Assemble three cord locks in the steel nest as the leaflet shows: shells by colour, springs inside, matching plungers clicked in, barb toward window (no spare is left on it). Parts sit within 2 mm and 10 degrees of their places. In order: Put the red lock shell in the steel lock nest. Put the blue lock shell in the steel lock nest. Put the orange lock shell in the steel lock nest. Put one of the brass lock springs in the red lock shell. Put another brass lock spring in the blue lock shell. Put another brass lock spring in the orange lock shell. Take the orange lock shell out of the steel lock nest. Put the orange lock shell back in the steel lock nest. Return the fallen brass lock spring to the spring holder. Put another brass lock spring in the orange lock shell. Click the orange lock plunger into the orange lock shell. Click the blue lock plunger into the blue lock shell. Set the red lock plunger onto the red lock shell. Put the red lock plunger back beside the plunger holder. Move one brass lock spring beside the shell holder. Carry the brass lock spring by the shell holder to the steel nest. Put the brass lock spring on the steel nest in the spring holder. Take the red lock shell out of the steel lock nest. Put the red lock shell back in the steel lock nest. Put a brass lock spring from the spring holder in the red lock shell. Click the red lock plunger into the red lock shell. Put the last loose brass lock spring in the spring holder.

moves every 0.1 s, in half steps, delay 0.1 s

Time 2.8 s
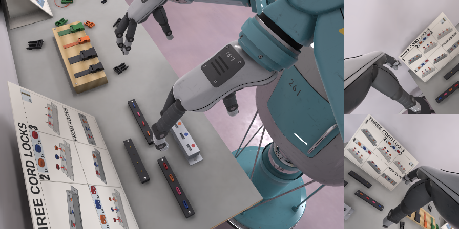C556 R482604374500600500410500457096t515488623i521606624m504606625e502603439 L509578301500600500590500543096t515512623i521394624m504394625e562566255

hold
Rm500498500
Ri498500500m500481499
Ri496500500m500456485
Ri495500500m501444462
Rm502457456
Ri498500500m502480467
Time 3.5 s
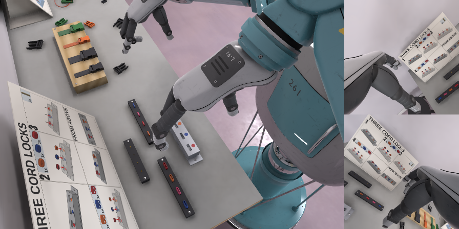C556 R482604374500600500410500457077t515488623i517605624m505554601e502603439 L509578301500600500590500543096t515512623i521394624m504394625e562566255

Rm501495486
Rm501498493
Ri499499500m500500495 Lm500501500
R500500496t500506501i499494501 L502500504t500494501i500506501m500506500
R503500488t500511501i500489501e496492494 L506500510t500489501i500511501m500512500e502490502
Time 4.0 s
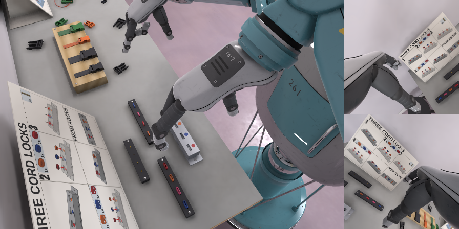C556 R482604374500600500410500457071t515488623i516605624m506543576e502603439 L509578301500600500590500543096t515512623i521394624m504394625e562566255

R503500486t500512501i500486499e496490496 L505500512t500489501i500512501m500512500e504488502
Rt500511499i500487493 L504500506t500487500i500512500m500512500
Rt500510494i500487486 Lt500488500i500511500m500512500
Rt500512486i501488484 Lt500488500i500511500m500512500
Rt500512484i501490489 Lt500487500i500511500m500512500
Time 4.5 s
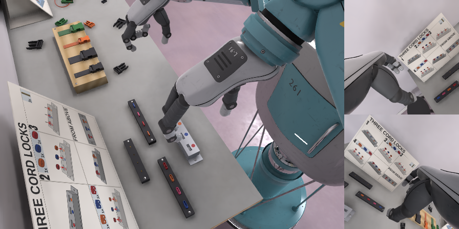C556 R483604372500600500410500457045t515504623i515584618m506544574e501602438 L510578302500600500590500543069t515495624i521412626m504411625e562564256

Rt500510487i501490495 Lt500489500i500512500m500512500
R500498500t501511493i501490499 L500498500t500490500i500512500m500512500
R502488500t501510498i501488500e502490500 L502488500t500491500i500513500m500512500e500494504
R502472500t502512499i501490500e506476500 L502472502t500491500i500513500m500512500e502480506
R502456502t501508500i501495500e510460502 L504458502t500490500i500513500m500512500e508464508
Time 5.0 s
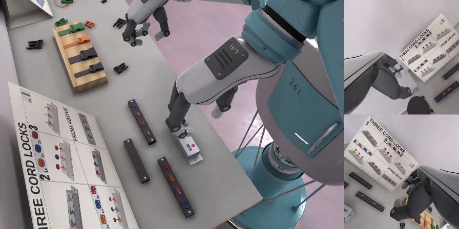C556 R483603372500600500410500457019t516522606i517568608m506544574e501601438 L510577302500600500590500543035t515480624i521429626m504429625e562564256

R502448502t501506500i501497500e510452500 L504448502t500489500i500506500m500508500e508456508
R502442500t500505500i500499500e506448496 L500440500500500502500t500489500i500506500m500506500e507454512
R500446500t500498499i501494498m500500499e506452496 L498446500t500497499i500505499m500502499e506456510
R500452500t500496500i500499500m500500501e508454498 L498452500t501490496i500510497m500506498e506458508
R500456500t500501500m500500501e508456500 L498456498t500498500i500501500m500501500e506460508
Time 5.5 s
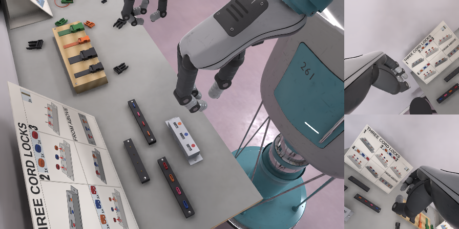C556 R483588373500600500410500457006t517530606i519560607m506543574e503589438 L510562303499600500590501543008t515466624i521444625m504442625e564553259

R498460498t500504499i500498499m500500499e508460500 L500460498t500495499i500502499m500501500e506464506
R498464498t500499500i500501500m500500499e508464500 L498466500t500492498i499504498m500502499e504468504
R498474500t500501500m500501500e510470504 L498474500500500498500t499501501i500497501m500499501e504472504
Rt500501501m500500501e508486504 L498490500m500499501
R498498500t500503500
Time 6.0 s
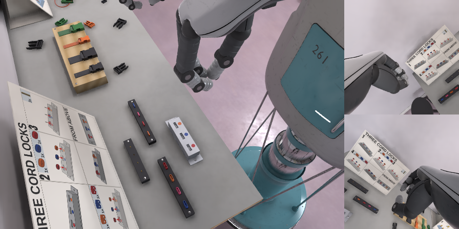C556 R483579373500600500410500457006t517531606i519560607m506544574e506579438 L510553302500600500590500543000t515460623i521446625m504444625e565543260

hold
hold
hold
hold
R500500500 B498496502
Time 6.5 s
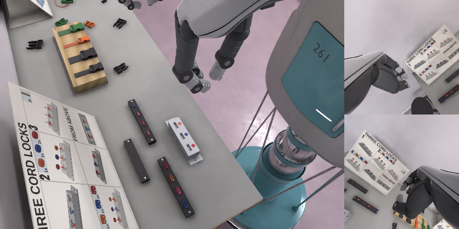C556 R483579372500600500410500457004t517533606i519561607m506543574e506578438 L510554302500600500590500543005t515463624i521443626m504443625e565543260

B494484507
B489470513
B485461517
B485461516
B489471512
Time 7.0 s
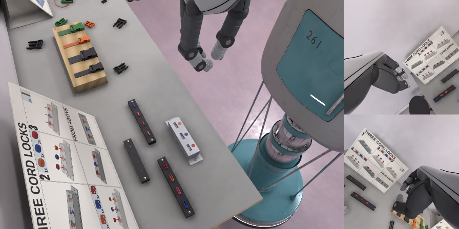C556 R481579382500600500411500453004t517533606i519561607m506543574e502578446 L511553313500600500589500546005t515463624i521443626m504443625e568543270

hold
hold
hold
hold
hold
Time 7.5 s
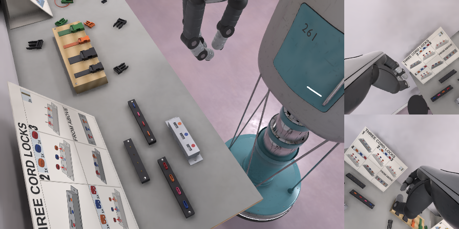C556 R480579384500600500412500452004t517533606i519561607m506543574e500578451 L511554315500600500588500548005t515463624i521443626m504443625e569543277

hold
hold
hold
hold
hold
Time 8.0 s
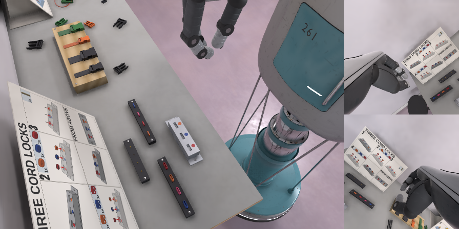C556 R480579385500600500412500452004t517533606i519561607m506543574e500578451 L511554316500600500588500548005t515463624i521443626m504443625e569543277

L500502500
L496508498
L490520498502500498500
L482534495
L476550495504500498500
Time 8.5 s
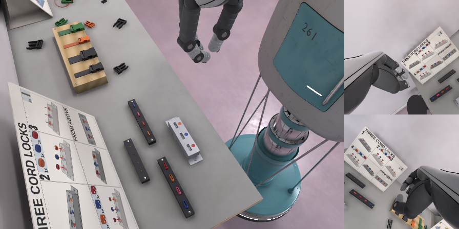C556 R480579385500600500412500452004t517533606i519561607m506543574e500578451 L510555316501600501588499548005t515463624i521443626m504443625e569544277

L472564493506500498500
L470582493506500496500
L468598492506498496500
L468612494506498498500
L472626497508500498500e502586494
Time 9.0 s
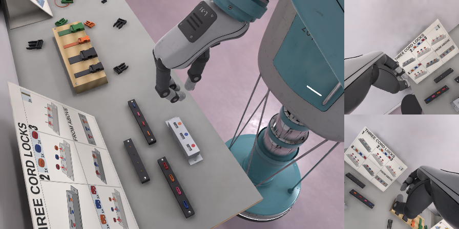C556 R480579385500600500412500452004t517533606i519561607m506543574e500578451 L502577315504600506587494548005t515463624i521443626m504443625e567556275

L478640499508500498500e506598498
L484652503508500498500
L494662510508500498500
L505668514508500500500
L517670517506498502500e540608510
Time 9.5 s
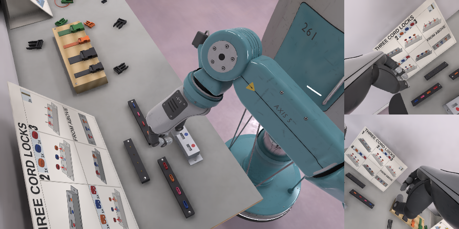C556 R480579385500600500412500452004t517533606i519561607m506543574e500578451 L498616316506599513587488547005t515463624i521443626m504443625e570580274

L527664519504496506500e549612516
L531652520501492512500e557608523
L533634516497486518500e563602527
L533610512493482524500e567592531
L532582508491480528500e566582533
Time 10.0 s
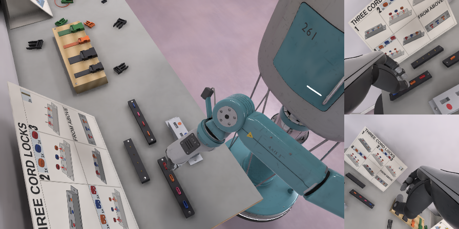C556 R480579385500600500412500452004t517533606i519561607m506543574e500578451 L505656320496599514584496554005t515463624i521443626m504443625e583608279

L530560503491480530500e566570535
L530544501490480532500e568562537
L534530504490480534500e568554539
L538520506490482534500e568548539
L540510508490484534500e568542539
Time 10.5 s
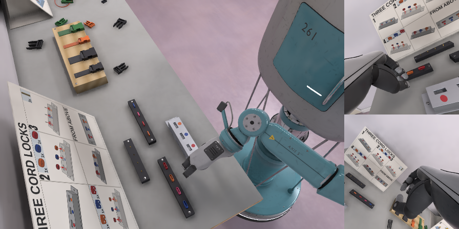C556 R480579385500600500412500452004t517533606i519561607m506543574e500578451 L513669321467594503571522567005t515463624i521443626m504443625e601626288

L542504510490486532500e566534539
L543498514491488530500e564528539
L545492516491490530500e562524539
L545486516491490528500e560518537
L543484518493492526500e556514533
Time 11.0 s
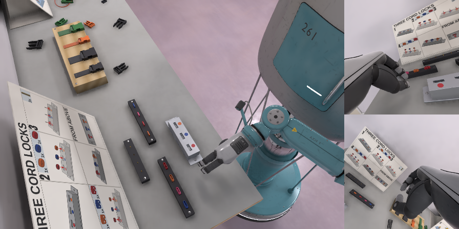C556 R480579385500600500412500452004t517533606i519561607m506543574e500578451 L523668324443582491554545571005t515463624i521443626m504443625e618635298

L541482518493494524500e551510530
L539482518493496522500e547506526
L533482516495498518500e541504524
L529484515495498514500e535502520
L525486513497498512500e529502517
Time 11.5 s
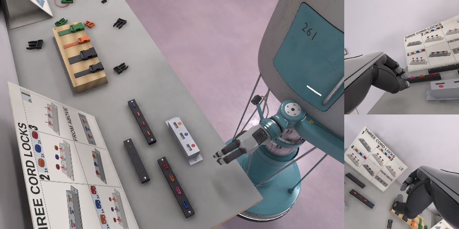C556 R480579385500600500412500452004t517533606i519561607m506543574e500578451 L533663328429569485541558571005t515463624i521443626m504443625e632637306

L519488511498500510500e523500513
L514492507498500508500e516500509
L508496504e508500506
hold
hold
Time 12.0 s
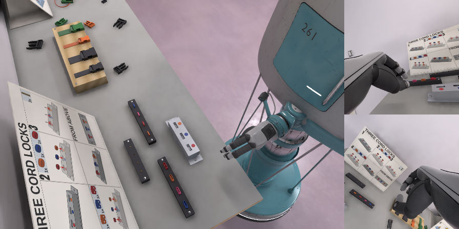C556 R480579385500600500412500452004t517533606i519561607m506543574e500578451 L537660330425564483537561570005t515463624i521443626m504443625e637637309

hold
R500502498
R498508490500502498500
R495522474498504496500
R492540452496506494500e495510476
R491560431496508492500e494512466
R492576416498510490500e492518454
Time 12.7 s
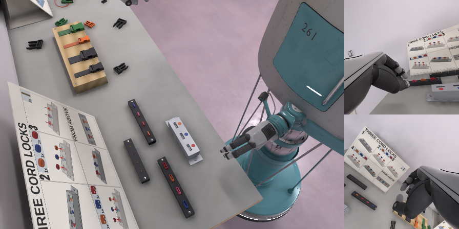C556 R480583379503600499411502454004t517533606i519561607m506543574e499580448 L537660331425564483537562570005t515463624i521443626m504443625e637637309

R499594404498512492500e495524444
R507610398498512494500e497528438
R517622395500510498500e501530434
R525630397500508502500e503528430
R533630405500506506500e509528432
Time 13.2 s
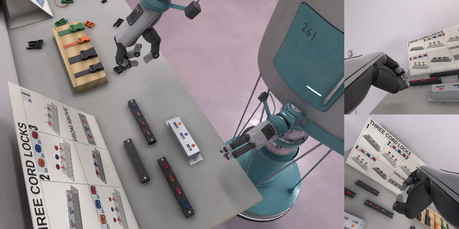C556 R480609355510600499407509463004t517533606i519561607m506543574e498586433 L537660331425564483537562570005t515463624i521443626m504443625e637637309

R540628416500504510500e511530434
R546620428499500512500e515526439
R545608440499496512500e515522447
R540590452497492512500e514518455
R536572464497492512500e514514465
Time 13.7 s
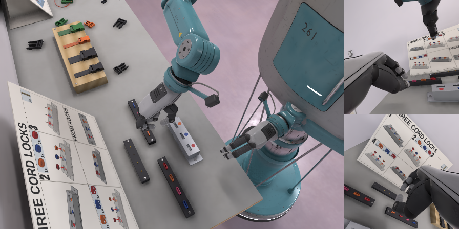C556 R489638335503600500406503466004t517533606i519561607m506543574e501592416 L537660331425564483537562570005t515463624i521443626m504443625e637637309

R527552475498494510500e511510475
R519532485498496506500e507506484
R508516494
R502504498
R500502500500498500500
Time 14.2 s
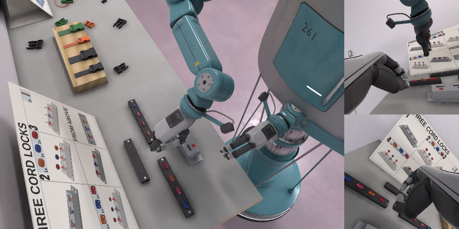C556 R496653328495600498408495461004t517533606i519561607m506543574e504595409 L537660331425564483537561570005t515463624i521443626m504443625e637637309

hold
R500500500
R498506500 L502508502
R492530496 L504542508
R486556491 L503572516
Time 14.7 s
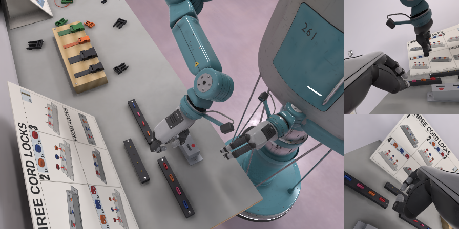C556 R496654328495600498408495460004t517533606i519561607m506543574e504595410 L537661331425564483537562570005t515463624i521443626m504443625e637637309

R484574491 L503576516
R486578493e521528487 L503560512
R492570496e519524489 L504534506500500500500
R496554498e516520491 L502512502
R500534500
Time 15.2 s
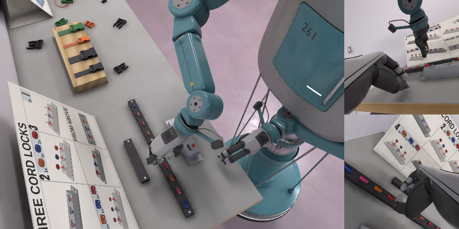C556 R493671326495600498408495460004t517533606i519561607m506543574e508602407 L538676334425564483536562570005t515463624i521443626m504443625e634638314

R500518502
hold
R500502500
hold
hold
hold
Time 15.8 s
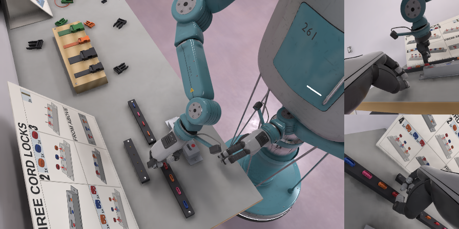C556 R493676326495600498409495460004t517533606i519561607m506543574e510604406 L538676334425564483536562570005t515463624i521443626m504443625e634638314

R500512498
R500522498
R502522498
R500514500
R500506500
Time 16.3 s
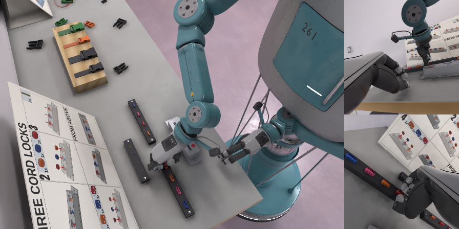C556 R493680326495600498409495460004t517533606i519561607m506543574e512606405 L538676334425564483537562570005t515463624i521443626m504443625e634638314

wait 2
Rt500504501i500496501
hold
Ri500495500
Rt500502500i500495500
R500492500i500495500
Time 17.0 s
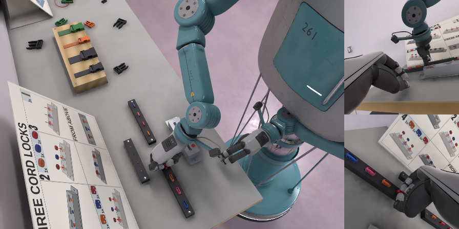C556 R493680326495600498409495460000t517537607i519557608m506543574e512606405 L538676334425564483536562570005t515463624i521443626m504443625e634638314

R500474502t500498499i500499499
R512460511t500499498i500499498m500500498
R535460528t501501498i501497498m500500497e481488529
R556472545t501503499e486496539
R567486555m500500497e494506542
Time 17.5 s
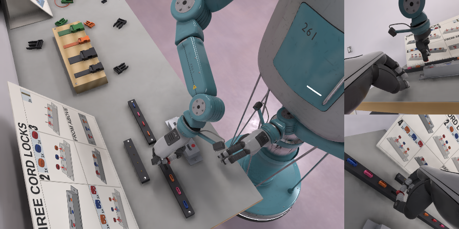C556 R496673328495600498408494460000t517535605i519555607m506543573e509604409 L538676334425564483536562570005t515463624i521443626m504443625e634638314

R566500551500502498500m500500497e500512536
R552512541
R531514524
R513512511 L500500500
R504508504
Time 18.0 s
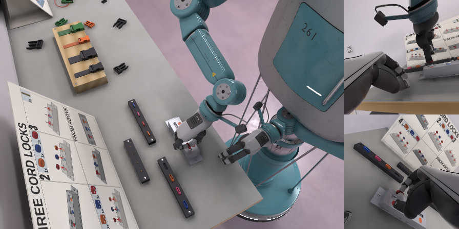C556 R510673339495600497408495461000t518536606i519554608m506543569e509607417 L538676334425564483537562570005t515463624i521443626m504443625e634638314

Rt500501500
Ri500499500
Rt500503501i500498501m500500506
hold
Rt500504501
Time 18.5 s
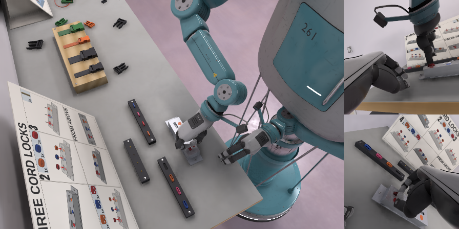C556 R511674340495600498408495461000t518538605i519552607m506543569e509607417 L538676334425564483537562570005t515463624i521443626m504443625e634638314

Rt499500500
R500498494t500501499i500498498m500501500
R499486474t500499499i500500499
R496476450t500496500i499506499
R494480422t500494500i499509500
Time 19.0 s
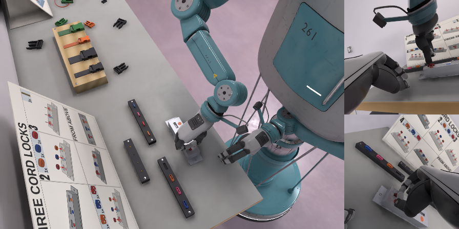C556 R510673338496600498408495461000t518539606i519552608m506544574e510607415 L538676334425564483537562570005t515463624i521443626m504443625e634638314

R493492406i499508500e522492417
R495498400e530490409
R495500400e538490410
R493498398t500499500e552498412
R493502402e564502417
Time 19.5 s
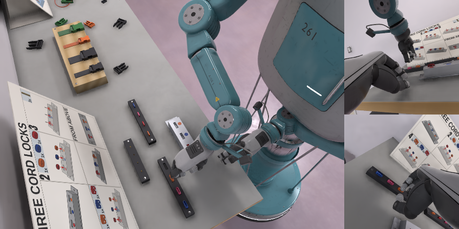C556 R509671317496600498408496461004t518534606i518560608m506544574e516605394 L538676334425564483536562570005t515463624i521443626m504443625e634638314

R496518426
R498532456
R499530480498498502500
R498518494
R498508500
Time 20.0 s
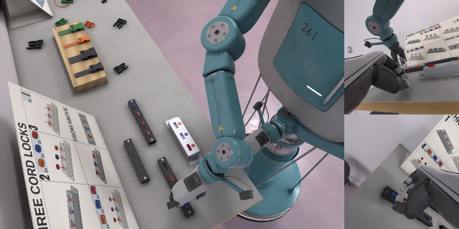C556 R508675298496600498408495461004t518533606i518561608m506544574e530606379 L538676334425564483536562570005t515463624i521443626m504443625e634638314

hold
hold
hold
R502512500
R502522500
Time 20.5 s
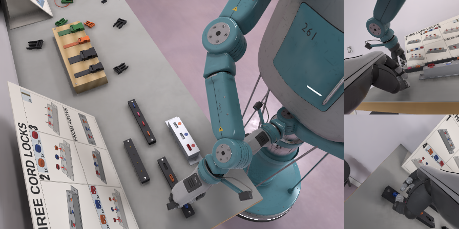C556 R508677298495600498408495460004t518533606i518561608m506544574e530606379 L538676334425564483536562570005t515463624i521443626m504443625e634638314

R502522500
R500512500
R498506500
hold
hold
Rt500502500i500497500
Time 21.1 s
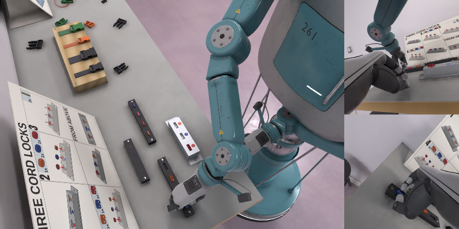C556 R508680298495600497408495460004t518533606i518561608m506544574e533607378 L538676334425564483536562570005t515463624i521443626m504443625e634638314

Rt500505500i500495500
hold
R500500502i501495500
R500498502t500497501i500498501
R500496500t500498500i500499499m500500499
R500494500t500499499m500500497
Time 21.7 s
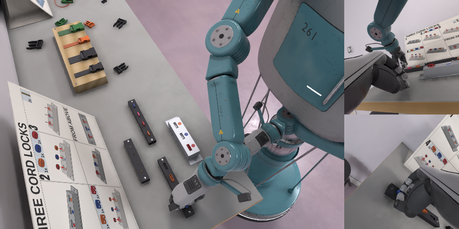C556 R508680298495600497408495460000t517536606i519556608m506544574e532607378 L538676334425564483537562570005t515463624i521443626m504443625e634638314

Rt500502499i500498499
Rm500500497
Rm500500497
hold
Rt500502500i500498499m500500498
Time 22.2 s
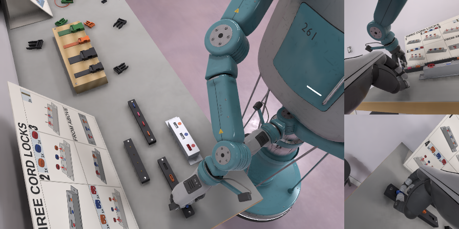C556 R508679298495600498408495460000t517536606i519555608m507544570e532607378 L538676334425564483536562570005t515463624i521443626m504443625e634638314

R500486504
R500464508
R498458532
R497472570e437504569
R493488598e434508591
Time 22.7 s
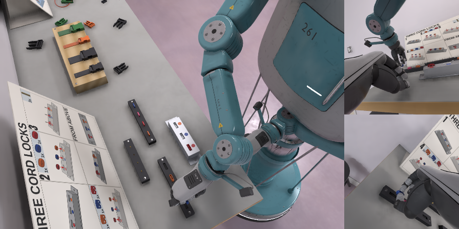C556 R508674299495600497408495460000t517536606i519554608m507544569e526606383 L538676334425564483536562570005t515463624i521443626m504443625e634638314

R493496608502500500500e443510597
R495500608e455508598
R497502608e463504596
R495502608e469500597
R495502608e475496599
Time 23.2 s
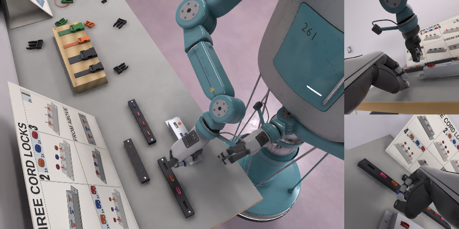C556 R506671327495600497409494460000t517536606i519554608m507544569e512608408 L538676334425564483537562570005t515463624i521443626m504443625e634638314

R495504596e484494587
R498510576
R500514548
R499514522
R498508504
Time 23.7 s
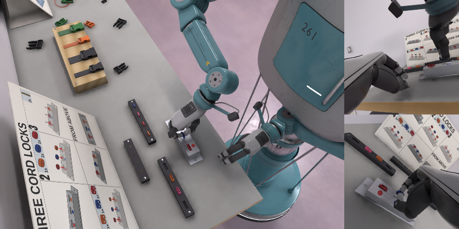C556 R506673349495600498408494460000t517536606i519554608m507544569e509608428 L538676334425564483537562570005t515463624i521443626m504443625e634638314

hold
hold
hold
R500504500504500502500
R500506500506500502500
R500508498504500502500
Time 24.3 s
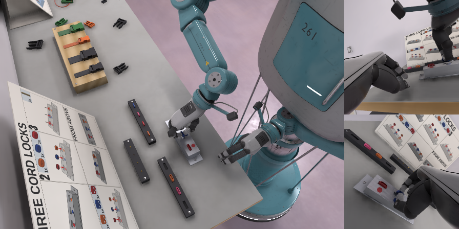C556 R505674350494600499408495460000t517536606i519554608m507544569e509608428 L538676334425564483536562570005t515463624i521443626m504443625e634638314

R500510500
R500510500
R500508500
hold
hold
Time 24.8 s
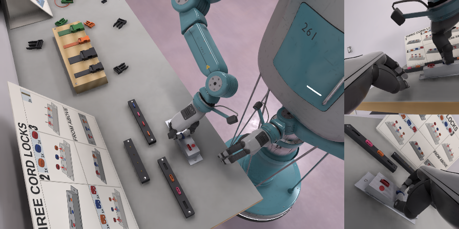C556 R505676350493600501409494460000t517536606i519554608m507544569e510609427 L538676334425564483536562570005t515463624i521443626m504443625e634638314

hold
Rt500501500i500499500
Rt500499500i500501500
Rt500498500i500502500
Rt500497500i500503500
Rt500497500
Rt500496501i499503500
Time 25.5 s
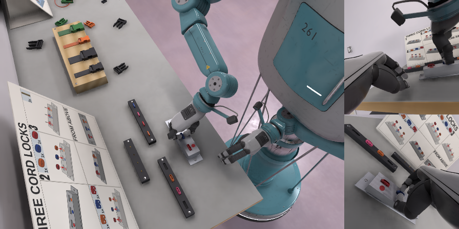C556 R505677350494600501409494460000t517535606i519556608m507544569e510609427 L538676334425564483536562570005t515463624i521443626m504443625e634638314

Rt500496501i499503500
hold
Rt500497501i500501500
hold
hold
R497478480
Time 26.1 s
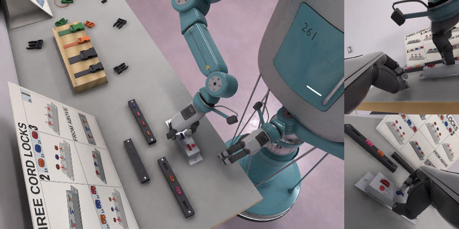C556 R505676350494600501409494460006t517531606i518560608m507544569e510609427 L538676334425564483536562570005t515463624i521443626m504443625e634638314

R490460453
R482466421t501501500i500501500m500500502e495486434
R477486401498500500500t501503500e504490414
R475496391496500498500e517494407
R477502395m500500502e524494409
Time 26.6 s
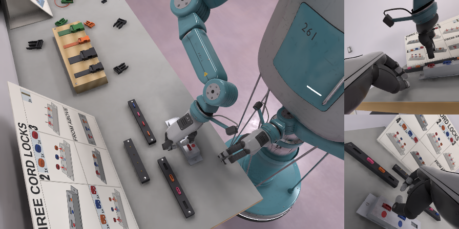C556 R502671335494600500409494460006t518531607i518560608m507544570e509607414 L538676334425564483536562570005t515463624i521443626m504443625e634638314

R482516417496500500500m500500502
R489530445496500500500m500500502
R493530476m500500502
R496520492
Rm500500502
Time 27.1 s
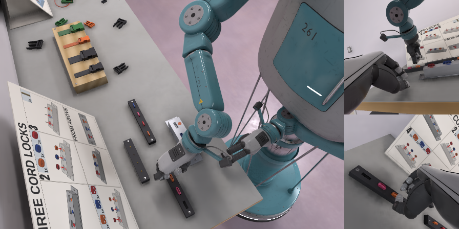C556 R498675317495600498408495460004t518533607i518561608m507544572e516607398 L538676334425564483536562570005t515463624i521443626m504443625e634638314

hold
hold
hold
R500512500
R502522500
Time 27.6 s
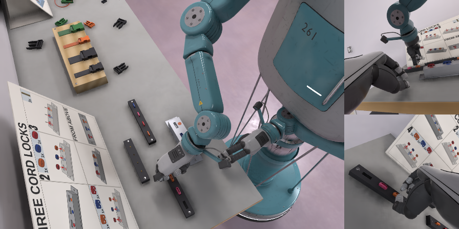C556 R498677316495600498408495460004t518533607i518561608m507544574e516608398 L538676334425564483536562570005t515463624i521443626m504443625e634638314

R502522500
R500514502
hold
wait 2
Rt500504500i501495500
hold
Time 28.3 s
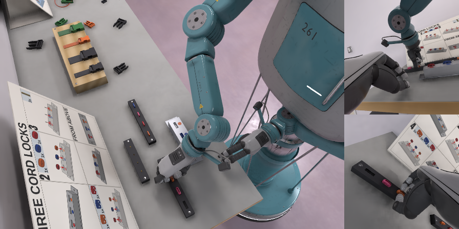C556 R498680316495600498408495460004t518533606i518561608m507544574e518609397 L538676334425564483536562570005t515463624i521443626m504443625e634638314

Ri500495500
Ri500495500
Rt500497500i499500500
R498500500t500499499i500499499m500500498
R500484504m500500497
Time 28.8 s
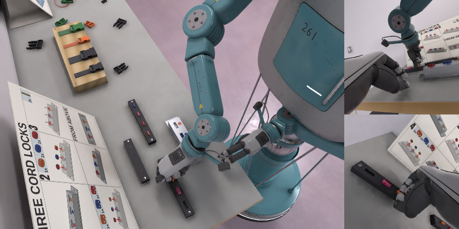C556 R498680316495600498408495460000t518536606i519555608m507544574e518609397 L538676334425564483536562570005t515463624i521443626m504443625e634638314

R500456508t500501500i500498499
R500450532m500500497e466480538
R502466572m500500497e459486570
R505484604t500502500e463494598
R506494614e471498607
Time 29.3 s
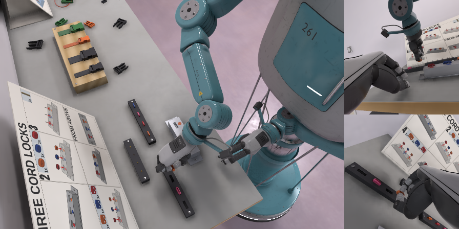C556 R498672324495600498408494460000t518535606i519554607m507544570e512606405 L538676334425564483536562570005t515463624i521443626m504443625e634638314

R506498616e481494607
R504500614i500498500m500500499e487490607
R505506604e495490596
R504516582e502494574
R501518552t500502499e506498544
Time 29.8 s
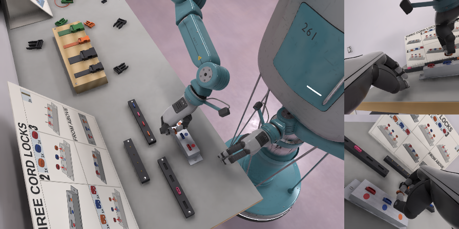C556 R499671350495600497408494460000t518536606i519554608m507544569e507605433 L538676334425564483537562570005t515463624i521443626m504443625e634638314

R501514522
R500508506
hold
hold
hold
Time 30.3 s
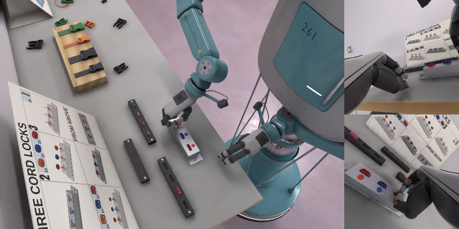C556 R500674360495600498408495460000t518536606i519554608m507544568e508605439 L538676334425564483537562570005t515463624i521443626m504443625e634638314

R502504498508500504500
R502506496514500507500
R500508498
R500510500504500502500
R500510502
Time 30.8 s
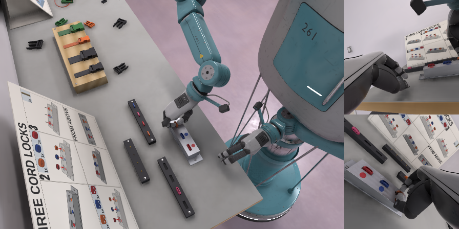C556 R500675360492600504409494460000t518536606i519554608m507544568e508606436 L538676334425564483536562570005t515463624i521443626m504443625e634638314

R500506500
R500504498
hold
hold
hold
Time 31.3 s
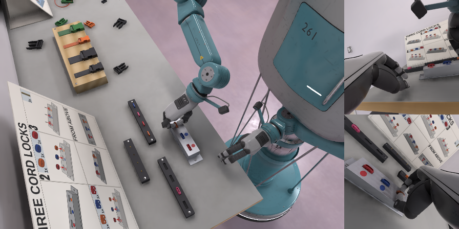C556 R500676360492600504409494460000t518536606i519554608m507544568e509606435 L538676334425564483536562570005t515463624i521443626m504443625e634638314

Rt500501500
Rt499500500i500499500
Rt500499500i500501500
Rt500498500i500502500
Rt501497501i500503500
Rt500497500i499504500
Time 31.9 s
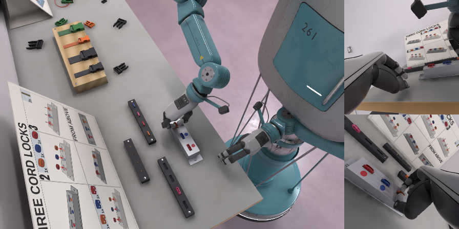C556 R500676360492600504409494460000t517535606i519555607m507544568e509606435 L538676334425564483536562570005t515463624i521443626m504443625e634638314

Rt500496500i499504500
Rt500496501
Ri500501500
hold
hold
R489478481t500503501i500499501m499499506
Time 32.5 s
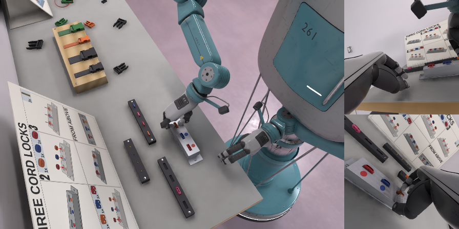C556 R500676359492600504409494460005t517531606i518559607m507544568e509606435 L538676334425564483536562570005t515463624i521443626m504443625e634638314

R476460461t500504501
R457466434498500500500i500499500e485482447
R444488415496500498500t500501499i500498499e489488429
R439496405496500498500t500500499i500497499m500501498e498492420
R441498405496500498500t500499500i500499500m500501501e506494418
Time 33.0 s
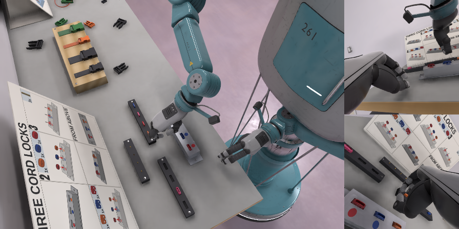C556 R492671347493600503408494460001t517535607i518558608m506543574e506604425 L538676334425564483536562570005t515463624i521443626m504443625e634638314

R441498405494500498500t500501499i500498499m500501499e510492414
R442504409494500500500t500502500i500501500m500500502e516492413
R453518428494500500500
R470534454494500500500t500501501
R487534481
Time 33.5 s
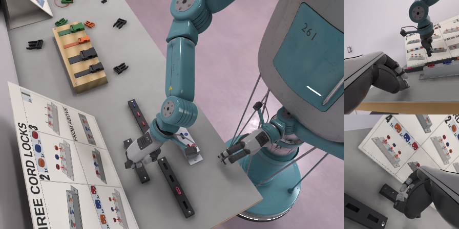C556 R477673322495600499408495461000t517536606i519558608m506543574e509602403 L538676334425564483536562570005t515463624i521443626m504443625e634638314

R496520496
R498508500
hold
R500502500
hold
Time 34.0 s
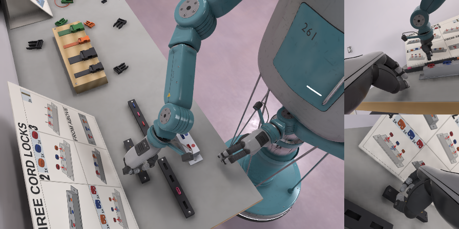C556 R476677321495600498408495461000t517536607i519558608m506543574e512604400 L538676334425564483536562570005t515463624i521443626m504443625e634638314

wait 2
R500506500
R500512500
R500512500
R500508500
R500504500
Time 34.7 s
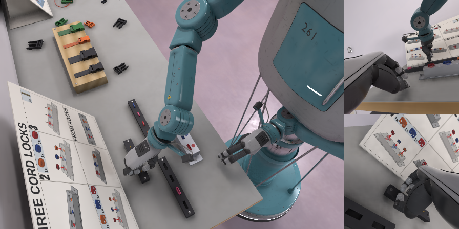C556 R476679321495600498408494461000t517536607i519558608m506543574e513605399 L538676334425564483536562570005t515463624i521443626m504443625e634638314

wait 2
Rt500502500i500498500
Rt500504500i500495500
hold
Rt500504500i500495500
Rt500504500i500496500
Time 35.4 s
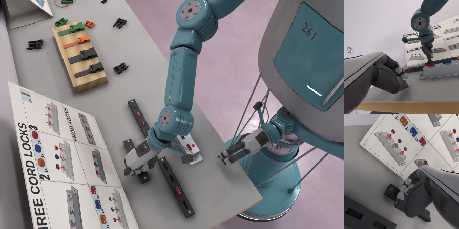C556 R476679321495600498408494461000t517538607i519555608m506543574e513605399 L538676334425564483536562570005t515463624i521443626m504443625e634638314

R500498500t500501500i500499500
R500494500t501501498i501498498m500500499
R500492500t501502497i501497497m500500497
R502486502
R512466507t500502499i500498499m500500497
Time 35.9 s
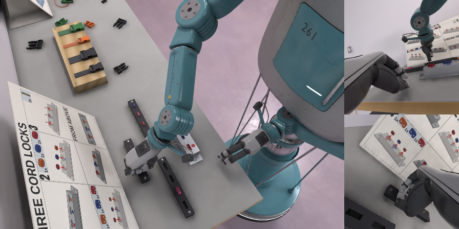C556 R476678321495600498408494461000t518540606i519553608m506543573e513604399 L538676334425564483537562570005t515463624i521443626m504443625e634638314

R525450515m500500497
R551462528m500500497e478492545
R572484540500500498500e486502547
R586496546i500497499e494512548
R588498548t500503499m500500498e500518542
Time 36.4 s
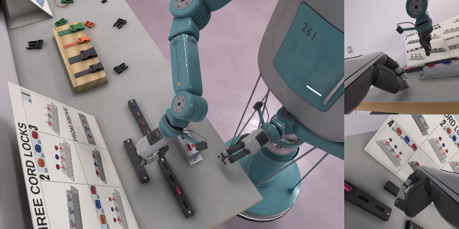C556 R486670326495600497408494461000t518540606i519553608m506543569e508603408 L538676334425564483537562570005t515463624i521443626m504443625e634638314

R590500548m500501498e506520536
R586502546i501497498m500501498e509520530
R572508538t501504498m500501498e511518523
R551514528e509518512
R527512513t500503498
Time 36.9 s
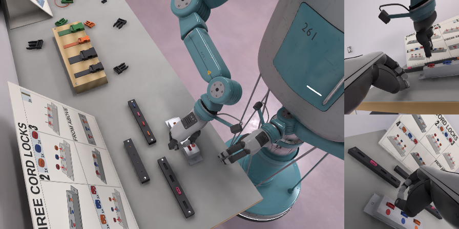C556 R506670337495600497408494460000t518540607i519552608m506544567e510608418 L538676334425564483537562570005t515463624i521443626m504443625e634638314

R510510504t500502499i500498499
Rm500499501
Rm500499502
hold
hold
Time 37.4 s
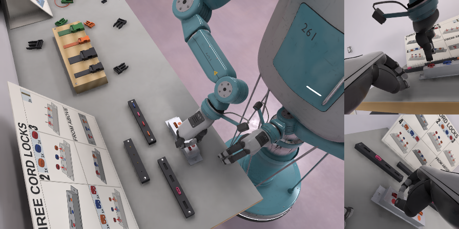C556 R511672340495600498408495461000t518540607i519552608m506544566e511610418 L538676334425564483536562570005t515463624i521443626m504443625e634638314

hold
R500502500504500502500
R500502498508500504500
R502504498
R500508500
R500510502
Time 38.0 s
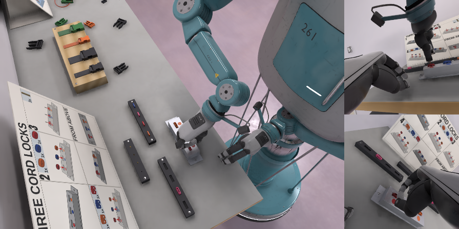C556 R511672340493600501408495460000t518540607i519552608m506544567e511610416 L538676334425564483536562570005t515463624i521443626m504443625e634638314

R500508500
R500506500
R500506500
hold
hold
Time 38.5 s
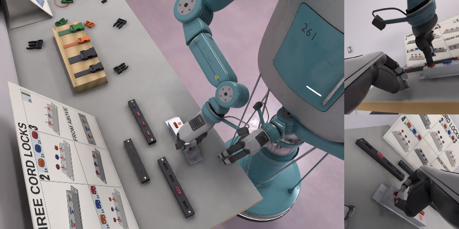C556 R511674340493600501408495460000t518540607i519552608m506544567e512611417 L538676334425564483536562570005t515463624i521443626m504443625e634638314

hold
hold
hold
Rt500501499i500499499
R500500500t500500499i500499500
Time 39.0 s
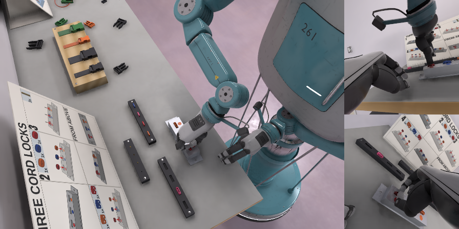C556 R511675340494600501408495460000t518540606i519553608m506544567e512611417 L538676334425564483536562570005t515463624i521443626m504443625e634638314

Rt500499500i500501500
Rt500498500i500502500
Rt500497500i499505500m500500501
Rt500497500i499505500m500500502
Rm500501503
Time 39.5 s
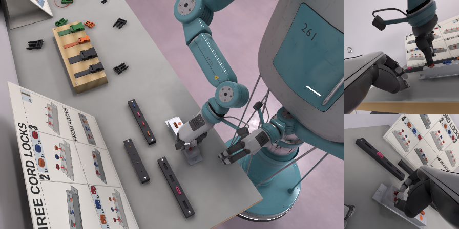C556 R511675340494600501408495460000t518538606i519555608m506544567e512611417 L538676334425564483536562570005t515463624i521443626m504443625e634638314

Rm500501504
hold
hold
R500502500m500500502
R498506502
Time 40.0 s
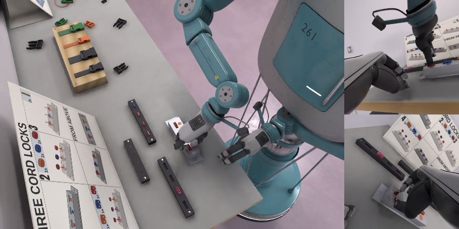C556 R511675340494600501408495460000t517536606i518559608m506544572e512611417 L538676334425564483536562570005t515463624i521443626m504443625e634638314

R494506500
R492502498m500499501
hold
hold
R506500502m500500501
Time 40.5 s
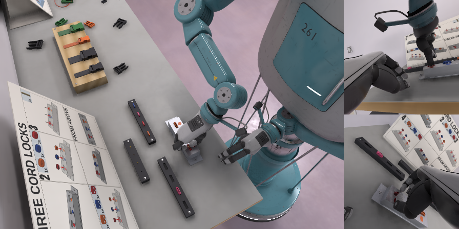C556 R510675340494600501408495460001t517535607i518558608m506543574e512611417 L538676334425564483536562570005t515463624i521443626m504443625e634638314

R512500507
R512502507
hold
R498500500
R492498496
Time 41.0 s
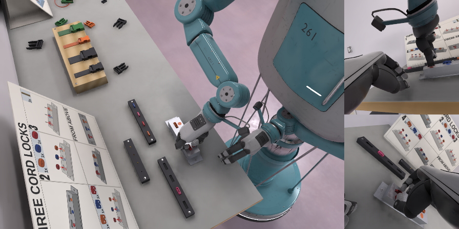C556 R511675341493600501408495460000t517536606i518559608m507543574e512611417 L538676334425564483536562570005t515463624i521443626m504443625e634638314

R492492496
R498490498
hold
hold
hold
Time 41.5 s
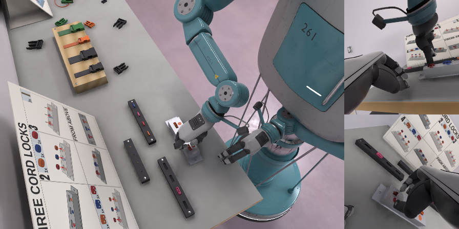C556 R511674340494600501408495460000t517536606i518559608m507543574e512611417 L538676334425564483536562570005t515463624i521443626m504443625e634638314

R476488493e488484497 L493500512
R449478483e482472495 L487502525
R425480476e482472493 L482502533
R413492472498500498500e487476489 L482502533
R407500469e489480485 L482502531
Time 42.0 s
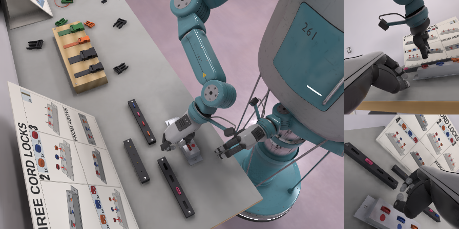C556 R501671337493600501408495460000t517536606i518559608m507543574e509607416 L535676338425564483536562570005t515463624i521443626m504443625e632639318

R405498469496500500500e491480480 L485502525
R407500469496500500500e493482474 L491500516
R409504470496500500500
R435520479
R463534488498500500500
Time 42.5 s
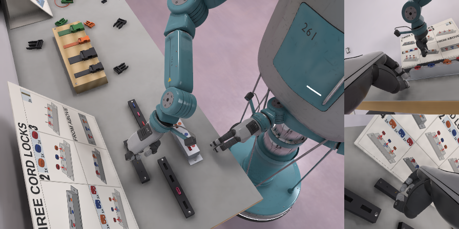C556 R475672329495600499408495461000t517536606i518559608m507543574e507602409 L532676344425564483536562570005t515463624i521443626m504443625e628639322

R486532495
R496520498
hold
hold
hold
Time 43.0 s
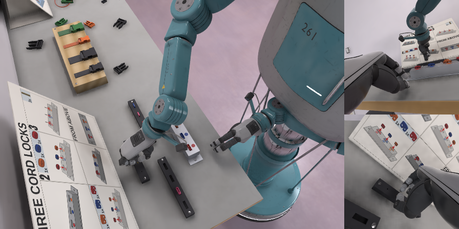C556 R472677327495600498408495461000t517536606i518559608m507543574e510604406 L533676344425564483536562570005t515463624i521443626m504443625e628639322

R500506502
R500512502
R500512500
R500508498
hold
R500502500
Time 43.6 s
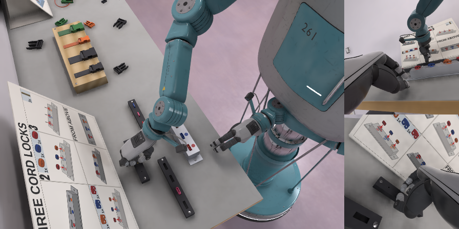C556 R472679328495600498408495461000t517536606i518559608m507543574e510605405 L533676344425564483536562570005t515463624i521443626m504443625e628639322

hold
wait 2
Rt500504500i501495500
hold
Ri501495499
Rt500503500i500496499
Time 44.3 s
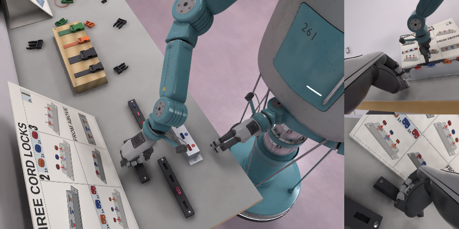C556 R472679328495600498408495461000t518539606i519555608m507543574e511605405 L533676344425564483536562570005t515463624i521443626m504443625e628639322

R500498500t500503500
R500496500t500503500
R500492500498500500500t500500499m500500499
R500490500t501502498i501496498m500500497
R506476504
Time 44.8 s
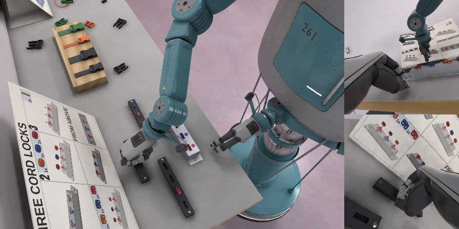C556 R472679328495600498408495461000t517541607i519553608m507543574e510604406 L533676344425564483536562570005t515463624i521443626m504443625e628639322

R515456511m500500497
R537454524i500498499m500500497e478482541
R562474541m500500497e483492553
R577492554t500503498i500497498m500500497
R583500556m500500497
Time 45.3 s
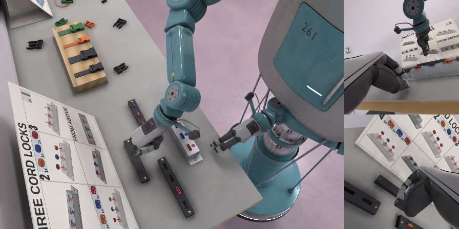C556 R482670334495600497408494461000t518540607i519552608m507544569e506602414 L533677344425564483537562570005t515463624i521443626m504443625e628639322

R583500556t500504498
R583500556i501496498m500501498e504512544
R576504550m500501498
R558510539
R537514524
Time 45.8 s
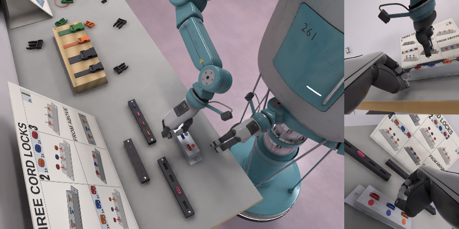C556 R502670348495600497408494461000t518540607i519552608m507545565e507606427 L533676344425564483537562570005t515463624i521443626m504443625e628639322

R517512511
R504508502
R500504500
hold
hold
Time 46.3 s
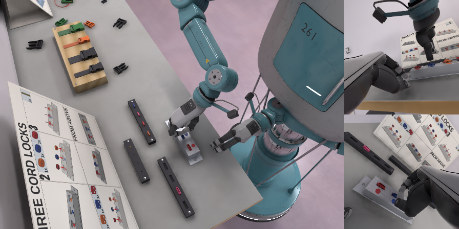C556 R505672350495600497408495461000t518540607i519552608m507545565e509608429 L533677344425564483537562570005t515463624i521443626m504443625e628639322

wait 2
R500500498510500504500
R500502498518500507500
R502506498514500505500
R500508500506500502500
R500508500
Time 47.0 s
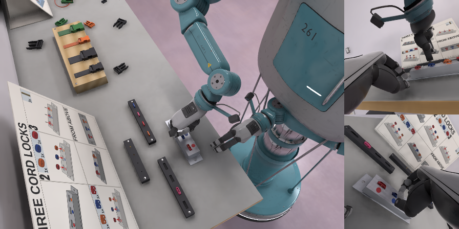C556 R505673350492600506408495460000t518540607i519552608m507545565e509608425 L533676343425564483536562570005t515463624i521443626m504443625e628639322

R500508500
R500506500
R500504500
hold
R500502500
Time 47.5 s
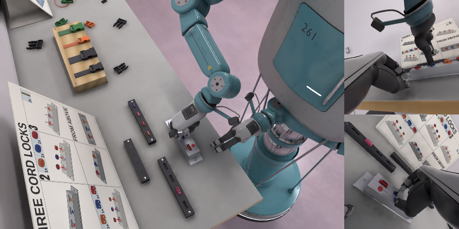C556 R505674350492599506408495460000t518540607i519552608m507545565e510609425 L533676344425564483536562570005t515463624i521443626m504443625e628639322

hold
hold
hold
hold
R500500500498502500500
hold
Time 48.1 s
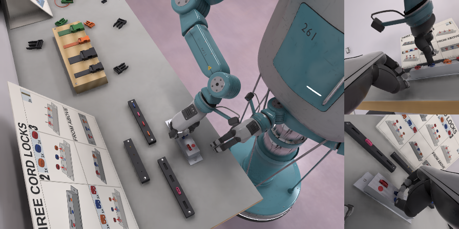C556 R505674350492599506408495460000t518540607i519552608m507545565e510609425 L533676344425564483536562570005t515463624i521443626m504443625e628639322

hold
hold
Rt500502499i500498499
Rt500500501i500499500
Rt500499500i500501500
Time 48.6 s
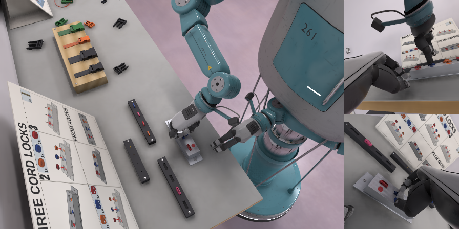C556 R505674350492600505408494461000t518540607i519552608m507545565e510609425 L533676344425564483536562570005t515463624i521443626m504443625e628639322

Rt500498500i500502500
Rt500497500i500503500
Rt500496500i500504500
Rt500496500
Ri499504500m500500502
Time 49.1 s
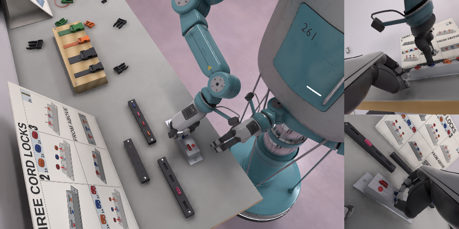C556 R505674350492600505408494461000t517537607i519555608m507545565e510609425 L533676344425564483536562570005t515463624i521443626m504443625e628639322

Rt500500499i499502500m500499505
Rt500501500m500499507
hold
Rm500499503
Rm499500502
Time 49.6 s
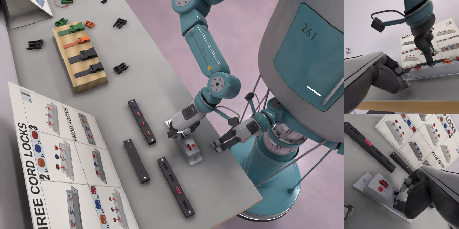C556 R505674350492600505408494461000t517536606i518558608m507543571e510609425 L533676344425564483536562570005t515463624i521443626m504443625e628639322

Rm499500502
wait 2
R500504502
R498506502
R494504500
R492502496
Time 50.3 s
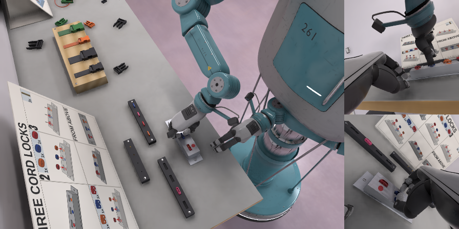C556 R505675350492600505408494461000t518536607i518558608m506543574e510609425 L533676344425564483536562570005t515463624i521443626m504443625e628639322

R494500496
R498500498
R506500504e498494500
R512500507t501502499
R512500507
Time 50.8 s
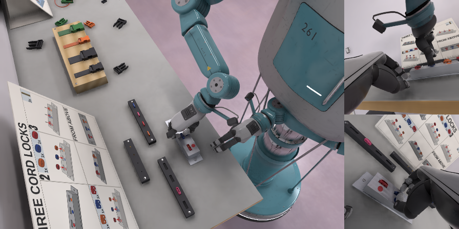C556 R505675350492600505408494461000t517535607i518558608m506543574e510609425 L533677344425564483537562570005t515463624i521443626m504443625e628639322

R506500502
R496500498
R492498496
R494494498
R498490498
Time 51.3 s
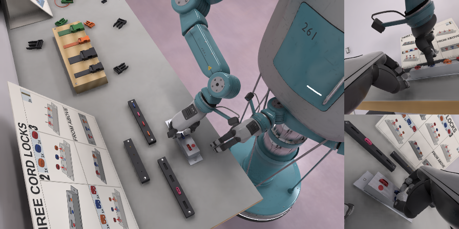C556 R505675350492600505408494461000t518536606i518558608m506543574e510609425 L533676344425564483536562570005t515463624i521443626m504443625e628639322

Rt500499500
hold
hold
Le490502490
Le477502477
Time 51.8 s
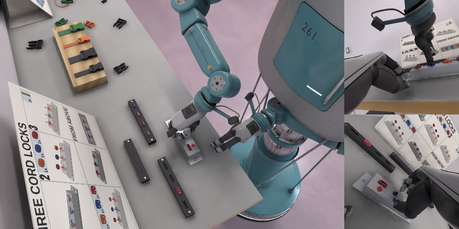C556 R505674350492600505408494461000t518536606i518558608m506543574e509608425 L533676344425564483536562570005t515463624i521443626m504443625e628639322

Le467500470
Le465496470
R490494500 L498500506e467496480
R468484492 L491502516e474498503
R441480487 L485502527e479498521
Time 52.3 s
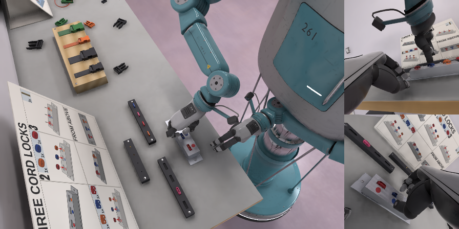C556 R504673350492600505408494461000t518535606i518558608m506543574e509608425 L532676344425564483536562570005t515463624i521443626m504443625e621638316

R419488482498500498500 L482500531
R407496479496498498500 L482500531
R403498477494498498500e486476491 L485500529
R401498477494500498500e487476485 L487498525
R401500477494500498500e491482480
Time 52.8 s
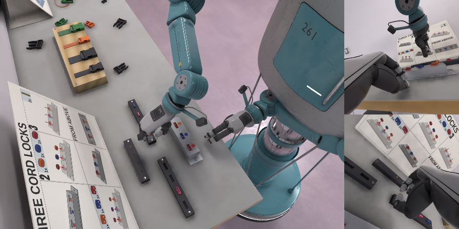C556 R481671345493600503408495461000t518535606i518558608m506543574e505602424 L528677352425564483536562570005t515463624i521443626m504443625e615638323

R415508480494498498500e497492478 L498500504
R441524487492498500500e503502480
R468536494494500500500e509512484
R488530499
R498516498
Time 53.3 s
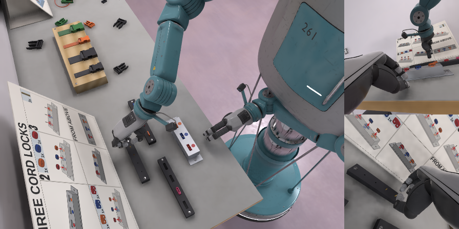C556 R465675341495600498408495460000t518535606i518558608m506543574e505601418 L527677353425564483536562570005t515463624i521443626m504443625e614638325

hold
hold
hold
R500506502
R500512502
R500512500
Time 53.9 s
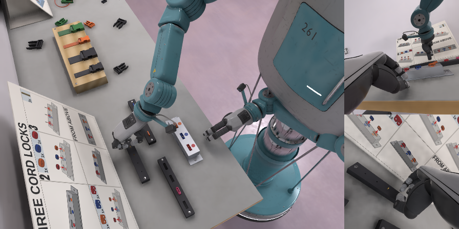C556 R465677341495600498408495461000t518535606i518558608m506543574e506602417 L527677353425564483536562570005t515463624i521443626m504443625e614638325

R500510500
hold
hold
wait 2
Rt500502500i500497499
Rt500504500i501494499
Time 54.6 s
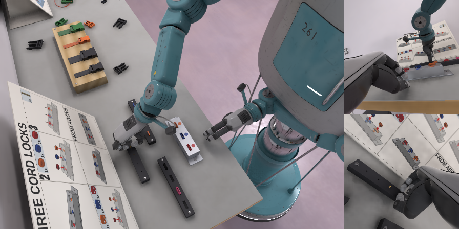C556 R465679341495600498408495461000t518535606i518558608m506543574e507603417 L527677353425564483536562570005t515463624i521443626m504443625e614638325

hold
Ri501495500
Rt500503500i500497500
hold
Rt500499500
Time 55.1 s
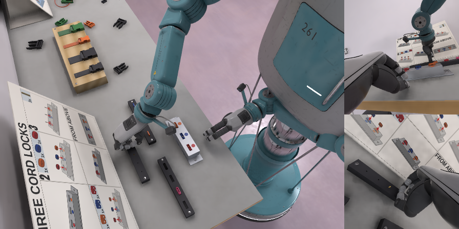C556 R465679341495600498408495461000t518539606i519552608m506543574e507603417 L527677353425564483536562570005t515463624i521443626m504443625e614638325

R500498500t500501499i500497498
R500494500t501502498i501496497m500500497
R500490500
R502486500i501496498m500500497
R512468507t500503498m500500497
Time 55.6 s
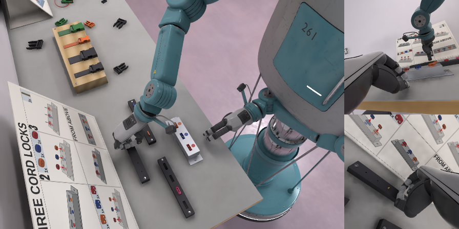C556 R465678341495600498408495460000t518539606i519552608m506543572e506603417 L527677353425564483536562570005t515463624i521443626m504443625e614638325

R525450515m500500497
R551460528m500500497
R574482540m500500497e497498554
R588498546e503504554
R590500548m500501498e508508550
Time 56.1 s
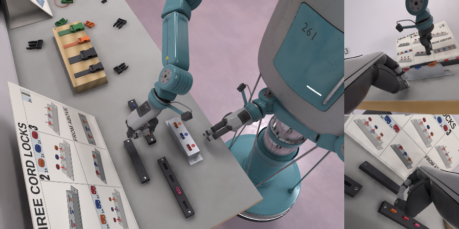C556 R475670346495600498408494460000t518539606i520551608m506543567e504600427 L527677353425564483537562570005t515463624i521443626m504443625e614638325

R588500548e510512547
R584500546e512512541
R570508537e513514529
R553514527
R527514513
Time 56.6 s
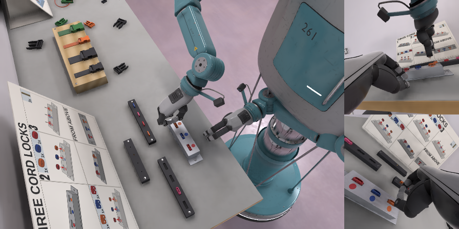C556 R498670359495600498408494461000t518539606i520551608m506544565e507603438 L527677353425564483537562570005t515463624i521443626m504443625e615638325

R510510504
hold
hold
hold
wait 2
R498502498506500500500
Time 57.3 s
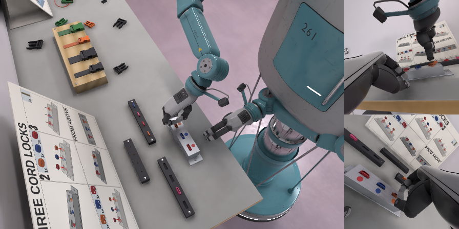C556 R500672360495600498408495461000t518539606i520551608m506544565e508605439 L527677353425564483536562570005t515463624i521443626m504443625e615638325

R498502498512500503500
R500504498510500502500
R500508500
R500510500
R500508500
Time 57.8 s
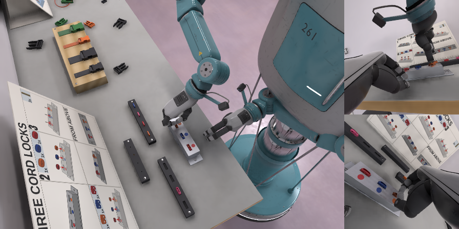C556 R500673360494600504408496460000t518539606i520551608m506544565e508605436 L527677353425564483536562570005t515463624i521443626m504443625e614638325

R500506500
R500504500
hold
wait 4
Rt500502499i500499499
Rt501500500i500499500
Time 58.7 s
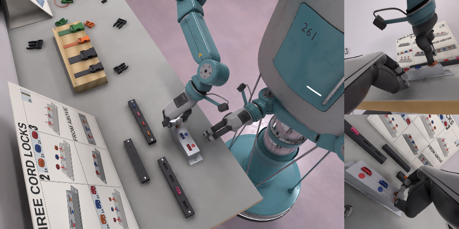C556 R500674360494600504408496460000t518539606i520551608m506544565e508606436 L527677353425564483536562570005t515463624i521443626m504443625e614638325

Rt500499500i500501500
Rt500498500i500502500
Rt500496500i500506500m500500501
Rt500497500i499506500m500499505
Rt500499500m500500506
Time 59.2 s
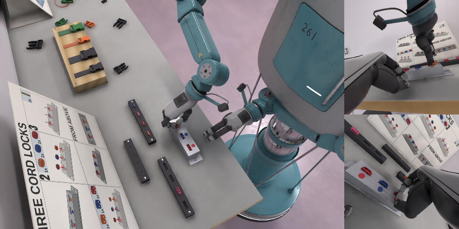C556 R500674360494600504408496460000t518537606i519554608m506544566e508606436 L527677353425564483536562570005t515463624i521443626m504443625e615638325

Rm500500506
Rm500499503
Rm500500502
Rm500500502
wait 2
R500500500508500504500t500498500i500502500 L515498473
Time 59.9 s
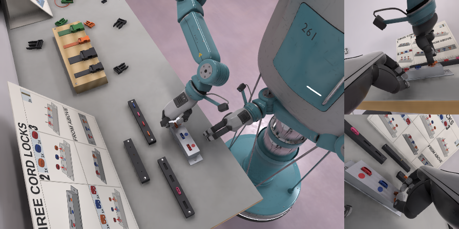C556 R500674360494600504408496460000t518536606i519558608m506543574e508606436 L527677353425564483536562570005t515463624i521443626m504443625e614638325

R502498498514500509500 L531498445
R502498494521500511500 L542498426
R502498494527500513500 L542496424
R502500496529500515500e501502442 L542496424e542490424
R504500496529500515500 L542498424
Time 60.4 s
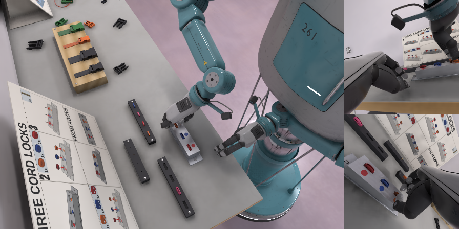C556 R500674360485597521409495459003t518534606i519560608m506544574e509607429 L536676338425564483537561570005t515463624i521443626m504443625e623638312

R504500494529500515500 L537498432
R504502494529500515500 L531498443
R502502496529500517500 L518498469
R502502496529500517500
R502504496529500515500
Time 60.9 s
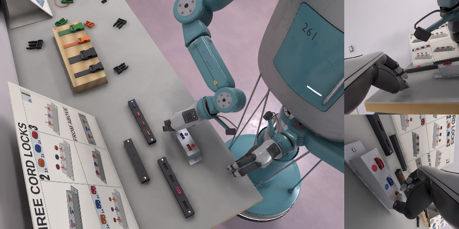C556 R500674359471585545410492458003t518534606i519560608m506544574e511609414 L544675324425564483537562570005t515463624i521443626m504443625e632635297

R502504496527500513500 L500502500
R502504496518500509500
R502504498
R500504500
R500504500
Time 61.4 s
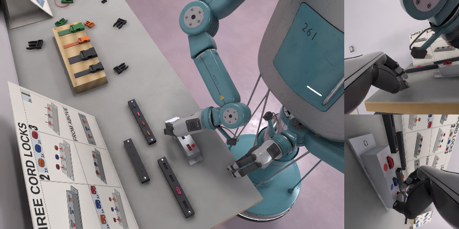C556 R500675359465574558410492456003t518534606i519560608m506544574e515611405 L544675324425564483536562570005t515463624i521443626m504443625e632635298

hold
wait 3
R500502500t500505501i500495500
hold
Ri500495500
Ri500495500
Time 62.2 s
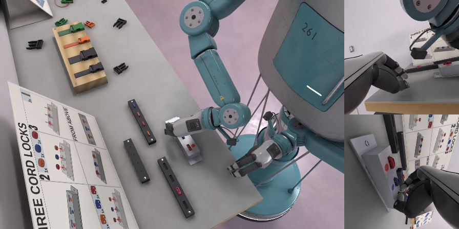C556 R500675359465574557410492456000t517537606i519557608m506544574e516611405 L544675324425564483536562570005t515463624i521443626m504443625e632635298

R498502502t500497499i500499499
R498502502t501498498i501498498m500500499
Rm500500497
R500498500t501501499i501497499
R500496500t500502500m500500497
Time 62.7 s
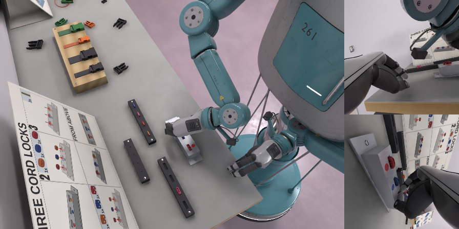C556 R500675359465574557410492456000t518536605i519554607m506543573e516611405 L544675324425564483537562570005t515463624i521443626m504443625e632635298

R500492500i500498500m500500497
hold
hold
hold
R500496500i500498499
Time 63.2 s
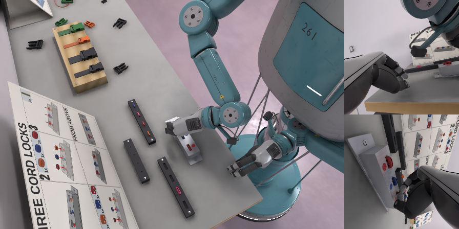C556 R500674359465574557410492456000t518536606i519554608m506544569e515611405 L544675324425564483536562570005t515463624i521443626m504443625e632635298

R500492500
R500488500e492490498
R500484500498500498500
R498482502486500491500
R496482506475502485500
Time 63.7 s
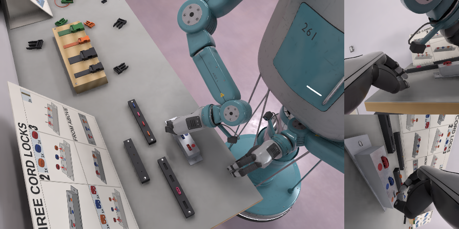C556 R500672359465575557410492456000t517536606i519554608m506543569e514609405 L544675324425564483536562570005t515463624i521443626m504443625e632635298

R491482512469502482500
R487486517469502482500
R483492521469502482500
R481496525467502480500e482480583
R481498529467500480500e486478585
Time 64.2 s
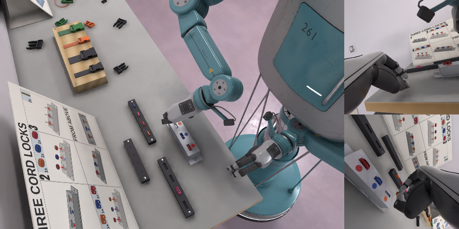C556 R498668362478591536409494459000t517536606i519554608m506543569e508606422 L544675324425564483537562570005t515463624i521443626m504443625e632635298

R481500529467500480500e492478588
R481502529469502480500t500501500i500499500
R479502527469502482500
R479502529467502482500
R481502529467500480500t500501500i500499500
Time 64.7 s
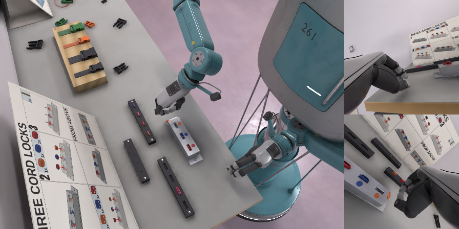C556 R494669368495600508408499461000t518538605i519552607m506543568e506601444 L544675324425564483537562570005t515463624i521443626m504443625e632635298

R481504529467500480500
R479504527467502480500
R479504527467502480500t500501500i500498499
R481504529467502482500
R481506527467502482500
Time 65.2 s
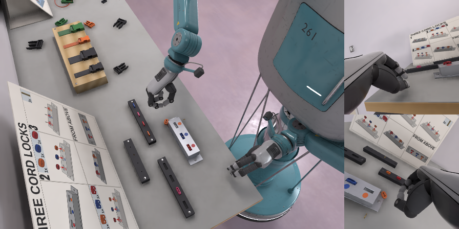C556 R489670374513597478408504462000t518539606i519552607m506543568e511595462 L544675324425564483537562570005t515463624i521443626m504443625e632635298

R481510525467500480500t500501500
R483514521467500480500
R489518517467502480500
R493520512467502480500
R496520508467502482500
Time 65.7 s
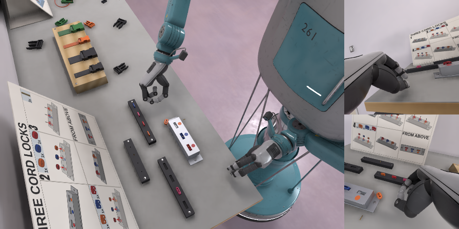C556 R485672379528583451408508462000t518539606i519551607m506543568e515592470 L544675324425564483537562570005t515463624i521443626m504443625e632635298

R498520504467502482500
R500516502469500482500
R498508502481500489500
hold
hold
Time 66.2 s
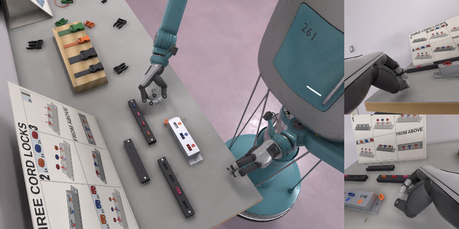C556 R485675380538562431409512460000t518539606i519551607m506543568e515595468 L544675324425564483537562570005t515463624i521443626m504443625e632635298

hold
R500494496508490510500i500500499
R502488492513478519500t500496500i499506500m500500502
R502484490515474523500t500491501i498513501m500501504
R505484488517474523500t500489501i498514501
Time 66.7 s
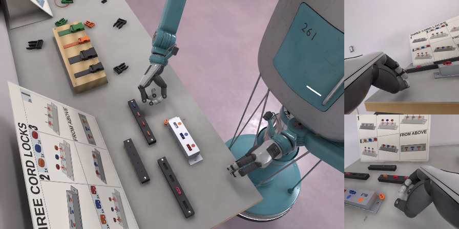C556 R485675379539567437412508454000t518539606i519553607m506543569e513593467 L544675324425564483536562570005t515463624i521443626m504443625e632635298

R507484486517474525500t500491501m500500502
R507484482517472525500t500495500m500500502
R509488480517472523500
R509492476517472523500m500500502
R511496477515474523500
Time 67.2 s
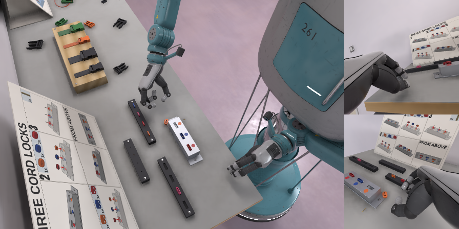C556 R487671376535583457425498434013t518527607i517567608m506544573e507584463 L544675324425564483536562570005t515463624i521443626m504443625e632635298

R511496477515474523500
R513498475517474523500
R511500475517474523500
R511504477517474523500
R511506479517472523500
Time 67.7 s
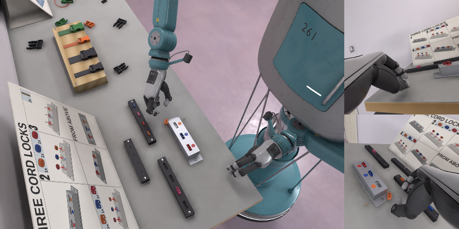C556 R489671370524594477444495418013t518527606i517567608m506544574e501578453 L544675324425564483536562570005t515463624i521443626m504443625e632635298

R511510481515472523500
R511514483515474525500e484484449
R511516488517474525500e486484449
R508514490515476523500e490486453
R506516494509484512500e495498470
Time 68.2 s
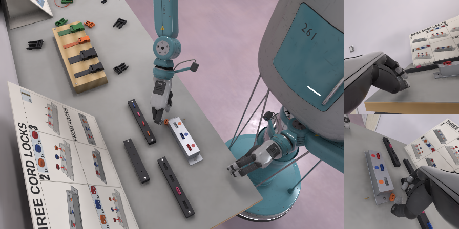C556 R491674366506600495466497406013t518527606i517567608m506544574e496574440 L544675324425564483536562570005t515463624i521443626m504443625e632635298

R504516496504494504500
R504514498
R502510498
R502510498
R502510500
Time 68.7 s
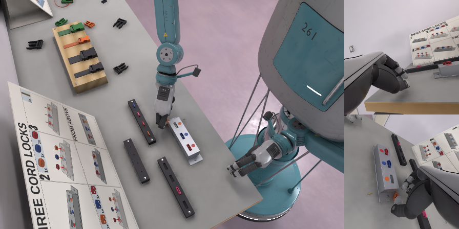C556 R492678366500600500473500404013t518527606i517567608m506544574e496575436 L544675324425564483537562570005t515463624i521443626m504443625e632635298

R500510500
R500510500
hold
R500502500
hold
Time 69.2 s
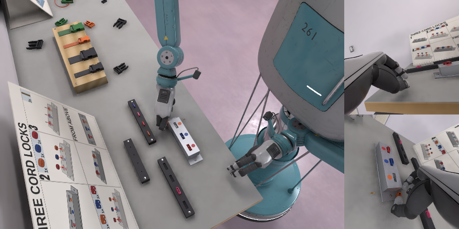C556 R492680366500600500473500404013t518527606i517567608m506544574e496577436 L544675324425564483537562570005t515463624i521443626m504443625e632635298

hold
R500506500500502500500
R500512500500504500500
R500512500
R500510500
hold
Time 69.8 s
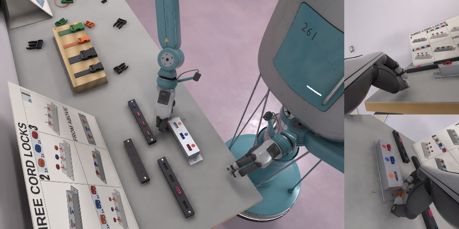C556 R492682366500600500471500404013t518527606i517567608m506544574e497579436 L544675324425564483537562570005t515463624i521443626m504443625e632635298

R500502500
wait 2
Rt500505500i501495500
hold
Ri501495500
Rt500501500
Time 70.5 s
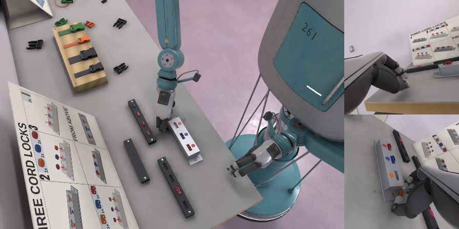C556 R492683366500600500471500404009t518530607i518564608m506544574e497580436 L544675324425564483536562570005t515463624i521443626m504443625e632635298

Rt500499499i500498499m500500499
Rt500501498i500496498m500500497
hold
Rt500504499i500496499m500500497
Rm500500497
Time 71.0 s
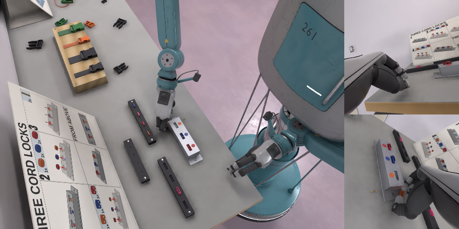C556 R492683366500600500471500404008t518530606i518562608m506544572e497580436 L544675324425564483536562570005t515463624i521443626m504443625e632635298

Rt500502499i501497499m500500497
Rm500500497
hold
R500500500
R500498500
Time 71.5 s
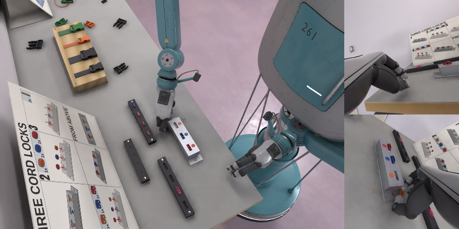C556 R492683366500600500471500404008t518530607i518562608m506544568e497580436 L544675324425564483536562570005t515463624i521443626m504443625e632635298

R498496500
R498494500
R498490502
R496486504
R494484504
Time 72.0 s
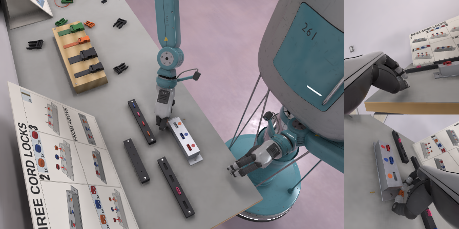C556 R492681366500600500471500404008t518530607i518562608m506544568e497579436 L544675324425564483536562570005t515463624i521443626m504443625e632635298

R496488504
R498492502
R500498500
hold
hold
R489504513
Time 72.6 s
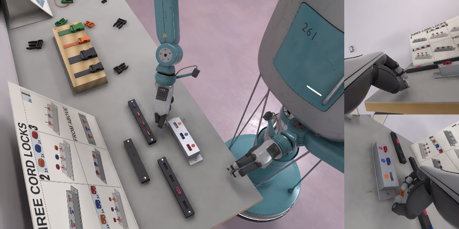C556 R491679366500600500471500404008t518530607i518562608m506544568e496576437 L544675324425564483536562570005t515463624i521443626m504443625e632635298

R479508527
R481518527
R487524519
R494520508
R496510504
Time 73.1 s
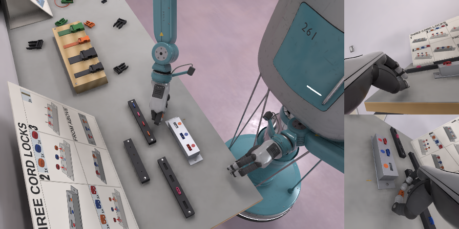C556 R488682371500600500471500404008t518530607i518562608m506544568e497578440 L544675324425564483537562570005t515463624i521443626m504443625e632635298

R498504500
R500502500
hold
hold
Rt500501499i500498499
Rt499500500i500499500
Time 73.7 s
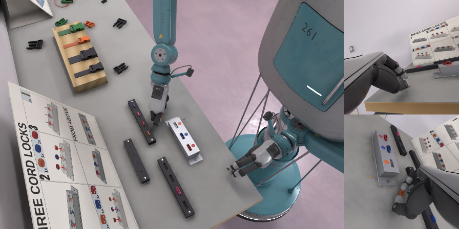C556 R487683371500600500471500404008t518530607i518562608m506544568e498580440 L544675324425564483536562570005t515463624i521443626m504443625e632635298

Rt500499500i500501500
Rt500498500i500502500
Rt500498500
Rt500499500i500503500m500500502
Ri500501500m500500504
Rm500500505
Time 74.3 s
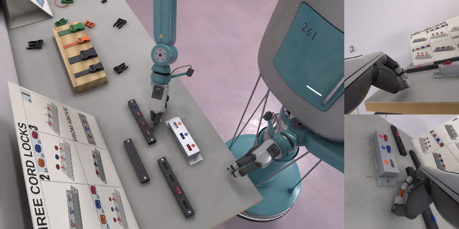C556 R487683371500600500471500404011t518528607i518565608m506544568e498580440 L544675324425564483536562570005t515463624i521443626m504443625e632635298

Ri499500499m500500504
Rm500500503
hold
R500500500500500498500
R498500500497500488500
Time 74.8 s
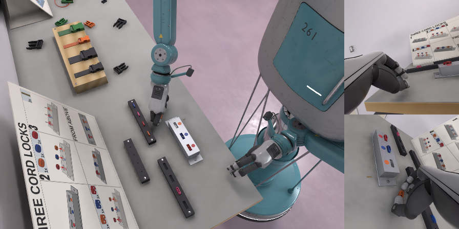C556 R487683371500600500471500404011t518528607i517565608m506544574e498580440 L544675324425564483536562570005t515463624i521443626m504443625e632635298

R494500502493498478500
R492500502491498472500
R492502502490498467500
R492502502490498467500
R494504502491498472500
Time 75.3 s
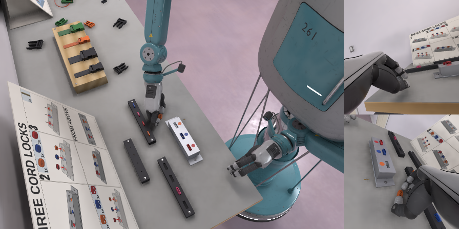C556 R487683371517599495472500404011t518528607i517566608m506544574e497580438 L544675324425564483536562570005t515463624i521443626m504443625e632635298

R496502500495498484500e504518494
hold
hold
hold
Rt500503500i500497500
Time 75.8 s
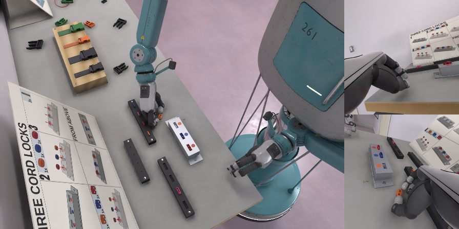C556 R486684372532594490474499403011t518528607i517566608m506544574e498583437 L544675324425564483537562570005t515463624i521443626m504443625e632635298

Rt500505500i501495500
hold
Ri501495500
Rt500498499i500499499
Rt500501498i500497498m500500498
Rm500500497
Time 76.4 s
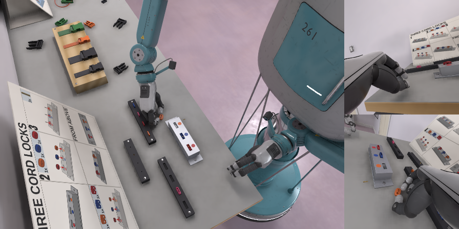C556 R486684371532594490474499404007t518531607i518562608m506544574e498583437 L544675324425564483536562570005t515463624i521443626m504443625e632635298

Rt500502499i500498499m500500497
Rt500502500i500498500m500500497
R500500500500500498500t500503501i500497501m500500503
Rt500504501i500497501
Rt500504501i500496501
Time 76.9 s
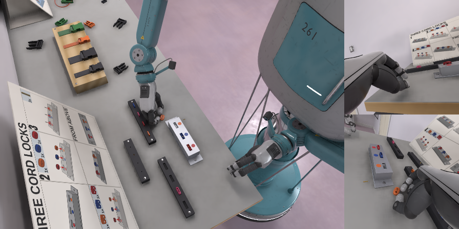C556 R486684372533594490474499404001t518534606i518558607m507543572e498583437 L544675324425564483536562570005t515463624i521443626m504443625e632635298

Ri500496500
Rt500503500i501495500
hold
Rt500502500
R500498500t500504500
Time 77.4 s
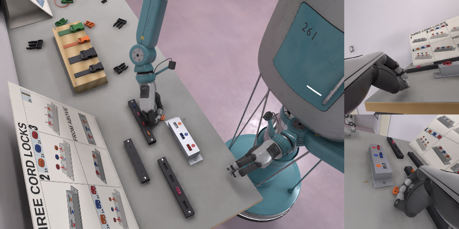C556 R486684372533594490474500404000t518538607i519552608m507544574e498583436 L544675324425564483536562570005t515463624i521443626m504443625e632635298

R500494500t500504500i500499500
R500492500t500500499
R500490500t500502498i500496498m500500499
R500490502m500500497
R500490502
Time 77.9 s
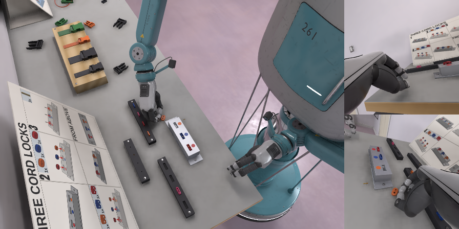C556 R486682371533594490474499404000t517540606i519551608m507544574e498582437 L544675324425564483536562570005t515463624i521443626m504443625e632635298

R500494500m500500497
Rm500500497
Rm500500497
Rm500500497
Rm500500497
hold
R504500498500502498500t501499499i500502499m500500501
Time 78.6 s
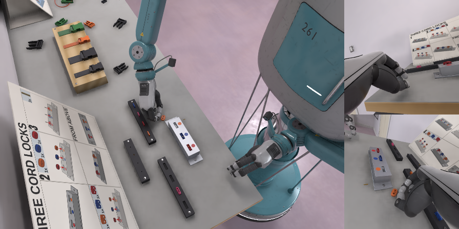C556 R486681372533594490474500404000t517540606i519551608m507544567e497581437 L544675324425564483536562570005t515463624i521443626m504443625e632635298

R506500498500502496500t500493500i499509500m500499504
R508500496500502496500t500489500i498514500m500498505
R510500496500504496500t499489502i498513501m499500506
R510500496500504494500
R510502496498504494500t500497500
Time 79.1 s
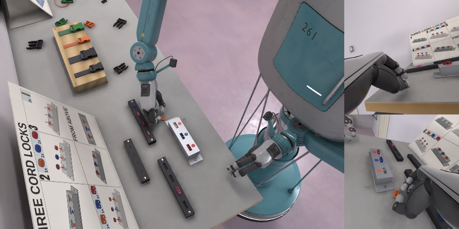C556 R488681371535593490472500404007t517530606i518563608m507542572e497581437 L544675324425564483536562570005t515463624i521443626m504443625e632635298

R508504496498502496500
R506504498500502496500
R504506498
R502510500
R500510500
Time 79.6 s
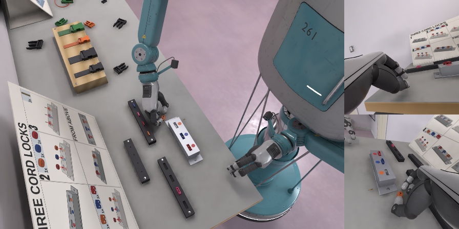C556 R490682370539591489470501405012t517528606i517566608m506543574e497582437 L544675324425564483536562570005t515463624i521443626m504443625e632635298

R500508500
R500504500
R500502500
hold
hold
Rt500503500i500497500
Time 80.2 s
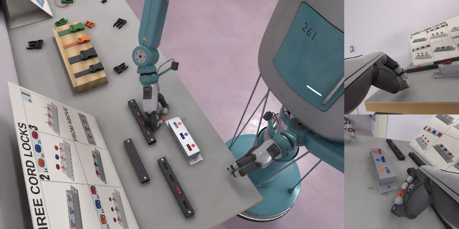C556 R490683370539591489470501405012t517528606i517566608m506543574e498584436 L544675324425564483536562570005t515463624i521443626m504443625e632635298

Rt501505500i501495500
Ri501494500
Rt500503500i501494500
Rt500499499i500498498
Rt500502498i500497497m500500498
Rm500500497
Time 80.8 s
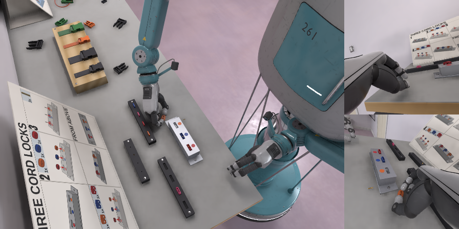C556 R490683370539591489470501405008t518530607i518562609m506543574e498583436 L544675324425564483536562570005t515463624i521443626m504443625e632635298

Rt500504498i500497499
Rm500500497
Ri501496499m500500497
Rm500500497
R500502500m500500497
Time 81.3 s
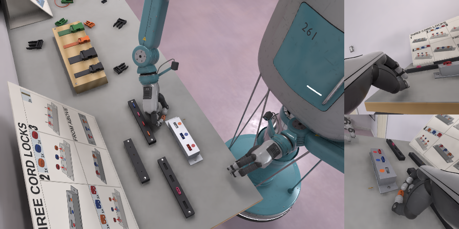C556 R490683370539591489470501405008t518530606i518563608m506543570e498583436 L544675324425564483536562570005t515463624i521443626m504443625e632635298

hold
R500500500m500500497
R500498500
R498494500
R498490500m500501499
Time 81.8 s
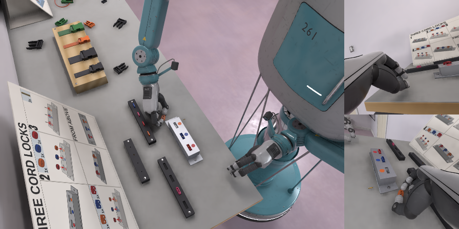C556 R490683370539591489470501405008t518531606i518563608m506544566e498583436 L544675324425564483536562570005t515463624i521443626m504443625e632635298

R496488502
R496488502
R496490502
R498492500
R498496500
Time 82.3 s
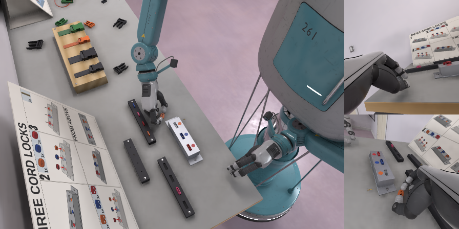C556 R489681370539591489470501405008t518531606i518563608m506544565e497581437 L544675324425564483536562570005t515463624i521443626m504443625e632635298

hold
hold
hold
R504490500497492520500t500502499
R508482500494482540500
R508474500492478548500m500500501
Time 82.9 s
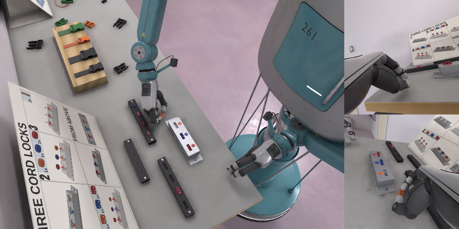C556 R489680371535593489471499404008t518531606i518563608m506544565e497580439 L544675324425564483537562570005t515463624i521443626m504443625e632635298

R508472498492478550500
R512472493492478550500t500501499i500497499m500500502
R519476487492478548500
R523484483492478548500
R525492479492478548500m500500501
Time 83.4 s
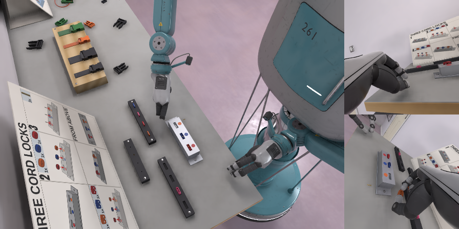C556 R490673369494599485495485401008t518531606i518563608m506544566e500579451 L544675324425564483537562570005t515463624i521443626m504443625e632635298

R527496477492480548500
R527498475492480550500e516540509
R525502477492478550500e516540505
R525502479492478548500e518540503
R523506483492478548500e520542503
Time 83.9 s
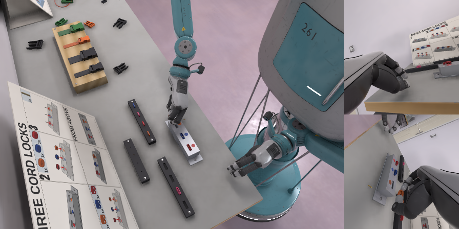C556 R496671363456586473522482404008t518531606i518563608m506544567e504589455 L544675324425564483537562570005t515463624i521443626m504443625e632635298

R521508487492478548500e520540501
R514512491492478548500e520538501
R512512495492480546500e518534499
R508512498495488530500
R504508498497494512500
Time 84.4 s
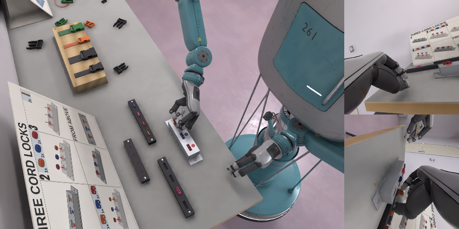C556 R499673359431559457547490412008t518531606i518563608m506544567e509599455 L544675324425564483537562570005t515463624i521443626m504443625e632635298

hold
hold
hold
R500502500502498498500
R498504500502496494500
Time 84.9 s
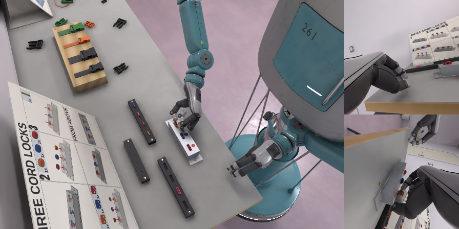C556 R500673359430554454550492414008t518531606i518563608m506544567e510600455 L544675324425564483536562570005t515463624i521443626m504443625e632635298

R498506500504496492500
R498504500504498490500
R498504500507500488500
R498504498507502488500
R500504498504500490500
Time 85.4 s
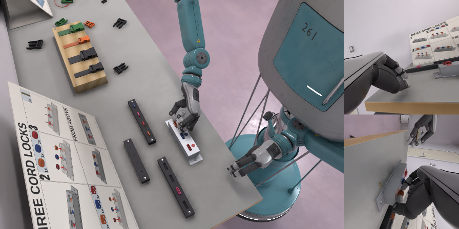C556 R500674359435561455551491414008t517531606i518563609m506544567e509598454 L544675324425564483536562570005t515463624i521443626m504443625e632635298

R500504500502500494500
R500504500502500496500
hold
hold
R500502502t501500500m500500501
Ri500499499m500500501
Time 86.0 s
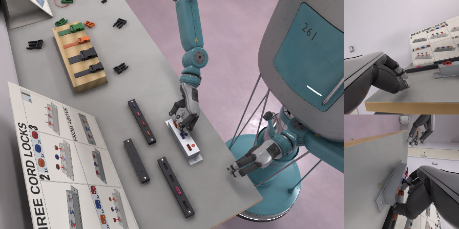C556 R500675359438565457550491414008t517531606i518563609m506544567e508597454 L544675324425564483536562570005t515463624i521443626m504443625e632635298

Rt500499500i500501500m500500499
Rt500498500i500502500m500500499
R500500502
R500498502
R500494500
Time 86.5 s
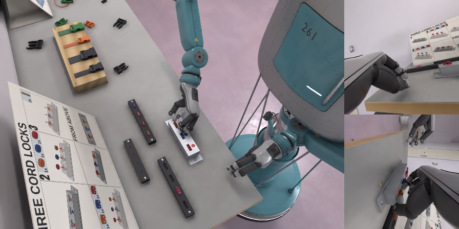C556 R499675359438566457550491414010t516530605i518565609m506544567e508597454 L544675324425564483536562570005t515463624i521443626m504443625e632635298

R502488500
R504482502m500500503
R504480504i500500499m500499505
R504488502t501500501i500499499m500500505
Rm500500504
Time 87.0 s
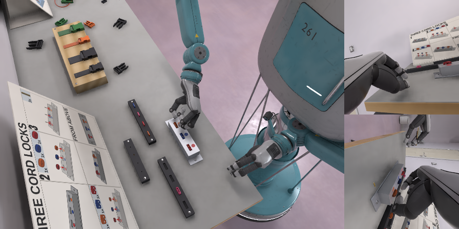C556 R500671360438565457550491414010t517529606i518565608m506544570e507595455 L544675324425564483536562570005t515463624i521443626m504443625e632635298

hold
R500498500m500500502
hold
R500500502504498494500t500505500i500495500
R504500504515494485500
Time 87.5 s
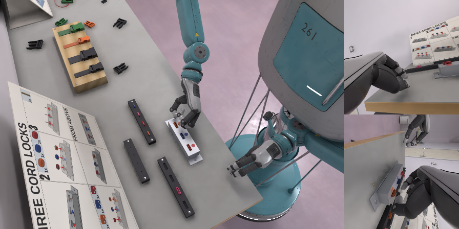C556 R500671360438566457550491414010t517529607i518565608m506544574e507594456 L544675324425564483536562570005t515463624i521443626m504443625e632635298

R506498508521490475500t500502500i500499500
R508498510525490471500t500501499i500498499m500500499
R509500512525490471500t500499500i500498500m500500501
R509502514525490473500t500498500i500499500
R509502516525490471500t500500499i500497499m500500499
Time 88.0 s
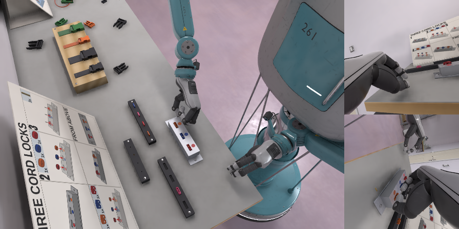C556 R503672363458585467556496417004t517533606i518561608m506544574e501582450 L544675324425564483536562570005t515463624i521443626m504443625e632635298

R509502516525490471500t500500499i500499500m500500501
R511504517525490471500t500502499i500497499m500500499
R511508515525490473500m500500497
R507512512525490473500t500500501i500499500m500500501
R504516508525490471500t500501501i500501500e495494444
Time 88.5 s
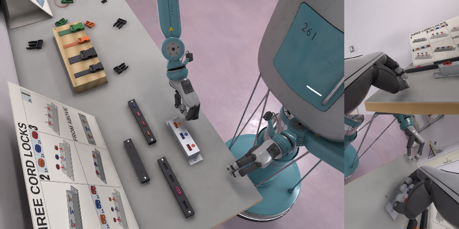C556 R507673368483598485563499422002t517533605i518558607m506543572e495570437 L544675324425564483536562570005t515463624i521443626m504443625e632635298

R502518504521492477500m500500502e498510458
R502518502i500501500e501518482
R500518500e502518498
R498516500e502518500
R500514500e502516502 L500500500
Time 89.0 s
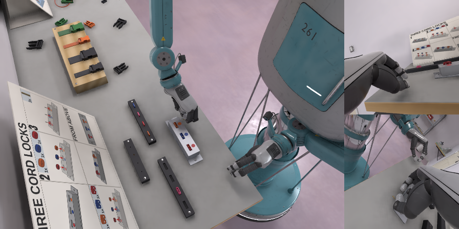C556 R508678369496600496566500425002t517534606i518560608m506543574e495572429 L544675324425564483536562570005t515463624i521443626m504443625e632635298

R498510498e502514502
R498510500e504514508
R500512502
R500510500
hold
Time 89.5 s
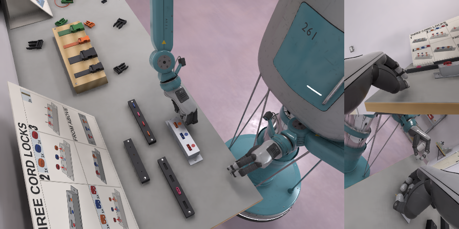C556 R508681369496600496566500425002t517534606i518560608m506543574e496576430 L544675324425564483536562570005t515463624i521443626m504443625e632635298

hold
hold
R500506502
R500512502
R500514500
R500510498
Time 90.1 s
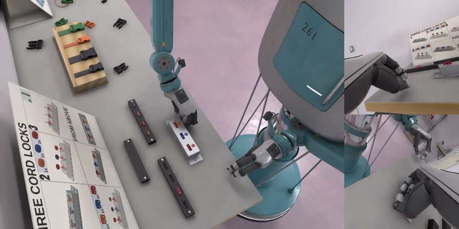C556 R507683369496600496566500425002t517534606i518560608m506543574e496578429 L544675324425564483536562570005t515463624i521443626m504443625e632635298

hold
R500502500
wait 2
Rt500502500i500498500
Rt500505500i500495500
hold
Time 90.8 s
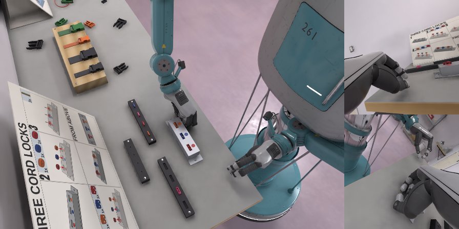C556 R507684369496600496566500425002t517534606i518559608m506543574e496579429 L544675324425564483536562570005t515463624i521443626m504443625e632635298

Ri500495500m500500501
Ri500495500
Rt500501500
Rt500503500i500497500
Rt500504500
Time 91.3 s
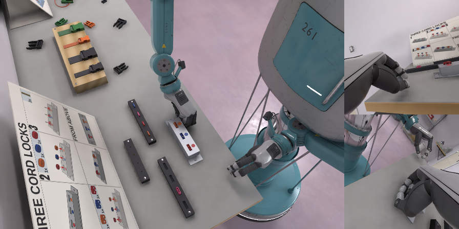C556 R507684369496600496566500425000t518539607i519552608m506543574e496579429 L544675324425564483536562570005t515463624i521443626m504443625e632635298

R500500500t500501499
R500498500t501503497i501496498m500500497
R500494500
R500490502t501504497i501495497m500500497
R500488504m500500497
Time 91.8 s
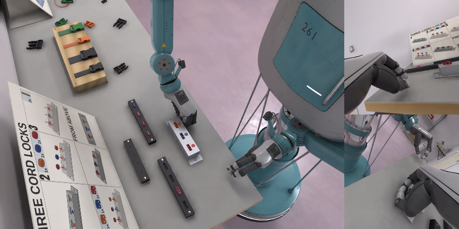C556 R507683369496600496566500425000t518540606i519551608m506543572e496578429 L544675324425564483536562570005t515463624i521443626m504443625e632635298

Rm500500497e500496510
R500496502t500503499m500500497
Rm500500497
Rm500500497
Rm500500497
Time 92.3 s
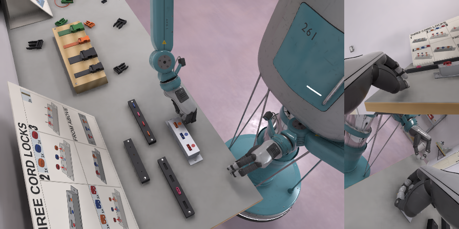C556 R507681369496600496566500425000t518540606i519551607m507543568e496577431 L544675324425564483536562570005t515463624i521443626m504443625e632635298

R500502498502500498500i500498499m500500499
R502504494506500494500t500500499i500502500m500500502
R502504494508500492500t500497500i499506500m500500507e501510486
R500506498t500495500i499507500
R500508500
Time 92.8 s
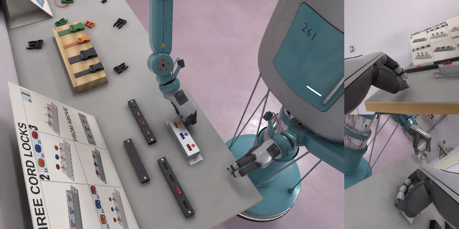C556 R508682369500600500566500425000t517538606i519554607m507543570e496578428 L544675324425564483536562570005t515463624i521443626m504443625e632635298

R500508500m500500502
R500506500m500500502e504514508
R500506500i500501500e504514510
Re504510506
R500504500
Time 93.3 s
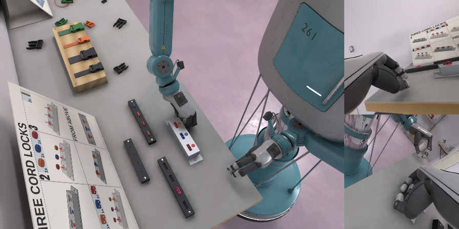C556 R508684369500600500566500425001t517535606i518558607m507543574e497581430 L544675324425564483537562570005t515463624i521443626m504443625e632635297

hold
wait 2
Rt500505500i500496501
hold
Ri500496501
Ri500496500
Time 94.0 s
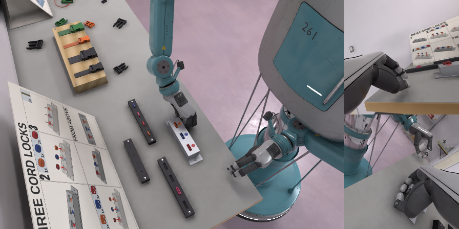C556 R508684369500600500566500425000t517538606i519556608m507543574e497582430 L544675324425564483536562570005t515463624i521443626m504443625e632635298

Rt500502500i500496500
Rt500503500
Rt500499500i500499500
R500502502t500502498i500498499m500500499
Rt501503498i501496498m500500497
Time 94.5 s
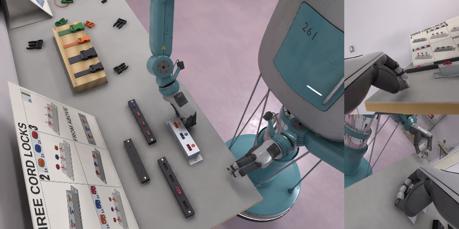C556 R508684369500600500566500425000t517540607i519553608m507543574e497582430 L544675324425564483536562570005t515463624i521443626m504443625e632635298

hold
R500500500m500500497
Rm500500497
R500498500m500500497
Rm500500497
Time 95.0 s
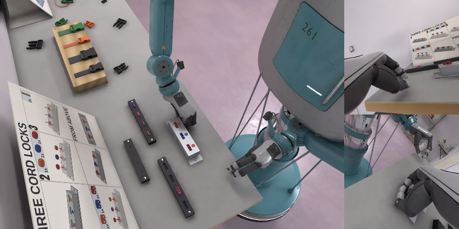C556 R508684369500600500566500425000t518540606i519552608m507543571e497582430 L544675324425564483536562570005t515463624i521443626m504443625e632635298

R500496502
R502494502m500500497
R502494504
R502496504
R500498504m500501498
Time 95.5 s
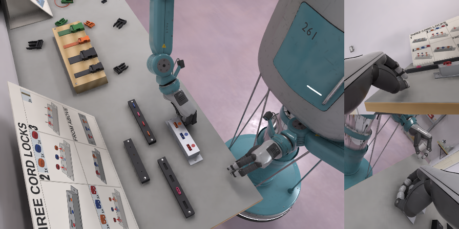C556 R508683369500600500566500425000t518540606i519552608m507543566e497580431 L544675324425564483536562570005t515463624i521443626m504443625e632635298

R500498502
hold
hold
hold
R498500506
R495498512
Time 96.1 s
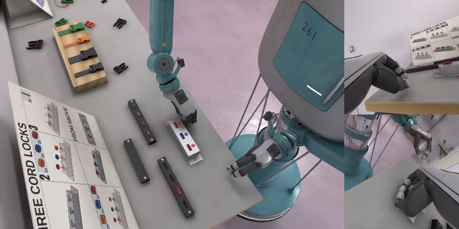C556 R508682370500600500566500425000t518540606i519552608m507544564e496580431 L544675324425564483536562570005t515463624i521443626m504443625e632635298

R493498516
R491496518500502500500
R489496521500520500500e504500540
R487496525500542500500e505494552
R485496527500552500500
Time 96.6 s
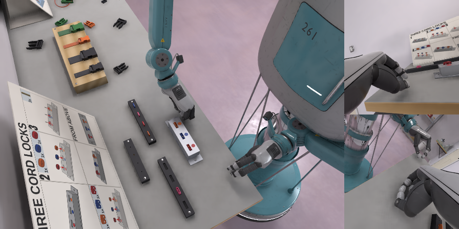C556 R506682374500600500562500421000t518540606i519552608m507544564e497579436 L544675324425564483537562570005t515463624i521443626m504443625e632635298

R479496525500554500500
R473498519500554500500
R469498513498552500500
R468498506498552500500
R466502504500552500500
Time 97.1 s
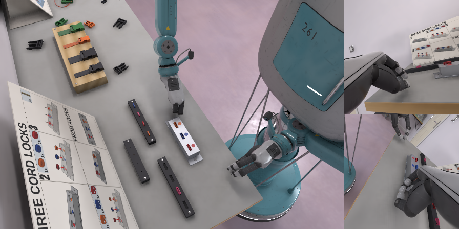C556 R500681379500600500518500402000t518540606i519552608m507544564e498576446 L544675324425564483536562570005t515463624i521443626m504443625e632635298

R468504500500552500500
R470502499500554502500
R474504499500554502500e498500492
R480506499500552500500e502514500
R488510499500552500500e508528510
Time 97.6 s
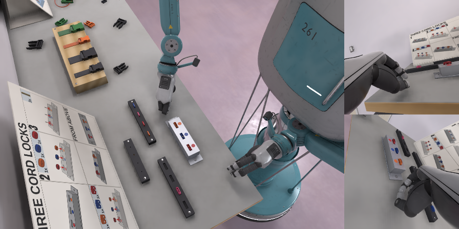C556 R492681380500600500470499405000t518540606i519552608m507544564e498575445 L544675324425564483536562570005t515463624i521443626m504443625e632635298

R494510500500548500500e511534515
R498510500500530500500e511530515
R500508500500512500500e508520508
Re504510506
hold
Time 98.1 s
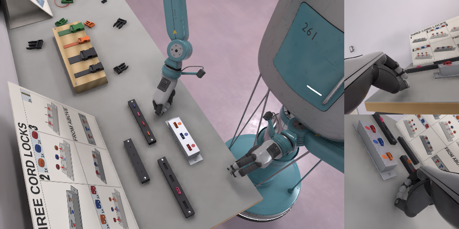C556 R490684380500600500440500420000t518540606i519552608m507544564e500581448 L544675324425564483537562570005t515463624i521443626m504443625e632635298

hold
hold
Rt500502499i500498499
Rt500501500i500499500
Rt500499500i500501500
Rt500498500i500502500
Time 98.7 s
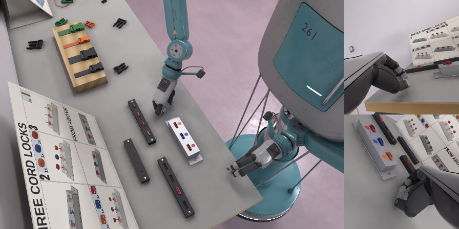C556 R490684380500600500440500420000t518540606i519552608m507544564e500582448 L544675324425564483536562570005t515463624i521443626m504443625e632635298

Rt500497500i500503500
Rt500496500i499506500m500500502
Rt500498500
hold
Ri500501500
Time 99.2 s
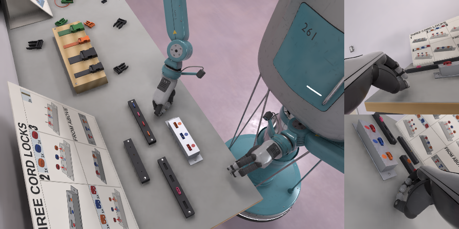C556 R490684380500600500440500420000t518536606i519557608m507544565e500582448 L544675324425564483536562570005t515463624i521443626m504443625e632635298

hold
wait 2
R498500500500508500500
R498500502500514500500
R498500502500510500500m500499503e506510508
R498502502m500499505e507512512
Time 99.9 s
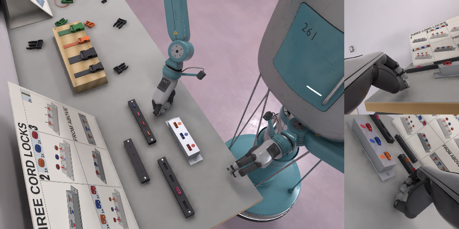C556 R490684380500600500436500423000t518536606i519558608m507544566e500582448 L544675324425564483536562570005t515463624i521443626m504443625e632635298

Rm500499505
Rm500500504
hold
hold
Rt500504500i500495500m499500502
hold
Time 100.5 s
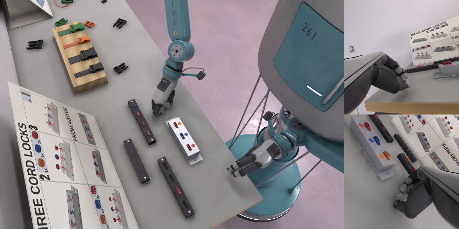C556 R490684380500600500435500424000t518536606i519558608m507543572e501584450 L544675324425564483536562570005t515463624i521443626m504443625e632635298

hold
Rt500503500i501496500
Rt500503500
Rt500499500i499500500
Rt500502499i500498499m500500499
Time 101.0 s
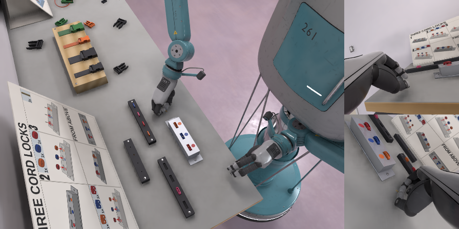C556 R490684380500600500435500424000t518541607i520552608m506543574e501584450 L544675324425564483536562570005t515463624i521443626m504443625e632635298

Rt500502498i500497499m500500497
hold
Rm500500497
Rm500500497
Rm500500497
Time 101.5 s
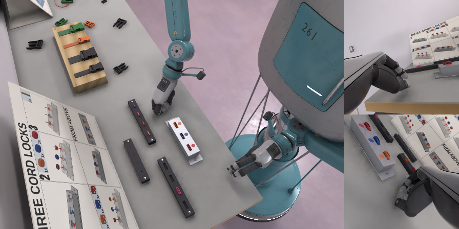C556 R490684380500600500435500424000t517540606i519551607m506543570e501584450 L544675324425564483536562570005t515463624i521443626m504443625e632635298

R500500500m500500497e502504502
Rm500501498e506508508
R500498500m500501498
hold
R500496500
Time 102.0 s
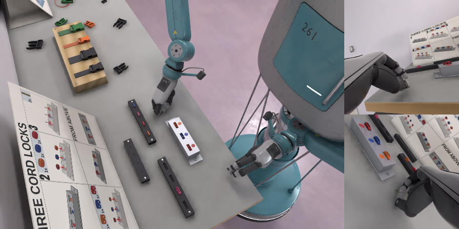C556 R490684380500600500435500424000t517540606i519551608m506544567e502585451 L544675324425564483537562570005t515463624i521443626m504443625e632635298

R500494500
R500492500
hold
hold
R502500498500502500500
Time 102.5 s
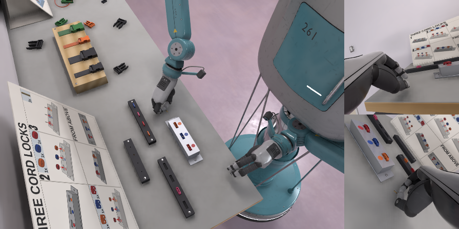C556 R490683380500600500435500424000t517540606i519551608m506544566e501584451 L544675324425564483536562570005t515463624i521443626m504443625e632635298

R504500496500508500500i500499499m500500501
R508500492500512500500t501499500i500502500m500500502
R510500490500516500500t500496500i499506500m500497505
R510500490500516500500i499506500m500498505
R508504494500512500500m500499504
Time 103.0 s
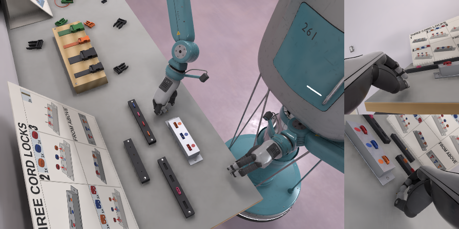C556 R491682378500600500428500430000t518538606i519555608m506543570e502585450 L544675324425564483536562570005t515463624i521443626m504443625e632635298

R506506496500508500500t500498500m500500502
R502506498m500501502
R500506498
R500506500
Rm500501501
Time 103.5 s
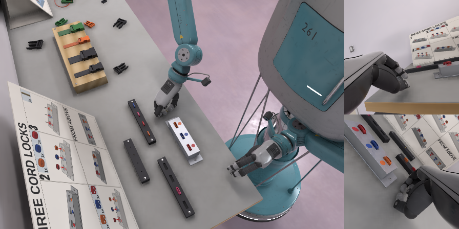C556 R492684378500600500425500434000t517536606i518558608m506543573e502588449 L544675324425564483536562570005t515463624i521443626m504443625e632635298

hold
hold
Rt500504500i500495500
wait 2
Rt500503500i500496500
Rt500503500
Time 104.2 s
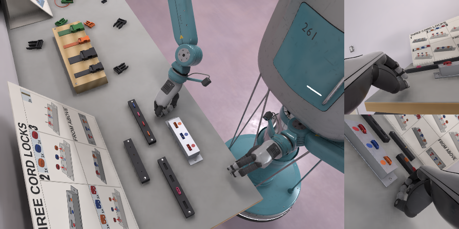C556 R492684378500600500425500434000t517539606i519554608m506543574e502588449 L544675324425564483536562570005t515463624i521443626m504443625e632635298

Rt500503500i500497500
Rt500500499i500499499
R500502500t501503498i501497498m500500497
hold
Rm500500497
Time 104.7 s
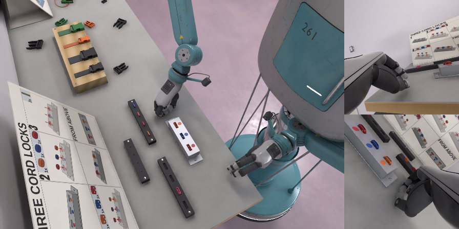C556 R492684378500600500425500434000t517540606i519553607m506544573e502588449 L544675324425564483536562570005t515463624i521443626m504443625e632635298

Ri500497499m500500497
Rm500500497
R500500500m500500497
Rm500500497
hold
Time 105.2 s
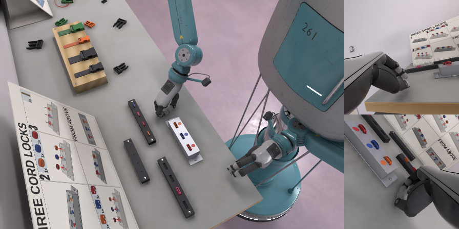C556 R492684378500600500425500434000t518540606i519552608m506544568e502588449 L544675324425564483536562570005t515463624i521443626m504443625e632635298

R500498500
R500496500
R500494500
R500494500
R500496500
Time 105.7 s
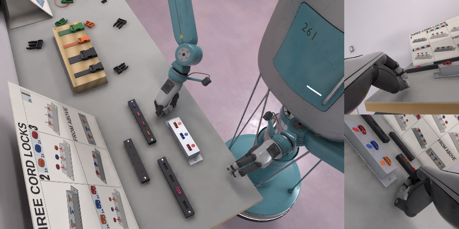C556 R492683378500600500425500434000t518540606i519552608m507544566e502587449 L544675324425564483536562570005t515463624i521443626m504443625e632635298

hold
hold
R498476498
R492454494498502498500
R479446479488504491500
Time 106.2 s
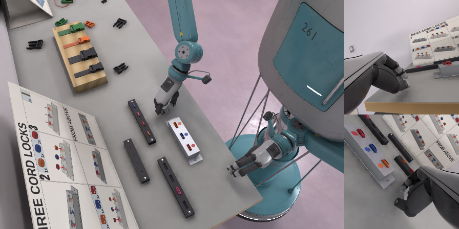C556 R492680377500600500425500434000t518540606i519552608m507544566e502586450 L544675324425564483537562570005t515463624i521443626m504443625e632635298

R468452462477508483500
R457468446471510477500
R449488435469510476500e489500469
R447498429469510476500
R447500429469510476500
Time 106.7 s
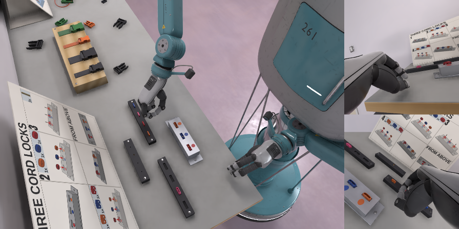C556 R484671366514597480421499439000t518540606i519552608m507544566e500582449 L544675324425564483536562570005t515463624i521443626m504443625e632635298

R447500429469510476500
R449502429469512476500
R449508429469512478500
R453518436469512478500
R466532454469510476500
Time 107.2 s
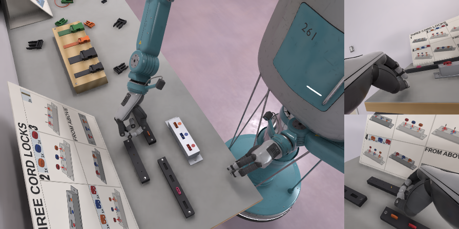C556 R470672344532581450415502448000t518540606i519552608m507544566e499587434 L544675324425564483536562570005t515463624i521443626m504443625e632635298

R479542473473510479500
R492534490483508487500
R498518498
hold
hold
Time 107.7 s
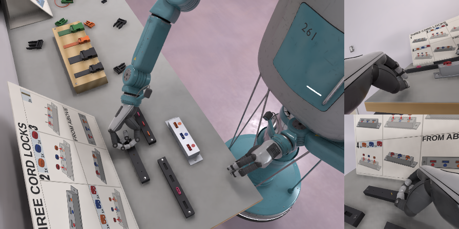C556 R466678339538567436412504452000t518540606i519552608m507544566e503598422 L544675324425564483537562570005t515463624i521443626m504443625e632635298

hold
R502504500
R504504498
R502504498
hold
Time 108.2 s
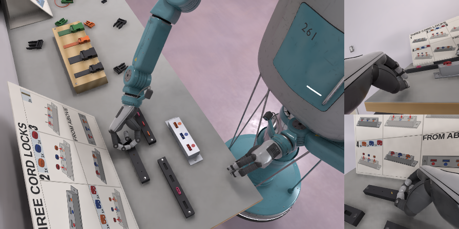C556 R467678338538567436412504452000t518540606i519552608m507544566e504599422 L544675324425564483536562570005t515463624i521443626m504443625e632635298

R500502500
hold
R500502500
hold
hold
hold
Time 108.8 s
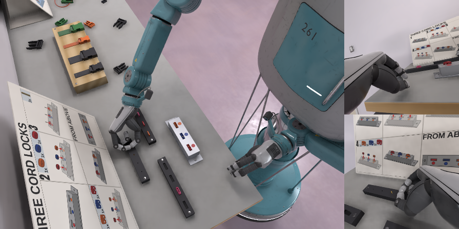C556 R466679338538567436412504452000t518540606i519552608m507544566e504599421 L544675324425564483536562570005t515463624i521443626m504443625e632635298

hold
R500500498
hold
R500502498
R500502500
Rt499502499
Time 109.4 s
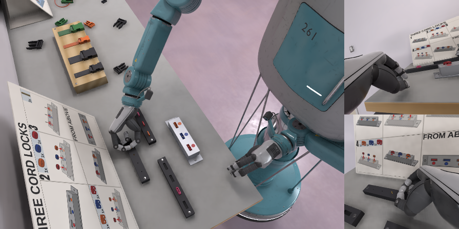C556 R466679338538567436412504452000t518540606i519552608m507544566e504599421 L544675324425564483536562570005t515463624i521443626m504443625e632635298

R500502502502500502500
R500502504506500502500
R498502504508500504500
R498500504510500504500
R500500502512500507500
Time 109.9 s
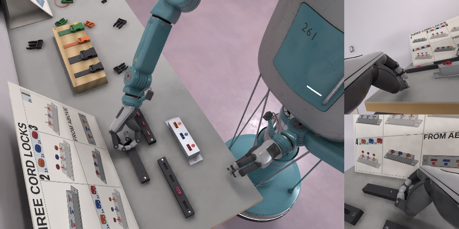C556 R466679339536570439412504452000t517540606i519552608m507544566e503598422 L544675324425564483536562570005t515463624i521443626m504443625e632635298

R498500502512500507500
hold
hold
hold
R502500500
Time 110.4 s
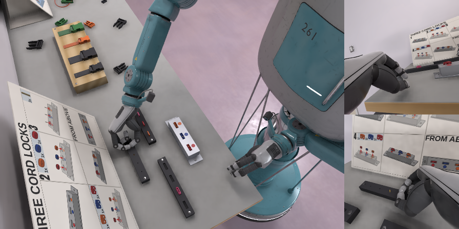C556 R466679339534575444412504453000t517540606i519552608m507544566e502596422 L544675324425564483536562570005t515463624i521443626m504443625e632635298

hold
hold
R500498498498500500500
R500498498494500496500
R500498500488500493500
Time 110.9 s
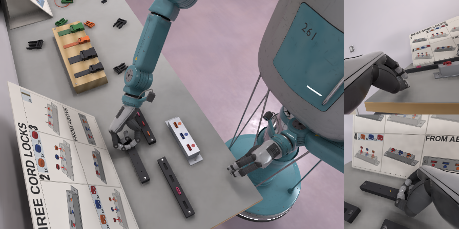C556 R466679339534575443412504453000t517540606i519552608m507544566e502596422 L544675324425564483536562570005t515463624i521443626m504443625e632635298

R500500500484500491500
R500500500482500491500
R500500498486500493500
hold
hold
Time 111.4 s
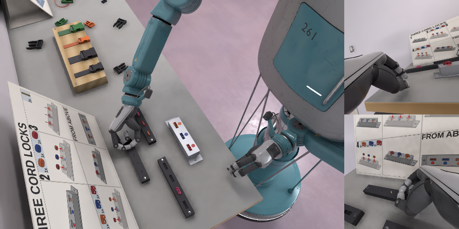C556 R466679339539565435412504452000t517540606i519552608m507544566e504600421 L544675324425564483537562570005t515463624i521443626m504443625e632635298

hold
R500494500
R502488500
R500484498
R502484496
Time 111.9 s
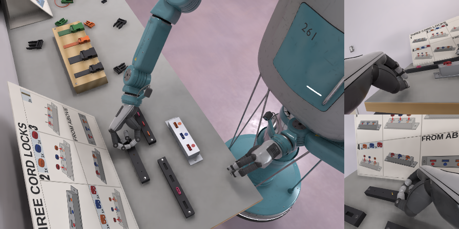C556 R467677338539565434412504452000t517540606i519552608m507544566e504599422 L544675324425564483536562570005t515463624i521443626m504443625e632635298

R505486488510496508500
R511488479521492517500
R513492471527490521500
R518496469527490521500
R518500467527490519500
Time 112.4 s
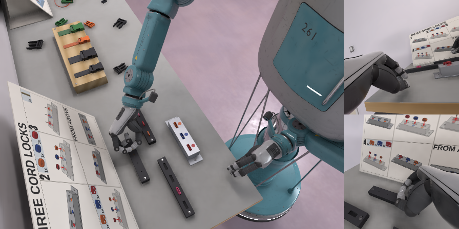C556 R469675334533578447415501448000t517540606i519552608m507544566e501594422 L544675324425564483536562570005t515463624i521443626m504443625e632635298

R518500467527488521500
R518500467527488521500
R520502469527490521500
R518502469527490521500
R515504473527490521500
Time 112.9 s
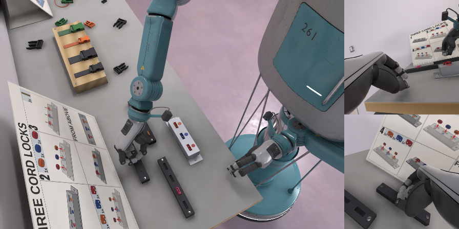C556 R473676327521593470420499440000t517540606i519552608m507544566e500586409 L544675324425564483536562570005t515463624i521443626m504443625e632635298

R511508479527490521500
R509514484529490521500e521486441
R504514490529490521500e522496451
R504512494525492519500e520502465
R502510498515494513500e513508483
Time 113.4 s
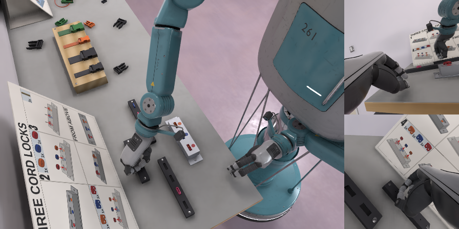C556 R474678323504600495426500433000t517540606i519552608m507544566e504581394 L544675324425564483536562570005t515463624i521443626m504443625e632635298

R502510500e504512496
hold
hold
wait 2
Rt500501500i500499500
Rt500499500i500501500e500508506
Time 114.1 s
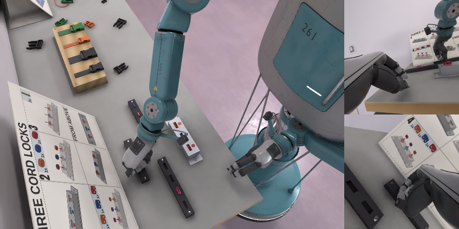C556 R475680323500600500428500431000t517540606i519552608m507544566e506582392 L544675324425564483536562570005t515463624i521443626m504443625e632635298

Rt500498500i500502500
Rt500497500i500503500
R500502500t500497500
Rt500499500i499503500
hold
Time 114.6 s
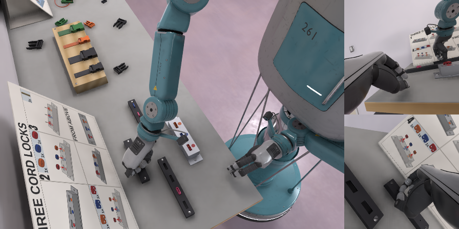C556 R474680323500600500427500431000t517537606i519554607m506544566e506583392 L544675324425564483536562570005t515463624i521443626m504443625e632635298

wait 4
Ri499501501
hold
Re498506506
hold
hold
hold
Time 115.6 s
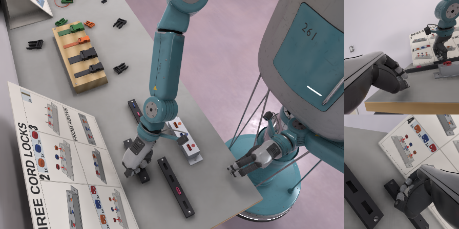C556 R475680323500600500427500431000t517537606i519556608m506544566e505584393 L544675324425564483537562570005t515463624i521443626m504443625e632635298

Rt500505500i500496500m500500508
Ri501495500
hold
Rt501500499i500499499
Rt501502498i500498498m500500498
Rm500500497
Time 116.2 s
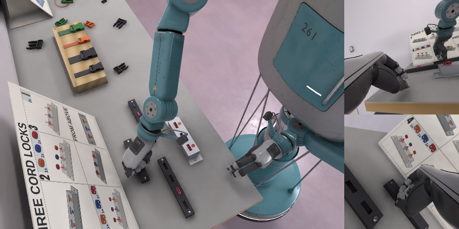C556 R474680323500600500427500431000t517541607i519553608m507544574e505584393 L544675324425564483536562570005t515463624i521443626m504443625e632635298

Rm500500497
Rm500500497
Rm500500497
R500500500m500500497e500506506
Re500508508
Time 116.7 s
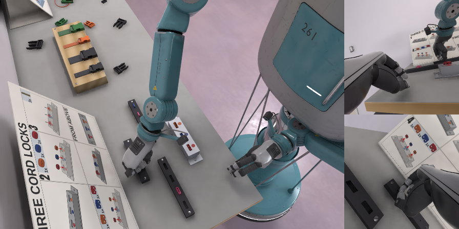C556 R474680323500600500427500431000t518541606i519553607m507544570e505584393 L544675324425564483536562570005t515463624i521443626m504443625e632635298

R500498500m500500498
R500496500e498506508
R500494500498500498500e495506514
R500494500490500490500m500500499e491510526
R500490498481500479500
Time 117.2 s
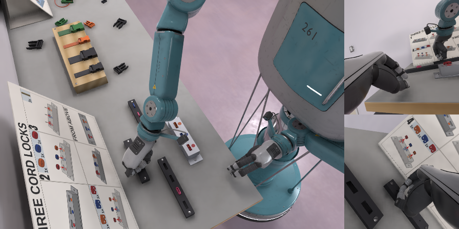C556 R475679323501600500427500431000t518541606i519553607m507544567e505586396 L544675324425564483536562570005t515463624i521443626m504443625e632635298

R504492494475500473500e490516536
R509494488473502473500e497522530
R515500485473502473500e503524518
R517498481475500475500e508524510
R517498477475500475500e513540513
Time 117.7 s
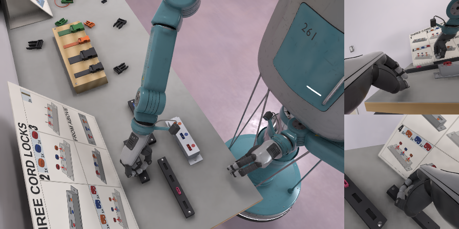C556 R477678320522595479427502432000t518541606i519553607m507544566e503590403 L544675324425564483537562570005t515463624i521443626m504443625e632635298

R517500477475502475500
R515502481473502475500
R513504485473500475500
R506508490473500475500
R502512494473500475500
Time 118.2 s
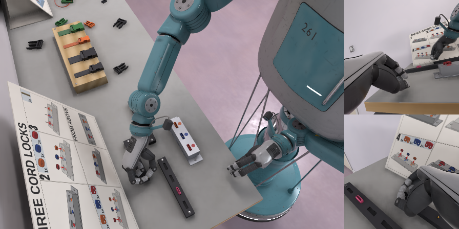C556 R482677314543581459427504432000t518541606i519553607m507544566e510605406 L544675324425564483537562570005t515463624i521443626m504443625e632635298

R504512496481500483500
R506510498
R500504500498500500500
hold
hold
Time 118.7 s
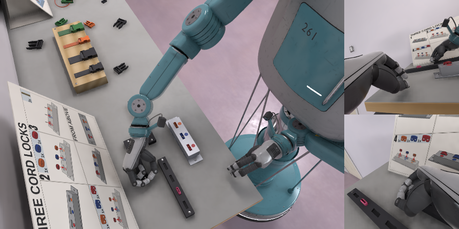C556 R483679313552568449427504431000t518541606i519553607m507544566e518610398 L544675324425564483536562570005t515463624i521443626m504443625e632635298

hold
hold
R500500500
R502502502
R502504502
hold
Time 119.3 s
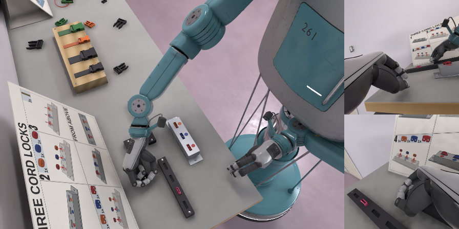C556 R483679313552568449427504431000t518541606i519553607m507544566e518610398 L544675324425564483536562570005t515463624i521443626m504443625e632635298

R498500500
R496500502
R496500502
R498500502
R498500504
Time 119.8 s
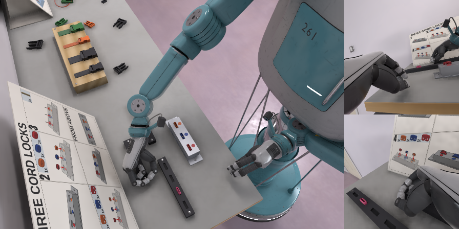C556 R483680313552568449428504431000t518541606i519553607m507544566e518610397 L544675324425564483536562570005t515463624i521443626m504443625e632635298

R498500504
hold
hold
hold
R500480504
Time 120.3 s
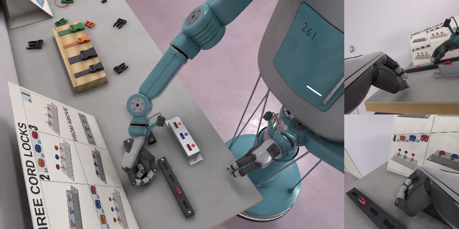C556 R483679314552568449427504431000t518541606i519553607m507544566e518610398 L544675324425564483536562570005t515463624i521443626m504443625e632635298

R499464514502500502500
R504466534510504506500
R512480551517508511500
R517490553517508511500
R516494543512506509500
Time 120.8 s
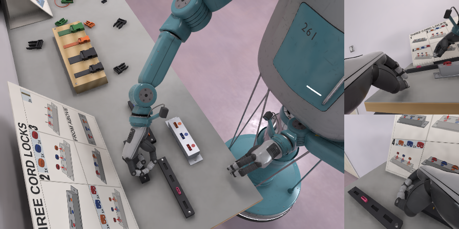C556 R483674320547575453425505434000t518541606i519553607m507544566e508606416 L544675324425564483537562570005t515463624i521443626m504443625e632635298

R518498535508504502500e475458527
R515498531510504502500e496498538
R509498530510504504500e508518544
R504496534512506509500e512522547
R512496551517508511500e517524561
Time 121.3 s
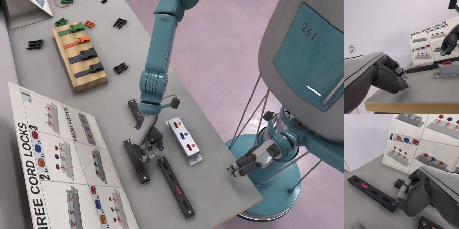C556 R486673329541581457422506437000t518541606i519553607m507544566e503598427 L544675324425564483536562570005t515463624i521443626m504443625e632635298

R515496569523510517500
R514494579525512519500
R514492581525512519500
R516494579525512519500
R520496577527512519500t500501500i501497499
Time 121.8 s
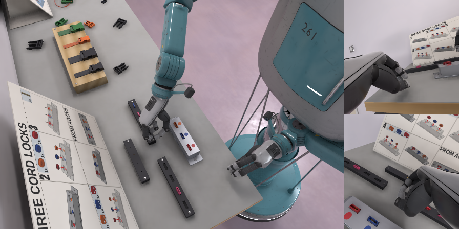C556 R489672348524593472416506447000t518541606i519553607m507544566e507602443 L544675324425564483537562570005t515463624i521443626m504443625e632635298

R533502570527512519500
R543508558527512519500e511508513
R544518534527512517500
R537522512525510517500
R524520501517506511500
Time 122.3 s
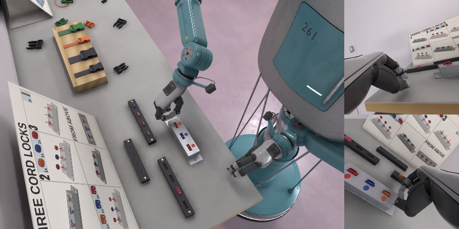C556 R496673365505600492409501458000t518540606i520553608m507544566e511604450 L544675324425564483536562570005t515463624i521443626m504443625e632635298

R510512500
hold
hold
R500502498
hold
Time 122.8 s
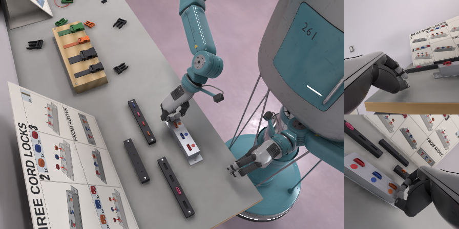C556 R499676366500600500408500461000t518540606i520553608m507544566e512607446 L544675324425564483537562570005t515463624i521443626m504443625e632635298

hold
hold
R502500498
R502502498
hold
R500504500
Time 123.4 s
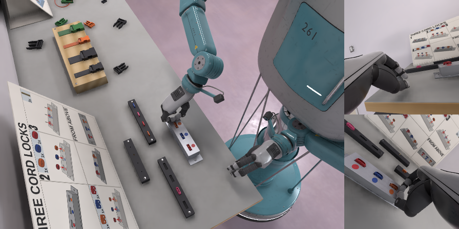C556 R499676365500600500408500461000t518540606i520553608m507544566e512608446 L544675324425564483536562570005t515463624i521443626m504443625e632635298

hold
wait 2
Ri500499499
Rt500499500i500499500
Ri500501500
Rt500498500i500502500
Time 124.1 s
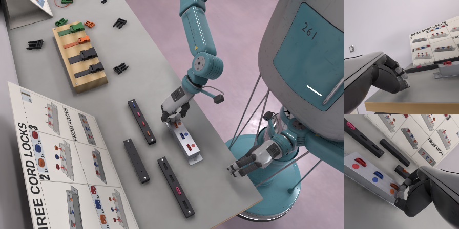C556 R499676365500600500408500460000t518540606i520553608m507544566e512608445 L544675324425564483536562570005t515463624i521443626m504443625e632635298

Rt500497500i500503500
Ri499504500m500500502
Rm500500503
hold
Ri500501500
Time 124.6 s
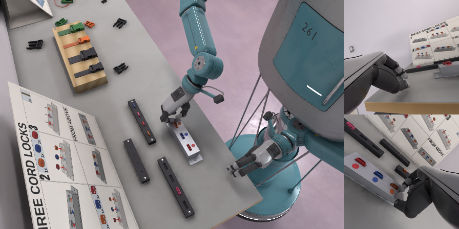C556 R499676365500600500408500461000t518537606i519557608m507544568e512608445 L544675324425564483536562570005t515463624i521443626m504443625e632635298

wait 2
Rt500505500i500495500m499500505
hold
Ri500495500
Rt500499500i500499500
Rt500501498i500498498m500500499
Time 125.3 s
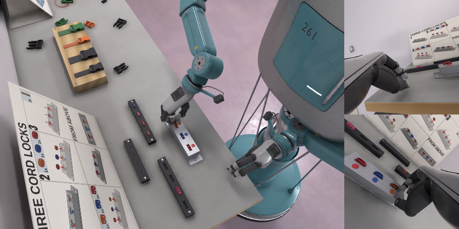C556 R499676365500600500408500461000t518540606i519554608m506543573e512608445 L544675324425564483536562570005t515463624i521443626m504443625e632635298

Rt500502498i501497498m500500497
hold
Rm500500497
Rm500500497
R500500502m500500497
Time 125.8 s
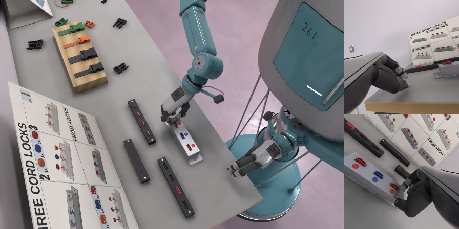C556 R499676365500600500408500461000t518540606i520553607m506543571e512608445 L544675324425564483536562570005t515463624i521443626m504443625e632635298

Rm500500497
Rm500501498
hold
hold
hold
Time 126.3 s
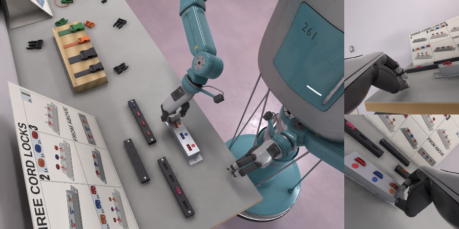C556 R499676366500600500408500461000t518541606i520552607m506544567e512608446 L544675324425564483536562570005t515463624i521443626m504443625e632635298

Rt500499500i499501500m500499503
Rt500497501i499504501m500499505
Rt500496501i499505501m500501504
Rm500501504
Rm500500502
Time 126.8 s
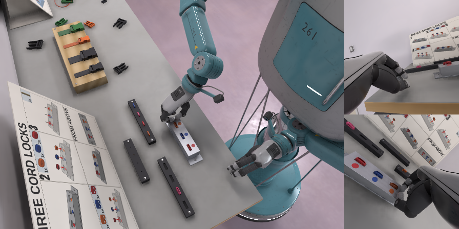C556 R499676366500600500408500461000t518538606i519556608m506544571e512608446 L544675324425564483536562570005t515463624i521443626m504443625e632635298

Rm500500502
hold
Rm500500502
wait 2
R498498502488500497500 L491500518
R498498504476500495500 L480502535
R498500506471500489500 L474502547
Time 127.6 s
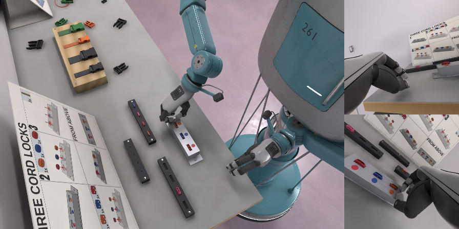C556 R499676365501600494408499461000t517536607i518558608m506544574e512607447 L542675326425564483536562570005t515463624i521443626m504443625e631635299

R496502506467500484500 L474502549
R496502506467500482500 L474502549e468508538
R498502508467500482500 L474502549
R498502506465500482500 L472500549
R498502506465500482500e514492533 L472500547
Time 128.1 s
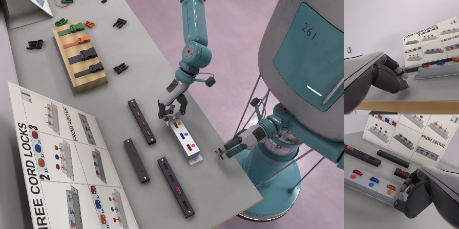C556 R499676366515593466408500461000t517536607i518558608m506544574e516605459 L535676339425564483536562570005t515463624i521443626m504443625e624638310

R498504504465500482500 L474502547
R498504504467500480500 L474502547
R498504504467500480500 L476502545
R498504502467500482500 L478502539
R500506500469500484500 L487502523
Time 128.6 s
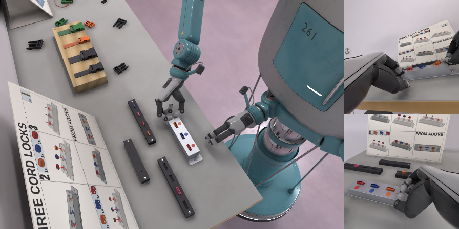C556 R499676366529575440408504460000t517536607i518558608m506544574e520605466 L529677351425564483536562570005t515463624i521443626m504443625e617638322

R500504500473500487500
R500502500
R500500500494500498500
R500500498
hold
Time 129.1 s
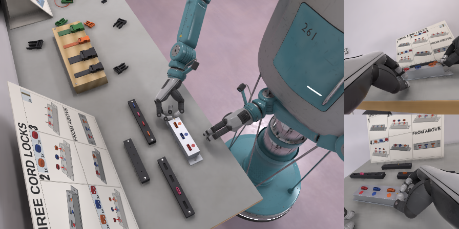C556 R499677365535562429409505459000t517536607i518558608m506544574e526610467 L527677353425564483536562570005t515463624i521443626m504443625e615638325

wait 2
Rt500505500i500495500
hold
R500498500i501495500
Rt500504500i500496500
R500500500t500501499i500497499m500500499
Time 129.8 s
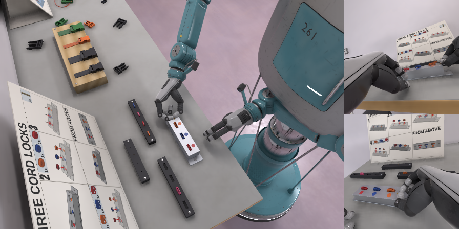C556 R499677365535562429409505459000t518541607i519554608m506544574e526610467 L527677353425564483536562570005t515463624i521443626m504443625e615638325

Rt501503497i501495497m500500497
Rt501503497
Rt501504498m500500497
Rm500500497
Rt500503499i500497499m500500497
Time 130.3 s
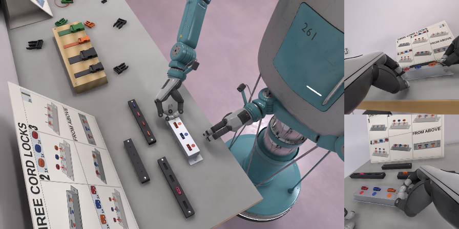C556 R499677365535562429409505459000t518540606i519552608m506544571e526610467 L527677353425564483536562570005t515463624i521443626m504443625e615638325

Rm500500497
hold
Ri501497498
hold
hold
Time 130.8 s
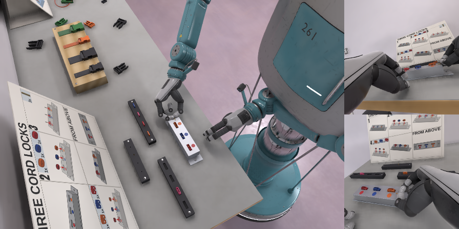C556 R499677365535562429409505459000t517540607i519552609m506544568e526610467 L527677353425564483536562570005t515463624i521443626m504443625e615638325

hold
R500498500
R500496498
R500496498
R502496498
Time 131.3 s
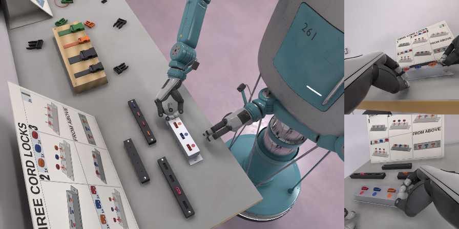C556 R499676365535562429409505459000t517540607i519552609m506544568e526610467 L527677353425564483536562570005t515463624i521443626m504443625e615638325

hold
R500498500
hold
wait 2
R496484494517500511500
R490470490537502522500
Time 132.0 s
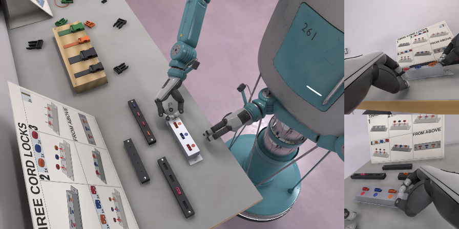C556 R499676365535562429409505459000t517540607i519552609m506544568e526609467 L527677353425564483536562570005t515463624i521443626m504443625e615638325

R475472479547502528500
R461486470547500526500e437466443
R454492462547498526500e440478423
R450494460549500528500
R450498458549500528500t500504498i500496498m500500499
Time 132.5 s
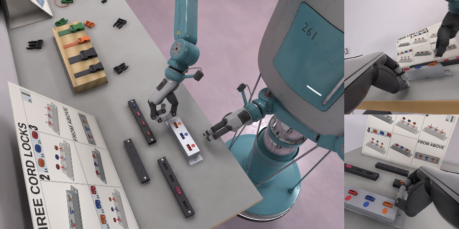C556 R491672360517589458408499461000t517540607i519552608m506544568e511600457 L527677353425564483536562570005t515463624i521443626m504443625e615638325

R450498458547500526500t501504498m500500498
R450498458547500526500
R450500458547500528500m500500498e483494387
R450500456547500528500i501496497e492492383
R450502456547500528500e504494380
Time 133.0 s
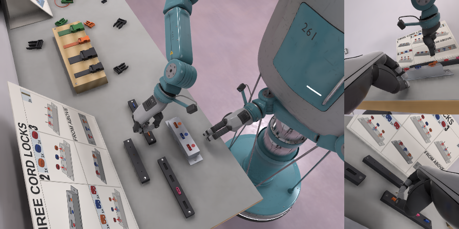C556 R477672350493600499409493459000t518540607i519552608m506544566e504600430 L527677353425564483536562570005t515463624i521443626m504443625e615638325

R454508458547500528500
R460512462547500528500
R475522471545500528500
R489528481541500526500m500501499
R498522490527500517500
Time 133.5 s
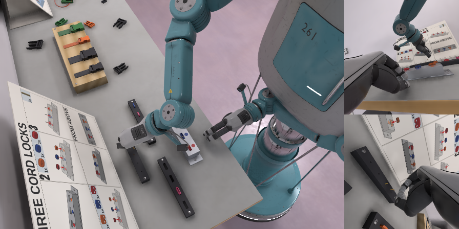C556 R466673342472589536411490455000t518541606i519551607m507544565e510601399 L527677353425564483536562570005t515463624i521443626m504443625e615638325

R500514498
hold
hold
hold
hold
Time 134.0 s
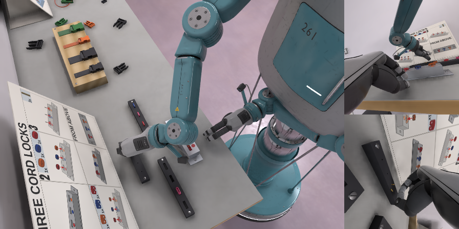C556 R465676341463579550412488454000t518541606i519551607m507545564e517603391 L527677353425564483537562570005t515463624i521443626m504443625e615638325

hold
hold
R500496498488506497500i500498499m500499501
R500492498476514493500t500500499i500501500m500499505
R498488498472520491500t500496500i499505500m500497506
R500488496473520489500t500495500i499506500m500499507
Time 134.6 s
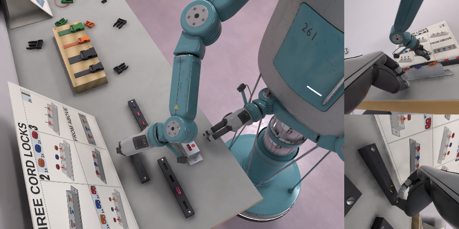C556 R465676341466582546411487457000t518541606i519552608m507544565e515603393 L527677353425564483536562570005t515463624i521443626m504443625e615638325

R504492492471520489500e485492515
R506498490470520491500m500501504
R507502486472520491500
R509506486473518489500
R507504488471518489500
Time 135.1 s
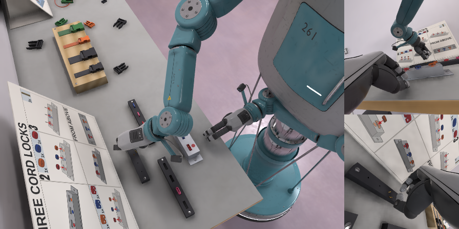C556 R467675338482595526403487480000t518536606i518558608m507543573e513602397 L527677353425564483536562570005t515463624i521443626m504443625e615638325

R506504490470520491500
R504504492472520491500
R504504494474518491500
R502504498482512495500
R502506500
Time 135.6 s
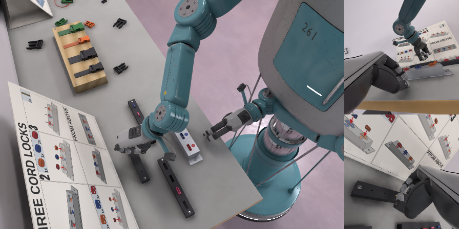C556 R468676335493600505400493498000t518536606i518558608m507543574e512604401 L527677353425564483536562570005t515463624i521443626m504443625e615638325

R500504500
hold
hold
R500506500
R500512500
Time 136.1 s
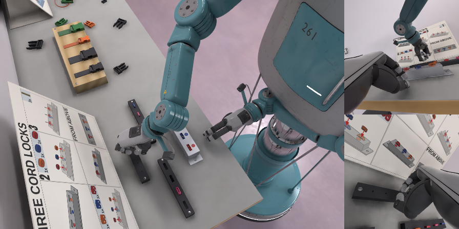C556 R469677334494600500400494502000t518536606i518558608m507543574e512605402 L527677353425564483536562570005t515463624i521443626m504443625e615638325

R500512500
R500508500
hold
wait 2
Rt500505500i501495500
hold
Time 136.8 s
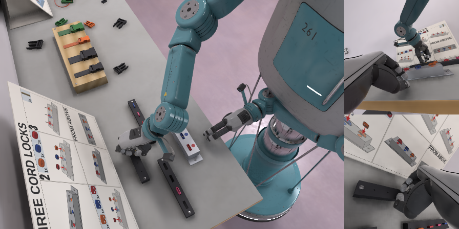C556 R469679334494600500400494501000t518536606i518558608m507543574e513606401 L527677353425564483536562570005t515463624i521443626m504443625e615638325

Rt500505500i501495500
Rt500504500i500496500
Rt500499500i500499500
R500498500t500501498i500498498m500500499
R500494500500500498500t501502497i501497497m500500497
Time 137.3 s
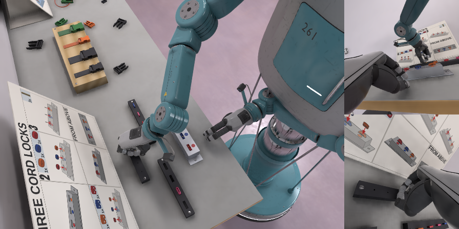C556 R469679334494600500400494501000t518540607i519553609m507543574e513606401 L527677353425564483536562570005t515463624i521443626m504443625e615638325

R500490498t501504498i501496498
R506476504m500500497
R515454513m500500497e474482531
R533452528500494500500m500500497
R556474547500482500500m500500497
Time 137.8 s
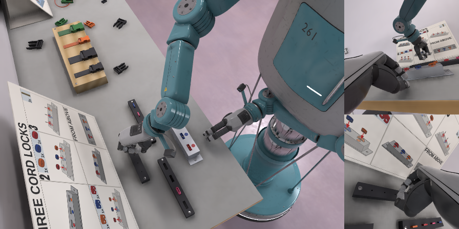C556 R470674335495600500400495501000t518540606i520552608m507543570e510604404 L527677353425564483536562570005t515463624i521443626m504443625e615638325

R573494562502474500500
R579498566502472500500m500500497e488500590
R579498564500470498500e492494584
R579500564500470498500e496496580
R571504558502472498500m500501499e501496570
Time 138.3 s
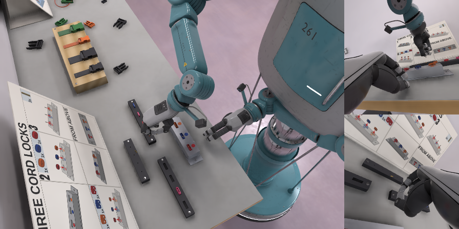C556 R488670350494600499402494480000t518540606i520552608m507543566e506603426 L527677353425564483537562570005t515463624i521443626m504443625e615638325

R556510545502472498500
R535514528500476498500
R515514513
hold
hold
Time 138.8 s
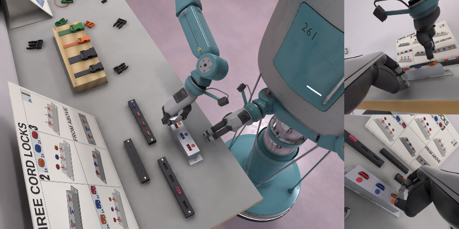C556 R500672360495600498408495460000t518540606i520552608m507544565e507603439 L527677353425564483537562570005t515463624i521443626m504443625e615638325

R500500500
hold
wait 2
R500502500506500500500
R500502502508500500500
R500504502506500500500
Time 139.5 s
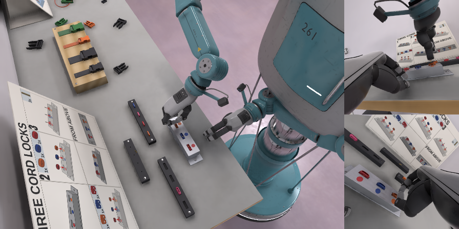C556 R500672360496600499408496460000t518540606i520552608m507544565e507603438 L527677353425564483536562570005t515463624i521443626m504443625e615638325

R500506502
R500506500
R500504500
hold
hold
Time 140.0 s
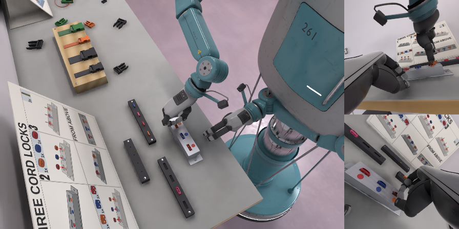C556 R500673360496600502408497460000t518540606i520552608m507544565e507603437 L527677353425564483536562570005t515463624i521443626m504443625e615638325

hold
R500502500
R500506500
R500506500
R500504500
hold
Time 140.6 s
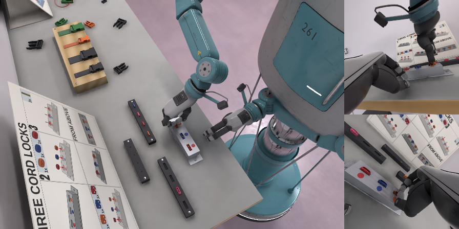C556 R500674360495600502408497460000t518540606i520552608m507544565e507604437 L527677353425564483536562570005t515463624i521443626m504443625e615638325

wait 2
R500500498498502500500
hold
R500500500498502500500
R500500500
hold
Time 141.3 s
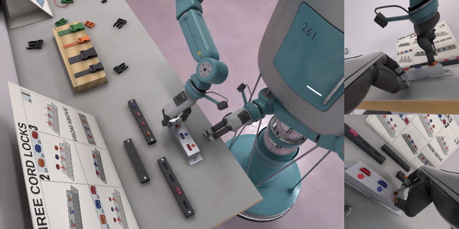C556 R500674360496600501408496461000t518540606i520552608m507544565e507604437 L527677353425564483536562570005t515463624i521443626m504443625e615638325

hold
hold
R500500500502498500500
hold
hold
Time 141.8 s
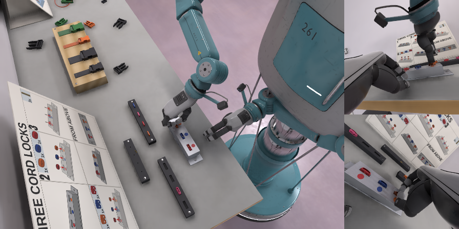C556 R500674360496600501408496461000t518540606i520552608m507544565e507604437 L527677353425564483536562570005t515463624i521443626m504443625e615638325

hold
hold
R500500500502498500500
hold
hold
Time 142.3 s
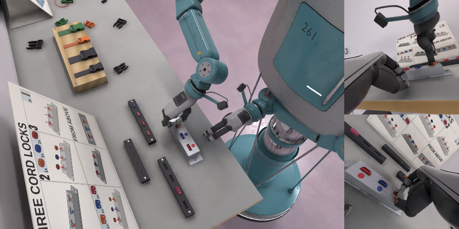C556 R500674360496600502408497460000t518540606i520552608m507544565e507604437 L527677353425564483536562570005t515463624i521443626m504443625e615638325

hold
Rt500502499i500498499
Rt500499500i500499500
Ri500501500
Rt500498500i500502500
Rt500497500i500504500
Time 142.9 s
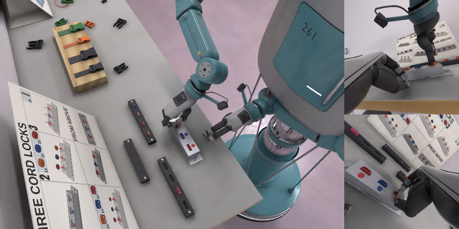C556 R500674360495600502408497460000t518539607i519552608m507544565e507604437 L527677353425564483536562570005t515463624i521443626m504443625e615638325

Rt500497500i499505500m500499505
Rm500500506
Rm500500506
Rm500500505
Rm500500502
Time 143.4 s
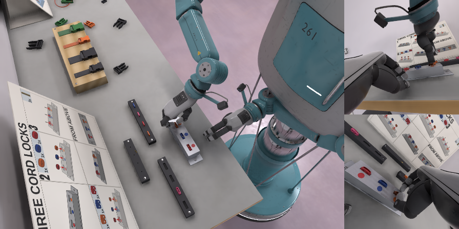C556 R500674360495600502408497460000t518536606i519558608m507544570e507604437 L527677353425564483536562570005t515463624i521443626m504443625e615638325

Rm499500502
Rm499500502
hold
Rm500500501
hold
R500498500t500499500
R492488498
R480476493
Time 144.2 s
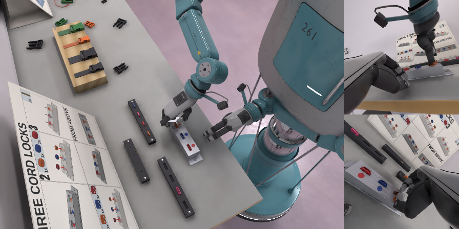C556 R500674360496600502408497460000t518536606i519558608m506544574e507604437 L527677353425564483536562570005t515463624i521443626m504443625e615638325

R463480486510502506500e485482473
R447490479521502511500
R441498473527502513500
R441500473529502513500
R445506475529500513500
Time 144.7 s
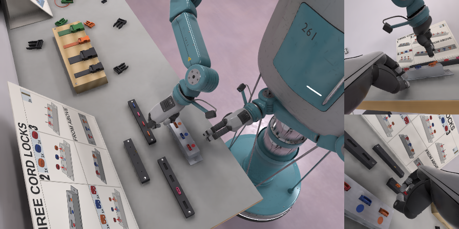C556 R488671356488598517408496461001t518535607i519558608m506544574e504601428 L527677353425564483536562570005t515463624i521443626m504443625e615638325

R449510478527500513500
R467518484527502513500
R484524491525502513500e517506439
R496522496516500509500
R498514498
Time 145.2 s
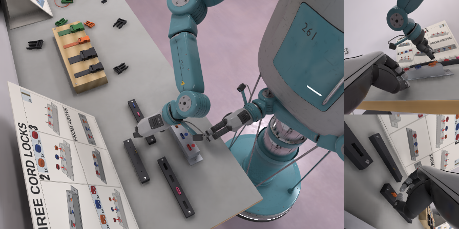C556 R478675352478589540408495460001t518535607i519558608m506544574e507601411 L527677353425564483536562570005t515463624i521443626m504443625e615638325

hold
R502504502500500500500
hold
R500500500
hold
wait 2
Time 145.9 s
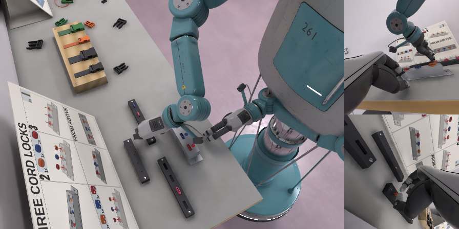C556 R478676353477588541408495460001t518535607i519558608m506544574e508602409 L527677353425564483536562570005t515463624i521443626m504443625e615638325

R500506500
R500512500
R502512500
R502508500
R500506500
hold
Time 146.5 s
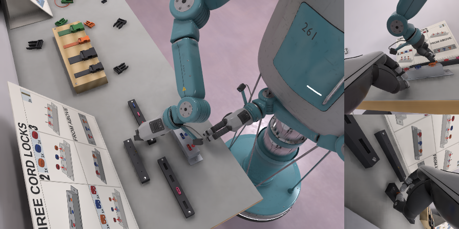C556 R478678353477588541408495460001t518535607i519558608m506544574e509603408 L527677353425564483536562570005t515463624i521443626m504443625e615638325

hold
hold
Rt500505500i501495500
hold
Ri500495500
Rt500503500i500496499
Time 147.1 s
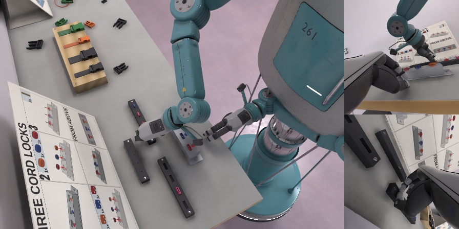C556 R478679352477588541408495460000t518539607i519554608m506544574e509603408 L527677353425564483536562570005t515463624i521443626m504443625e615638325

Rt500500499i500498499
Rt501502497i501496497m500500498
R500498500t501503497i501495497m500500497
Ri501496497m500500497
R500496500t500504498i500495497m500500497
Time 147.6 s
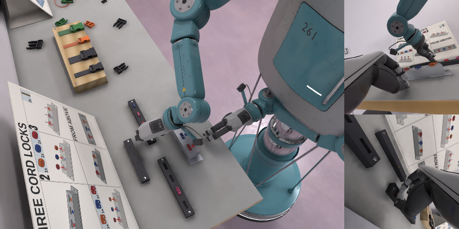C556 R478678352477588541408495460000t518539606i519553608m506544572e509603408 L527677353425564483536562570005t515463624i521443626m504443625e615638325

R500492502m500500497
R500486500m500500497
R500478500m500500497
R502470502494502494500
R504462504485504481500m500500497
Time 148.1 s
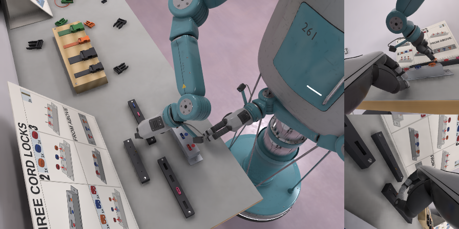C556 R478675353478589541408495460000t518539606i519553608m506544568e508602409 L527677353425564483536562570005t515463624i521443626m504443625e615638325

R510464508477506475500
R521472513475508471500i501496498m500500497
R533482516473508471500e487488559
R537490516473506471500
R537496518473506471500t501505498m500501499
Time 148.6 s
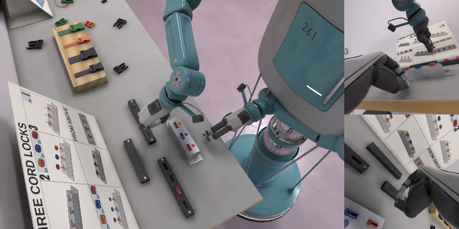C556 R485668355501598521407509465000t518539606i519553608m506544564e503598422 L527677353425564483537562570005t515463624i521443626m504443625e615638325

R539500518475506471500
R539500518475506471500
R537500518473506471500
R533504518473508471500
R529508515473508471500
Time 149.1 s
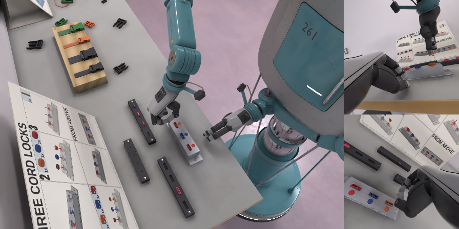C556 R496667358528596497409525466000t518539606i519553608m506545563e504599439 L527677353425564483537562570005t515463624i521443626m504443625e615638325

R519516511473506471500
R508520508473506471500
R500518506479506479500e507498524
R498512502490502490500e502498510
R498506500
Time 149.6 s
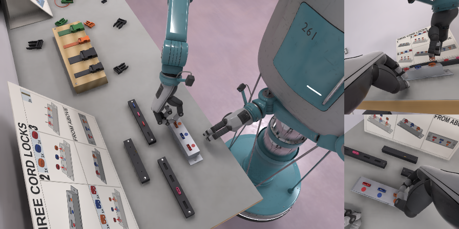C556 R500671360547585476415538465000t518539606i519553608m506545563e508599450 L527677353425564483537562570005t515463624i521443626m504443625e615638325

R500504498
hold
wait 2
R500498500
R500496500
R500492500
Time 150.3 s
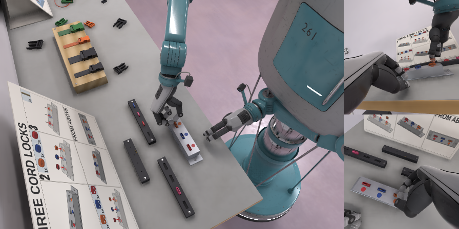C556 R500672360548585477415538464000t518539606i519553608m506545563e508600450 L527677353425564483536562570005t515463624i521443626m504443625e615638325

R496490500
R480482493
R461478484
R439484473510496506500
R425496468521490513500
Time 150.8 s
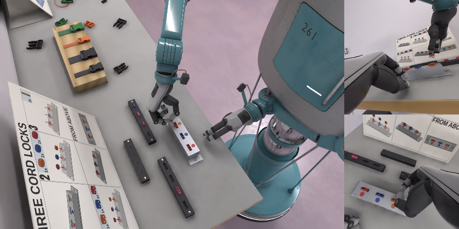C556 R496668358548585477415538464000t518539606i519553608m506545563e506598448 L527677353425564483536562570005t515463624i521443626m504443625e615638325

R426510466527488517500
R437526471529488517500e484494411
R463540480527490517500e494500422
R487544489525490517500
R500534496515492511500
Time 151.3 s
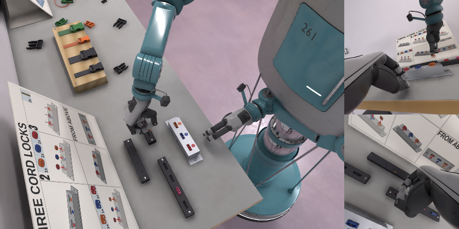C556 R479672352538593501414535464000t518539606i519553608m506545563e502597428 L527677353425564483536562570005t515463624i521443626m504443625e615638325

R502518500
R500506502502500502500
hold
hold
hold
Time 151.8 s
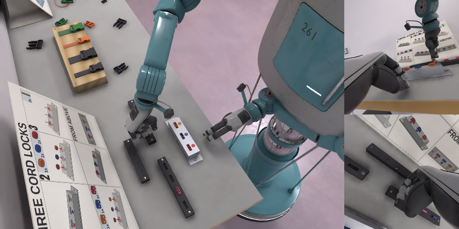C556 R479677352533594509413534464000t518539606i519553608m506545563e503598423 L527677353425564483536562570005t515463624i521443626m504443625e615638325

R500502500500500504500
R500504500500500508500
R500506500502500506500
hold
R498502498
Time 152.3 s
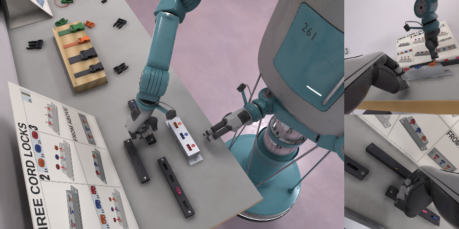C556 R479678352529595509412531464000t518539606i519553608m506545563e503598423 L527677353425564483536562570005t515463624i521443626m504443625e615638325

R498502498498500502500
R500502500493500512500i501495497
R502502504489500523500
R506502504485500529500
R508500504483500529500
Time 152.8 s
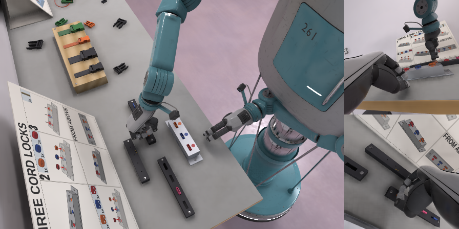C556 R478678352521598506410522463000t518539606i520553608m506545563e504599426 L527677353425564483536562570005t515463624i521443626m504443625e615638325

R508500502485500525500
R504500502489500521500
R502502500493500514500
hold
R500500500
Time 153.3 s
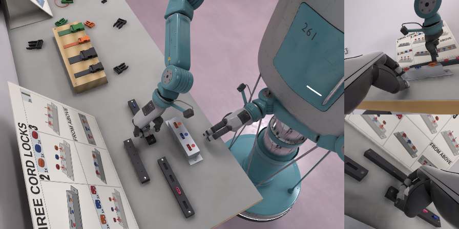C556 R479678352500600494408498462000t518539606i520553608m506545563e506604433 L527677353425564483537562570005t515463624i521443626m504443625e615638325

hold
hold
Rt500502499i500497498
Rt500501500i500499500
Rt500499500i500501500
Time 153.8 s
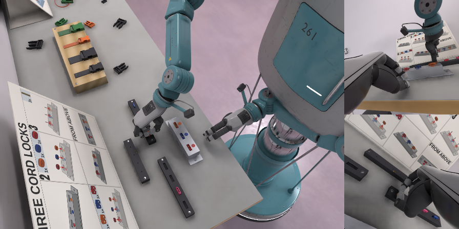C556 R479678352500600494408498462000t518539606i519553608m506545563e506604433 L527677353425564483536562570005t515463624i521443626m504443625e615638325

Rt500498500i500502500
Rt500497500i500504500m500500501
Rt500497500i499506500m500499505
Ri499504500m500500506
Rm500500506
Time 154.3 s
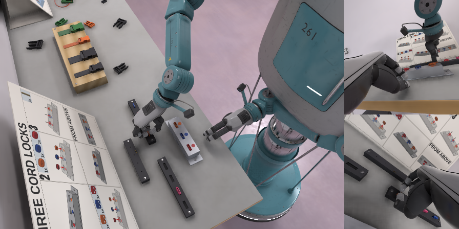C556 R479678352500600494408498462000t518536606i519557608m506544566e506604433 L527677353425564483536562570005t515463624i521443626m504443625e615638325

Rm500500506
Rm500500502
Rm500500502
Rm500500502
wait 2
R500498500m500500501
R500496500
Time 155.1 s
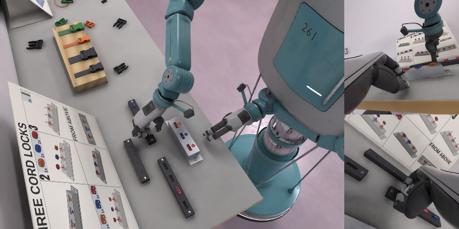C556 R479678352500600494408498462001t518535606i519558608m506544573e506604433 L527677353425564483536562570005t515463624i521443626m504443625e615638325

R500494500
R500496500502500502500
R500496498514500507500e493492478
R502496496525500511500
R502496494533500516500
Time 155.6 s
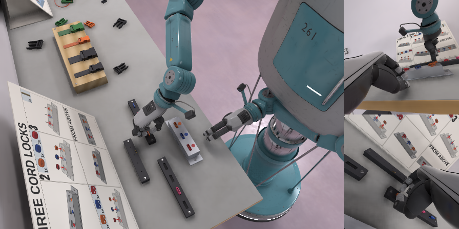C556 R479677352498600498408497462001t518535606i519558608m506544574e506603431 L527677353425564483536562570005t515463624i521443626m504443625e615638325

R502498496535500516500
R500496498535500516500
R500498498533500516500
R502500496533502516500
R502500498531502516500
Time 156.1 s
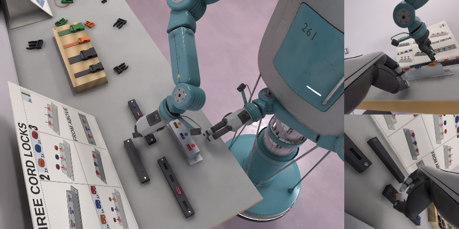C556 R478676352484595527408496461001t518535606i519558608m506544574e506603417 L527677353425564483536562570005t515463624i521443626m504443625e615638325

R500498498521500511500
R500500500
hold
hold
hold
R500508500
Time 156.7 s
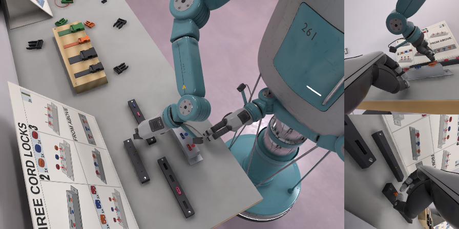C556 R478676353477588542408495461001t518535606i519558608m506544574e509604409 L527677353425564483536562570005t515463624i521443626m504443625e615638325

R500514500e502500496
R500514500
R500508500
R500506500
R500504500
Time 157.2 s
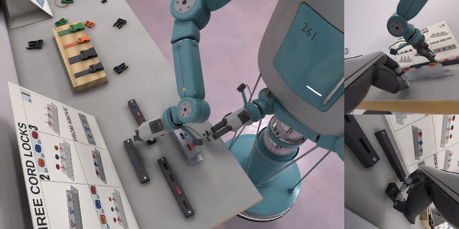C556 R478678353478588542408495461001t518535606i519558608m506544574e509604409 L527677353425564483536562570005t515463624i521443626m504443625e615638325

hold
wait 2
Rt500504500i500495500
hold
Ri501495500
Rt500502500i501495499
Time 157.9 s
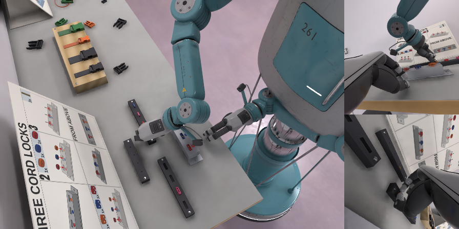C556 R478679353477588541408495461000t518537606i518556608m506544574e509605408 L527677353425564483536562570005t515463624i521443626m504443625e615638325

R500498500t500499499i500499499
Rt500501498i500497498m500500499
R500498500t501503497m500500497
Rt500502499i500499499
Rm500500497
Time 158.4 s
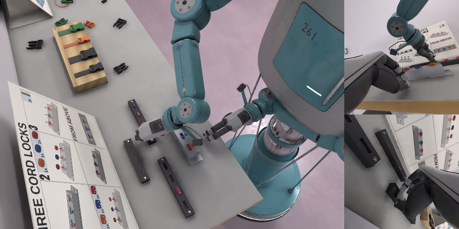C556 R478679353478588541408495461000t518538605i519553608m506544573e509604409 L527677353425564483536562570005t515463624i521443626m504443625e615638325

Rm500500497
Rm500500497
hold
R500496500
R500490500
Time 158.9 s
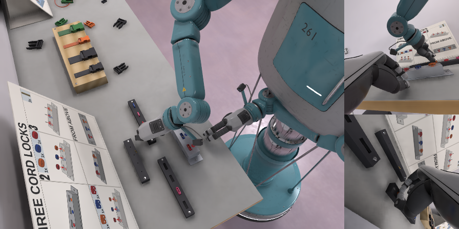C556 R478678353478588541408495461000t518538605i519553607m507544568e509604409 L527677353425564483536562570005t515463624i521443626m504443625e615638325

R500482502
R500474502498500498500
R502464502489502487500
R506460504479506477500
R515466511475506473500i500498500
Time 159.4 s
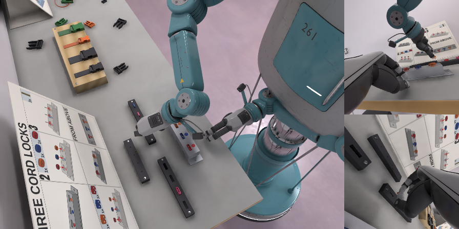C556 R479673353481590539408497461000t518538605i519553607m507544568e507602412 L527677353425564483536562570005t515463624i521443626m504443625e615638325

R527474515475506473500i501497499m500500499e485484559
R535486516473508471500i500498499e491490560
R537494516473508471500
R539498518475506471500m500500499
R539498518475506471500
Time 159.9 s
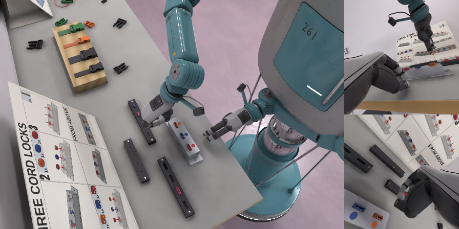C556 R488668356509599514407514466000t518538606i519553608m507544567e504599428 L527677353425564483537562570005t515463624i521443626m504443625e615638325

R539500518473506471500
R537502518473506471500t501501500
R533508516473506471500m500500501
R525514513473506471500
R513518511473506471500
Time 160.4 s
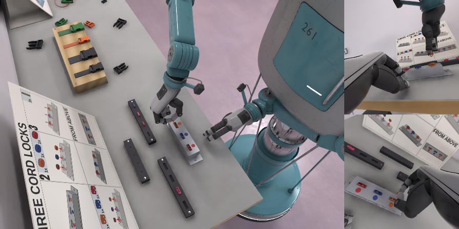C556 R498668359535593490411530466000t518538606i519553608m507544567e506600443 L527677353425564483537562570005t515463624i521443626m504443625e615638325

R502520506475506473500t500502499
R498516502485506483500
R498512502
hold
R500502500500500500500
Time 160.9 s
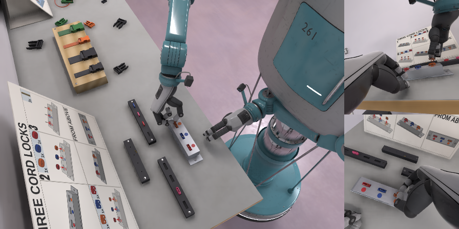C556 R500671360548584476415538465000t518538606i519553608m507544567e509601450 L527677353425564483537562570005t515463624i521443626m504443625e615638325

hold
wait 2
R502502500498498506500e498496502
R502502500498496510500
R500502500498496508500
R500502500
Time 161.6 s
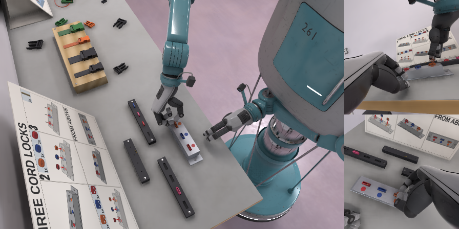C556 R500672360545586476414535463000t518538606i519553608m507544567e509601450 L527677353425564483536562570005t515463624i521443626m504443625e615638325

R498504500
R496502498498500502500
R500502498493500512500
R504502500489500521500
R506500502485500527500
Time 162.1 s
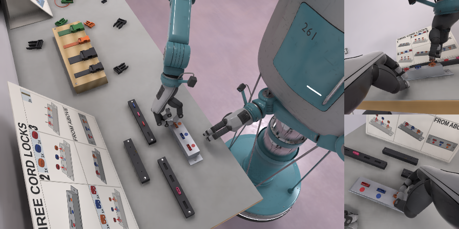C556 R499673359543587475413532462000t518538606i519553608m507544567e510602451 L527677353425564483536562570005t515463624i521443626m504443625e615638325

R506500502483500529500
R506502502485500529500
R506502502487500525500
R504500502491500516500
hold
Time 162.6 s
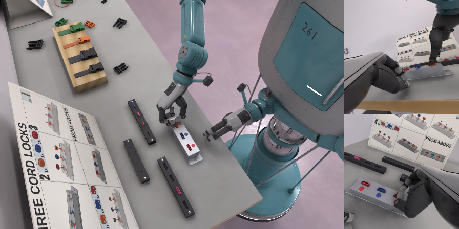C556 R500673359519590462409502459000t518538606i519553608m507544567e517607458 L527677353425564483537562570005t515463624i521443626m504443625e615638325

hold
hold
hold
hold
hold
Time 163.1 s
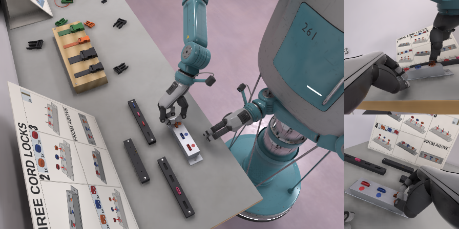C556 R500673360517590461409499459000t518538606i519553608m507544567e518608459 L527677353425564483536562570005t515463624i521443626m504443625e615638325

hold
R500502502494500500500
R498502504490500500500
R498504504492500500500
hold
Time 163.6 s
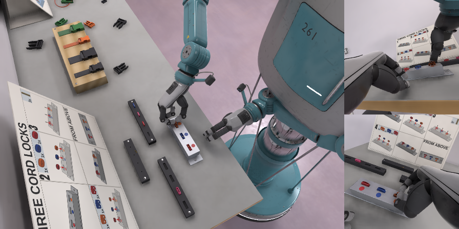C556 R500673360517589458409498459000t518538606i519553608m507544567e519608460 L527677353425564483536562570005t515463624i521443626m504443625e615638325

R500502500500500500500
R500502500504500502500
hold
hold
hold
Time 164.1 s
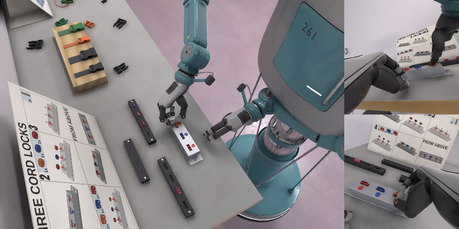C556 R500674360517589458409498459000t518538606i519553608m507544567e519609460 L527677353425564483536562570005t515463624i521443626m504443625e615638325

hold
hold
hold
hold
hold
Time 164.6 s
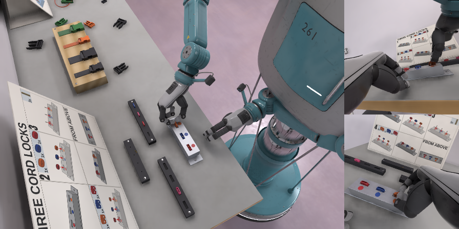C556 R500674360516589458409498459000t518538606i519553608m507544567e519609460 L527677353425564483536562570005t515463624i521443626m504443625e615638325

R500500502492500496500
R500502504482500493500
R498502504484500493500
R498500502490500496500
R498500502494500498500
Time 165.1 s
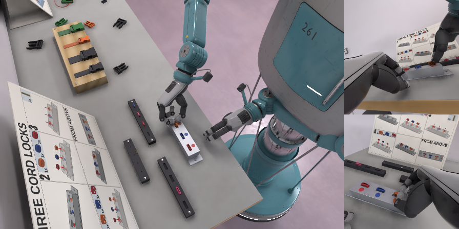C556 R500674360520585451409498459000t518538606i519553608m507544567e521609462 L527677353425564483537562570005t515463624i521443626m504443625e615638325

R500502502496500498500
hold
R500500500
hold
hold
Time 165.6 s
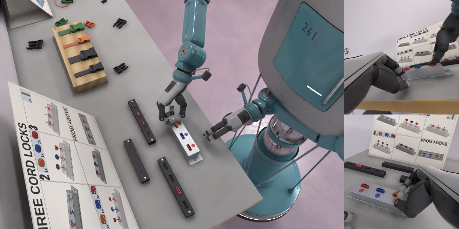C556 R500674360521583448409498459000t518538606i519553608m507544567e522609463 L527677353425564483536562570005t515463624i521443626m504443625e615638325

hold
hold
hold
hold
hold
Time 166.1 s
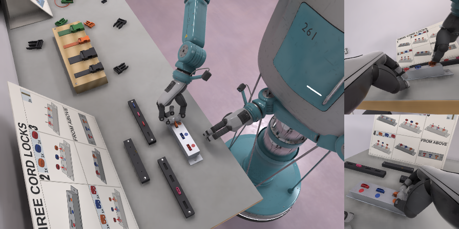C556 R500674360521583448409498459000t518538606i519553608m507544567e522609463 L527677353425564483536562570005t515463624i521443626m504443625e615638325

hold
hold
hold
hold
hold
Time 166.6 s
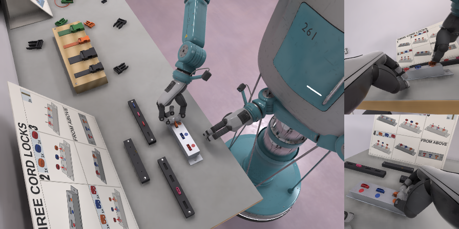C556 R500674360521583448409498459000t518538606i519553608m507544567e522609463 L527677353425564483536562570005t515463624i521443626m504443625e615638325

R500500500502500502500
R500500500506500504500
R500500498508500504500
R500500498512500507500e488496489
R502498498516500509500
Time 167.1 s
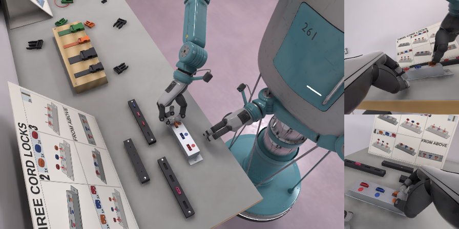C556 R499674360519586452409497459000t518538606i519553608m507544567e521609462 L527677353425564483536562570005t515463624i521443626m504443625e615638325

R502498496518500509500
R502498496521500511500
R502498498523500513500
R500498498518500509500
R500500498510500504500
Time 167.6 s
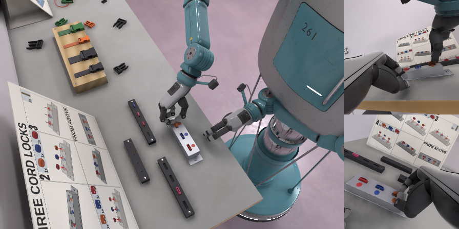C556 R499674360510594468409495459000t518538606i519553608m507544567e518609457 L527677353425564483536562570005t515463624i521443626m504443625e615638325

R500500500506500502500
hold
hold
hold
hold
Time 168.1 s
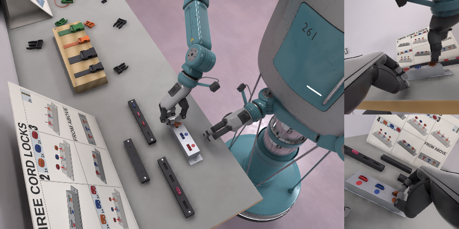C556 R499674361509595471409496459000t518538606i519553608m507544567e518609456 L527677353425564483536562570005t515463624i521443626m504443625e615638325

hold
hold
hold
hold
hold
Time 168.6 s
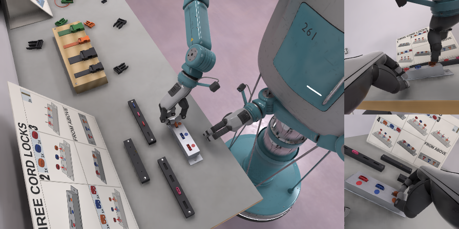C556 R499674360509595471409496459000t518538606i519553608m507544567e518610456 L527677353425564483536562570005t515463624i521443626m504443625e615638325

hold
hold
hold
hold
hold
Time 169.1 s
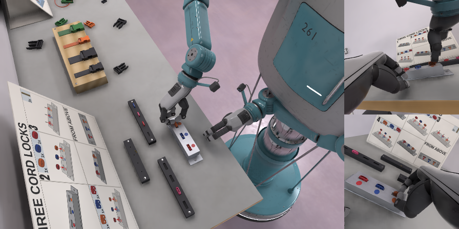C556 R499674360509595471409496459000t518538606i519553608m507544567e518610456 L527677353425564483536562570005t515463624i521443626m504443625e615638325

hold
R500500498504500504500
R500500498512500507500
R502500496519500511500
R502498496527500515500
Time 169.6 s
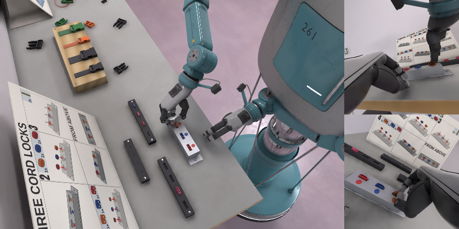C556 R499674360505597476409495458000t518538606i519553608m507544567e517610454 L527677353425564483536562570005t515463624i521443626m504443625e615638325

R504498494531500518500e486510451
R502498494533500518500
R502500494533500518500
R504500494531500518500
R504500494531500516500
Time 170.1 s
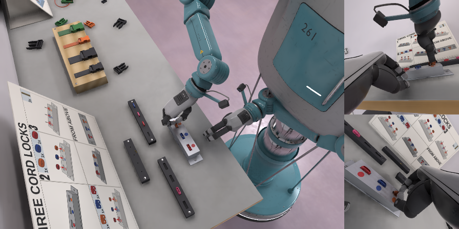C556 R500674360490599504410493456000t518538606i519553608m507544567e515613442 L527677353425564483536562570005t515463624i521443626m504443625e615638325

R502502494531502516500
R502502494533502518500
R504502494533500518500e503504438
R504502494531500518500
R502502494529500515500
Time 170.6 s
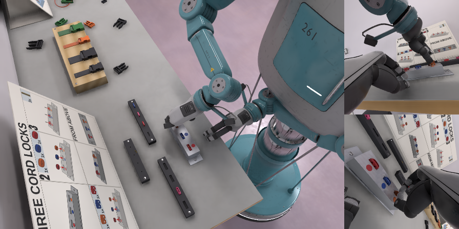C556 R500674360477593529411492455000t518538605i519553607m507544567e516616427 L527677353425564483536562570005t515463624i521443626m504443625e615638325

R502502496520500509500
hold
hold
hold
hold
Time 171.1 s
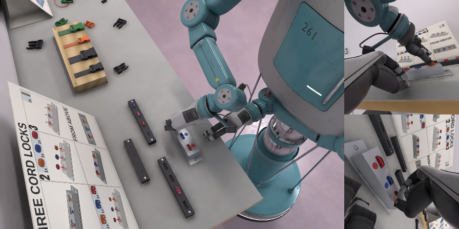C556 R500674360470586542412492454000t518538605i519553607m507544567e517616420 L527677353425564483536562570005t515463624i521443626m504443625e615638325

hold
hold
Ri500499500
Rt500501500
Rt500499500i500501500
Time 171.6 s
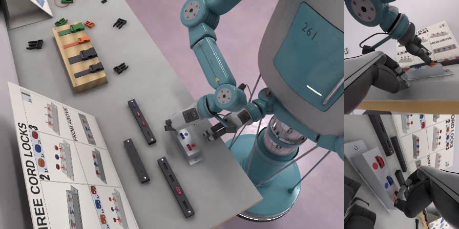C556 R500674360470586542412492454000t518538606i519553608m507544567e517616420 L527677353425564483536562570005t515463624i521443626m504443625e615638325

hold
Rt500498500i500502500
Rt500497500i500502500
hold
Rt500499500i499503500m500500502
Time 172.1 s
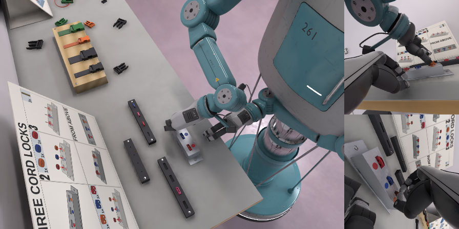C556 R500674360470586542412492454000t518536606i519555608m507544568e517616420 L527677353425564483536562570005t515463624i521443626m504443625e615638325

Rm500500505
R500496500490500494500
R498492502477502487500t500500501i500501500m500499503
R500490508469504482500m499500502
R502494508469504482500m499500502
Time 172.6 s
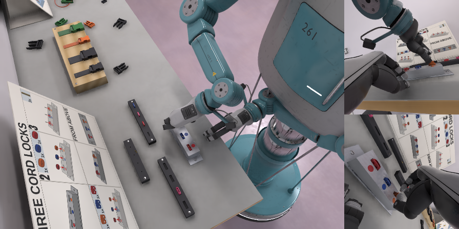C556 R500673359476591533411493455000t518535606i518558608m507543572e516616423 L527677353425564483537562570005t515463624i521443626m504443625e615638325

R504496508469502482500
R506498508469502480500m500500501e495490558
R506498510467502480500e497488558
R506500508469504480500e501488556
R504504506479502487500
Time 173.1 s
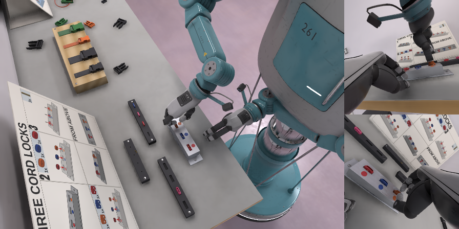C556 R502672361493600505409496459001t518535607i518559608m506543574e515614439 L527677353425564483537562570005t515463624i521443626m504443625e615638325

R502506502
R500508500
R500510500
R502512502
R504516502
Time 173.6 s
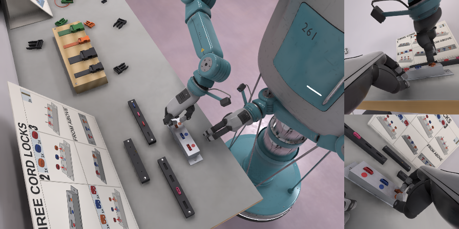C556 R502674361497600498408496460000t518535607i519558607m506543574e516613444 L527677353425564483536562570005t515463624i521443626m504443625e615638325

R504518502
R504522502i499502503
hold
Ri499503505
R506510504i499504506
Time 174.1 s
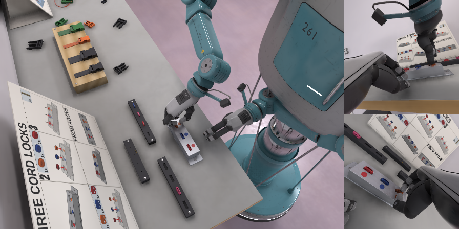C556 R502675361496600498408495460000t518535607i519557604m506543574e517614444 L528677353425564483536562570005t515463624i521443626m504443625e615638325

R506500504
R502488502i499504506
R500480500i499504504
R498482500i499502502
R500490500i500499498
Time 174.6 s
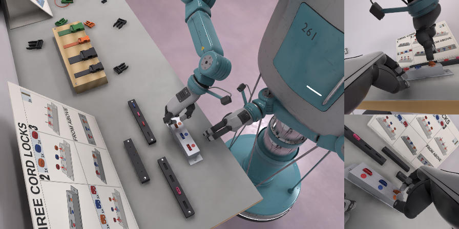C556 R502671361497600499408497460002t518535607i518561611m506543574e516613444 L527677353425564483536562570005t515463624i521443626m504443625e615638325

Ri501497497
hold
hold
R471500515 L507500488
R441500529502500500500 L513500475
R420500538512502505500e479468519 L518500469
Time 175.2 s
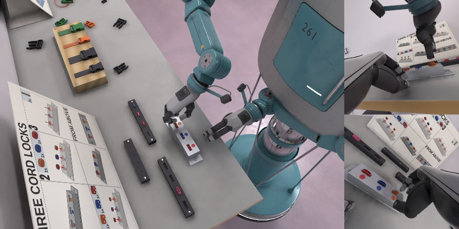C556 R500671362497600499408497460001t518535607i519559608m506543574e515612445 L528677352425564483536562570005t515463624i521443626m504443625e615638324

R414500540523502511500e476472499 L518500469
R412500540529502515500e479476489 L516500469
R414500540529500515500 L513500473
R414502540529502513500 L509500484
R418506538531502514500 L504500494
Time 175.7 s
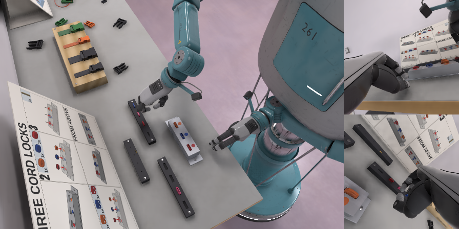C556 R480671372489598515408496461001t518535607i519559608m506543574e510605446 L532676345425564483537562570005t515463624i521443626m504443625e620638316

R437518529531502514500
R461530516529500513500
R482526505518500509500
R494516502506500504500
hold
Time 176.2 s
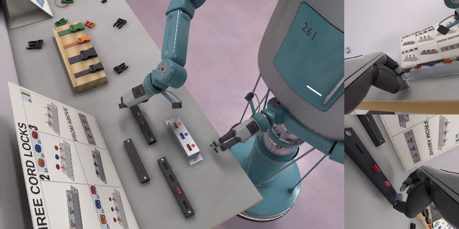C556 R463675380478589541408496460001t518535607i519559608m506543574e509606438 L533677343425564483536562570005t515463624i521443626m504443625e621638316

hold
hold
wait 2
R500508500
R500516500
R500516500
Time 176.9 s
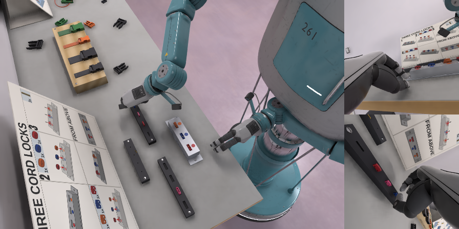C556 R463676380478588541408495460001t518535607i519559608m506543574e509607437 L533677343425564483536562570005t515463624i521443626m504443625e621638316

R500510500
hold
hold
hold
Rt500503500i500494500
hold
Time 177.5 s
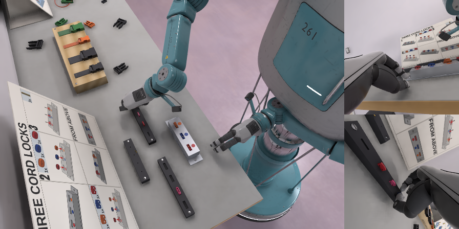C556 R463679380478588541408495460001t518535607i519559608m506543574e510608437 L533677343425564483536562570005t515463624i521443626m504443625e621638316

Rt500503500
Rt500502499i501496499
Rt500498499i500499499
Rt500500498i501497498m500500499
Rt500502498i500496497m500500497
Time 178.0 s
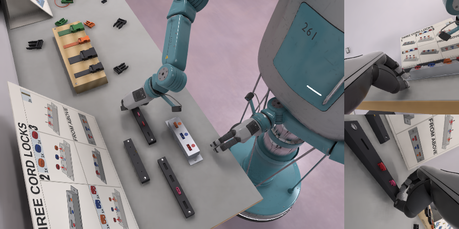C556 R463679380478588541408495460000t518537606i519553608m506543574e510608437 L533677343425564483536562570005t515463624i521443626m504443625e621638316

R500498502t501504498i501496498
R500496500i501496498m500500497
R500492500m500500497
R502480498t500504499i500495498m500500497
R504458498m500500497e488480509
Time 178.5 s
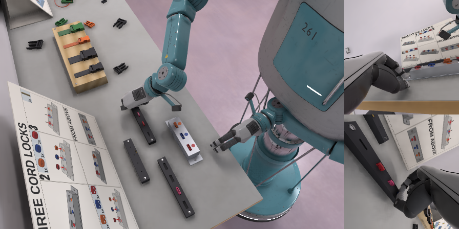C556 R463678380478588541408496460000t518538605i520552607m506543569e510607437 L533677343425564483536562570005t515463624i521443626m504443625e621638316

R514448491494502494500m500500497e485476511
R533456476485504483500t500505498i501495497m500500497
R548472464477506475500m500500497
R556486459475506471500
R560496457473506471500m500501498
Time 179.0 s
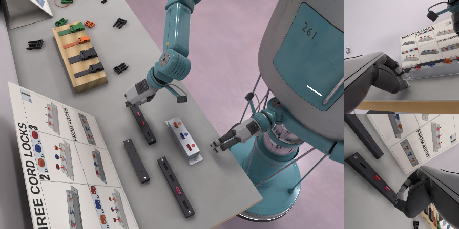C556 R472668374491595531407503463000t518538606i519552608m506543565e508604440 L533677343425564483536562570005t515463624i521443626m504443625e621638316

R562498455473508471500
R562498455473508471500
R560498455473506471500e504508498
R560500457473506471500
R560500457473506473500
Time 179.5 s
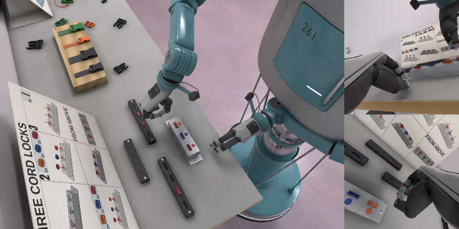C556 R489667362518598507408519466000t518538606i519552608m506544564e509606440 L533677344425564483536562570005t515463624i521443626m504443625e621638316

R560500457473506473500
R558502459475506471500
R548510466475506471500
R529524479473506471500
R514528491479506477500
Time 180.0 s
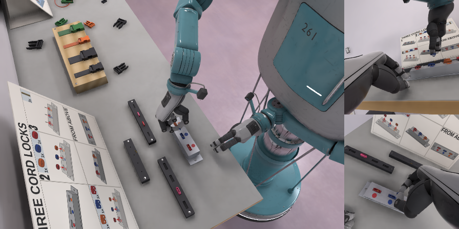C556 R504668351542589483413534465000t518538606i519552608m506544564e513611440 L533677343425564483536562570005t515463624i521443626m504443625e621638316

R504518498488504489500
R502508500
hold
hold
hold
R498504500498504508500
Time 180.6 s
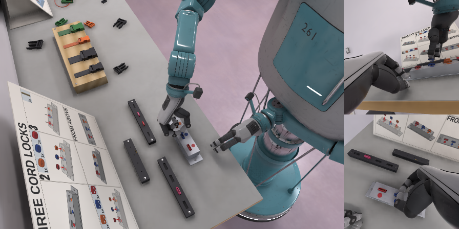C556 R505672350548584476415538464000t518538606i519552608m506544564e516613443 L533677343425564483536562570005t515463624i521443626m504443625e621638316

R498504500493508516500
R500504500493506514500
R500502500
R498504498
R496502498500500502500
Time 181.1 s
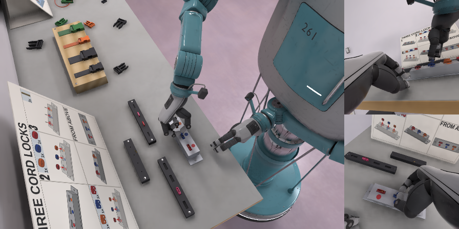C556 R505673350540587471411530466000t518538606i519552608m506544564e518615444 L533677344425564483536562570005t515463624i521443626m504443625e621638316

R498502500493500512500
R504502502489500521500
R506500502485500527500e523512525
R506500500483500529500
R506502502485500529500
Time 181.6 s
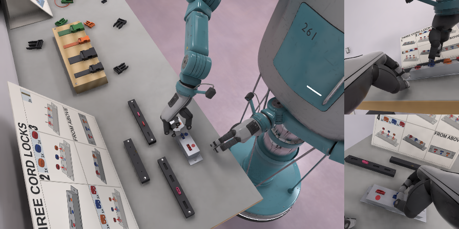C556 R505673349526589464407513465000t518538606i519552608m506544564e521617448 L533677344425564483537562570005t515463624i521443626m504443625e621638316

R506502504487500525500
R504500502491500516500
R502500500
hold
hold
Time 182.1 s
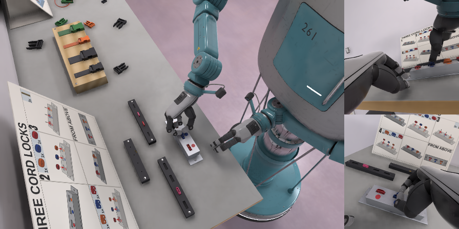C556 R505673349513589457407496464000t518538606i519552608m506544564e527620452 L533677343425564483537562570005t515463624i521443626m504443625e621638316

hold
R500502502496500498500
R500502502490500498500
R498502504490500498500
hold
R498502502500500500500
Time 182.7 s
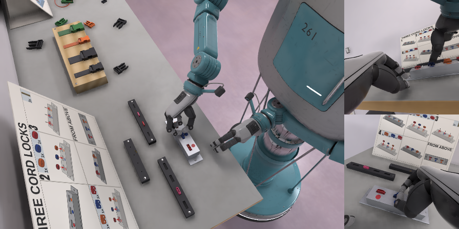C556 R505673350514587452407495464000t518538606i519552608m506544564e528620454 L533677343425564483536562570005t515463624i521443626m504443625e621638316

R500502500506500502500
R500502500t502505498m500501499
R500500500502500502500
hold
hold
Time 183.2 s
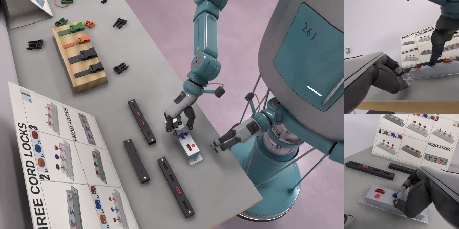C556 R505674350513588454407495464000t518538606i519552608m506545563e528620453 L533677343425564483536562570005t515463624i521443626m504443625e621638316

hold
hold
hold
hold
hold
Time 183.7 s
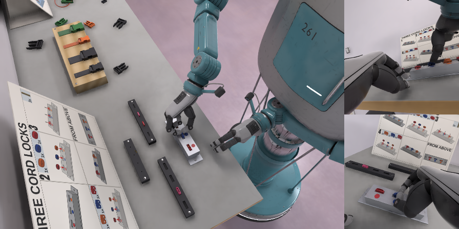C556 R505674350513588454407495464000t518538606i519552608m506545563e528620453 L533677343425564483536562570005t515463624i521443626m504443625e621638316

R498502500500500498500
hold
R498502502498500498500
R498502504496500498500
R498502504494500498500
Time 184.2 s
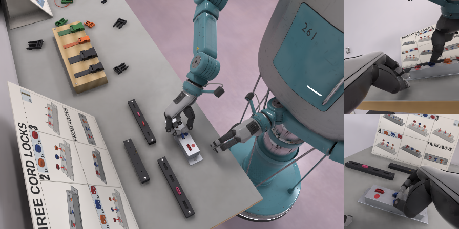C556 R505674350514588454407496464000t519538606i519552608m506545563e528620453 L533677343425564483536562570005t515463624i521443626m504443625e621638316

hold
hold
hold
hold
hold
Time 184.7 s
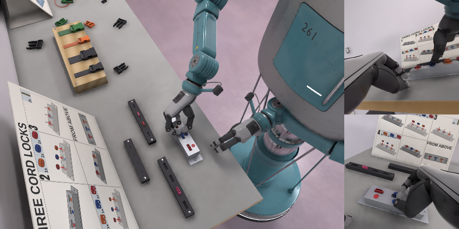C556 R504674350515586451407496464000t519538606i519552608m506545563e528620454 L533677343425564483536562570005t515463624i521443626m504443625e621638316

hold
hold
hold
hold
hold
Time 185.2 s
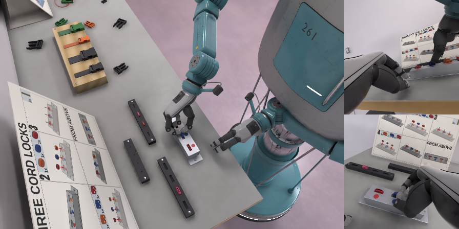C556 R504674350515586451407496464000t519538606i519552608m506545563e528620454 L533677343425564483536562570005t515463624i521443626m504443625e621638316

hold
R500500500502502498500
hold
R500500500504500502500
R500500500506500504500
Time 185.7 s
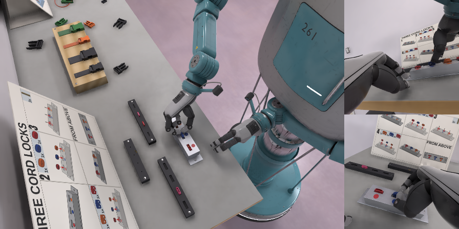C556 R504674351515586452406497465000t519538606i519552608m506545563e528620454 L533677343425564483536562570005t515463624i521443626m504443625e621638316

hold
hold
hold
hold
R502500500506500502500
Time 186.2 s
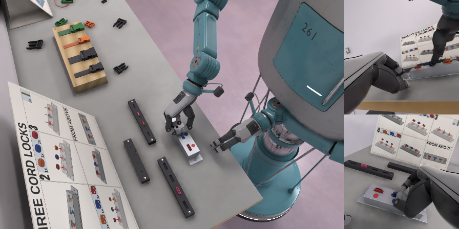C556 R504674351513588454406496465000t519538606i519552608m506545563e528620453 L533677343425564483536562570005t515463624i521443626m504443625e621638316

R502500498514500507500e489498483
R502498496521500511500
R502498494527500515500
R504498496529500515500
R502498496527500515500
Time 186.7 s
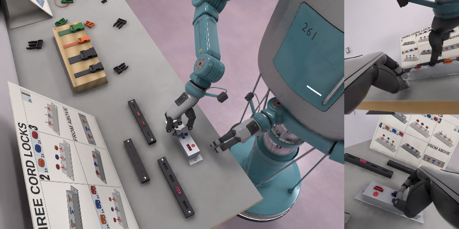C556 R504674351508593464407495465000t519538606i519552608m506545563e526621448 L533677343425564483536562570005t515463624i521443626m504443625e621638316

R502500496518500509500
R500500498
R500500500502500500500
hold
hold
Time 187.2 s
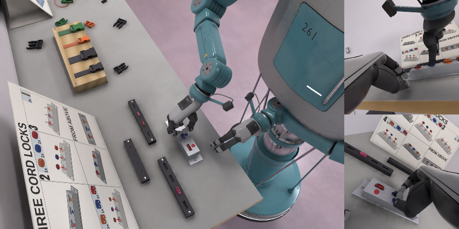C556 R505674351500598480407492463000t519538606i519552608m506545563e525622443 L533677344425564483536562570005t515463624i521443626m504443625e621638316

hold
hold
hold
hold
hold
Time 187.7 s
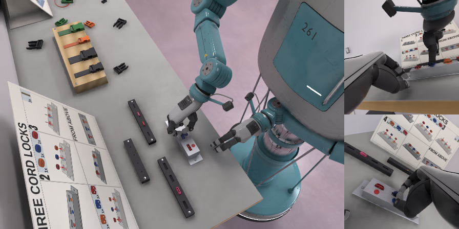C556 R505674350500598480407492463000t519538606i519552608m506545563e525622443 L533677343425564483536562570005t515463624i521443626m504443625e621638316

hold
hold
hold
hold
hold
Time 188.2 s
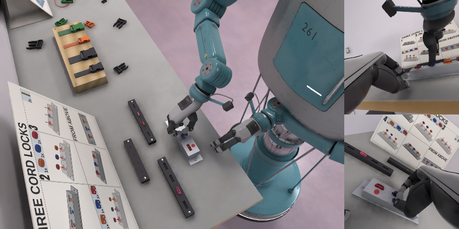C556 R505674350500598480407492463000t519538606i519552608m506545563e525622443 L533677343425564483536562570005t515463624i521443626m504443625e621638316

hold
hold
hold
hold
R500500500506500502500
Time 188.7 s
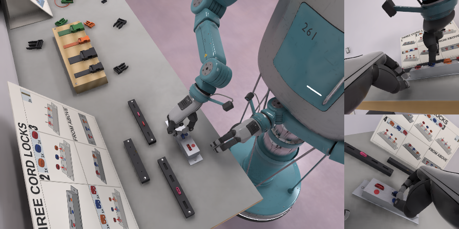C556 R505674350500598480407492463000t519538606i519552608m506545563e525622443 L533677343425564483536562570005t515463624i521443626m504443625e621638316

R500500498512500505500
R500500496520500509500
R502500496525500513500t499505498
R502500496529500515500
R502500496529500515500e495502448
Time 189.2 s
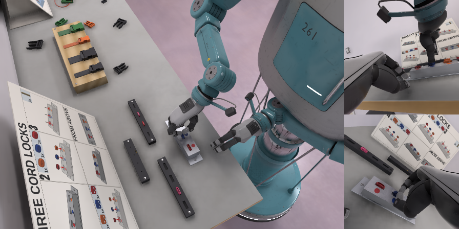C556 R505674350494600492408492462000t519538606i519552608m506545563e525623437 L533677343425564483536562570005t515463624i521443626m504443625e621638316

R502502494529500515500
R502502494529500515500
R502502496529502515500
R502504496529502515500
R502504494529500515500
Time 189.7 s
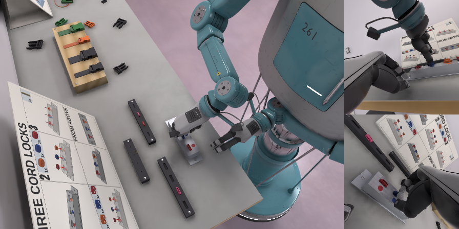C556 R505674350480596519409489460000t518538606i519552608m506545563e525624424 L533677343425564483536562570005t515463624i521443626m504443625e621638316

R502504494529500515500
R502504496529500515500
R502504496527500513500
R500504496518500509500
hold
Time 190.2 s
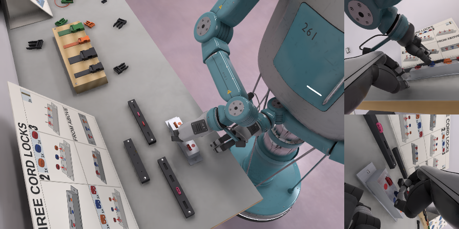C556 R505674350468585542411487457000t517538606i519552608m506545563e528624411 L533677343425564483536562570005t515463624i521443626m504443625e621638316

hold
hold
hold
hold
hold
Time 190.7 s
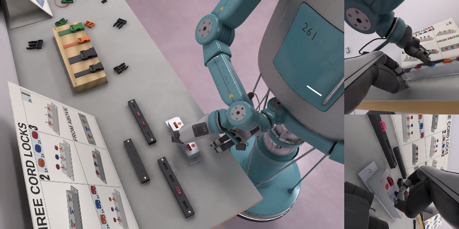C556 R505674350466583545411487456000t517538606i519552608m506545563e528624409 L533677343425564483536562570005t515463624i521443626m504443625e621638316

hold
hold
Rt502504498i501496497
Rt500501499i500498499
Rt500499500i500501500
Rt500499500
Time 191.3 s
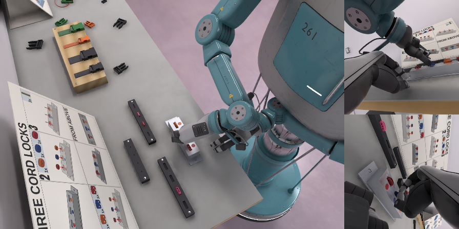C556 R505674350466583545411487456000t517538606i519552608m506545563e528624410 L533677343425564483536562570005t515463624i521443626m504443625e621638316

Rt500498500i500502500
Rt500497500i500503500
Rt500496500i500503500
Rt500498500i499505500m500499504
R500498500498500500500t500501501m500499506
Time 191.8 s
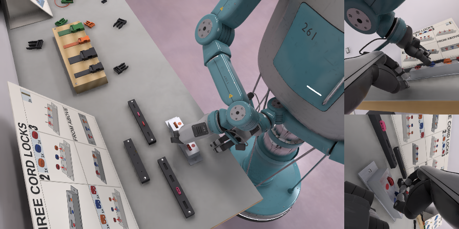C556 R505674350466583545411487457001t517534606i519555608m506545563e528624410 L533677343425564483536562570005t515463624i521443626m504443625e621638316

R500494502486500491500e487496521
R500490504475500483500m500500504
R500490508469500478500t500501500
R502494508467500478500m500500502
R504498508467500478500m500500502
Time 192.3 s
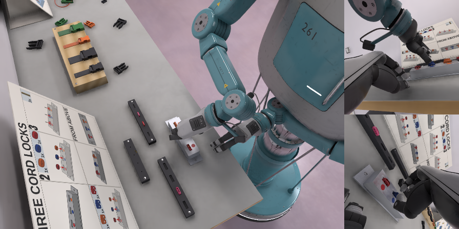C556 R505673350475592532410490458001t517535607i518559608m506544569e526624417 L533677344425564483537562570005t515463624i521443626m504443625e621638316

R506500508467500478500m500500502
R506500510467500478500m500500502
R506500510467500478500m500500502e495494562
R504502506477500485500m500500502
R502506502m500500502
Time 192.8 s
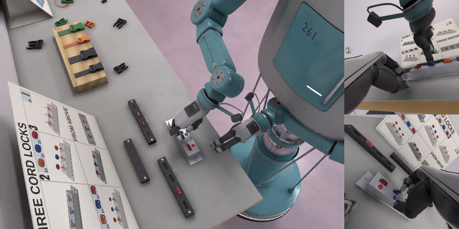C556 R507672351492600505408495460001t517535607i518559608m506544572e525624433 L533677343425564483537562570005t515463624i521443626m504443625e621638316

R502508498
R500510500
R502514502
R502518502
R504520502
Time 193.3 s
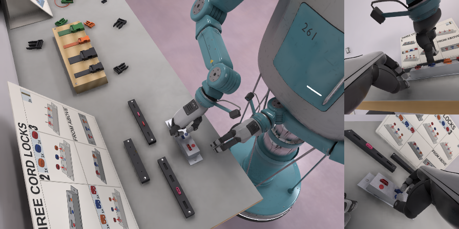C556 R508674351497600498408496461001t517535607i518558607m507544574e525623435 L533676343425564483536562570005t515463624i521443626m504443625e621638316

R506522504
R506522504i499502504
Ri499503505
R504510504
R504500504i498504506
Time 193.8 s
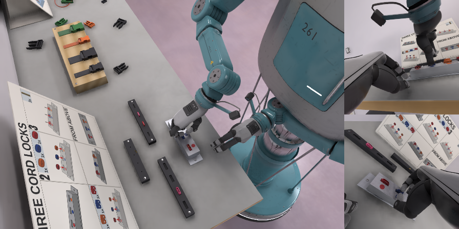C556 R507675351496600497408495461000t517536607i519557605m507544574e526624435 L533677344425564483536562570005t515463624i521443626m504443625e621638316

R502488504i499504506
R500480502i499504504
R498482500
Ri500499498
Ri500498497
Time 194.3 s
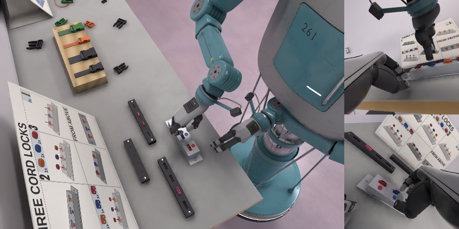C556 R508671351497600498408496461002t517536607i518561611m506544574e525623435 L533677344425564483536562570005t515463624i521443626m504443625e621639316

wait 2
Ri500499499
hold
R488500505 L502500494
R463500512 L509500482
R439500521496500496500 L515500473
R425500526487500489500e474466547 L518500469e514496465
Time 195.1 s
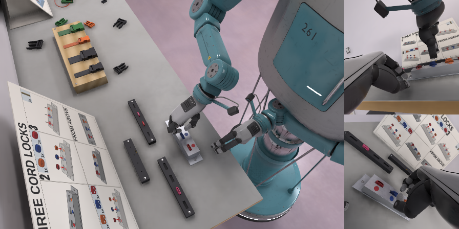C556 R504671352497600498408496461001t517536607i518559608m506544574e524622436 L533676342425564483537562570005t515463624i521443626m504443625e622638314

R416500530477500485500 L518500467
R412500532473500483500 L516502469
R414502532473500483500 L511502475500500500500
R416504530473500485500 L507500486
R429512527473500485500
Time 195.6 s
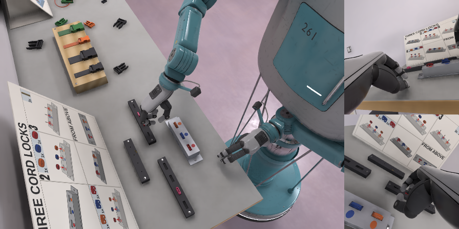C556 R484671359510598480408501461001t517536607i518559608m506544574e518613449 L538677334425564483537562570005t515463624i521443626m504443625e626637306

R453526518473500483500
R476532509477502487500
R492524504488502493500
R500514502
hold
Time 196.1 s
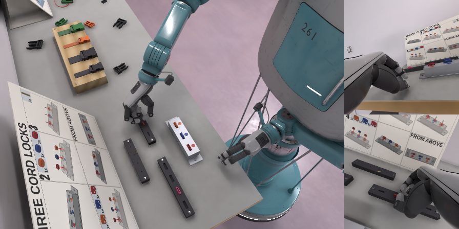C556 R473676362521590462408505461001t517536607i518559608m506544574e517611453 L538677333425564483537562570005t515463624i521443626m504443625e626637306

hold
hold
R500508498
R500514498
R502514498
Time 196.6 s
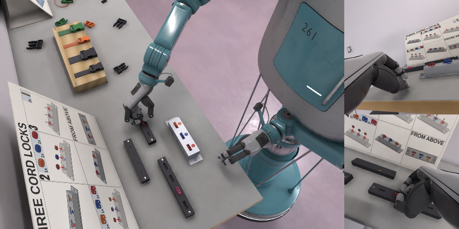C556 R473678362521590462408505461001t517536607i518559608m506544574e517611452 L538677334425564483537562570005t515463624i521443626m504443625e626637306

R502508500
R500506500
hold
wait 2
Rt500504499i500495500
hold
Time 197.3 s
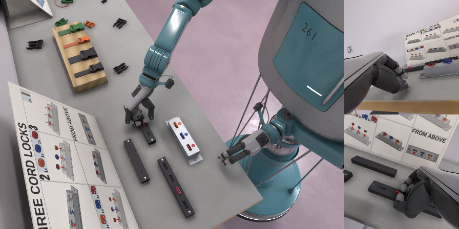C556 R473680362521590462408505461001t517536607i518559608m506544574e518612451 L538677334425564483537562570005t515463624i521443626m504443625e626637306

Rt500503500
Rt500502500i500495500
R500498500t500498500i500499500
Rt501501498i501498498m500500499
R500496500t501503497i501497497m500500497
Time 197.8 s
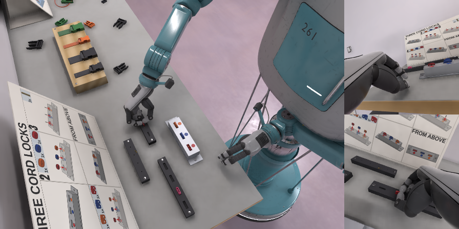C556 R473680362521590462408505461000t517539607i519554608m507544574e518612451 L538677334425564483537562570005t515463624i521443626m504443625e626637306

R500492500t501503498i501498498
R500480500t500501500i500499500m500500497
R500464500m500500497
R510454492506498500500m500500497e486480507
R525452481522496503500
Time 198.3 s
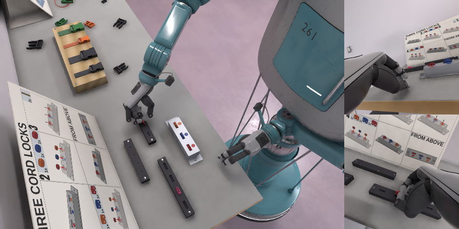C556 R473675362521590462408504461000t518538606i519553607m507544570e517611453 L538677334425564483537562570005t515463624i521443626m504443625e626637306

R540462470534494506500t500502499
R554478463538494506500t500503499i500498499m500500499 L500500500
R560492459540494506500m500500498
R562498459540492506500t501503499i501497499m500500497
R562498457540492506500t501503498
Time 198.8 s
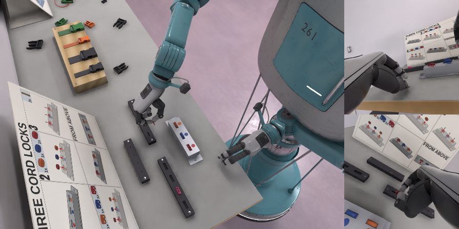C556 R484668356518598488409512459000t517539606i519553607m507544567e513610443 L538677334425564483537562570005t515463624i521443626m504443625e626637306

R560498457540494506500t501504498i501496498m500501497
R560500459538494506500
R562500459538492506500e507498398
R562500459540492506500t500503499i500498499e513494395
R558502459540494506500t500502499m500500501e523494391
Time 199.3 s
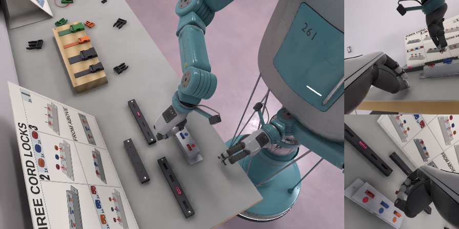C556 R498668347513597520411520459000t518539605i520553607m507545563e513612419 L538677334425564483537562570005t515463624i521443626m504443625e626637306

R550508466538494506500
R533518478538494506500t501501500i500499500m500499502
R517522487530494505500m500499503
R506516494
R500508500t500502499i500498499
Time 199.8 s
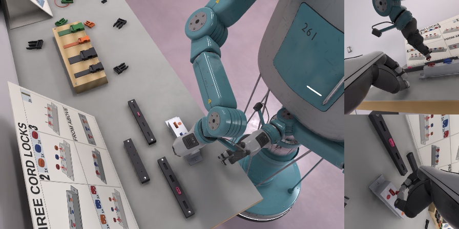C556 R510670340505584554412529462000t518539606i519553608m507544565e521611395 L538677334425564483537562570005t515463624i521443626m504443625e626637306

R500504500500500500500m500500501
R500502500
hold
hold
hold
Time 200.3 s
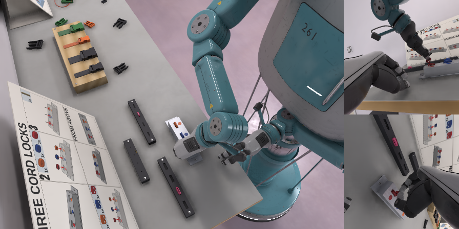C556 R510671340504583556412530462000t518539606i519553608m507544567e521611394 L538677334425564483537562570005t515463624i521443626m504443625e626637306

R500500502494494508500
R500502502489488513500
R502504502491490512500
R500504500498496504500
R498502498
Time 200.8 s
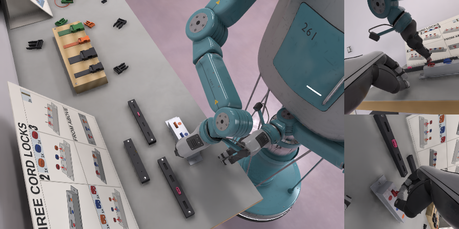C556 R510672340495586551413521456000t518539606i519553608m507544567e520612397 L538677334425564483537562570005t515463624i521443626m504443625e626637306

R498500498500500502500
R500500500493500512500
R504500502487500521500
R506500504485500529500
R508502504485500529500
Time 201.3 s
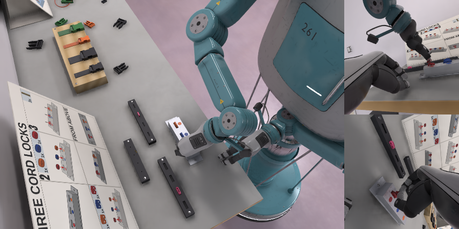C556 R510672340486588546411510455000t518539606i519553608m507544567e521613398 L538677334425564483537562570005t515463624i521443626m504443625e626637306

R506502504485500527500
R506502504487500525500e504506504
R504502502493500516500
R502500500498500506500
hold
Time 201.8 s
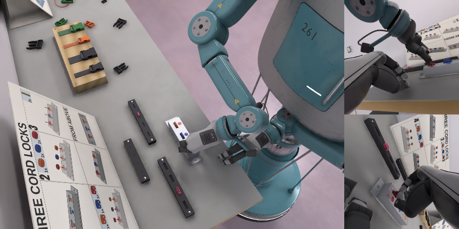C556 R511672340468587537412487455000t518539606i519553608m507544567e522616400 L538677334425564483537562570005t515463624i521443626m504443625e626637306

hold
hold
R500502498498498500500
R500502496498496500500
R500502498500498502500
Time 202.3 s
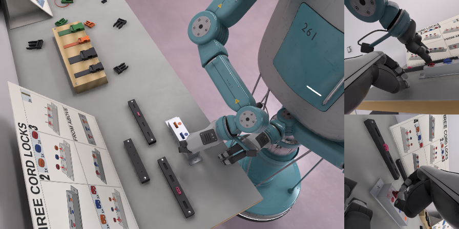C556 R511672340468588536412486455000t518539606i519553608m507544567e522616400 L538677334425564483537562570005t515463624i521443626m504443625e626637306

R500502498
R502502498498500500500
R502502500496500496500
hold
hold
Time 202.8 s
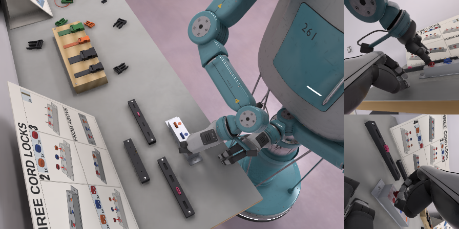C556 R511673340468588535412486454000t518539606i519553608m507544567e522616401 L538677334425564483537562570005t515463624i521443626m504443625e626637306

hold
hold
R500500500500500502500
R500502498508498506500
R500502496515498511500
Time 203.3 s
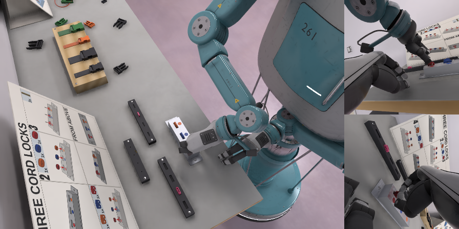C556 R511673340468588535412486454000t518539606i519553608m507544567e522616401 L538677334425564483537562570005t515463624i521443626m504443625e626637306

R500502496514500509500
R502500498508500506500
R502500498504500504500
R502500498504500502500
hold
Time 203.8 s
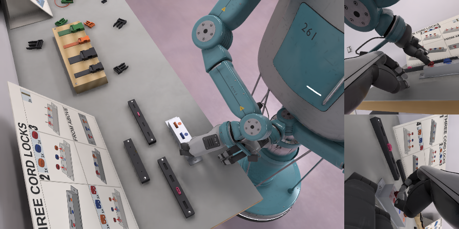C556 R511673339462582542413484452000t518539606i519553608m507544567e525616396 L538677334425564483537562570005t515463624i521443626m504443625e626637306

hold
hold
hold
hold
hold
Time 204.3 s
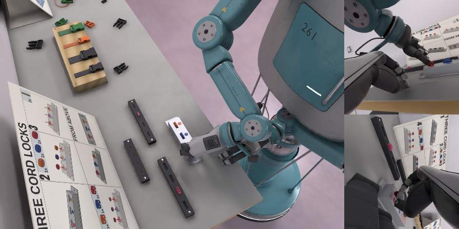C556 R511673339462582543413485452000t518539606i519553608m507544567e525616396 L538677334425564483537562570005t515463624i521443626m504443625e626637306

hold
hold
hold
hold
hold
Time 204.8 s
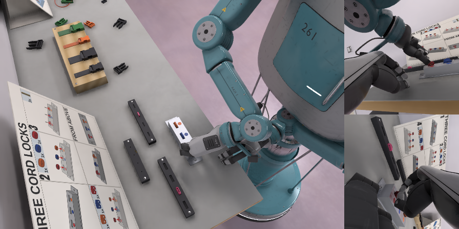C556 R511673339462582543413485452000t518539606i519553608m507544567e525616396 L538677334425564483537562570005t515463624i521443626m504443625e626637306

hold
hold
hold
hold
hold
hold
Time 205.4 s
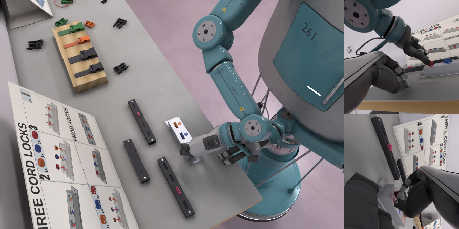C556 R511673339462582543413485452000t518539606i519553608m507544567e525616396 L538677334425564483537562570005t515463624i521443626m504443625e626637306

hold
hold
hold
hold
hold
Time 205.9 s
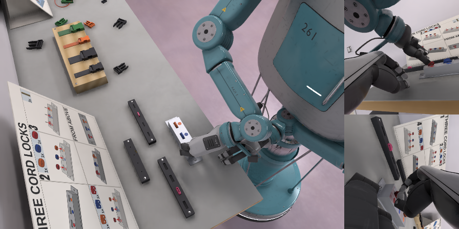C556 R511673339462582543413485452000t518539606i519553608m507544567e525616396 L538677334425564483537562570005t515463624i521443626m504443625e626637306

R500500500496498498500
R498502500492498496500
R498502502488500493500
R500500502484500491500
R498500504482500491500
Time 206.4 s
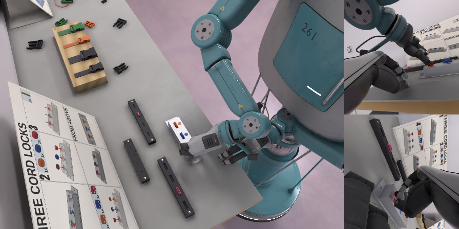C556 R511673339464585539413485452000t518539606i519553608m507544567e524616398 L538677334425564483537562570005t515463624i521443626m504443625e626637306

R498500504479500489500
R498500504477500487500
R498500502477500489500e482498535
R498500502486500493500
hold
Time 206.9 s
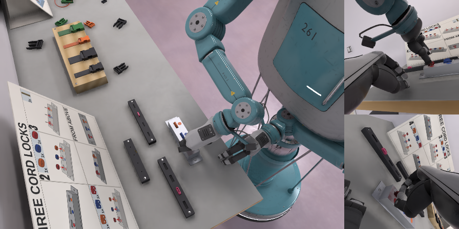C556 R511674339473594521412485455000t518539606i519553608m507544567e520617407 L538677334425564483537562570005t515463624i521443626m504443625e626637306

R500500500
R500500500500500500500
hold
hold
hold
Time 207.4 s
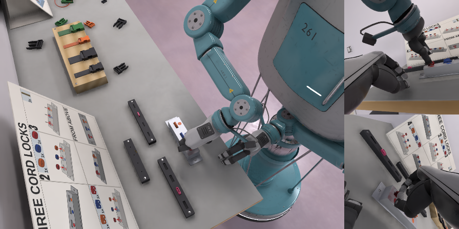C556 R511674339474595519412485456000t518539606i519553608m507544567e519616408 L538677334425564483537562570005t515463624i521443626m504443625e626637306

hold
hold
hold
hold
hold
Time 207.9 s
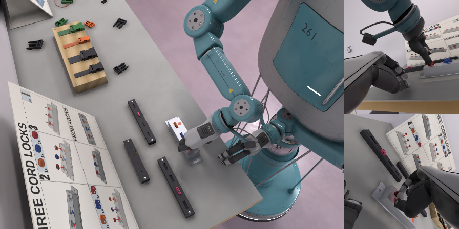C556 R511674339474595520412485456000t518539606i519553608m507544567e519616408 L538677334425564483537562570005t515463624i521443626m504443625e626637306

R500500500494500498500
R500500502486498495500
R500500504478498491500
R498500504473500487500
R498502504471500483500
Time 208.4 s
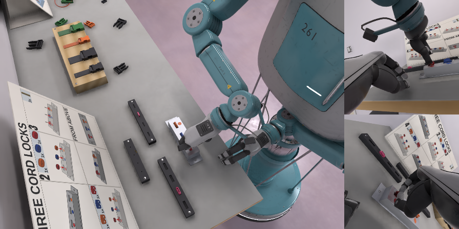C556 R511674339477597511412484456000t518539606i519553608m507544567e518617413 L538677334425564483537562570005t515463624i521443626m504443625e626637306

R498502506469500482500
R498502506469500482500i501497498
R498502506469500482500t500501500e495496554
R496504506469500482500
R496504506467500484500
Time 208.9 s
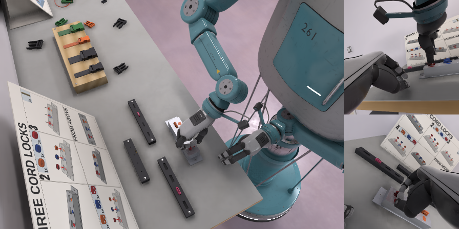C556 R511674339491599487409486460000t518539606i519553608m507544567e517617427 L538677334425564483537562570005t515463624i521443626m504443625e626637306

R498504506467500484500t501502500
R498504504469500482500
R496504504467500482500t501503499i500497498m500500499e506498544
R498506506469500484500i500496498m500500498
R498504504481500489500t500504498m500500497
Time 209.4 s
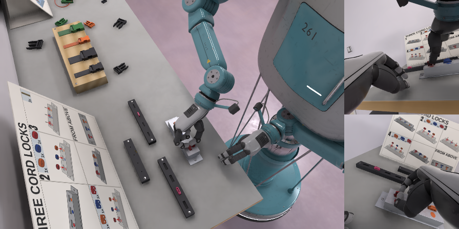C556 R510674340507589456407490464000t518539606i520553607m507544567e518617440 L538677334425564483537562570005t515463624i521443626m504443625e626637306

Ri501495497
Rm500501498
Rt501503499i501497498
Rt500501500i500498499m500500501
Rm500499502
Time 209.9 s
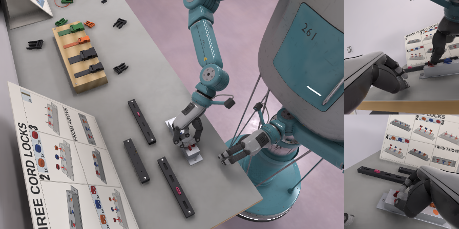C556 R510674340511585448407491465000t518539606i519552607m507545564e519617443 L538677334425564483537562570005t515463624i521443626m504443625e626638306

Rm500499503
hold
hold
R500500500
R500496500
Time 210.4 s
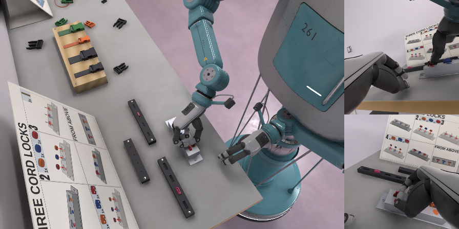C556 R510674340511585449407491465000t517538606i519553608m507544567e519617443 L538677334425564483537562570005t515463624i521443626m504443625e626638306

R500494500
R500492500
R500490502
R498490502
R496492502508500490500
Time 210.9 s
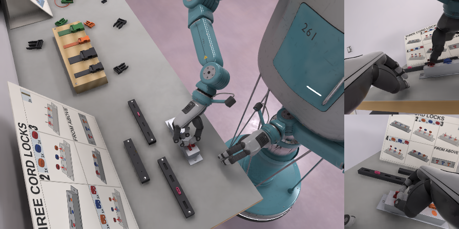C556 R511673340511585448407491465000t517538606i519553608m507544567e519616444 L538677334425564483537562570005t515463624i521443626m504443625e626638306

R494492504517500479500
R492494506521498475500t501503499m500500501
R492496506523498475500
R492498506523498473500t501502499i500498499e465462476
R494498506519498475500t501503499e469464476
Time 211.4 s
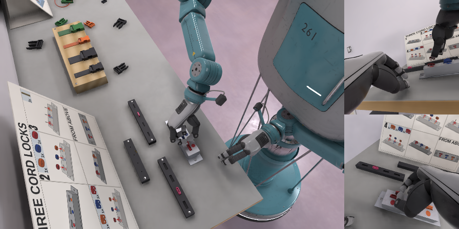C556 R509671342528588462407514465000t518539606i519553608m507544567e512610441 L538677334425564483537562570005t515463624i521443626m504443625e626638306

R496498504513500485500m500500499
hold
Rt500502499
hold
Rm500500501
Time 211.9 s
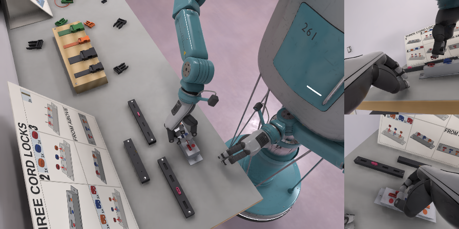C556 R509671343536588469409525466000t518539606i519553608m507544567e508606437 L538677334425564483537562570005t515463624i521443626m504443625e626637306

hold
hold
R464494494500498498500
R428490491
R405490509498498498500
R404498533498498498500
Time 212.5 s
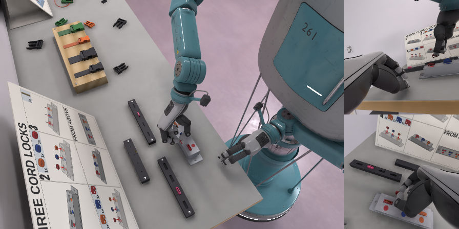C556 R502670342537588470410526465000t518539606i519553608m507544567e507603436 L538677334425564483537562570005t515463624i521443626m504443625e626637306

R403504551498498498500
R413512554
R438532539498500498500e496490508
R469550523498498498500
R490540508t501503498m500500499
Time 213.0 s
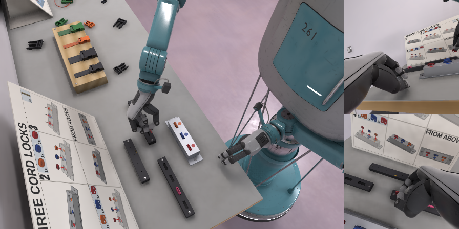C556 R480673352540586469411528464000t518539606i519553608m507544567e504598441 L538677334425564483537562570005t515463624i521443626m504443625e626637306

R498518502500500500500
R500506500t500502499
hold
Rm500500501
hold
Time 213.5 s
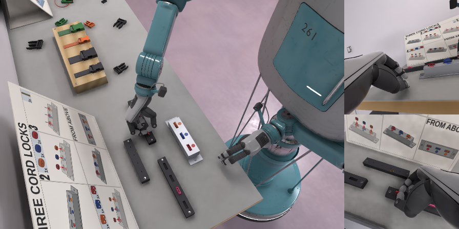C556 R478678353540586469411528463000t518539606i519553608m507544566e505599439 L538677334425564483537562570005t515463624i521443626m504443625e626638306

hold
R500502500504502502500
R500504498504504506500
hold
R498502500502500502500
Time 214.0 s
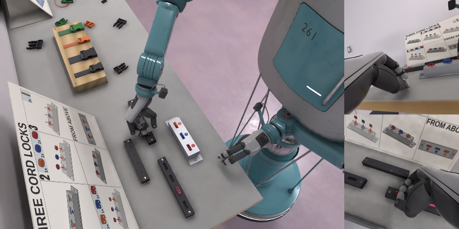C556 R478679353538587470410527464000t518539606i519553608m507544567e505600439 L538677334425564483537562570005t515463624i521443626m504443625e626638306

R498502500
R498502500500500502500
R498502500494500510500
R500502502489500519500
R506502502487500525500
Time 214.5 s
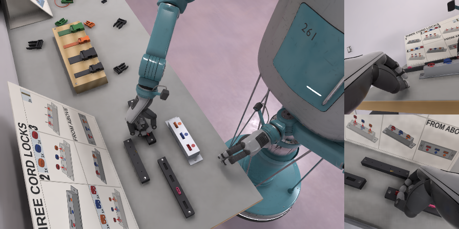C556 R478679353535588469410523464000t517539606i519553608m507544567e505601439 L538677334425564483537562570005t515463624i521443626m504443625e626638306

R506502502487500525500
R504502502487500521500
R502500502489500517500i500498499
R502500500
R500502500498500504500
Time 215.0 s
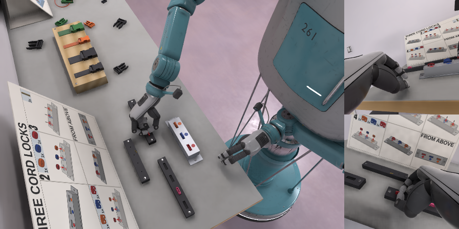C556 R478679353517590459407501463000t517539606i519553608m507544567e512608446 L538677334425564483537562570005t515463624i521443626m504443625e626638306

hold
hold
hold
Rt500501499i500499499
Rt500499500i500499500
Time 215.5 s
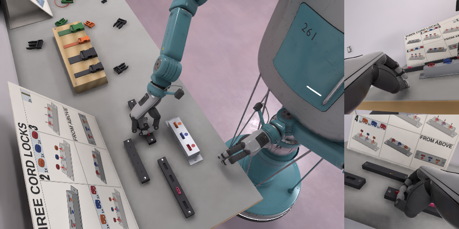C556 R478680353515589458407499463000t517539606i519553608m507544567e513608447 L538677334425564483537562570005t515463624i521443626m504443625e626638306

Ri500501500
Rt500498500i500502500
Rt500498500i500503500
Rt500497500i499503500
Rt500498500i499504500m500500502
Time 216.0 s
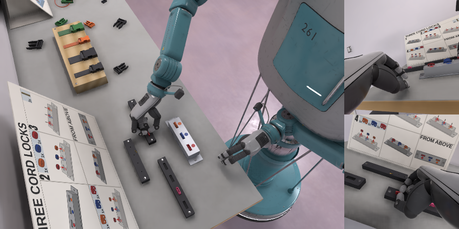C556 R478680353516589458407499463000t517537606i519555608m507544567e513608447 L538677334425564483537562570005t515463624i521443626m504443625e626638306

Rt500499500m500499503
Rm499500505
Rm499500505
Rm500500502
Rm500500502
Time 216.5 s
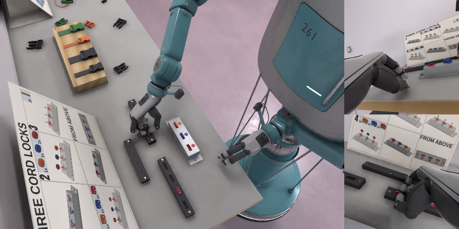C556 R478680353516589458407499463001t517535606i518559608m506543571e513608447 L538677334425564483537562570005t515463624i521443626m504443625e626638306

hold
R500498500
R500494500
R500490500
R500486500
R500482498502500500500
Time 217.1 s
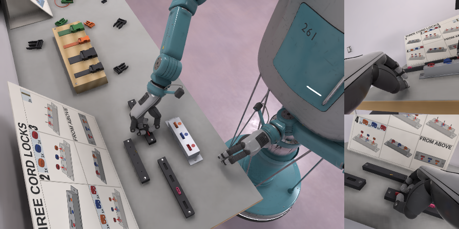C556 R478679353515589458407499463001t517535606i518559608m506543574e512608447 L538677334425564483537562570005t515463624i521443626m504443625e626638306

R493478484512494507500
R483478469521486511500e468472454
R476488453527482513500e465470430
R473498443529482515500e472478415
R475506441529482515500
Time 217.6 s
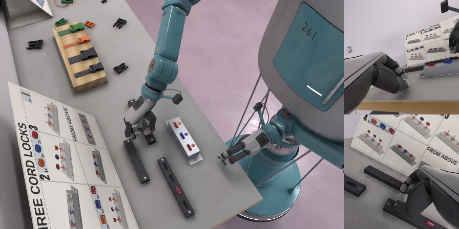C556 R474674346511596474411498454001t517535606i518559608m506543574e507603439 L538677334425564483537562570005t515463624i521443626m504443625e626637306

R479508445529482515500
R484512459527482515500
R491518474525482513500
R496516490516488509500
R500510498506496504500
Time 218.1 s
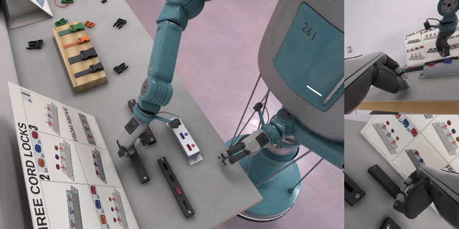C556 R470678337502600497420500441001t517535606i518559608m506543574e505600418 L538677334425564483537562570005t515463624i521443626m504443625e626637306

hold
R500502500
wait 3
R502502500500502500500i500499500
R502504500500504500500t501502499i501497499m500501498
R500504500500504500500t501500500i500499500m500501500
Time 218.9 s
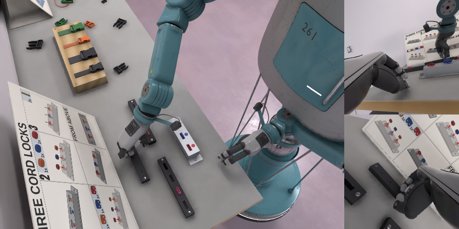C556 R470679336500600500420500440001t517535606i518559608m506543574e505601416 L538677334425564483537562570005t515463624i521443626m504443625e626637306

R500504500t500502499i500498499m500500499
R500504500t500501500i500499500m500500502
Rm500500501
Ri500498500m500500498
Ri500498499
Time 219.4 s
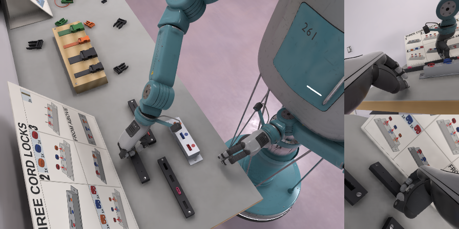C556 R470680336500600500419500441000t518536606i519557608m506543574e506602416 L538677334425564483537562570005t515463624i521443626m504443625e626637306

Rt500501499m500500497
Rt500501500i500501500m500500502
hold
Rt500500501
hold
Rt500504500i501496500m500500501
hold
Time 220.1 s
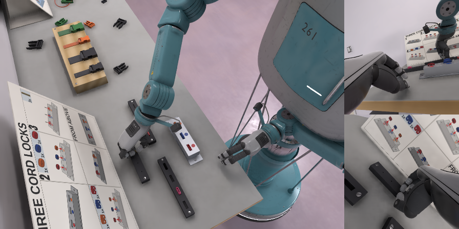C556 R470680336500600500419500441000t518537606i519557607m506543574e506602416 L538677334425564483537562570005t515463624i521443626m504443625e626637306

Rt500504500i500496500
Rt500501500i500499500
Rt500501499i500498499m500500499
Rt500502498m500500497
Ri500497498
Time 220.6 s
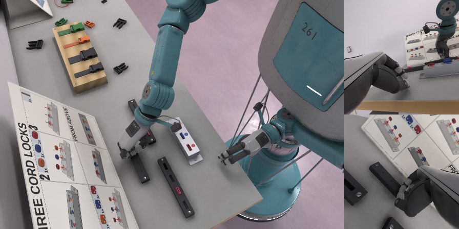C556 R470680336500600500419500441000t518540606i519553608m506543574e506602416 L538677334425564483537562570005t515463624i521443626m504443625e626637306

Rm500500497
Rm500500497
Rm500500497
Rm500500497
Rm500500497
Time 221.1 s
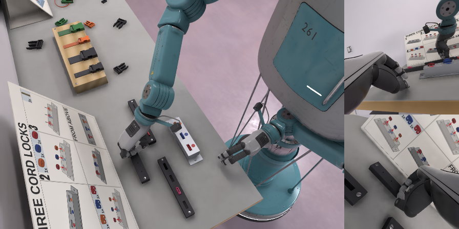C556 R470680336500600500419500441000t518540606i519553607m507544569e506602416 L538677334425564483537562570005t515463624i521443626m504443625e626637306

Rm500501498
R500498500
R500496500i500498499
hold
R500498500
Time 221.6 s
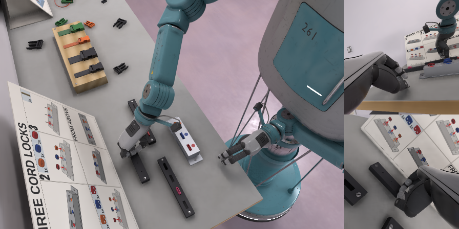C556 R470680336500600500419500441000t518540606i519552607m507544567e506601416 L538677334425564483537562570005t515463624i521443626m504443625e626637306

hold
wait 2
R506486504500504500500
R513476511500508500500
R527480521500510500500
R539494530500510500500e496500534
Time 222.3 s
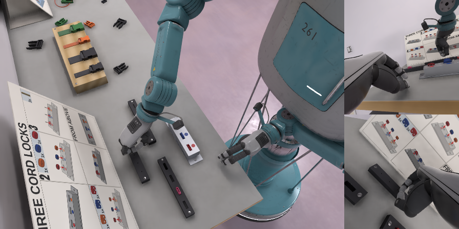C556 R471677337500600500418500443000t518540606i519552607m507544567e505601418 L538677334425564483537562570005t515463624i521443626m504443625e626637306

R544500536500508500500
R544502534500508500500
R539512530502510498500
R529520521502510498500
R515518511
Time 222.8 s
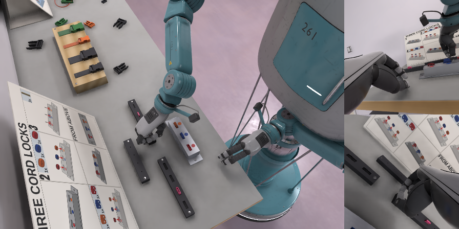C556 R482677346500600500413500451000t518540606i519552607m507544567e505603427 L538677334425564483537562570005t515463624i521443626m504443625e626637306

R506510504
hold
R500502500
hold
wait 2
R500502502493498512500
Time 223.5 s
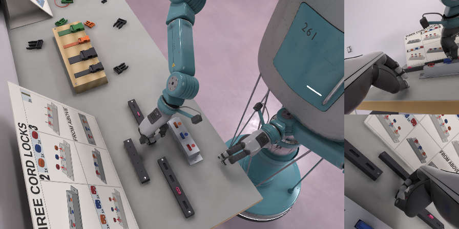C556 R484679347500600500412500452000t518540606i519552607m507544567e507604428 L538677334425564483537562570005t515463624i521443626m504443625e626637306

R500502502489496519500
R502504502491498514500
hold
R500502500500500502500
R500502500
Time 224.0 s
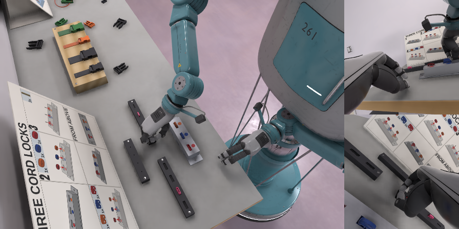C556 R483680347491599495413490452000t518540606i519552607m507544567e508607430 L538677334425564483537562570005t515463624i521443626m504443625e626637306

hold
hold
hold
R500500498
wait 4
Rt500501500i500499500
Rt500500499i500499500
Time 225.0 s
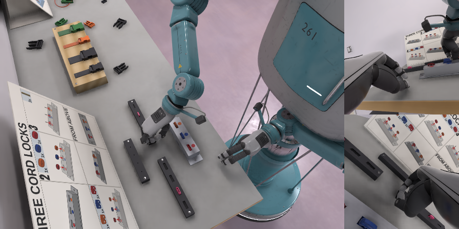C556 R483680347491599495413490451000t518540606i519552607m507544567e508607430 L538677334425564483537562570005t515463624i521443626m504443625e626637306

Rt500499500i500501500
Rt500498500i500502500
hold
Ri499503500m500500502
Rm500501503
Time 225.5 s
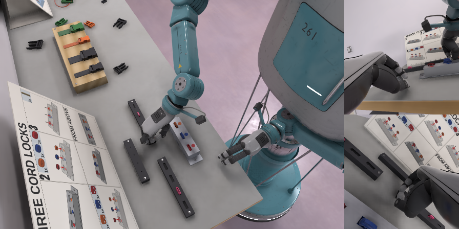C556 R483680347491599495413489451000t518539606i519554607m507544567e508607430 L538677334425564483537562570005t515463624i521443626m504443625e626637306

Rm500501504
Rm500500502
Rm500500502
Rm499500502
hold
Rm500500502
R500496500
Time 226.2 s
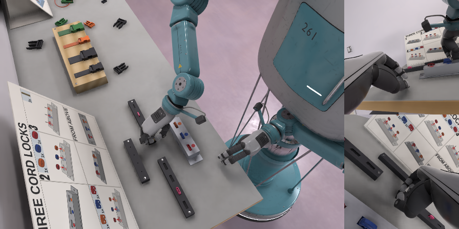C556 R483680347491599495413490451000t518538606i519556607m506545572e508607430 L538677334425564483537562570005t515463624i521443626m504443625e626637306

R500494500m500499501
R500492500502500500500m500499501
R500494498512502505500
R502496494523504511500m500500501e496494456
R502498494531506514500m500500501
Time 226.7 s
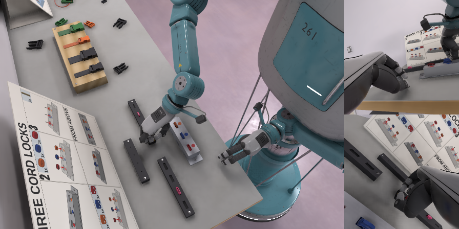C556 R483679347490599498413490451000t518538606i519556607m506544573e508606429 L538677334425564483537562570005t515463624i521443626m504443625e626637306

R502498494533508514500
R502500496531508514500
R502500494531508514500
R502500494531506514500
R502500494531506514500
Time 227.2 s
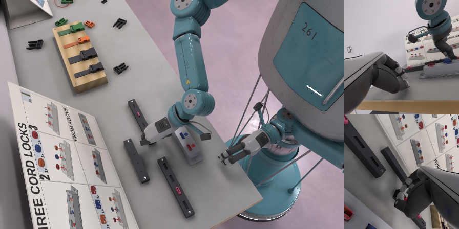C556 R483678347478594527411493455000t518538606i519556607m506544574e510606413 L538677334425564483537562570005t515463624i521443626m504443625e626637306

R502502494531506514500
R502502494531508514500
R502504494533508516500
R502504494531506516500
R502504494531506514500
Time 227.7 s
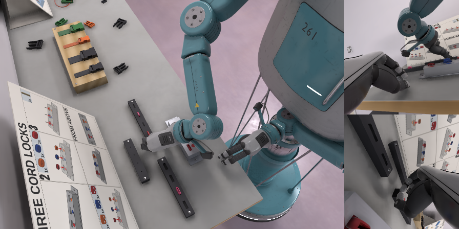C556 R483678346470579554409494459000t518538606i519556607m506544574e517608397 L538677334425564483537562570005t515463624i521443626m504443625e626637306

R502504496529506511500
R502504498518504509500e542512466
R500504502
hold
R498500502
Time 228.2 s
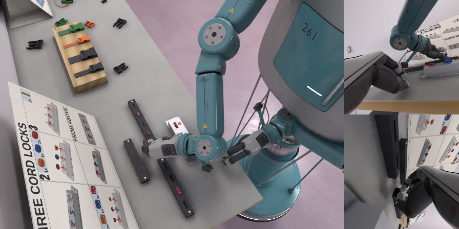C556 R484679346467564569408494461000t518538606i519556607m506544574e528610385 L538677334425564483537562570005t515463624i521443626m504443625e626637306

hold
hold
hold
R498500504
R498500508e500508510
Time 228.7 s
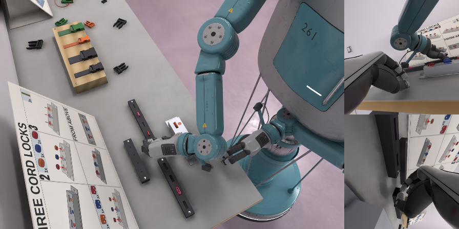C556 R484679347466564569408494461000t518538606i519556607m506544574e528610386 L538677334425564483537562570005t515463624i521443626m504443625e626637306

Re501510512
R498502504
hold
hold
Ri500500501
hold
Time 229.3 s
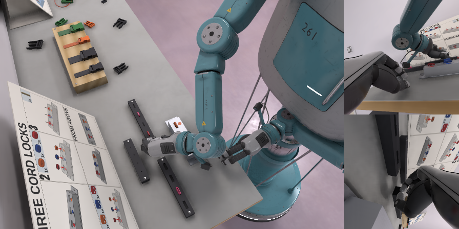C556 R483679348466564569408493461000t518538606i519556608m506544574e527612387 L538677334425564483537562570005t515463624i521443626m504443625e626637306

hold
R502502502
hold
hold
Ri500501500
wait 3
R498500504i499500501
hold
hold
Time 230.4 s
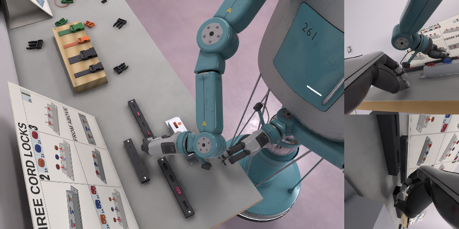C556 R483679348466564569408493461000t518538606i519557608m506544574e527612388 L538677334425564483537562570005t515463624i521443626m504443625e626637306

hold
Rt500504500i500496500
hold
Ri501495500
R500502502t500499500i500499500
Rt500502499i500498499m500500498
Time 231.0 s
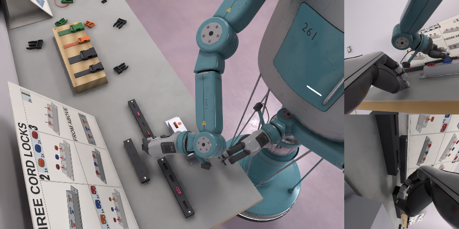C556 R483679348466564569408493461000t517540606i519553608m506544574e527612388 L538677334425564483537562570005t515463624i521443626m504443625e626637306

Rt501503498i501497498m500500497
Rm500500497
Rm500500497
Ri500497499m500500497
Rm500500497
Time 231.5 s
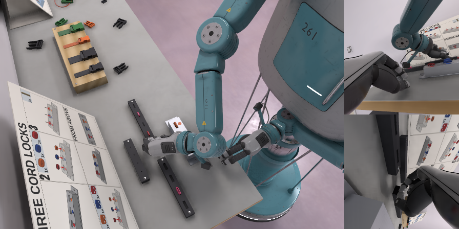C556 R483679348466564569408493461000t518540606i520553607m507544570e527612388 L538677334425564483537562570005t515463624i521443626m504443625e626637306

Rm500500497
R500500502m500500497
hold
R500498500m500500497
hold
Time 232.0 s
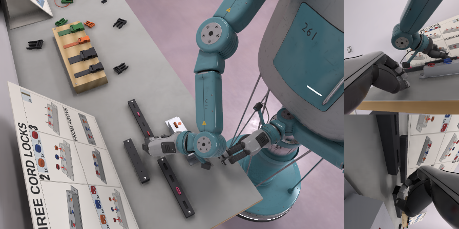C556 R483679348466564569408494461000t518540606i519553607m507544566e527612388 L538677334425564483537562570005t515463624i521443626m504443625e626637306

Ri500498499
Rt500502499i500499499m500500501
Rm500500502
Rm500500503
hold
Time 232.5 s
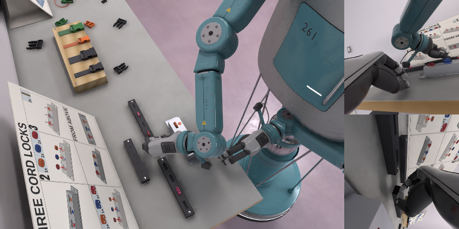C556 R483678348466564569408494461000t518540606i519553607m507544566e527612388 L538677334425564483537562570005t515463624i521443626m504443625e626637306

hold
R500494500486498491500
R500488498473498485500m500500501
R496482498465498482500
R496482496465498482500
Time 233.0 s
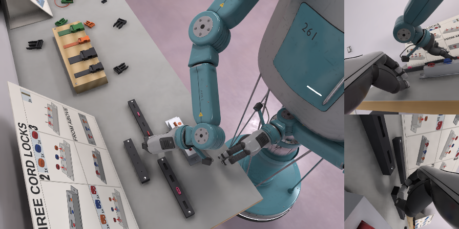C556 R484677347470575560408495461000t518540606i519553607m507544568e522611394 L538677334425564483537562570005t515463624i521443626m504443625e626637306

R492486490465498484500i500498499
R489492485465498484500t500503499m500500499
R485496483465498482500t500502499
R483498483465498482500
R483500481465498482500m500500501
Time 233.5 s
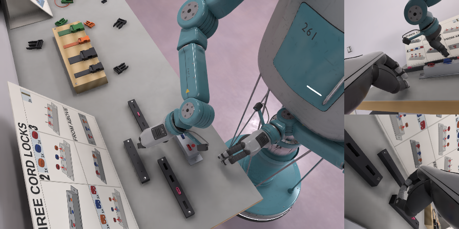C556 R481675343483593532408496460000t517541606i519553607m507544567e514611407 L538677334425564483537562570005t515463624i521443626m504443625e626637306

R485500481465498482500
R483498481465498484500
R483498479465498484500
R483500479465498482500
R483502481465498482500e495498528
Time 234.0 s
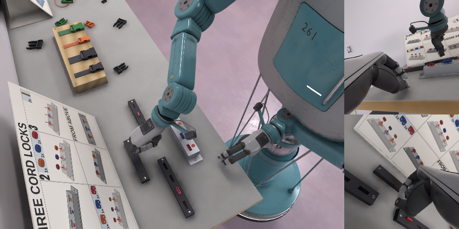C556 R478675337496600504409498460000t517541606i519553607m507544568e512611417 L538677334425564483537562570005t515463624i521443626m504443625e626637306

R483500481465498484500m500500499
R483500481463498484500t501502499i501497499
R485502481463498482500t501503499m500501498
R487504483465498482500m500501498
R487504485465498482500
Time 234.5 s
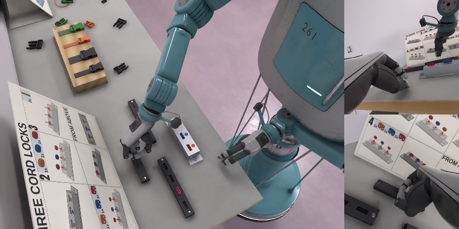C556 R474675331512595472409499458000t518541606i520552607m507544567e512612422 L538677334425564483537562570005t515463624i521443626m504443625e626637306

R489506487465498482500t500503498m500500499
R492510492465498484500m500500499
R496514498467498484500
R498512502478500491500
R496506502
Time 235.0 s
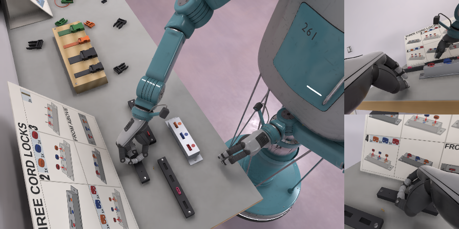C556 R473677327527579445410500457000t518541606i520552608m507545565e512612424 L538677334425564483537562570005t515463624i521443626m504443625e626637306

hold
hold
hold
R504496498502486506500t500502499i500498499
R504492498505474512500t500498500i499503500m500499504
R500488502509470516500t500493501i499507500m499498508e459438482
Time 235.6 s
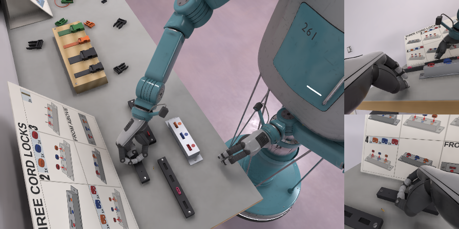C556 R473678327527577442410499456000t518541606i520552608m507545565e511610423 L538677334425564483537562570005t515463624i521443626m504443625e626637306

R502488502509472514500t500492502i498509500e476464491
R504486502509472514500t500494500m500500506e494492500
R508484500507470514500i499503500m500500502e502506504
R510484500507468516500m500501502
R512486501509466516500
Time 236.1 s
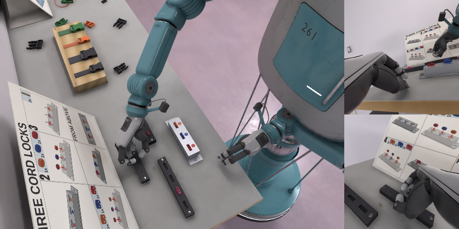C556 R474675327530585457427491432004t517533606i518561608m506543573e506603421 L538677334425564483537562570005t515463624i521443626m504443625e626637306

R516490501509468516500
R518496499507468516500
R518500497507468516500
R520502497509468516500
R520504497509470516500
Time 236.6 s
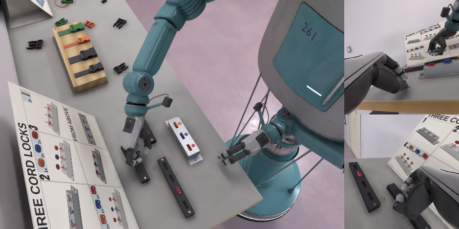C556 R478673328527592472452487413004t517533606i518561608m506544574e506603421 L538677334425564483537562570005t515463624i521443626m504443625e626637306

R520504499509470516500
R520504499509468516500
R520502497509468516500
R518504497507468516500
R516504499507468516500
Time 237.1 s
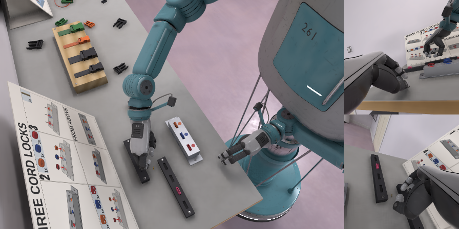C556 R483674328518597486480490403004t517533606i518561608m506544574e506602417 L538677334425564483537562570005t515463624i521443626m504443625e626637306

R514508499509470516500
R512510497509470516500e499490474
R508510496509468516500
R504508498509468516500
R502514500506478510500
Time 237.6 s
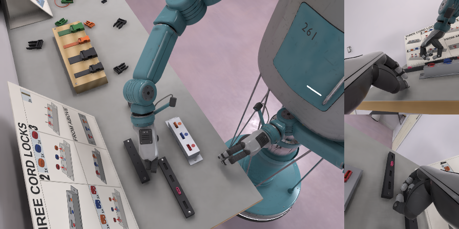C556 R485676328505600497510496401004t517533606i518561608m506544574e506601412 L538677334425564483537562570005t515463624i521443626m504443625e626637306

R500520500
R500522500
R500520500
R500516500
R500514500
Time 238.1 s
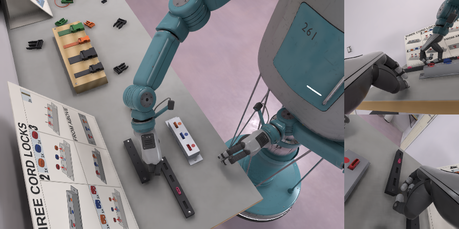C556 R485681328501600500520499402004t517533606i518561608m506544574e509603407 L538677334425564483537562570005t515463624i521443626m504443625e626637306

hold
hold
R500500500502500502500
hold
R500500500500500500500
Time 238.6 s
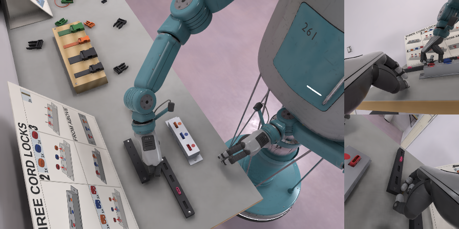C556 R485683328501600500520500402004t517533606i518561608m506544574e509604406 L538677334425564483537562570005t515463624i521443626m504443625e626637306

hold
hold
R498504500
R496506500
R496506500
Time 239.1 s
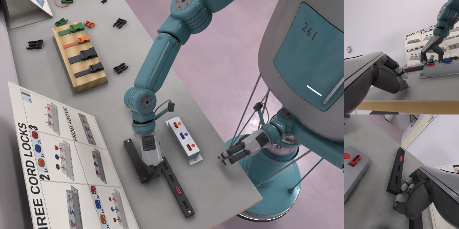C556 R485683328500600500520500402004t517533606i518561608m506544574e510604406 L538677334425564483537562570005t515463624i521443626m504443625e626637306

R498504498
R498502498
R498502498
R496500498
R494500498
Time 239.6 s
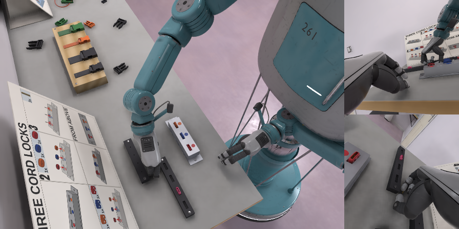C556 R485684327500600500520500402004t517533606i518561608m506544574e511604404 L538677334425564483537562570005t515463624i521443626m504443625e626637306

R494500498
R494500496
R494500498
R494500498
R494500500
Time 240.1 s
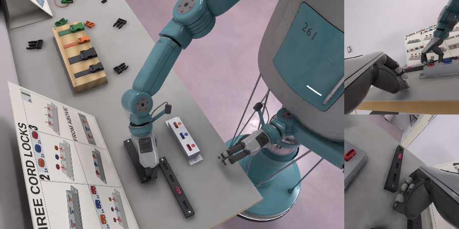C556 R483684327500600500520500402004t517533606i518561608m506544574e511604402 L538677334425564483537562570005t515463624i521443626m504443625e626637306

R494500500
R494500502
R496500502
R500498500
R502496498
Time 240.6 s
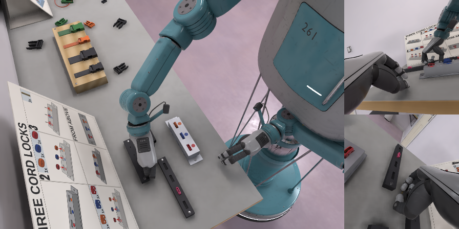C556 R482684327500600500520500402004t517533606i518561608m506544574e512604401 L538677334425564483537562570005t515463624i521443626m504443625e626637306

R502498498
hold
hold
R502498498
R502496496500498502500
R498496494498492508500
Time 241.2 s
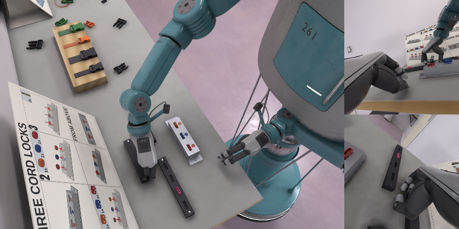C556 R482683326500600500520500402004t517533606i518561608m506544574e512604401 L538677334425564483537562570005t515463624i521443626m504443625e626637306

R498498490497486512500
R499500488495482514500
R499500488495482514500
R500504494498488510500
R500506498
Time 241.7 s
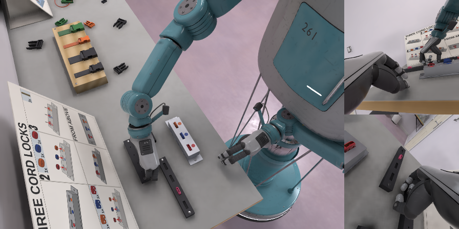C556 R482683324490599496531500405004t517533606i518561608m506544574e512604400 L538677334425564483537562570005t515463624i521443626m504443625e626637306

R500506498
R500502496
R500500494
R502500494
R502500494
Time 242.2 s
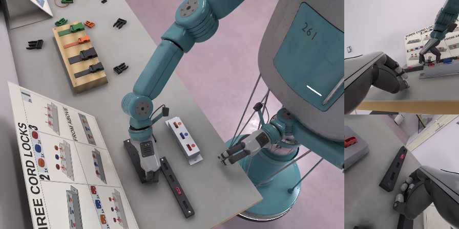C556 R482684323489599496533500406004t517533606i518561608m506544574e513604398 L538677334425564483537562570005t515463624i521443626m504443625e626637306

R502500496
R500500496
R500500494
R500500494
R500498494
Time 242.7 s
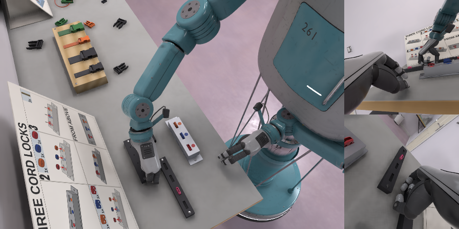C556 R482684322489599496533500406004t517533606i518561608m506544574e514604396 L538677334425564483537562570005t515463624i521443626m504443625e626637306

R498496500
R498496504
R498498506
hold
hold
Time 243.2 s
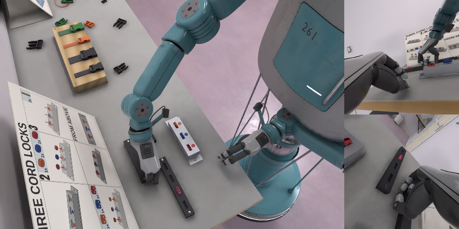C556 R482683322489599496533500406004t517533606i518561608m506544574e514603396 L538677334425564483537562570005t515463624i521443626m504443625e626637306

R502496500498490502500
R502494500498480506500
R504498500498476508500
R504502502498478506500
R502506502498486504500
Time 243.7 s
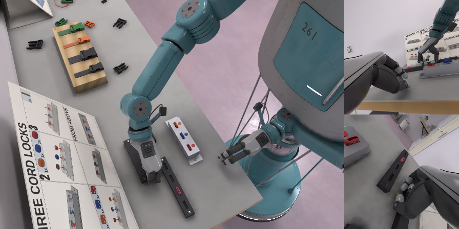C556 R482682322486599493544500410004t517533606i518561608m506544574e514603396 L538677334425564483537562570005t515463624i521443626m504443625e626637306

R500506500
hold
R500502500
hold
hold
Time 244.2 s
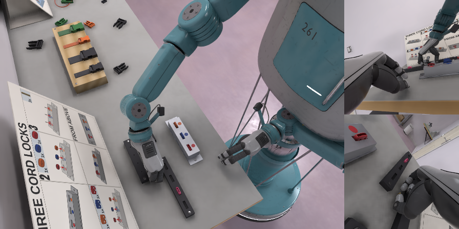C556 R482683322485598491549500413004t517533606i518561608m506544574e515603394 L538677334425564483537562570005t515463624i521443626m504443625e626637306

hold
Rt500505500i500495500
hold
hold
Ri500495500
Ri501495500
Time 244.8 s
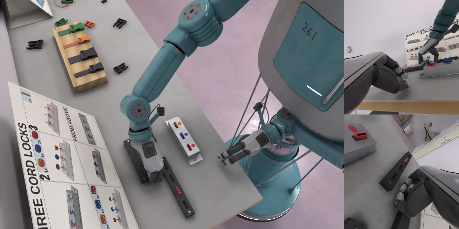C556 R482683322485598491549500413000t517538606i518557608m506544574e515603393 L538677334425564483537562570005t515463624i521443626m504443625e626637306

Rt500501500i501495500
Rt500498499i500499499m500500499
Rt500501499i500498499m500500497
Ri500498499
Rm500500497
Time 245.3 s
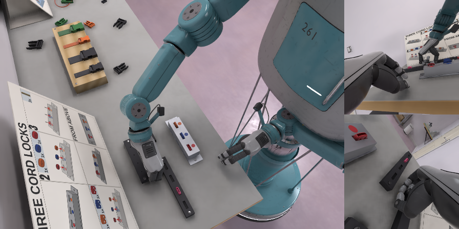C556 R482683322485598491549500413000t517538605i519552607m506544573e515603393 L538677334425564483537562570005t515463624i521443626m504443625e626637306

Rm500500497
Rm500500497
Rt500502500
hold
hold
R500502500i500499500
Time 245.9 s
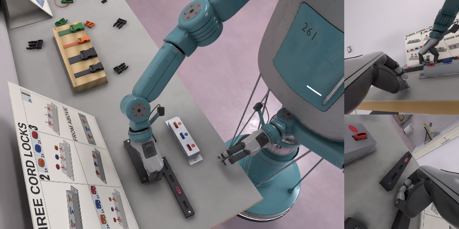C556 R482683322485598491549500413000t517539606i519551607m506544569e515603393 L538677334425564483537562570005t515463624i521443626m504443625e626637306

hold
hold
Ri500498499
hold
hold
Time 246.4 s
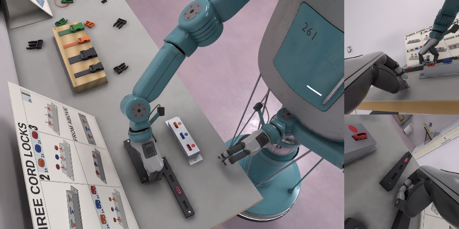C556 R482683322485598491549500413000t517539606i519551607m506544569e515603393 L538677334425564483537562570005t515463624i521443626m504443625e626637306

Rm500500499
Rt501502499
Rm500500498
hold
hold
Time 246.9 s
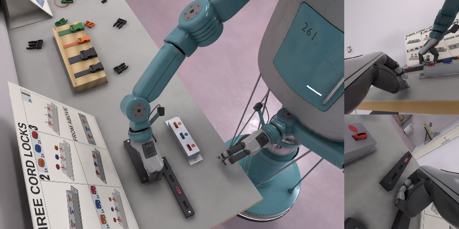C556 R482683322485598491549500413000t518539606i519551607m506544567e515603393 L538677334425564483537562570005t515463624i521443626m504443625e626637306

hold
hold
R500500500
hold
R500498500
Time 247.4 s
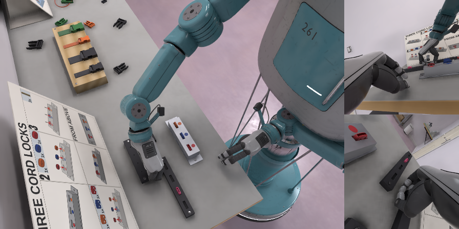C556 R482683322485598491549500413000t518539606i519551607m506544567e515603393 L538677334425564483537562570005t515463624i521443626m504443625e626637306

R500496500
R500496500
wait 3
Rt500501500i500501500m500500502
R500500500t500498500i499505500m500501504
Rt500496501i499508501m500500505
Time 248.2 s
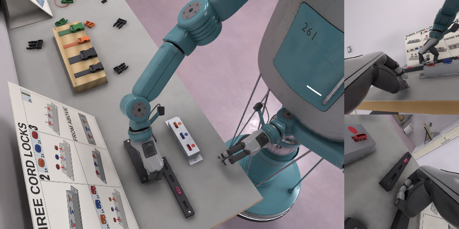C556 R482683322485598491549500413000t518539606i519551607m506544567e515603394 L538677334425564483537562570005t515463624i521443626m504443625e626637306

Rt500496501m500501504
Rm500500502
Rm500500502
Rt500499500
hold
Rm500500501
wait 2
R498500500504504492500
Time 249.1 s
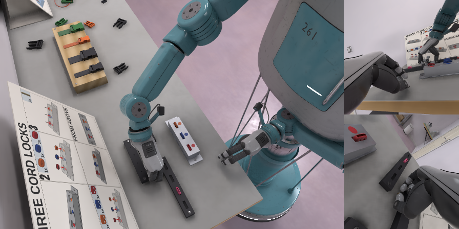C556 R482683322485598491549500413002t518535607i518559608m507544574e515603394 L538677334425564483537562570005t515463624i521443626m504443625e626637306

R500500500507504488500e534474426
R504502498e520486455
R506504500e498504506
R502504504e493506516
R500502502e502500498
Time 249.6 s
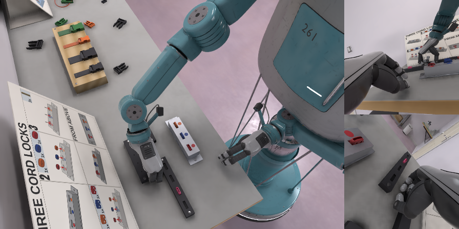C556 R483683322490599494548500412002t518535607i518559608m507544574e518601387 L538677333425564483537562570005t515463624i521443626m504443625e626638306

Re504498492
hold
hold
hold
hold
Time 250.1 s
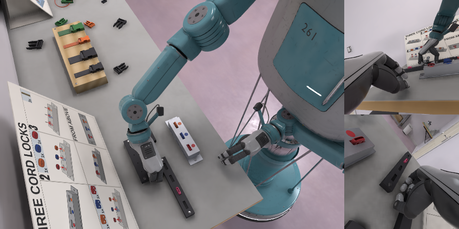C556 R483684322490599494548500412002t518535607i518559608m507544574e518601386 L538677334425564483537562570005t515463624i521443626m504443625e626638306

Rt500505500i501495500
hold
Ri500495500
Ri500495500
Rt500503500
Rt500503500
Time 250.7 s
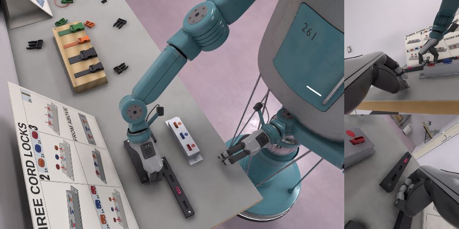C556 R483684322490599494548500412000t518539607i519554608m507544574e518601386 L538677334425564483537562570005t515463624i521443626m504443625e626638306

Rt500500499i500499499
Rt500501498i500498498m500500498
R500502500m500500497
Rt501502499i501497499m500500497
Rt500502499m500500497
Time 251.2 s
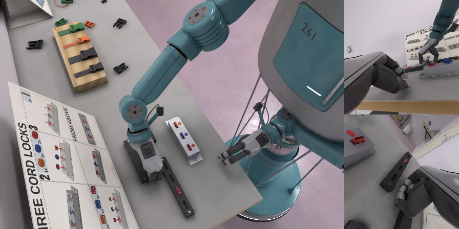C556 R483684322489599494548500412000t517540606i519552608m507544572e518601386 L538677334425564483537562570005t515463624i521443626m504443625e626638306

Rm500500497
Ri500498499
Rt500503499i500497498
R500498500m500500499
R500496500m500500498
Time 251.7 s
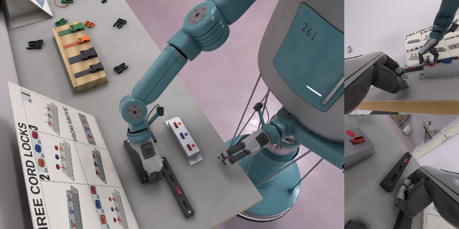C556 R483684322490599494548500412000t517540606i519551608m507544568e518601386 L538677334425564483537562570005t515463624i521443626m504443625e626638306

R500496500
R498496502500506502500
R500492502498514508500
R504492504494516508500
R506494502494510504500
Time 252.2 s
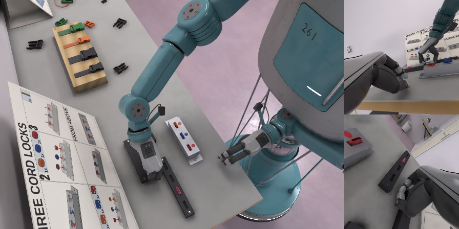C556 R482682322487599495543501410000t517540606i519551608m507544567e513603396 L538677333425564483537562570005t515463624i521443626m504443625e626638306

R504498498
R502500498
hold
hold
hold
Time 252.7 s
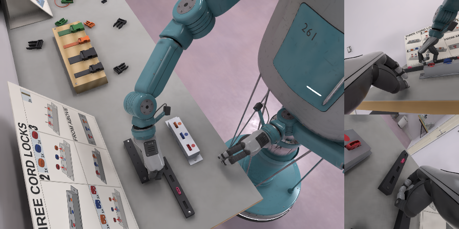C556 R483682322485599493539499408000t517540606i519551608m507544567e511604402 L538677334425564483537562570005t515463624i521443626m504443625e626638306

R500498500
R498492502
R498484506
R499478516
R501480524
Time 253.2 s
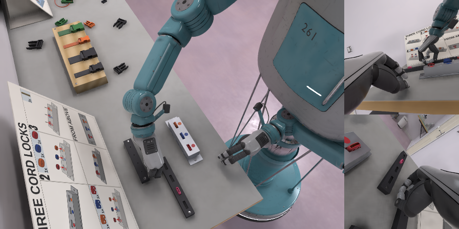C556 R483680323485599493539499408000t517540606i519551608m507544567e510603404 L538677334425564483537562570005t515463624i521443626m504443625e626638306

R499488518
hold
hold
hold
hold
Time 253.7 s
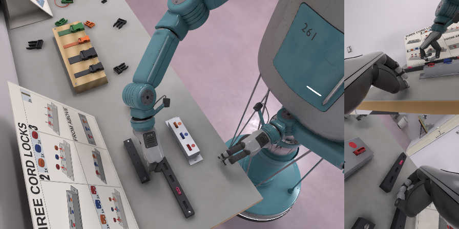C556 R483677326485599493539499408000t517540606i519551608m507544567e508602409 L538677334425564483537562570005t515463624i521443626m504443625e626638306

R500498500
L500498500
R500498500e486498509 Le500512492
R500498500e477504515 Le503524488
Re475514519 Le503532486
Re477516519 Le503534488
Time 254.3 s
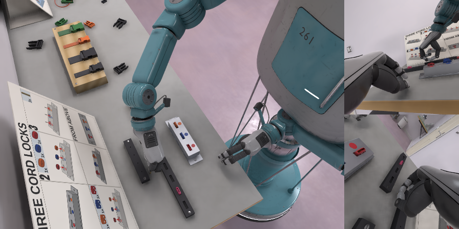C556 R483677326485599493539499408000t517540606i519551608m507544567e505602410 L538677334425564483537561570005t515463624i521443626m504443625e626640305

R500500502e479516517 Le503534488
Re481516515 Le502532490
R500500500e485514511 Le500526492
R500502498e490510506 L500502500
Re496504502 L500502500
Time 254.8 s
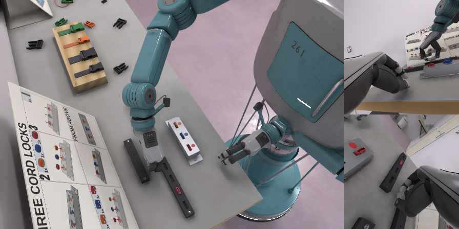C556 R483677326485599493539499408000t517540606i519551608m507544567e500607414 L538676334425564483537562570005t515463624i521443626m504443625e627648302

R500500500
hold
hold
hold
hold
R495504488507496488500i501498499
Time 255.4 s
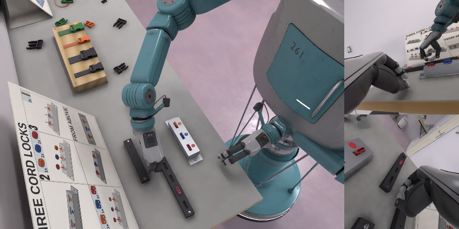C556 R483677326485599493539499408000t517540606i519551608m507544567e499607415 L538677334425564483537562570005t515463624i521443626m504443625e626649302

R491508476511492479500t501500499i500502499m500500502
R494514468509494482500t500496500i499506500m500498504
R497520472t500495500i499508500m499499507
R497522484502500498500
R498522494m500501503
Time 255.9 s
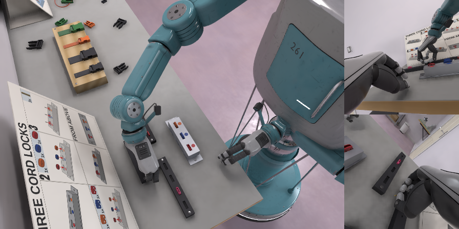C556 R482681320496600498543500410000t517536606i519557608m506543572e504609400 L538677334425564483537562570005t515463624i521443626m504443625e626649302

R498518498m500501502
R500514500500500500500
R500508500
R500504498
R504502494502494498500
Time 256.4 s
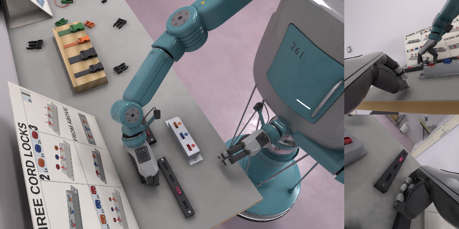C556 R482684320497600498543500410002t518535606i519559607m506544575e507610396 L538677334425564483537562570005t515463624i521443626m504443625e626649302

R508502494502488496500i499500501
R510502494502486496500
R510502494502486496500t500500501
R510502494502486498500
R512502497502486500500e535484440
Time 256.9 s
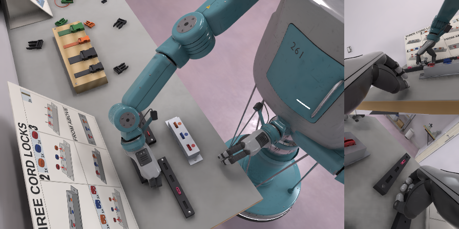C556 R484684319500600499552499414001t518535607i518558608m506544574e511609387 L538677334425564483537562570005t515463624i521443626m504443625e626649302

R508500500502490500500i499501501e520490467
R502498502e500498498
Re494502510
Ri500501500
Rt500500499
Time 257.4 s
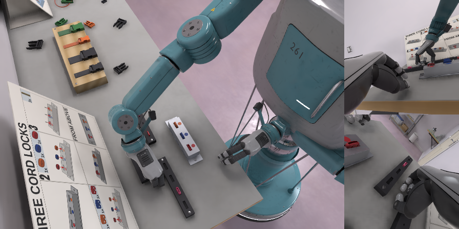C556 R485684319500600500556500417002t518535607i518559609m506544575e514607381 L538677334425564483537562570005t515463624i521443626m504443625e626650302

Ri500500499
hold
hold
R498500500500508502500i500499500
R496498500498516502500
R496500504498522502500t500501500m500500499
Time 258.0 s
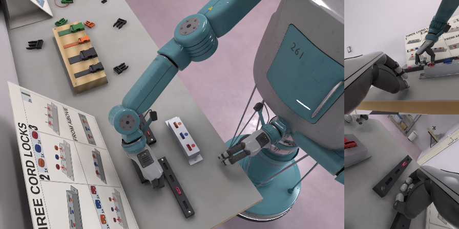C556 R484684319499600501553501415002t518535606i518559608m506544575e512608384 L538677333425564483537562570005t515463624i521443626m504443625e626650302

R496498502498524502500t500502499i500498499m500500497
R500500500498518500500
R500504502t500499500i500499500m500499500
Rt500499500m500500502
R500504500t500501500i500499500m500500499
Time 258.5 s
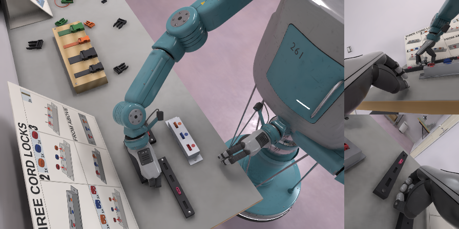C556 R484684319499600499541500409000t518536605i518557607m506544572e507611396 L538677334425564483537562570005t515463624i521443626m504443625e626650302

Rm500500497
Rt500501501i500501501m500500499
Rm500500502
hold
Rm500500502
hold
Rm500500501
Rt500503500i500497501
Rt500504500i500496501
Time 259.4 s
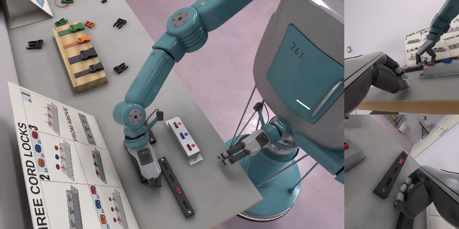C556 R484684319499600499541500409000t518536606i519557607m506543574e507611396 L538677334425564483537562570005t515463624i521443626m504443625e626650302

Rt500504500i500496500
Rt500504500i501496500
Rt500499500i500499500
Rt500501499i500497499m500500499
Rt500502498m500500497
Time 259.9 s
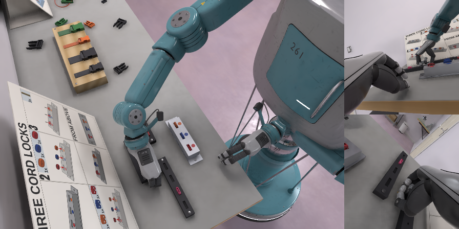C556 R484684319499600499541500409000t518540607i519553608m506543574e507611396 L538677334425564483537562570005t515463624i521443626m504443625e626650302

hold
Rm500500497
Rm500500497
R498502500m500500497
Rm500500497
R498500500
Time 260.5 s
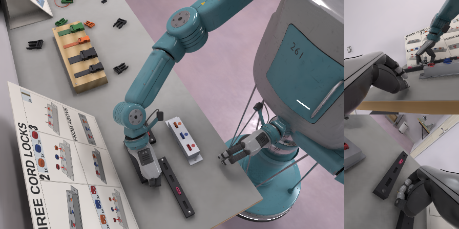C556 R484684319499600499541500409000t518540606i519553607m507543569e507611396 L538677334425564483537562570005t515463624i521443626m504443625e626650302

hold
R500498502m500501498
R500494500
R500492500
hold
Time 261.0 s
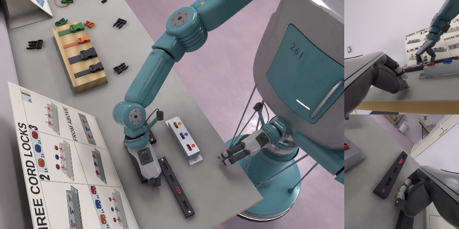C556 R484683319499600499541500409000t518540606i519552608m507544566e507611396 L538677334425564483537562570005t515463624i521443626m504443625e626650302

hold
hold
R500504502
R502506504
R502506504
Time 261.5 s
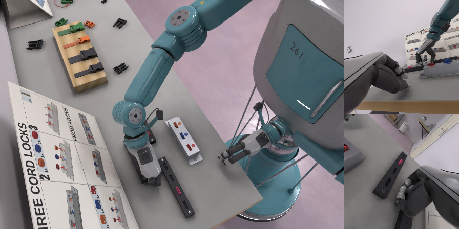C556 R484683319499600499541500409000t518540606i519552608m507544566e506611397 L538677334425564483537562570005t515463624i521443626m504443625e626650302

R500504502
hold
hold
hold
Rt500501499i500499499
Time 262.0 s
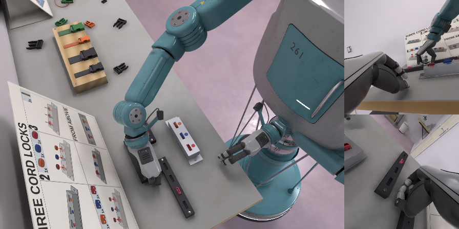C556 R484684320499600499541500409000t518540606i519552608m507544566e507611397 L538677334425564483537562570005t515463624i521443626m504443625e626650302

Rt499500500i500499500
Rt500499500i500501500
Rt500498500i500502500
Rt500497500i499503500
Rt500498500
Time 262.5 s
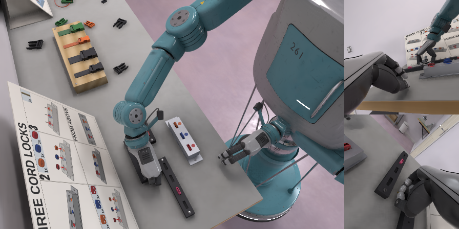C556 R484684320499600499541500409000t517539606i519553607m507544566e507611397 L538677334425564483537562570005t515463624i521443626m504443625e626650302

Ri499503500
hold
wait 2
R504500502i500499500
R508500504
R506502504i500501500m500500502
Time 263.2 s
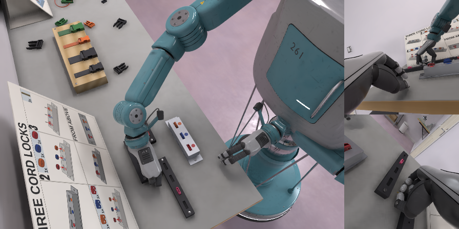C556 R484684320499600499541500409000t517537606i519557607m507544566e506611398 L538677334425564483537562570005t515463624i521443626m504443625e626650302

Ri500501500m500501504
hold
Ri500501501m500500502
Rm500500502
hold
Rm500500501
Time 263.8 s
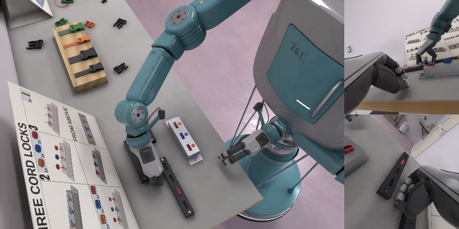C556 R485684320499600499541500409000t517537606i519557607m507545570e506611399 L538677334425564483537562570005t515463624i521443626m504443625e626650302

Ri499501501m500499501
hold
Rt500504500i500496500m499499503
hold
Rt500504500i500495500
R500502502t500504500i500496500m500500501
Rt500501499i500499499
Rt501502498i501498498m500500497
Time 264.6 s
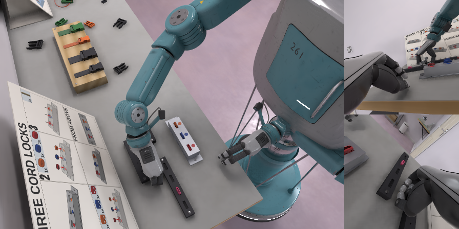C556 R485684320499600499541500409000t517540607i519554608m506543573e506611399 L538677334425564483537562570005t515463624i521443626m504443625e626650302

Rt501503498i501496498
R500502500m500500497
Ri500497499m500500497
hold
Rm500500497
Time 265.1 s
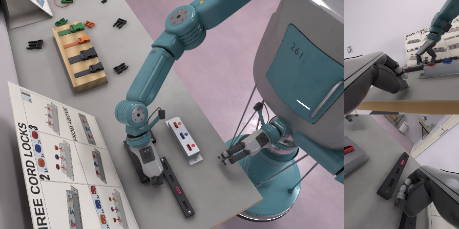C556 R485684320499600499541500409000t517540607i519553607m506543570e506611399 L538677334425564483537562570005t515463624i521443626m504443625e626650302

hold
R500500500
hold
R500498500
R500496500
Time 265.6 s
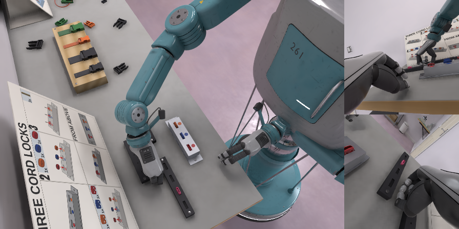C556 R485684320499600499541500409000t517540607i519553607m506543567e506611399 L538677334425564483537562570005t515463624i521443626m504443625e626650302

R500494500
R500494500m500501499
hold
R500498500
hold
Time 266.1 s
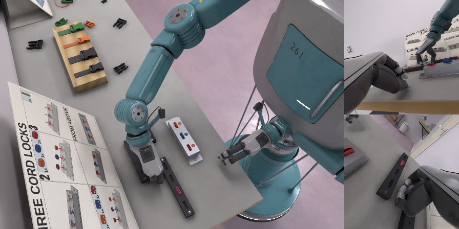C556 R485683320499600499541500409000t518541606i519553607m506544566e505611400 L538677334425564483537562570005t515463624i521443626m504443625e626650302

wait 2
Rt500502499m500500501
Rt500499499i500501500m500499503
Rt500497500i499504501m500499505
Rt500496500i499504501m500501504
Rm500501504
Rm500500502
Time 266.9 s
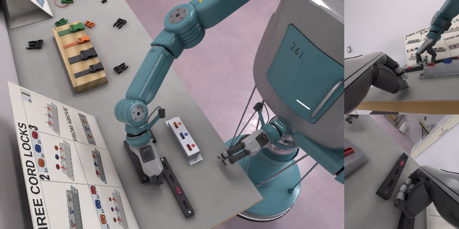C556 R485683320499600499541500409000t517538606i519556608m506544571e505611400 L538677334425564483537562570005t515463624i521443626m504443625e626650302

Rm500500502
Rm500500502
Rm500500502
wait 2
R502502500502494500500
R506506500502490498500
R506506500500492498500
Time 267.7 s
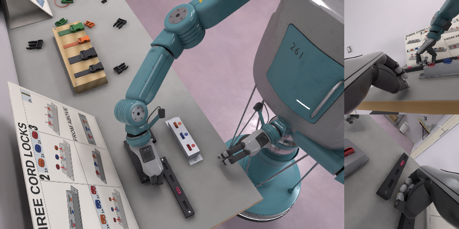C556 R485683321499600500543500410000t517537606i518557608m506544574e506611399 L538677334425564483537562570005t515463624i521443626m504443625e626650302

R502506500500496498500
hold
R500502500
Ri500501500
hold
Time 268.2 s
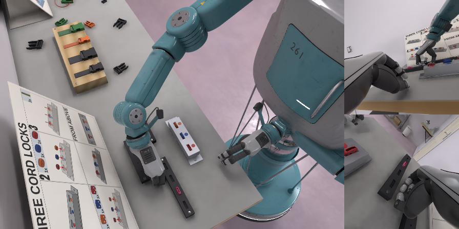C556 R486684320500600500546500411000t517537606i518557608m506544574e507611397 L538677334425564483537562570005t515463624i521443626m504443625e626650302

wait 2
R500502500t500502500i500498500
Rt500504500i500496500
Rt500504500
Rt500504500i500496500
Rt500503500i500497500
Rt500500499i500499499m500500499
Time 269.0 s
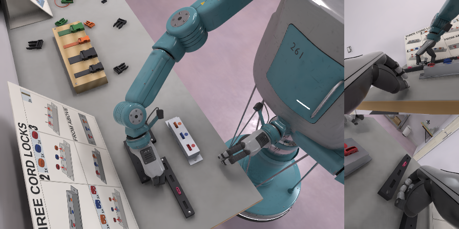C556 R486684320500600500546500411000t517540606i519554608m506544574e507611397 L538677334425564483537562570005t515463624i521443626m504443625e626650302

Rt501503497i501497498m500500497
hold
Rt501504498i501496499m500500497
Rm500500497
Rt500503499m500500497
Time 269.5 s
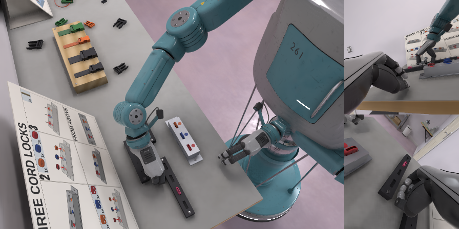C556 R486684320500600500546500411000t518541606i520553607m506544571e507611397 L538677334425564483537562570005t515463624i521443626m504443625e626650302

Rm500500497
R500500500m500500497
Rm500500497
R500498500i500497498m500500497
R500496500
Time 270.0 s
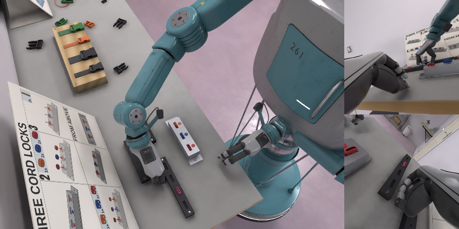C556 R486684320500600500546500411000t518540606i520553608m506544567e507611397 L538677334425564483537562570005t515463624i521443626m504443625e626650302

R500494500
R500492500e494488504
R500492500e494488504
hold
hold
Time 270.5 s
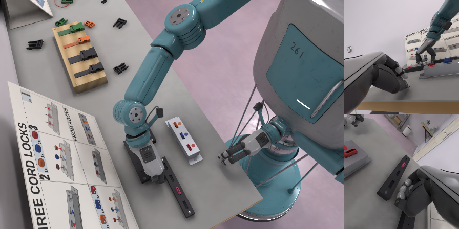C556 R486682320500600500546500411000t518540606i519553608m507544565e506610398 L538677334425564483537562570005t515463624i521443626m504443625e626649302

hold
R500492500
R500484500
R500476500
R500474502500502500500
R498474510500516500500
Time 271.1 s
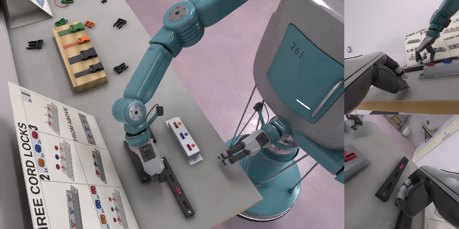C556 R486680320500600500546500411000t518540606i519553608m507544565e504608399 L538677334425564483537562570005t515463624i521443626m504443625e626649302

R495478520500532500500
R497480530500538500500
R498484536498538500500
R498488542498540500500
R498492548498540500500
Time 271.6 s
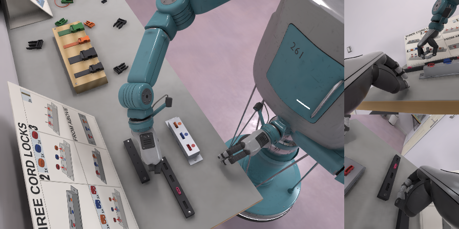C556 R485674326499600500522500403000t518540606i519553608m507544565e498605414 L538677334425564483537562570005t515463624i521443626m504443625e626649302

R497496554498540498500
R499498556498540498500
R499500558500540500500
R499498560500540500500
R497498562500540500500
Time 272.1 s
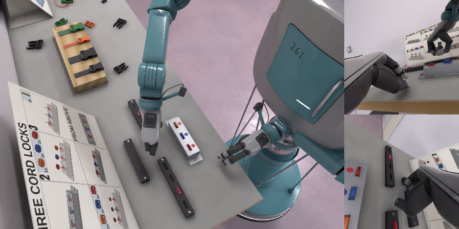C556 R485673340499600499486499401000t518540606i519553608m507544565e497602432 L538677334425564483537562570005t515463624i521443626m504443625e626649302

R497498562498540500500
R501498560498540500500e519508557
R507500558500540500500e519508553
R520502551500540500500
R532504544500540500500
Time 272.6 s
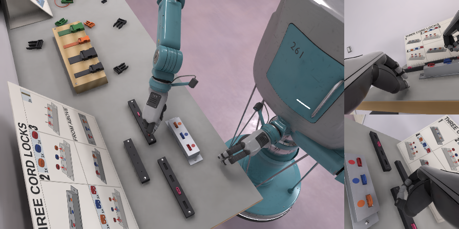C556 R485672355498600498455498411000t518540606i519553608m507544565e501604448 L538677334425564483537562570005t515463624i521443626m504443625e626649302

R540502534500540500500
R543502526498538500500
R541504520498538500500
R537506518500540500500
R531510512500540500500
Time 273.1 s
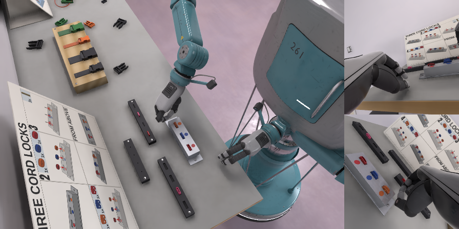C556 R494672364498600498427497432000t518540606i519553608m507544565e507611454 L538677334425564483537562570005t515463624i521443626m504443625e626649302

R524514505500536500500e509532474
R514514501500524500500e505522478
R506512496e503512486
R502508496
R502506498
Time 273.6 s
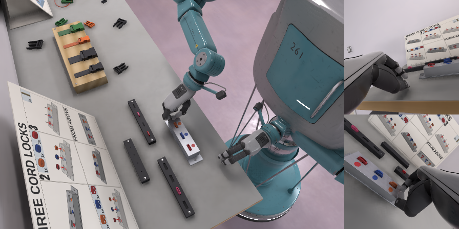C556 R500675366497600498410496456000t518540606i519553608m507544565e509618450 L538677334425564483537562570005t515463624i521443626m504443625e626650302

hold
hold
hold
R498502502
R498504502
hold
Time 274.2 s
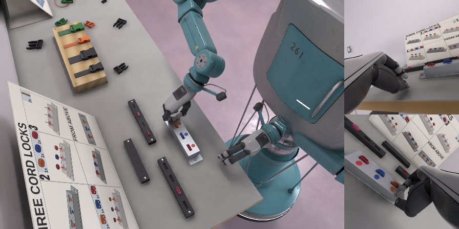C556 R500676366497600498410497456000t518540606i519553608m507544565e509618450 L538677334425564483537562570005t515463624i521443626m504443625e626650302

R500502500
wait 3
Rt500501500i500498499
Rt500500501i500499500
Rt500499500i500501500
Rt500498500i500502500
Ri500503500
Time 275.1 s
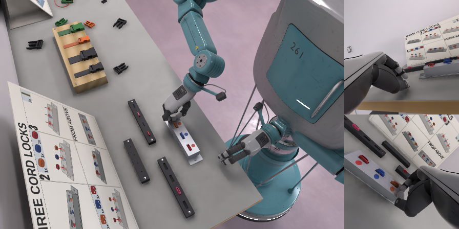C556 R500677366497600498410496456000t518540606i519553608m507544565e510618450 L538677334425564483537562570005t515463624i521443626m504443625e626650302

R500502500t500498500
Rt500498500
hold
R500502500i499501501
Rt500499501
Rt500499501
Ri499502501
R500500500
R500498500
R500494500
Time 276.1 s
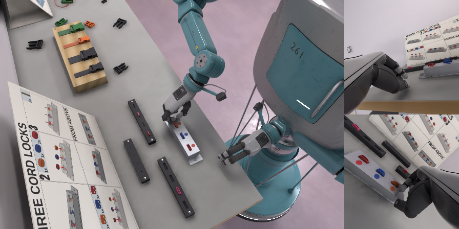C556 R500677366497600498410496456000t517538606i519555607m507544565e510618450 L538677334425564483537562570005t515463624i521443626m504443625e626650302

R498490500498500500500
R498492502486502493500t500501500m500500502
R498496504475504487500m500500506
R498500506467504484500
R498500508465504484500t500499500
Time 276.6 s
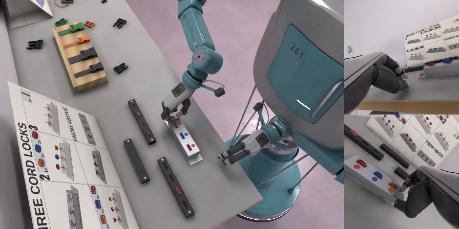C556 R500675366501599489410497457000t518538606i518557608m507544567e511617454 L538677334425564483537562570005t515463624i521443626m504443625e626650302

R498500508467504484500t500499500i500499500m500501503
R496498506467504484500m500500502
R496498506465502484500m500500502
R498500508465504484500m500500502e518482537
R496500508467504484500e519488531
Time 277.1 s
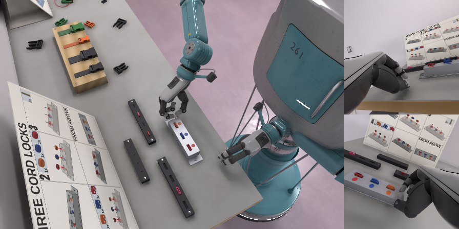C556 R500674367514590459408497461000t517537606i518556608m507544572e516613467 L538677334425564483537562570005t515463624i521443626m504443625e626650302

R498500508467504484500m500500502e523496529
R496502508465504484500
R496502508465504484500
R498502506467504484500
R500502506467504484500
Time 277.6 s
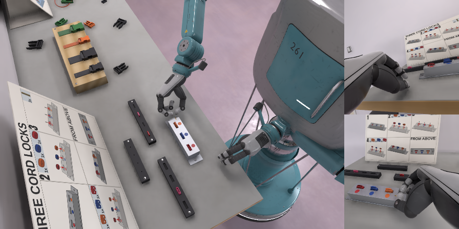C556 R499674368524571433406499465000t517537606i518556608m507544574e522612474 L538677334425564483537562570005t515463624i521443626m504443625e626649302

R498504506467504484500
R498506506467504484500
R498506504467504484500
R498506504465504484500
R498506504465504484500
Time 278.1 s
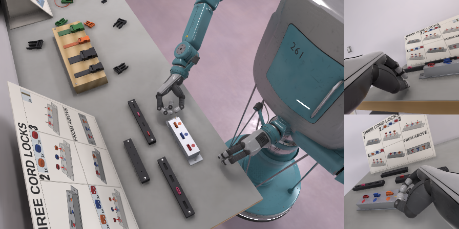C556 R499674368530544415405503468000t517537606i518556608m507544574e536623475 L538677334425564483537562570005t515463624i521443626m504443625e626649302

R500508504469504486500
R502508496480504491500
R504508490
R504506490
R504506494
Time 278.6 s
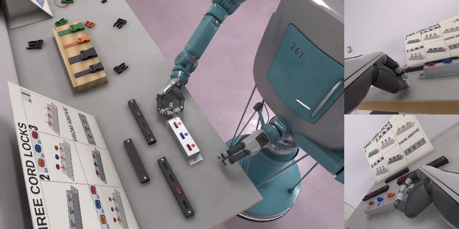C556 R499675368531522407405506470000t517537606i518556608m507544574e546633471 L538677334425564483537562570005t515463624i521443626m504443625e626649302

hold
R500500498
hold
hold
hold
R502502498500494500500
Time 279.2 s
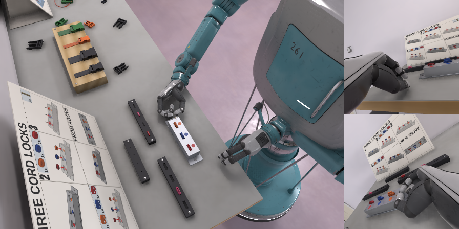C556 R500675367531522407405506470000t517537606i518556608m507544574e546633470 L538677334425564483537562570005t515463624i521443626m504443625e626649302

R502504496500488500500
R500504494500486500500
R500502494500488500500
R500500496500492500500
R500500498
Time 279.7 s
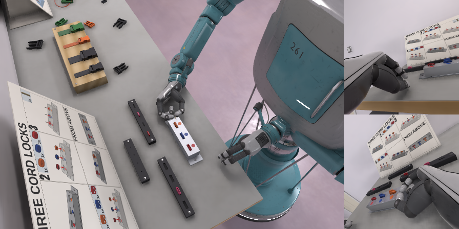C556 R500676366539521410408506461000t517537606i518556608m507544574e541632469 L538677334425564483537562570005t515463624i521443626m504443625e626649302

R500500498
R502500498
hold
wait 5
Rt500505500i501495499
hold
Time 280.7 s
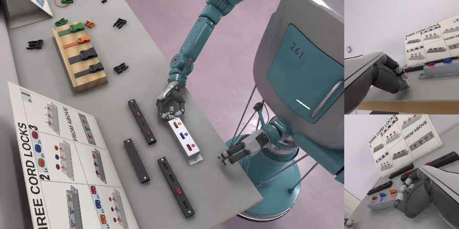C556 R500676365540521411408506460000t517537606i518556608m507544574e540632469 L538677334425564483537562570005t515463624i521443626m504443625e626649302

hold
Rt500500499i500499499
Rt500502498i500497498m500500498
Rt501502498m500500497
hold
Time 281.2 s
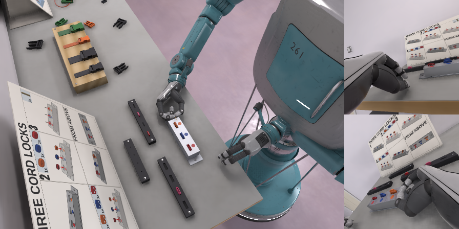C556 R500676366540521411408506460000t517540606i519553608m507544574e540632469 L538677334425564483537562570005t515463624i521443626m504443625e626649302

Rm500500497
Rm500500497
Rt500503498m500500497
Rm500500497
Rm500500497
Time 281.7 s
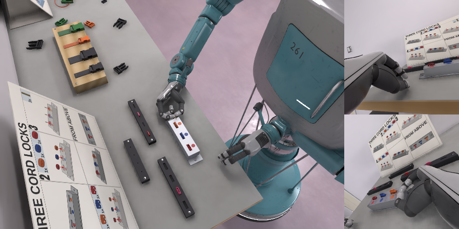C556 R500676366540521411408506460000t518540606i519553608m507544569e540632469 L538677334425564483537562570005t515463624i521443626m504443625e626649302

Ri501497498m500500497
hold
hold
hold
hold
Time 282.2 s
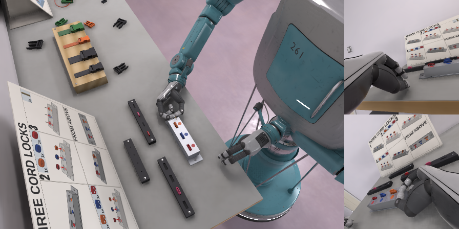C556 R500676366540521411408505460000t518540606i520553607m507544566e540632469 L538677334425564483537562570005t515463624i521443626m504443625e626649302

Rm500501499
R498498500
R498494502
R498488502502500500500
R496482502512500507500
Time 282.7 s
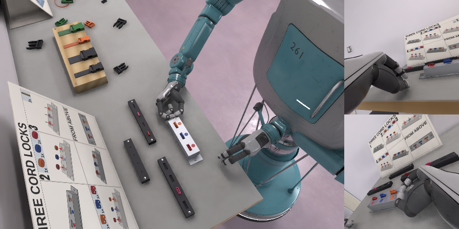C556 R500675366540521411408505460000t518540606i520553607m507545565e540631469 L538677334425564483537562570005t515463624i521443626m504443625e626649302

R490476498523500511500
R484474491529500515500
R481476483531500516500
R479480473529498515500
R478486467529500515500
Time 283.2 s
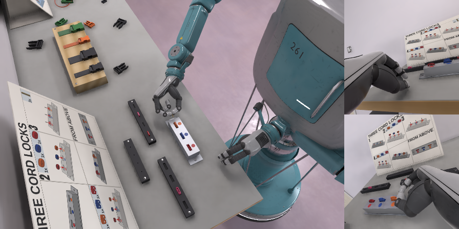C556 R497671364537542417408504461000t518540606i520553607m507545565e529621473 L538677334425564483537562570005t515463624i521443626m504443625e626649302

R476492465531500516500
R476494461531500516500
R474494459531500516500
R474496455531498514500
R472494455531498514500
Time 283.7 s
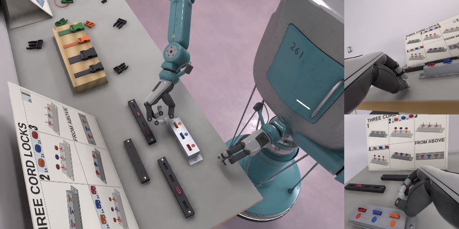C556 R491669356530565430407502462000t517540606i520553607m507545565e508606462 L538677334425564483537562570005t515463624i521443626m504443625e626650302

R472494453531500516500
R474496451531500516500e458466416
R474500451531500516500
R472502453531498516500
R474504455531498516500
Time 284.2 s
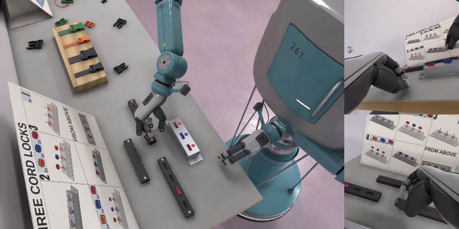C556 R483669343519587454407500462000t517540606i520553607m507545565e497598441 L538677334425564483537562570005t515463624i521443626m504443625e626650302

R474504455531500516500
R476506457531500516500
R476506459531500516500e500480408
R478508461531500516500e506484408
R482512465531500518500e514492413
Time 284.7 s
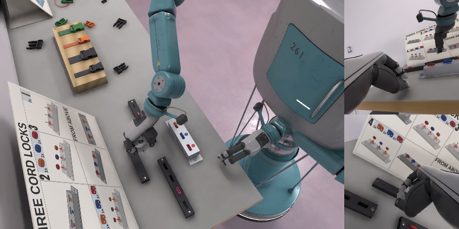C556 R476671333507598480408498461000t517540606i520553607m507545565e494593418 L538677334425564483537562570005t515463624i521443626m504443625e626649302

R487518471531500516500e520500421
R491520482529500515500e521504429
R496522490527500515500
R500518496517500511500
R502510498
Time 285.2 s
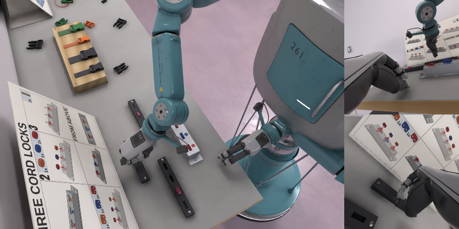C556 R472676328493599507408496460000t517540606i520553607m507545565e499593398 L538677334425564483537562570005t515463624i521443626m504443625e626649302

R500506502
hold
hold
hold
hold
R500502500498500502500
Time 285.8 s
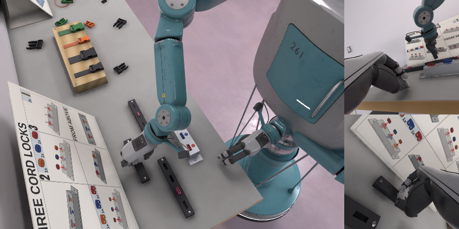C556 R472677328491599510408495460000t517540606i520553607m507545565e500594397 L538677334425564483537562570005t515463624i521443626m504443625e626649302

R500502502498500506500
hold
R500502500
R500502500
hold
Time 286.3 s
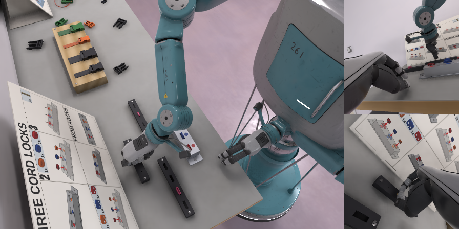C556 R472678328488599509409493460000t517540606i520553607m507545565e500594397 L538677334425564483537562570005t515463624i521443626m504443625e626649302

hold
R498500500
hold
R500502500
hold
R500502500
hold
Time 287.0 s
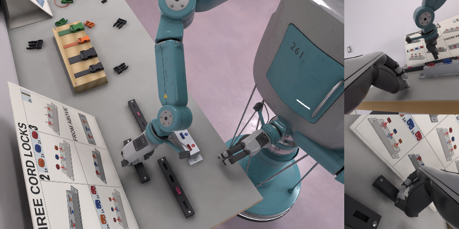C556 R472678328488599509409493460000t517540606i520553607m507545565e500594397 L538677334425564483537562570005t515463624i521443626m504443625e626649302

R500502500
R500502500
R500502500
R500502500
R500502500
hold
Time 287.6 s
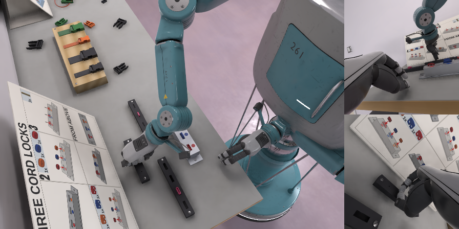C556 R472679328488599509409493460000t517540606i520553607m507545565e500595397 L538677334425564483537562570005t515463624i521443626m504443625e626649302

hold
Rt501502499i500497499
Rt500501500i500499500
Rt500499500i500501500
Rt500498500i500502500
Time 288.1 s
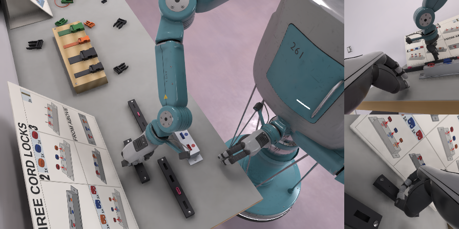C556 R472679328488599509409493460000t518540606i519552608m507545565e500595397 L538677334425564483537562570005t515463624i521443626m504443625e626649302

Rt500497500i500504500m500499502
Ri499504500m500499505
Rm499500506
Rm499500506
Rm500500502
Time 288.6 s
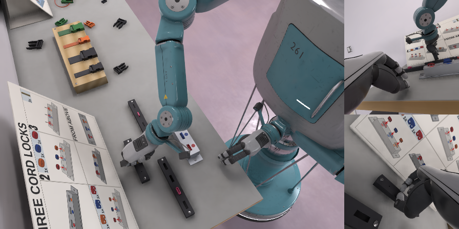C556 R472679328488599509409493460000t518537606i519557608m507544569e500595397 L538677334425564483537562570005t515463624i521443626m504443625e626649302

Rm500500502
Rm500500502
hold
Rm500500502
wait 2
R500498500
R500492500
R500486500
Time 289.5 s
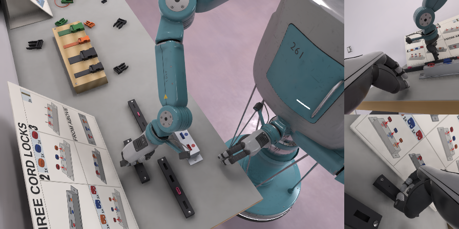C556 R472679328488599509409493460000t518537606i518558608m506544574e500595397 L538677334425564483537562570005t515463624i521443626m504443625e626649302

R508480500506500502500
R522472503516500509500
R540470506523498511500e507492478
R556474511527500511500e511498473
R569484513529500511500
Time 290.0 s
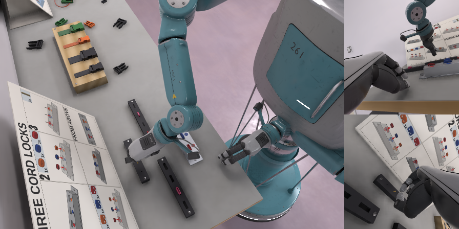C556 R477672330482596521409492459000t518537606i518558608m506544574e500592395 L538677334425564483537562570005t515463624i521443626m504443625e626649302

R577488514529500513500
R583492516527500511500
R585494516527502511500
R581498516529502511500e538526458
R577502516529500511500e542546464
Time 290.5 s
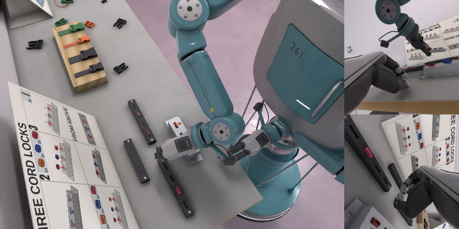C556 R498669334472586543410493457000t518537606i518558608m506544574e506593385 L538677334425564483537562570005t515463624i521443626m504443625e626650302

R567510517529500511500e545556472
R555518517527500513500e549556474
R537520512521500511500e541546482
R518518505512500505500e524532493
R502512500e510520502
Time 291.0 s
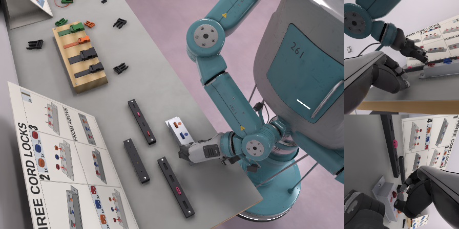C556 R512672339465571561411494456000t518537606i518558608m506544574e517606377 L538677334425564483537562570005t515463624i521443626m504443625e626649302

R498506500e504514504
Re502510504
hold
hold
hold
R500502502498498498500
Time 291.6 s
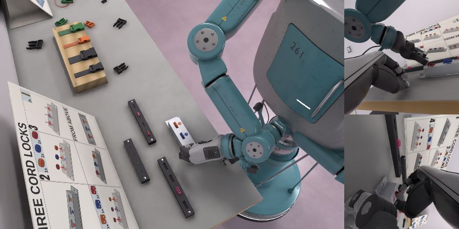C556 R512673339465570562411494456000t518537606i518558608m506544574e519609378 L538677334425564483537562570005t515463624i521443626m504443625e626649302

R500504504498496494500e489506513
R498506504
R498506502500498498500e499514512
R500506500e504516510
Re504514508
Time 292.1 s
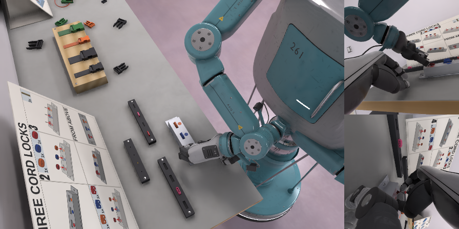C556 R511674339465572560412496454000t518537606i518558608m506544574e517611381 L538677334425564483537562570005t515463624i521443626m504443625e626650302

hold
hold
hold
R500500502
hold
hold
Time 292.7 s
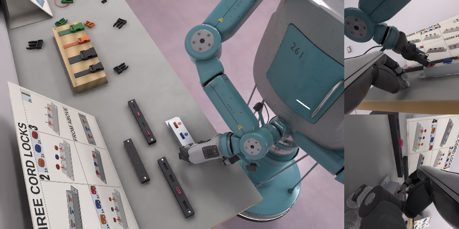C556 R511675340465572560412496454000t518537606i518558608m506544574e518613382 L538677334425564483537562570005t515463624i521443626m504443625e626649302

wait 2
Rt500504500i500495500
hold
Rt500504500i501495500
Rt500500499i500499499
Rt501502497i501497497m500500498
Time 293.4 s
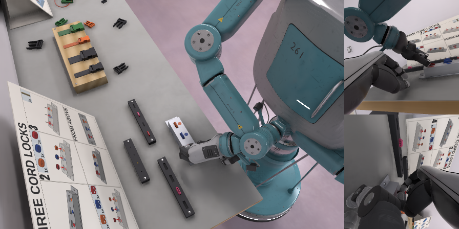C556 R511674340465572560412496454000t517539607i519555609m506544574e518613382 L538677334425564483537562570005t515463624i521443626m504443625e626649302

Rt501504497i501496497m500500497
Rt501504498
Rm500500497
Rm500500497
Rm500500497
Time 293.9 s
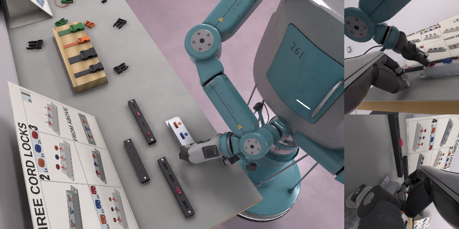C556 R511674340465572560411496454000t518538606i519555608m506544570e518613382 L538677334425564483537562570005t515463624i521443626m504443625e626649302

Rm500500497
hold
Rm500500497
hold
R500500500m500500497
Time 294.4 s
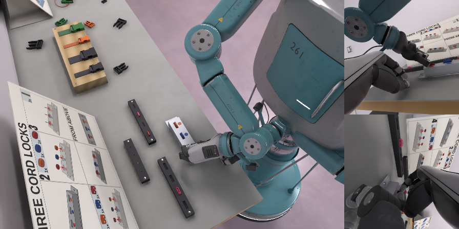C556 R511674340465572560411496454000t518538606i519555608m506544566e518613382 L538677334425564483537562570005t515463624i521443626m504443625e626649302

R500498500
hold
Rm500501499
hold
hold
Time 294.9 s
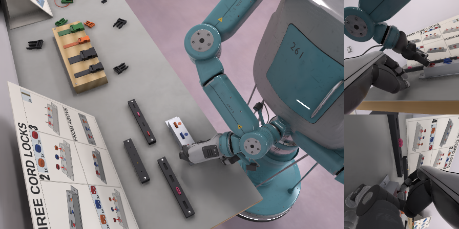C556 R511674340465572560412496454000t518538606i519555608m506544564e518613382 L538677334425564483537562570005t515463624i521443626m504443625e626649302

hold
hold
hold
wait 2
R498500500
R498502500
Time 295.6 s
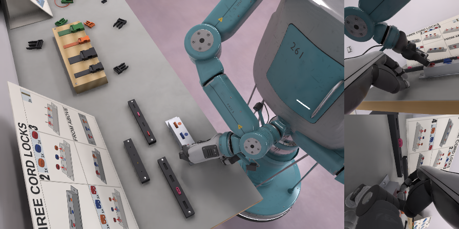C556 R511674340465572560412496454000t518538606i519555608m506545563e518612382 L538677334425564483537562570005t515463624i521443626m504443625e626649302

hold
R500504500
hold
R500502500
hold
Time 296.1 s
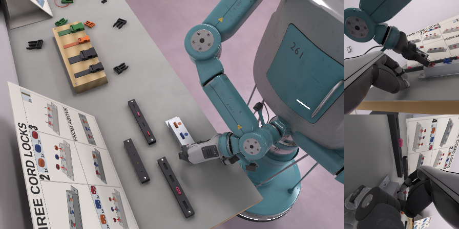C556 R511675340465572560411496454000t518538606i519555608m506545563e518613382 L538677334425564483537562570005t515463624i521443626m504443625e626649302

R500500500
R500498500
hold
R500498500
hold
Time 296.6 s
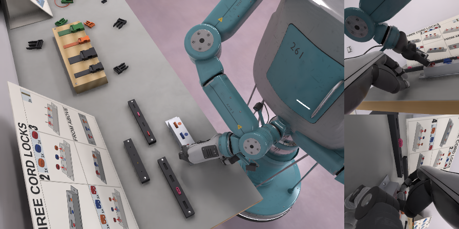C556 R511674340465572560412496454000t518538606i519555608m506545563e518613382 L538677334425564483537562570005t515463624i521443626m504443625e626649302

hold
hold
R500498500
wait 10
R500498500
R500496500
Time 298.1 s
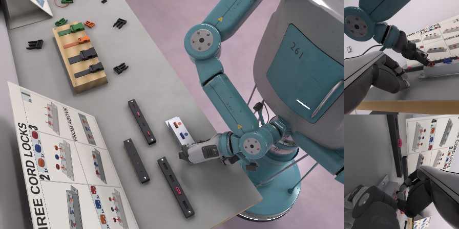C556 R511674340465572560412496454000t518538606i519555608m506545563e518612382 L538677334425564483537562570005t515463624i521443626m504443625e626649302

R500492500e494486496
R500486502498500498500e488482499
R498474502483500489500e469484527
R496462508465500480500
R485458523453500476500
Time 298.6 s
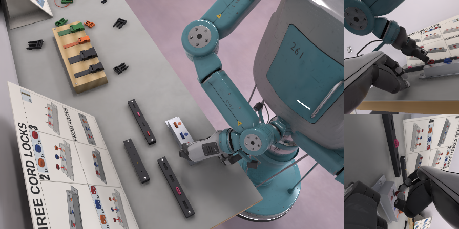C556 R511672340466573559412497453000t518538606i519555608m506545563e514610383 L538677334425564483537562570005t515463624i521443626m504443625e626649302

R476462541453500476500t500503499i500497499
R465478556453502474500
R461492566453502474500e454486656
R458502574453500474500t500503499e476488673
R456504578455500474500e499488682
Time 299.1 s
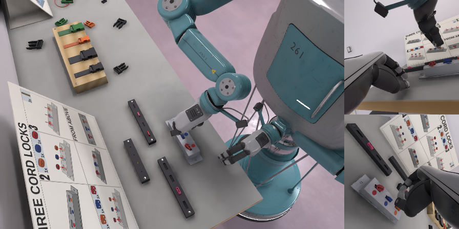C556 R506664348486596523411497455000t518541605i519552607m506545563e499606415 L538677334425564483537562570005t515463624i521443626m504443625e626649302

R454504578455500476500e519480683
R454504578453500476500i500497499
R458510574451500476500
R458516572451500474500
R461524566453500474500i501497498
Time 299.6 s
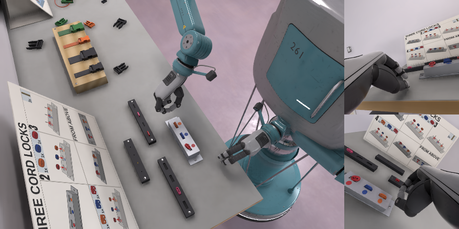C556 R495665367510597477410499456000t518541606i519552607m506545563e505600460 L538677334425564483537562570005t515463624i521443626m504443625e626649302

R463528558453500474500
R470528549453500476500
R476524541453500476500t500503498
R487520527455500476500i500497499
R493512514459500478500
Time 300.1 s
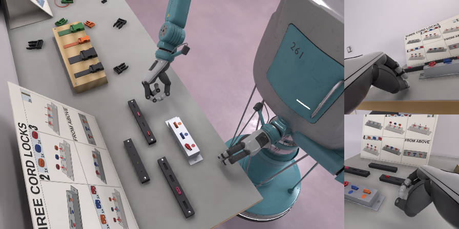C556 R488670379529578444410501456000t518541606i520552607m506545563e516597477 L538677334425564483537562570005t515463624i521443626m504443625e626649302

R498510506461500478500
R496508506461500480500e516546491
R496510506461500480500
R498512506463502478500
R496510504463502478500
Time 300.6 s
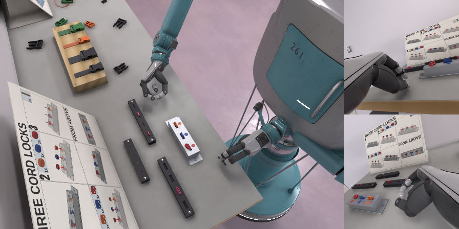C556 R486673382542542419411502455000t517541606i519552607m506545563e520608475 L538677334425564483537562570005t515463624i521443626m504443625e626650302

R498508504465500480500
R500504502477500489500
hold
hold
hold
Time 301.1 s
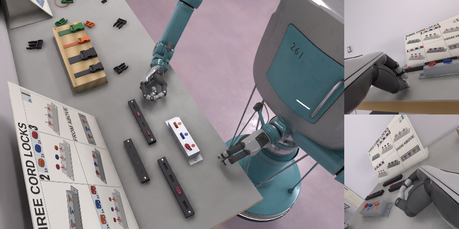C556 R486673383545516412411503454000t517541606i519552607m506545563e522617470 L538677334425564483537562570005t515463624i521443626m504443625e626650302

hold
R500492496512494511500
R502482492521490519500t500500499i500501499m500500502
R504476490527488523500t500493502i499508501m500499507
R505474488529488525500t500490500i498513501m500499506
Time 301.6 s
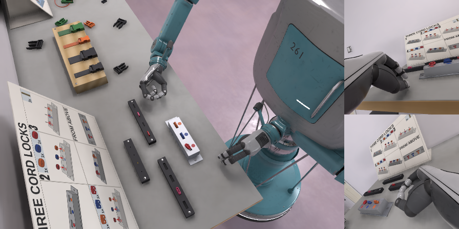C556 R486671382547528417413500451000t517540605i519553607m507545564e520613472 L538677334425564483537562570005t515463624i521443626m504443625e626650302

R505472484529488525500t500489501m500499508
R509472480527488525500i499507500
R513474477527488523500m500500505
R513476473527488523500
R515480471527488523500t500499500
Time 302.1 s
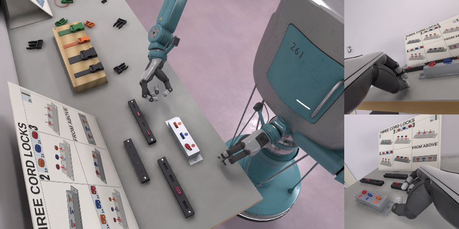C556 R489666378546558433419495441010t517529607i517565608m507543574e516601475 L538677334425564483537562570005t515463624i521443626m504443625e626650302

R518484469525488523500
R516486469523490523500
R514488469523490521500
R516490469523490519500
R516492469525490521500
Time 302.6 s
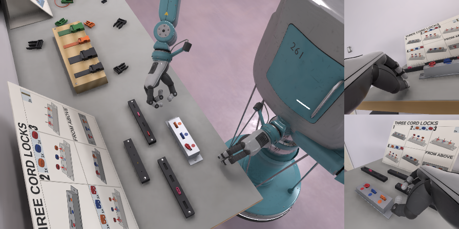C556 R493663370537579452427493432011t517528606i517566608m507543575e506587468 L538677334425564483537562570005t515463624i521443626m504443625e626650302

R517494471529488525500
R515494471529488525500e462428410
R515492471529488525500e474444419
R515494473529488523500e482458427
R515496477529488523500e486460425
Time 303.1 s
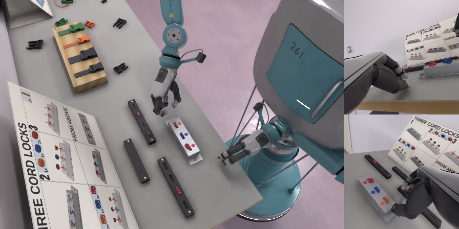C556 R496661364523594473434495425011t517528606i517566608m507543575e496569448 L538677334425564483537562570005t515463624i521443626m504443625e626649302

R513494477529488525500e492466426 Le502500500
R511496479523482521500e495480444
R511498481511472513500e497496478
R511506483504464506500e498516494
R511506479500462502500e498516496
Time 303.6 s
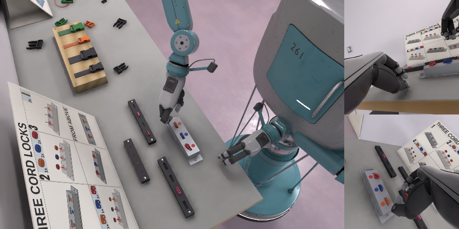C556 R499661359507600496451500413011t517528606i517566608m507543575e493563433 L538677334425564483537562570005t515463624i521443626m504443625e627650302

R513506475498462502500e496512490
R517508473500460502500e497512480
R516504469500460504500
R518504467498460504500
R520510469500460502500
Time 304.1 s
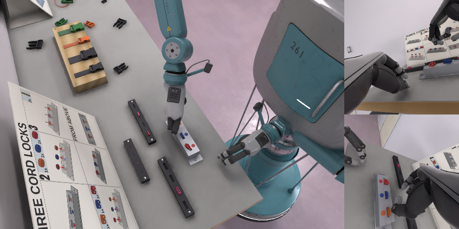C556 R503662351505600498485499401011t517528606i517566608m507543575e493565429 L538676334425564483537562570005t515463624i521443626m504443625e627649302

R518508467500462502500
R518508467500462502500
R520510469500462502500
R517512471500462502500
R515518475500462502500e506512460
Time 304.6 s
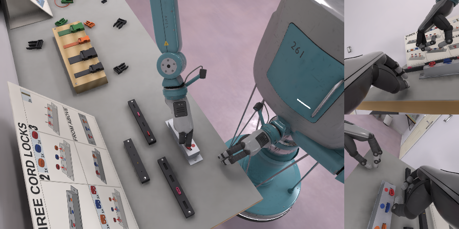C556 R508665343503600499520499402011t517528606i517566608m507543575e494562413 L538677334425564483537562570005t515463624i521443626m504443625e627649302

R513522481500462504500e504524468
R506526490500462504500
R504524494500462502500
R504524498500462502500
R502518500500468502500
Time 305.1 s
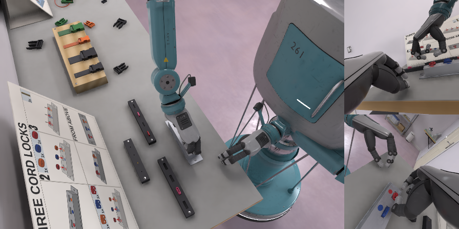C556 R510671339501600500552500415011t517528606i517566608m507543575e495567404 L538677334425564483537562570005t515463624i521443626m504443625e627649302

R500514500500482502500
R500510500
hold
R500500500500500500500
hold
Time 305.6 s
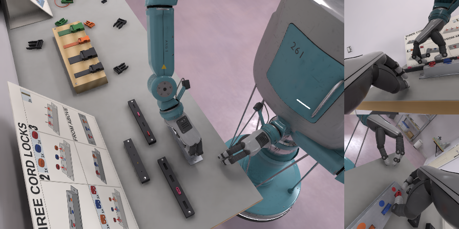C556 R510674339500600500562500422011t517528606i517566608m507543575e496571401 L538677334425564483537562570005t515463624i521443626m504443625e627649302

R500500500
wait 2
R498502498504488494500e502512490
R496506498509478488500e505526482
R496508498508484490500
R498508500504494496500e500520498
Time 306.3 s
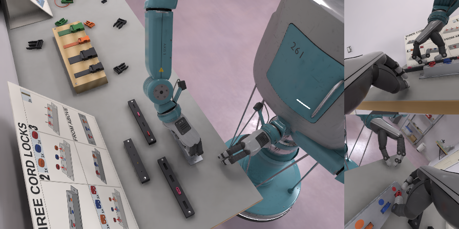C556 R510674339504600503568500427011t517528606i517566608m507543575e496573399 L538677334425564483537562570005t515463624i521443626m504443625e627649302

R500506500e498514508
R498506500e498512508
R498504500e498508506
R500502500e498506506
hold
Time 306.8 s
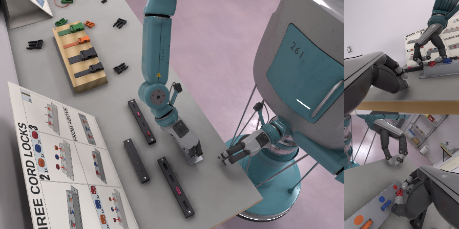C556 R509676339505600505570500429011t517528606i517566608m507543575e496577400 L538677334425564483537562570005t515463624i521443626m504443625e627649302

hold
hold
Rt500505500i501495500
hold
Ri500495500
Rt500499499i500499499
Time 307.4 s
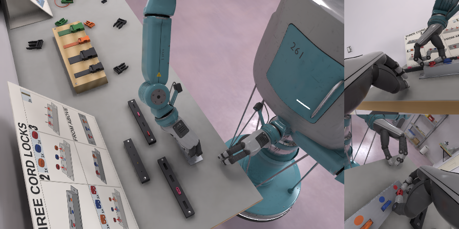C556 R509676339505600505570500429007t517531607i518563608m507543575e496577400 L538677334425564483537562570005t515463624i521443626m504443625e627649302

R500502500t500501498i500497498m500500497
hold
Rt500503499m500500497
Rm500500497
Rm500500497
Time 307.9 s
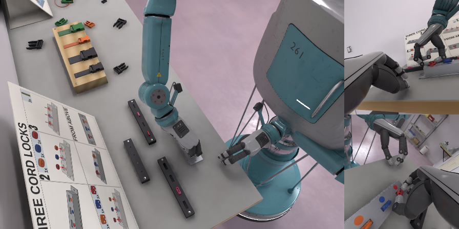C556 R510676339505600505570500429007t517531606i518562607m507544572e496577400 L538677334425564483537562570005t515463624i521443626m504443625e627649302

Rm500500497
hold
Rm500500497
R500500500
R500498500e498504506
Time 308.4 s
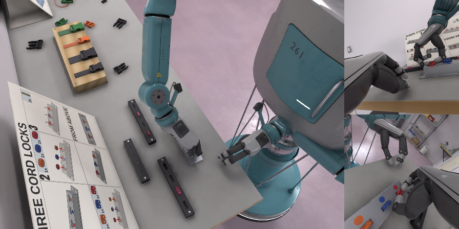C556 R510676339505600505570500429007t517531606i518562607m507544568e496577400 L538677334425564483537562570005t515463624i521443626m504443625e627649302

Re498504510
R500498500
R500498500
hold
hold
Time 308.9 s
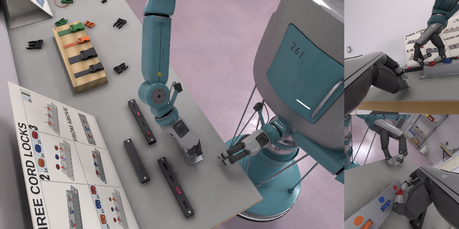C556 R510676339505600505570500429007t517531606i518563608m507544566e496578401 L538677334425564483537562570005t515463624i521443626m504443625e627649302

hold
hold
R502498500500510502500e495500514
R504496502500520502500
R510496502498526502500
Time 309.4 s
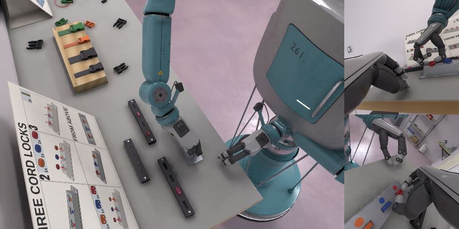C556 R510675339505600505567501425007t517531606i518563608m507544566e495578402 L538677334425564483537562570005t515463624i521443626m504443625e627649302

R516498505498528500500t500501499i500498499m500500501
R520500505498526500500
R518500505500522502500
R512504505500514502500m500500501
R504504500
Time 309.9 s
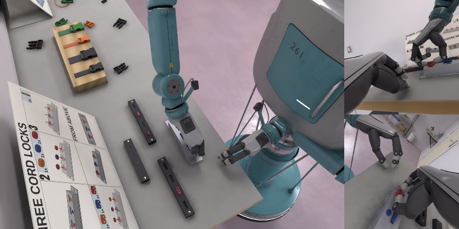C556 R514675341504600503549501413007t517531606i518563608m507544567e494574406 L538677334425564483537562570005t515463624i521443626m504443625e627650302

hold
R500504500
R500504500
R500504500
hold
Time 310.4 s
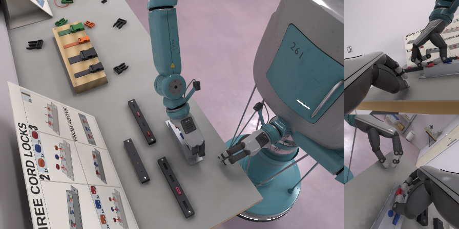C556 R514676340504600503548500412006t517531606i518562607m507544568e494574406 L538677334425564483537562570005t515463624i521443626m504443625e627650302

R500502500
hold
hold
hold
Ri500499500
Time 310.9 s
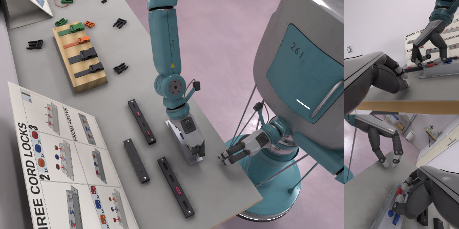C556 R514676340504600503548500412006t517531606i518562607m507544568e494574406 L538677334425564483537562570005t515463624i521443626m504443625e627650302

Ri500499500
Rt500499500i500501500
Rt500498500
Ri500501500
Ri500501500
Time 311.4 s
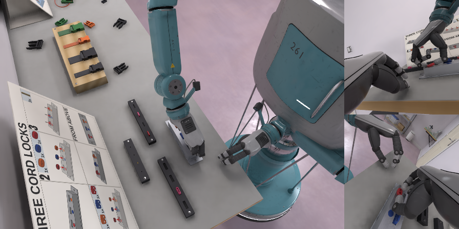C556 R514676341504600503548500412008t517530606i518563607m507544568e494574406 L538677334425564483537562570005t515463624i521443626m504443625e627650302

hold
hold
Rm500500501
Rm500500503
Rm500500505
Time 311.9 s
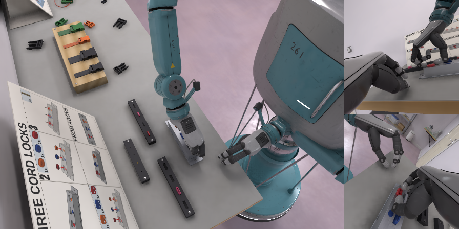C556 R514676340504600503548500412009t517530606i518564607m507544568e494574406 L538677334425564483537562570005t515463624i521443626m504443625e627650302

Rt500500501m500500505
hold
R502500500498498498500
R504500502496496498500
R504500502496496498500
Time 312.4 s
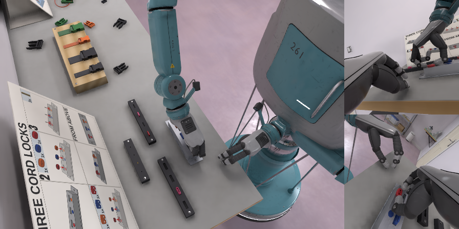C556 R514676340505600502549499413009t517529607i518564607m507543573e494575406 L538677334425564483537562570005t515463624i521443626m504443625e627650302

R504502502m500500501
hold
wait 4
Rt500505500i500496501
hold
Rt500502500i499500500
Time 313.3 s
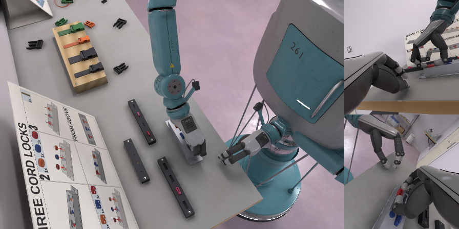C556 R515676341506600501550498413007t517531607i518563608m507543574e494576407 L538677334425564483537562570005t515463624i521443626m504443625e627650302

Rt500502498i500499498m500500499
Ri501498498m500500497
hold
Rm500500497
Rt501502500i500497499m500500497
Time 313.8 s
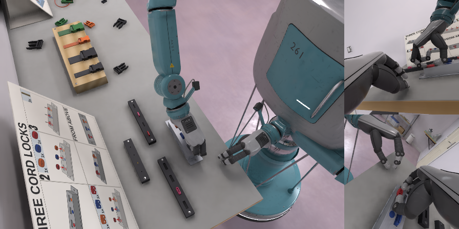C556 R515676341506600501550498413007t517531606i518563607m507543572e494576407 L538677334425564483537562570005t515463624i521443626m504443625e627650302

Rm500500497
R500500500m500500497
R500498500
Rm500501498
R500498500
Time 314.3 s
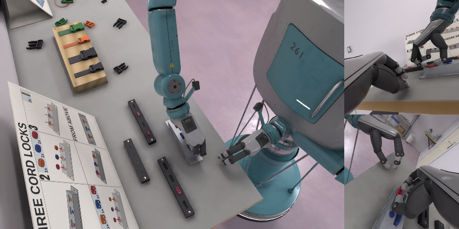C556 R515676341506600501550498413007t518531606i518563607m507544568e494576407 L538677334425564483537562570005t515463624i521443626m504443625e627650302

hold
hold
hold
hold
hold
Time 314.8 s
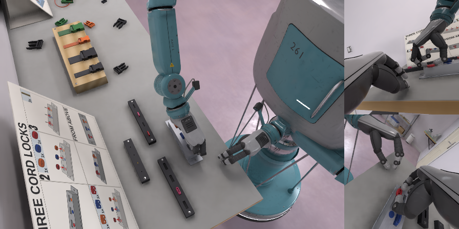C556 R515676341506600501550498413007t518531607i518562607m507545567e494576407 L538677334425564483537562570005t515463624i521443626m504443625e627650302

hold
R498500500
R496500498
R494502496
R494502496
hold
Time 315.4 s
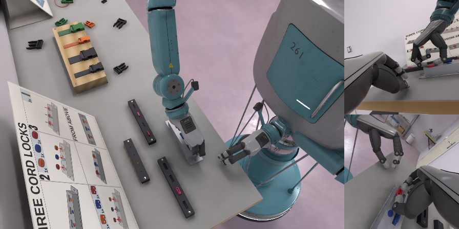C556 R514676340506600501550498413007t518531606i518562607m507545567e494576407 L538677334425564483537562570005t515463624i521443626m504443625e627650302

R498502500
hold
hold
Rt500501500i500499500
Rt500500501i500499500
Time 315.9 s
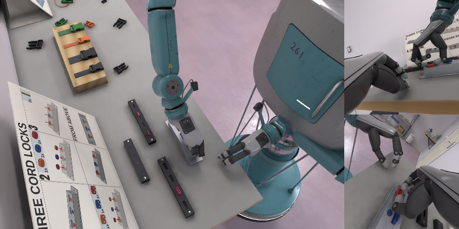C556 R514676340506600501550498413007t518531606i518562607m507545567e494576407 L538677334425564483537562570005t515463624i521443626m504443625e627649302

Rt500499500i500501500
hold
Rt500499500
Rt500499500i500501500
hold
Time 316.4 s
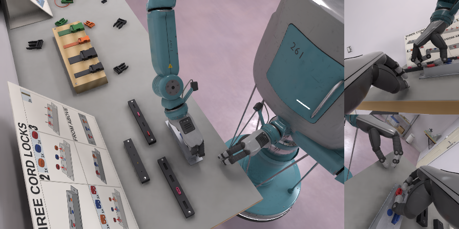C556 R514676340506600501550498413009t518530606i518563607m507545567e494576407 L538677334425564483537562570005t515463624i521443626m504443625e627650302

Rt500499500
hold
hold
R504500502
R506500504
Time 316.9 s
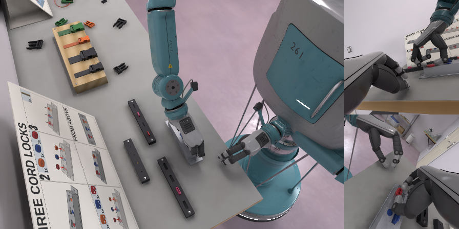C556 R514676340506600501550498413010t518530606i518564607m507545567e494576407 L538677334425564483537562570005t515463624i521443626m504443625e627650302

R506500504m500500502
Rm500499504
R502502500m500499505
Rm500499505
hold
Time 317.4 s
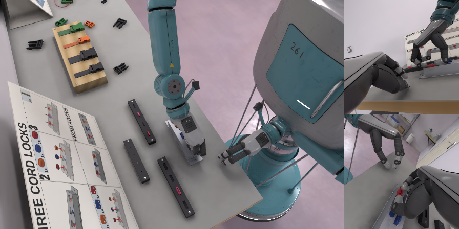C556 R515676341506600501550498413009t518529606i518564607m507543571e494576408 L538677334425564483537562570005t515463624i521443626m504443625e627650302

hold
Rt499500500
hold
hold
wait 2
Rt500503500i500497500m500500501
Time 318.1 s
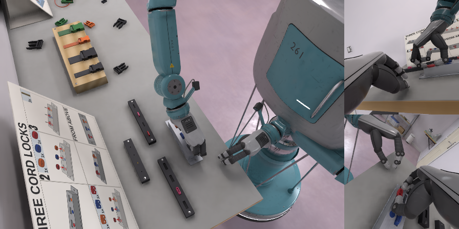C556 R515676341506600501550498413009t517529606i518564607m507543573e494576407 L538677334425564483537562570005t515463624i521443626m504443625e627650302

Rt500505500i500496501
Ri500498501
Rt500500499i500500499
Rm500500498
hold
Rt500501500i500499500m500500497
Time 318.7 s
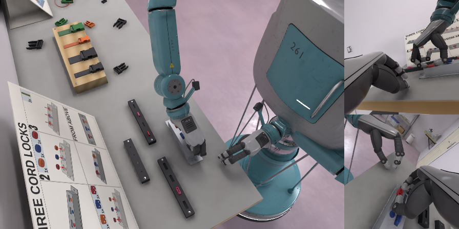C556 R515676341506600501550498413008t517530606i518563607m507543573e494576407 L538677334425564483537562570005t515463624i521443626m504443625e627650302

hold
hold
R500498500
hold
R500498500
R500498500i500499500
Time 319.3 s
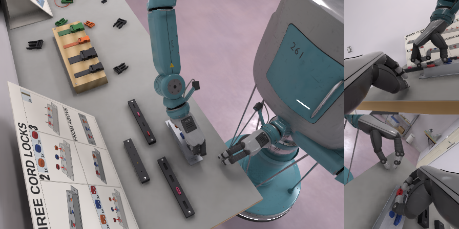C556 R515676341506600501550498413007t517531606i518563607m507543571e494576407 L538677334425564483537562570005t515463624i521443626m504443625e627650302

R500498500
hold
Ri500499500
Rt500501500
hold
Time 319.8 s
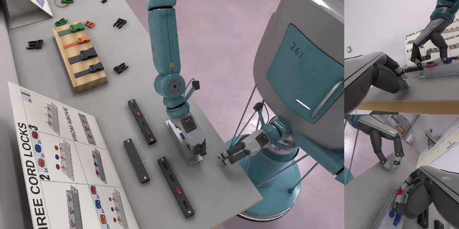C556 R515676341506600501550498413007t517531606i518563608m507543571e494576408 L538677334425564483537562570005t515463624i521443626m504443625e627650302

hold
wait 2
Rt500499500i500501500
Rt500498500i500502500
Rt500497500i500503500
Rt500496500i500504500m500500501
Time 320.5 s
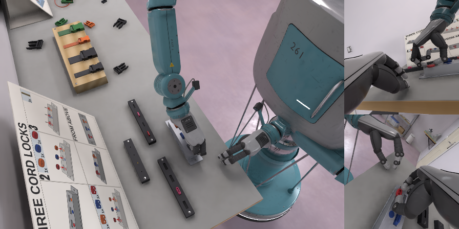C556 R515676341506600501550498413008t517531606i518563608m507543571e494576408 L538677334425564483537562570005t515463624i521443626m504443625e627650302

Rm500500502
Rm500500503
hold
hold
R502500502
R504502504
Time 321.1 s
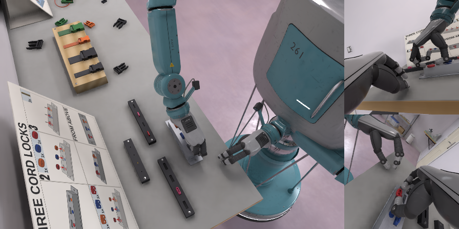C556 R515676341506600501550498413013t517527606i518567608m507543574e494576408 L538677334425564483537562570005t515463624i521443626m504443625e627650302

R504502504
R502502504
R500502502
R500502500
hold
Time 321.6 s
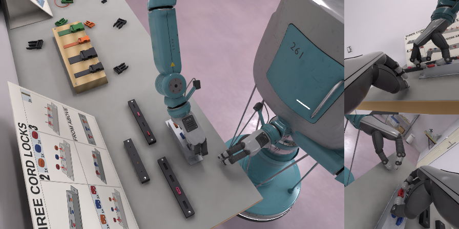C556 R515676342506600501550498413013t517527606i518567608m507543574e494576408 L538677334425564483537562570005t515463624i521443626m504443625e627650302

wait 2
Rt500505500i500495500
hold
Ri500495500
Rt501500500i500499500
Rt500499499i500498499
Rt500501498i500497498m500500497
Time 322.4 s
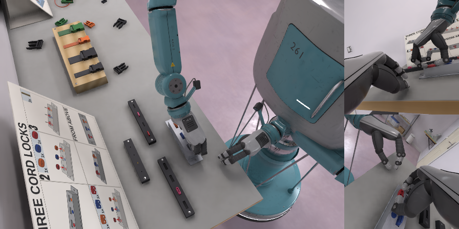C556 R515676341506600501550498413008t517530607i518563608m507543574e494576408 L538677334425564483537562570005t515463624i521443626m504443625e627650302

Ri501497498
Rt500503499i500496499m500500497
Rm500500497
Rm500500497
Rm500500497
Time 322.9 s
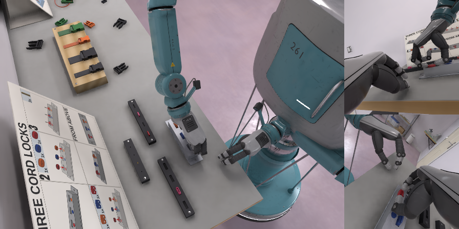C556 R515676341506600501550498413008t517530606i518562608m507543570e494576408 L538677334425564483537562570005t515463624i521443626m504443625e627649302

Rm500500497
hold
hold
R500500500i501496498m500501498
hold
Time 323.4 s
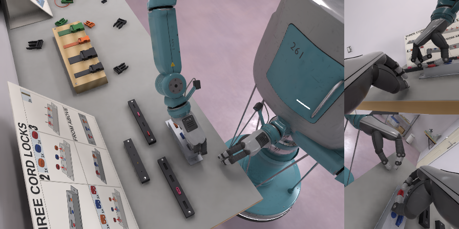C556 R515676341506600501550498413007t518530606i518563608m507543566e494576408 L538677334425564483537562570005t515463624i521443626m504443625e627650302

R500500500
Rt500501499i500497499
R500498500i500498499m500500501
R498498500m500500502
R496498498m500500503
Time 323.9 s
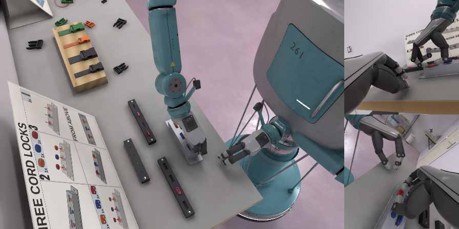C556 R515676341506600501550498413008t518530606i518563608m507544565e494575408 L538677334425564483537562570005t515463624i521443626m504443625e627650302

R496498498
R498498498
R498498498
hold
hold
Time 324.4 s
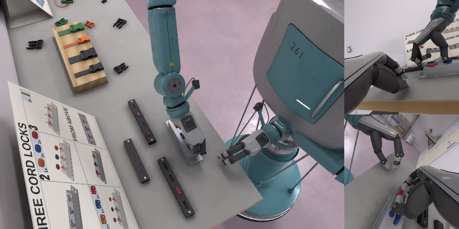C556 R515675341506600501550498413008t518530606i518563608m507544568e494575408 L538677334425564483537562570005t515463624i521443626m504443625e627650302

hold
R500494502494500510500
R502486502489502517500
R504474508491514516500
R501468514498528510500i501497499
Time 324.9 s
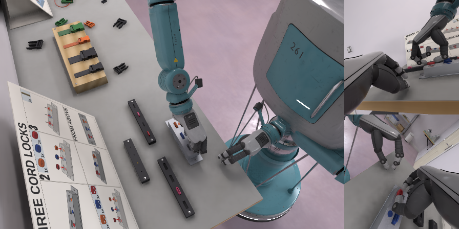C556 R515673341498600496548497413008t518531606i518563608m507544568e494573409 L538677334425564483537562570005t515463624i521443626m504443625e627650302

R490474532500538504500
R480486549500538502500e493482552
R471494563500538502500i500496499e488502582
R467500568502538504500t499502499e492514588
R465500570502536504500t500502499m500500499e498516592
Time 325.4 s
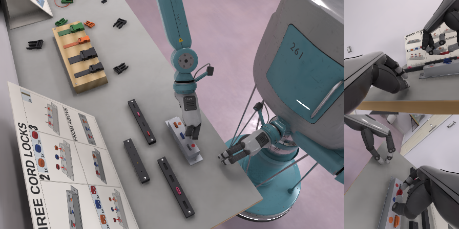C556 R510669353493600497517498401008t518531606i518562608m507544568e493566419 L538677334425564483537562570005t515463624i521443626m504443625e627650302

R464500572500536504500i501496498
R464504574500538502500t500501499i501497498
R462506572500538502500e516522591
R461512568502538504500m500500501e522536593
R463518562502538504500e528550589
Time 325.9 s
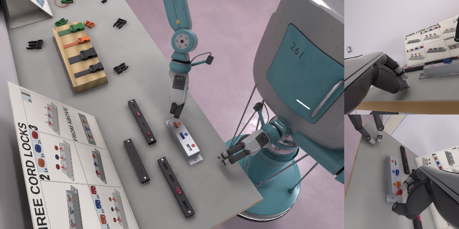C556 R501669370490599500487498401008t518531606i518562608m507544567e494570444 L538677334425564483537562570005t515463624i521443626m504443625e627649302

R467530552500538504500
R474538543500538504500
R485542525500538504500
R493542512500534502500
R498532504494522492500
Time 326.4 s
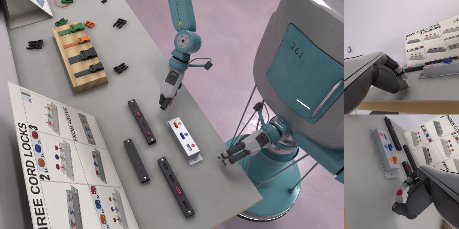C556 R494678383488599505451498413008t518531606i518562608m507544568e500584458 L538677334425564483537562570005t515463624i521443626m504443625e627649302

R498518502487508481500
R496508502483502475500
R498506502483500473500
R498502502483500475500
R498500502483500475500
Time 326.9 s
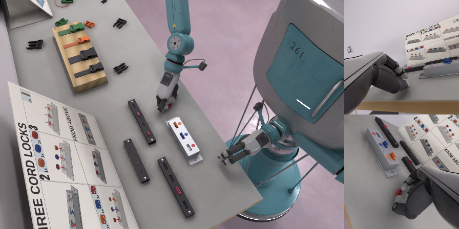C556 R494682383506600494445498417007t518531606i518562608m507544568e501587461 L538677334425564483537562570005t515463624i521443626m504443625e627649302

R498500502483500477500
R498500500485500479500
R498502500487500481500
R498502502487500479500
R498502502485500477500
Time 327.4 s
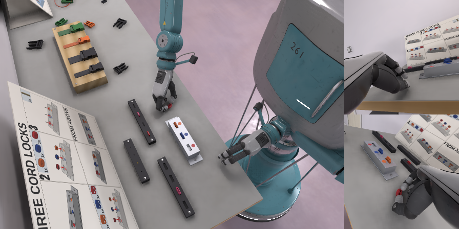C556 R494682383525595480444498417007t518531606i518562608m507544568e503587463 L538677334425564483537562570005t515463624i521443626m504443625e627649302

R498500502485500477500
R498502502485500477500
R498502500485500477500
R498500500491500486500
hold
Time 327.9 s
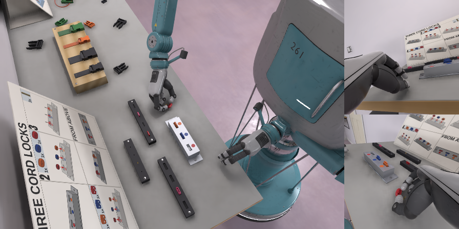C556 R494682383544584468444498417007t518531606i518562608m507544568e502589462 L538677334425564483537562570005t515463624i521443626m504443625e627649302

R500500500
hold
hold
hold
hold
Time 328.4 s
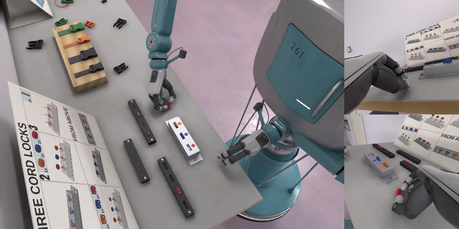C556 R494682383544584468444498417007t518531606i518562608m507544568e502589461 L538677334425564483537562570005t515463624i521443626m504443625e627649302

hold
hold
hold
hold
hold
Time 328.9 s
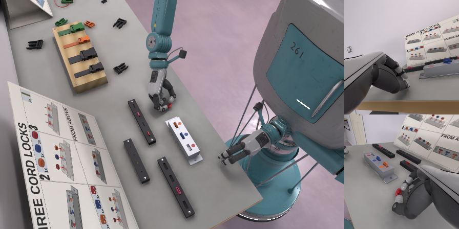C556 R494682383544584468444498417007t518531606i518562608m507544568e502589461 L538677334425564483537562570005t515463624i521443626m504443625e627649302

hold
hold
hold
hold
hold
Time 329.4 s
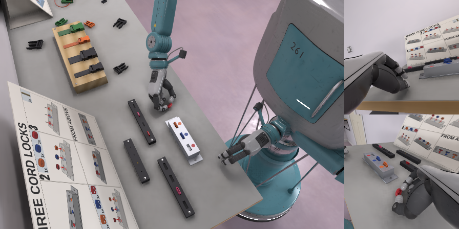C556 R494682383544584468444498417007t518531606i518562608m507544568e502589461 L538677334425564483537562570005t515463624i521443626m504443625e627649302

R502500498507494512500
R504500496513488525500
R504498496517486529500
R504498496519486531500
R506498496517486531500
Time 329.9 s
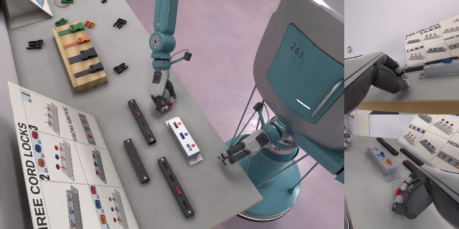C556 R494682383531593479451497413007t518531606i518562608m507544568e501587461 L538677334425564483537562570005t515463624i521443626m504443625e627649302

R506498496517486531500
R504498496515486531500
R506500496514486533500t500501500i500499500
R506500496512486533500t500501501i499499501m499499507
R506500496512484533500t500504501i500497501
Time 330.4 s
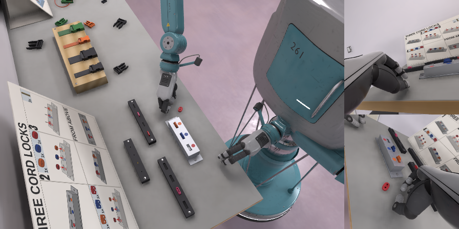C556 R495683382508600494462497408005t517532605i519559606m507544568e500584458 L538677334425564483537562570005t515463624i521443626m504443625e627649302

R508498496510484533500t500504501i500496501e502514500
R508498498511488531500t500505500i500496500e506522506
R504500500507494518500i500495500e504514506
Ri501495500
R500500500500498502500t500502500
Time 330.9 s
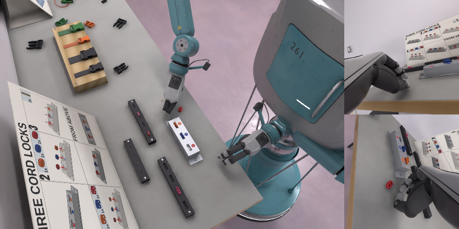C556 R495682382482598503473498404000t518537607i519555608m506543574e500587458 L538677334425564483537562570005t515463624i521443626m504443625e627650302

Rt500502500
Rt500504500
Rt500504500
Rt500500499i500499499
R500498500498502496500t500498499i500500499
R502490498496504492500t500493500i499506500
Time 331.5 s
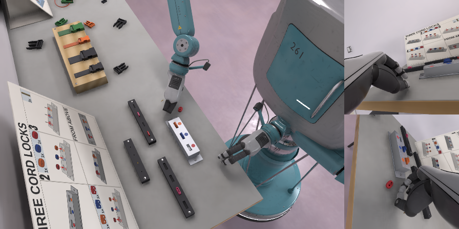C556 R495682382481598502474497404000t517540607i519552608m506543574e500587458 L538677334425564483537562570005t515463624i521443626m504443625e627649302

R506488498496504492500t500491499i498514500e505498512
R512492499496504490500t500489500i498515500e507504512
R514498497496504490500t500491500e506506508
R514500497496504490500e506508508
R514500497496504490500e508510510
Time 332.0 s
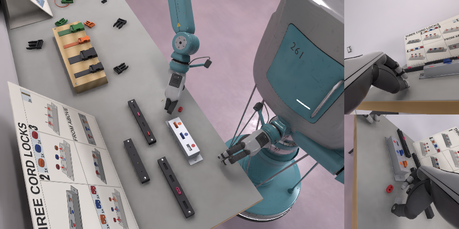C556 R498680381490599500470497405013t517527606i517567608m506543575e501587460 L538677334425564483537562570005t515463624i521443626m504443625e627649302

R516500497496504490500e508510510
R516500495494504490500
R516502497494504490500
R514502497496504490500
R514506497496504490500
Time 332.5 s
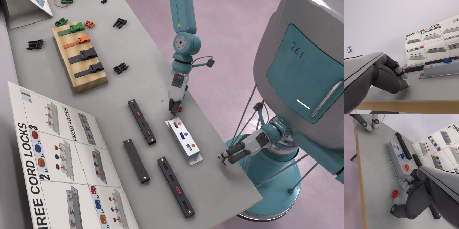C556 R502681380499600496466496406015t517526606i517568608m506543575e503589463 L538677334425564483537562570005t515463624i521443626m504443625e627649302

R510506498496504492500
hold
hold
hold
R500506500
R500510500
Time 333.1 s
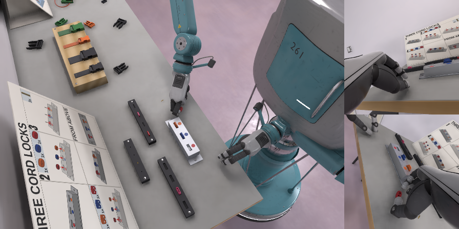C556 R504681380503600494464496407015t517526606i517568608m506543575e503590463 L538677334425564483537562570005t515463624i521443626m504443625e627649302

R500510500
R498508498
R500506498
R500504500
hold
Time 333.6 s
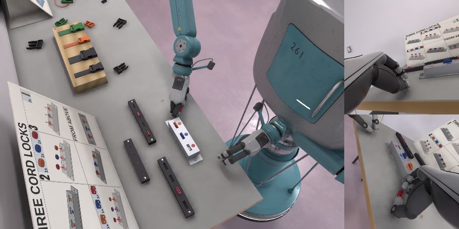C556 R504684380503600494464496407015t517526606i517568608m506543575e503592462 L538677334425564483537562570005t515463624i521443626m504443625e627649302

hold
hold
R502502500502500498500
hold
hold
hold
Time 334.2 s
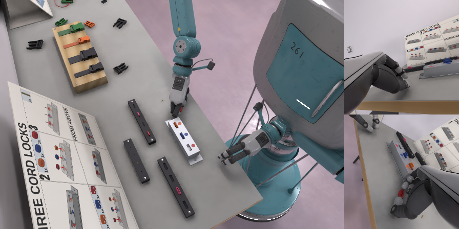C556 R504684380504600495464497407015t517526606i517568608m506543575e503592462 L538677334425564483537562570005t515463624i521443626m504443625e627649302

hold
Rt500505500i500495500
hold
Ri500495500
Ri500495500
Rt500499500i500497500
Ri500498499m500500499
Rt500500499i500498498m500500497
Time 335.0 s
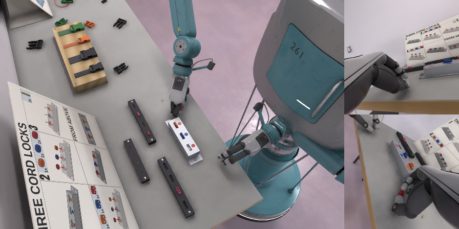C556 R504684380504600495464497407008t517530606i518563608m506543574e503592462 L538677334425564483537562570005t515463624i521443626m504443625e627649302

Rt500501499
Rt501504499i501497499m500500497
Rm500500497
Rt500503499m500500497
Rm501500497
Ri500496499m501500497
hold
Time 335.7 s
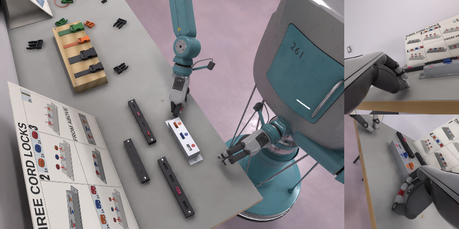C556 R504684380504600495464497407007t518530606i518562608m506543569e503592462 L538677334425564483537562570005t515463624i521443626m504443625e627649302

hold
R500500500m500501498
hold
R500498500
hold
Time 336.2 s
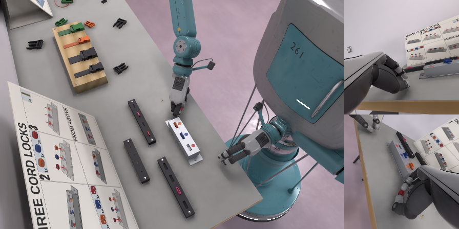C556 R504684380504600495464497407007t518531606i518563608m507544565e503592462 L538677334425564483537562570005t515463624i521443626m504443625e627649302

R500498500
R500496500
hold
hold
hold
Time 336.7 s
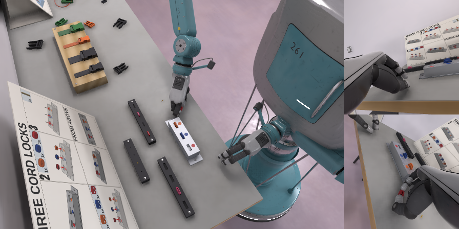C556 R504683380504600495464497407008t518531606i518563608m507544565e503591462 L538677334425564483537562570005t515463624i521443626m504443625e627649302

R500488500
R500474498500498504500
R502464496501488518500
R504460494500480534500
R507454486498474544500
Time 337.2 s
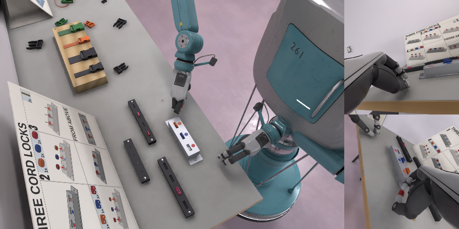C556 R504678379496600496469495405008t518531606i518563608m507544565e503589463 L538677334425564483537562570005t515463624i521443626m504443625e627649302

R509454476498472546500e498498496
R514466459500472544500e483508469
R519478441500474544500e477526447
R523490431498474544500e475536431
R524496427498474546500e478542421
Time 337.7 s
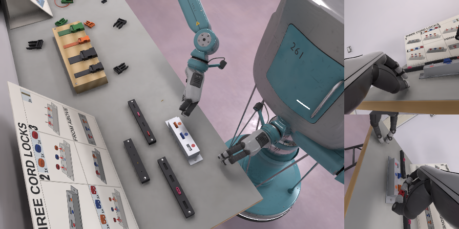C556 R506668369458590489497486401008t518531606i518563608m507544565e501591459 L538677334425564483537562570005t515463624i521443626m504443625e627650302

R524500427498474546500e482542415
R524500427498474546500e486538415
R523500429498472544500e494534418
R521502433498472544500
R513510441498474544500e511542448
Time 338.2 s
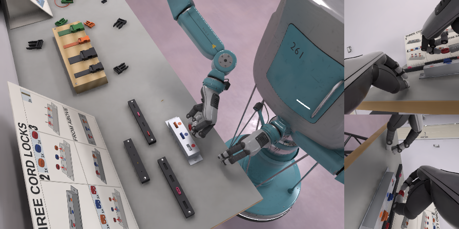C556 R511667349430566473527490404007t518531606i518563609m507544565e497601437 L538677334425564483537562570005t515463624i521443626m504443625e627649302

R505520448498474544500e516542463
R494530464498472546500e515536481
R487534479498474542500e516534501
R490526494499484526500e514526509
R496512500e506512506
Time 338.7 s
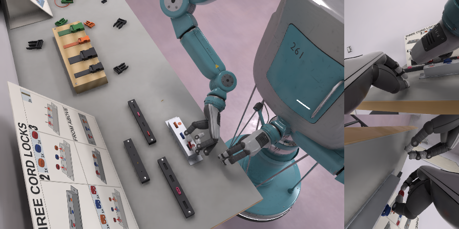C556 R510672338418536455550503413007t518531606i518563609m507544565e500611429 L538677334425564483537562570005t515463624i521443626m504443625e627650302

R500504500e502502502
Rt499500500m500500501
Ri501497498m500500502
hold
hold
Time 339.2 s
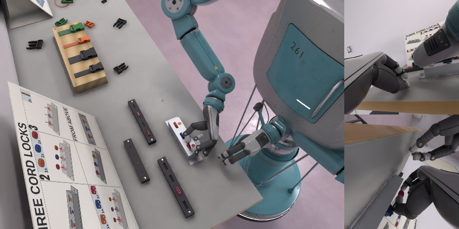C556 R510673338418534454550504414008t517530607i518562608m507544566e501612430 L538677334425564483537562570005t515463624i521443626m504443625e627649302

R500502500498496496500
R500504502496492492500
R500504502496494494500
hold
hold
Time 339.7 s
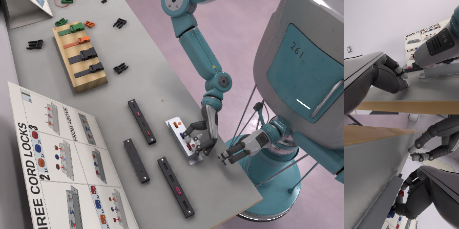C556 R510674339421537450554500416008t517530607i518562608m507544567e501612431 L538677334425564483537562570005t515463624i521443626m504443625e627649302

hold
hold
R498500500500504500500
R496500498500508500500
hold
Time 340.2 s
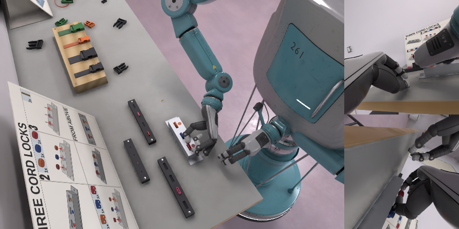C556 R510674339420537452552500415008t517530607i518562608m507544567e501612431 L538677334425564483537562570005t515463624i521443626m504443625e627649302

hold
hold
hold
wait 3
R498500498
hold
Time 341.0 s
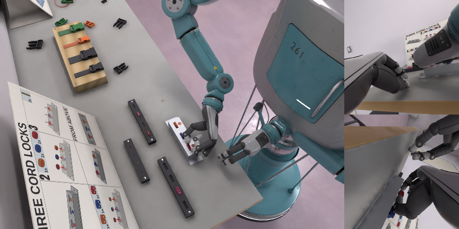C556 R510674338420537453550500414008t517530607i518562608m507544567e502613431 L538677334425564483537562570005t515463624i521443626m504443625e627649302

hold
hold
hold
hold
R500502500t501501499i500497499m500500501
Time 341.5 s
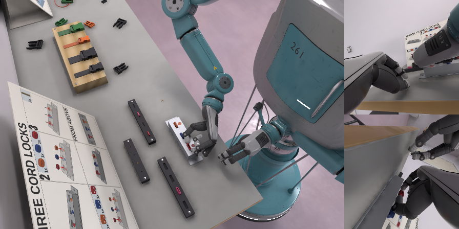C556 R510674338420537453550500414008t517530607i518562608m507544567e502613430 L538677334425564483537562570005t515463624i521443626m504443625e627649302

hold
Rm499500500
hold
hold
hold
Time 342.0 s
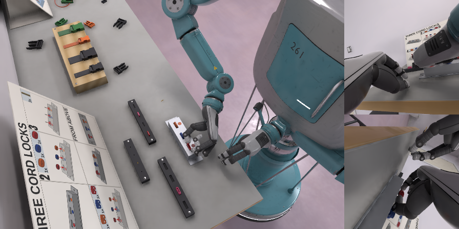C556 R510674338420536453550500414008t518530606i518562608m506544567e502613430 L538677334425564483537562570005t515463624i521443626m504443625e627649302

Ri500498499
Rt500499500i500501500
hold
Rt500498500i500502500
Rt500497501i500502500
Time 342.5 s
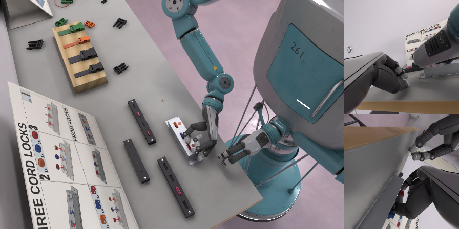C556 R510674338420537453550500414009t517530606i518563608m506544567e502613430 L538677334425564483537562570005t515463624i521443626m504443625e627649302

Rt500497500
hold
Rt500498500
hold
hold
hold
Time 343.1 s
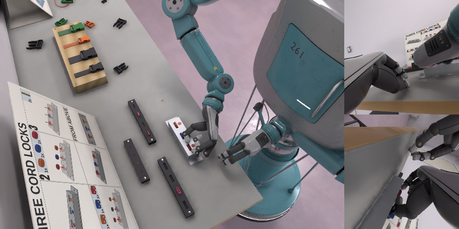C556 R510674338420537453550500414012t517527606i518565608m506544567e502613430 L538677334425564483537562570005t515463624i521443626m504443625e627649302

R500498500t500503501i500495500m500499507
R500492500t501504500
R504484502i501494499
R506476502500502498500t500504500
R504472502495516486500t500503500m500501501
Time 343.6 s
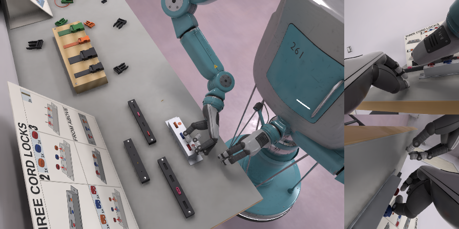C556 R510672339420537453550500414006t518530606i518561608m506543573e501612431 L538677334425564483537562570005t515463624i521443626m504443625e627649302

R500468498489530473500t500503500i500499500e502506496
R494468496488538467500t500503500
R482466491488540465500t500499500i500499500
R467478488488540465500t500500499i500497499m500500498
R455490484488540467500t500499500i500499500m501500500
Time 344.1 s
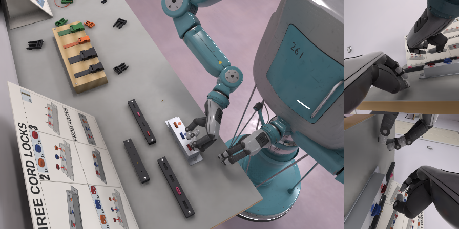C556 R508664338420554473521482404002t518534607i519558608m506544574e502613430 L538677334425564483537562570005t515463624i521443626m504443625e627650302

R447498481488540467500t500502499i500498499m500500499e501504482
R445502481486538465500t500501500i500501500m500500501e499500482
R441502481486538467500t500502500
R439502481488538467500i500501501m500500501
R439502481488538465500
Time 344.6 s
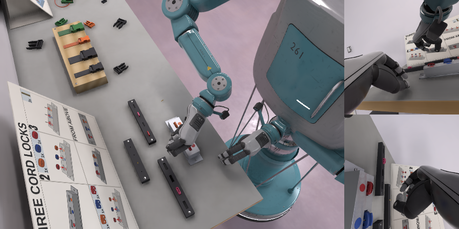C556 R494665334434575492479471407001t518535606i519558607m506543574e502614427 L538677334425564483537562570005t515463624i521443626m504443625e627650302

R441504481488540465500
R443506481488540467500e501498472
R443508483488538467500
R445512483486538467500
R451518486488538467500
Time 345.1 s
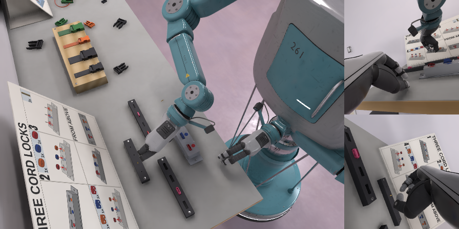C556 R481667330456590501443473422000t518536606i519558608m506543574e503615420 L538677334425564483537562570005t515463624i521443626m504443625e627649302

R459522488488538467500
R466526490488540467500
R478530495488540465500
R490530498487536469500
R496522500491522482500e505506488
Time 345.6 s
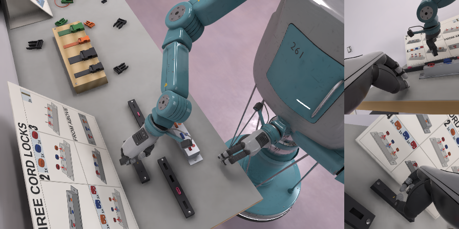C556 R472674327490600500412491454000t518536606i519558608m506543574e506617412 L538677334425564483537562570005t515463624i521443626m504443625e627649302

R498514500496508494500
R498508502
hold
hold
hold
hold
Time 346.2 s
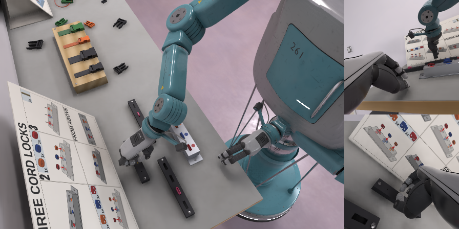C556 R472677327495600498408495460000t518536606i519558608m506543574e506618411 L538677334425564483537562570005t515463624i521443626m504443625e627650302

R502504500
R502510500
R500512500
R500508500
R500504500
hold
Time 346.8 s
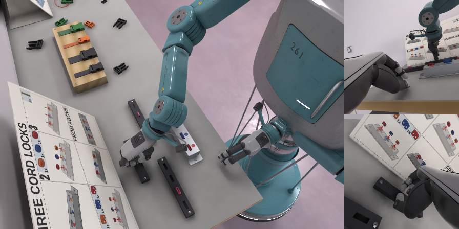C556 R472679327495600498408495460000t518536606i519558608m506543574e507619410 L538677334425564483537562570005t515463624i521443626m504443625e627650302

hold
hold
Rt500504500i500495500
hold
Ri501495499
Rt500503500i501496499
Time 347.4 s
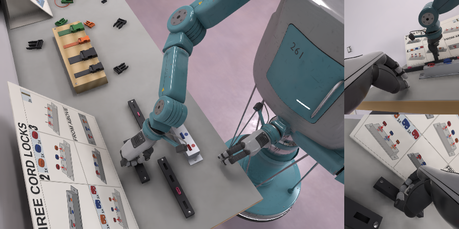C556 R472679327495600498408495460000t518539606i519554608m506543574e507619410 L538677334425564483537562570005t515463624i521443626m504443625e627650302

Rt500503500
R500498500t500503500i500498500
R500494500t500500499i500499499
R500488500t500502498i500496498m500500497
R506476502
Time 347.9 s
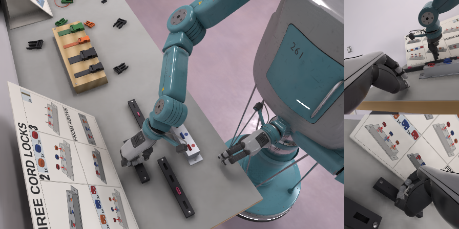C556 R472678327495600498408495460000t518540607i519553608m506543574e507619410 L538677334425564483537562570005t515463624i521443626m504443625e627650302

R520456507t501503498i501496498m500500497
R543454514t501504498m500500497
R571472523m500500497e499502528
R589492528m500500497e505512526
R595498531
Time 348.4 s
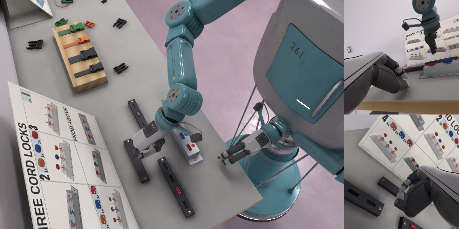C556 R483670331495600497408494460000t518539607i520552608m506544569e506618415 L538677334425564483537562570005t515463624i521443626m504443625e627649302

R597500531m500500497
R597500531
R587504526e516522507
R569510519m500501498e514516501
R543512512
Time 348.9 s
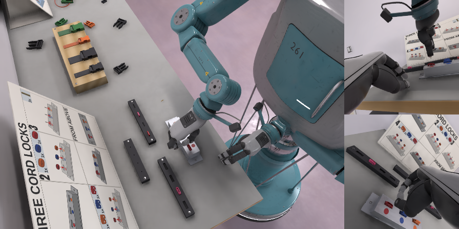C556 R507670339495600497408494460000t518539607i520552608m507544566e509624420 L538677334425564483537562570005t515463624i521443626m504443625e627650302

R520512505
R506508502
hold
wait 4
R498502500
hold
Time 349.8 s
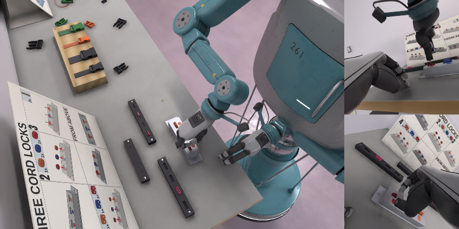C556 R511672340495600498408495460000t518539607i520552608m506545564e511626420 L538677334425564483537562570005t515463624i521443626m504443625e627649302

R500504498
R500506498
R500508500
R500508500
R500506500
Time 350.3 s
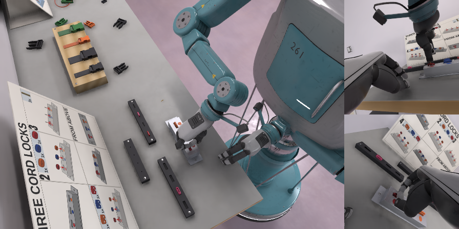C556 R511673340495600498408495460000t518539607i520552608m506545564e511626420 L538677334425564483537562570005t515463624i521443626m504443625e627649302

R500504500
R500504500
hold
hold
hold
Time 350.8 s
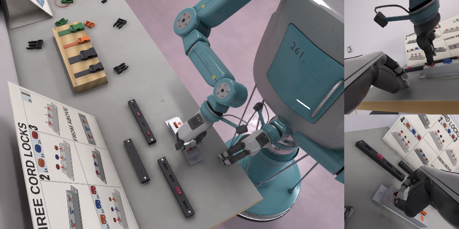C556 R510674340495600498408495460000t518539607i520552608m506545564e512627421 L538677334425564483537562570005t515463624i521443626m504443625e627649302

hold
hold
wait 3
R500500500500502500500
hold
hold
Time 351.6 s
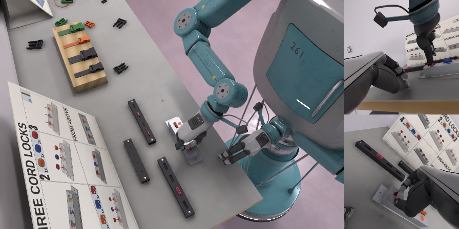C556 R511674340495600498408495461000t518539607i520552608m506545564e512627420 L538677334425564483537562570005t515463624i521443626m504443625e627649302

hold
hold
hold
hold
hold
hold
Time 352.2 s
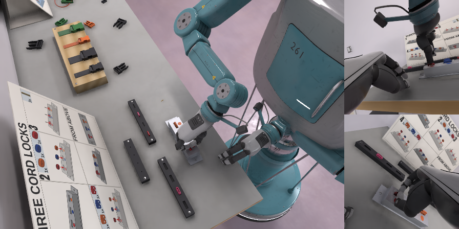C556 R511674340495600498408495461000t518539607i520552608m506545564e512627420 L538677334425564483537562570005t515463624i521443626m504443625e627649302

hold
hold
hold
R500500500498500498500
R500498500498502498500
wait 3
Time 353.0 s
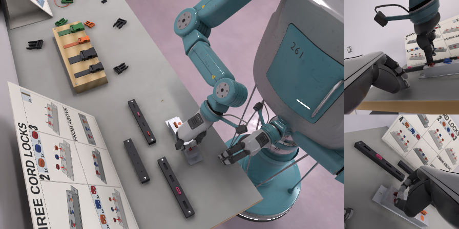C556 R510674340496600497408495462000t518539607i520552608m506545564e512627421 L538677334425564483537562570005t515463624i521443626m504443625e627649302

hold
R500502500
hold
hold
hold
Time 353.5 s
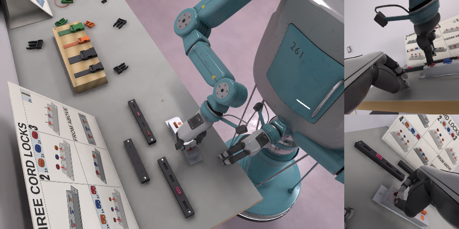C556 R511674340496600497408495462000t518539607i520552608m506545564e512627421 L538677334425564483537562570005t515463624i521443626m504443625e627649302

hold
hold
hold
hold
R500500500500498502500
hold
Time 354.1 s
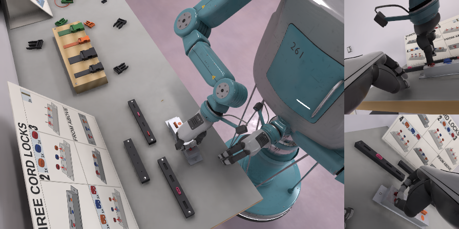C556 R511674340496600497408495462000t518539607i520552608m506545564e512627421 L538677334425564483537562570005t515463624i521443626m504443625e627649302

hold
hold
R500500500502500500500
hold
hold
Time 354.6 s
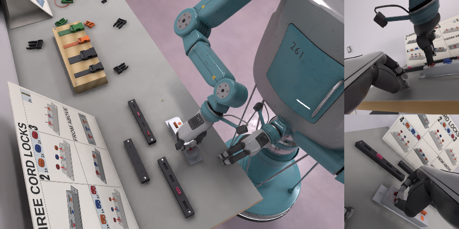C556 R511674340495600498408495461000t518539607i520552608m506545564e512627421 L538677334425564483537562570005t515463624i521443626m504443625e627649302

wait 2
Rt500502499i500498499
Rt501500500i500499500
Rt500499500i500501500
Rt500498500i500502500
Rt500497500i500503500
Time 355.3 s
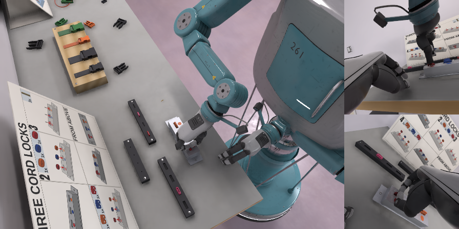C556 R511674340495600498408495461000t518539607i519552608m506545564e512627420 L538677334425564483537562570005t515463624i521443626m504443625e627649302

Rt499497500i499506500m500499504
Rt500498500m500500506
Rm500500506
Rm500500506
Rm500500502
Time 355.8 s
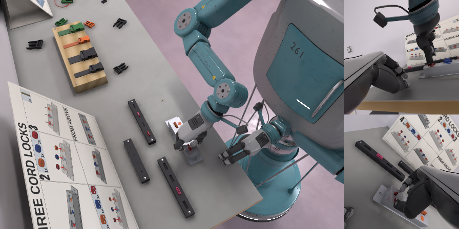C556 R511674340495600498408495461000t518536607i519558608m507544569e512627420 L538677334425564483537562570005t515463624i521443626m504443625e627649302

Rm500500502
Rm500500502
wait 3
R500498500
R500492500
R498486502
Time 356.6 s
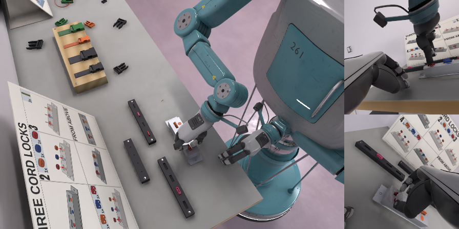C556 R511674340495600498408495461001t518536607i519559608m507544574e512627420 L538677334425564483537562570005t515463624i521443626m504443625e627649302

R482480507
R461476516502500500500
R441484523512500505500
R427494526524500509500e474468499
R421500526529502511500e475468489
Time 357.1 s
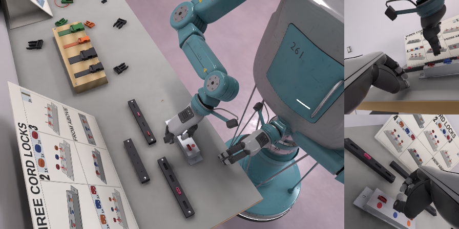C556 R501670344493600503408495460001t518536607i519559608m507544574e509624423 L538677334425564483537562570005t515463624i521443626m504443625e627649302

R419502526531502514500e481470487
R421504528531502514500e485476485
R427508526531502514500e489480481
R449522518531502514500
R472532507529500513500
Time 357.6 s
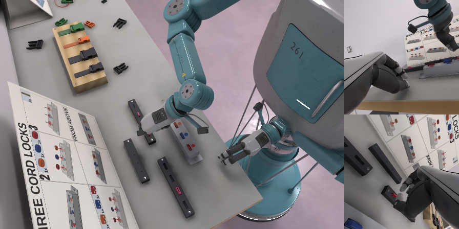C556 R481671352482593531408495461001t518536607i519559608m507544574e504617420 L538677334425564483537562570005t515463624i521443626m504443625e627649302

R490530502518500509500
R496518502
R500508502
R500502500500500500500
hold
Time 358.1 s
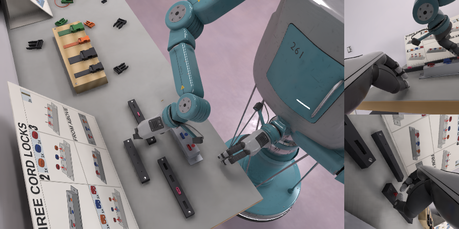C556 R478676353478588541408495460001t518536607i519559608m507544574e505618414 L538677334425564483537562570005t515463624i521443626m504443625e627649302

hold
hold
R500508500
R500514502
R500514502
R500508500
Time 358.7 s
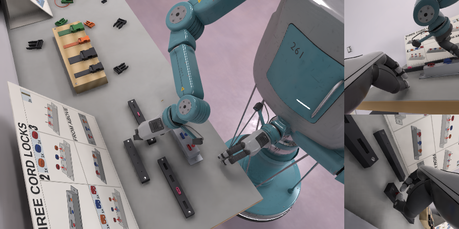C556 R478678353478588541408495460001t518536607i519559608m507544574e506618414 L538677334425564483537562570005t515463624i521443626m504443625e627649302

hold
R500504500
R500502500
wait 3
Rt500502500i500497500
Rt500504500i501495500
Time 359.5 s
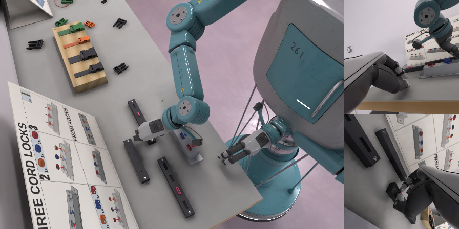C556 R478679353478588541408495460001t518536607i519559608m507544574e506619414 L538677334425564483537562570005t515463624i521443626m504443625e627649302

Ri501495500
Ri501495500
Rt500499499i500499499
Rt500501498i500498498m500500499
Rt500504497i500496497m500500497
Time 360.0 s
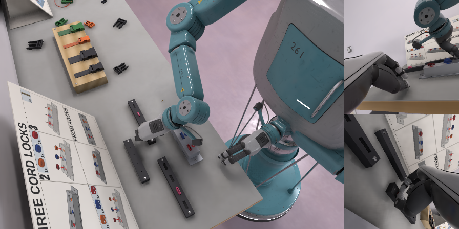C556 R478679353478588541408495460000t518538607i519554609m507544574e506619414 L538677334425564483537562570005t515463624i521443626m504443625e627649302

R500498500t500504498i500497498
R500496500t500502499i500498499m500500497
R500494500t500501500i500499500m500500497
R502488500m500500497
R506464498m500500497
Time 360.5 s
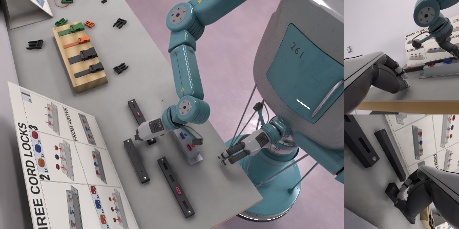C556 R478678353478588541408495460000t518539606i519553608m507544570e506619414 L538677334425564483537562570005t515463624i521443626m504443625e627649302

R514444495i500498499
R539452484502500494500e493484484
R567474473503500488500t501502499
R582488464503500484500t501503499i501497499m500500499
R586496464505500484500t500502499i500498499
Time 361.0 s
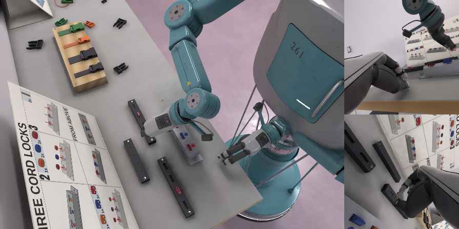C556 R486669350481589542408499460000t518538606i519553608m507544567e505616411 L538677334425564483537562570005t515463624i521443626m504443625e627649302

R588500464505500486500
R584504466503500486500m500500501
R565512473503500484500
R541522482503500486500
R520520491502500490500e509504488
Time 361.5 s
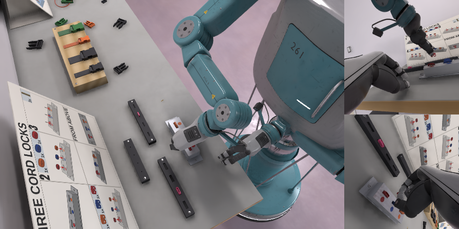C556 R508669341493589544409513460000t518539606i519553608m507544567e512621400 L538677334425564483537562570005t515463624i521443626m504443625e627649302

R508512496
R500504500
hold
hold
hold
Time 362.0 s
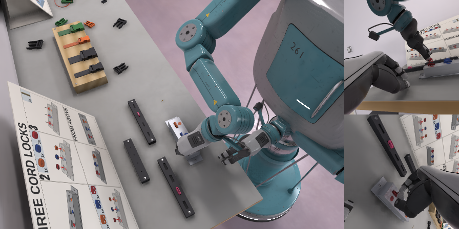C556 R511672340497589545410517460000t518539606i519553608m507544568e514621398 L538677334425564483537562570005t515463624i521443626m504443625e627649302

R498500500496496502500
R498502502494492502500
R500502502496494502500
R500502500498498502500
R500502500498500502500
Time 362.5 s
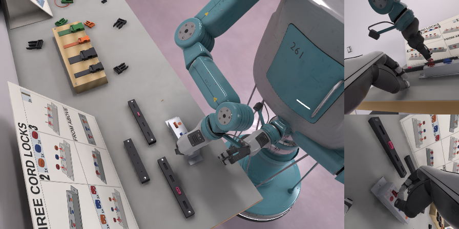C556 R510672340494590543411515457000t518539606i519553608m507544568e513622400 L538677334425564483537562570005t515463624i521443626m504443625e627649302

R500502500
hold
hold
R500500500502500502500
R500502500502500504500
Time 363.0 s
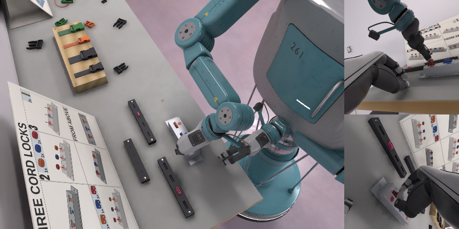C556 R510673340493591542411514457000t518539606i519553608m507544568e513622400 L538677334425564483537562570005t515463624i521443626m504443625e627649302

R500502500500500504500
R500502500498500504500
R500502500498500504500
R500502500498500504500
hold
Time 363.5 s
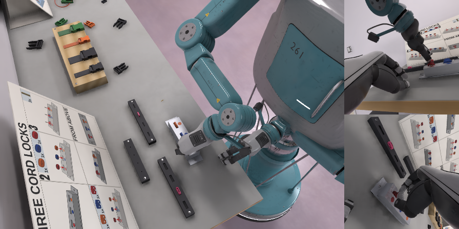C556 R510673340490591541410510457000t518539606i519553608m507544568e513622400 L538677334425564483537562570005t515463624i521443626m504443625e627649302

hold
hold
hold
hold
R500498502488504499500
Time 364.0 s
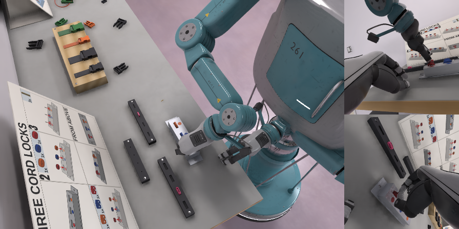C556 R510673340489591541410509456000t518539606i519553608m507544568e513622400 L538677334425564483537562570005t515463624i521443626m504443625e627649302

R500498504474508499500
R500498506466510496500
R500498504466508496500
R500500504466506496500
R500500504464506498500e495508554
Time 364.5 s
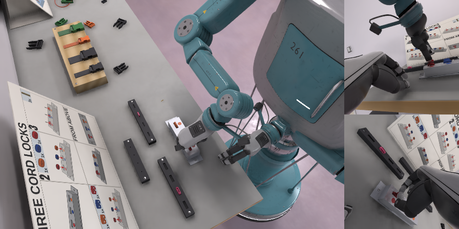C556 R510673340493597521408502461000t518539606i519553608m507544568e512625409 L538677334425564483537562570005t515463624i521443626m504443625e627649302

R500500506464506498500
R500500506464504496500
R500502504464502496500
R500502504462502496500
R500500504464502494500
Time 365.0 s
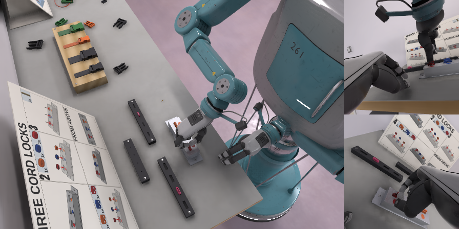C556 R510673340496599489406493465000t517539606i519553608m507544568e512628424 L538677334425564483537562570005t515463624i521443626m504443625e627649302

R500500504466500492500
R500502504470500491500e506498550
R500502504473500489500
R498502504477500489500
R498502504482500491500
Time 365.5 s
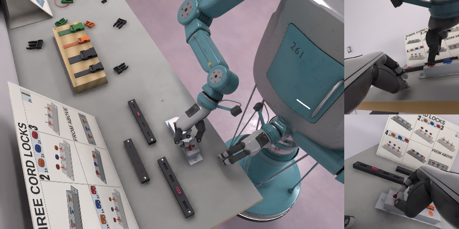C556 R511673340504591459405491469000t517539606i519553608m507544568e515628437 L538677334425564483537562570005t515463624i521443626m504443625e627649302

R500502502490500496500
R500502500496500498500
hold
hold
hold
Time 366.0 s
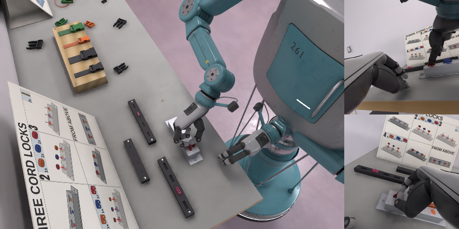C556 R511673340507588454405492470000t517539606i519553608m507544568e516628442 L538677334425564483537562570005t515463624i521443626m504443625e627649302

hold
hold
R500500502494500498500
R498500502490498496500
R498502504490498496500
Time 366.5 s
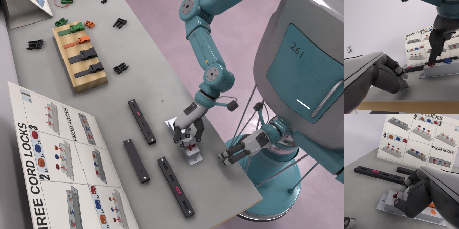C556 R511673340508587451405492470000t517539606i519553608m507544568e516628442 L538677334425564483537562570005t515463624i521443626m504443625e627649302

hold
R500504502500500500500
R500502500504500502500
R500502500504500502500
R500500500
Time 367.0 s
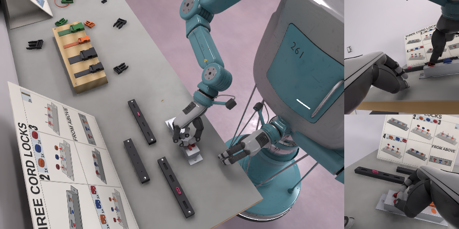C556 R510674340509586450405492469000t517539606i519553608m507544568e516628444 L538677334425564483537562570005t515463624i521443626m504443625e627649302

hold
hold
hold
R500500500496500498500
R500502500494500494500
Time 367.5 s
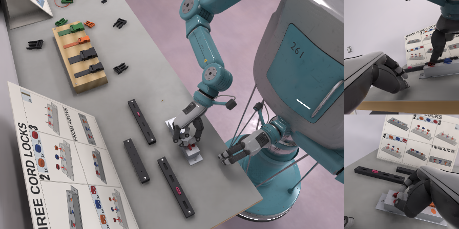C556 R510674340509586450405492469000t517539606i519553608m507544568e516628444 L538677334425564483537562570005t515463624i521443626m504443625e627649302

R498502502494500494500
R498500502494500498500
R498500502494500498500
hold
R500502502496500498500
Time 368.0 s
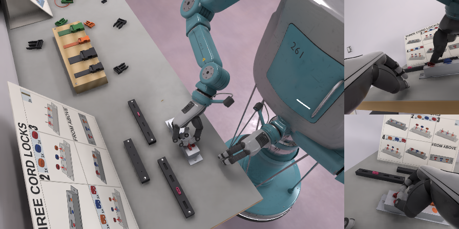C556 R510674340512583446405494469000t517539606i519553608m507544568e517628446 L538677334425564483537562570005t515463624i521443626m504443625e627649302

R500502502496500498500
hold
hold
hold
hold
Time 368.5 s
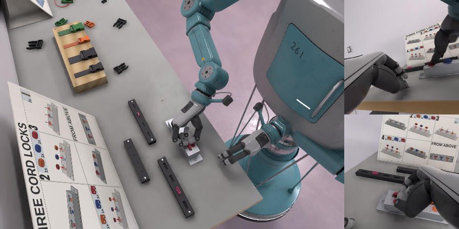C556 R510674341513582444405494469000t517539606i519553608m507544568e517628447 L538677334425564483537562570005t515463624i521443626m504443625e627649302

hold
R500500498502500500500
R500500498504500502500e490496490
R500500498508500504500
R502500498510500506500
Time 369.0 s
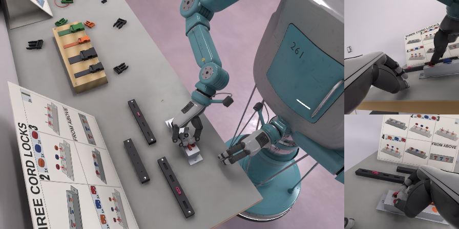C556 R510674340512583446405494469000t517539606i519553608m507544568e517628446 L538677334425564483537562570005t515463624i521443626m504443625e627649302

R502500498512500507500
R500498498514500507500
R500498498516500507500
R500500498516500509500
R502500498518500509500
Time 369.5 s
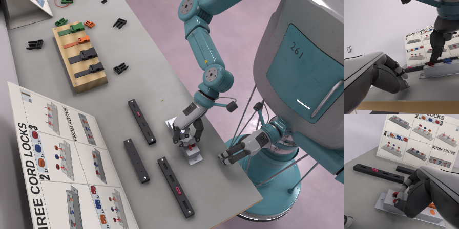C556 R510674340508589455405492469000t517539606i519553608m507544568e515628442 L538677334425564483537562570005t515463624i521443626m504443625e627649302

R502498498516500509500
R500498498514500509500
R500500500510500504500
hold
R500500500
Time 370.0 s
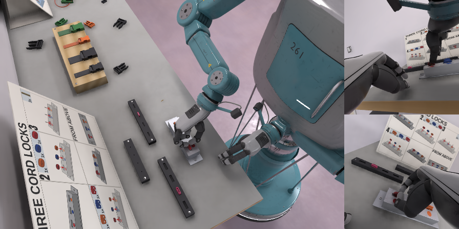C556 R510674340501594467406490467000t517539606i519553608m507544568e514628436 L538677334425564483537562570005t515463624i521443626m504443625e627649302

hold
hold
hold
hold
hold
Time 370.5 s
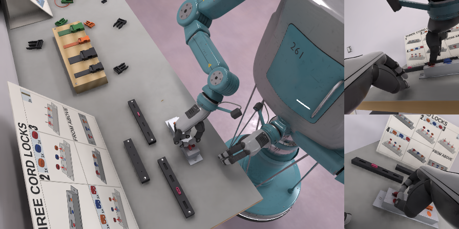C556 R510674340501594467406490467000t517539606i519553608m507544568e514628436 L538677334425564483537562570005t515463624i521443626m504443625e627649302

hold
hold
hold
hold
hold
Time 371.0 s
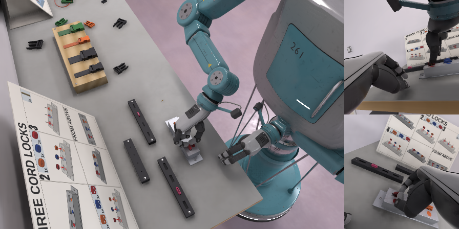C556 R510674340501594467406490467000t517539606i519553608m507544568e514628436 L538677334425564483537562570005t515463624i521443626m504443625e627649302

hold
hold
hold
hold
hold
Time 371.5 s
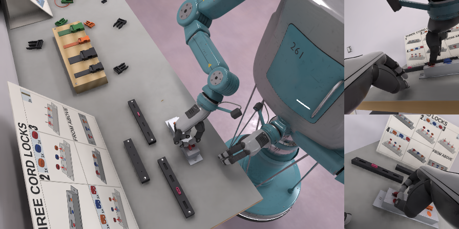C556 R510674340501594467406490467000t517539606i519553608m507544568e514628436 L538677334425564483537562570005t515463624i521443626m504443625e627649302

hold
R500500498502500502500
R500500498508500504500
R502500498512500507500
R502500496516500509500
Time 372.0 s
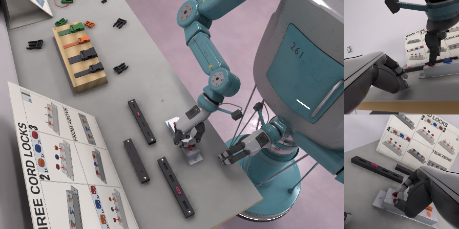C556 R510674340499595470406489467000t517539606i519553608m507544568e514629435 L538677334425564483537562570005t515463624i521443626m504443625e627649302

R502500496518500509500e494498466
R502500496519500511500
R502500496521500511500
R502500496521500511500
R500500496519500511500
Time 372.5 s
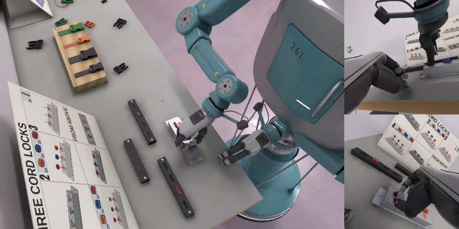C556 R510674340491598484407486465000t517539606i519553608m507544568e513629426 L538677334425564483537562570005t515463624i521443626m504443625e627650302

R500500498514500507500
hold
hold
hold
hold
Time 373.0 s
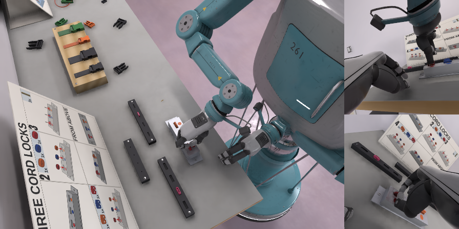C556 R510674340487599494408486464000t517539606i519553608m507544568e514629421 L538677334425564483537562570005t515463624i521443626m504443625e627650302

hold
hold
hold
R500500500506502504500
R500500498512502507500
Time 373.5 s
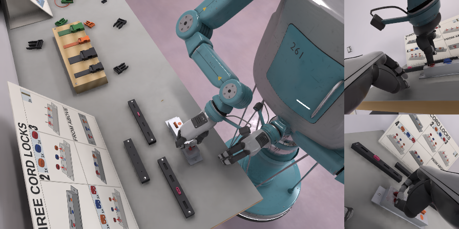C556 R510674340486599495408485464000t517539606i519553608m507544568e514629421 L538677334425564483537562570005t515463624i521443626m504443625e627650302

R502500496518500509500
R502500496521500511500
R502500496523500513500
R502500496523500513500e504492456
R502500496521500513500
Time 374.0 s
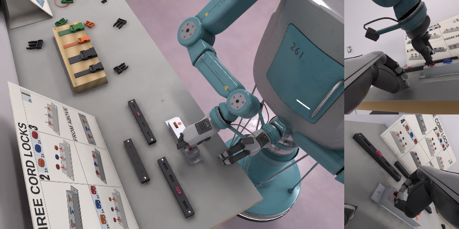C556 R510674340477597512409483462000t517539606i519553608m507544568e515629412 L538677334425564483537562570005t515463624i521443626m504443625e627650302

R502500496519500511500
R502502498512500507500
hold
hold
hold
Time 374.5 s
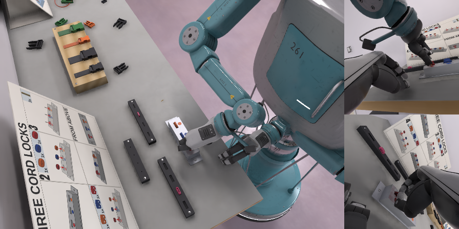C556 R510674340471593522410481459000t517539606i519553608m507544568e516628405 L538677334425564483537562570005t515463624i521443626m504443625e627649302

hold
hold
hold
hold
hold
hold
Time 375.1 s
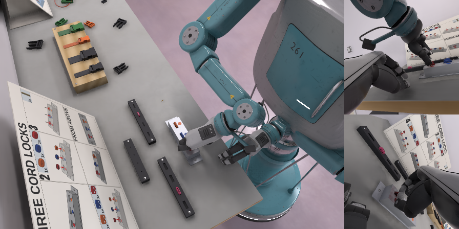C556 R511674340471593522410481460000t517539606i519553608m507544568e516628406 L538677334425564483537562570005t515463624i521443626m504443625e627649302

hold
Rt500501500i500499499
Rt500501500i500499500
Rt500499500i500501500
Rt500498500i500502500
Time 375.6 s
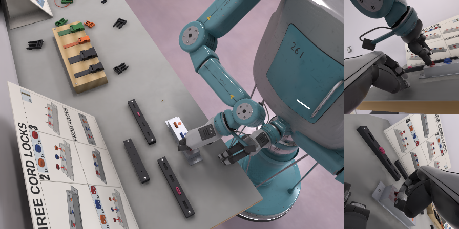C556 R511674340471593522410481460000t517539606i519553608m507544568e516628406 L538677334425564483537562570005t515463624i521443626m504443625e627649302

Rt500497500i500503500
Rt500497500
Rt500498500i499504500m500500502
Rt500499500m500500504
R500498502496500496500m500500505
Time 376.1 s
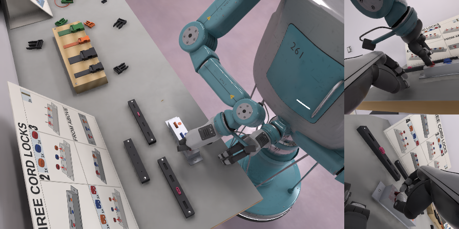C556 R510674340471593522410481460001t517535606i518557608m507544569e516628406 L538677334425564483537562570005t515463624i521443626m504443625e627649302

R500492502489500485500m500499503
R500490506481498477500m499500502
R502492508477498475500m499500502
R506496508477498477500
R510500508479498477500m500500501e490498550
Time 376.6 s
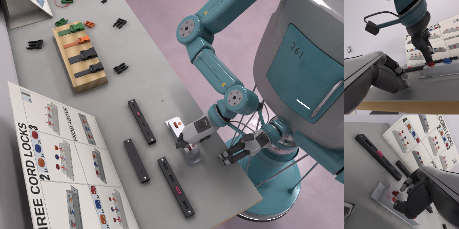C556 R511673340486599509409490461001t517535606i518559608m506543573e514628413 L538677334425564483537562570005t515463624i521443626m504443625e627649302

R508500508483498479500
R504500504
R502500500496500496500
hold
hold
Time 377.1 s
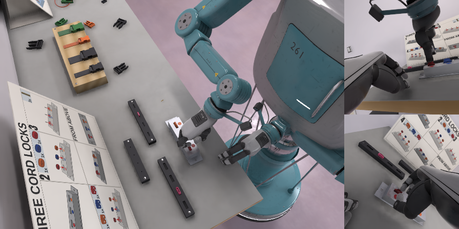C556 R513673341497600499408497460001t517535606i518559608m506543574e513628421 L538677334425564483537562570005t515463624i521443626m504443625e627649302

hold
R500504500
R500506500
R500508500
R500510500
R502514502
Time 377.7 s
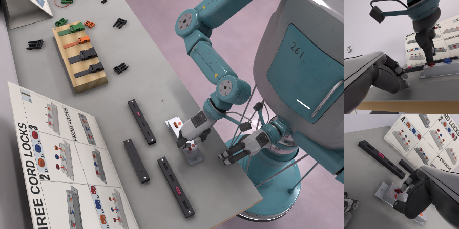C556 R513674341497600498408497460001t517535606i518559607m506543574e513628421 L538677334425564483537562570005t515463624i521443626m504443625e627649302

R504516502i500500501
R504520502502500500500
R506524504
Ri499502504
R506518504i499502505
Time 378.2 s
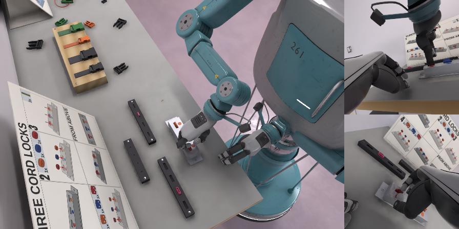C556 R513675341496600497408495461000t517535606i519557604m506543574e514629422 L538677334425564483537562570005t515463624i521443626m504443625e627649302

R506508502i499503506
R504498502i498503507
R502488502
R500480502i499503504
R500484500
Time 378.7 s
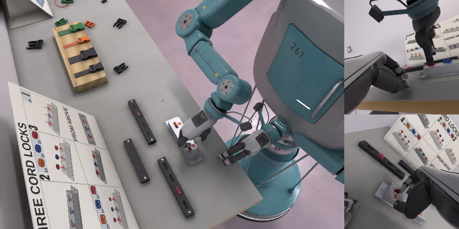C556 R513672341497600499408497460001t517535606i518560611m506543574e513629421 L538677334425564483537562570005t515463624i521443626m504443625e627649302

R500492500i500499498
Ri500498497
hold
Ri500499498
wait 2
R496494510i500499500
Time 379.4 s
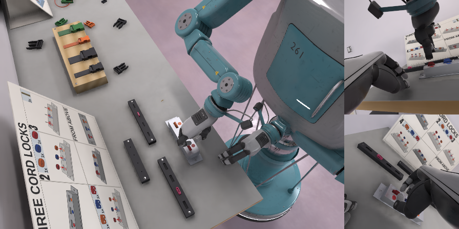C556 R513671341497600499408497460001t517535606i518559608m506543574e513628421 L538677334425564483537562570005t515463624i521443626m504443625e627649302

R491490520500498500500t500502499i500497499m500500499
R487488529500484500500t500501500i500499500m500500501e480478543
R484490535500470500500i500499500m500501500e473468561
R480494539500464500500t501503499i501497499m500500498e474462573
R480498541502462498500t500499500i500499500m500500501
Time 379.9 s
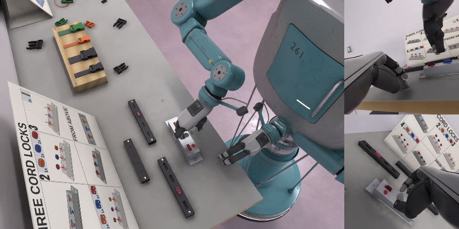C556 R510668348497600498415496448000t517536606i518557608m506544574e509624429 L538677334425564483537562570005t515463624i521443626m504443625e627649302

R480498541502462498500t500501499i500498499m500500499
R478500541500462500500t500500501i500501501m500500502
R478500539500462500500m500500501
R478500539500462498500t500500501i500501501
R478500539500462498500
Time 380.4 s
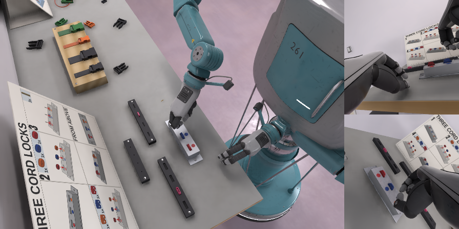C556 R505668358497600499438497422000t518537606i519556608m506543574e506613448 L538677334425564483537562570005t515463624i521443626m504443625e627649302

R478500541500462500500
R478500541502462500500
R478500541502462498500
R478500539502462498500
R478500539500464498500
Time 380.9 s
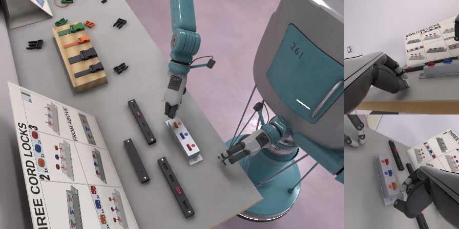C556 R500668368498600499465498406000t518537606i519557608m506543574e506601462 L538677334425564483537562570005t515463624i521443626m504443625e627649302

R478502539500462500500
R478506541500462500500e497462514
R478512539502462500500
R478516537502462500500
R480522533502462500500
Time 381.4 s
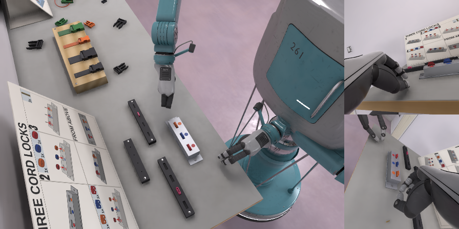C556 R493670379499600499501499400000t518537606i519557608m506543574e506592467 L538677334425564483537562570005t515463624i521443626m504443625e627650302

R482526531500462498500
R485528529500462498500
R487530527502460500500
R489530521502460500500
R491528516500462500500
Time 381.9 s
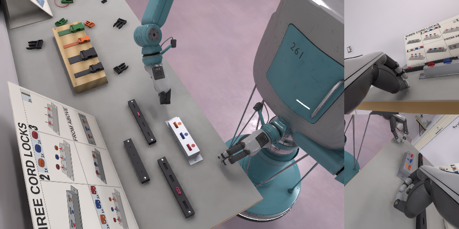C556 R489677387500600500535500406000t518537606i519557608m506543574e506594465 L538677334425564483537562570005t515463624i521443626m504443625e627650302

R496524510500462500500
R498520506500464500500
R498514502502476500500e489504475
R500508500
R500504498
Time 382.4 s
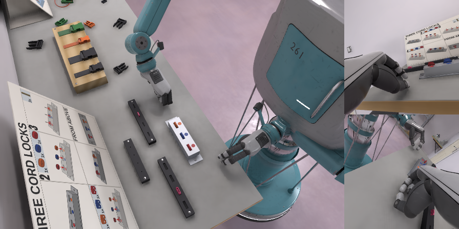C556 R488682389500600500560500420000t518537606i519557608m506543574e503599458 L538677334425564483537562570005t515463624i521443626m504443625e627650302

R500502500
hold
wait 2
R500504500
R500508500
R500508500
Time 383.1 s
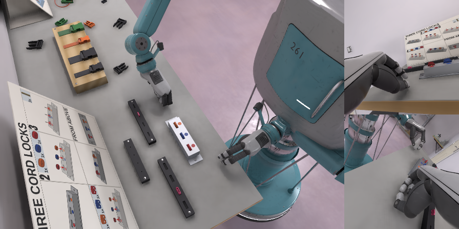C556 R488683389500600500560500420000t518537606i519557608m506543574e503599458 L538677334425564483537562570005t515463624i521443626m504443625e627649302

R500506500
hold
hold
hold
R500502502
Ri499501500
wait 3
R500502500t500504500i501496500
hold
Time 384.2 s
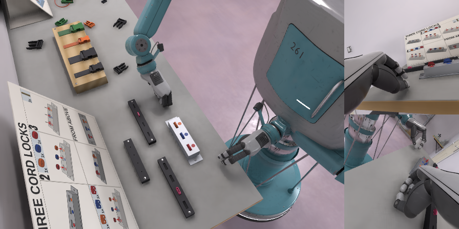C556 R488684389500600500560500420000t518537606i518557608m506543574e503599457 L538677334425564483537562570005t515463624i521443626m504443625e627649302

Rt500504500i501495500
Rt500504500i500496500
Rt500500499i500499500m500500499
Rt500503498i500497499m500500497
Rt501503497i501497498
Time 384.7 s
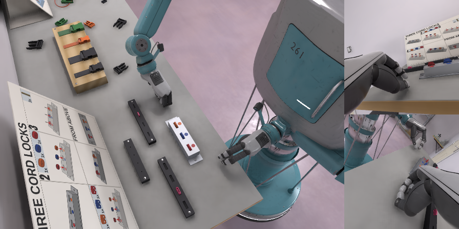C556 R488684389500600500560500420000t518540607i519553608m506543574e503599457 L538677334425564483537562570005t515463624i521443626m504443625e627649302

Rt501504498i501496498m500500497
R498502500m500500497
Rt500504498m500500497
Ri500497498m500500497
R500500500
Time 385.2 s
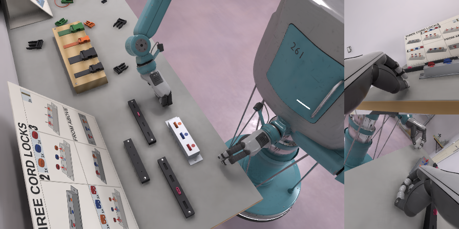C556 R488684389500600500560500420000t518540606i520553607m506543570e503599457 L538677334425564483537562570005t515463624i521443626m504443625e627649302

Rt500503498m500500497
R500498500m500500497
Rm500500497
R500496500m500501498
hold
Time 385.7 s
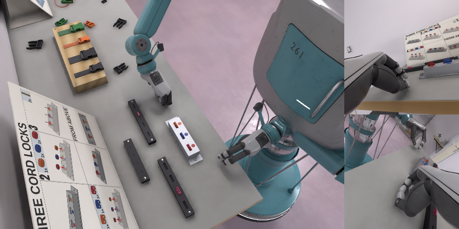C556 R488684389500600500560500420000t518540606i519553607m506544565e503599458 L538677334425564483537562570005t515463624i521443626m504443625e627649302

R498496500
R498494500
R500490500
hold
hold
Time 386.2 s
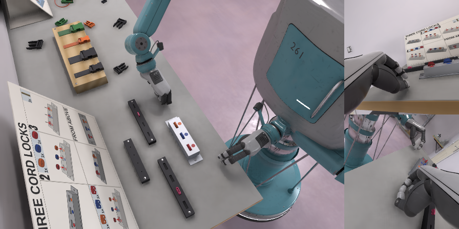C556 R488682389500600500560500420000t518540606i519553607m506544564e503599458 L538677334425564483537562570005t515463624i521443626m504443625e627649302

hold
R500494496498514500500
R500488496498530500500
R500484496500538500500
R500484496500538500500
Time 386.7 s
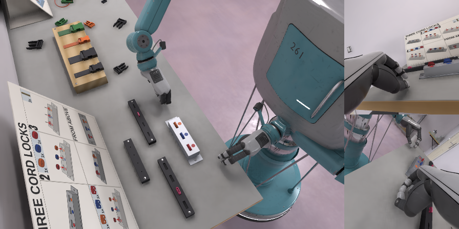C556 R488681389500600500554500416000t518540606i519553607m506544564e504597461 L538677334425564483537562570005t515463624i521443626m504443625e627649302

R500482494498536502500
R502480492498536500500
R507482488498536500500
R507484486500536500500e501478512
R509486480500536500500
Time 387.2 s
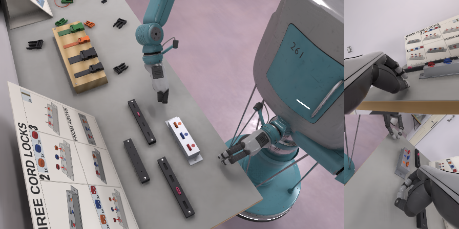C556 R488676387500600499520499402000t518540606i519553607m506544564e507593467 L538677334425564483537562570005t515463624i521443626m504443625e627649302

R511488479498538500500
R515492477498538500500
R515496477498536500500
R515498475498536500500
R513498475500538500500
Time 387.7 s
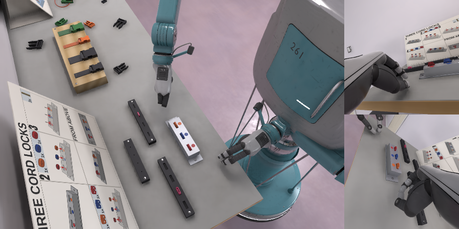C556 R491674381499600499487499401000t518540606i519553607m506544564e507592468 L538677334425564483537562570005t515463624i521443626m504443625e627650302

R513498475500538500500
R513498475498538500500
R513500477498538502500
R511500477498538502500
R511502477498538500500
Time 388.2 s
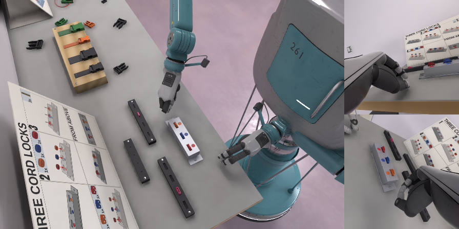C556 R495673375499600498455498411000t518540606i519553607m506544564e508600466 L538677334425564483537562570005t515463624i521443626m504443625e627650302

R511502477500538500500e497532470
R513504479500536500500e496532466
R511504481498536502500
R511506483498536502500
R509504484500538500500
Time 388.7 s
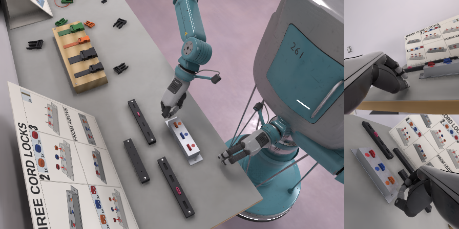C556 R498674369498600498428497431000t518540606i519553607m506544564e508609458 L538677334425564483537562570005t515463624i521443626m504443625e627650302

R509506486500538500500
R507504488500534500500
R504504492500520500500
hold
R500502500t500502499
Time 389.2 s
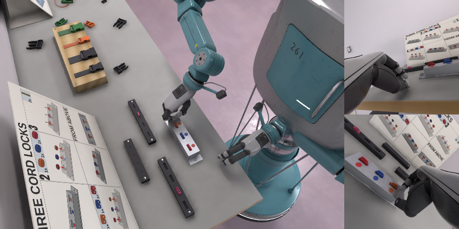C556 R500675366497600498411496455000t518540606i519553607m506544564e509618450 L538677334425564483537562570005t515463624i521443626m504443625e627650302

R500502502502500500500
hold
hold
R500502500
R500506500
R502508500
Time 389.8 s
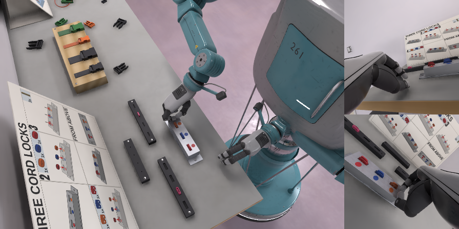C556 R500675366497600499411497455000t518540606i519553607m506544564e509618449 L538677334425564483537562570005t515463624i521443626m504443625e627650302

hold
R500502500
R500502500
hold
hold
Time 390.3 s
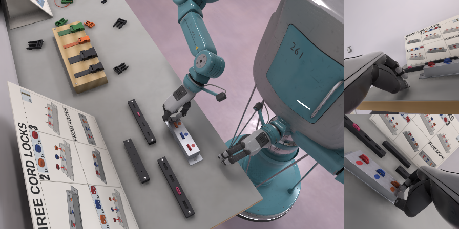C556 R500677366497600499411497455000t518540606i519553607m506544564e510619449 L538677334425564483537562570005t515463624i521443626m504443625e627650302

hold
R498500502
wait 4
Rt500501500i501498499
Rt500499500i500499500
Ri500501500
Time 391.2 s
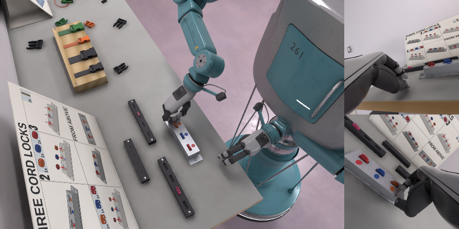C556 R500677366497600499411497455000t518540606i519553607m506544564e510618450 L538677334425564483537562570005t515463624i521443626m504443625e627650302

Rt500498500i499502500
Ri499503500
Rm500500502
Ri500502500
hold
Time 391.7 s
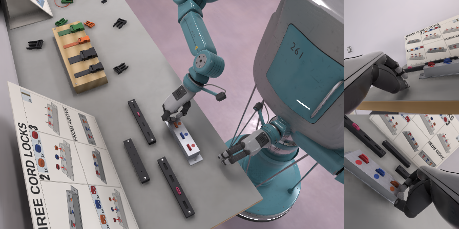C556 R500677366497600499411497455000t518538606i519555607m507544565e510618450 L538677334425564483537562570005t515463624i521443626m504443625e627650302

Rm500500502
Rm500500502
Rm500500502
hold
R500498500m500499501
R500496500
R500492500m500500502
R500490500498500500500m500499503
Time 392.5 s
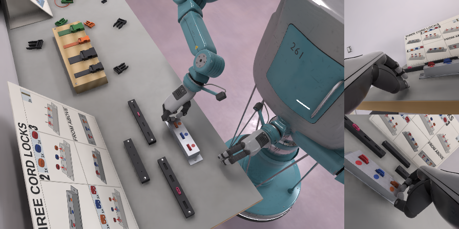C556 R500676366497600499411497455000t518538606i519556607m507543569e510618450 L538677334425564483537562570005t515463624i521443626m504443625e627650302

R498492502486502493500m500499503
R498496504475502487500m500499503e506478544
R498498508467500482500t500499500m500500502
R496498508467500482500
R496500508467502482500m500501502
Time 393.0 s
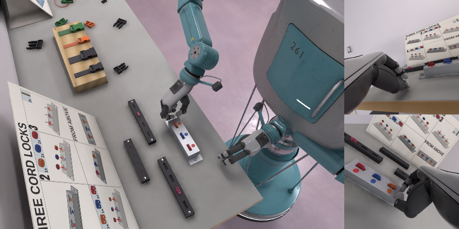C556 R500674366506598480410497457000t518538606i519556607m507543573e511615457 L538677334425564483537562570005t515463624i521443626m504443625e627649302

R496498506467502482500
R496498506467502482500
R498500508467502482500
R496500510467502482500
R496500510467502482500
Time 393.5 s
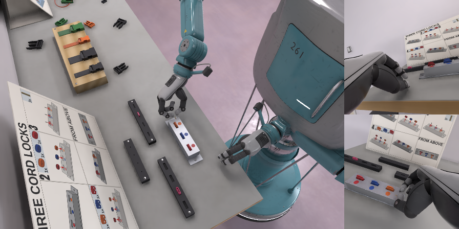C556 R499674367520586453409499459000t518537606i519556607m507543574e516611468 L538677334425564483537562570005t515463624i521443626m504443625e627649302

R498502508467502482500
R498506508465502482500
R498508506467502482500
R500510504467500482500
R500510500467500482500
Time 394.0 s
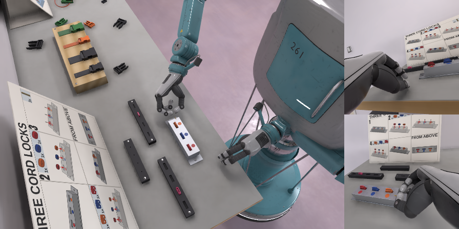C556 R499674368532564430408502460000t518537606i519556607m507543574e523612474 L538677334425564483537562570005t515463624i521443626m504443625e627649302

R500510500467502482500
R500510498467502482500
R502510500467502482500
R500508498467502482500
R500506498469502484500e531540479
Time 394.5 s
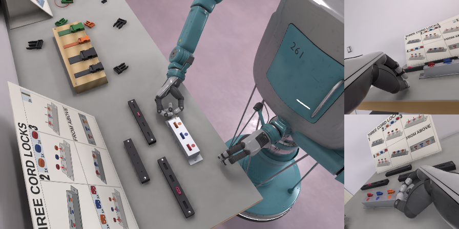C556 R499675368539534414408505460000t518537606i519556607m507543574e532623473 L538677334425564483537562570005t515463624i521443626m504443625e627649302

R500504500481502489500
hold
hold
hold
R502500496
R502502492
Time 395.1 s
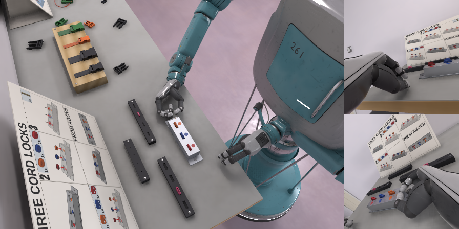C556 R500676367540521411408506460000t518537606i519556607m507543574e536628470 L538677334425564483537562570005t515463624i521443626m504443625e627649302

R502502492
R502502494
hold
R502500498
hold
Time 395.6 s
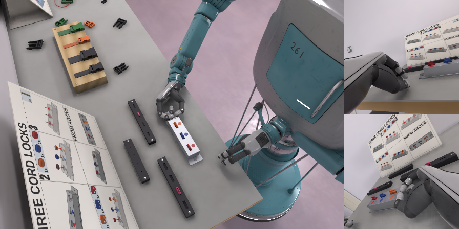C556 R500676366540521411408506460000t518537606i519556607m507543574e536629469 L538677334425564483537562570005t515463624i521443626m504443625e627649302

hold
hold
R500500498
R500502498
hold
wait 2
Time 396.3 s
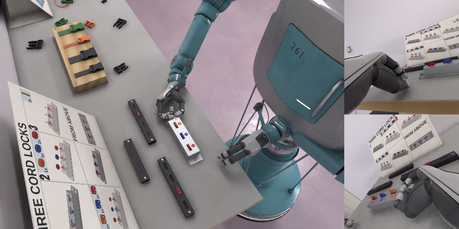C556 R500676366540521411408506460000t518537606i519556607m507543574e536629469 L538677334425564483537562570005t515463624i521443626m504443625e627649302

Rt500504500i500496500
hold
Rt500504500i500496500
Rt500501500i500499500
Rt500501499i500498499m500500499
Rt501503498i501496498m500500497
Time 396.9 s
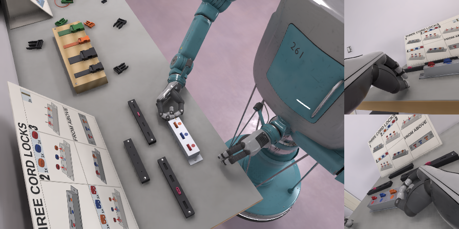C556 R500676366540521411408506460000t518540606i519553608m507543574e536629469 L538677334425564483537562570005t515463624i521443626m504443625e627649302

hold
Rm500500497
Rm500500497
Rt500503498m500500497
R500498500m500500497
Rm500500497
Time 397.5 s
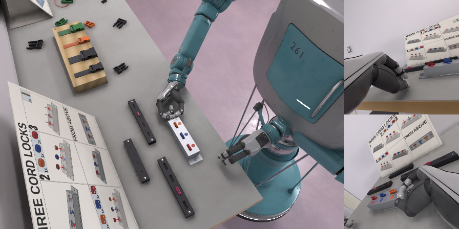C556 R500676366540521411408506460000t518540606i519553608m507544570e536629469 L538677334425564483537562570005t515463624i521443626m504443625e627649302

R500496500
Rm500500497
hold
hold
hold
R500494500
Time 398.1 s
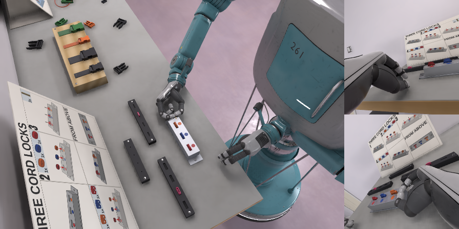C556 R500675365540521411408506460000t518540606i519553608m507544565e536629469 L538677334425564483537562570005t515463624i521443626m504443625e627649302

R498488502502500502500
R494482502510500506500
R490478500521502511500
R484476491527502515500
R481478483529500515500
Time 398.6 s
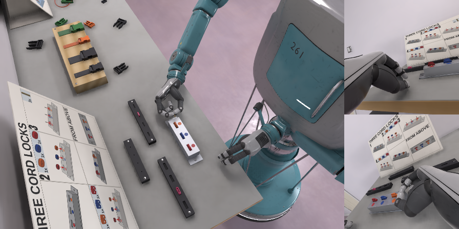C556 R499672366538530413408505461000t518540606i519553608m507544565e534625472 L538677334425564483537562570005t515463624i521443626m504443625e627649302

R477482473527500515500
R478488467527502515500
R478492463529502517500
R476494461529500517500
R474494457529500515500
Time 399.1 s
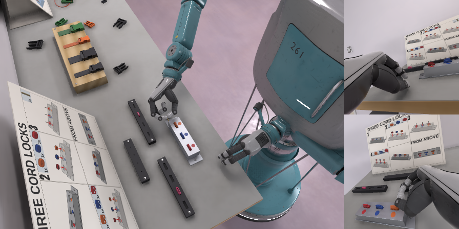C556 R493669359531556423407501463000t518540606i519553608m507544565e520616469 L538677334425564483537562570005t515463624i521443626m504443625e627649302

R474494455527500515500
R474494455529500515500m500501500
R474496453529502515500e455482436
R472496453529502515500
R472498453529500515500
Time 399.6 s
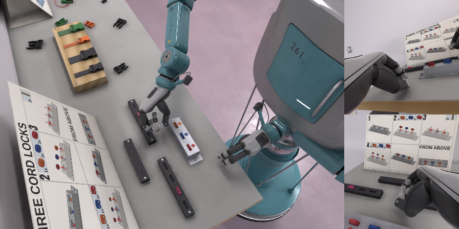C556 R486669348521577440407498464000t518540606i519552608m507544565e507610454 L538677334425564483537562570005t515463624i521443626m504443625e627649302

R474502455529500515500
R474504455527502515500
R474506457527502517500
R476506457529500517500
R476506459529500515500
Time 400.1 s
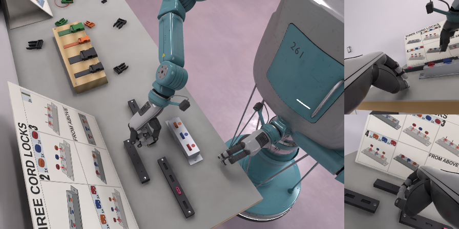C556 R479670338510591460407494463000t518540606i519552608m507544565e500609435 L538677334425564483537562570005t515463624i521443626m504443625e627649302

R478508461527502515500e492488420
R482512467527502517500
R485516473529502517500
R493520484529502515500
R498522490525500515500
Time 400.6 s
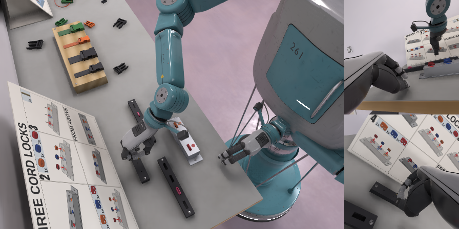C556 R473674329494599488408490462000t518540606i519552608m507544565e499607415 L538677334425564483537562570005t515463624i521443626m504443625e627650302

R500518496515500511500
R500512500
R500506502502500500500
hold
hold
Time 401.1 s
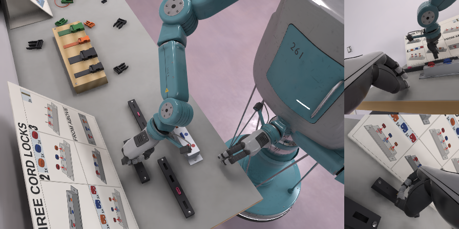C556 R472677328487599500409488461000t518540606i519552608m507544565e501608407 L538677334425564483537562570005t515463624i521443626m504443625e627650302

hold
R498502500
R498504502t500502499i500498499
R498504502m500500501
hold
Rm500500502
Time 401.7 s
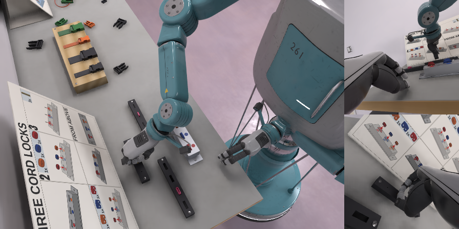C556 R472678328487599500409488461000t518540606i519552608m507544565e501608407 L538677334425564483537562570005t515463624i521443626m504443625e627650302

hold
hold
Rm500500501
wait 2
R500502500m500500501
hold
R500504500
hold
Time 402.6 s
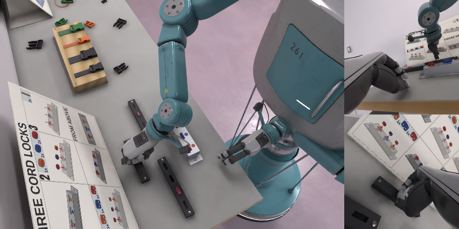C556 R472678328487599500409488461000t518540606i519552608m507544567e501608407 L538677334425564483537562570005t515463624i521443626m504443625e627650302

hold
R502502500
hold
hold
hold
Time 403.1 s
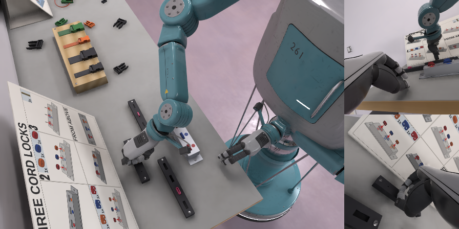C556 R472679328487599500409488461000t518540606i519552608m507544568e502609407 L538677334425564483537562570005t515463624i521443626m504443625e627650302

Rt501500500i500500499m500499503
Rt500499500i500501500m500499504
Rt500496500i499505500m500499504
hold
Rm499500502
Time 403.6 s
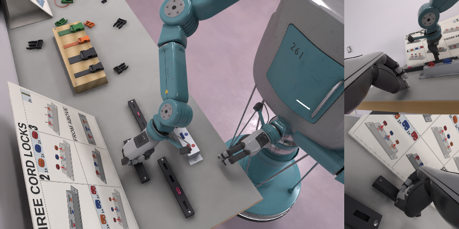C556 R472679328487599500409488461000t518539606i519554608m507543571e502609407 L538677334425564483537562570005t515463624i521443626m504443625e627650302

Ri500501500m499500502
hold
Rt500500501m500501501
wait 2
R500490500t500494500i499506500 L507470488t501505500i500495500m500495500
R500484500t499490499i498511500 L511450483t501511500i500490500m500489500
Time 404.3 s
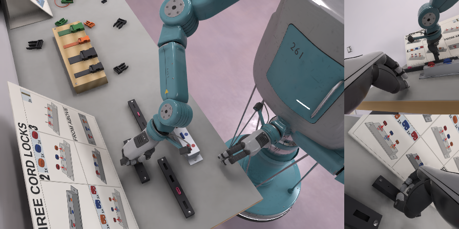C556 R472679328487599500409489461000t518537607i519558608m506544574e502609407 L538676333425564483537562570005t515463624i521443626m504443626e627650302

R500486500t500490500 L507462486t500514500i500486500m500487500
Ri499506500 Lt500511500m500489500
hold
hold
hold
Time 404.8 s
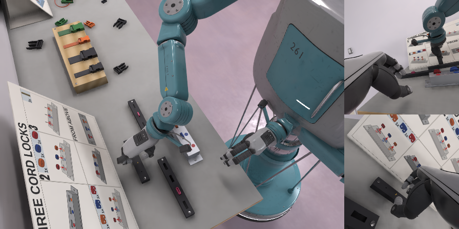C556 R472677328487599500409489461015t518526607i517568608m506544574e501608408 L539670331425564483537562570034t515477624i521429626m504428625e629649299

R502474504498500498500e490482508
R508448510498500496500t499499500e483468521
R515434527500500496500e478464537
R522434541500500494500e478464549
R524436551500500494500
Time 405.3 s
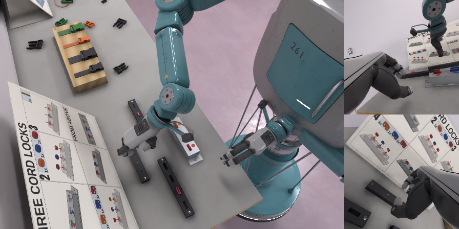C556 R473668331489599499409490461016t517525607i517568608m506544574e498603412 L539670331425564483537562570035t515478624i521428626m504428625e629648299

R525436553500500494500
R525438553500500494500
R525440553500500494500
R524446549500500494500
R518456539500500494500
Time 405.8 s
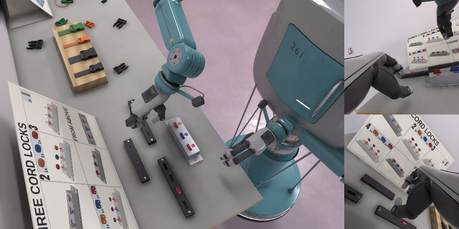C556 R481650346494600498408494461016t517525607i517568608m506544574e494595427 L539670331425564483537562570035t515478624i521428626m504428625e629649299

R511474523
hold
hold
hold
hold
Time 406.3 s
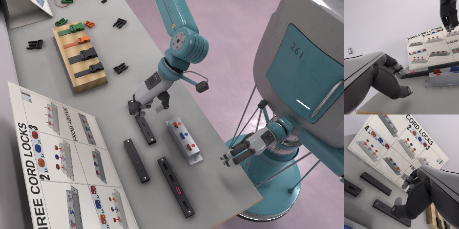C556 R483645350496600498408496461016t517525607i517568608m506544574e494592433 L539670331425564483537562570035t515478624i521428626m504428625e629649299

hold
hold
hold
hold
hold
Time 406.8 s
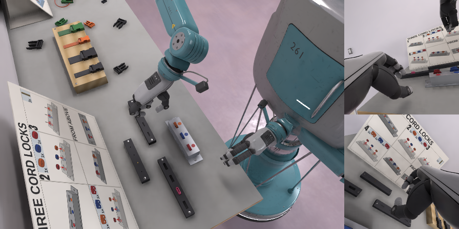C556 R483645350496600498408496461016t517525607i517568608m506544574e494592433 L539670331425564483537562570035t515478624i521428626m504428625e629649299

hold
hold
hold
hold
hold
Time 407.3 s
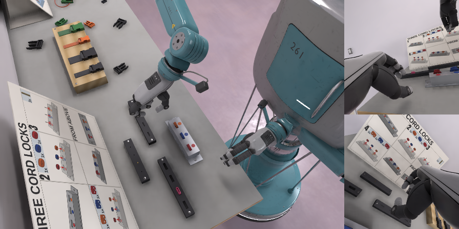C556 R483645350496600498408496461016t517525607i517568608m506544574e494592433 L539670331425564483537562570035t515478624i521428626m504428625e629649299

done
